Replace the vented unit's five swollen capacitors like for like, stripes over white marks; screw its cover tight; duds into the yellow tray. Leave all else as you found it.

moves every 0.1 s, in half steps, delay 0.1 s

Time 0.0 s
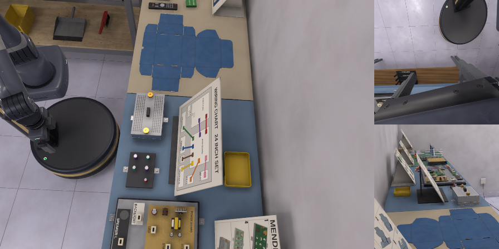C564 R391727345500600500479500598110e358624409

hold
B501498499
B502492498
B504484495
B506476493
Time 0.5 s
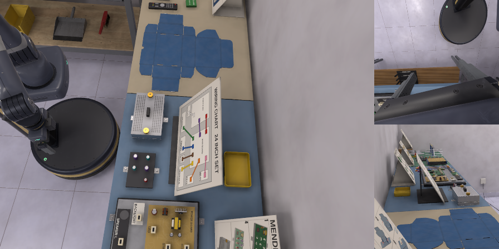C564 R392727343500600500479500598110e359624407

B508469491
R501500498 B510462488
B512456486
B513450484
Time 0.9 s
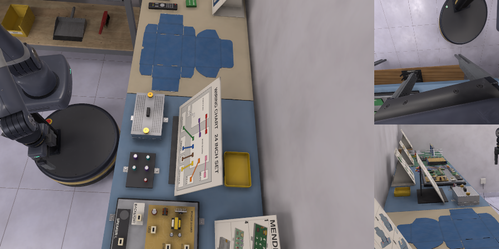C564 R396727327500600500482500598110e364624394

B514445483
B516440482
B517437481
B517435479
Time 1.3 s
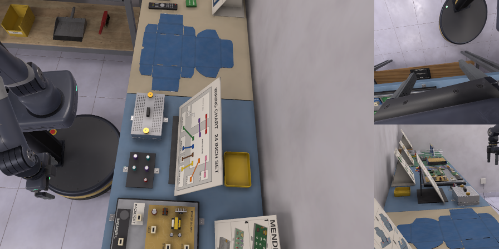C564 R402727300500600500488500599110e373624370

B516434479
B517432479
B517432479
B517434480
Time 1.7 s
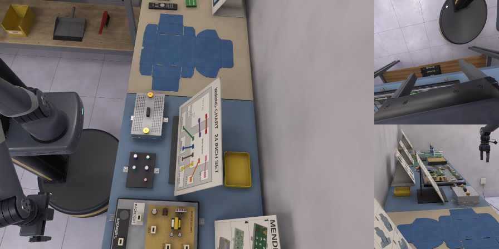C564 R406727268500600500494500600110e382624340

B516436480
B516439481
B515443483
B513449484
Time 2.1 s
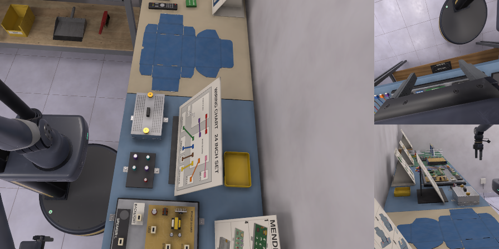C564 R409727238500600500500500600110e389624310

B512454485
B510461488
B509467490
B507474492
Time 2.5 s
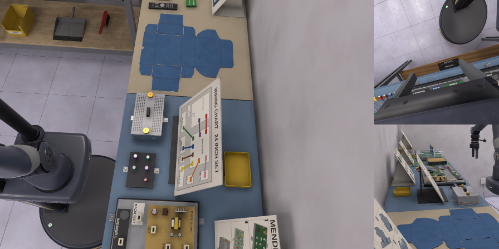C564 R409727217500600500504500600110e393624289

B505482494
B503489497
hold
hold
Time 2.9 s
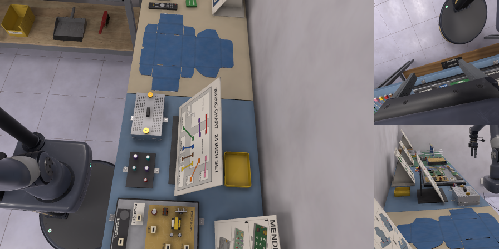C564 R409727209500600500506500600110e394624280

hold
hold
R506502515500506500460
R515502535500512500460
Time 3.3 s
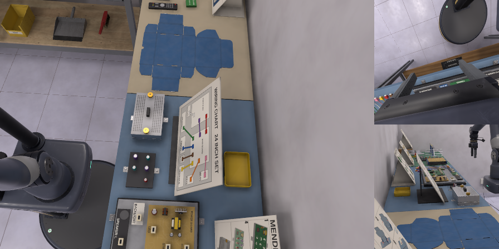C564 R409727210500600500506500600110e394624280

R528504564500522500460
R539508589500532500460
R544510604500538500460
R547510610500540500460
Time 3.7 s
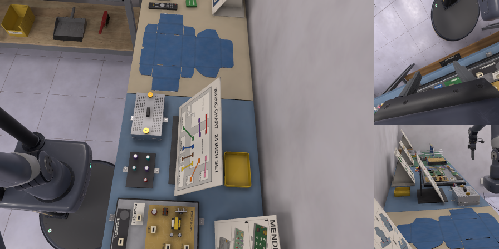C564 R416729225500600500526500597079e394622289

R547510610500540500460
R548510615501542498466
R547510613501542498500
R548510615501542498500
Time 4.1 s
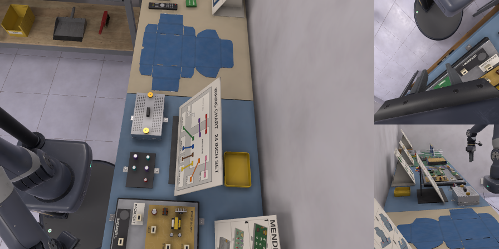C564 R427731250500600499555501584043e391619303

R550510613501540498500
R549510610503540500500
R550512613503542500500
R548512612501540498500
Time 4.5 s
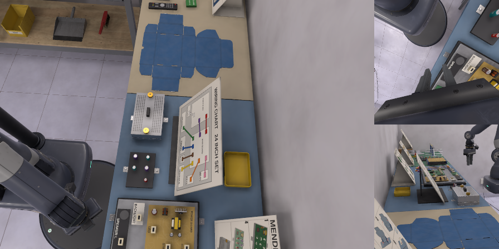C564 R437733275499600499578501563031e386619310

R548510612501540498500
R550510613503542497500
R550510613504542498500
R548510612503540500500
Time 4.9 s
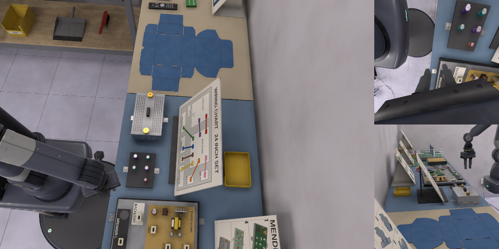C564 R448736300500600499594501535031e386619309

R548510612501540498500
R550512613501540498500
R551512614503542500500
R551510611504542498500
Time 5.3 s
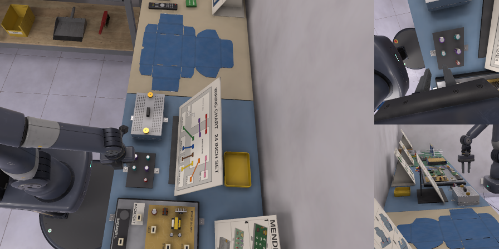C564 R458739324500600498600501505031e399620311

R550510613504540498500
R548510615501540498500
R546510608501540498500
R542510597503536500500
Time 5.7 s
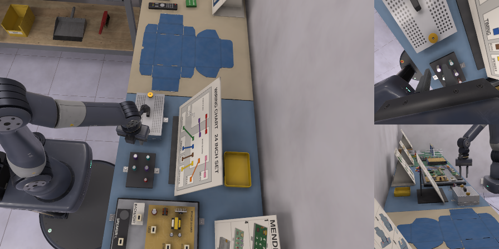C564 R469741349500600499596500474031e413623320

R533506571503526500500
R521504543501516498500
R509502520
R503500505502502501500
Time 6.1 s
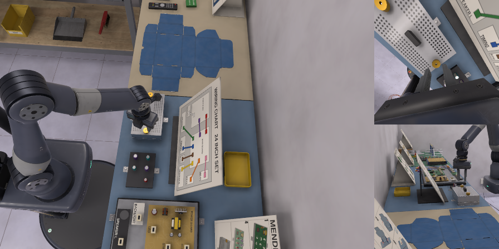C564 R475742363500600499590499457031e421628329

hold
hold
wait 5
R498498496
hold
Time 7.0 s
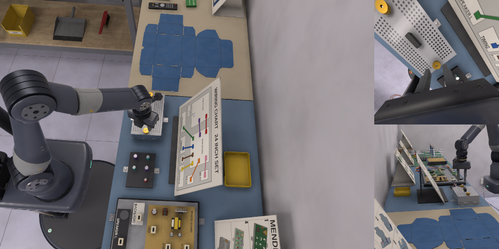C564 R475742363500600500590500457031e421628329

hold
hold
R498508499
R497520497501498498500
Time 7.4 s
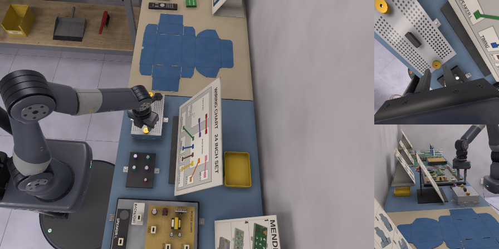C564 R475742363500600500590500457031e421628329

R498532496
R498540496
R498536499500498500500
R498522499
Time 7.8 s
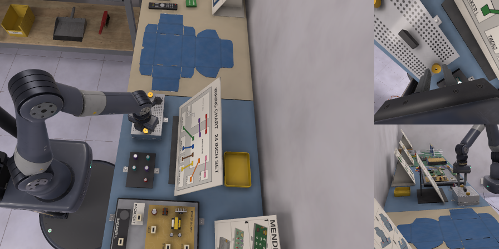C564 R475750362500600500591500458031e425630331

R500510497
R500502497
hold
R498498499500500500469
hold
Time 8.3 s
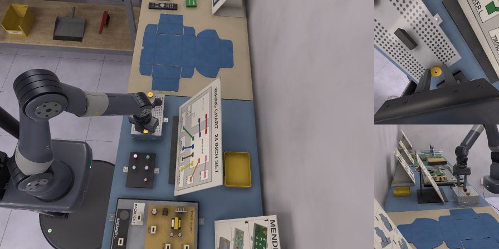C564 R475752362500600500591500458031e426631332

hold
hold
hold
hold
R500498497500460500500
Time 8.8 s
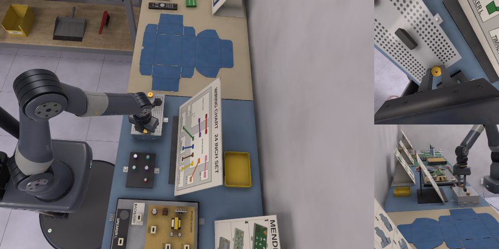C564 R475752362500600500591500458022e426631332

R500498497500418500500
R500498497500396500500
R498498499500386500500
R498498499500384500500
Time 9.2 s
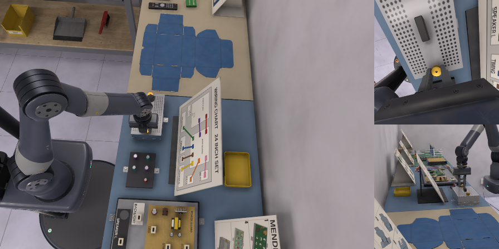C564 R475752362500600500600500508022e426631332

R498498499500384500500
R497498497500382500500
R497498497500382500500
R497498497500382500500
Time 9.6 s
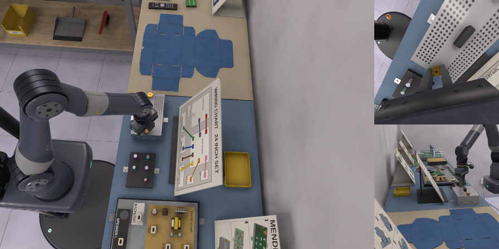C564 R475752363500600500556500583022e426631332

R497498497500382500500
R497498497500384500500
R497498495500382500500
R497498495500380500500
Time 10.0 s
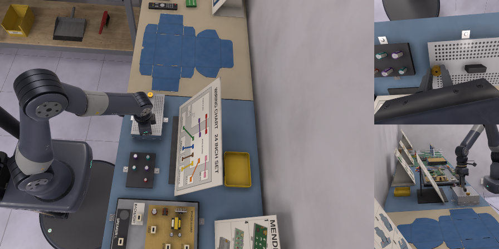C564 R475752363500600500471500596022e426631332

R497498495500380500500
R497498495500382500500
R497498495500382500500
R498498493498382499500
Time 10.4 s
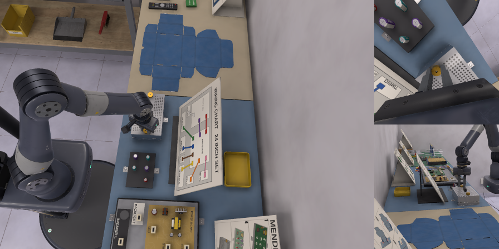C564 R475752363500600500407500536022e426631332

R498498493498384499500
R499498494498382499500
R499498494498382499500
R499498494498382499500
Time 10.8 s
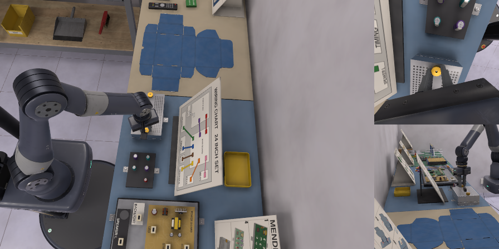C564 R475752363500600501414500449022e426631332

R499498494498382499500
R501498496498382499500
R501498496498388499500
R501498496498416499500
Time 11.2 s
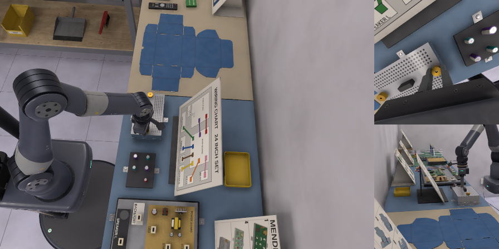C564 R475752363500600500486500401022e426631332

R501498496500448497510
R501498496501476498509
R501498496500492500500
hold
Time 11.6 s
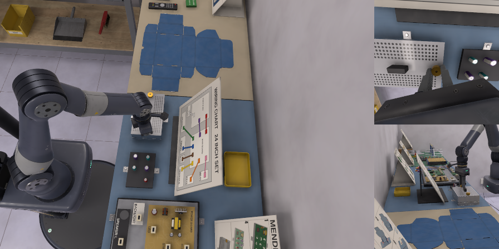C564 R475752363500600501530500405022e426631332

hold
hold
R500500500500508500500
R498500499500542500500
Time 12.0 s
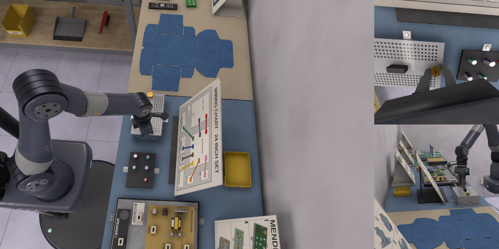C564 R475752362500600500531500405031e426631332

R498498499500580500500
R500498497500604500500
R500498497500614500500
R498500499500618500500
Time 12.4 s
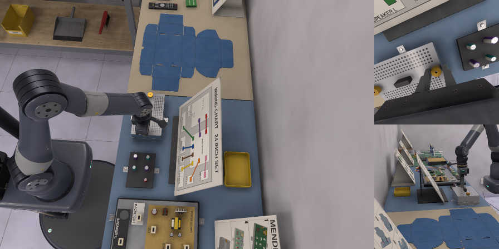C564 R475752362500600500479500402031e426631332

R498500499500618500500
R498498499500618500500
R498498499500616500500
R498498499500618500500
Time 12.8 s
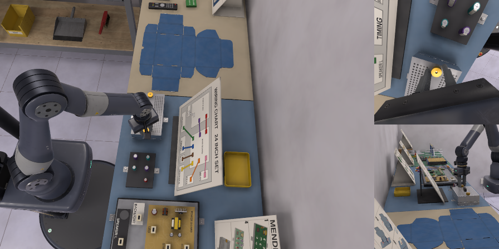C564 R475752362500600500411500455031e426631332

R500500497500618500500
R500500497500618500500
R498498499500618500500
R498498499500620500500
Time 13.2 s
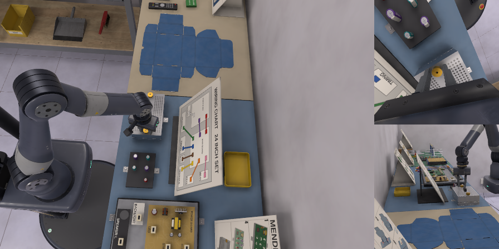C564 R475752362500600500409500541031e426631332

R498498499500618500500
R500500497500616500500
R498500499501616498500
R498498499501616498500
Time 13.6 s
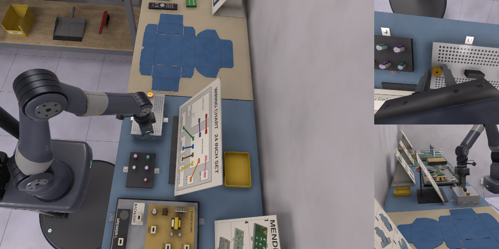C564 R475752362500600500477500597031e426631332

R498498499500618500500
R500498497500618500500
R500500497501616498500
R498498499501618498500
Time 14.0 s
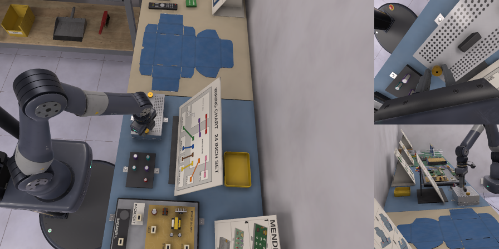C564 R475752362500600500561500579031e426631332

R498498499502618501500
R498498499502618501500
R500500497500612500500
R498500499498588499500
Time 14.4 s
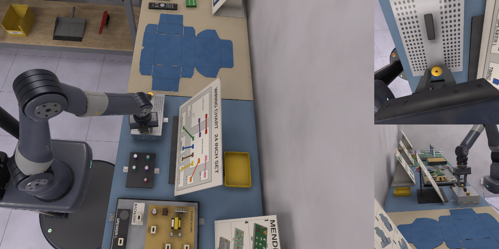C564 R475752362500600500600500501031e426631332

R498498499500560500469
R498498499501530498500
hold
R500500497500500500500
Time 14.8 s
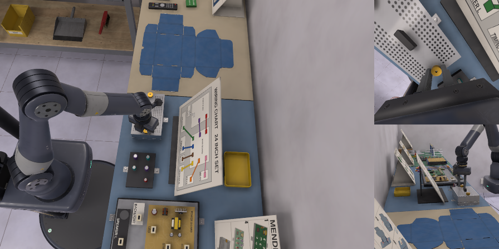C564 R475752362500600500589500454023e426631332

hold
hold
R500500497500458500500
R500500497500416500500
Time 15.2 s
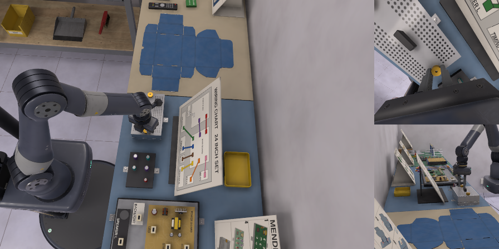C564 R475752362500600500591500458022e426631332

R500500497500394500500
R498500499500386500500
R498500499500382500500
R498500499500382500500
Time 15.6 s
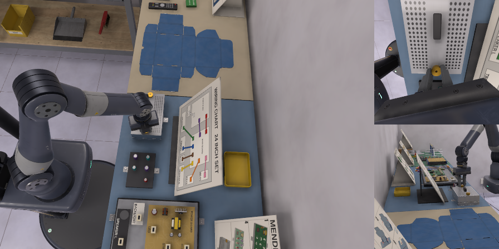C564 R475752362500600500593500537022e426631332

R497500497500382500500
R497500497498382499500
R497500497498384499500
R497500497500382500500
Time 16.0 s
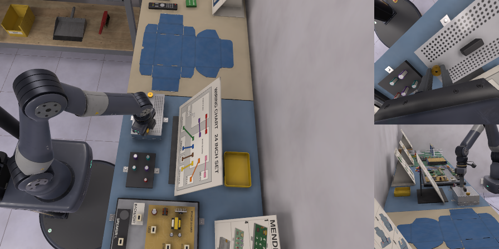C564 R475752363501600500529500596022e426631332

R495500496500382500500
R495500496500380500500
R497500495499382502500
R497500495497384500500
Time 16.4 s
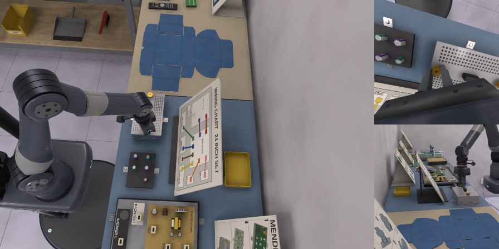C564 R475752363500600501443500582022e426631332

R497500495498382499500
R497500495498382499500
R498500493498380499500
R498500493498384499500
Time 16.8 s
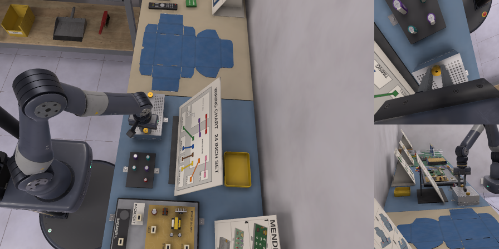C564 R475752363500600501400500507022e426631332

R499500494498382499500
R499500494498382499500
R499500494498382499500
R499500494498384499500
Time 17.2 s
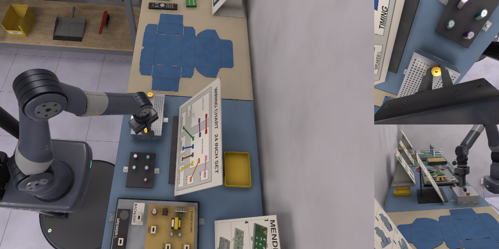C564 R475752363500600501433500426022e426631332

R501500496500384497500
R501500496500386497500
R501500496500410497500
R501500496498440499510
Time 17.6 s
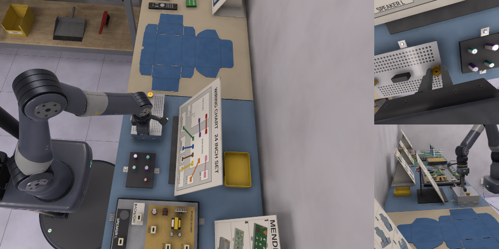C564 R474752363500600500512500401022e426631332

R501500496498470499509
hold
hold
R498498499501508498500
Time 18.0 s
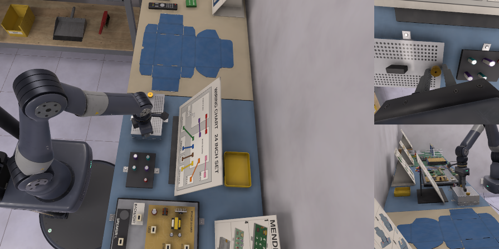C564 R475752362500600500531500405031e426631332

R498498499501542498500
R500498500500580500500
R501498498500604500500
R500498497500614500500
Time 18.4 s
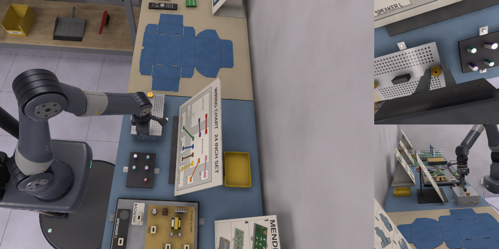C564 R475752363500600500490500401031e426631332

R498498499500618500500
R498500499501616498500
R498500499501618498500
R500498497502618501500
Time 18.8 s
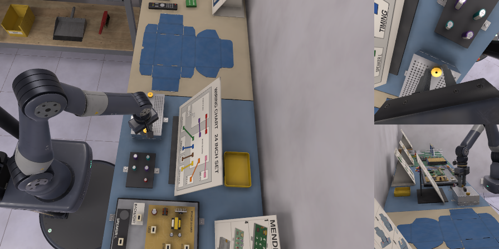C564 R475752362501600500416500445031e426631332

R500498497502618501500
R498500499500618500500
R498500499500618500500
R498498499500618500500
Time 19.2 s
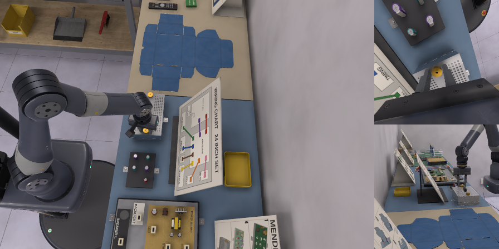C564 R475752362500600500405500532031e426631332

R498498499500616500500
R498498499500618500500
R500500497500618500500
R500500497501616498500
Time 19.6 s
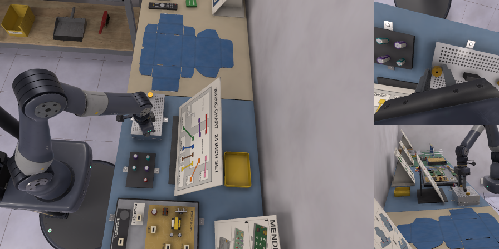C564 R475752363500600500466500594031e426631332

R498498499501618498500
R498498499500618500500
R498498499502618501500
R498500499500618500500
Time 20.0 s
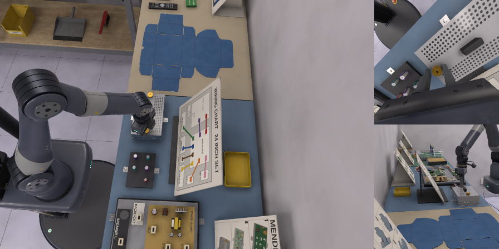C564 R475752363500600500552500586031e426631332

R500498497500618500500
R500498497501618498500
R498498499501618498500
R498500499500612500500
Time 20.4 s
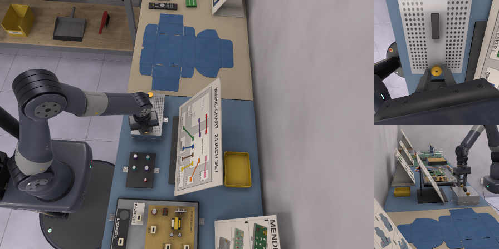C564 R475752362500600500599500512031e426631332

R498500499500588500500
R498500499500558500469
R498498499500530500500
hold
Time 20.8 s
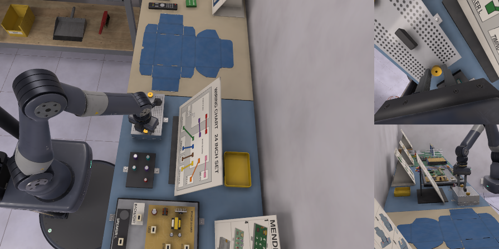C564 R475752362500600500590500456026e426631332

hold
hold
hold
R500498497501458498500
R500498497500416500500
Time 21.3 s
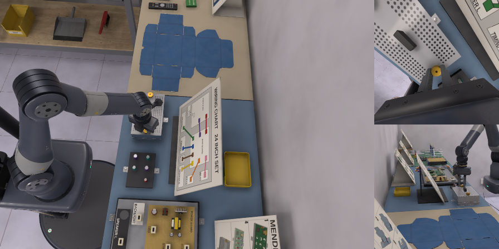C564 R475752362500600500591500458022e426631332

R500498497500394500500
R498498499500386500500
R498498499500384500500
R498498499500384500500
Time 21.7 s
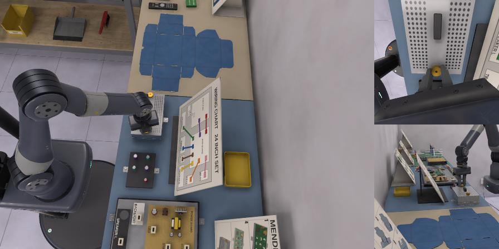C564 R475752362500600500593500537022e426631332

R497498497500382500500
R497498497500382500500
R497498497500382500500
R497498497500382500500
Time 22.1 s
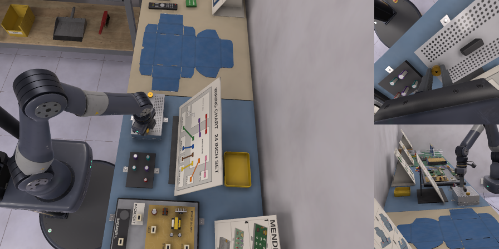C564 R475752363500600500529500596022e426631332

R497498497500382500500
R497498495500382500500
R497498495500382500500
R497498495500382500500
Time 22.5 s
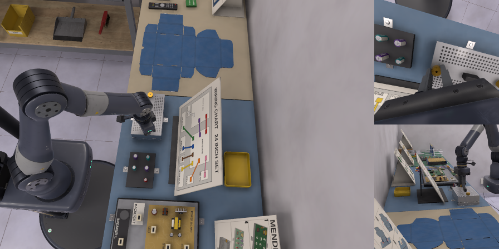C564 R475752363500600500443500582022e426631332

R497498495498384499500
R497498495498384499500
R498498493498380499500
R498498493498380499500
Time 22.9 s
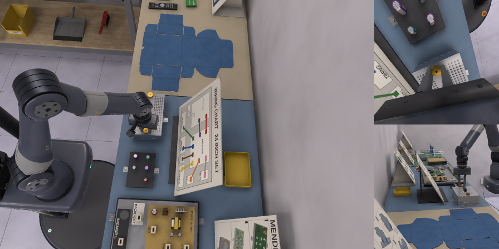C564 R475752363500600501400500506022e426631332

R499498494498384499500
R499498494498384499500
R499498494498382499500
R499498494498382499500
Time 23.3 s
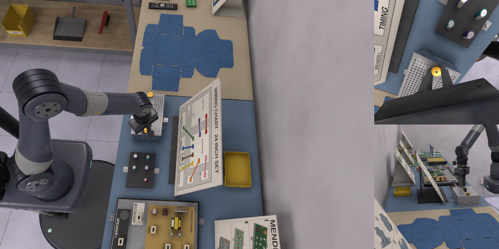C564 R475752363500600501433500426022e426631332

R501498496498382499500
R501498496500386497500
R501498496500412497500
R501498496500440500510
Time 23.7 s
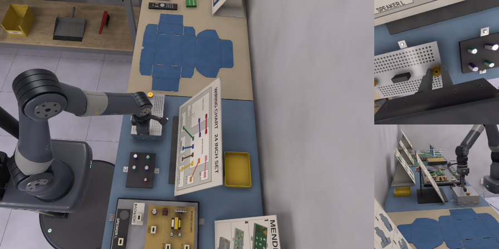C564 R475752363500600500511500401022e426631332

R501498496500468500509
hold
hold
R498498499500508500500
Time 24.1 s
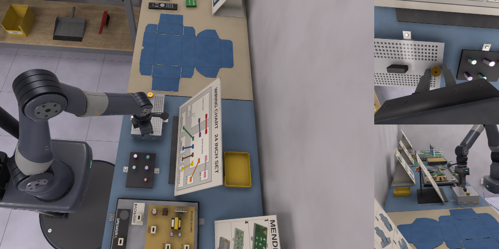C564 R475752362500600500531500405031e426631332

R498498499500542500500
R498500499501580498500
R498500499500602500500
R500498497500614500500
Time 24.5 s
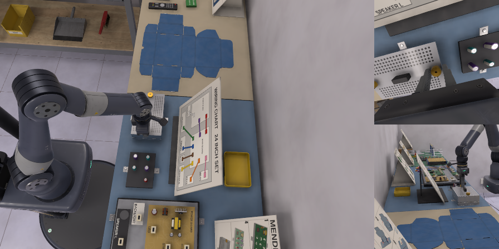C564 R475752362500600500489500401031e426631332

R501498498500616500500
R498498499500620500500
R498500499500620500500
R498500499500618500500
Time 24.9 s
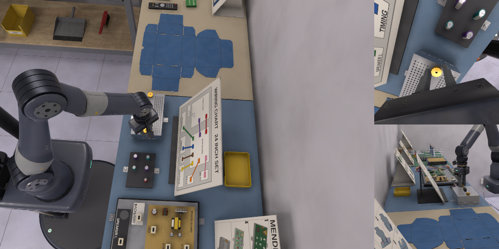C564 R475752363500600500416500445031e426631332

R500500497500618500500
R500498497500616500500
R498498499500618500500
R498498499500618500500
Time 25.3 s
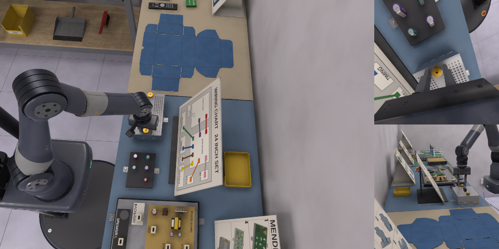C564 R475752362500600500405500531031e426631332

R498498499500618500500
R498500499501618498500
R498500499501618498500
R500498497500620500500
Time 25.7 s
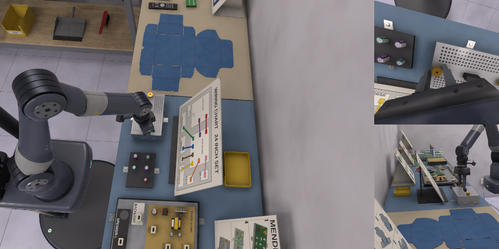C564 R475752362501600500466500594031e426631332

R500498497502618501500
R498500499502616501500
R498498499500616500500
R498498499500616500500
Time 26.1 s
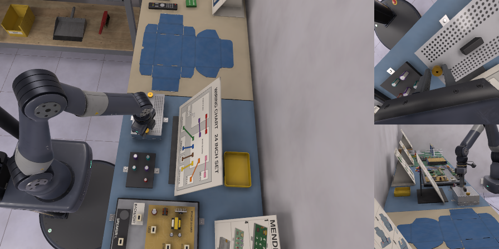C564 R475752362500600500552500585031e426631332

R498498499501618498500
R500500497500620500500
R500500497500618500500
R498498499500612500500
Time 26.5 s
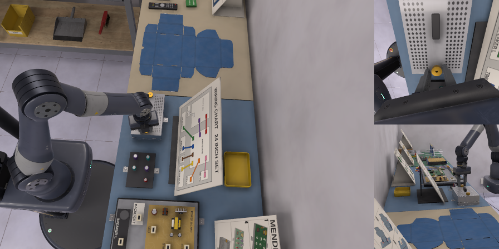C564 R475752362500600500599500512031e426631332

R498498499500586500500
R498498499500558500469
R500500497500530500500
hold
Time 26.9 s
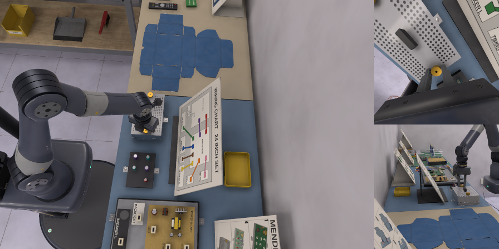C564 R475752362500600500590500456024e426631332

hold
hold
hold
R500500497501458498500
R500500497501416498500
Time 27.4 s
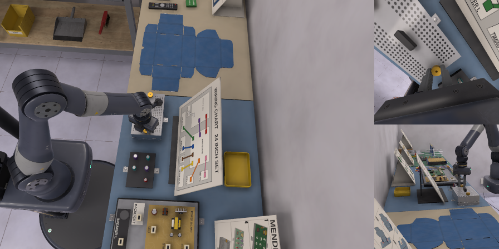C564 R475752362500600500591500458022e426631332

R500498497500394500500
R498498499498388499500
R498498499498382499500
R498498499500380500500
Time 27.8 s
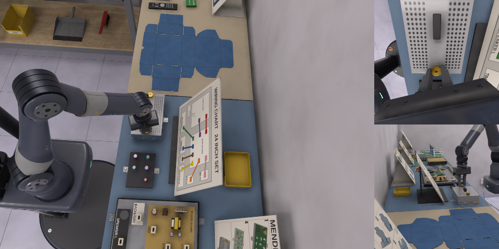C564 R475752362500600500593500537022e426631332

R498498499500382500500
R497498497500382500500
R497498497500384500500
R497498497500382500500
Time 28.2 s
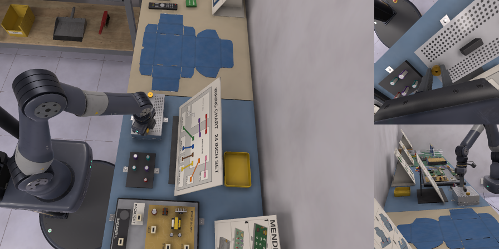C564 R475752363500600500529500596022e426631332

R495498496500382500500
R495498496500380500500
R497498495500382500500
R497498495498384499500
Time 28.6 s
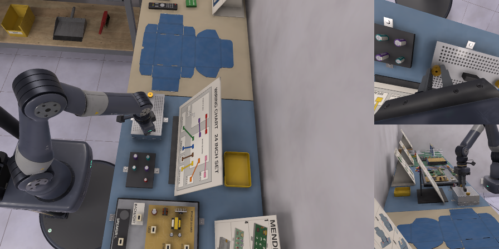C564 R475752363500600501443500582022e426631332

R497498495498382499500
R497498495497382500500
R498498493497380500500
R498498493498384499500
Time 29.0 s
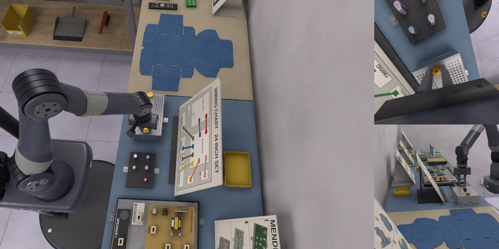C564 R475752363500600501400500507022e426631332

R499498494498382499500
R499498494498382499500
R499498494498382499500
R499498494498384499500
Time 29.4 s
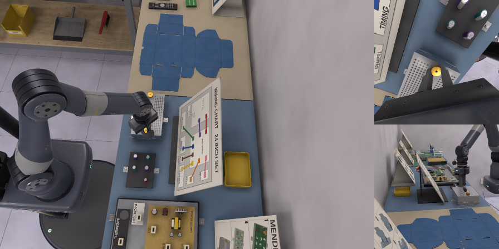C564 R475752363500600501433500426022e426631332

R501498496498384499500
R501498496498386499500
R501498496500412497500
R501498496501440498510
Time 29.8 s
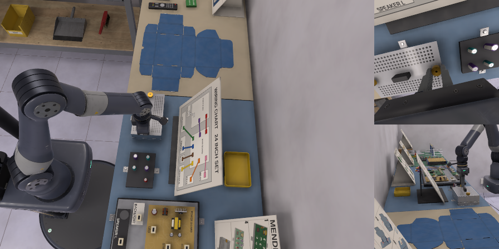C564 R474752363500600500512500401022e426631332

R501498496500470500509
hold
hold
R498500499501506498500
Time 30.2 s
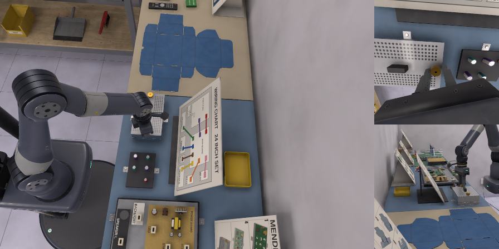C564 R475751362500600500531500405031e426631332

R498500499500534500500
R498498499500568500500
R501498498500594500500
R500498497500608500500
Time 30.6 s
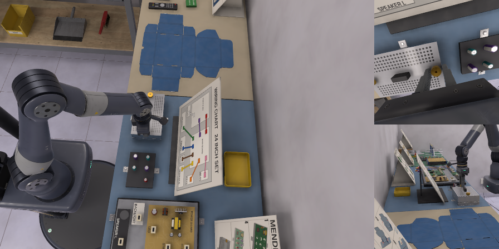C564 R475751362500600500495500400031e426631332

R498500499500612500500
R498500499500616500500
R498500499500614500500
R498498499500612500500
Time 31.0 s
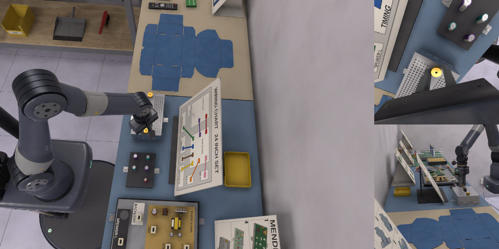C564 R475752362500600500421500439031e426631332

R498498499500612500500
R500498497500614500500
R500498497500614500500
R498498499500614500500
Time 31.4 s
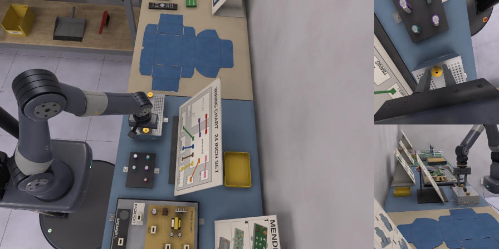C564 R475752362500600500402500520031e426631332

R498500499500614500500
R498500499500614500500
R500498497501616498500
R500498497501614498500
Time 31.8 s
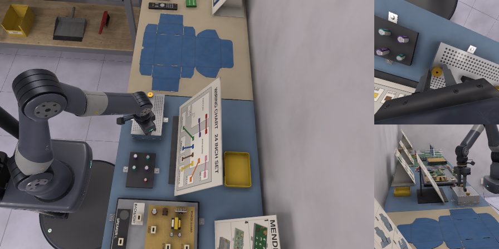C564 R475752363500600500453500588031e426631332

R498500499500614500500
R498500499500608500500
R498498499500580500500
R498498499500548500469
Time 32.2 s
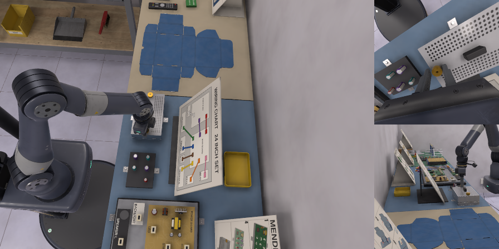C564 R475752362500600500532500595031e426631332

R498498499501522498500
R500500497
hold
hold
hold
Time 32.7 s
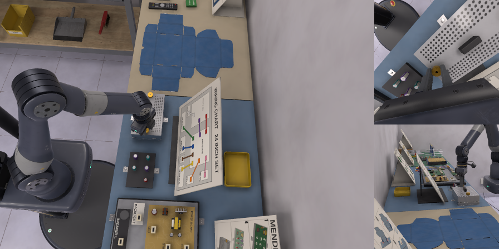C564 R475752363501600500546500589022e426631332

R498498496500468500500
R498498496500434500500
R498498496500410500500
R498498496500396500500
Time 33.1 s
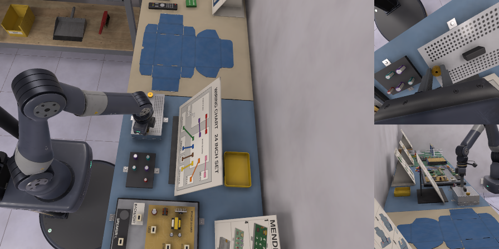C564 R475752363501600500515500599022e426631332

R498498496499390502500
R498498496499386502500
R498498496500384500500
R498498496500388500500
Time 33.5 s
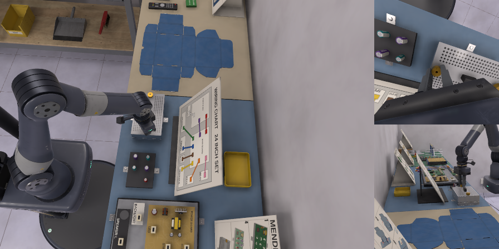C564 R475751363500600500438500578022e426631332

R498496496498388499500
R498496496498386499500
R498496496499386502500
R498496496498386499500
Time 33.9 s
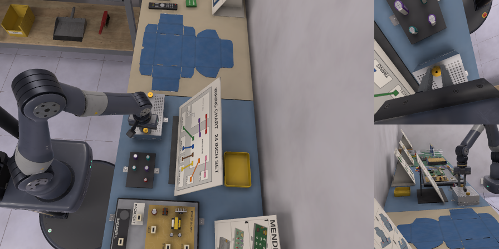C564 R475751363500600501400500505022e426631332

R498496496498386499500
R498496496498386499500
R498496496500388500500
R498494496498388499500
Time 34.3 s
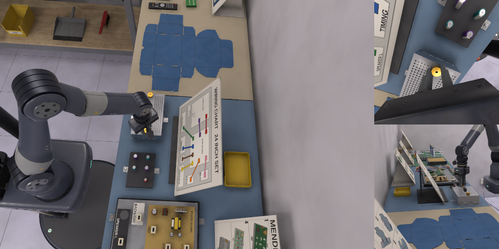C564 R475751363500600500430500428022e426631332

R498494496498388499500
R498494496500392500500
R498496496500418500500
R500498497500454500500
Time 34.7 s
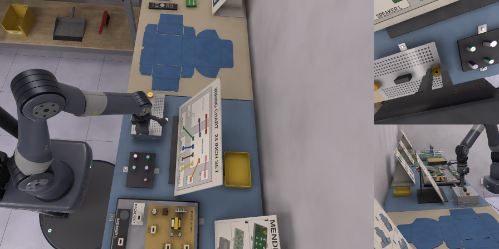C564 R475751363500600500503500400022e425630332

R500500497500478500500
hold
hold
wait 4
R498484496
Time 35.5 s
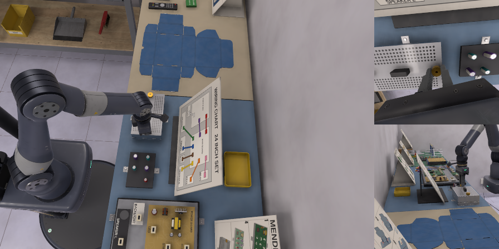C564 R475751363500600501518501402022e426631332

R497472495500506500500
R492476491500526500500
R489486488500548500500
R483494483500574500500
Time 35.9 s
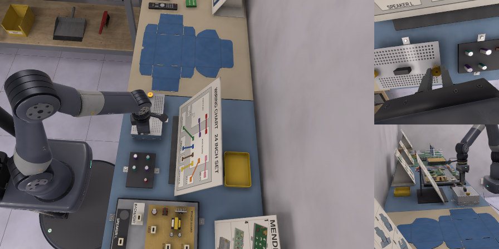C564 R474747362500600500509500400022e423629330

R479496478500594500500
R476498475500602500500
R476498475500602500500
R476498475500604500500
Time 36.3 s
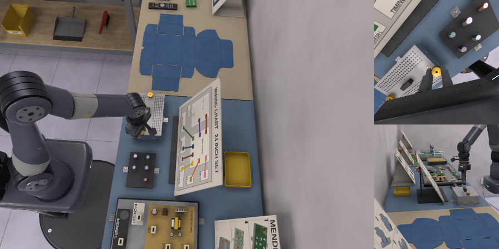C564 R470746358501600500446501416022e419627327

R476500475500604500500
R478502477500594500500
R482508480500580500500
R489528488500554500500
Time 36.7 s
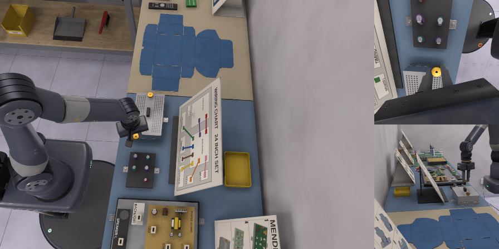C564 R465747353501600500403501476022e416625324

R494554492500530500500
R498574496
R498582499500502500500
R498564499
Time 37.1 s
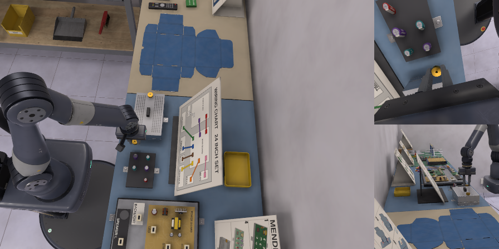C564 R464757351501600500400501503022e423628328

R498538499
R500516497
hold
hold
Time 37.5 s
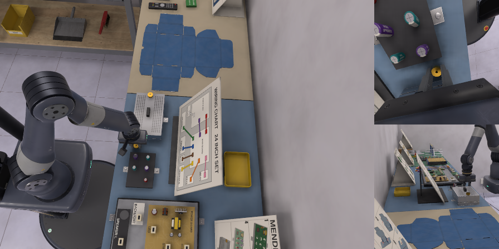C564 R463767351501600500400501503022e430633332

R498502499500500500510
R498502499500500500509
hold
hold
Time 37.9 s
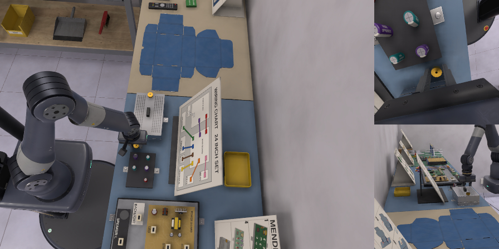C564 R463768351500600500400501503031e430633332

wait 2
R501482498
R500462497
R498432499
R498410499500502500500
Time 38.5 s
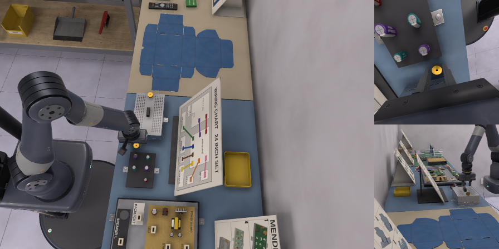C564 R464764351501600500400501503031e427631331

R499408502500508500500
R499424507500516500500
R504452521500538500500
R507478532502560501500
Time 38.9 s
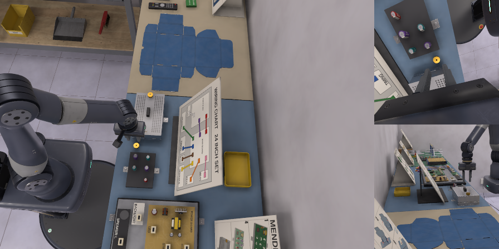C564 R464745352501600500400501510031e414624323

R510494544502582501500
R512498551500596500500
R513500557500602500500
R511500556503602500500
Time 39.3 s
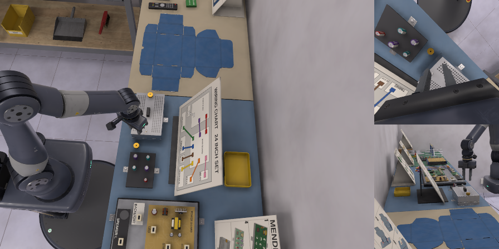C564 R466742361501600500423501563031e415625327

R511500556503604500500
R512498554500604500500
R513498557500604500500
R512500554503602500500
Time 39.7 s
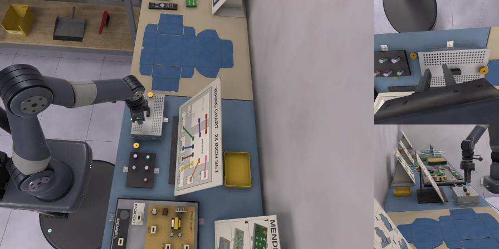C564 R469742374500600499490501600031e419628334

R512500554503604500500
R512498554501602498500
R511498556501602498500
R511498556501604498500
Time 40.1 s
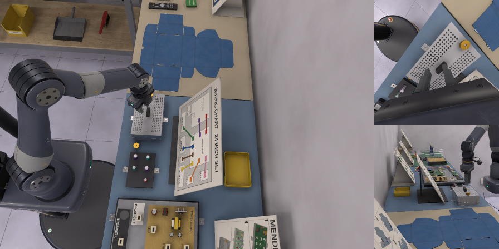C564 R472742387501600500563500578031e423632341

R511498553502604501500
R511498553503602500500
R512500551501598498500
R510500547500588500500
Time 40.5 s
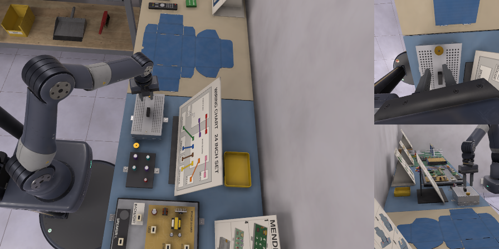C564 R475742399500600500600500510031e426637348

R506498533500564500500
R505498519501540498500
R502498507501520498500
R499498502
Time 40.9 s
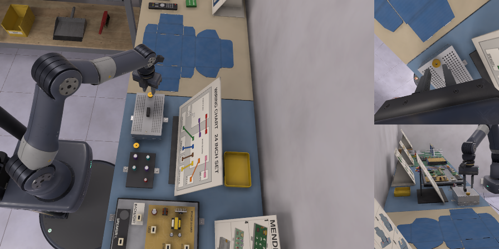C564 R477742407500600500592499460031e428641353

hold
hold
hold
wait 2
R500508497
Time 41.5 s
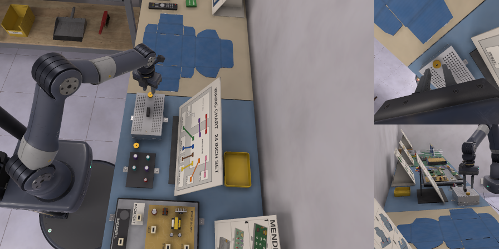C564 R476742408501600500591499458031e428641353

R501520498502500501500
R501534498
R501538498
R498532499
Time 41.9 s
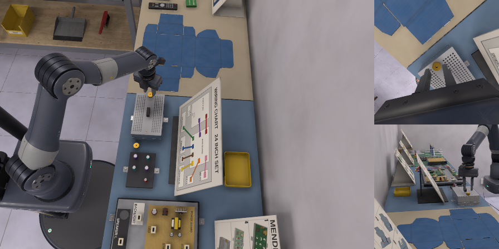C564 R477747408500600500591500458031e429643354

R498522499
R500512497
R500502497
hold
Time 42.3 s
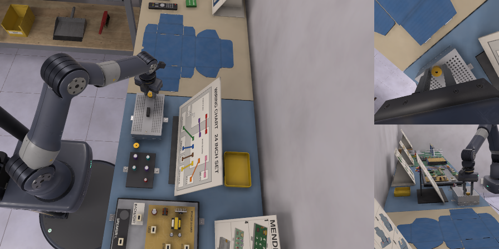C564 R477752408500600500591500458031e431645356

R498498499500500500469
hold
hold
hold
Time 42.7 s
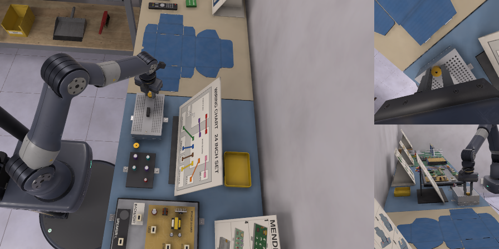C564 R477752408500600500591500458023e431645356

hold
hold
R500498497501464498500
R500498497501426498500
R500498497500404500500
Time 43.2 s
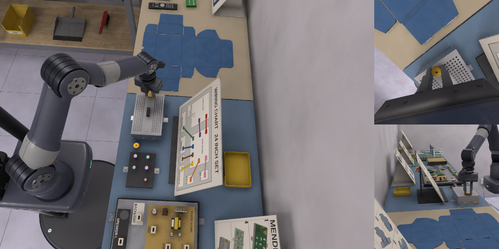C564 R477752408500600500595500469022e431645356

R500498497500390500500
R500498497500386500500
R500498497500386500500
R500498497500384500500
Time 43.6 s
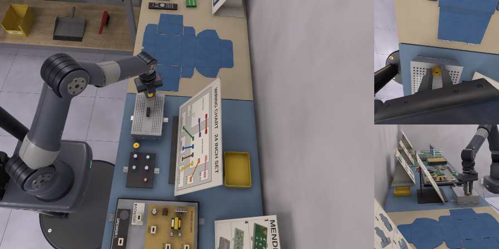C564 R477752408500600500589500546022e431645356

R500498497501384498500
R500498497501384498500
R500498497501382498500
R500498497501384498500
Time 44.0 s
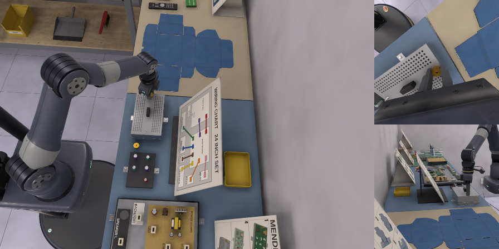C564 R477752408500600500521500598022e431645356

R500498497501386498500
R500498497500384500500
R500498497500382500500
R500498497501384498500
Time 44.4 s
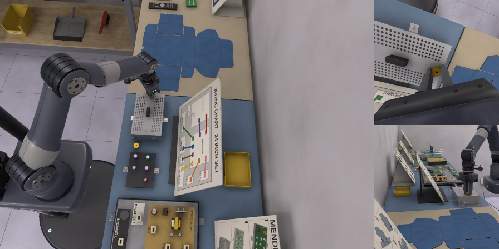C564 R477752408500600500438500578022e431645356

R500498497501386498500
R500498497498384499500
R500498497498386499500
R500498497501384498500
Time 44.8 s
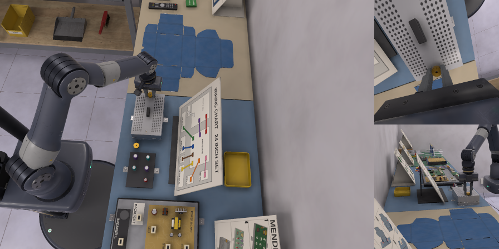C564 R477752408500600500400500502022e431645356

R500498497501384498500
R500498497500384497500
R500498497500386497500
R500498497500384497500
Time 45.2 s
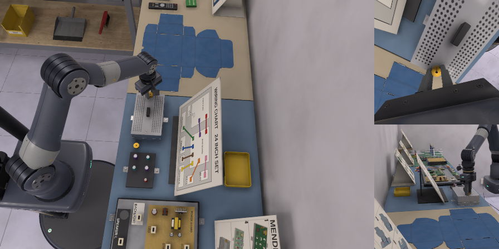C564 R477752408500600501435500424022e431645356

R500498497500386500500
R500498497500384500500
R500498497501392498500
R500498497501418498500
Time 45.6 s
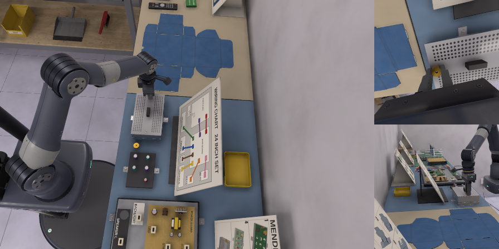C564 R477752408500600500517500402022e431645356

R500498497500450500510
R500498497500478500509
R500498497501494498500
R498498499
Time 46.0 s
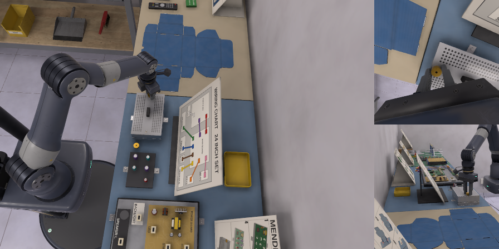C564 R477752408500600500557500418031e431645356

R497498500500508500500
R500498500500542500500
R500498500500580500500
R498498499500604500500
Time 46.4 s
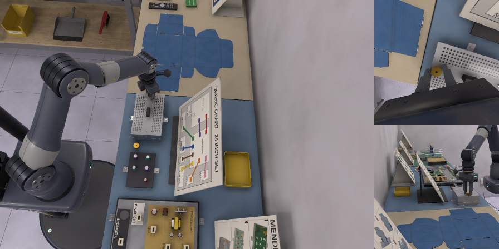C564 R477752408500600500545500411031e431645356

R497500497500612500500
R498500499500616500500
R498498499500618500500
R500498497500618500500
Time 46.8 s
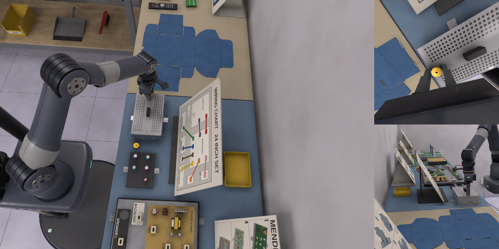C564 R477752408500600500465500406031e431645356

R500498497500616500500
R498498499500616500500
R498498499502616501500
R498498499502618501500
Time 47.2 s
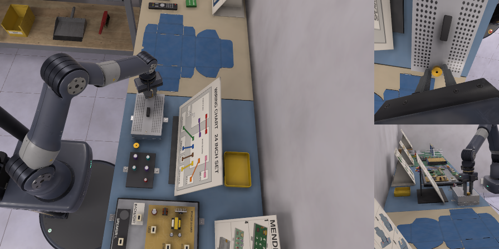C564 R477752408500600500405500469031e431645356

R500498497500618500500
R500500497500618500500
R498500499500620500500
R498498499500616500500
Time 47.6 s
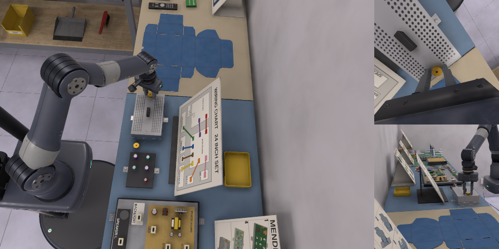C564 R477752408500600500417500556031e431645356

R498498499500616500500
R498498499500616500500
R498498499500618500500
R500498497500616500500
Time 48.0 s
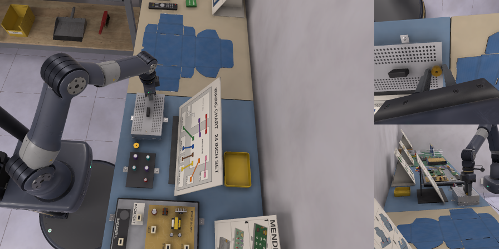C564 R477752408500600500492500600031e431645356

R500498497501618498500
R498500499501618498500
R498498499502618501500
R498498499502616501500
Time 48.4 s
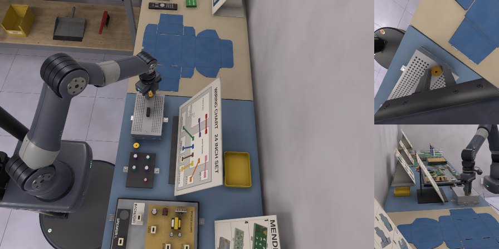C564 R477752408501600500573500568031e431645356

R500498497500614500500
R498498499500590500500
R498498499500560500469
R500500497500530500500
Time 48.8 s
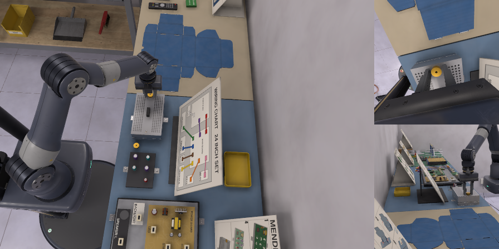C564 R477752408500600500600500495031e431645356

hold
R500498497
hold
hold
R500498497501458498500
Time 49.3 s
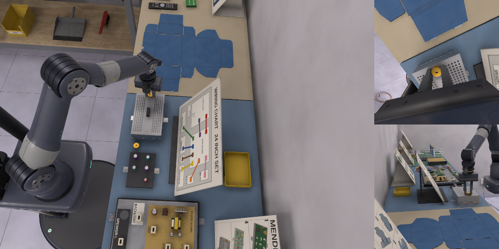C564 R477752408500600500598500482022e431645356

R500498497501416498500
R500498497500394500500
R500498497498386499500
R500498497501382498500
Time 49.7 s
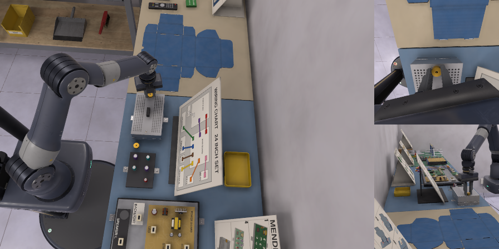C564 R477752408500600500594500533022e431645356

R500498497501382498500
R500498497498382499500
R500498497498380499500
R500498497501384498500
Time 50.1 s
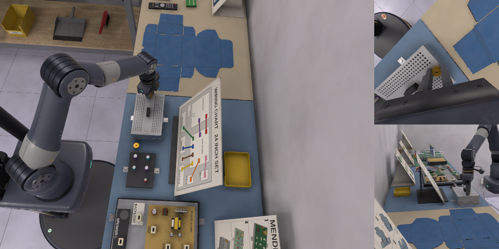C564 R477752408500600500532500595022e431645356

R501498498501382498500
R501498498500382500500
R501498498500382500500
R501498498501382498500
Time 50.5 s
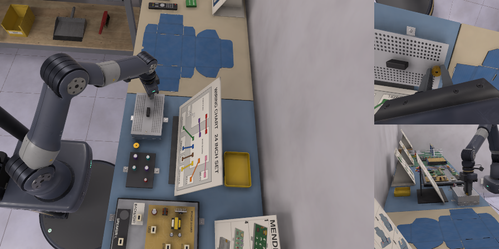C564 R477752408500600500447500585022e431645356

R501498498501382498500
R501498498501382498500
R500498497501382498500
R498498499501382498500
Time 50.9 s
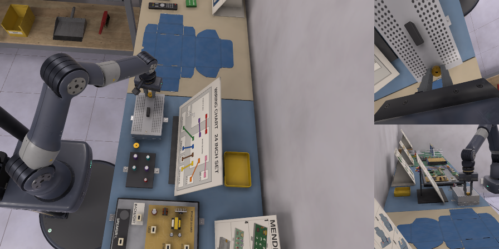C564 R477752408500600500401500511022e431645356

R498498499500382497500
R498498499500380497500
R500498497500382500500
R500498497500384500500
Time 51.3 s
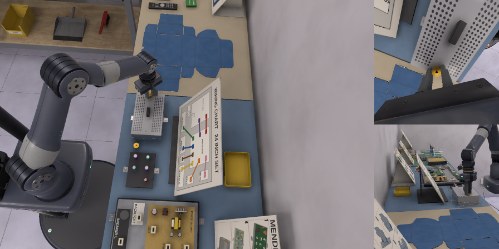C564 R477752408500600500430500429022e431645356

R500498497500382500500
R498498499501384498500
R498498499501388498500
R498498499500412500500
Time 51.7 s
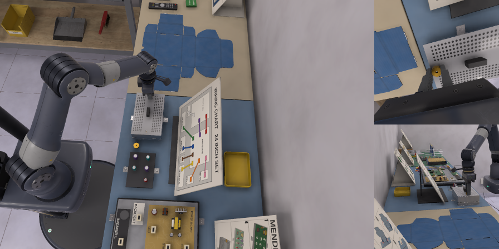C564 R477752408500600500512500401022e431645356

R500498497500442500510
R500498497500470500509
R498500499500492500500
hold
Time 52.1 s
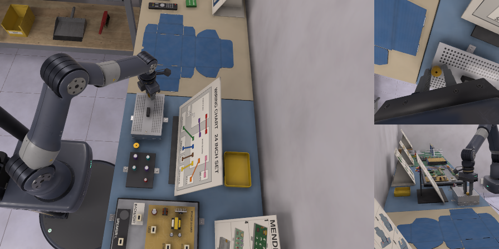C564 R477752408500600500556500417031e431645356

R498498499500506500500
R500498497500542500500
R500498497501580498500
R498498499501602498500
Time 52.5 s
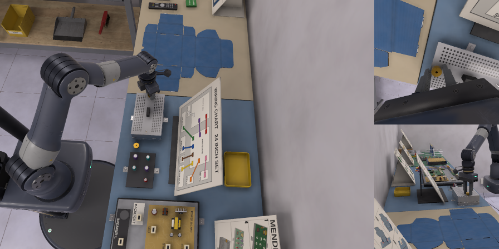C564 R477752408500600500545500411031e431645356

R498498499500612500500
R498498499500618500500
R498498499500618500500
R498498499502618501500
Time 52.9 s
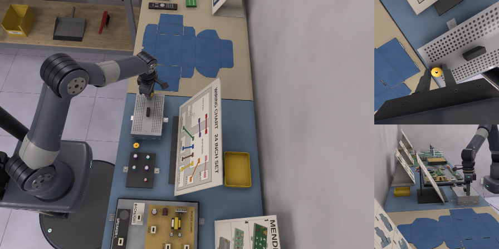C564 R477752408501600500464500407031e430645356

R498500499502616501500
R500498497500618500500
R500498497500616500500
R498498499500618500500
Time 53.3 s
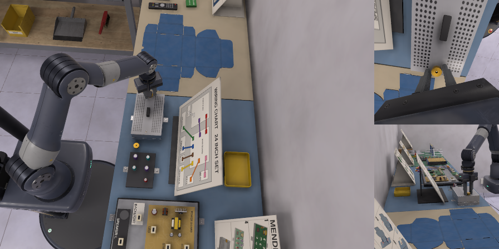C564 R477752408500600500405500470031e430645356

R498498499500618500500
R498498499500616500500
R498498499502616501500
R500500497502618501500
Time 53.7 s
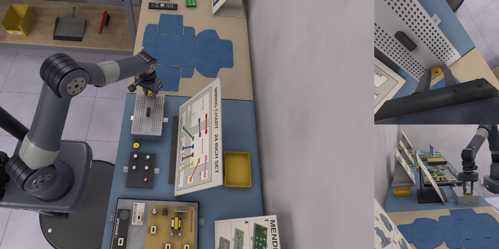C564 R477752408500600500417500555031e430645356

R500500497500616500500
R498498499500618500500
R498498499500618500500
R500498497500618500500
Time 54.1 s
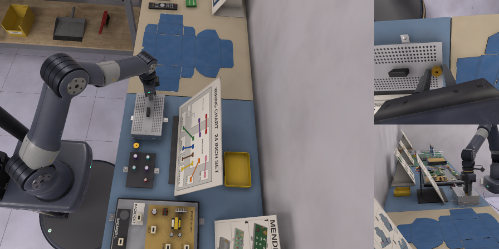C564 R477752408500600500491500600031e431645356

R498498499500618500500
R498498499500618500500
R498500499500616500500
R500500497501620498500
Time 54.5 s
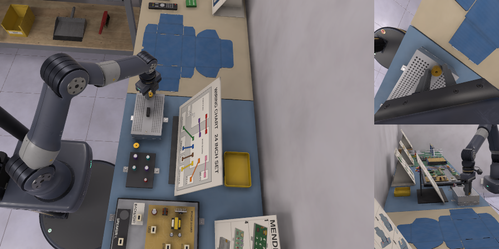C564 R477752408500600500572500569031e431645356

R500498497501614498500
R498498499500588500500
R498498499500558500469
R498498499500530500500
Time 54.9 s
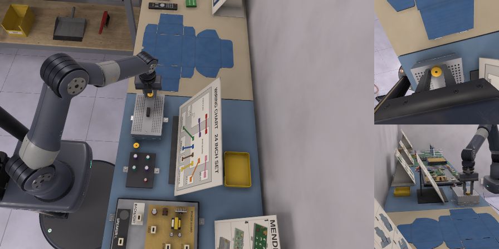C564 R477752408500600500600500495031e431645356

hold
hold
hold
hold
R500498497501458498500
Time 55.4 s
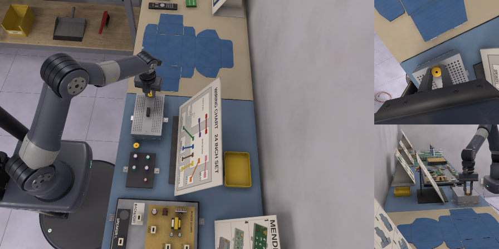C564 R477752408500600500598500482022e431645356

R500498497501416498500
R500498497500394500500
R500498497500386500500
R500498497500382500500
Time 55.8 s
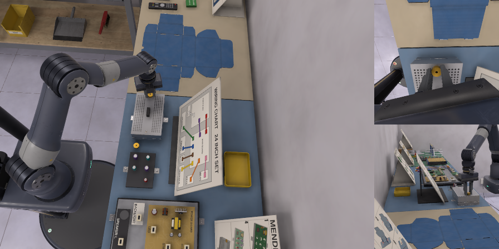C564 R477752408500600500594500533022e430645356

R500498497500382500500
R500498497500384500500
R500498497500384500500
R500498497500382500500
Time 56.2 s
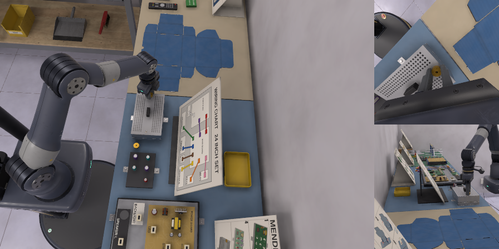C564 R477752408500600500533500594022e431645356

R500498497500382500500
R500498497500382500500
R500498497501382498500
R500498497501382498500
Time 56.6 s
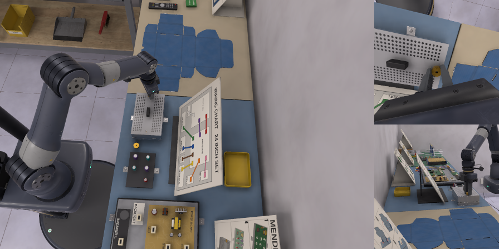C564 R477752408500600500446500584022e431645356

R500498497500382500500
R500498497498382499500
R500498497498382499500
R500498497501382498500
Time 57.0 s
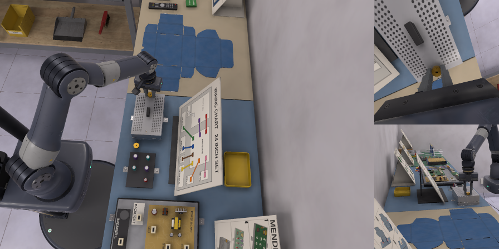C564 R477752408500600500401500511022e431645356

R500498497501382498500
R500498497500382497500
R500498497500380497500
R500498497500384497500
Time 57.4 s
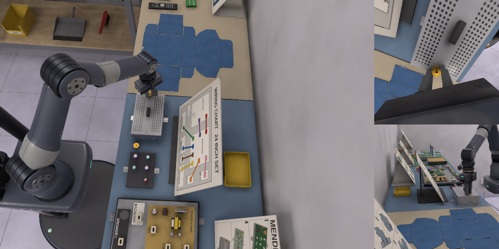C564 R477752408500600501430500429022e431645356

R500498497500382500500
R500498497500382500500
R500498497501388498500
R500498497501412498500
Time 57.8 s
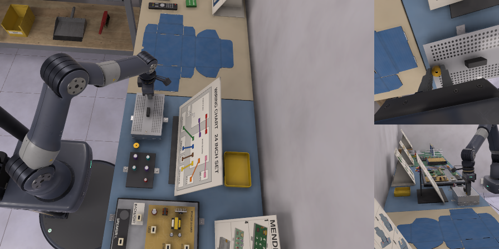C564 R477752408500600500512500401022e431645356

R500498497501442498510
R500498497500470500509
hold
hold
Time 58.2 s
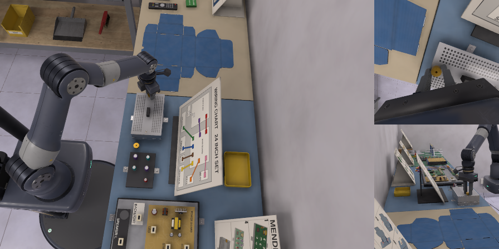C564 R477752407500600500557500418032e431645356

R498498499501506498500
R498498499501542498500
R498498499500580500500
R498498499500602500500
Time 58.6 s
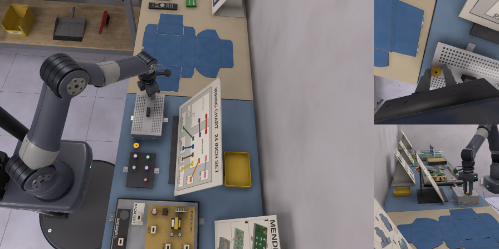C564 R477752407500600501545500411031e430645355

R498500499500614500500
R498500499500618500500
R500498500500616500500
R498498499500618500500
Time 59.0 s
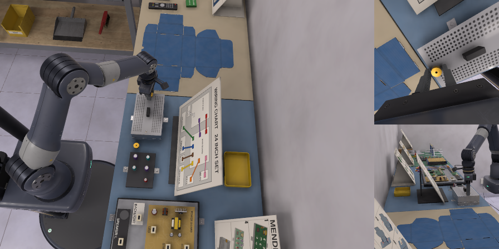C564 R477752408500600500465500406031e430645356

R498498499500618500500
R498498499500618500500
R500498497502618501500
R500500497502616501500
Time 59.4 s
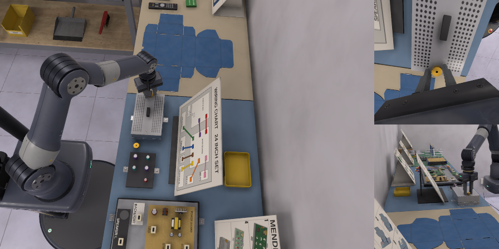C564 R477752408500600500405500470031e430645356

R498498499500618500500
R498498499500618500500
R498498499500618500500
R500498497500616500500
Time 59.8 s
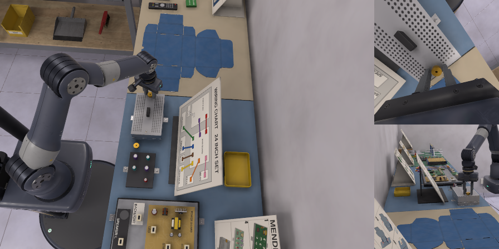C564 R477752408500600500417500556031e430645356

R498498499500618500500
R498498499500618500500
R498500499500618500500
R500500497500616500500
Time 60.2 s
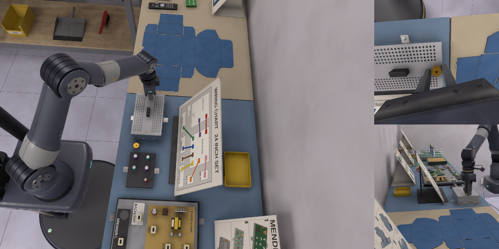C564 R477752408500600500492500600031e430645356

R500498497501616498500
R498498499501618498500
R498498499502618501500
R498498499502618501500
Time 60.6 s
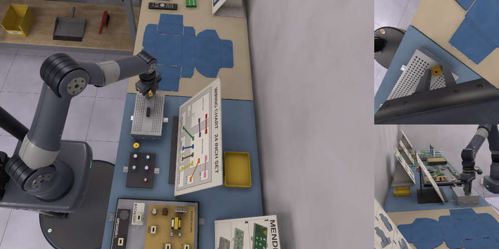C564 R477752408501600500572500569031e430645356

R500498497500612500500
R498498499500590500500
R498498499500558500469
R498498499500528500500
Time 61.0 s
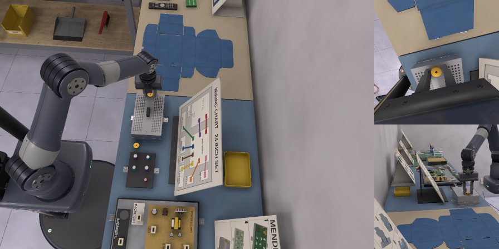C564 R477752408500600500600500495031e431645356

hold
R500500497501502498500
hold
hold
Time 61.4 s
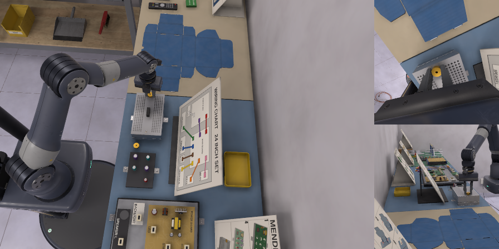C564 R477752408500600500598500482022e430645356

R500500497500458500500
R500498497500414500500
R500498497500394500500
R500500497498386499500
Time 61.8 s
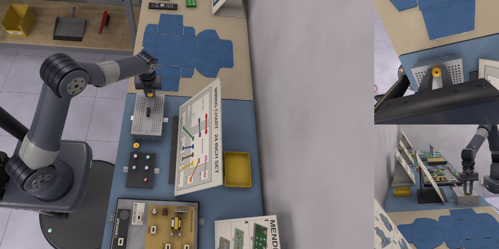C564 R477752408500600501599500513022e430645356

R500498497498384499500
R500498497500382500500
R500498497500382500500
R500498497500384500500
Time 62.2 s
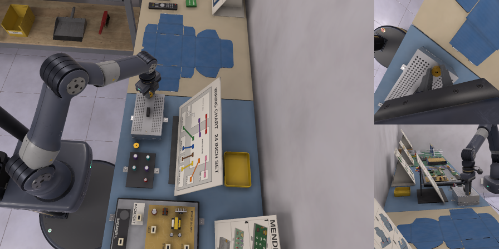C564 R477752408500600500553500585022e430645356

R501498498500382500500
R501498498501382498500
R501498498501384498500
R501498498500382500500
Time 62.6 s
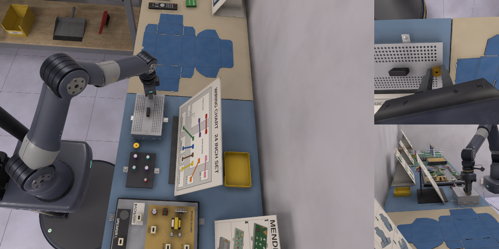C564 R477752408500600500467500594022e430645356

R501498498501382498500
R501498498501380498500
R500498500500382500500
R500498500501382498500
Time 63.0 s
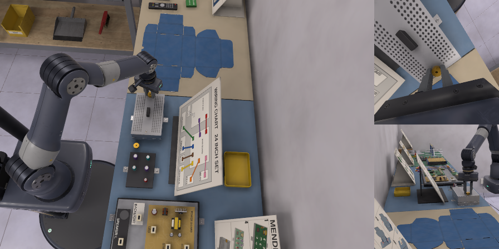C564 R477752408500600500405500533022e431645356

R500498500501382498500
R500498500500384500500
R498498499501382498500
R498498499501380498500
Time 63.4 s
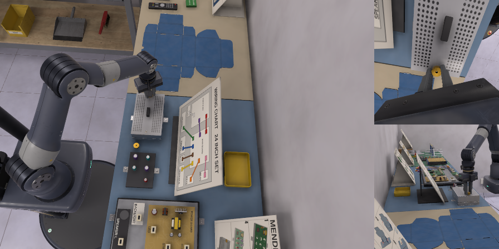C564 R477752408500600500415500447022e431645356

R498498499500384500500
R498498499500382500500
R498498499501382498500
R498498499501386498500
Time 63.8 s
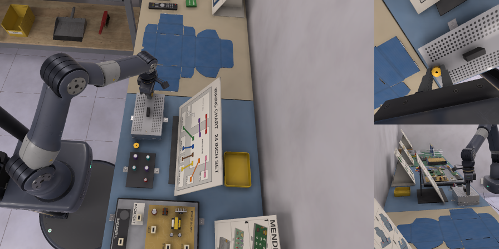C564 R477752408500600500489500401022e431645356

R498500499500412500500
R500500497500442500510
R500500497501470498509
hold
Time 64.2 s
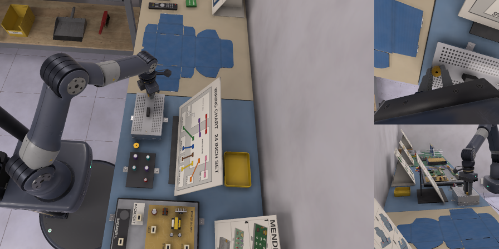C564 R477752408500600500553500415023e431645356

R498498499
R498498499500506500500
R498498499500534500500
R498498499500568500500
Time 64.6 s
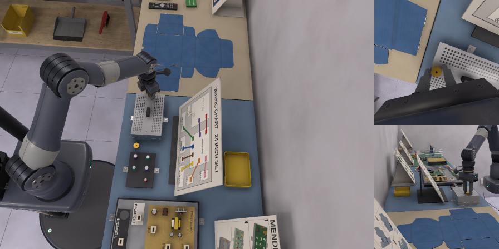C564 R477752408500600500556500417031e430645356

R498498499500594500500
R498498499500608500500
R500498497502614501500
R500498497502614501500
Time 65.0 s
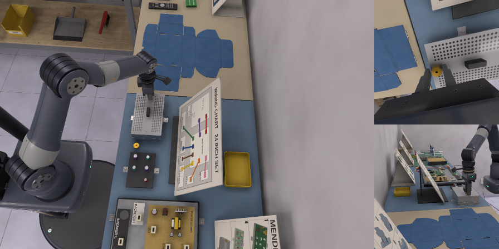C564 R477752408500600500494500400031e430645356

R500498497500616500500
R498498499500616500500
R498498499500614500500
R498498499500614500500
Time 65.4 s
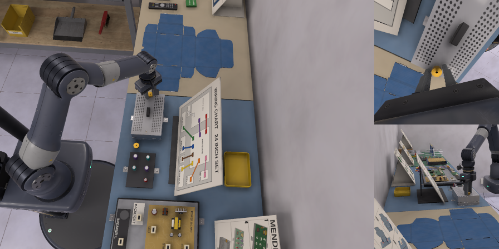C564 R477752408500600500419501441031e430645355

R498500499500614500500
R498500499500614500500
R498498499502614501500
R500498497502616501500
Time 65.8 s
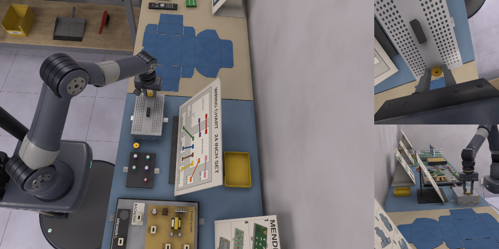C564 R477752408500600500403500523031e430645356

R500498497500612500500
R498498499500614500500
R498498499500614500500
R500498497500608500500
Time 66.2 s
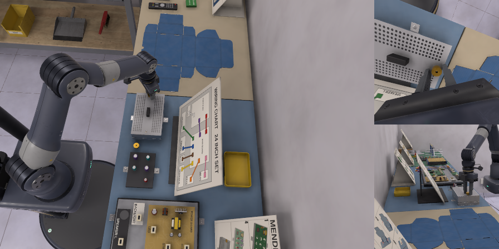C564 R477752408500600500455500590031e430645356

R498500499500580500500
R498500499500548500469
R498498499500522500500
hold
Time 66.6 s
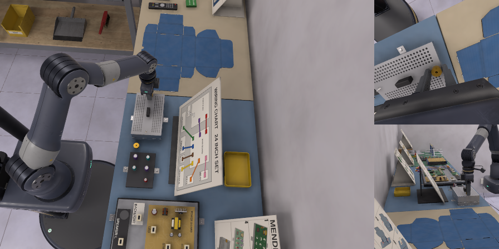C564 R477752408500600500516500599030e430645356

hold
hold
hold
R498498499501464498500
R498498499501426498500
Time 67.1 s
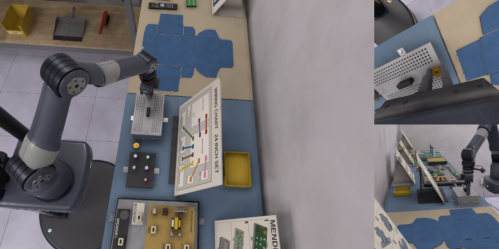C564 R477752408500600500518500598022e430645356

R498496499500406500500
R498496499500394500500
R500496497500388500500
R500496497500386500500
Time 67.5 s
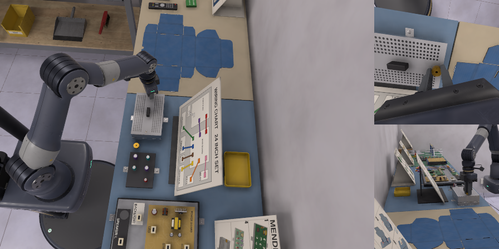C564 R477752408501600500452500588022e430645356

R500496497500388500500
R500496497500386500500
R500494497500384500500
R500494497500386500500
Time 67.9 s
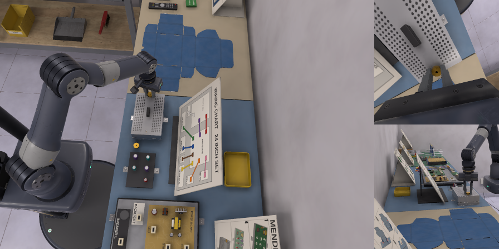C564 R477752408500600501402500520022e430645356

R500494497500388500500
R500494497498386499500
R500494497498386499500
R500494497500384500500
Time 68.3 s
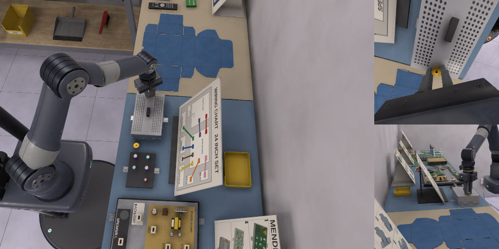C564 R477752408500600500421500439022e430645356

R500494497501386498500
R500492497501392498500
R500496497500418500500
R498500499498452499500
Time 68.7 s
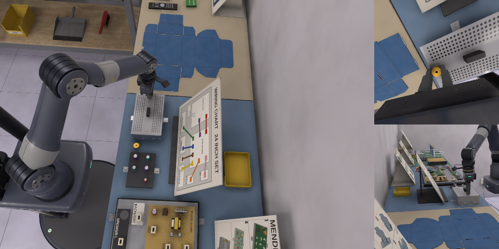C564 R477751408500600501495501400022e430644355

R498500499498478499500
hold
hold
hold
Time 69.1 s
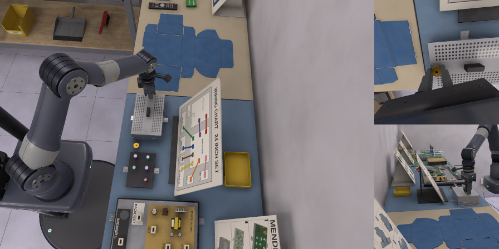C564 R477751408500600500517500402022e430644355

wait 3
R500480497
R499464494
R500462484502512501500
R504470467500528500500
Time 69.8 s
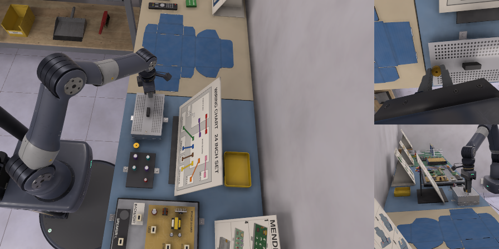C564 R477747407501600500517500402022e429643354

R511482436500556500500
R514492408500582500500
R517498387500598500500
R517498382500604500500
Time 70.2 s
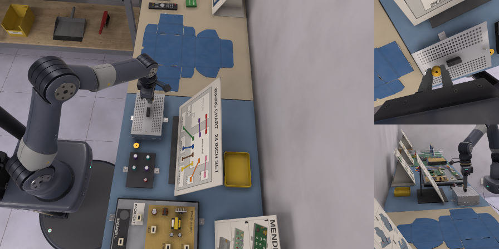C564 R479743394500600500476501403022e428637346

R518500377500606500500
R518500377499606502500
R517502382499604502500
R515508396498592499500
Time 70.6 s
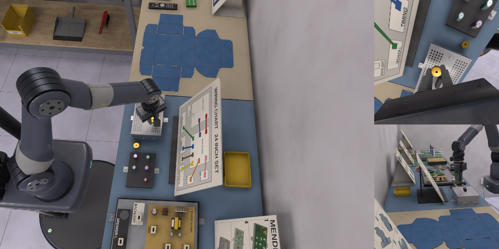C564 R483743368500600501413500450022e427632333

R511536421498568499500
R506568451497544500500
R503588477499522502500
R501592493500506500500
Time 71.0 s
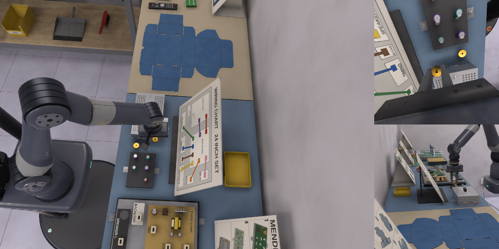C564 R486752351500600500400500501022e431632327

R500568497
R498540499
R498516499
hold
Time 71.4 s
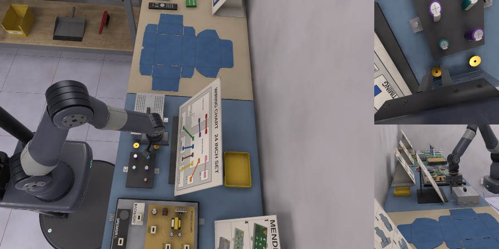C564 R486767350500600500400500504022e441639331

hold
R498500499500500500510
R498500499500500500509
hold
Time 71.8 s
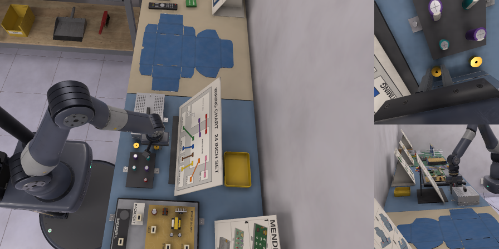C564 R486767350500600500400500504028e441640331

hold
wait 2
R498484499
R498468499
R498440499
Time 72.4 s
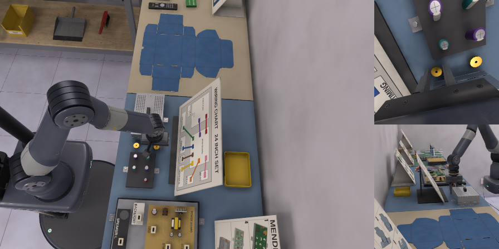C564 R486766350500600500400500504031e440639331

R498418499
R497414503
R494424513500500500497
R487454541
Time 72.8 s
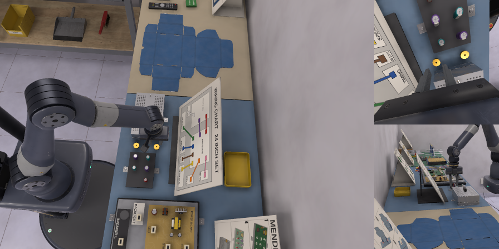C564 R486751350500600500400500504031e431632327

R478480568
R473494589
R470498600
R471498598
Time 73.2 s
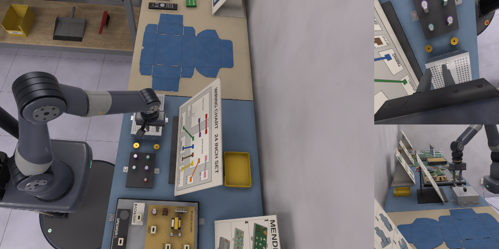C564 R482744364500600500400500504028e426631331

R473498587
R481500562
R488500537
R493498515
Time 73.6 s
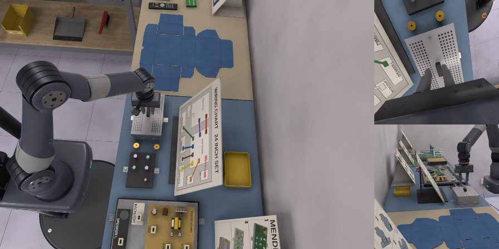C564 R476744383500600499400500504028e426633340

R497498503
hold
hold
hold
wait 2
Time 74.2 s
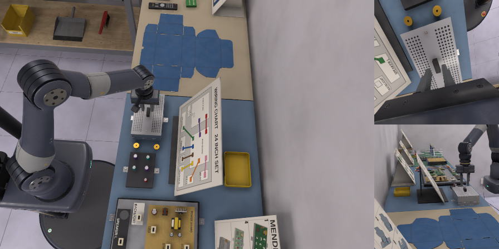C564 R476744385500600500400500504028e425634341

R498508499
R498516499
R498524499
R500528497
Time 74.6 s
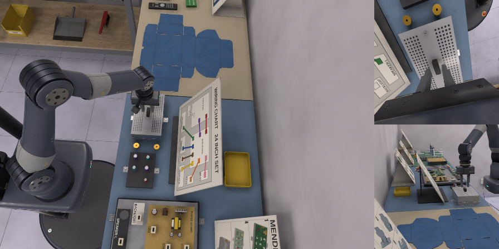C564 R476747385500600500400500504028e426635342

R500526497
R500518497
R498508499
R498502499
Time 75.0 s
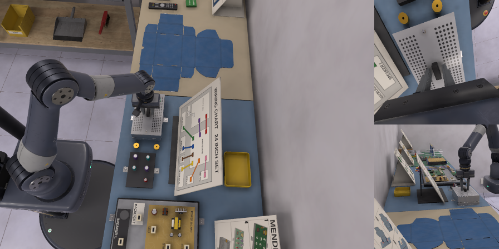C564 R476752385500600500400500504028e428637344

hold
R498498499500500500472
hold
hold
hold
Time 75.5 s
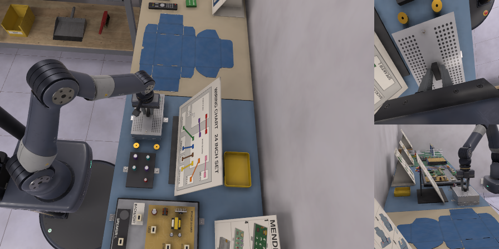C564 R476752385500600500400500504018e429637344

hold
hold
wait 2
R500486497
R500470497
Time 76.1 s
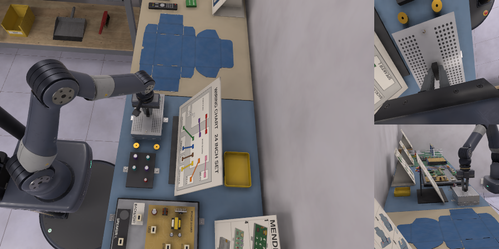C564 R476752385500600500400500504013e429637344

R500446497
R500426500
R498424509500492500500
R501436524500480500500
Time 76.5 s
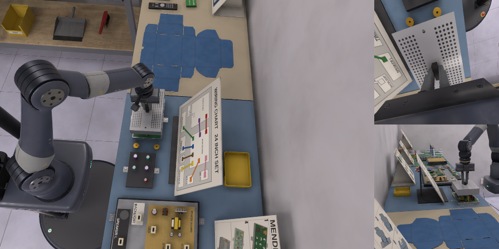C564 R476740385500600500400500503013e424633340

R507462558500456500500
R513488588500432500500
R515498611500416500500
R516498619503408500500
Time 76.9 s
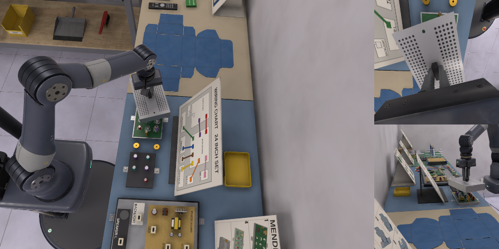C564 R478733401500600499407500464013e425635345

R518498620503406500500
R518498620501406498500
R516500616501410498500
R513508607503416500500
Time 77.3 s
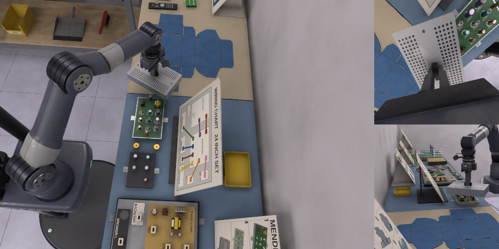C564 R482733428500600499455500411013e431650362

R511534581503436500500
R507564552501460498500
R504584524501482498500
R501588506
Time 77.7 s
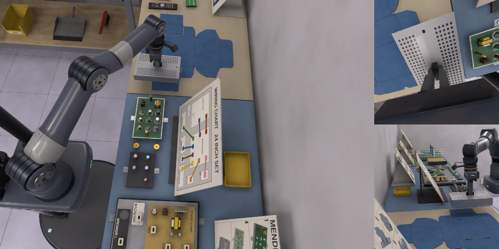C564 R484744444500600500495500400013e436670375

R500566497
R500538497500500500500
R500514497
hold
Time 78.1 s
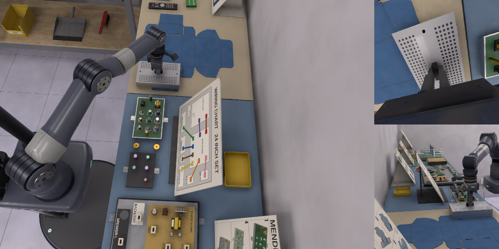C564 R485757444500600500496500400013e437676377

hold
hold
R498498499500500500513
hold
hold
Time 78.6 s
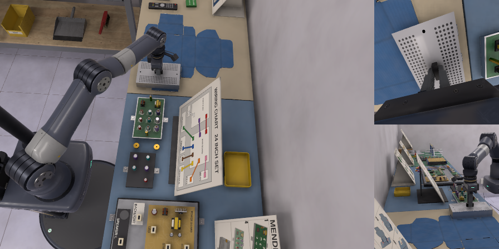C564 R485757444500600500496500400018e437676377

hold
hold
hold
R500484497
R498466496
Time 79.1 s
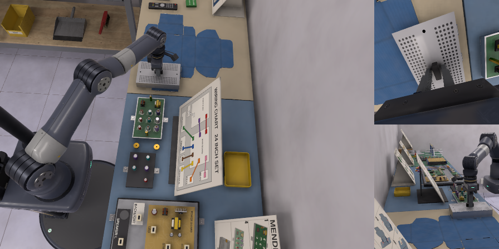C564 R485757444500600500496500400026e437676377

R498448493501504498500
R500442487501510498500
R501460464500528500500
R501484439499550502500
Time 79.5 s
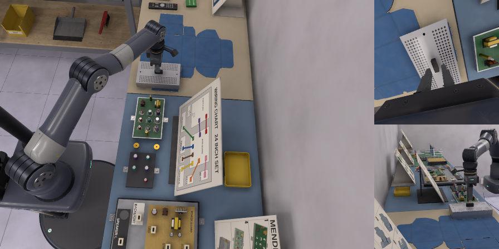C564 R485746442501600500490500401026e436671375

R501494410502572501500
R503498389500588500500
R502498380500594500500
R502498380500598500500
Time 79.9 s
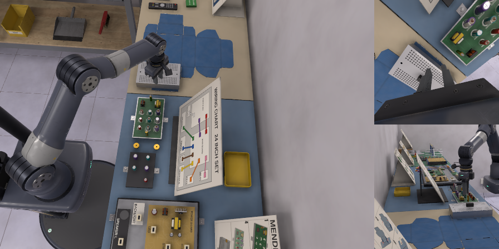C564 R485746422500600500437501422026e435655364

R502498380500598500500
R502500388499592502500
R502504409499576502500
R502510432499556502500
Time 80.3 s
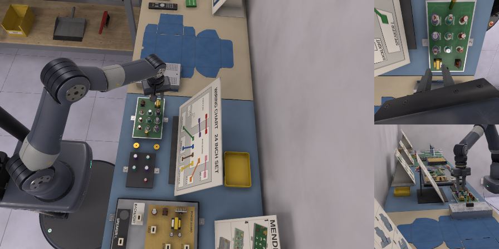C564 R486746397500600501402500483026e433643350

R500520459500532500500
R500524482498514499500
R498516496
R498506499
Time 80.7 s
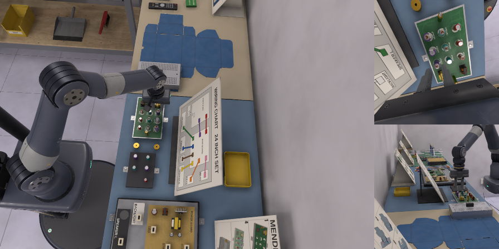C564 R486750390500600500400500505026e434641346

hold
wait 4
R498506499
R498518499
R498528499
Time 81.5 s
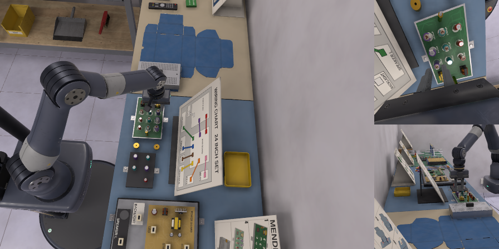C564 R486751390501600500400501504026e434641347

R498532499
R500528500
R498520499
R498510499
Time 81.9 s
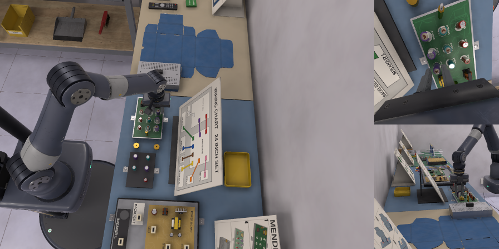C564 R486758390500600500400500504026e437644349

hold
hold
R498498499502500501474
hold
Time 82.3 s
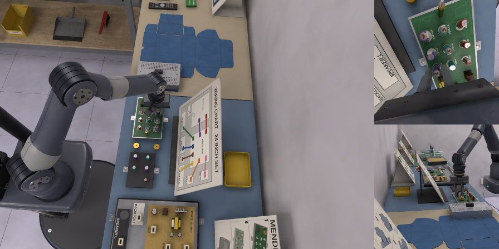C564 R486759390500600500400500504026e437645349

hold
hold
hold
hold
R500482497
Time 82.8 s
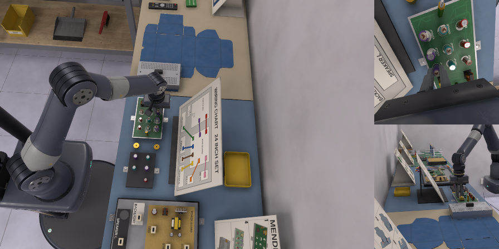C564 R486759390500600500400500504016e437645349

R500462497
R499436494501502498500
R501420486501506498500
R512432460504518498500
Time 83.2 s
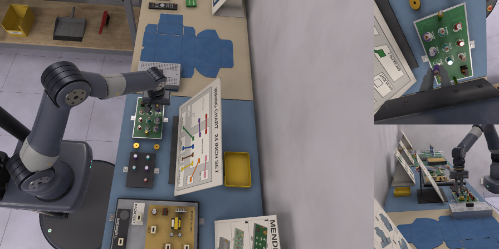C564 R487749389501600501400501505018e434641346

R525454432508532496500
R535468407511544496500
R537470391514550496500
R537472388515552497500
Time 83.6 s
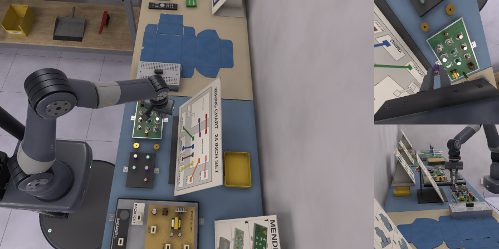C564 R493739373504600508405502532016e430634335

R536472390517552498500
R536472387517552501500
R533470384517552504500
R530470385518552507500
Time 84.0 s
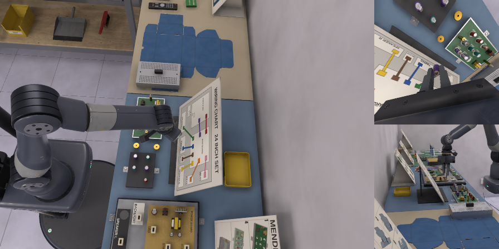C564 R501733348509598518426495567016e428629321

R530468385518552507500
R531468383518552510500
R528470386520550511500
R530470385520552514500
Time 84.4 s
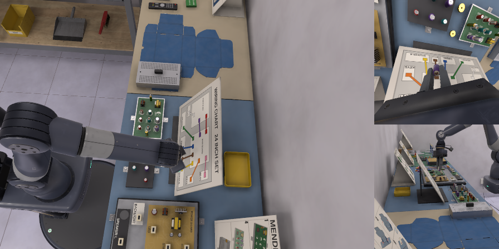C564 R508726323512595528458479588016e427628309

R533468387519550515500
R537468388520550516500
R543470391519550518500
R555476401520550519500
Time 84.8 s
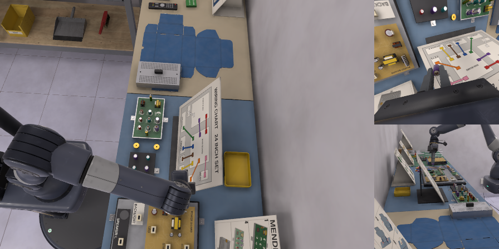C564 R515720298514592538498462593016e432631298

R575482412523552522500
R595494441523550522500
R610506479523546522500
R614514521522542521500
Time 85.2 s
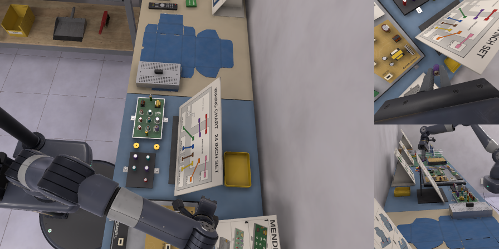C564 R534717282515587548539450578016e446644285

R607518552520538519500
R597522577522540521500
R586530588525542523500
R571542590527544524500
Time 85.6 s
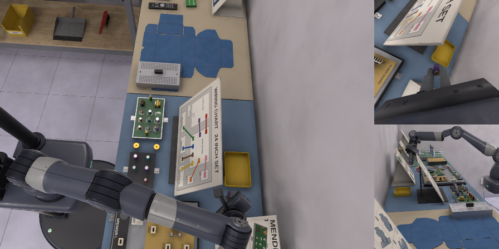C564 R556721293516581557568449553016e464667284

R561558586528548528500
R546570574530554533500
R530572561531560538500
R512560546531560541500
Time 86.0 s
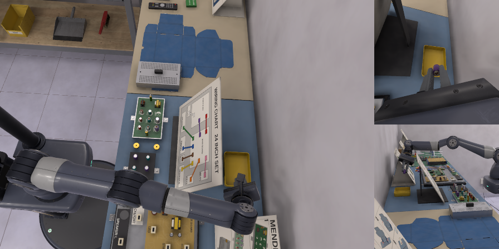C564 R568735309522572566592461512016e473684288

R499548536527556540500
R491540526521548538500
R488540521517540532500
R491540511510524519500
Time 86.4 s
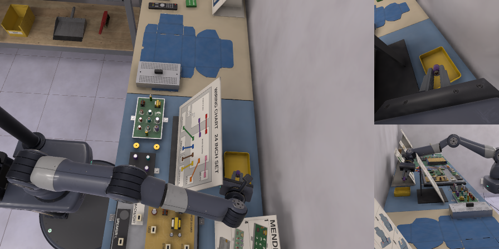C564 R569745316529566569595492469016e473681291

R495534503505510507500
R497522500
hold
R497498500500500500500
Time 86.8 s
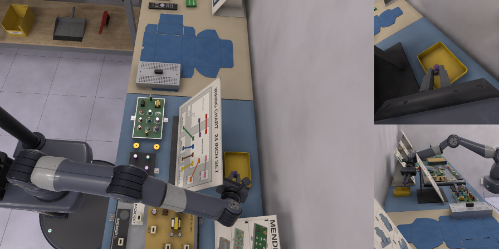C564 R568752317530565569592499461016e473682291

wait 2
R498498499
hold
R500504500501502498500
R506514502504506498500
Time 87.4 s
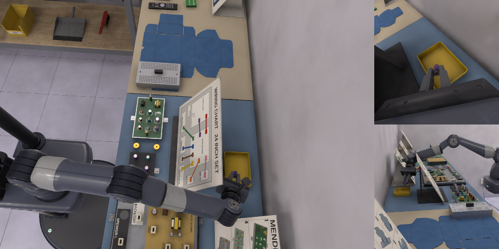C564 R568752317530565569592499461016e473682291

R509528502507508498500
R507540501505508497500
R503540500
R500530500503502500500
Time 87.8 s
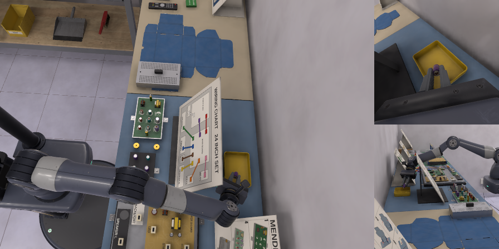C564 R570758317535562570590499456016e474685291

R500516500
R498506499500500500500
hold
hold
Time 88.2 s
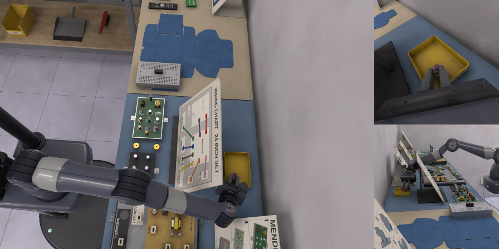C564 R570763317535561571590500455016e475689290

hold
hold
hold
R497496500
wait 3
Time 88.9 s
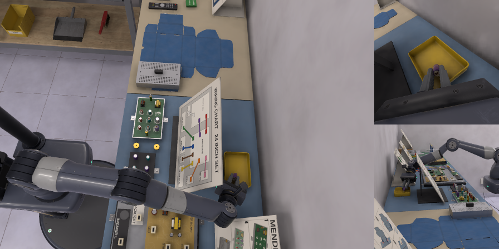C564 R570762317535562570590499456016e475688291

R497498500500500500512
hold
hold
hold
hold
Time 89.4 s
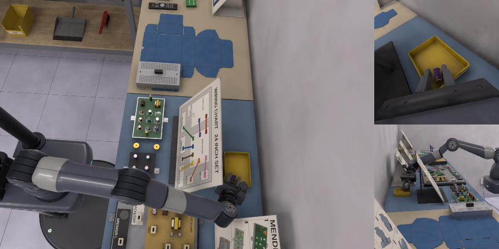C564 R570762317535562570590499456028e475688291

hold
hold
R500484500
R499462502
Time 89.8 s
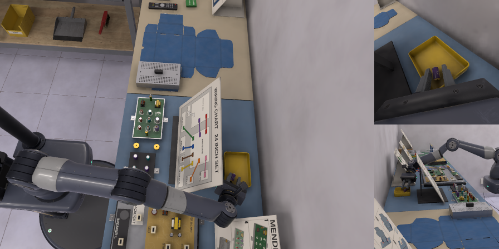C564 R570762317535562570590500456028e475688291

R499434502498498499500
R499416502498494496497
R503422497491482485500
R503438490486468473500
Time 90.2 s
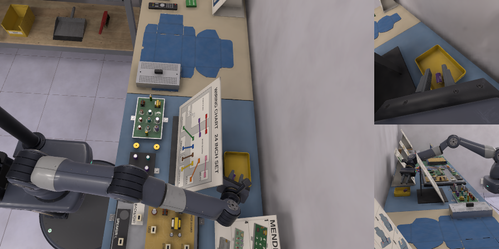C564 R570750317535562570590498457028e473681291

R504446483480454461500
R501448477474442453500
R490440468470438452500
R474432456470438455500
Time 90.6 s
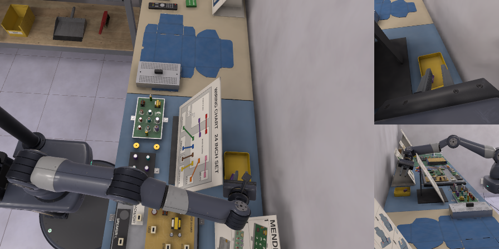C564 R571737314528564571594467492025e473684290

R455432438469442459500
R440444425468448466500
R428456415468448469500
R420476414470450470500
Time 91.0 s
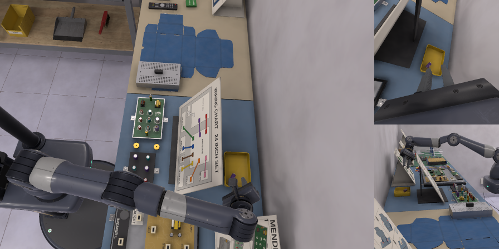C564 R563723301520574565573445541025e470677285

R408494420472448472500
R400504433472448472500
R396510456473450473500
R398510479476452475500
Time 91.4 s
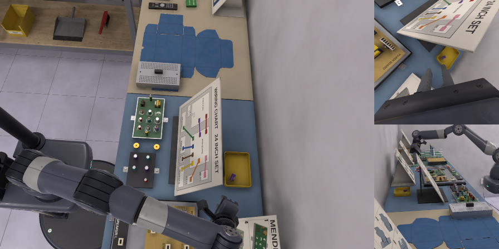C564 R544721284514583554537445575025e457658282

R419512501481460482500
R437512513485468487500
R438516529485466487500
R427518541481458485500
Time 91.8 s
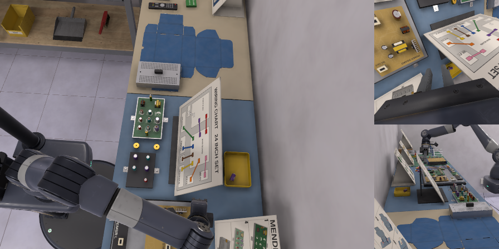C564 R526724282512588545503454589025e445643285

R419524558477450484500
R413528568476444483500
R411530574476442483500
R412532576476440485500
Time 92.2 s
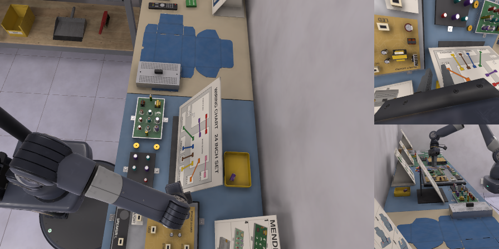C564 R509729295509594534464471589025e433632295

R415532578478440489500
R418532578478440492500
R415532578478438492500
R415532578478436495500
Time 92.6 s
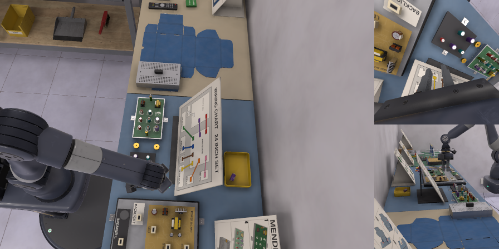C564 R490737312506598520426491566025e422626306

R417532579480436499500
R421534575482440500500
R431536565484448500500
R447536549489460501500
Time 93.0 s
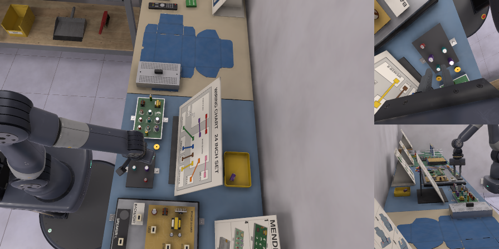C564 R472744329502600506403500525025e415623314

R470536527495476503500
R488534511
R496522502
R498506499500500500500
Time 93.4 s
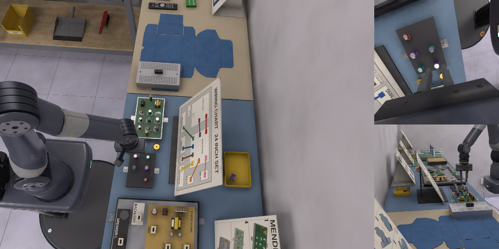C564 R465752337500600500400500504025e418625320

hold
hold
hold
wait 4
R501502498
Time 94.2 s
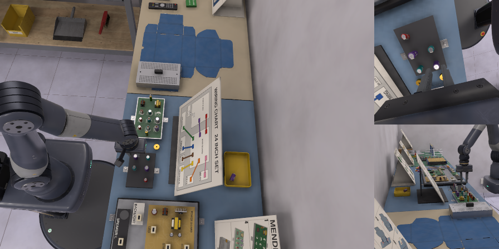C564 R464753337500600500400500504025e419625320

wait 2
R498498499
hold
R498500499
R498508499
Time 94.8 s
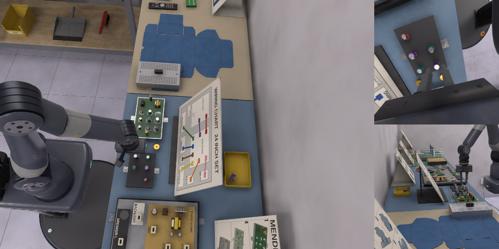C564 R465753336500600500400500504025e419625320

R498516499
R498524499
R498530499
R500526500
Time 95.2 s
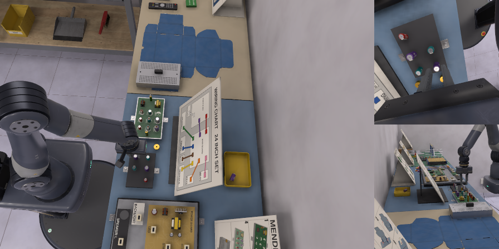C564 R464757336500600500400500504025e422627321

R500518500
R498510499
hold
hold
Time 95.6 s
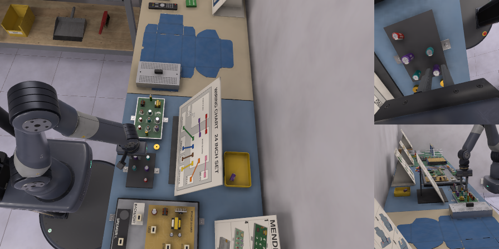C564 R464761337500600500400500504025e426629322

R501498498501500498475
hold
R498498499500500500500
hold
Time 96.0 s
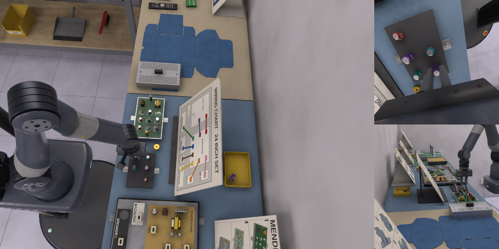C564 R465761337501600500400501504017e426629322

hold
hold
R498486499
R498466499
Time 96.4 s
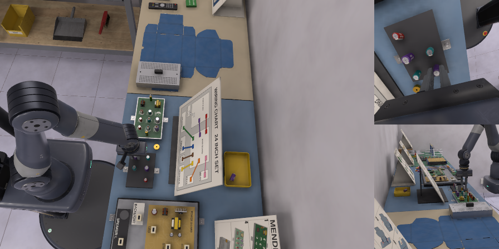C564 R465761337500600500400500504016e426629322

R500440500
R500422503
R509432520
R519456544
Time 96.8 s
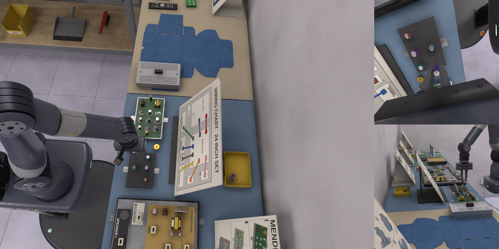C564 R465747338501600500400501504016e415624319

R530480574
R538494596
R542500604
R543500608
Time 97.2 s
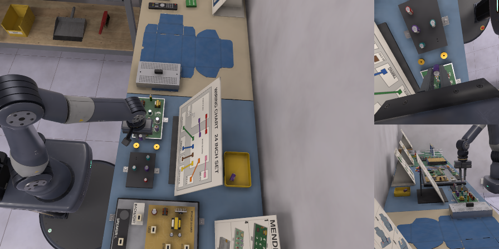C564 R472743355500600499400500504016e417625324

R542500607
R542500604
R540502600
R534510585
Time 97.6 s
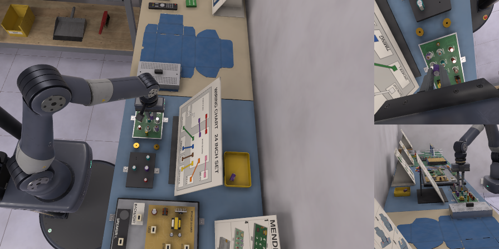C564 R482743379500600499400500504016e427633337

R523532557
R511552527
R504550508
R500538500
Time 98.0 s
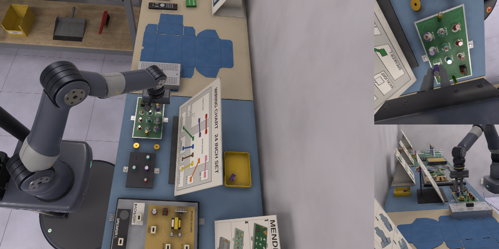C564 R486752390500600500400500504016e434641346

R497518497
hold
hold
hold
hold
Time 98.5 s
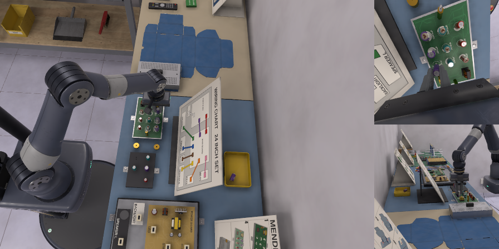C564 R486755390500600500400500504016e436643348

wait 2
R500504497
R500510497
R498510499
R498508499
R498504499
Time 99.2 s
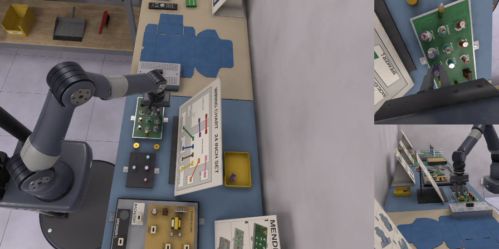C564 R486757390500600500400500504016e436644348

R498504499
R498504499
R498506499
R498506499
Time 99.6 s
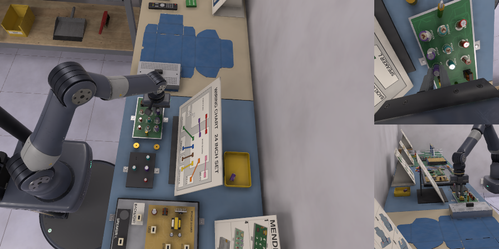C564 R486759390500600500400500504016e437645349

R500504497
R500502497
hold
hold
R498502499500500500510
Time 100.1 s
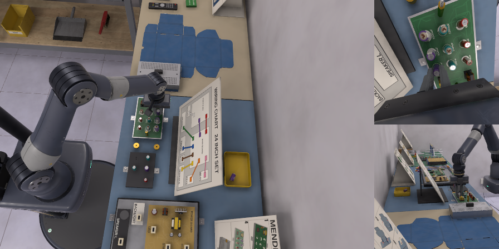C564 R486760390500600500400500504016e437645349

hold
hold
hold
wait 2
R498480499
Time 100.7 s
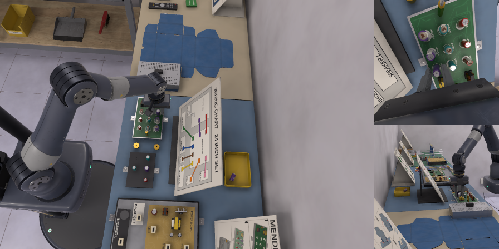C564 R486760390500600500400500504026e437645349

R498462496
R498454483
R498458462
R496474432
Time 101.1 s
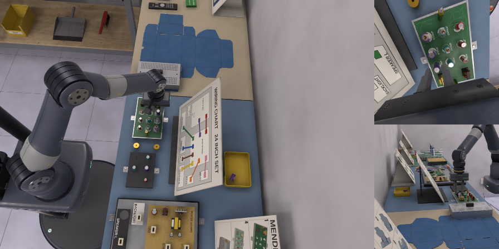C564 R486754389500600500400500504026e435642347

R495490411
R497498422
R498498449
R497500475
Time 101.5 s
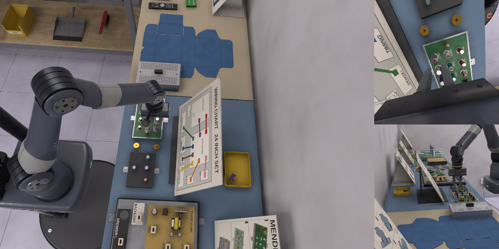C564 R486750373500600501400500504026e432636338

hold
hold
R498498499
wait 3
R500508497
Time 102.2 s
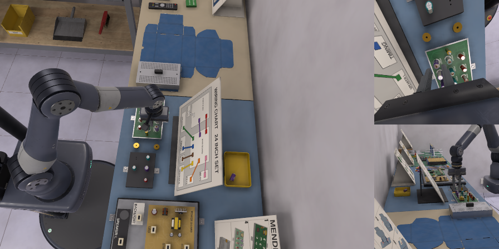C564 R485751370500600500400500504026e432635336

R500518497
R498528499
R498534499
R498530499
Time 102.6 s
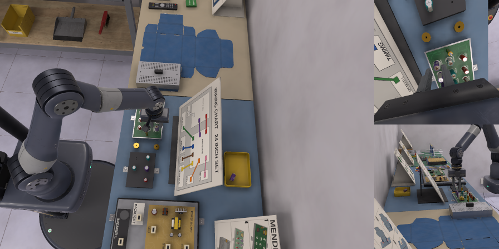C564 R485754370500600500400500504026e434637337

R498520499
hold
hold
R498498496500500500474
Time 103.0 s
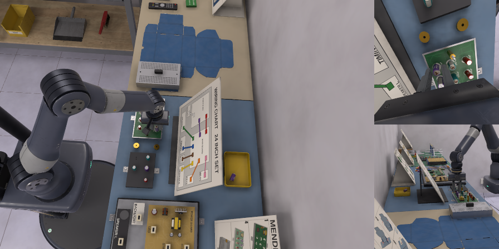C564 R485759370500600500400500504026e436639339

hold
hold
hold
hold
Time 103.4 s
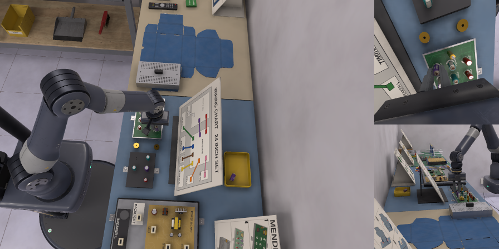C564 R485759370500600500400500504017e436639339

hold
R498482499
R498462499
R501436496
R503420487503506500500
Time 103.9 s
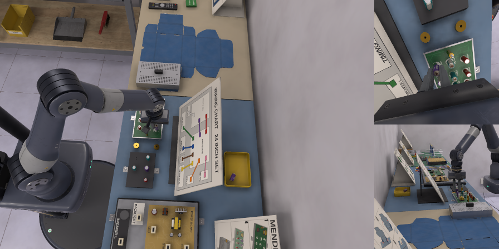C564 R485755370500600500400500504016e434637338

R513430462506522499500
R525450432511536499500
R535462407514550499500
R539464395516558500500
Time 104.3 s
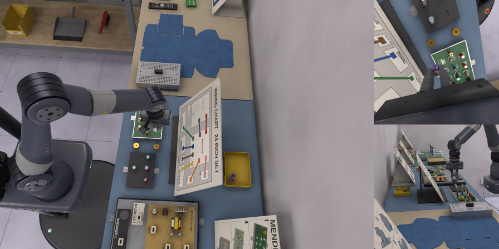C564 R488741362501600505402500520016e428631329

R542464389517560501500
R541462386519560502500
R542462389517558504500
R542464392518556507500
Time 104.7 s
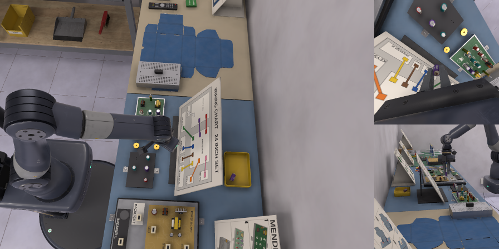C564 R498733338505598517421494561016e426628315

R540464391519554508500
R540466391519552508500
R542466392520550511500
R544466396518550512500
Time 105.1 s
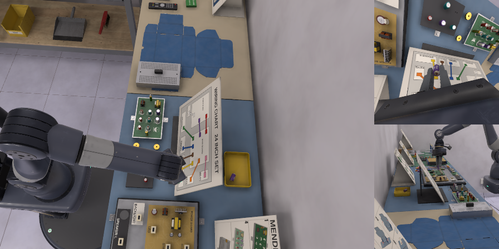C564 R507725314509595529453479586016e428629304

R543468406518548512500
R547472414518544512500
R559478422520544514500
R571482426521548515500
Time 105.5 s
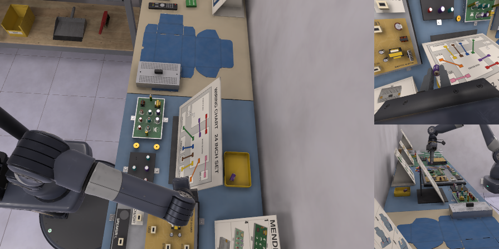C564 R517718293512591539489463592016e435634294

R565490450518540512500
R552496475515528510500
R555500493512526510500
R564504504514530511500
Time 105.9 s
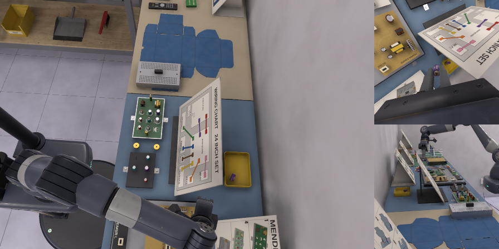C564 R531716281516587547520450584016e446644284

R582508526521536515500
R598514547526542519500
R599518568526542522500
R592522583529544521500
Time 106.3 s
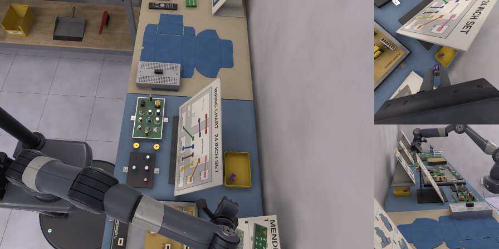C564 R549718286519581555548443567016e459660282

R584530587529546521500
R577538586532550524500
R559542574534550525500
R540544559534552525500
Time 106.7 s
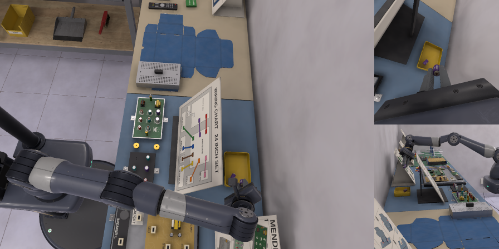C564 R569725304526572565576444532016e471681287

R523542542535556534500
R511542527534558541500
R503538515531556541500
R500532510528550538500
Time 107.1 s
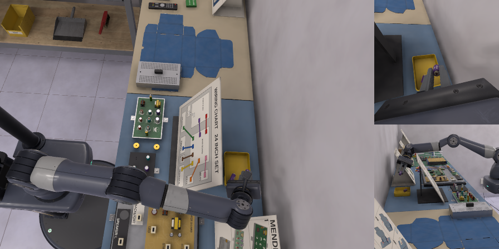C564 R575735314537562569592464484016e472681290

R498534506525544536500
R497542503522538531500
R497540500513524519500
R498534499505510507500
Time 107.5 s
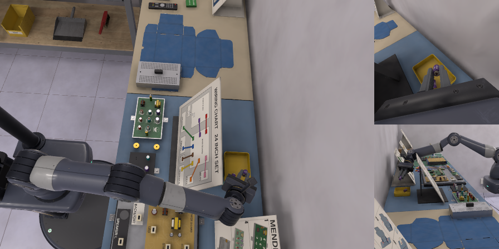C564 R575743316544560567586495449016e472679291

R498522499
hold
hold
hold
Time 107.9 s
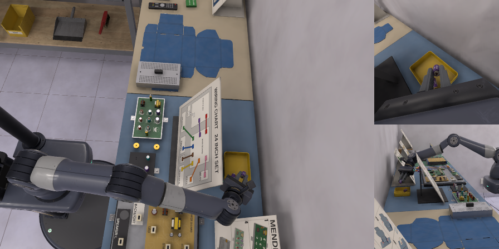C564 R575749315545560567583499445016e472680291

hold
hold
hold
R497496500
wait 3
R497510500
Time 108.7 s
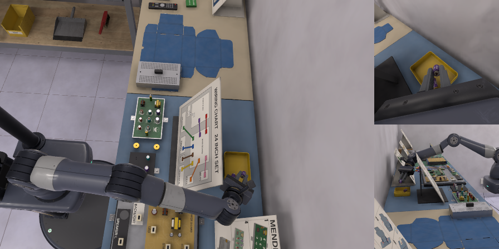C564 R575748316545560566583499445016e472680291

R496522499
R497536497
R497544497
R497540497
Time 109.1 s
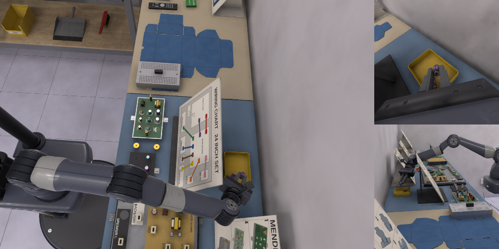C564 R575753315545560566583499445016e473683291

R497524497
R498510499
hold
hold
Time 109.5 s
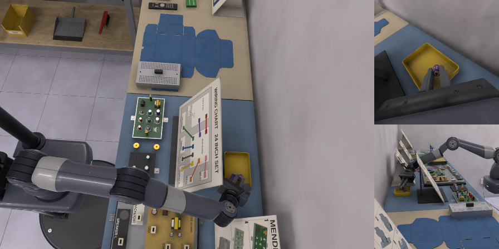C564 R575760315545560567583499445016e474686291

hold
R497498500500500500512
hold
hold
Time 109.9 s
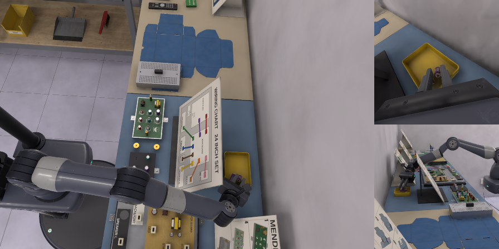C564 R575760315545560566583499445026e474686291

hold
hold
hold
hold
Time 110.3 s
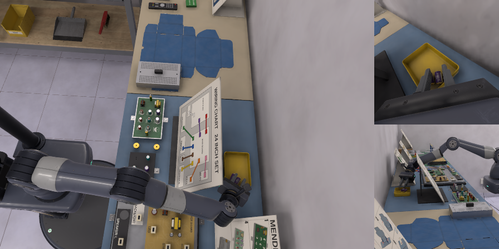C564 R575760315545560566583499445028e474686291

R498482499
R500462500
R499434502
R497418503497496497497
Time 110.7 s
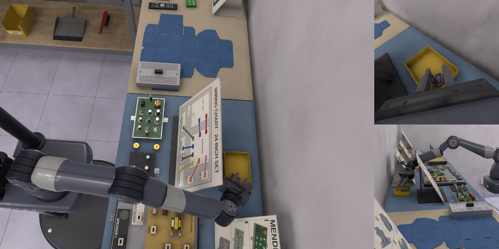C564 R575754315545560566583499445028e474684291

R497424500490482487500
R496444499483468476500
R497456495475456467500
R495460491470446460500
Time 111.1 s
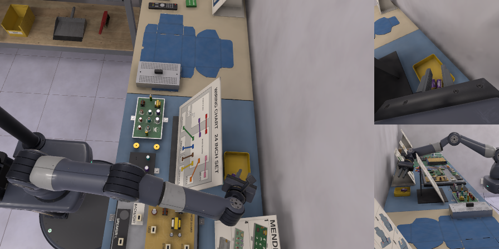C564 R575739315541561568590483460025e471678291

R491462482467440458500
R488462477468442461500
R480462468470450470500
R466464459472458480500
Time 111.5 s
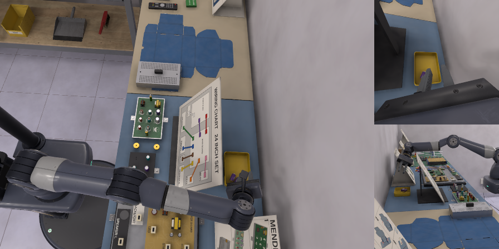C564 R573731311530567568587452509025e473682290

R448460444473464488500
R429460429471466492500
R413474421472472493500
R403488423475476495500
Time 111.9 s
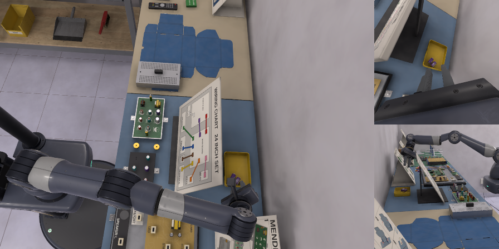C564 R561723298520578559575449542025e469675286

R395498429475476495500
R392508440475476495500
R386514459473474496500
R387518480474474494500
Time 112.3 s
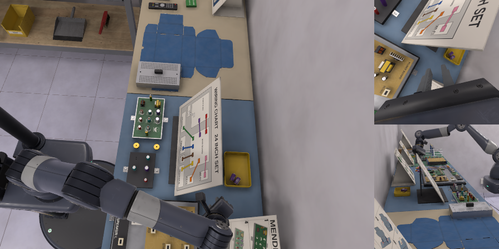C564 R538724283514588546563456564025e455653284

R399518503478476495500
R415520521481478498500
R418526544480476499500
R413530558478474498500
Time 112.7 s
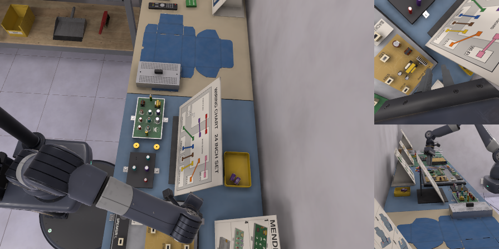C564 R517729285510594534548466581025e440638289

R413530568478474498500
R418532572479474501500
R422536576479474501500
R423538579479474501500
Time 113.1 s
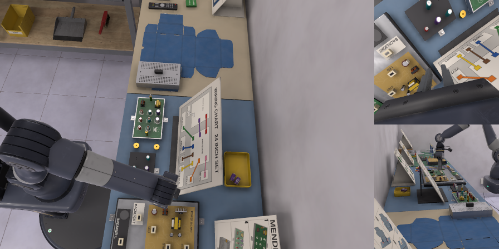C564 R499736301506598519530480593025e429630300

R424536577480474502500
R427536577482474503500
R436540569483478504500
R447542555487482503500
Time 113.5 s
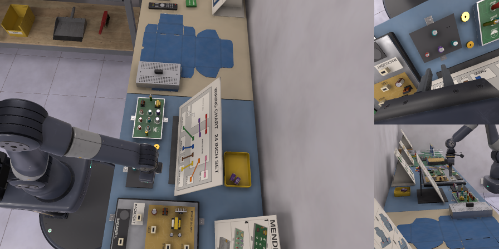C564 R483745318502600505511495599025e423626310

R466540532493488502500
R487534510
R497520500
R500504500
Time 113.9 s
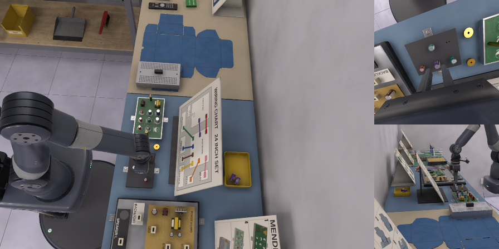C564 R477753324500600500504500600025e425627315

hold
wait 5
R498500499
R500502497
hold
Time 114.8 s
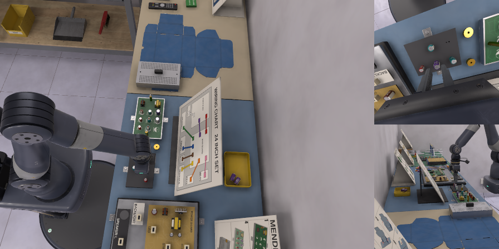C564 R477753324500600500504500600025e426628315

R500500500
hold
hold
R498508499
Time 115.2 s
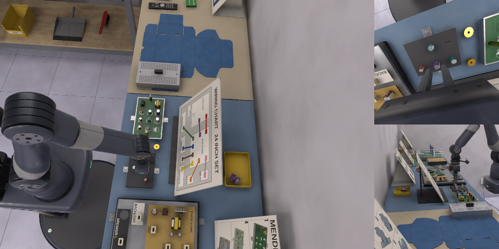C564 R477753324500600500504500600025e426628315

R500516500
R500524500
R500528500
R498526499
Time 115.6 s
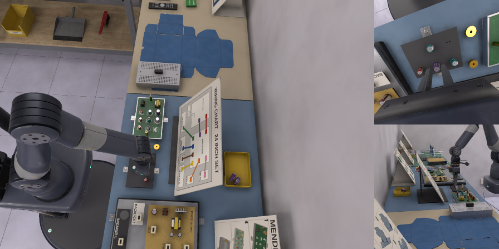C564 R477758324500600500504500600025e429629316

R498518499
R498510499
hold
hold
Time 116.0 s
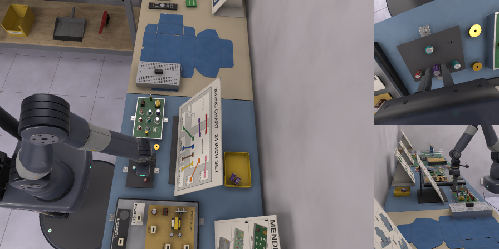C564 R477761324500600500504500600025e432631316

R498498499500500500475
hold
hold
hold
hold
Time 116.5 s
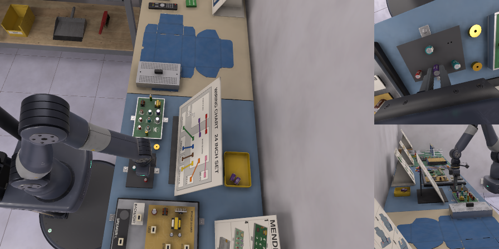C564 R477761324500600500504500600017e432631316

hold
R500484500
R500466500
R498440499
R499424502500498500500
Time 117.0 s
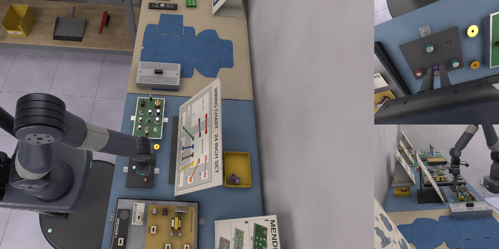C564 R477758324500600500504500600016e430630316

R501434514500486500500
R505458532499468502500
R510480560500442500500
R514494581502420501500
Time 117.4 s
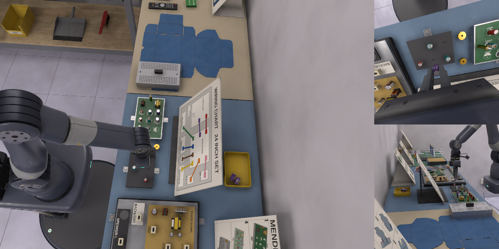C564 R478744328500600500492500600016e420625315

R516498594502406501500
R518500598500402500500
R517500602501398498500
R515500598503402500500
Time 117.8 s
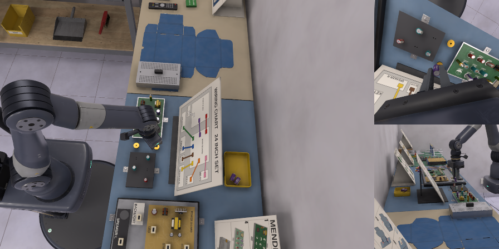C564 R482743348500600499431500572016e424628324

R513502585502414501500
R511508569500432500500
R509530543501454498500
R502550520503478500500
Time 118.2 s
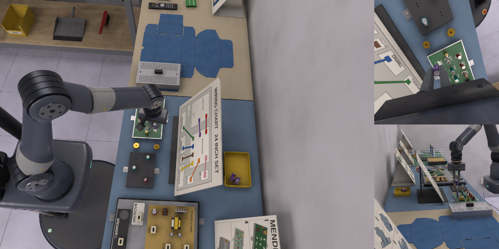C564 R485744367500600499401500515016e429633333

R499550504503492500500
R498538499
R500520497
hold
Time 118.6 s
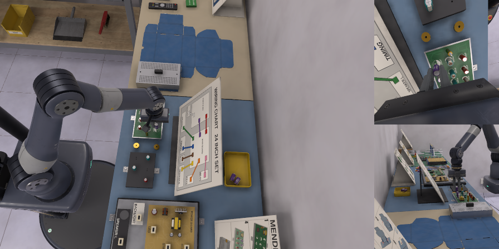C564 R485755370500600500400500504016e434637337

hold
hold
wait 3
R498504499
R498510499
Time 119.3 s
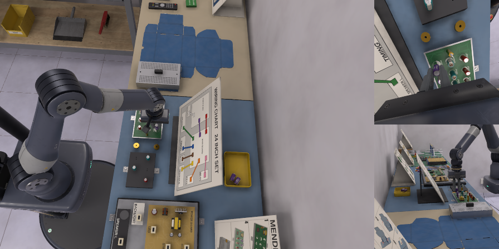C564 R485755370500600501400500504016e434637337

R498510499
R498508499
hold
R498504496
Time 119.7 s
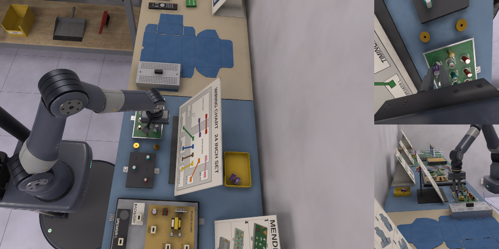C564 R485758370500600501400500504016e435638338

R498504496
R500508497
R500510497
R500514497
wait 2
R498508496
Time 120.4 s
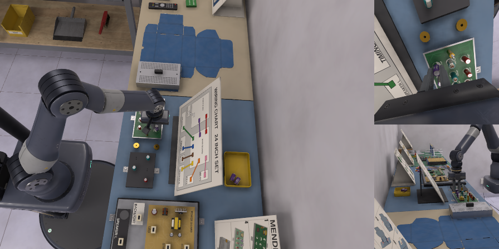C564 R485758370500600501400500504016e436639338

R498504496
R498498496
R498494496
R498492499
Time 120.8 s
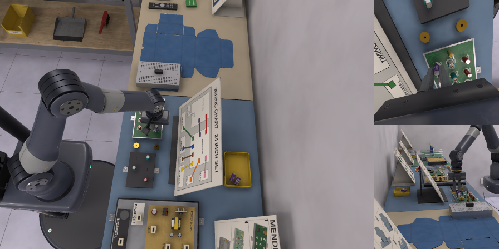C564 R485758370500600501400500504016e436638338

hold
hold
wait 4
R500502497
R500504497
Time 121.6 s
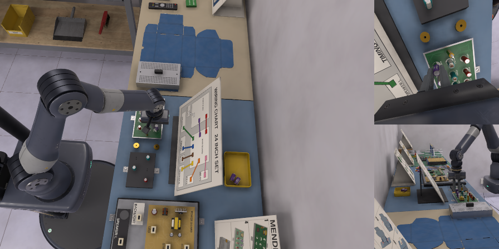C564 R485757370500600501400500504016e435638338

R498504499
R498502499
R498504499
R498506499
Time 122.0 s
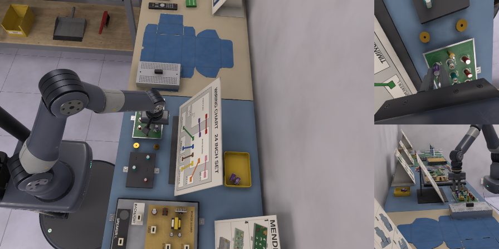C564 R485758370500600501400500504016e436638338

R498506499
R498504499
R498502499
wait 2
R500502497500500500510
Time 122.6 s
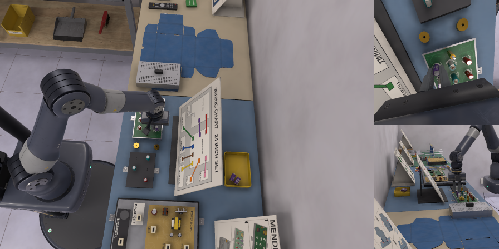C564 R485759370500600500400500504016e436639339

hold
hold
R498498499
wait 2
R498484499
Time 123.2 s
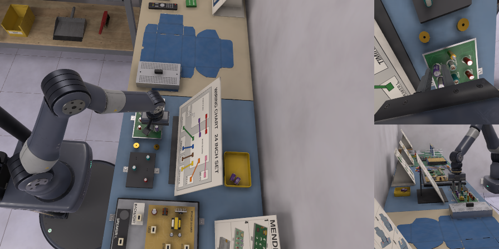C564 R485760370500600500400500504026e437639339

R498468499
R496456502500506500500
R491456505500518500497
R483470517500540500500
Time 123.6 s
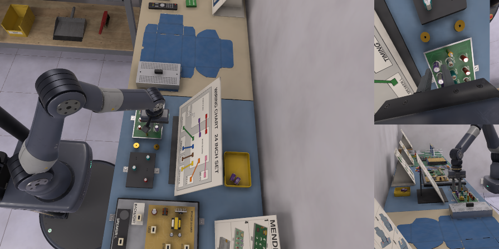C564 R485754370500600500400500506026e434637337

R474490525500560500500
R468498533500576500500
R465498536500582500500
R474500528500564500500
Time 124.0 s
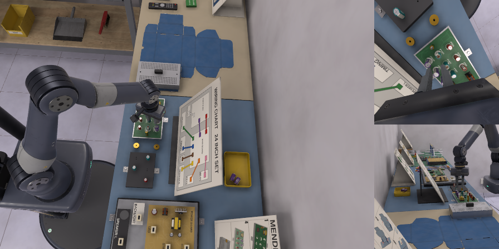C564 R480750376500600500412500547023e429635339

R485500516502538501500
R493500505502518501500
R496498499
hold
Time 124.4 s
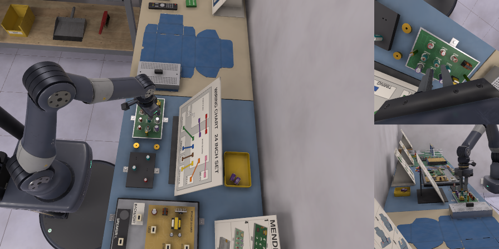C564 R477751380500600500432500573023e428635341

hold
hold
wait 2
R500510497
R500522497
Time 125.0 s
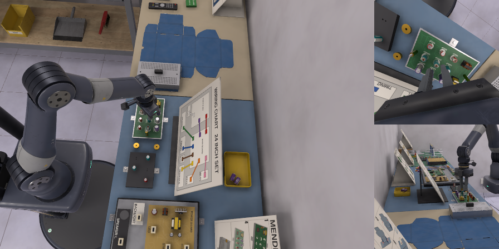C564 R476750380500600500432500574023e428635341

R500534497
R500538497
R498532499
R498522499
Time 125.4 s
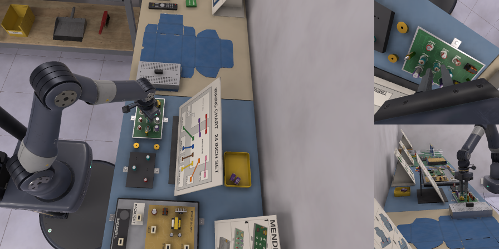C564 R476757380500600500432500573023e431638343

R498512499
hold
hold
R500498497500500500477
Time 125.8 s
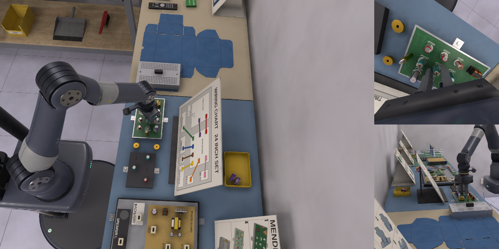C564 R476761380500600500432500573023e433639344

hold
hold
R498498499
hold
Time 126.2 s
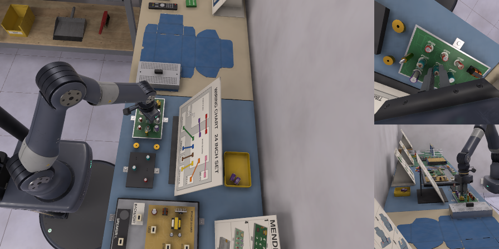C564 R476761380500600500432500573014e433639344

hold
R498482499
R498460499
R501432496501502498500
R505416488501504498500
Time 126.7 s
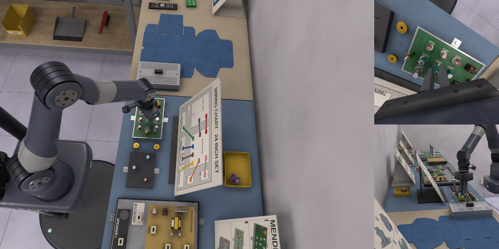C564 R476755380500600500432500574014e431637343

R513426462504512498500
R526450433508520499500
R536466408511528499500
R542470395513534497500
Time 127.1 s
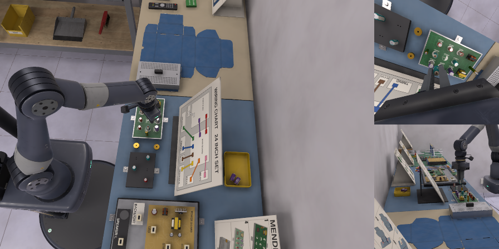C564 R481741370501600505441497581014e424630333

R545472392514536499500
R546472393513536500500
R546472393513534500500
R547470389514536501500
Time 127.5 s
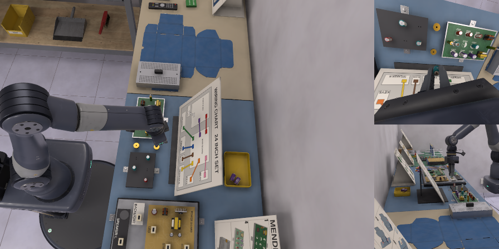C564 R491735346505599515465487593014e423627320

R547470389515536504500
R546470390515536504500
R547472392515534504500
R549472390516534505500
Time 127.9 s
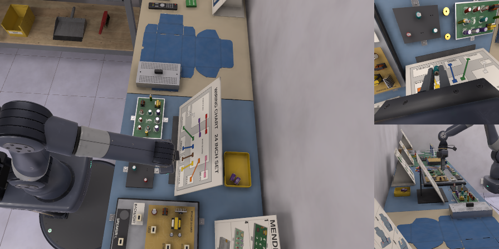C564 R502728322507596525493475597014e425627309

R550472391518536507500
R552472393518536507500
R559472396516536508500
R566476404518536510500
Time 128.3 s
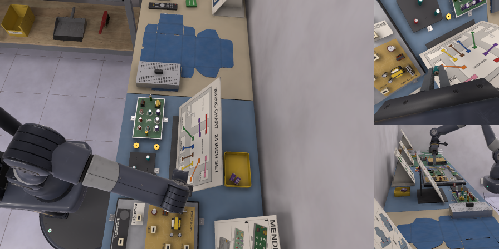C564 R513722298511593536520463591014e432631298

R562484427516530508500
R557490449515524507500
R558494470513522506500
R567498485513522506500
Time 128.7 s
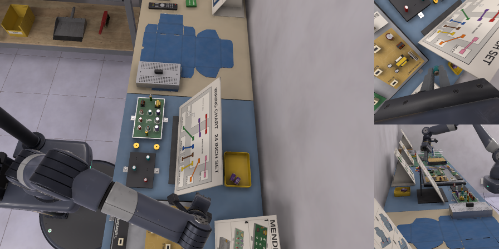C564 R527719283513589545541454579014e443641287

R587500507518526510500
R607502531522530511500
R609508556527534512500
R603512574528536513500
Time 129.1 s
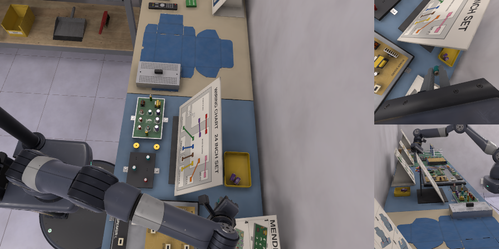C564 R548719286516583554560448561014e457657283

R591520588531534513500
R582530593531536513500
R567536583531538513500
R554542573533540517500
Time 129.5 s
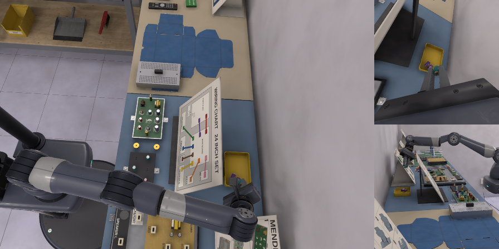C564 R567725305524571566579446530014e470678286

R537548556537550528500
R521552541541558539500
R507546529540560543500
R499542517534556543500
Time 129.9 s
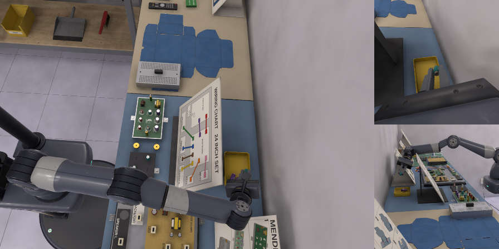C564 R575736316536558573592465483014e473683290

R494542508530548540500
R495544503525538533500
R497542503516524521500
R497538503506510508500
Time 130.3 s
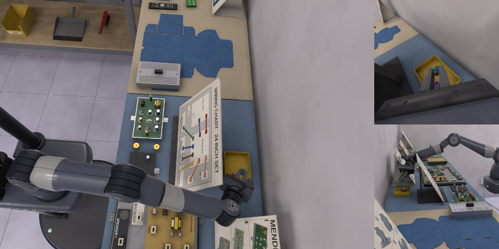C564 R574746318544554571586497449014e472680291

R497522500
R497504500500500500500
hold
hold
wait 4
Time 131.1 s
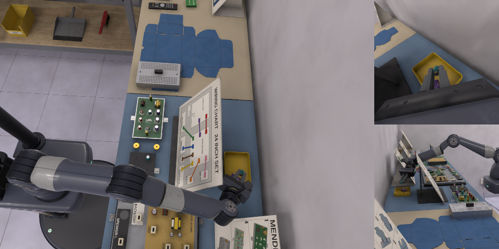C564 R574750318545554571585500447014e473682291

hold
R497508500
R497522500
R499538502
R500544503
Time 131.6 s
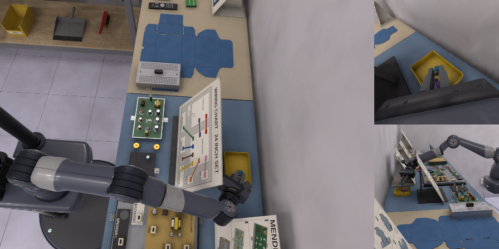C564 R574753318545554571585500447014e473683291

R500536503
R499524502
R497510500
hold
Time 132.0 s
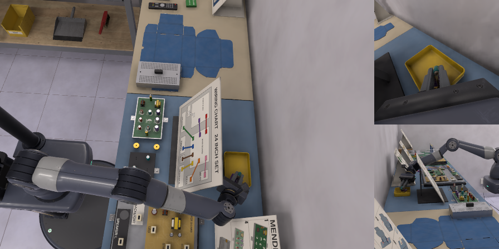C564 R574761319545554571585500447014e475688291

R498498499
hold
R498498499500500500512
hold
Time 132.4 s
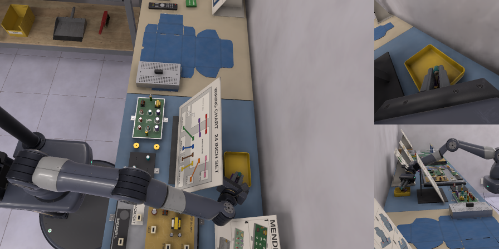C564 R574761319545554571585500447015e475689291

R497498500
hold
hold
hold
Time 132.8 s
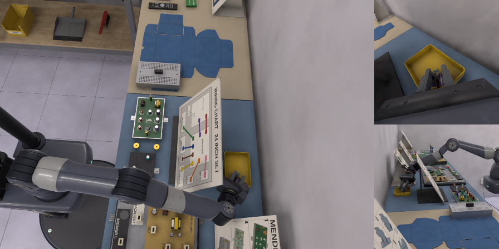C564 R574761319545554571585500447026e475689291

R498480499
R497460497
R495432496498498499500
R495414496495494496497
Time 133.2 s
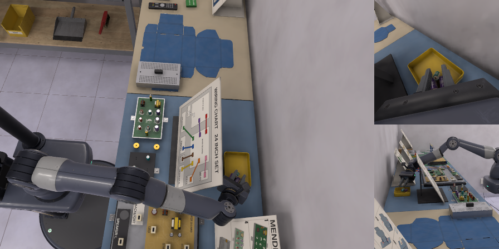C564 R574755318545554571585500447026e474686291

R498420493487482484500
R499440492477466471500
R500452490469452462500
R499454486464444455500
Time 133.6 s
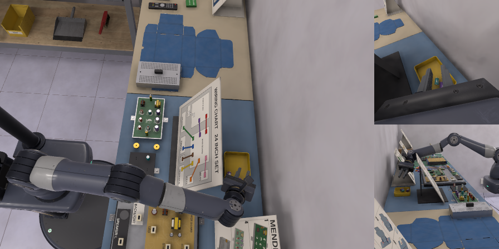C564 R574739317540557572591480465023e472679291

R489448473463440454500
R477442458460440457500
R457442439461444466500
R440446425465450474500
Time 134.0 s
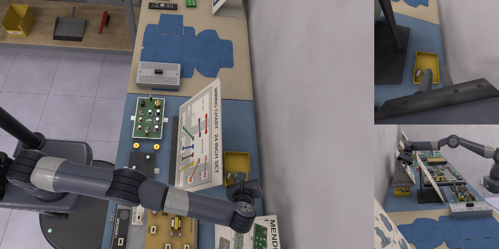C564 R571728310528567569583447517023e473683289

R434458426470460480500
R432476431474468484500
R422492431474468484500
R406498428473464483500
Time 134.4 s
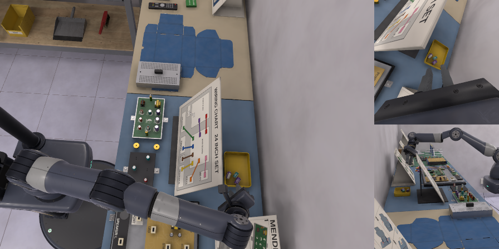C564 R557721293520578559564443552023e466670284

R390502441471462482500
R385510457471462482500
R396514482473464486500
R410516506478466489500
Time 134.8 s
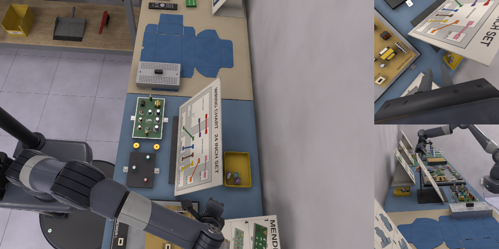C564 R534722282517587547537450578023e451649284

R419518529479466491500
R421522546476464491500
R418530565474458491500
R417534579474454491500
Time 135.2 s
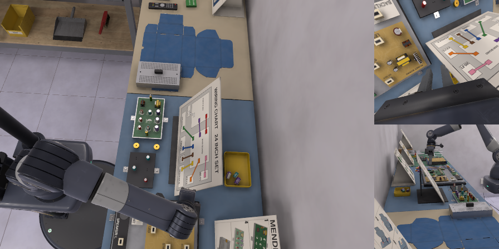C564 R516727290513593535510463592023e438636291

R421536587475454493500
R424536590475454495500
R425538591476454498500
R425538591477452499500
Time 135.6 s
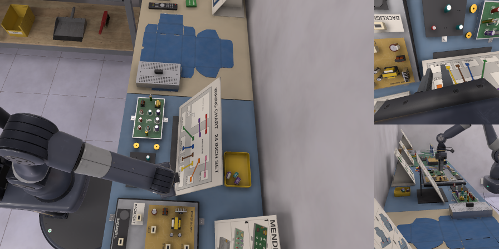C564 R499736309508598520474483595023e428629303

R427538590479452501500
R428538591480454502500
R438538579483460504500
R448540563486466504500
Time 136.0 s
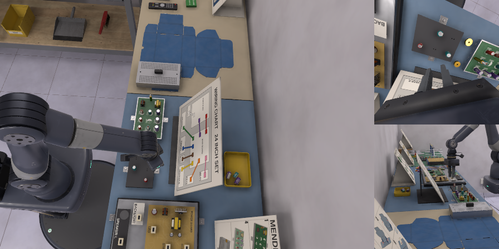C564 R483744329502600505442497582023e423626314

R470542537492480504500
R487536513
R497520500
R498506499501500498500
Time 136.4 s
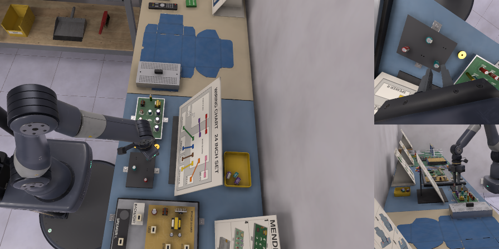C564 R477753336500600500433500574023e426628320

hold
hold
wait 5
R501500498
hold
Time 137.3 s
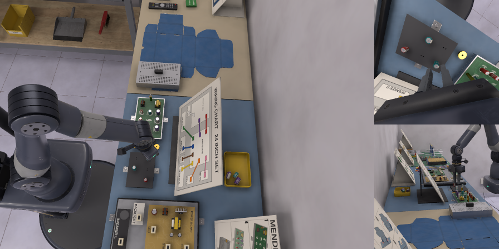C564 R477753336501600500433500574023e427629320

hold
hold
R500508497
R500520497
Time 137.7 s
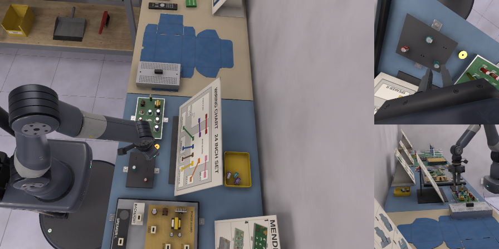C564 R478753336501600500433500574023e427629320

R498530499
R498534499
R498530499
R500522500
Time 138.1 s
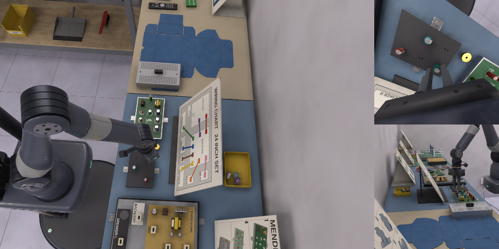C564 R478760336500600500433500574023e431631322

R498512499
hold
hold
R500498500500500500477
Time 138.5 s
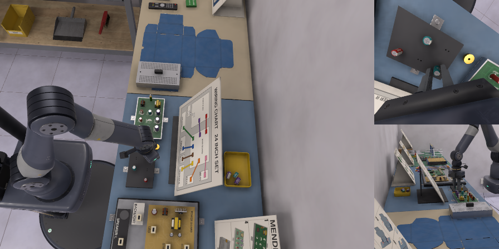C564 R478763336501600500433500574023e434633322

hold
R498498499
hold
hold
hold
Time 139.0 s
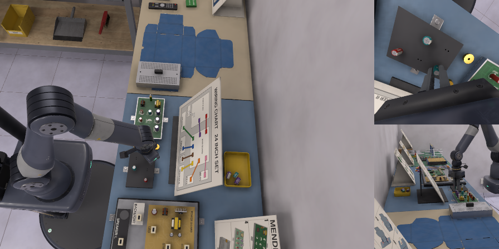C564 R478762336500600500433500574014e434633322

R500484497
R498464499
R500436500
R499418504
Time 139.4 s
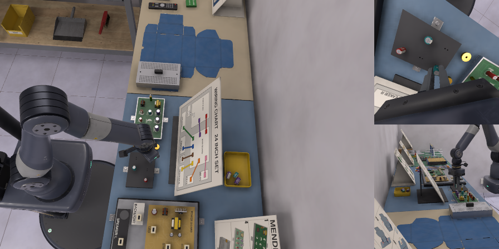C564 R478757336500600500433500574014e431631321

R498428522
R498452547
R497478580
R495494604
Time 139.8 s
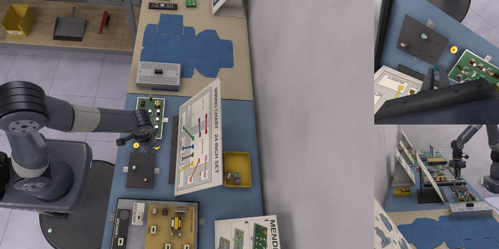C564 R478744344501600500433501574014e421626321

R496500616
R496500616
R495504607
R496512593
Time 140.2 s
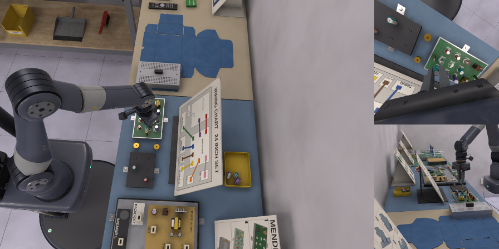C564 R477743369500600499433501574014e423629331

R497536560
R498558527
R499556507
R498540499
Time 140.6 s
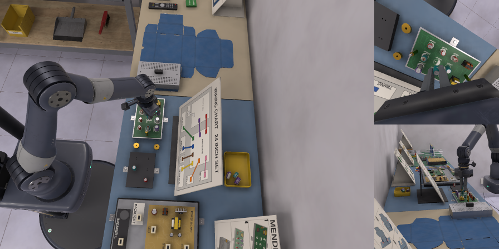C564 R477753381500600500433500574014e428635341

R498520496
R500506497
hold
R498498499
hold
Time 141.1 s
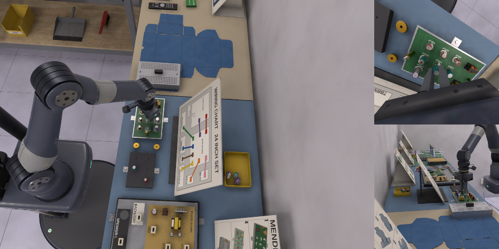C564 R477757380500600500433500574014e431638343

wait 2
R498504499
R498510499
R498510499
R500506497
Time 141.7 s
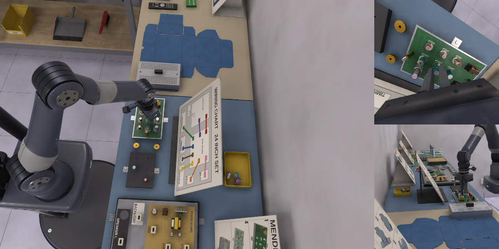C564 R477758381500600500433500574014e431638343

R500504497
R498504499
R498506499
R498506499
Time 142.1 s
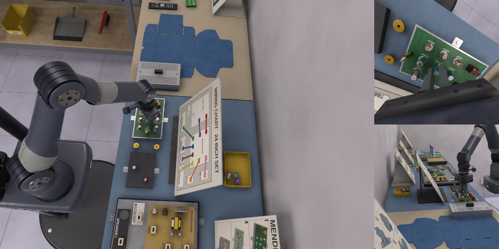C564 R477760380500600500433500574014e432639344

R498506499
R498504499
R500502497
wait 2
R500502497500500500510
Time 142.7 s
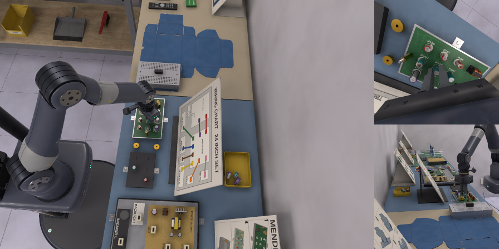C564 R477761380500600500432500574014e433639344

hold
hold
R498498499
hold
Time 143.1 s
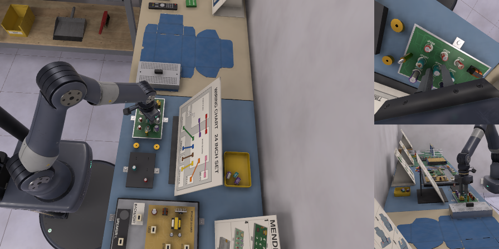C564 R477761380500600500433500574024e433640345

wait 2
R500482497
R500464497
R500452497500494500500
R498452493500486500500
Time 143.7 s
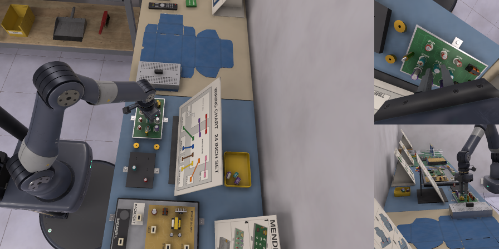C564 R477757380500600500432500574024e431638343

R497466482500464500500
R497486469500440500500
R498496462500424500500
R496498461500416500500
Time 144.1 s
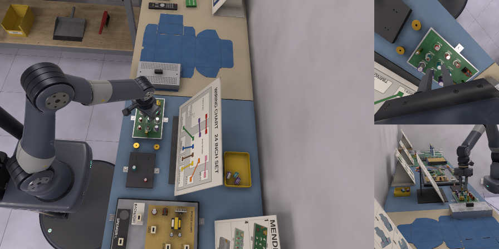C564 R476751377500600500415500553024e427634339

R497498469500434500500
R498500480500458500500
R500498490500480500500
R498498496
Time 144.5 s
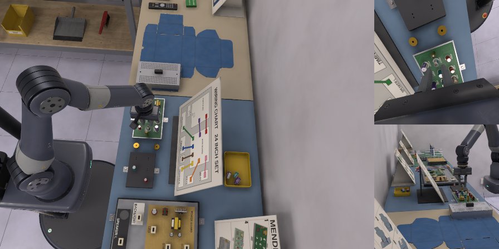C564 R476750371500600501400500507024e427632336

hold
hold
hold
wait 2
R500510497
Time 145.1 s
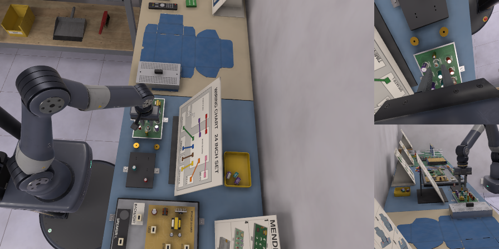C564 R476750370500600500400500504024e427632335

R500522497
R500534497
R498538499
R498532499
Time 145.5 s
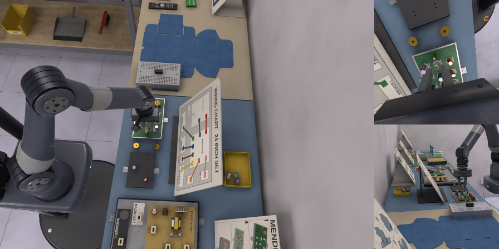C564 R476755370500600500400500505024e429634337

R498524499
R500512497
hold
hold
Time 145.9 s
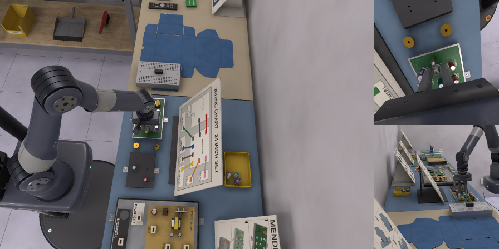C564 R476761370500600500400500505024e432637339

R498498499500500500476
hold
hold
hold
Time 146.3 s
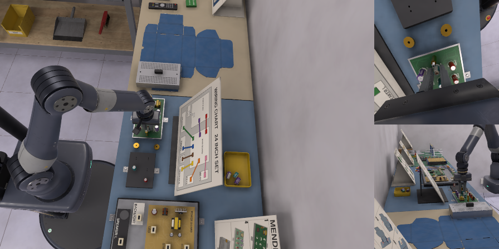C564 R476761370500600500400500505016e432637339

hold
hold
R498482499
R500462497
R500436497
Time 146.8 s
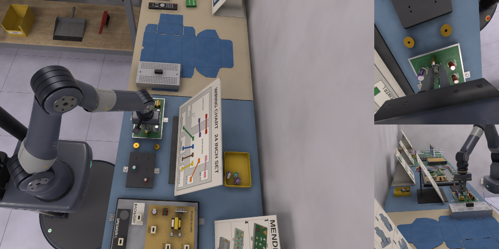C564 R476759370500600500400500505014e431636339

R502420491500502500500
R511430470504514498500
R524448445507528498500
R537464420511540499500
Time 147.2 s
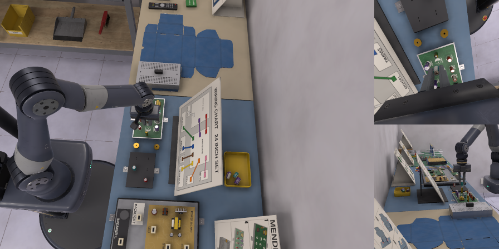C564 R477745368501600502400501509014e424630332

R544470402513548500500
R548472394514552501500
R549472396514554501500
R551470394516554503500
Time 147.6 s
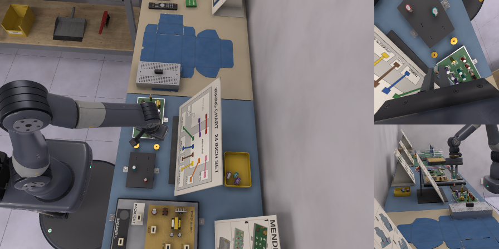C564 R487737348503599511410498543014e422627320

R549470396516552503500
R549472396516552505500
R549472396515552507500
R551472397516552508500
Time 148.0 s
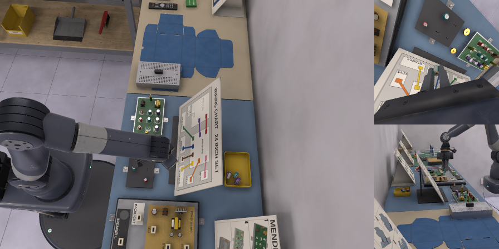C564 R498731325506597522435487575014e424627310

R551472400518550510500
R552472398520550511500
R555472401520552514500
R564476405521554515500
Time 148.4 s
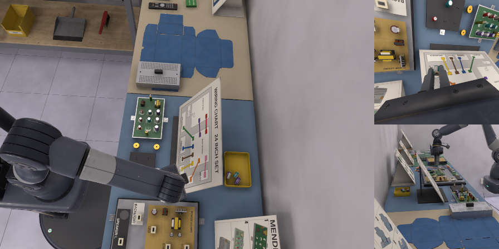C564 R509725302510594532469472591014e431630299

R570480421521550515500
R569486441520544514500
R566492464518538512500
R576494482520540514500
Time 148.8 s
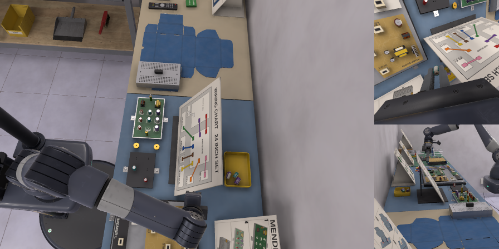C564 R525720284513589543509456589014e442640288

R594494499523544516500
R602498527526546519500
R605500552529548521500
R598504573531546523500
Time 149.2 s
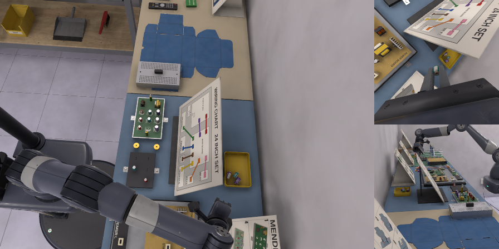C564 R545719284517583553542445572014e457656282

R591508585533544522500
R580520589533542519500
R568530584533540519500
R553538574535540521500
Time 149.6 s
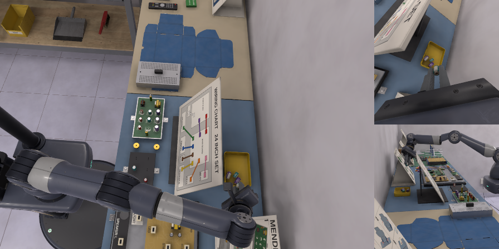C564 R565722301523572565572442539014e470677285

R540546561537542525500
R525548549540546530500
R512548539542550537500
R503542531543552543500
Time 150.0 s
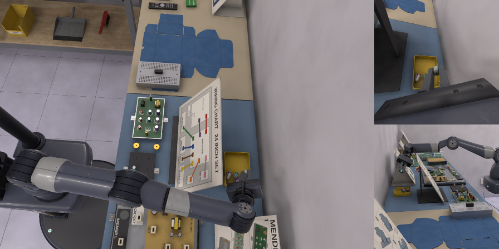C564 R574732314532558574588453498014e473685289

R498540524540550543500
R495538519534540538500
R494540513527530530500
R498538509516518518500
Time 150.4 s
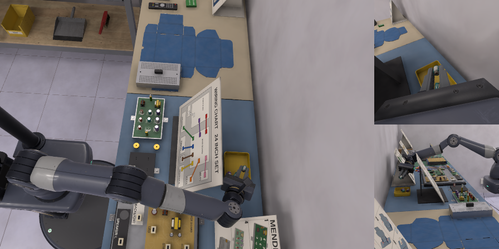C564 R575742320543547577589489456014e473681291

R498534506
R497520503502502501500
hold
hold
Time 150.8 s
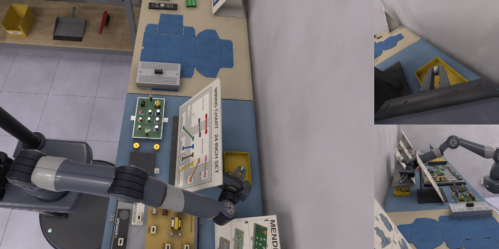C564 R574749322546545576586501448014e474684291

hold
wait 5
R493508499500498500500
R488522498
R481538498497498500500
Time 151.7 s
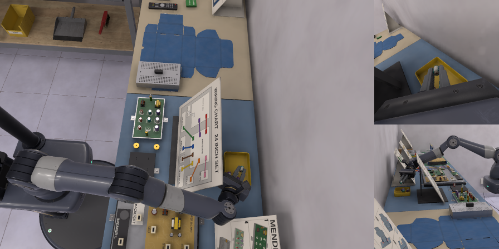C564 R574750322546545577586500449014e474684291

R478546498496496502500
R486538499
R493524499
R497510500
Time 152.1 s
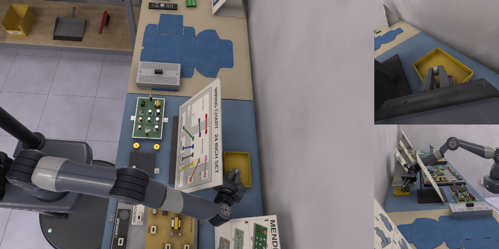C564 R571759321544547577587500451014e474687291

hold
R498498499
hold
R498498499500500500512
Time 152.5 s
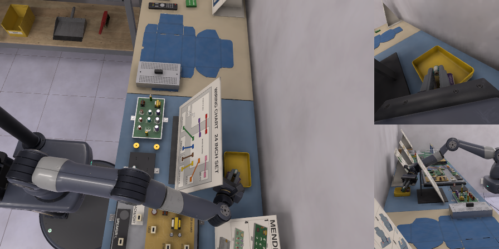C564 R571760321544547577587500451014e475688290

hold
hold
hold
hold
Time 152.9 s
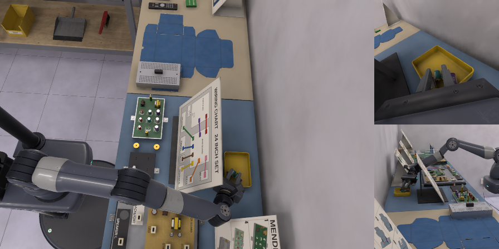C564 R571760321543547577587500451026e475688290

hold
hold
hold
hold
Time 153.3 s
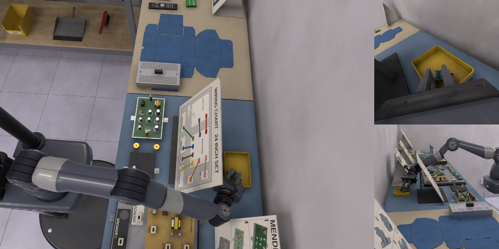C564 R571760321543547577587500451026e475688290

hold
hold
R497482497
R495462496
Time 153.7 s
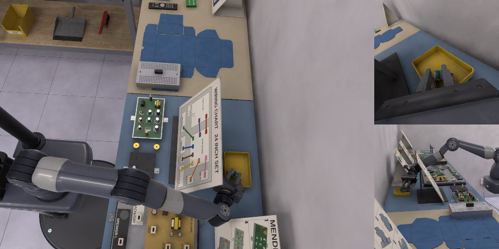C564 R571760321543547577587500451026e475688290

R494436495
R494422492500498497497
R491434492502490494500
R487456494506482489500
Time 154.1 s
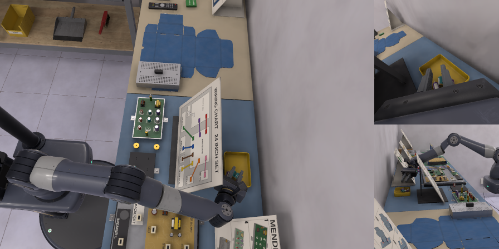C564 R570746320543546577588499452023e472679290

R484474497510476485500
R480484499511472480500
R478488498511472478500
R475488495512474476500
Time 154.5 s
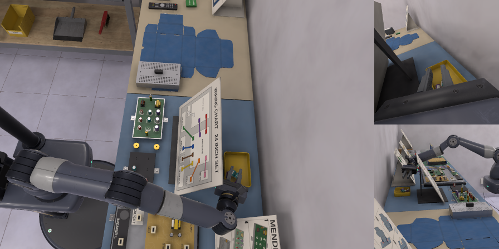C564 R566741319533536587594490468023e472683287

R474486494513476475500
R472486493513476472500
R471484492510478469500
R469482490508482468500
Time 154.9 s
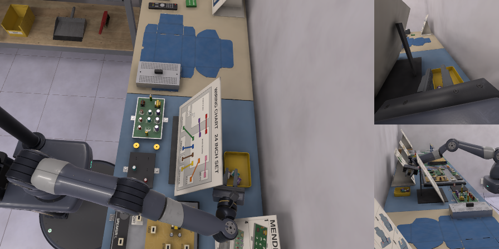C564 R561738318522523595595473484023e473690284

R466482488508482465500
R464482484506484461500
R461482475502484453500
R458480466499484445500
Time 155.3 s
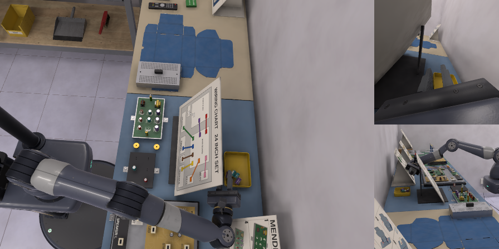C564 R554735315515513598585447494023e473690281

R457484442491486441500
R455486416483488442500
R449496401475490458500
R445504400468492482500
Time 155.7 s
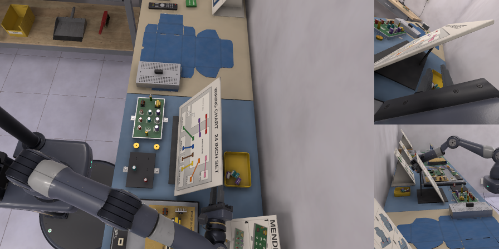C564 R544732300512517598555417508023e469685274

R428510420463498501500
R414512450460504517500
R400512480457510527500
R395516505456516531500
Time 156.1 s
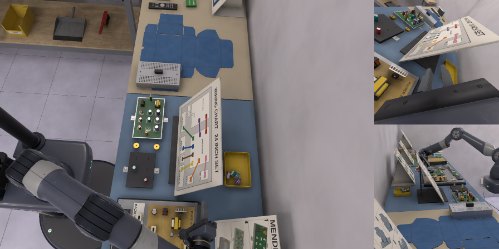C564 R528734285510544589558425530023e459670268

R401516530458518533500
R407518548459520534500
R409518557459526534500
R410518563458530533500
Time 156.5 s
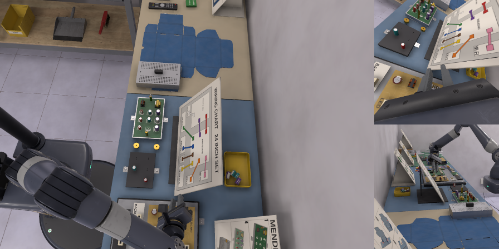C564 R507738292508571570579452539023e445646279

R410518569456532531500
R412520570456536529500
R414518567457536524500
R417516564458534520500
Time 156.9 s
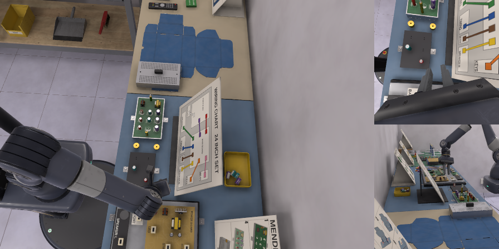C564 R487743307505591541595483526023e429630296

R415516562456534516500
R417516561457536511500
R434518549465530508500
R451522535473522504500
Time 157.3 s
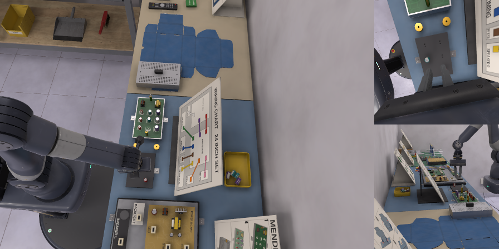C564 R469747321502600510600498504023e416623310

R472528518486512501500
R488532508496506502500
R497522500
hold
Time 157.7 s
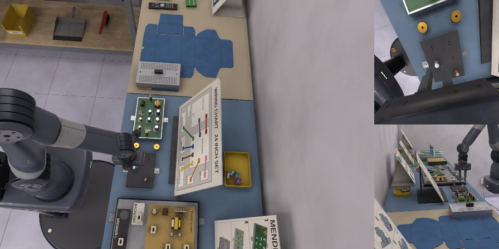C564 R464753325500600500600500496023e417624315

R498498499
hold
hold
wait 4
R501502498
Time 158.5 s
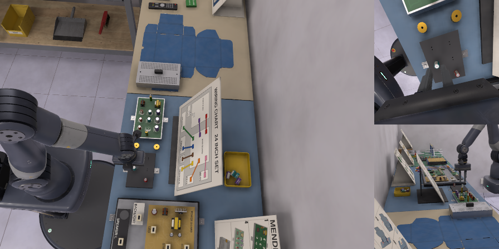C564 R464753325500600500600500496023e418624315

hold
hold
hold
R498508499
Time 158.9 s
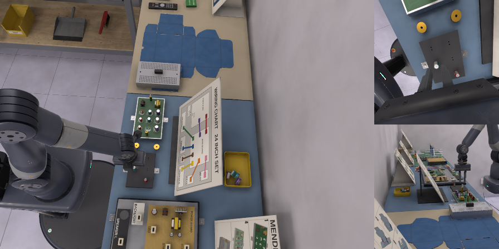C564 R464753325500600500600500496023e418625315

R498520499
R498530499
R498534499
R501530498
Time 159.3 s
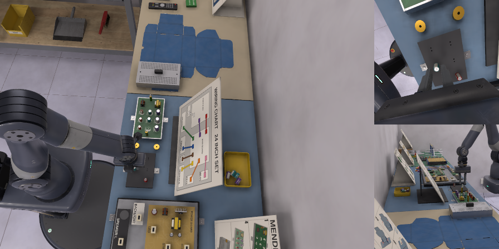C564 R464758325500600500600500496023e422626316

R500522500
R498512499
hold
hold
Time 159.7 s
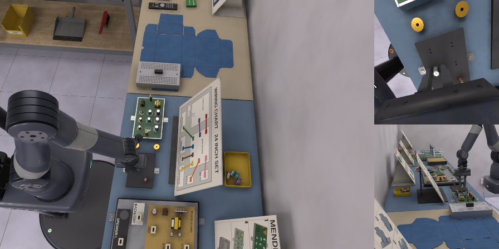C564 R464763325500600500600500496023e427628317

R498498499500500500477
hold
hold
hold
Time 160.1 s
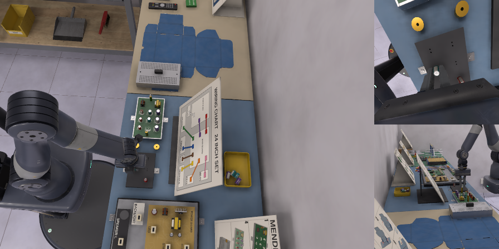C564 R464763325500600500600500496015e427628317

hold
hold
R500484500
R500464500
R498438499
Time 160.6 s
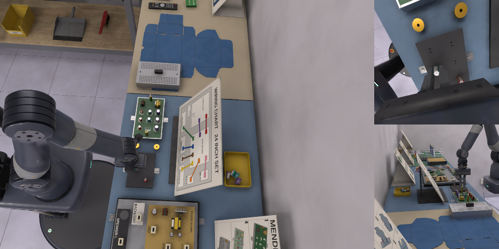C564 R464760325500600500600500496014e426628316

R498420499500496500500
R501430506500484500500
R503452515500470500500
R507474529500444500500
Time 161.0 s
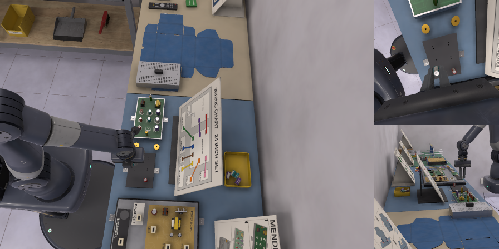C564 R464745326501600500600499504014e412623314

R511492540500420500500
R512500549499404502500
R513500550500398500500
R513500550502398501500
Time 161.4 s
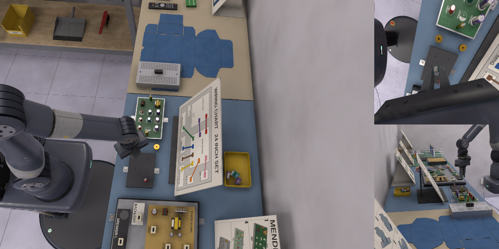C564 R467743335500600499578500562014e412623316

R512500551502398501500
R512500551501398498500
R512498551501396498500
R511498550500396500500
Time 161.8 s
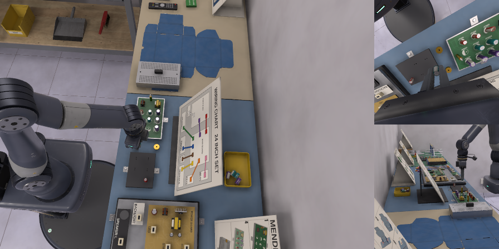C564 R470743347500600500511500599014e416624321

R511500550500398500500
R513500550502398501500
R513498550502398501500
R512498551500396500500
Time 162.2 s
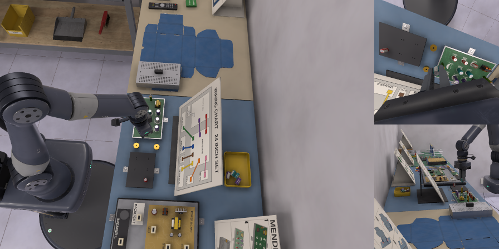C564 R473743358500600500437500578014e419627326

R511500550501400498500
R508504540501414498500
R507512529500434500500
R505536519500458500500
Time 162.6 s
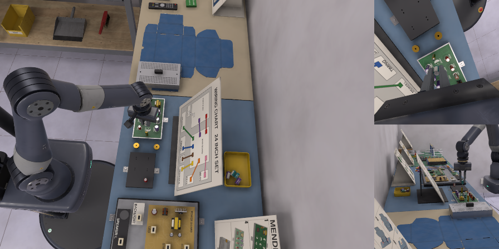C564 R475744368500600500402500519014e422629332

R502558510500480500500
R500554500501494498500
R500538497
R498520499
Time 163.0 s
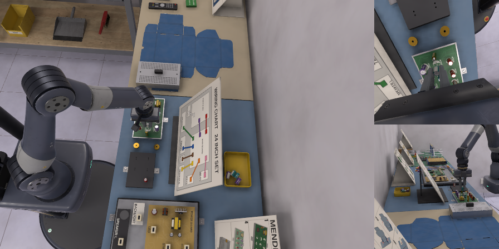C564 R476755370500600500400500504014e429634337

R498506499
hold
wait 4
R500504497
R500510497
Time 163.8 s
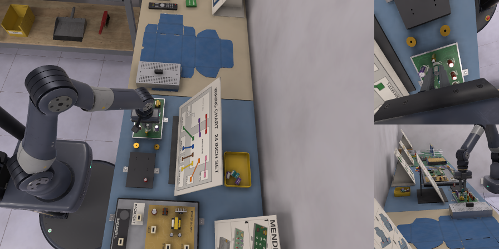C564 R476757370501600500400501505014e430635338

R498510499
R498506499
R498504499
R500504497
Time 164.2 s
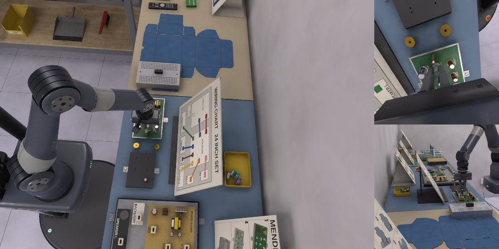C564 R476759370501600500400501505014e431636339

R500504497
R498506499
R498506499
R498506499
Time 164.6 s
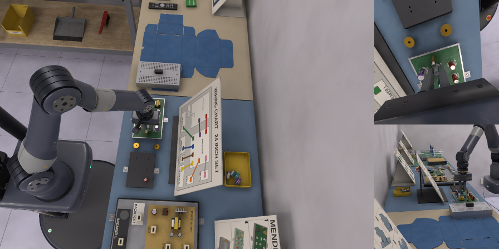C564 R476760370501600500400501505014e432636339

hold
hold
R498502499502500501510
hold
hold
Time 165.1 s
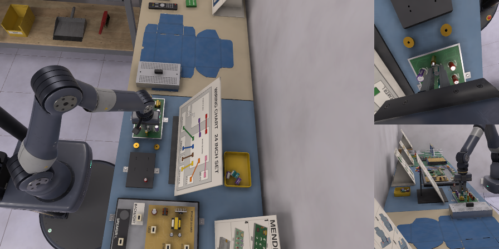C564 R476761370500600500400500505015e432637339

hold
hold
hold
R500484497
R498470499
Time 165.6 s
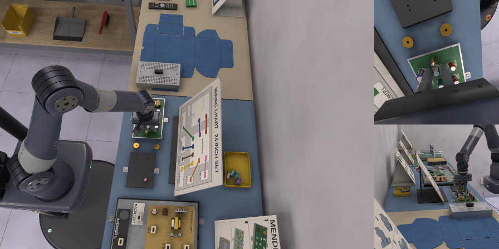C564 R476761370500600500400500505024e432637339

R497456500
R495448509500498500497
R485462531
R474482554
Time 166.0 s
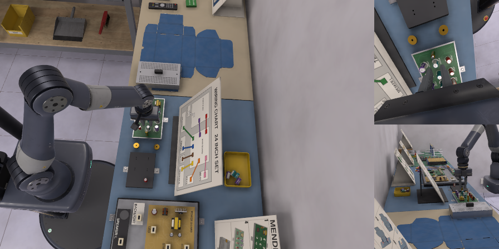C564 R475751372500600501400500504021e428633337

R469494570
R466498576
R473500558
R483500533
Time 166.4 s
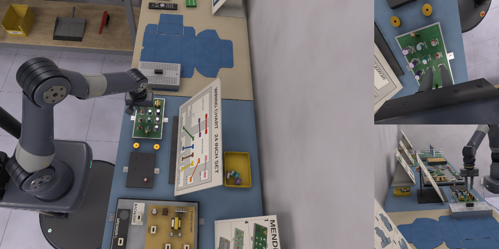C564 R469750388500600500400500504021e424634343

R493498512
R497498503
hold
hold
hold
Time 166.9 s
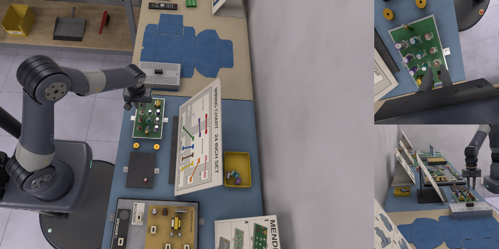C564 R467750391500600500400500504021e424635345

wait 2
R498510499
R498524499
R500536497
R500540497
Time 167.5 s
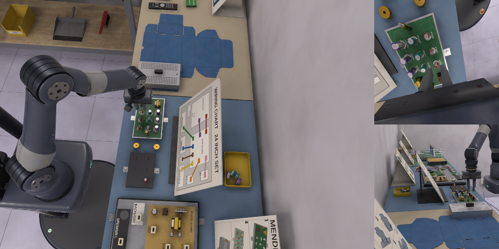C564 R467754391500600500400500504021e425636346

R500536497
R498524499
R498512499
hold
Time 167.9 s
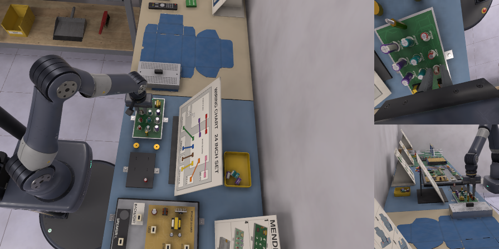C564 R467761391500600500400500504021e428639349

hold
R500498497500500500479
hold
hold
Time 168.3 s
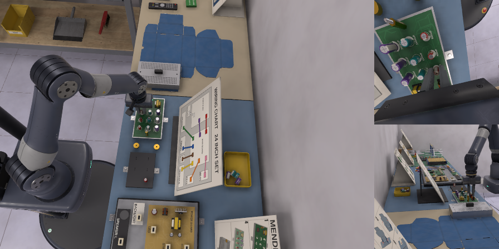C564 R467761391500600500400500504013e428640350

hold
hold
R498498499
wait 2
R498482499
R498462499
R500434497
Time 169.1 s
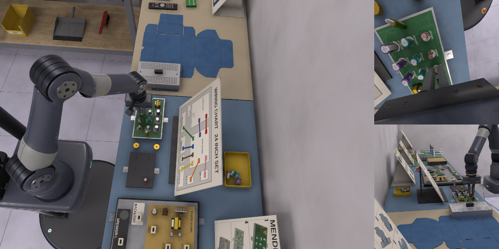C564 R467760391500600500400500504011e428639349

R502416491500504500500
R513428469504514498500
R526450443507526498500
R539466418510538498500
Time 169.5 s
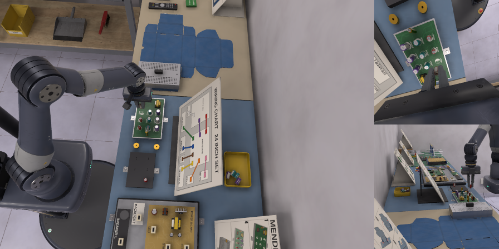C564 R469745388501600502400501509011e422632341

R548472400511548499500
R549476393513550500500
R550476391513550500500
R549474393513548500500
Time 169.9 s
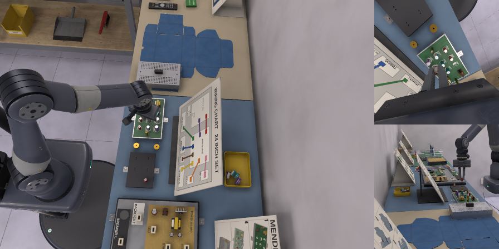C564 R478738367503599510409499541011e420627327

R550472391514550501500
R550472391516550503500
R552474393517548504500
R551472394516546505500
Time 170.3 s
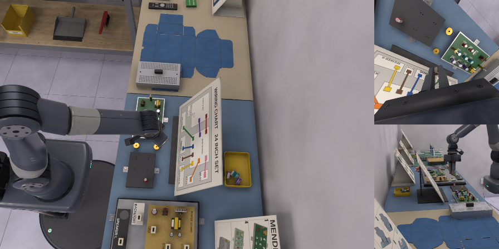C564 R490732344507598520431491572011e419625316

R551472394516546508500
R552472395516546508500
R553472394518548510500
R555472395520546511500
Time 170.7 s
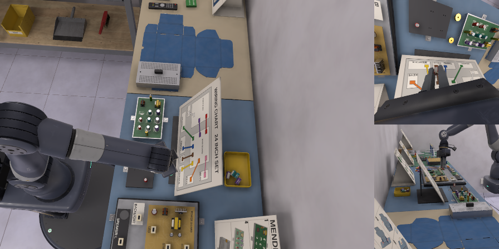C564 R501726321511595530461476589011e423626307

R556472396520546511500
R561472397520546514500
R564474405520546516500
R577478416520548516500
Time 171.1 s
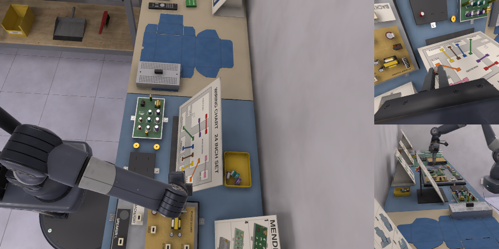C564 R514720298514591540497460592011e432632296

R585484430520546516500
R590494460520542516500
R595500488520540516500
R602504521520542519500
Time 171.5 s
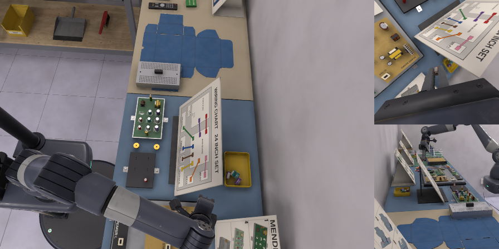C564 R532717282517586548534449579011e446645285

R606510548523544522500
R599520571523542522500
R588528582522542521500
R575540585522542521500
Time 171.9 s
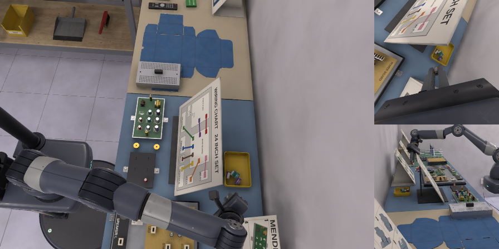C564 R555719291520580556565446554011e463665284

R563552580523542522500
R550564572527548530500
R531564559528556538500
R508552540526558544500
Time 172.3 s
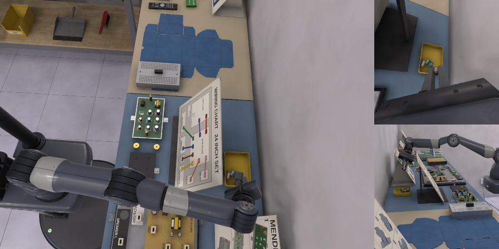C564 R570731307524574562587455519011e473683289

R491542526523556547500
R485538516519550544500
R484538510515540535500
R488538505509526523500
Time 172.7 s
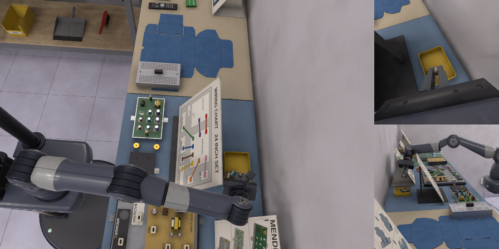C564 R570741314526572565596488474011e473682292

R493536499505512509500
R496522499
hold
hold
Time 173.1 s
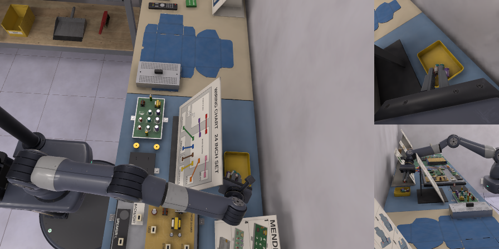C564 R568749314527571565593500462011e473682291

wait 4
R497498500
hold
hold
R497508500
R497522497
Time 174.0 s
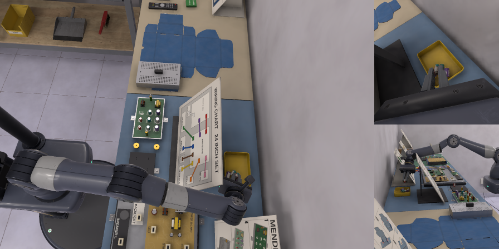C564 R568749314527571565593500462011e473682292

R497538497
R495544496
R497538497
R497524497
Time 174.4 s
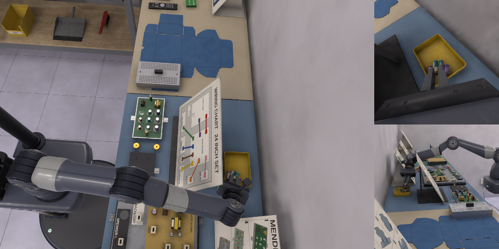C564 R568758314527571565593500462011e474685291

R498508499
R498502499
hold
hold
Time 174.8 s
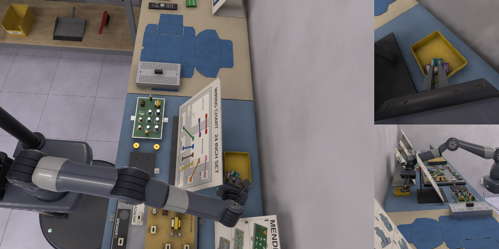C564 R568760314527571565593500462011e474688291

R497498500500500500512
hold
hold
hold
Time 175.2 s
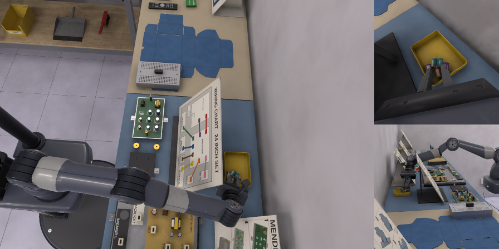C564 R568760314527571565593500462023e474687291

hold
hold
R500482500
R499462502
R499436504498498499500
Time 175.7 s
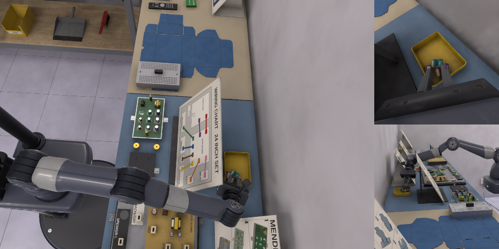C564 R568757314527571565593500462023e474687291

R502418504498494496497
R504426498493482486500
R506446492486466473500
R510458485480450461500
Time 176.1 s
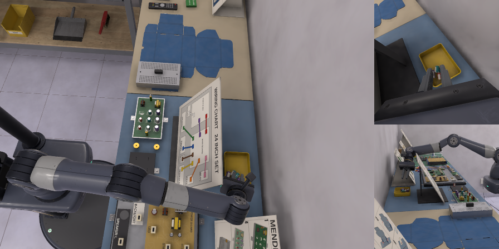C564 R569742314526572564596491472020e473681292

R508462478478442454500
R492454465476442457500
R476446454475448464500
R470452457481464479500
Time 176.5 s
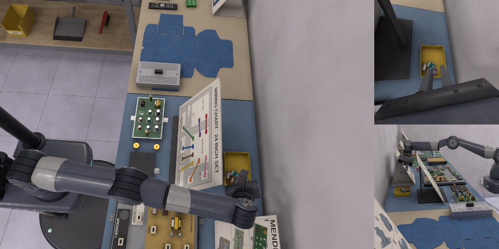C564 R569733308522576561590460517020e474685290

R469466465486480491500
R457474457486488499500
R441474446486492501500
R420482440485500506500
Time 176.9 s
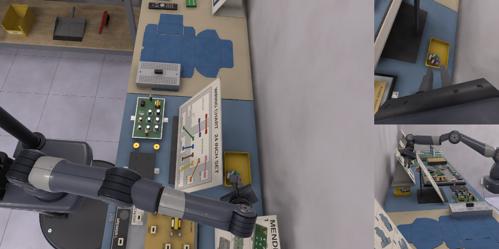C564 R561726298518581555583457535020e469675287

R401492437483508512500
R387504446481512513500
R384514459483516514500
R396518479486516514500
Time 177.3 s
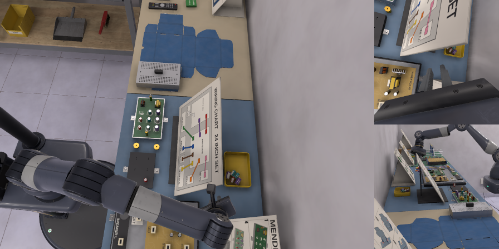C564 R539725286515589544588468535020e455653286

R410518493486516514500
R418520508486516511500
R420522522486516511500
R411528536484518513500
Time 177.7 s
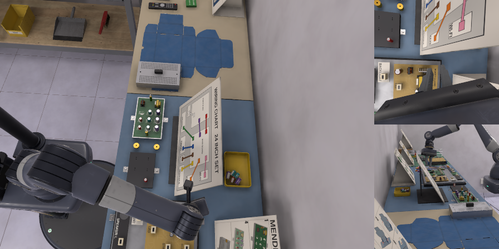C564 R519730286511594532594480526020e442639290

R403534549481520513500
R401538558480522512500
R402538562480522512500
R405538562480520512500
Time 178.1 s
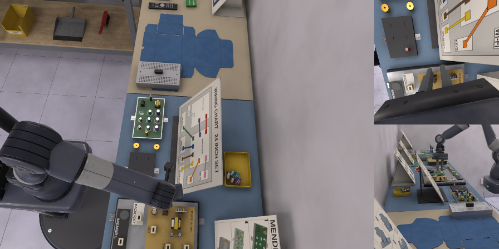C564 R498738297507598518599491512020e430630299

R408540562480520509500
R422542555482518509500
R436544543486516507500
R461540525492510504500
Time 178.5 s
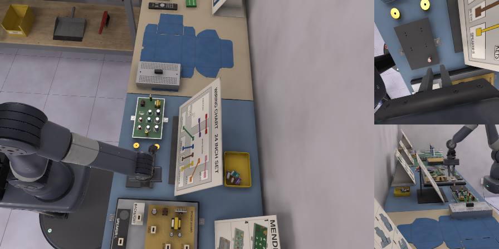C564 R480747310501600503600499499020e422626308

R485534509
R496520502
hold
R498500499500500500500
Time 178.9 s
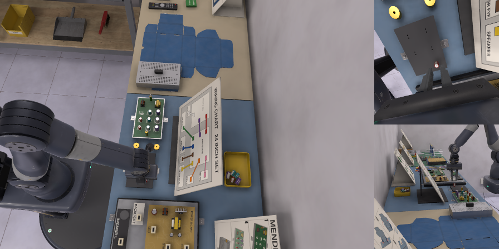C564 R476753312500600500600500496020e425627310

hold
R500498500
R500498500
hold
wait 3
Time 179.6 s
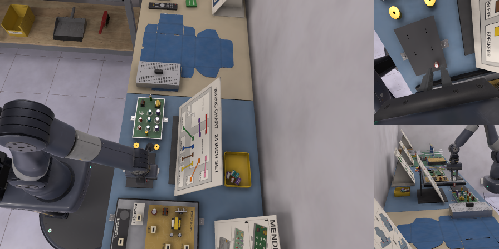C564 R477753312500600500600500496020e425627310

hold
R500500497
hold
R500500500
hold
R498502499
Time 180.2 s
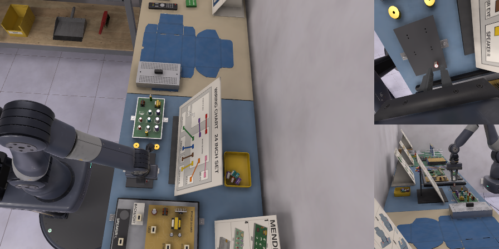C564 R477753312500600500600500496020e426627310

R498510499
R498520499
R498530499
R498536499
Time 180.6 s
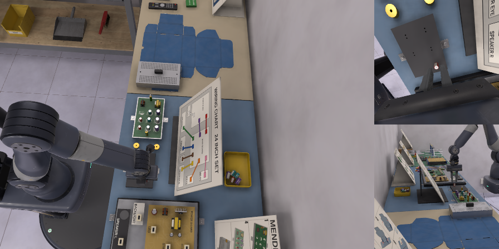C564 R477757312500600500600500496020e428628310

R498532499
R500522500
R500512500
hold
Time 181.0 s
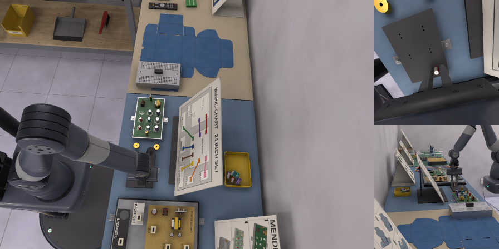C564 R477763312500600500600500496020e433631310

R498498499
R498498499500500500480
hold
hold
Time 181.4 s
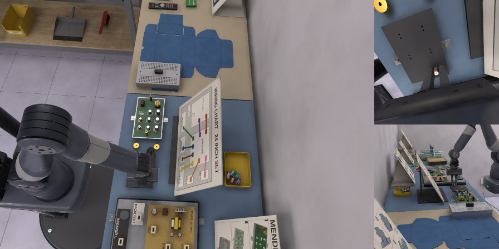C564 R477763312500600500600500496013e434632310

hold
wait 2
R498484499
R498464499
R498434499
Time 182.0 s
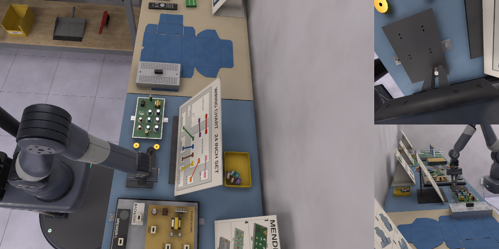C564 R477762312500600500600500496011e433631310

R499416502500498500500
R495428512500486500500
R494452526500470500500
R494476549500444500500
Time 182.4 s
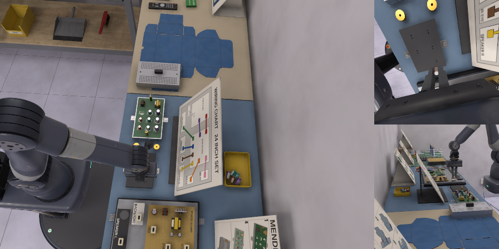C564 R476747313501600500600499501012e420625310

R491492570500418500500
R491498583500404500500
R489500589502398501500
R488500591502396501500
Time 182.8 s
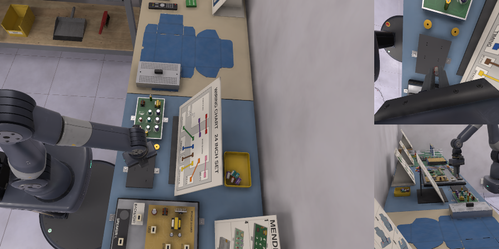C564 R475743327501600499584500554012e417624315

R488500591502396501500
R488500591502396501500
R488500591500394500500
R487500588500396500500
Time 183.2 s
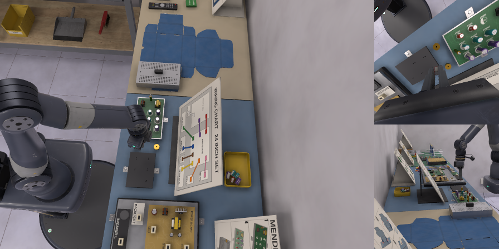C564 R472743348500600500520500598012e418625322

R487500588502396501500
R489498589502396501500
R488498591503396500500
R488500591503396500500
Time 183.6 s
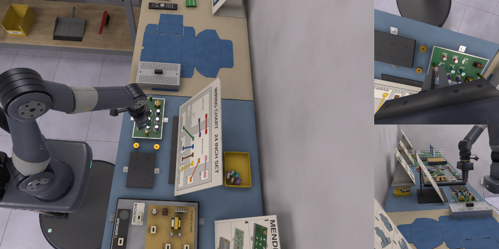C564 R470743367500600499444500583012e419628331

R487500585500398500500
R490504569500416500500
R491514555502434501500
R496538533502460501500
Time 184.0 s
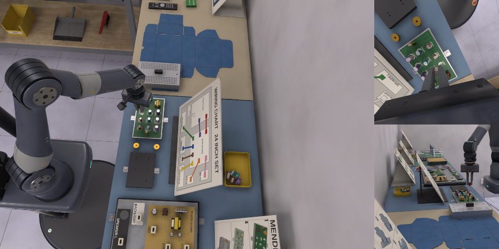C564 R468744386500600500403500523012e421632341

R499560514501482498500
R499556502
R500540497
R500520497500500500500
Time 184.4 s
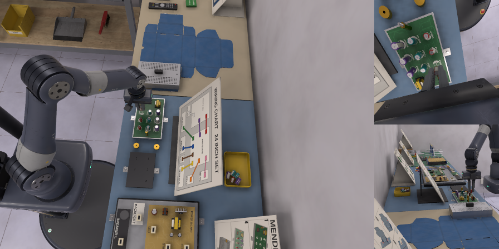C564 R467755391500600500400500504012e425637347

hold
hold
hold
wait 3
R498506499500484500500
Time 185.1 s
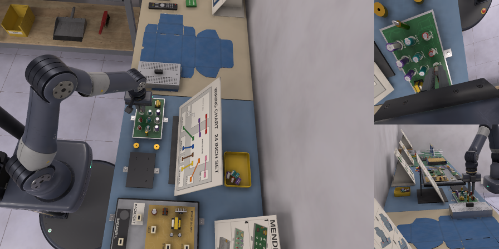C564 R467757391500600500400500504012e426638348

R498510499500470500500
R500510497500480500500
R500508497
hold
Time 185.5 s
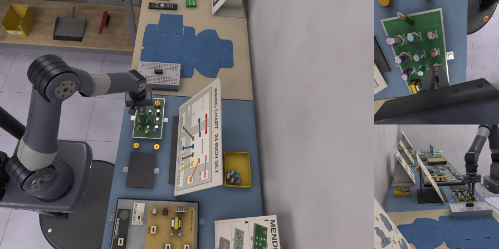C564 R467759391500600500400500490012e427639349

R498502499
R498504499
R498506499
R498506499
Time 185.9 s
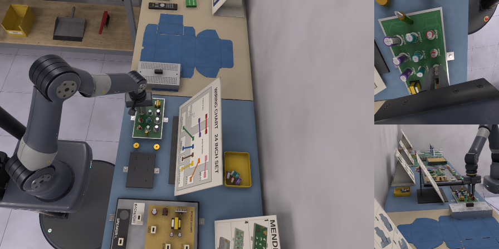C564 R467761391500600500400500490012e428639350

R498506499
hold
hold
hold
R500500497500498500510
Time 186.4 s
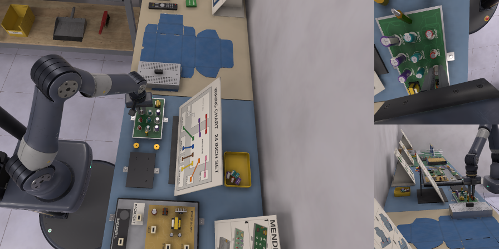C564 R467762391500600500400500490012e428640350

hold
hold
hold
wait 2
R498484499
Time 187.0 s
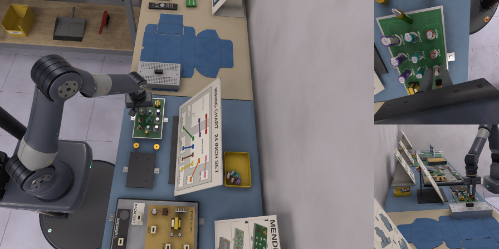C564 R467762391500600500401500489022e428640350

R498466499
R500446500
R500436503502498501507
R504448517502486501500
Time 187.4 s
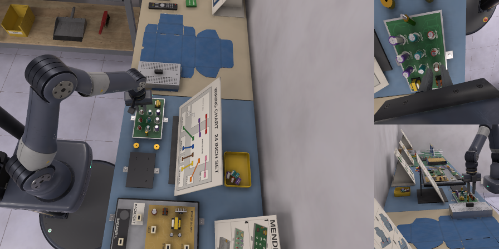C564 R467755391500600500401500489022e426637348

R512472539500470500500
R521490566498448499500
R527496590500430500500
R531500601500422500500
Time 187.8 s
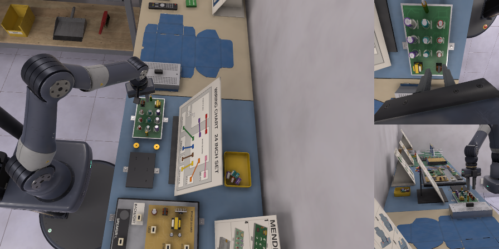C564 R470748400500600500406500467029e425638350

R533500605501418498500
R533498605503418500500
R533498605502418501500
R531500598501422498500
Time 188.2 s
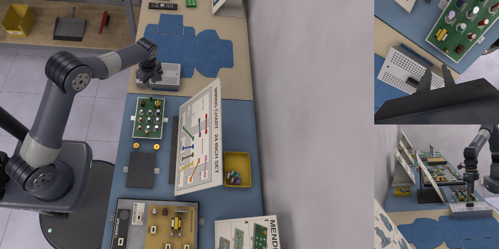C564 R478748423500600500442500418029e431651363

R527498587501432498500
R519496562501452498500
R511498537503470500500
R506498518503484500500
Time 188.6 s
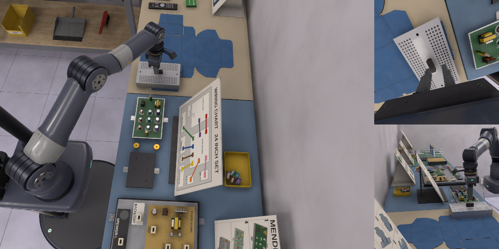C564 R484748442500600499489499401029e436670375

hold
R498498499
hold
hold
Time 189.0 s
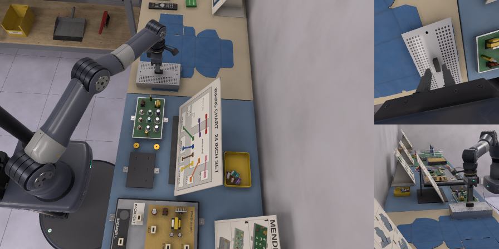C564 R485748444500600500496500400029e437673376

hold
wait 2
R500508497
R500520497
R500528497
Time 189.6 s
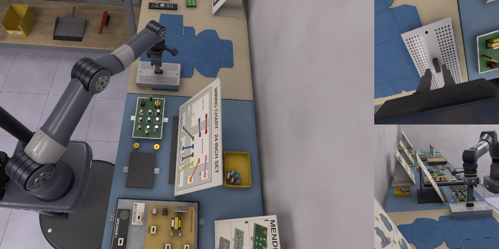C564 R485749444500600500496500400029e437673376

R500532497
R498528499
R498520499
R498510499
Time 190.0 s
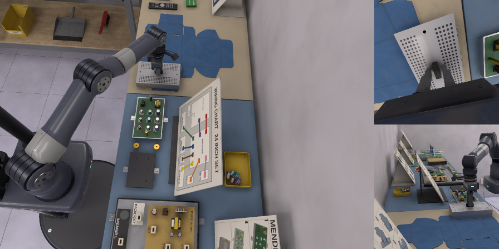C564 R485756444500600500496500400029e437676377

hold
hold
R498498499500500500472
hold
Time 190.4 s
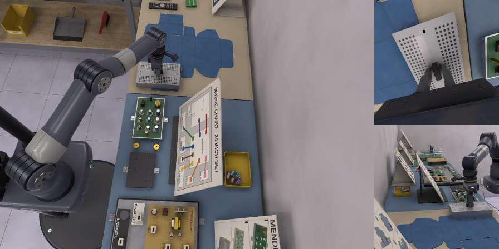C564 R485757444500600500496500400029e437676377

hold
hold
hold
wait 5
R498496496
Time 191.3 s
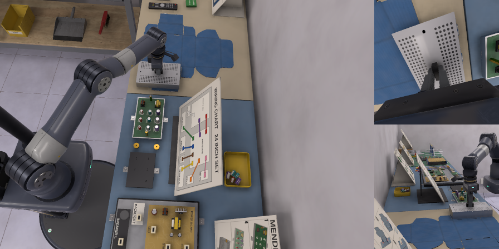C564 R485757445500600500496500400013e437676377

hold
hold
hold
R498482499
R498462499
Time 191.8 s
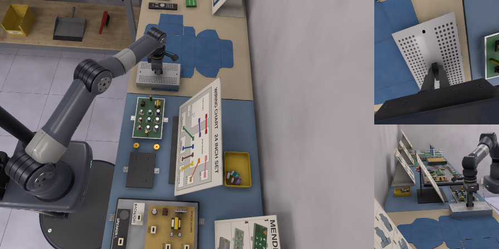C564 R485757444500600500496500400013e437676377

R498430499
R498406496500502500500
R498406490500506500500
R495424481500514500500
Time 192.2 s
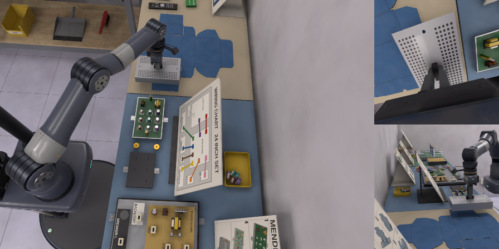C564 R485744444500600500495500400013e436672376

R491454454500534500500
R488480426500554500500
R484492399500572500500
R483496385500584500500
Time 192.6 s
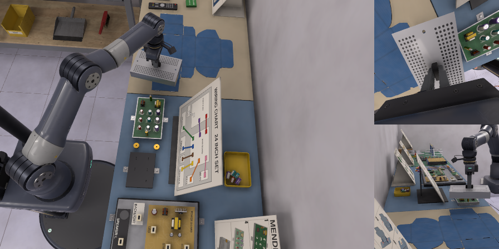C564 R483733435500600501470501405013e433658368

R481496381500588500500
R481498381499588502500
R483498382499588502500
R482496387499586502500
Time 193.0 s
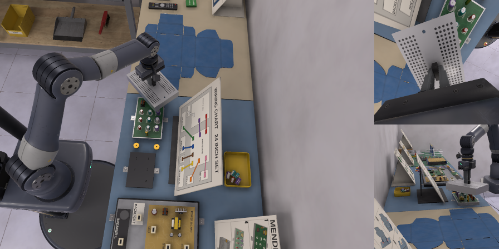C564 R479733409500600501418501443013e427640351

R483498401499574502500
R488500420499560502500
R492510452497536500500
R495518478498516499500
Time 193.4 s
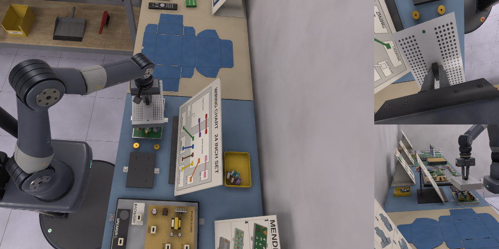C564 R476733388500600501400500497013e422631339

R498512493500504500500
hold
hold
hold
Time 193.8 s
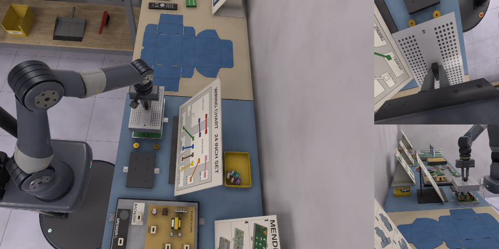C564 R476736385500600500400500504013e422631338

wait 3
R500512497
R500530497
R500548497
R498556499
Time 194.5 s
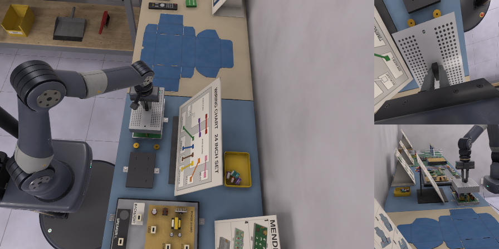C564 R476740385500600500400500504013e424632339

R498544499
R498528499
R500520497
R498516499
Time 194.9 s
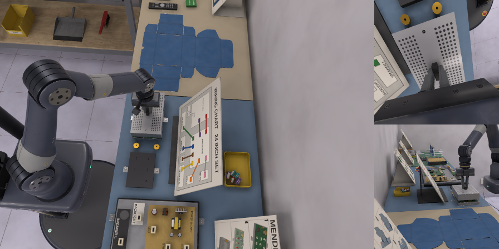C564 R476750385500600500400500504013e428636343

R498508499
hold
hold
R500500497500500500513
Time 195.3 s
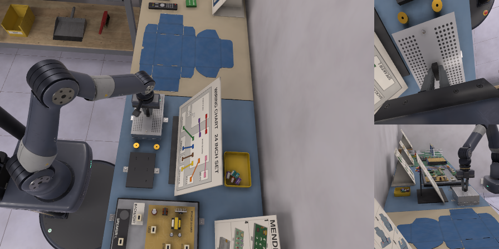C564 R476752385500600500400500504013e429637344

hold
hold
R498498499
hold
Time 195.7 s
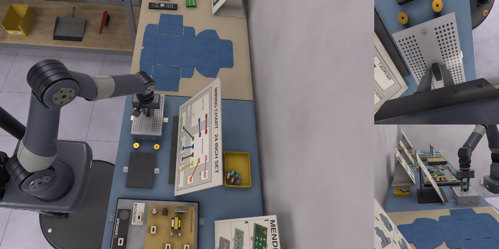C564 R476752385500600500400500504026e429637344

hold
R498484499
R499470494500500500508
R503468477
R511474458
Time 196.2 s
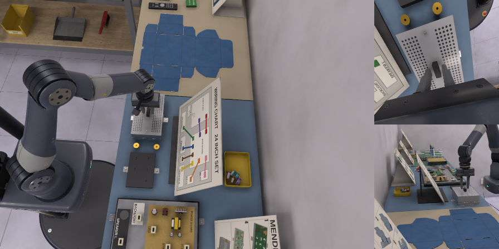C564 R476748384500600500400500504033e427635343

R520484428
R525494404
R529500392
R529504395
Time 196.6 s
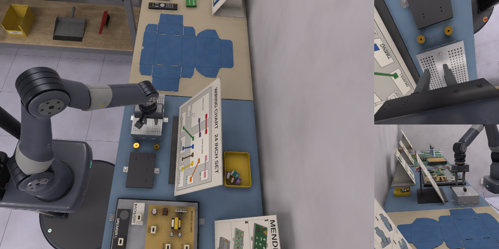C564 R481746367500600501400500504034e427632334

R524522414
R517538439
R508542465
R500534487
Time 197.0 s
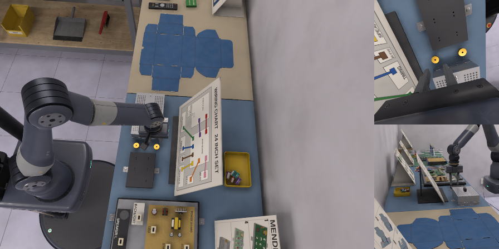C564 R486752351500600501400500504034e431632327

R500518497
hold
hold
hold
hold
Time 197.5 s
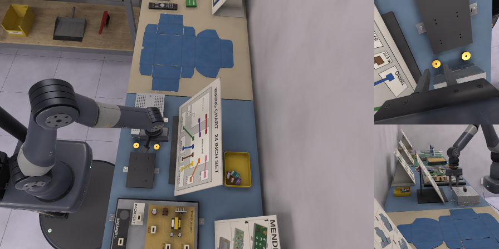C564 R486755350500600500400500504034e434634328

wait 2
R498510499
R498526499
R500540497
R500546497
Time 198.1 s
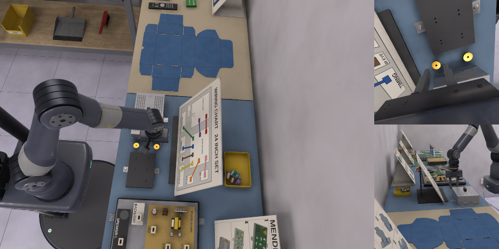C564 R486759350500600500400500504034e435635328

R500540497
R500526497
R498514499
hold
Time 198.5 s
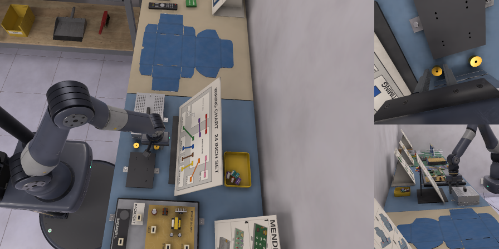C564 R486767350500600500400500504034e441639331

hold
R498498499500500500466
hold
hold
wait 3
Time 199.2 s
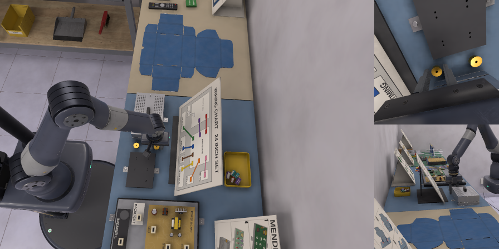C564 R486767350500600500400500504034e441640331

hold
hold
hold
hold
R500482497
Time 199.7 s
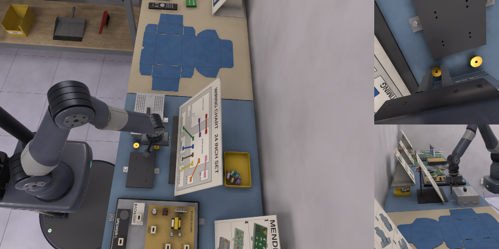C564 R486767350500600500400500504022e441640331

R500460497
R498428499
R497408500
R497410503500494500500
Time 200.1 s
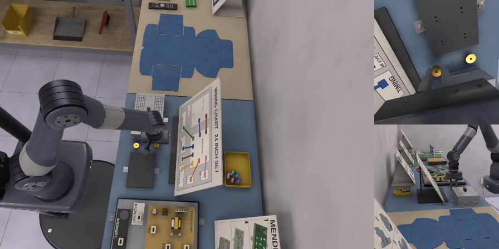C564 R486759350500600500400500504022e436635329

R497432510500486500500
R493460533500462500500
R490486556500436500500
R486498577500416500500
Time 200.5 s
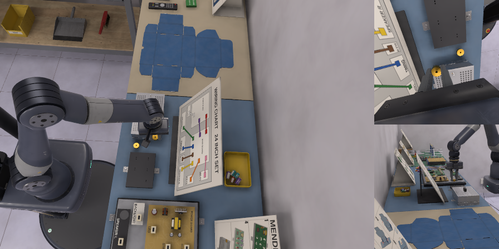C564 R485744354500600500401500489022e427630327

R485500588500402500500
R482498594500396500500
R484498595503394500500
R484498595503392500500
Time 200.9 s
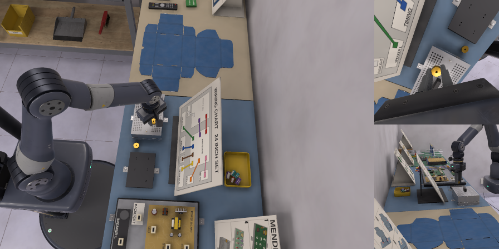C564 R482744372500600499432500427022e427633335

R484500593502394501500
R482498594500396500500
R483498590501400498500
R486500577503412500500
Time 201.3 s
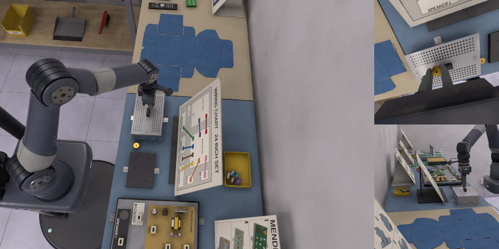C564 R479744394500600499506499400022e428637346

R490506556502434501500
R493516533500460500500
R497524513501482498500
R499516502
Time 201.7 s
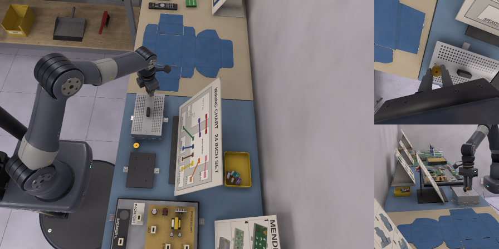C564 R477746407500600500555500416022e429642354

R498504499
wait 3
R500498497
hold
hold
R498502499
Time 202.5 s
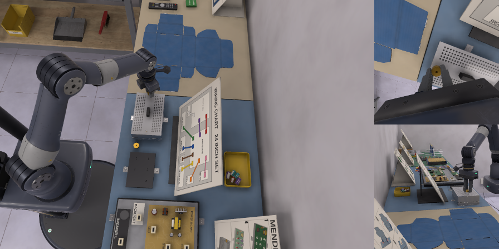C564 R477748408501600500557500418022e429643354

R498504499
R498504499
R498502499
R498502496
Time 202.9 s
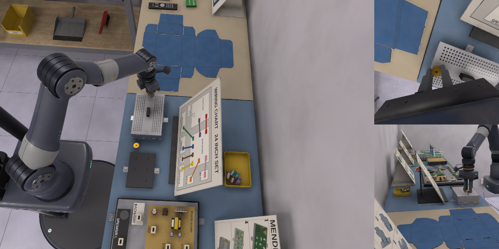C564 R477749408501600500557500418022e429643355

R498504496
R498504499
R498506499
R498508499
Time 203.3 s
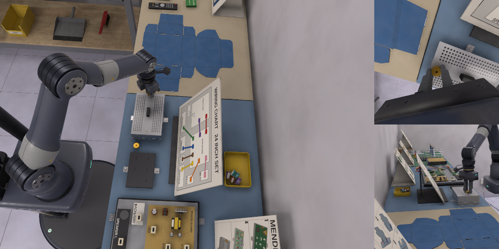C564 R477750408501600500557500417022e430644355

R500506497
R500502500
R498498499
hold
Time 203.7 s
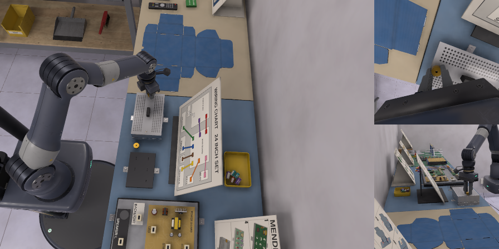C564 R477752408501600500557500417022e430644356

hold
R498498499502538501500
R498498499502578501500
R498498499502598501500
R498498499502610501500
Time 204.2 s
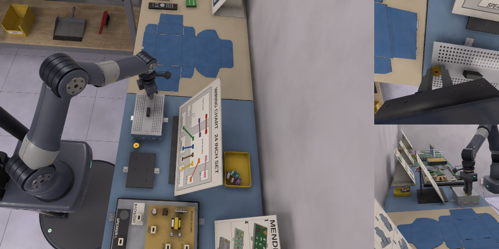C564 R477752408501600500531500405022e430644355

R498500499502616501500
R500500497502616501500
R500498497502618501500
R500498497502616501500
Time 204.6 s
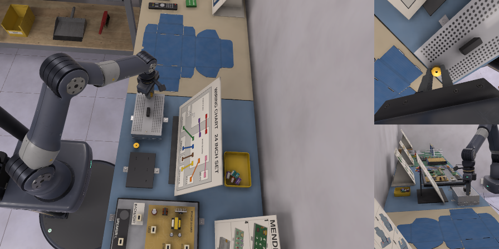C564 R477752408500600500448500415022e430645356

R500498497502616501500
R498500496500616500500
R498498496500618500500
R498498496500616503500
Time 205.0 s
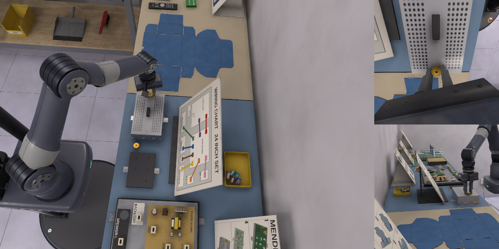C564 R477752408500600501401500487022e430645356

R498498496500616503500
R497498497500616500500
R497498497499616502500
R497498497500616503500
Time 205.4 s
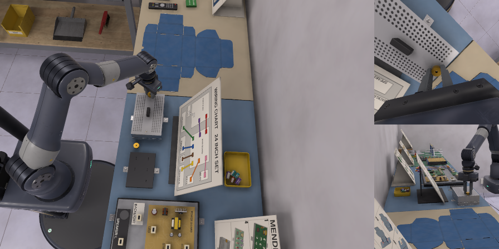C564 R477752408501600501427500568022e430645355

R497498497502616501500
R497498497502616501500
R497500497502618501500
R497500497502616501500
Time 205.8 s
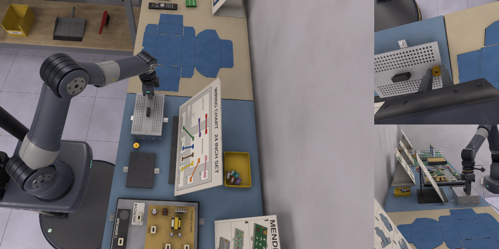C564 R477752408500600500507499600022e430645355

R497500497502616501500
R497498497502618501500
R497500497502616501500
R498500499502618501500
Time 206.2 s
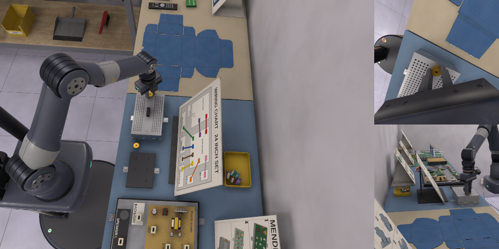C564 R477752408500600500582499558022e430645355

R498498499502618501500
R498498499502610501500
R498498499502582501500
R498500499500548500510
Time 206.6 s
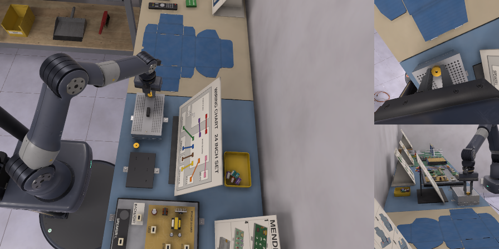C564 R477752408500600501597500474022e430645355

R498498499500522500509
R498498499
R498498499500502500500
R498500499500494500500
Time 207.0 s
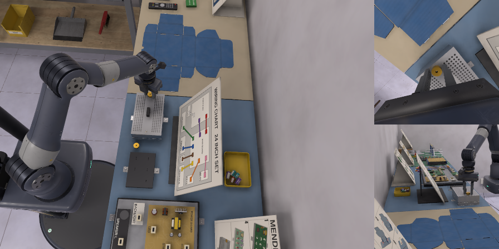C564 R477752408500600500588500453031e430645355

R498498499500458500500
R500498497500420500500
R498498499500396500500
R498498499500386500500
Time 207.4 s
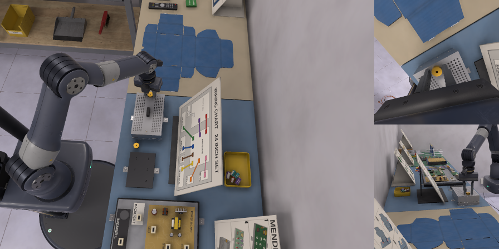C564 R477752408500600500598500483031e430645356

R498498499500382500500
R500498497500382500500
R500500497500382500500
R498500499500384500500
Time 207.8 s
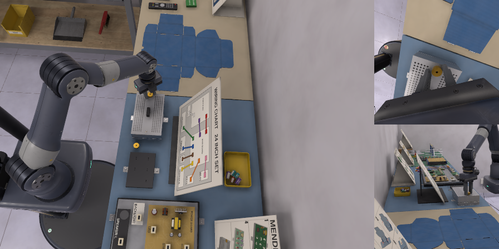C564 R477752408500600500576500565031e430645356

R498498499500384500500
R498498499500382500500
R500498497500382500500
R500498497500382500500
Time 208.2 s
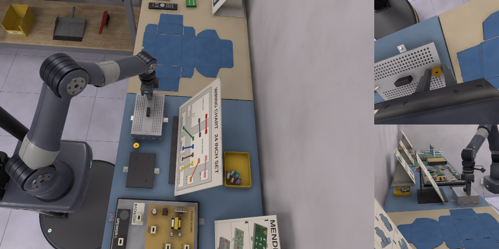C564 R477752408500600500497500600031e430645356

R498498499500384500500
R498498499500382500500
R498498499500382500500
R500500497500382500500
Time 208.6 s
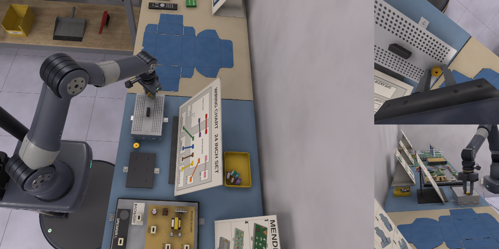C564 R477752408500600500420500560031e430645356

R500500497500382500500
R498498499500384500500
R498498499501382498500
R498498499501382498500
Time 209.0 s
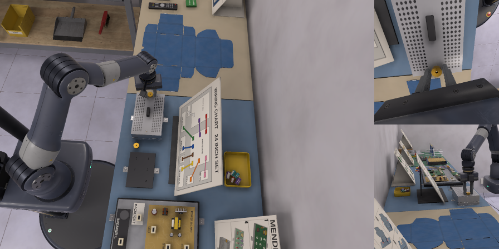C564 R477752408500600500403500474031e431645356

R500498497500382500500
R498498499500384500500
R498500499500384500500
R498498499501386498500
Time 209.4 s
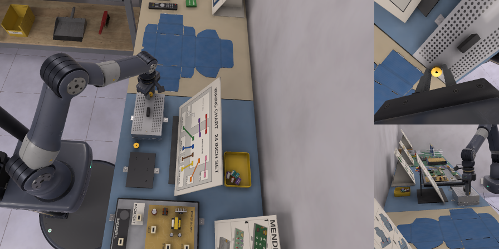C564 R477752408500600500459500409031e431645356

R500498497501410498500
R500498497500440500469
R498498499500470500500
hold
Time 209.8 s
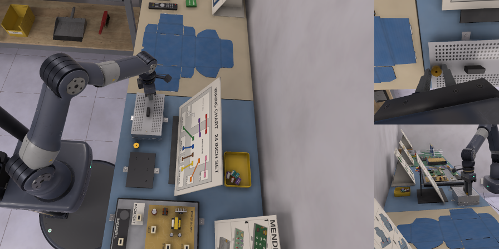C564 R477752408500600500526500403026e430645356

hold
hold
hold
R498498499500542500500
R498498499500584500500
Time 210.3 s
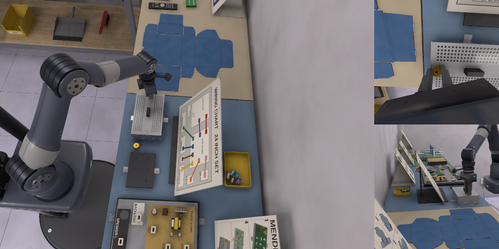C564 R477752408500600500526500403022e430645356

R498498499500606500500
R498498499500614500500
R498498499500618500500
R498498499500618500500
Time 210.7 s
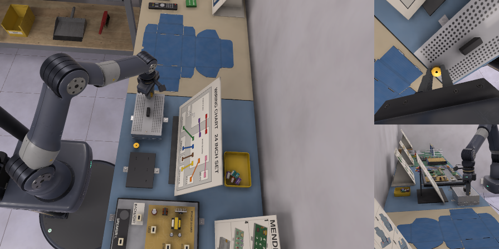C564 R477752408500600500447500415022e430645356

R498498499500618500500
R498498499500618500500
R497498497500620500500
R497498497500618500500
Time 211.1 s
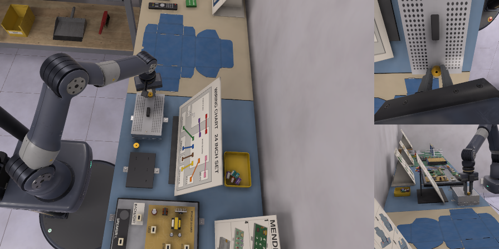C564 R477752408500600500401500489022e430645356

R497498497500616500500
R497498497500616500500
R497498497500618500500
R497498497500620500500
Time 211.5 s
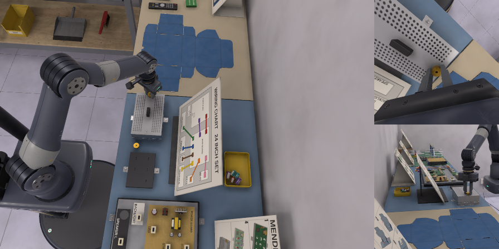C564 R477752408500600500429500570022e430645356

R497498497502618501500
R497498497502618501500
R497498497500616500500
R497498497500618500500
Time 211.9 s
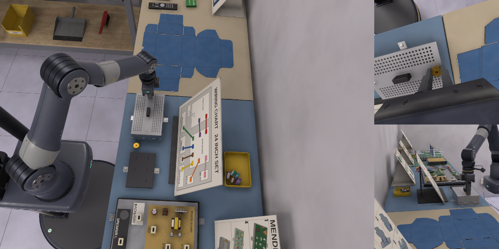C564 R477752408500600500511500599022e430645356

R497498497500620500500
R497498497500618500500
R498498499500616500500
R498498499500616500500
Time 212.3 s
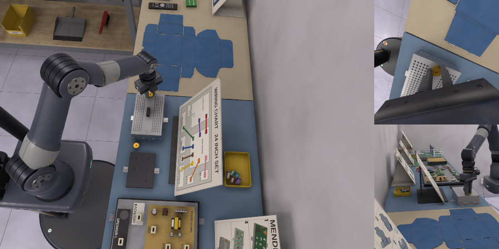C564 R477752408500600500585500553022e430645356

R498498499501618498500
R498498499501614498500
R498498499500590500500
R498498499500560500510
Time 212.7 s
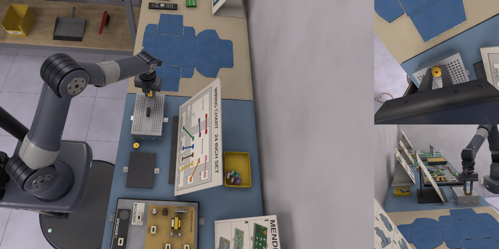C564 R477752408500600500596500471022e431645356

R498498499500530500509
hold
hold
R500500497500492500500
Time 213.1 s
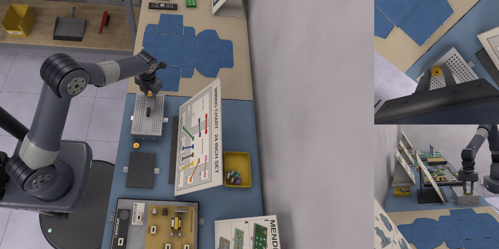C564 R477752408500600500588500453031e431645356

R500500497501458498500
R498498499501420498500
R498498499500396500500
R498498499500386500500
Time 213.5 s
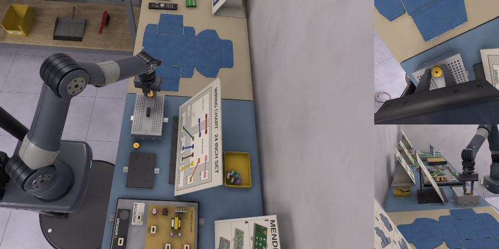C564 R477752408500600500600500493031e430645356

R500498497500384500500
R498498499500384500500
R498498499500384500500
R498498499500382500500
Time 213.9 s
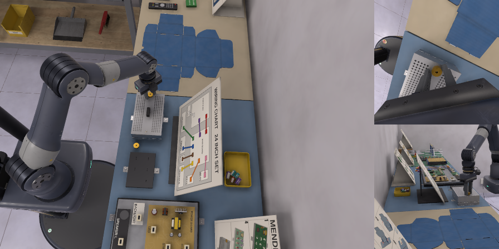C564 R477752408500600500569500573031e430645356

R500498497500380500500
R500498497500380500500
R498500499500384500500
R498500499500382500500
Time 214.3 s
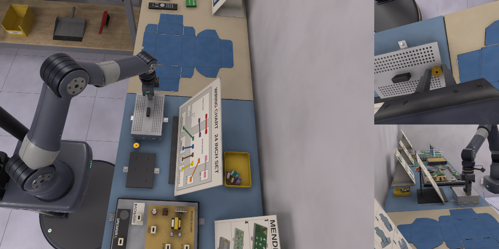C564 R477752408500600500486500599031e430645356

R498498499500382500500
R500498497500384500500
R500498497500382500500
R498498499500380500500
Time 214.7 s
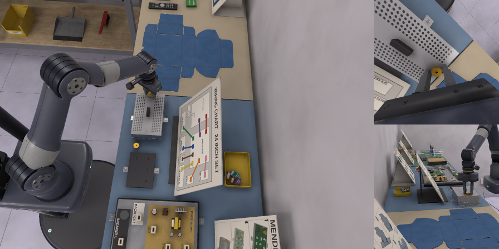C564 R477752408500600500414500551031e431645356

R498498499500382500500
R498498499500382500500
R500500497501382498500
R500500497501384498500
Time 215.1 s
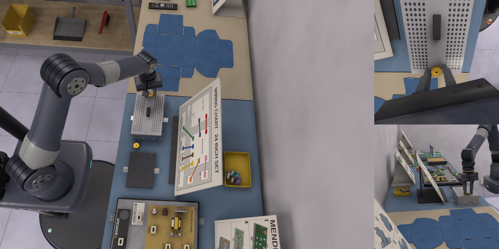C564 R477752408500600500407500463031e431645356

R498498499500384500500
R498498499500380500500
R498498499500382500500
R500498497500388500500
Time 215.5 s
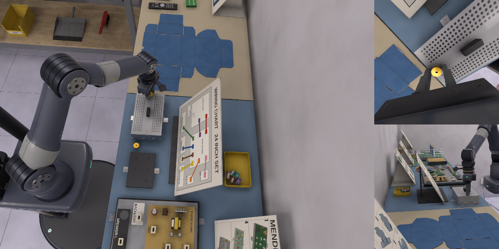C564 R477752408500600500471500404031e431645356

R498498499501414498500
R498498499501440498469
R498498499500470500500
hold
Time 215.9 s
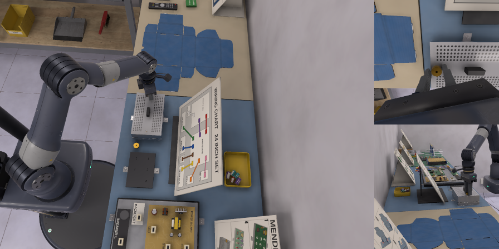C564 R477752408500600500528500404026e430645356

hold
R498498499500500500500
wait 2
R498500499500542500500
R498500499500584500500
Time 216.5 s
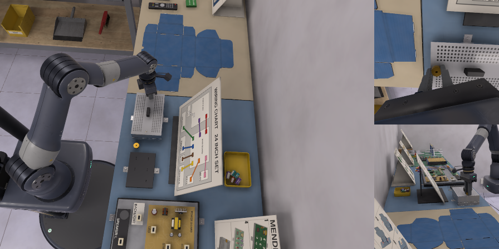C564 R477752408500600500525500403022e430645356

R498500499500604500500
R498500499500614500500
R500500497500618500500
R500500497500618500500
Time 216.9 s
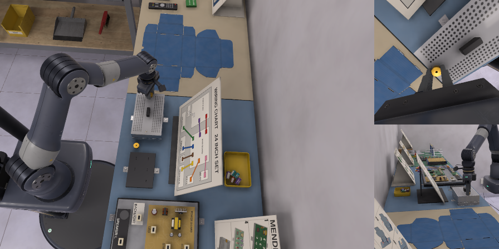C564 R477752408500600500447500415022e430645356

R500500497500616500500
R500500497500618500500
R497500497500616500500
R497500497500618500500
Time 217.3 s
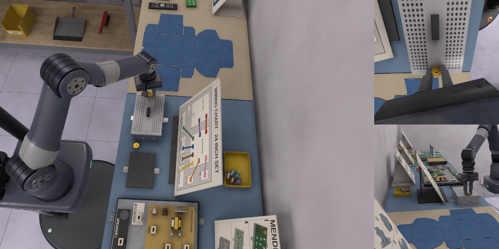C564 R477752408500600500401500488022e431645356

R497500497500620500500
R497500497500618500500
R497500497500618500500
R497500497500618500500
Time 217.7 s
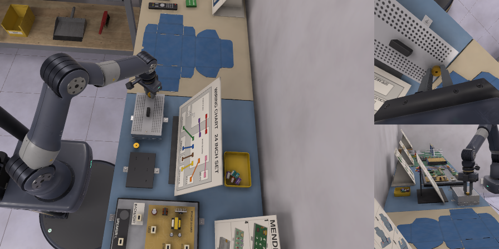C564 R477752408500600500429500570022e430645356

R497500497500620500500
R497500497500616500500
R497500497500618500500
R497500497502618501500
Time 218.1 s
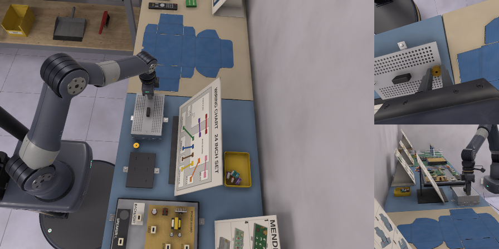C564 R477752408500600500511500599022e430645356

R497500497502618501500
R497500497500616500500
R497500497500618500500
R498500499500616500500
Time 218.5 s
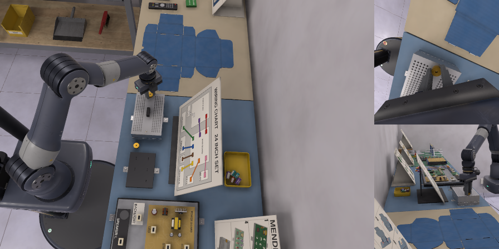C564 R477752408500600500584500554022e431645356

R498500499500618500500
R498500499500614500500
R498500499500588500500
R498500499500558500510
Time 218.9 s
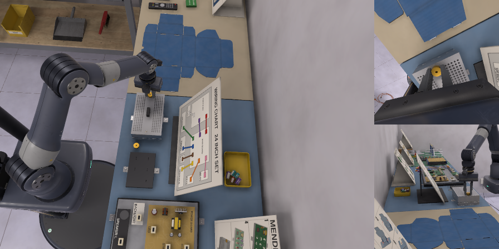C564 R477752408500600500596500471022e431645356

R498500499500530500509
R498498499
hold
R498498499500492500500
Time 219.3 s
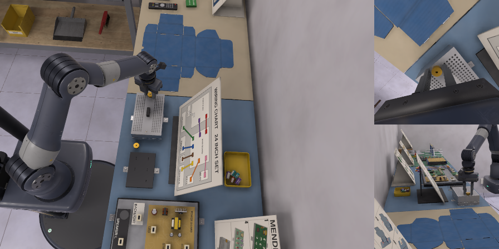C564 R477752408500600500588500453031e431645356

R498498499500458500500
R500498497501420498500
R500498497501398498500
R498498499500386500500
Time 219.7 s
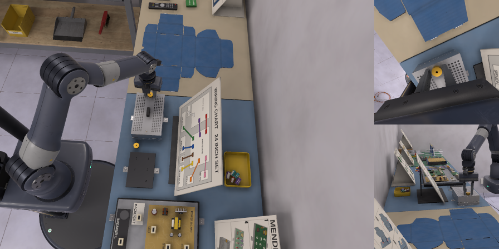C564 R477752408500600500600500493031e430645356

R498498499500384500500
R498498499500382500500
R500498497500384500500
R500500500500384500500
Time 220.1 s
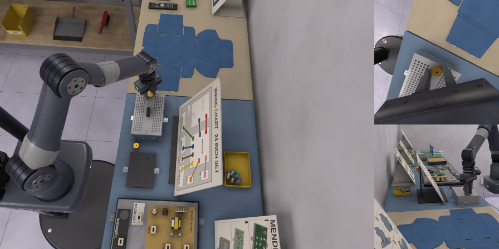C564 R477752408500600500568500573031e430645356

R498500499500382500500
R498498499500380500500
R500498497500382500500
R500498497500384500500
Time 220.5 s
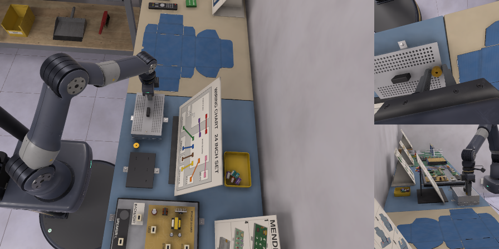C564 R477752408500600500485500599031e430645356

R498498499500384500500
R498498499500382500500
R498498499500382500500
R500500497500382500500
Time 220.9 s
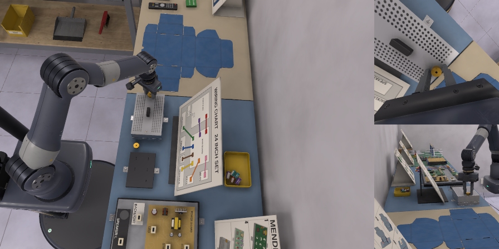C564 R477752408500600500413500550031e431645356

R500500497500384500500
R500498497501382498500
R498498499501384498500
R498498499500382500500
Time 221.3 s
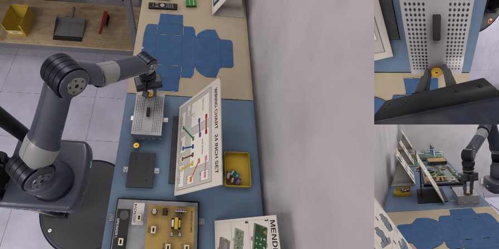C564 R477752408500600501407500464031e431645356

R498498499498380499500
R498498499500382500500
R498498499500382500500
R500500497500386500500
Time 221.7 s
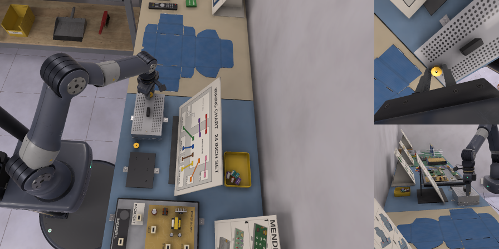C564 R477752408500600500470500405031e431645356

R500500497500412500500
R498498499501442498469
R498498499501470498500
hold
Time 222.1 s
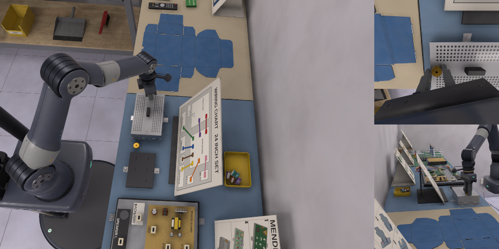C564 R477752408500600500528500404024e430645356

hold
hold
hold
R498498499500542500500
R498498499500586500500
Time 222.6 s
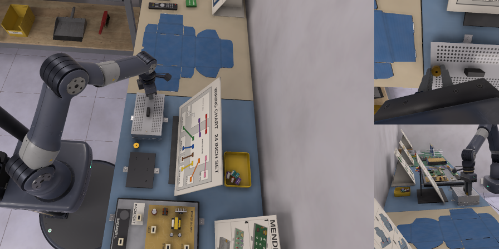C564 R477752408500600500526500403022e430645356

R498498499500606500500
R500498497502612501500
R500498497502618501500
R500498497500618500500
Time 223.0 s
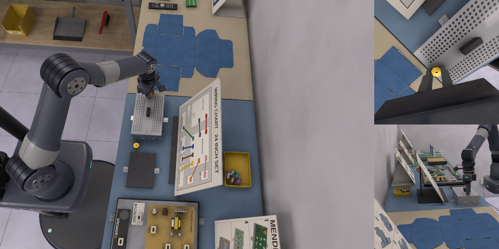C564 R477752408500600500447500415022e430645356

R500498497500616500500
R500498497500618500500
R498498496500620500500
R498498496500616500500
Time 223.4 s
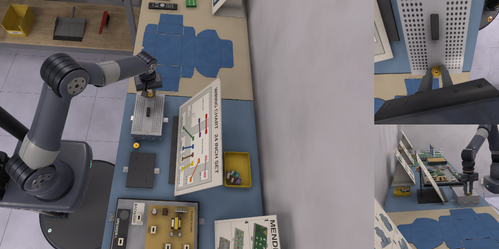C564 R477752408500600500401500489022e431645356

R498498496500618500500
R497498497500618500500
R497498497500616500500
R497498497500618500500
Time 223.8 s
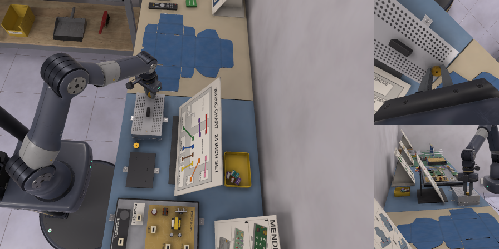C564 R477752408500600500429500571022e431645356

R497498497500618500500
R497498497500618500500
R497498497500618500500
R497498497500618500500
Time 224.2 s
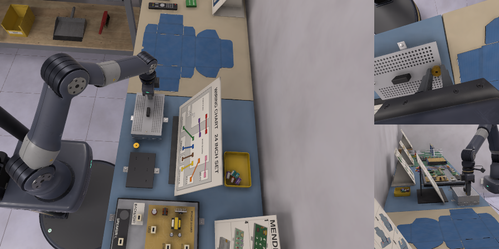C564 R477752408500600500511500599022e431645356

R497498497500620500500
R497498497500616500500
R497498497500618500500
R498498499500618500500
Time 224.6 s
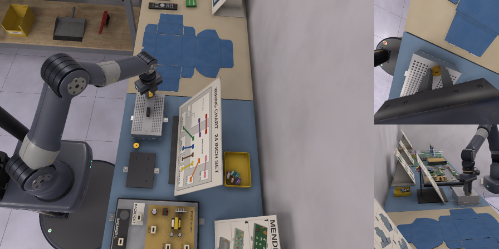C564 R477752408500600500585500553022e431645356

R498498499500618500500
R498498499500612500500
R498498499500586500500
R498498499500560500510
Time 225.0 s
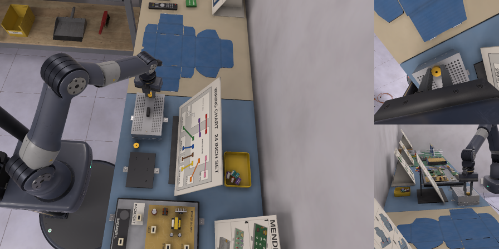C564 R477752408500600500596500472022e431645356

R498498499500532500509
hold
hold
R498498499500494500500
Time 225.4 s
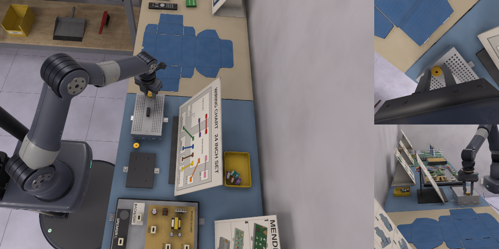C564 R477752408500600500588500453031e431645356

R498498499500464500500
R498500499500430500500
R500500497500406500500
R500498497501394498500
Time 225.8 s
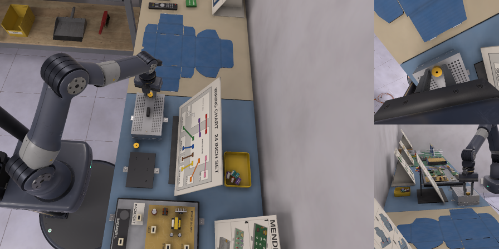C564 R477752408500600500599500488031e431645356

R498498499501388498500
R498498499500386500500
R498498499500386500500
R500498497500388500500
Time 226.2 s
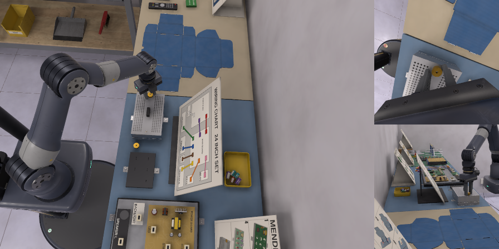C564 R477752408500600500575500567031e430645356

R500498497500386500500
R498498499500386500500
R498498499500384500500
R498498499500386500500
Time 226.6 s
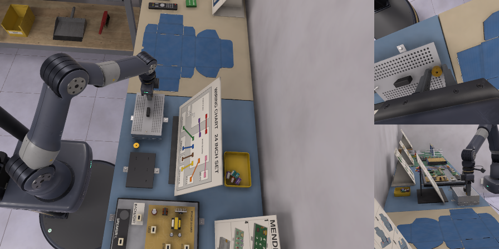C564 R477752408500600500497500600031e430645356

R500498497500386500500
R500500497500388500500
R498500499500388500500
R498498499500388500500
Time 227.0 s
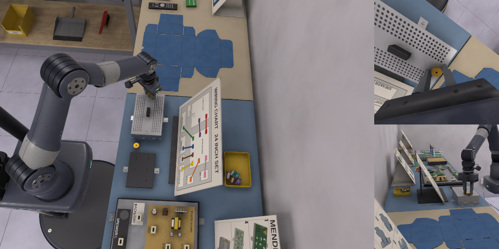C564 R477752408500600500422500562031e431645356

R498498499500384500500
R500498497501390498500
R500498497501420498500
R498498499500452500469
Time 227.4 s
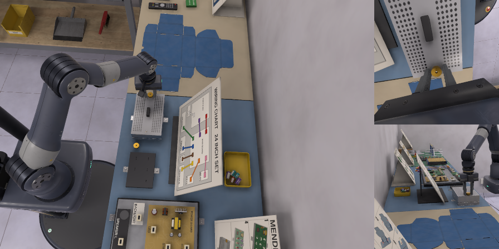C564 R477752408500600501401500486031e431645356

R498498499500478500500
R498500499500494500500
hold
hold
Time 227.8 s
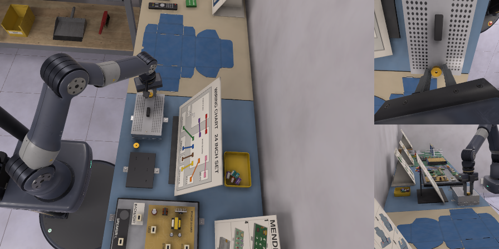C564 R477752408500600500404500471028e431645356

hold
hold
hold
R498498499500534500500
R498498499500570500500
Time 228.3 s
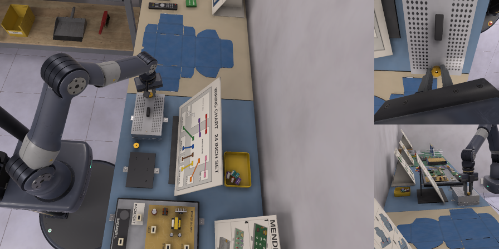C564 R477752408500600500404500471022e431645356

R498498499500592500500
R498498499500606500500
R498498499500612500500
R498498499500612500500
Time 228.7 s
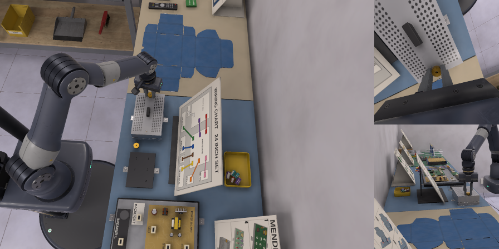C564 R477752408500600501407500536022e431645356

R497498497500614500500
R497496497500614500500
R497496497500614500500
R497496497500612500500
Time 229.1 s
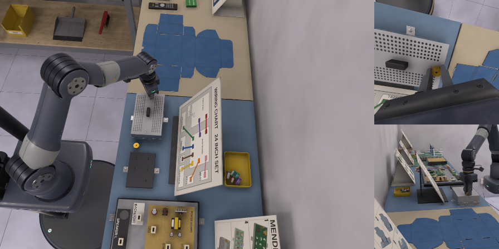C564 R477752408500600500466500594022e430645356

R498496499500614500500
R498496499500614500500
R498496499502614501500
R498496499502614501500
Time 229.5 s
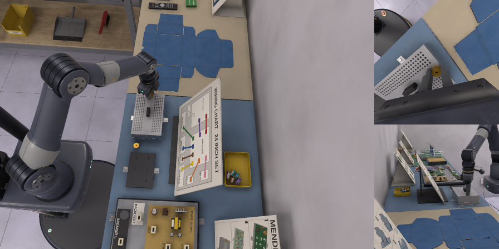C564 R477752408500600500549500587022e431645356

R498496499500612500500
R498496499500612500500
R498496499500612500500
R498496499500608500500
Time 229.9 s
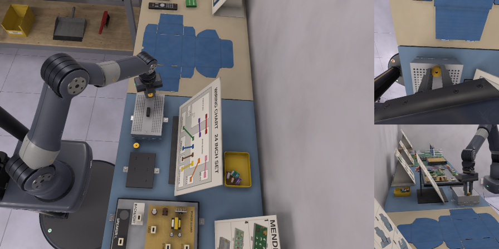C564 R477753408500600500598500519022e431645356

R498496499500582500500
R498496499500550500500
R497496497501524498500
hold
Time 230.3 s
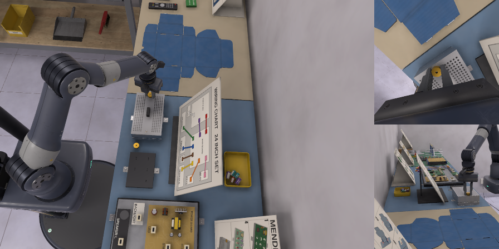C564 R477753408500600500592500461022e431645356

R497496497500506500500
hold
hold
R497496497500504500512
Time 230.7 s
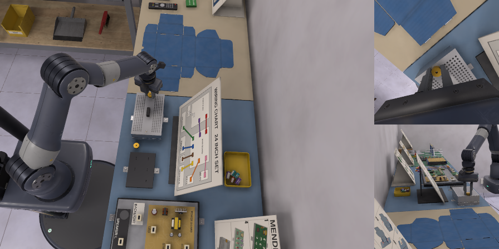C564 R477753408500600500591500458023e430645356

hold
hold
hold
hold
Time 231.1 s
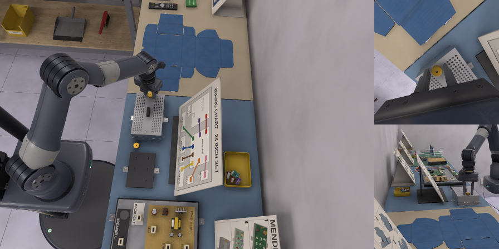C564 R477752408500600500590500457035e430645356

hold
R500482497
R498468496500496500500
R497468487500480500500
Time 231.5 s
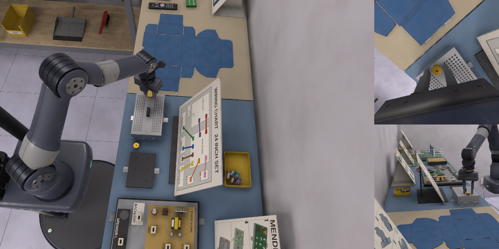C564 R477750408501600500590500457035e430644355

R495478478500462500500
R492486462500436500500
R488494449500412500500
R486498442500400500500
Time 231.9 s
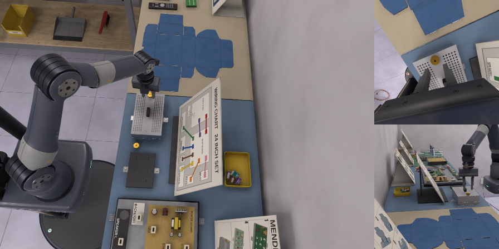C564 R475746402501600500600500494035e428640351

R484498440500396500500
R484498440500394500500
R484500440500392500500
R485500439498394499500
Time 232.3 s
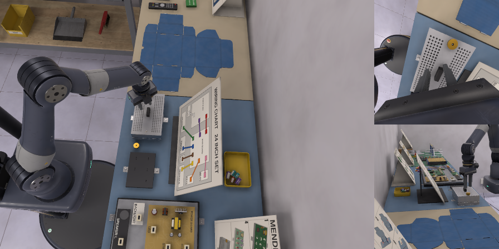C564 R472746389500600501575499566035e425635344

R485498439498394499500
R486498442499394502500
R486500442499394502500
R485498439500394500500
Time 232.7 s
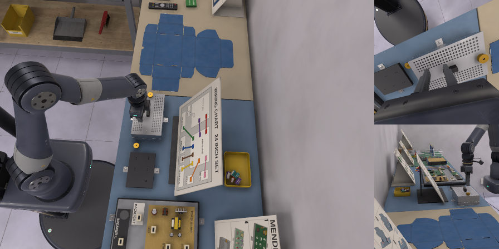C564 R469746376500600501503499600035e422630337

R485498439498394499500
R485498439498394499500
R486500442500396500500
R486500442500396500500
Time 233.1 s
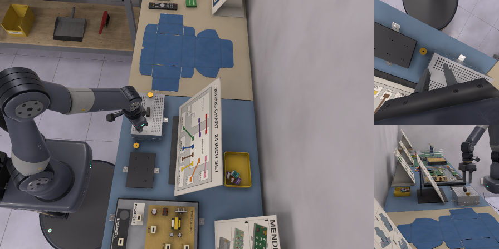C564 R466746363500600500429500571035e418627330

R488502446498402499500
R490518456498422499500
R491536470499446502500
R496542483499470502500
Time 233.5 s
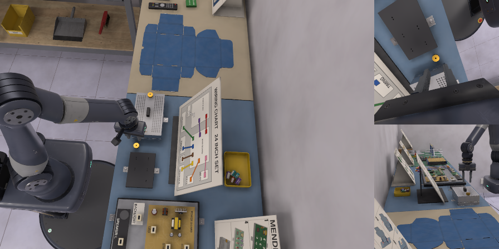C564 R463749352500600501401500513035e416625325

R498538493
R500522497
hold
hold
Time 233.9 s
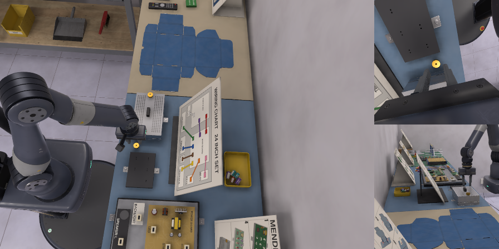C564 R463755351500600500400500504035e421627327

R498498499
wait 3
R500512497
R500526497
R500540497
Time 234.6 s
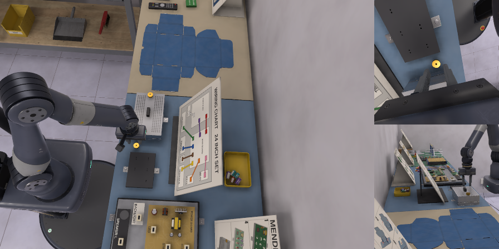C564 R463756351500600500400500505035e422628328

R501546498
R500538500
R498526499
R498514499
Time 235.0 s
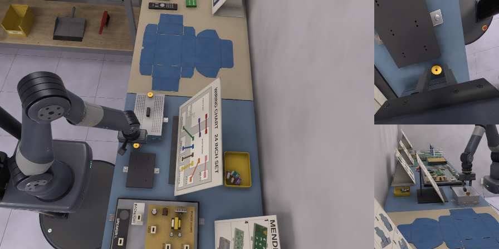C564 R463765351500600500400500505035e429632331

hold
hold
R498498499500498500466
hold
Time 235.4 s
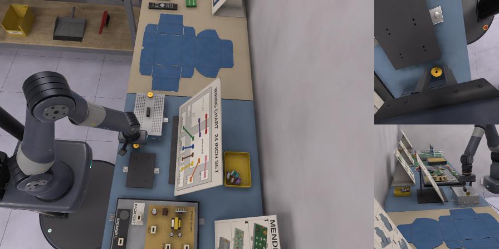C564 R463767351500600500400500504035e430633332

hold
hold
hold
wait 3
R500482497
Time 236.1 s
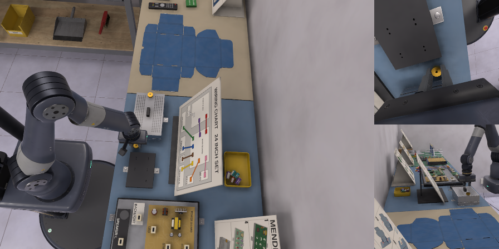C564 R463767351500600500400500504022e430633332

R500462497
R498434499
R498414499
R500420500500492500500
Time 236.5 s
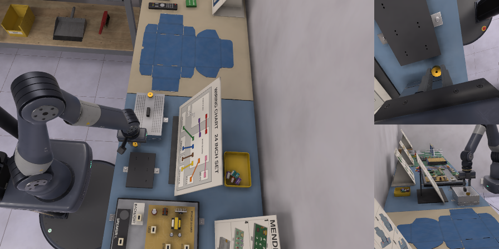C564 R463759351500600500400500504022e424629329

R503444503500480500500
R509470508500456500500
R514490514500432500500
R517498517500412500500
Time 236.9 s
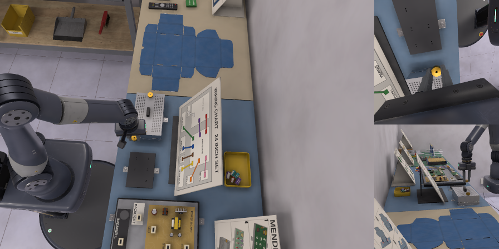C564 R464746352500600500401500486022e415625324

R520498519500400500500
R519500521500396500500
R519500521501398498500
R522498521501396498500
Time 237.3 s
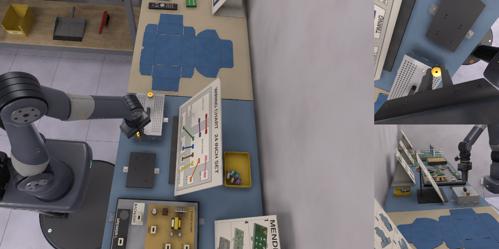C564 R469746357500600500435500424022e419626327

R520500519500396500500
R517500517500406500500
R514500514501422498500
R510504510501450498500
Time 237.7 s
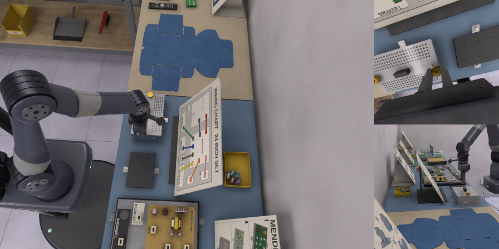C564 R473746361500600500506500400022e422628329

R505510504500474500500
hold
hold
hold
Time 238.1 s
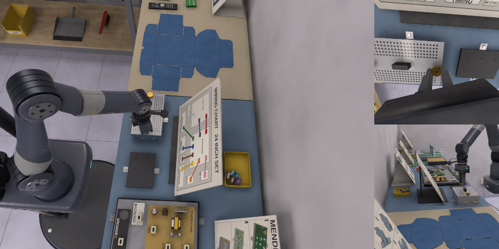C564 R475748363500600500531500405022e424630331

R498500499
hold
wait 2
R500500497
R500504497
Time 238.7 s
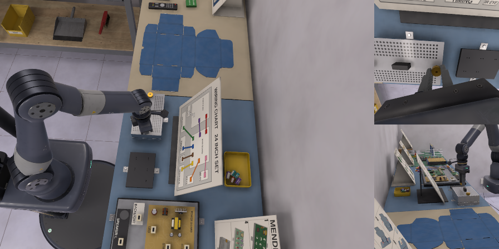C564 R475748363500600500531500405022e424630331

R498506499
R497504497
R497502497500498500500
R500502497
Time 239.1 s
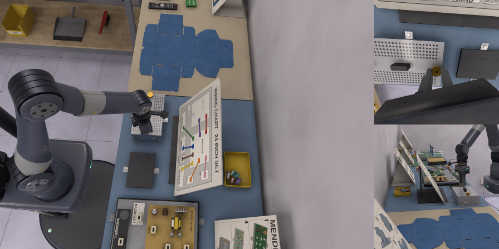C564 R475749363500600500531500405022e424630331

R501504498
R500506500
R498508499
R497508497
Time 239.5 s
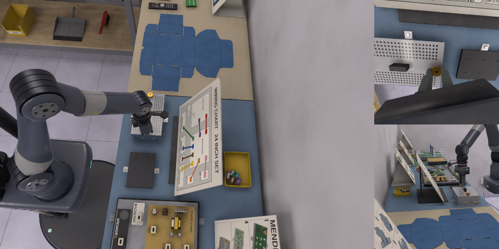C564 R475750363500600500531500405022e425630332

hold
hold
R498500499500538500500
R498500499500578500500
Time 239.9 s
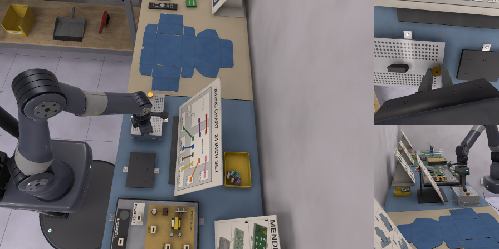C564 R475752363500600500531500405022e426631332

R498500499502598501500
R500500497500610500500
R498500496500616500500
R498500496500618500500
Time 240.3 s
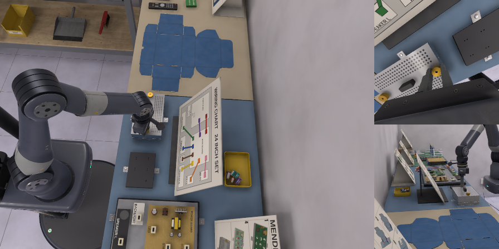C564 R475752363500600500463500407022e426631332

R498500496500614500500
R498500496500614500500
R498500496500618500500
R498500496500618500500
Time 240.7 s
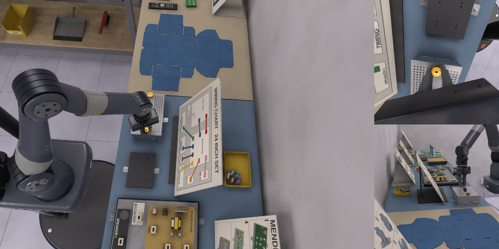C564 R475752363500600500404500471022e426631332

R498500496500618500500
R498500496500616500500
R497500497500616500500
R497500497500618500500
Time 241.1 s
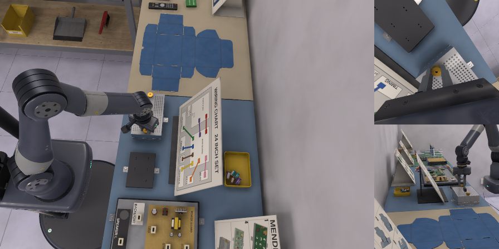C564 R475752363500600500417500556022e426631332

R497500497500616500500
R495500496500616500500
R497500497500616500500
R497500497500616500500
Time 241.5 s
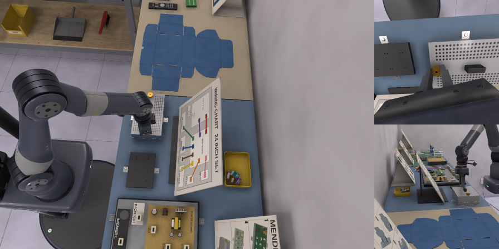C564 R475752363500600500491500600022e426631332

R497500497500616500500
R497500497500616500500
R497500497500616500500
R497500497500616500500
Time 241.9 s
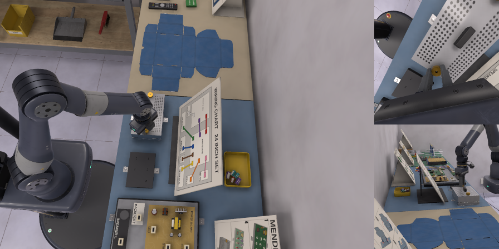C564 R475752363500600500572500570022e426631332

R497500497500614500500
R497500497500618500500
R497500497500616500500
R497500497500612500500
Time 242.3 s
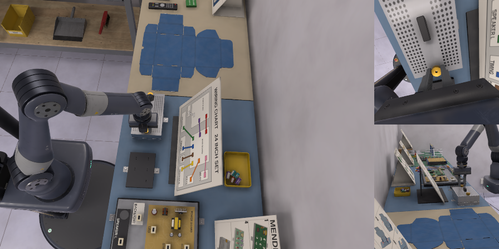C564 R475752363500600500599500489022e426631332

R498500499500582500500
R498500499500550500510
R498500499500522500509
hold
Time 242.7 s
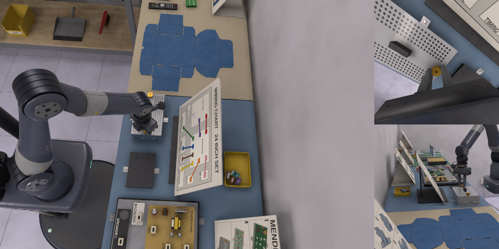C564 R475752363500600500573500432028e426631332

hold
R498498499501494498500
R498498499501458498500
R500498497500420500500
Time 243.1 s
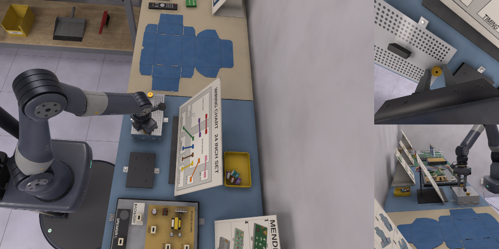C564 R475752363500600500573500432031e426631332

R500498497500396500500
R498500499500388500500
R498500499500382500500
R501498498500382500500
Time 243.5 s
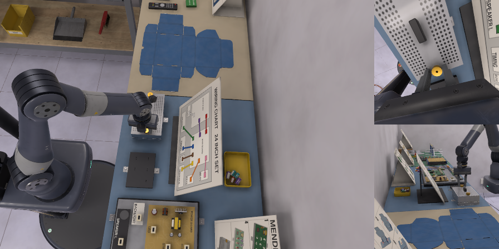C564 R474752363500600500600500497031e426631332

R500498497500384500500
R498500499500382500500
R498500499500382500500
R498498499500382500500
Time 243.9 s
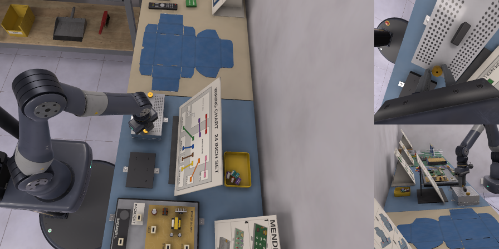C564 R475752363500600500565500576031e426631332

R500498497500384500500
R500498497500382500500
R498500499500382500500
R498498499500382500500
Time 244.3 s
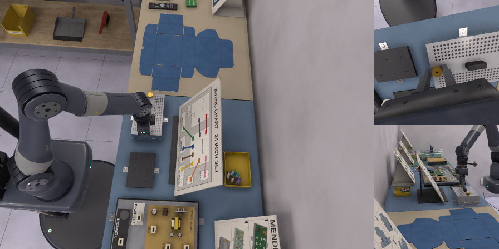C564 R475752363500600500480500598031e426631332

R498498499500382500500
R500498497500382500500
R500500497500382500500
R498500499500384500500
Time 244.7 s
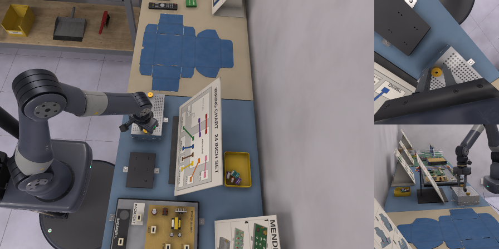C564 R475752363500600500411500545031e426631332

R498498499500384500500
R498498499500382500500
R498500499501384498500
R498500499501384498500
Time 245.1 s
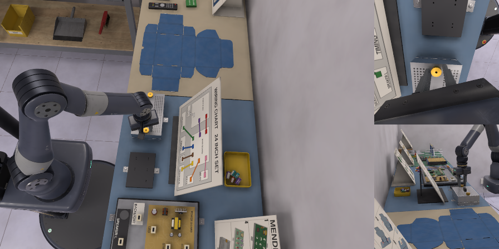C564 R475752363500600500409500458031e426631332

R500498497500382500500
R500498497500386500500
R498498499500412500500
R498498499500440500469
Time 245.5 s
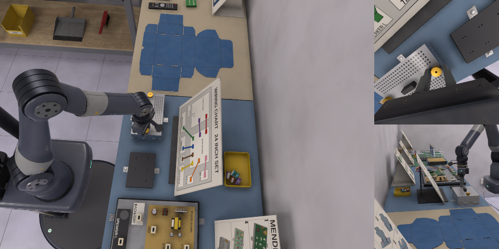C564 R475752363500600500474500404031e426631332

R500500497501470498500
R500500497
R498500496500500500500
hold
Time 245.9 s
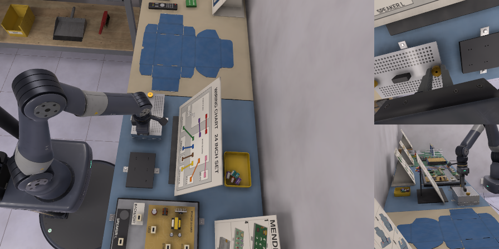C564 R475752363500600501502501400023e426631332

hold
R497500497500542500500
R497500497500584500500
R498500496500604500500
R498500496500616500500
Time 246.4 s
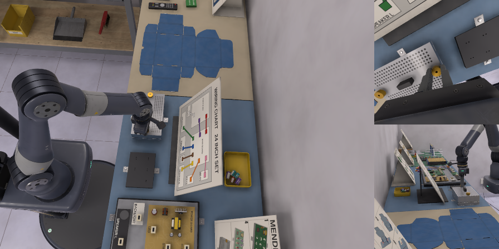C564 R475752363501600501472501404022e426631332

R498500496500620500500
R498500496500620500500
R498500496500620500500
R498500496502620501500
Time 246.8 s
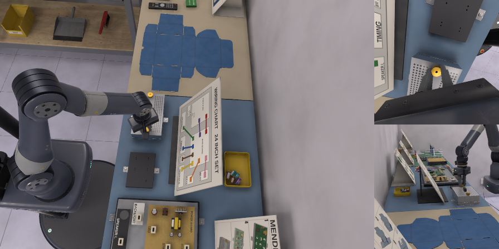C564 R475752363501600500408501461022e426631332

R498500496502620501500
R497500497500620500500
R497500497500620500500
R497500497502620501500
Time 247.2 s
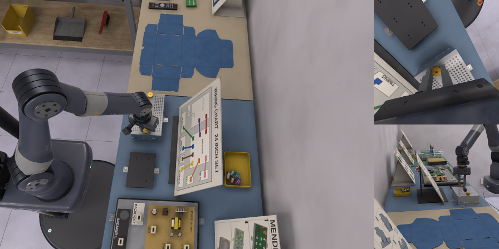C564 R475752363501600500412501547022e426631332

R497500497502620501500
R497500497500622500500
R497500497502618501500
R497500497502618501500
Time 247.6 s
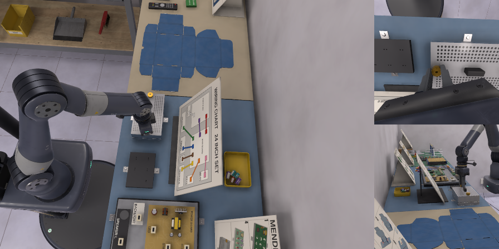C564 R475752363501600500483500599022e426631332

R497500497502620501500
R497500497502618501500
R497500497502620501500
R497500497500618500500
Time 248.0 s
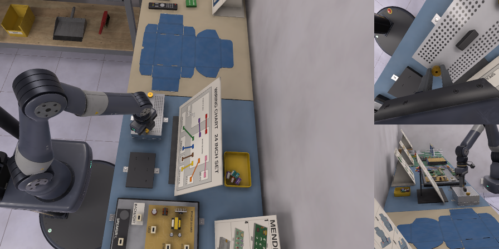C564 R475752363500600500566500575022e426631332

R497500497500618500500
R497500497500618500500
R497500497500618500500
R497500497500614500500
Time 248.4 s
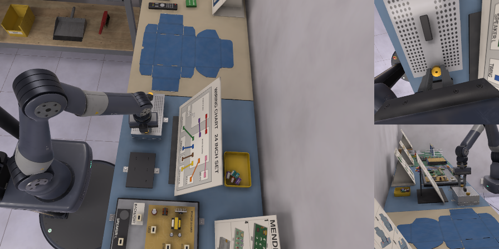C564 R475752363500600500600500494022e426631332

R497500497500590500500
R497500497500558500510
R498500499500530500509
hold
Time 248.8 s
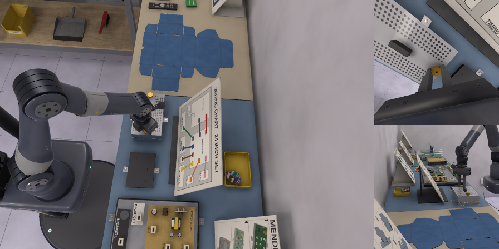C564 R475752363500600500575500433025e426631332

hold
R498498499501494498500
R498498499501458498500
R500498497500420500500
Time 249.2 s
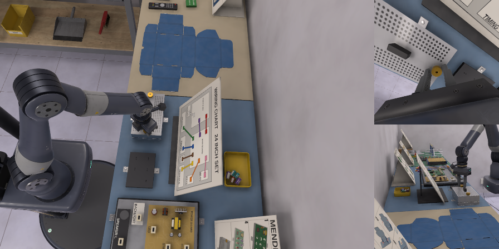C564 R475752363500600500573500432031e426631332

R500498497500396500500
R498498499500386500500
R498498499500384500500
R500500497500384500500
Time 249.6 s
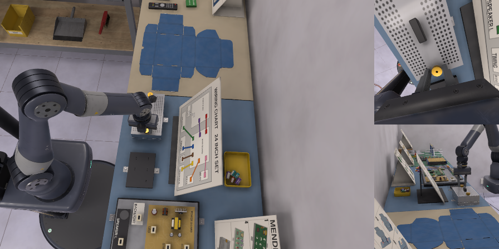C564 R474752363500600500600500498031e426631332

R500500497500384500500
R498498499500382500500
R498498499500382500500
R498498499500382500500
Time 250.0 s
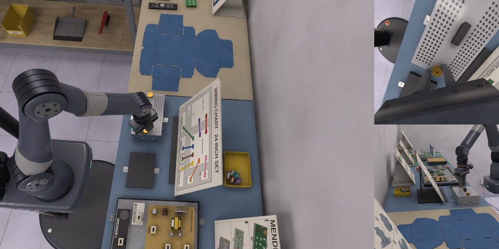C564 R475752363500600500565500576031e426631332

R498500499500384500500
R500500497500384500500
R500500497500380500500
R500498500500382500500
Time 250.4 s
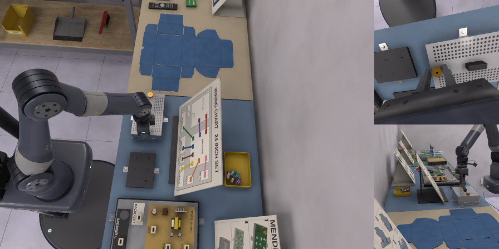C564 R474752363500600500481500598031e426631332

R500498500500382500500
R498498499500382500500
R498498496500384500500
R500500497500382500500
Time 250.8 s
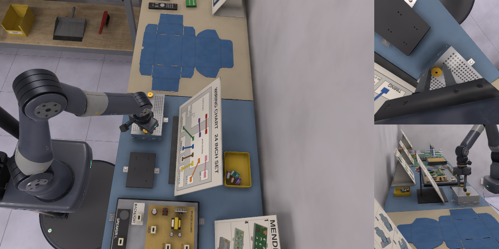C564 R475752363500600500411500546031e426631332

R498500499500382500500
R498498499500382500500
R498498499501380498500
R500498497501380498500
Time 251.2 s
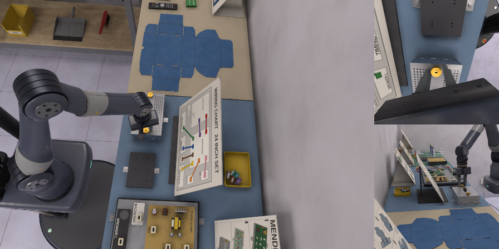C564 R475752363500600500409500460031e426631332

R500500497498384499500
R498500499498388499500
R498498499500412500500
R498498499500440500469
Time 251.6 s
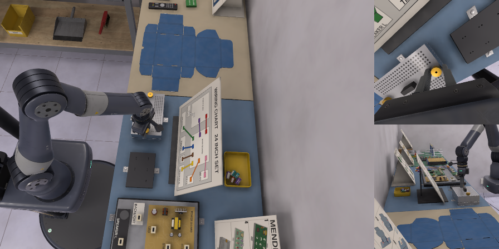C564 R475752363500600500474500403031e426631332

R498498499500470500500
hold
R500498497
hold
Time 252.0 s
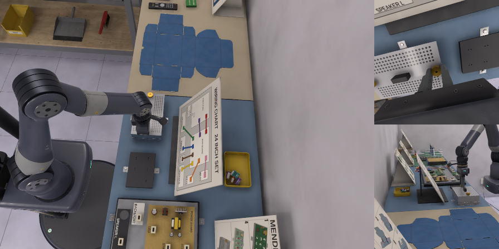C564 R475752363500600500502500400022e426631332

hold
R500498497500542500500
R500498497500586500500
R500498497501606498500
R500498497501614498500
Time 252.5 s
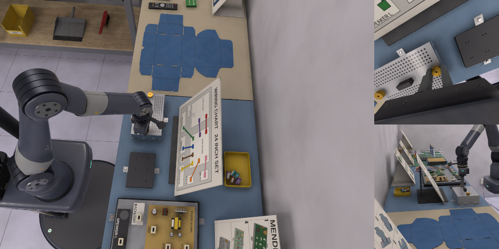C564 R475752363500600500471500404022e426631332

R500498497500618500500
R498500496500618500500
R498500496500618500500
R498500496500618500500
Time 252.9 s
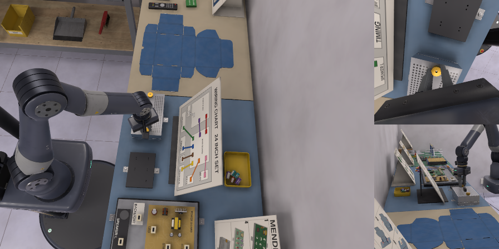C564 R475752363500600500408500462022e426631332

R498500496500620500500
R497500495501620498500
R497500495501620498500
R497500495500618500500
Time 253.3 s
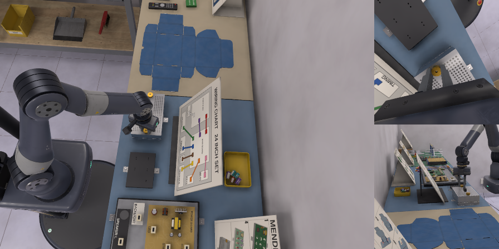C564 R475752363501600500412500548022e426631332

R495500496502620501500
R495500496502618501500
R495500496502618501500
R495500496502618501500
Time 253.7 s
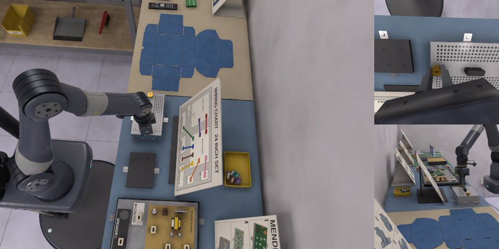C564 R475752363501600500483500599022e426631332

R495500496502620501500
R494498498502618501500
R496500499502618501500
R496500499502620501500
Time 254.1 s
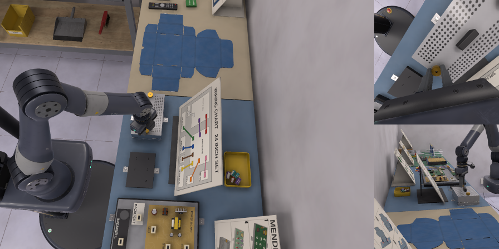C564 R475752363501600500566500575022e426631332

R496500499502620501500
R496500499503618500500
R497500500503618500500
R497500500502614501500
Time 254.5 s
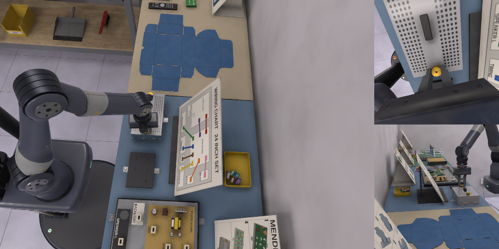C564 R475752362500600500600500495022e426631332

R498498499500590500500
R498498499500558500510
R498498499500530500509
hold
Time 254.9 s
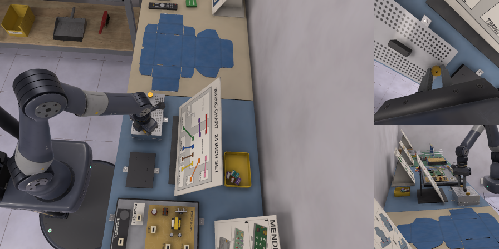C564 R475752363500600500574500433023e426631332

hold
R498500499500494500500
R498500499500460500500
R498500499500420500500
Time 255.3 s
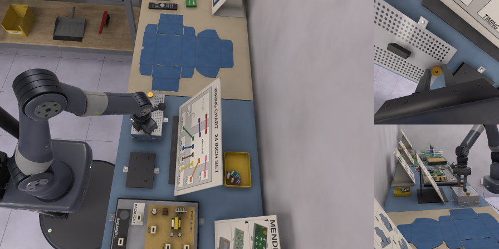C564 R475752363500600500573500432031e426631332

R500498497500396500500
R500498497500386500500
R498498499502382501500
R498500499502382501500
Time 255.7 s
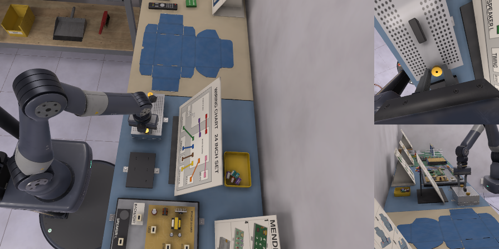C564 R475752363500600500600500498031e426631332

R500500497500384500500
R500498497500384500500
R498498499500382500500
R498498499501384498500
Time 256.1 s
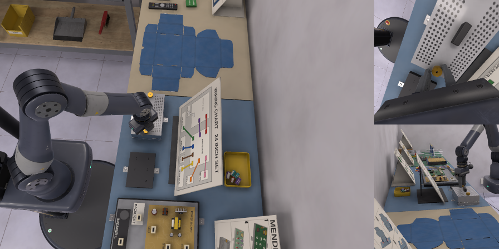C564 R475752363500600500564500577031e426631332

R498500499500382500500
R500500497500382500500
R498498499500382500500
R498498499500382500500
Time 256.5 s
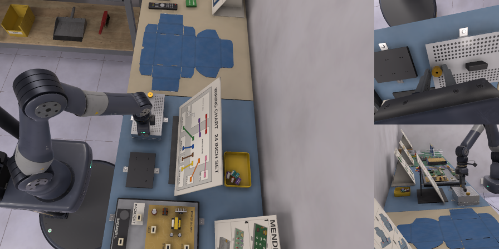C564 R475752363500600500480500598031e426631332

R498498499500382500500
R500500497500384500500
R500500497500382500500
R498498499500384500500
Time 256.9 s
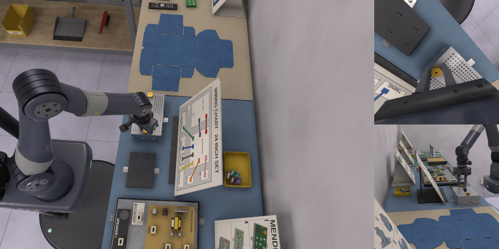C564 R475752363500600500411500545031e426631332

R498498499500384500500
R498498499500382500500
R500500497500382500500
R500500497501382498500
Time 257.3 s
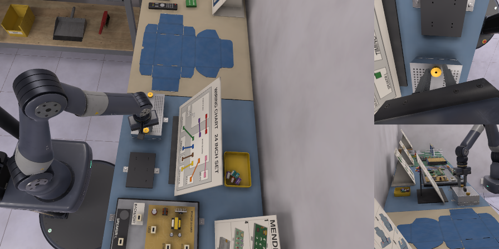C564 R475752363500600500409500459031e426631332

R498498499501382498500
R498498499500388500500
R498498499500412500500
R500500497500442500469
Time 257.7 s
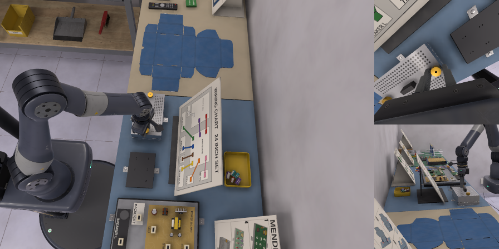C564 R474752363500600500474500403031e426631332

R500498497500470500500
hold
hold
hold
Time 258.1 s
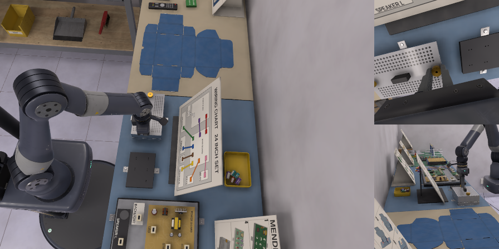C564 R475752363500600500502500400022e426631332

hold
R500498497500542500500
R500498497500586500500
R500498497500606500500
R498498496500614500500
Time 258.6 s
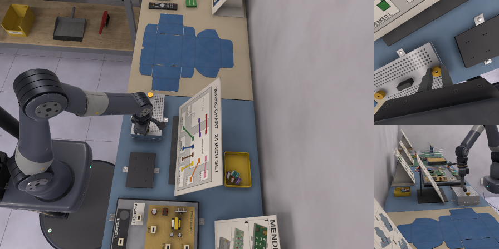C564 R475752363500600500470500404022e426631332

R498498496500616500500
R498498496500618500500
R498498496500618500500
R498498496500620500500
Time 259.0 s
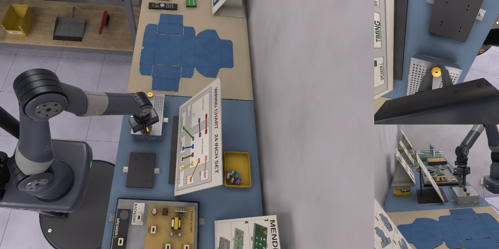C564 R475752363500600500408500461022e426631332

R498498496500620500500
R498498496500618500500
R498498496500620500500
R497498497500618500500
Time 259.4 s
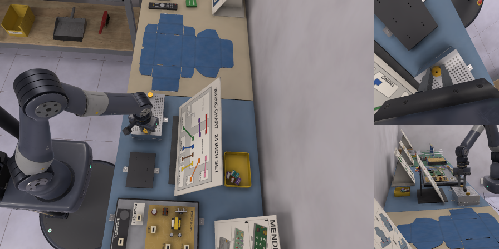C564 R475752363500600500412500548022e426631332

R495498496500620500500
R495498496500620500500
R495498496500618500500
R497498497502618501500
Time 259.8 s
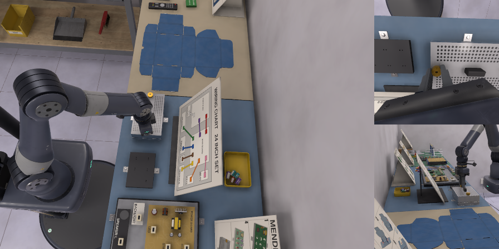C564 R475752363501600500483500599022e426631332

R497498497502618501500
R497498497500618500500
R497498497500618500500
R497498497500618500500
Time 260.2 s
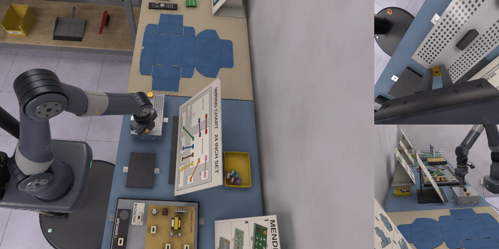C564 R475752363500600500567500574022e426631332

R497498497500620500500
R497498497500618500500
R497498497500618500500
R497498497500612500500
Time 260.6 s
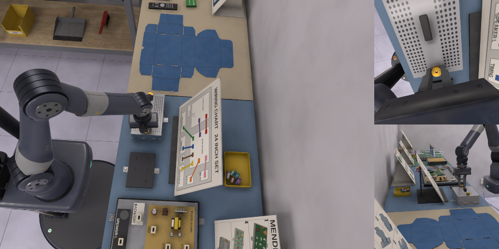C564 R475752363500600500600500494022e426631332

R498498499500590500500
R498498499500558500510
R498498499501530498509
hold
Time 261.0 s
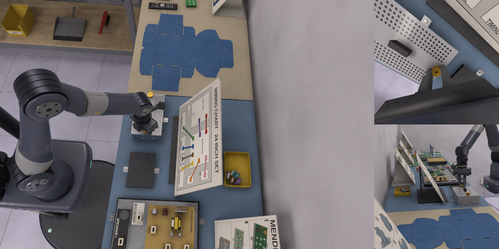C564 R475752363500600500574500433024e426631332

R498498499500502500500
R498500499500494500500
R500500497500464500500
R500498497500432500500
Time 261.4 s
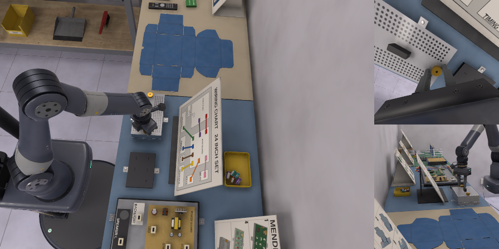C564 R475752363500600500573500431031e426631332

R498498499500408500500
R498498499500392500500
R498498499500388500500
R500498497500386500500
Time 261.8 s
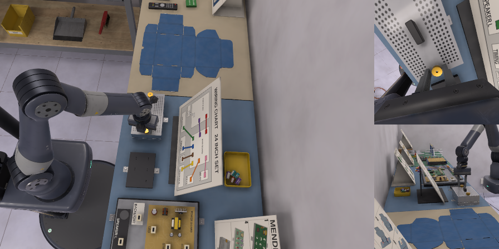C564 R474752363500600500600500491031e426631332

R500500497500386500500
R498500499500386500500
R498500499500386500500
R498498499500384500500
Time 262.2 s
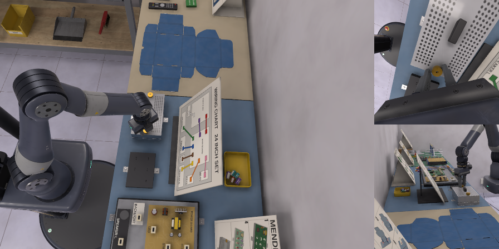C564 R475752363500600500572500569031e426631332

R500498497500386500500
R500498497500388500500
R498498499500388500500
R498498499500386500500
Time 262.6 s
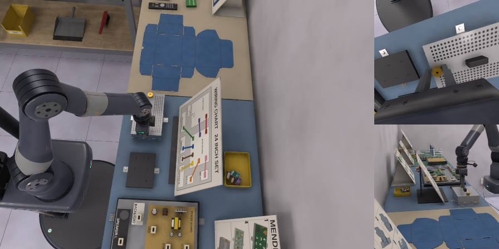C564 R475752362500600500493500600031e426631332

R498500499500386500500
R500500497500384500500
R501500498500386500500
R500498500500394500500
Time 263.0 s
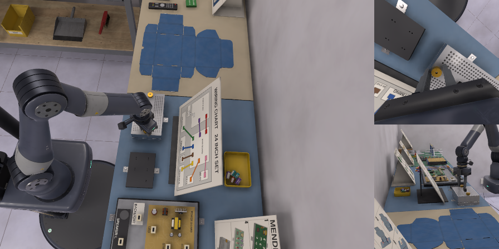C564 R475752363500600500419500558031e426631332

R498498499500420500500
R497498497500452500469
R500500497500478500500
hold
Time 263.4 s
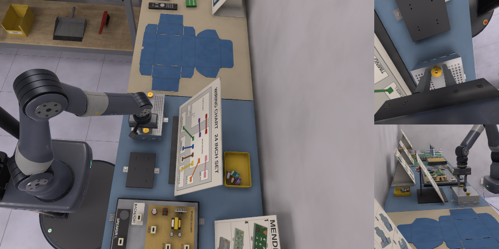C564 R475752363500600500400500501029e426631332

hold
R497498497500500500500
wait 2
R497498497500534500500
R497498497500570500500
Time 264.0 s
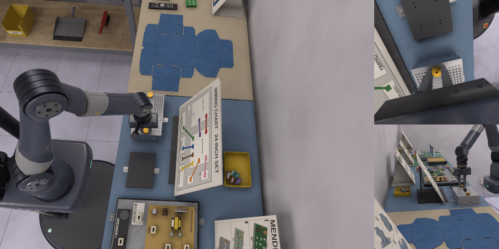C564 R475752363500600500400500498022e426631332

R498498499500594500500
R498498499500608500500
R498498499500610500500
R498498499500612500500
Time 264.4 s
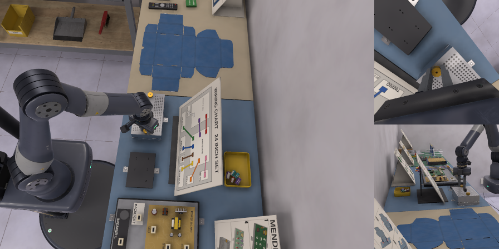C564 R475752363500600500420500560022e426631332

R498498499500614500500
R498498499500614500500
R498498499500612500500
R500498497500612500500
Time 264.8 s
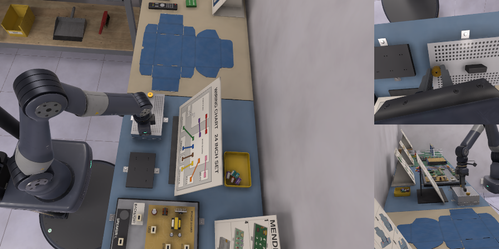C564 R475752363500600500494500600022e426631332

R498498496500612500500
R498498496500612500500
R498498496500612500500
R498498496500612500500
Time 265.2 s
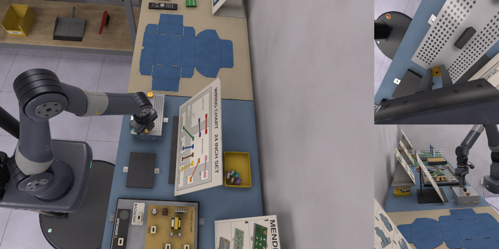C564 R475752363500600500572500570022e426631332

R498498496500614500500
R498498496500614500500
R498498496500612500500
R498498496500608500500
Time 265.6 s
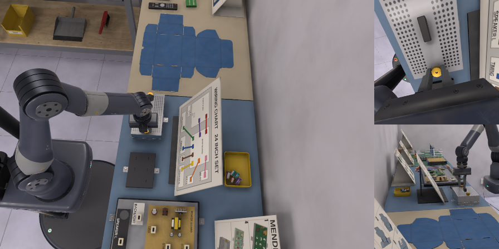C564 R475752363500600500600500491022e426631332

R497498497500582500500
R497498497500550500500
R497498497500526500500
hold
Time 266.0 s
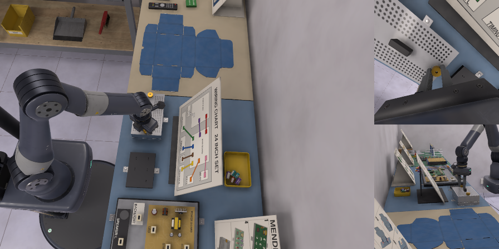C564 R475752363500600500578500437022e426631332

hold
R497498497500504500518
hold
hold
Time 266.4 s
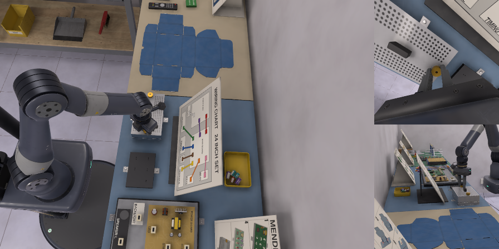C564 R475752363500600500575500434022e426631332

hold
R500496497
R500486497
R498470499
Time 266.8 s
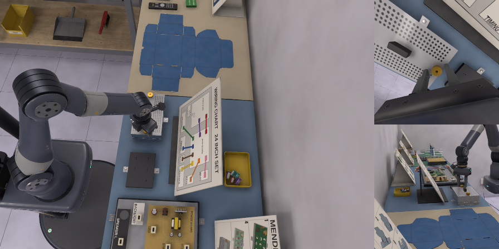C564 R474752363500600500574500433040e426631332

R496448499500496500500
R491432498500488500500
R480434499500468500500
R467442499500448500500
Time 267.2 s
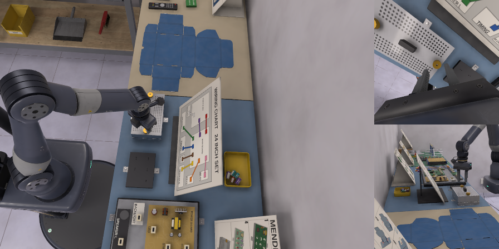C564 R474742363501600500577500436040e420627329

R454440499500428500500
R449438499499416502500
R448442501499416502500
R453450500502426501500
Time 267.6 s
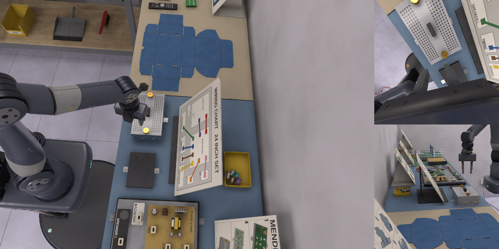C564 R465728363501600500599499483040e407622322

R467464499502446501500
R480476499500466500500
R490488500499484502500
hold
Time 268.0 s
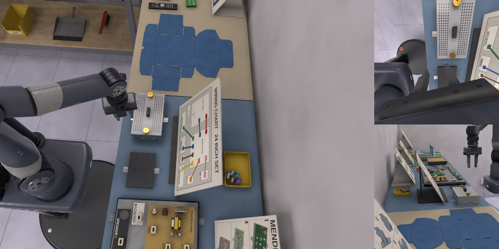C564 R457720363501600500597499525040e399620317

hold
hold
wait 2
R501500498
hold
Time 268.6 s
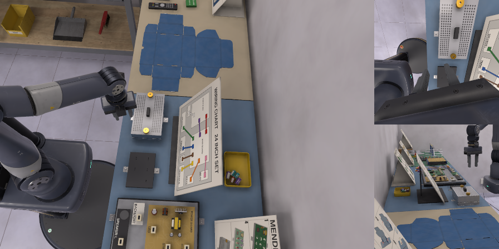C564 R457720363500600500596500527040e399620317

hold
hold
hold
hold
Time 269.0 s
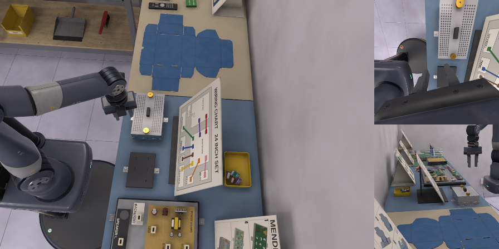C564 R457720363500600500596500527040e399620317

hold
hold
R500500497
hold
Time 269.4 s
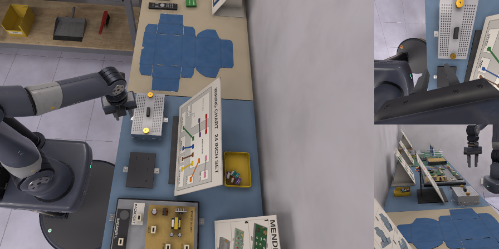C564 R457720363500600500596500527040e399620317

done
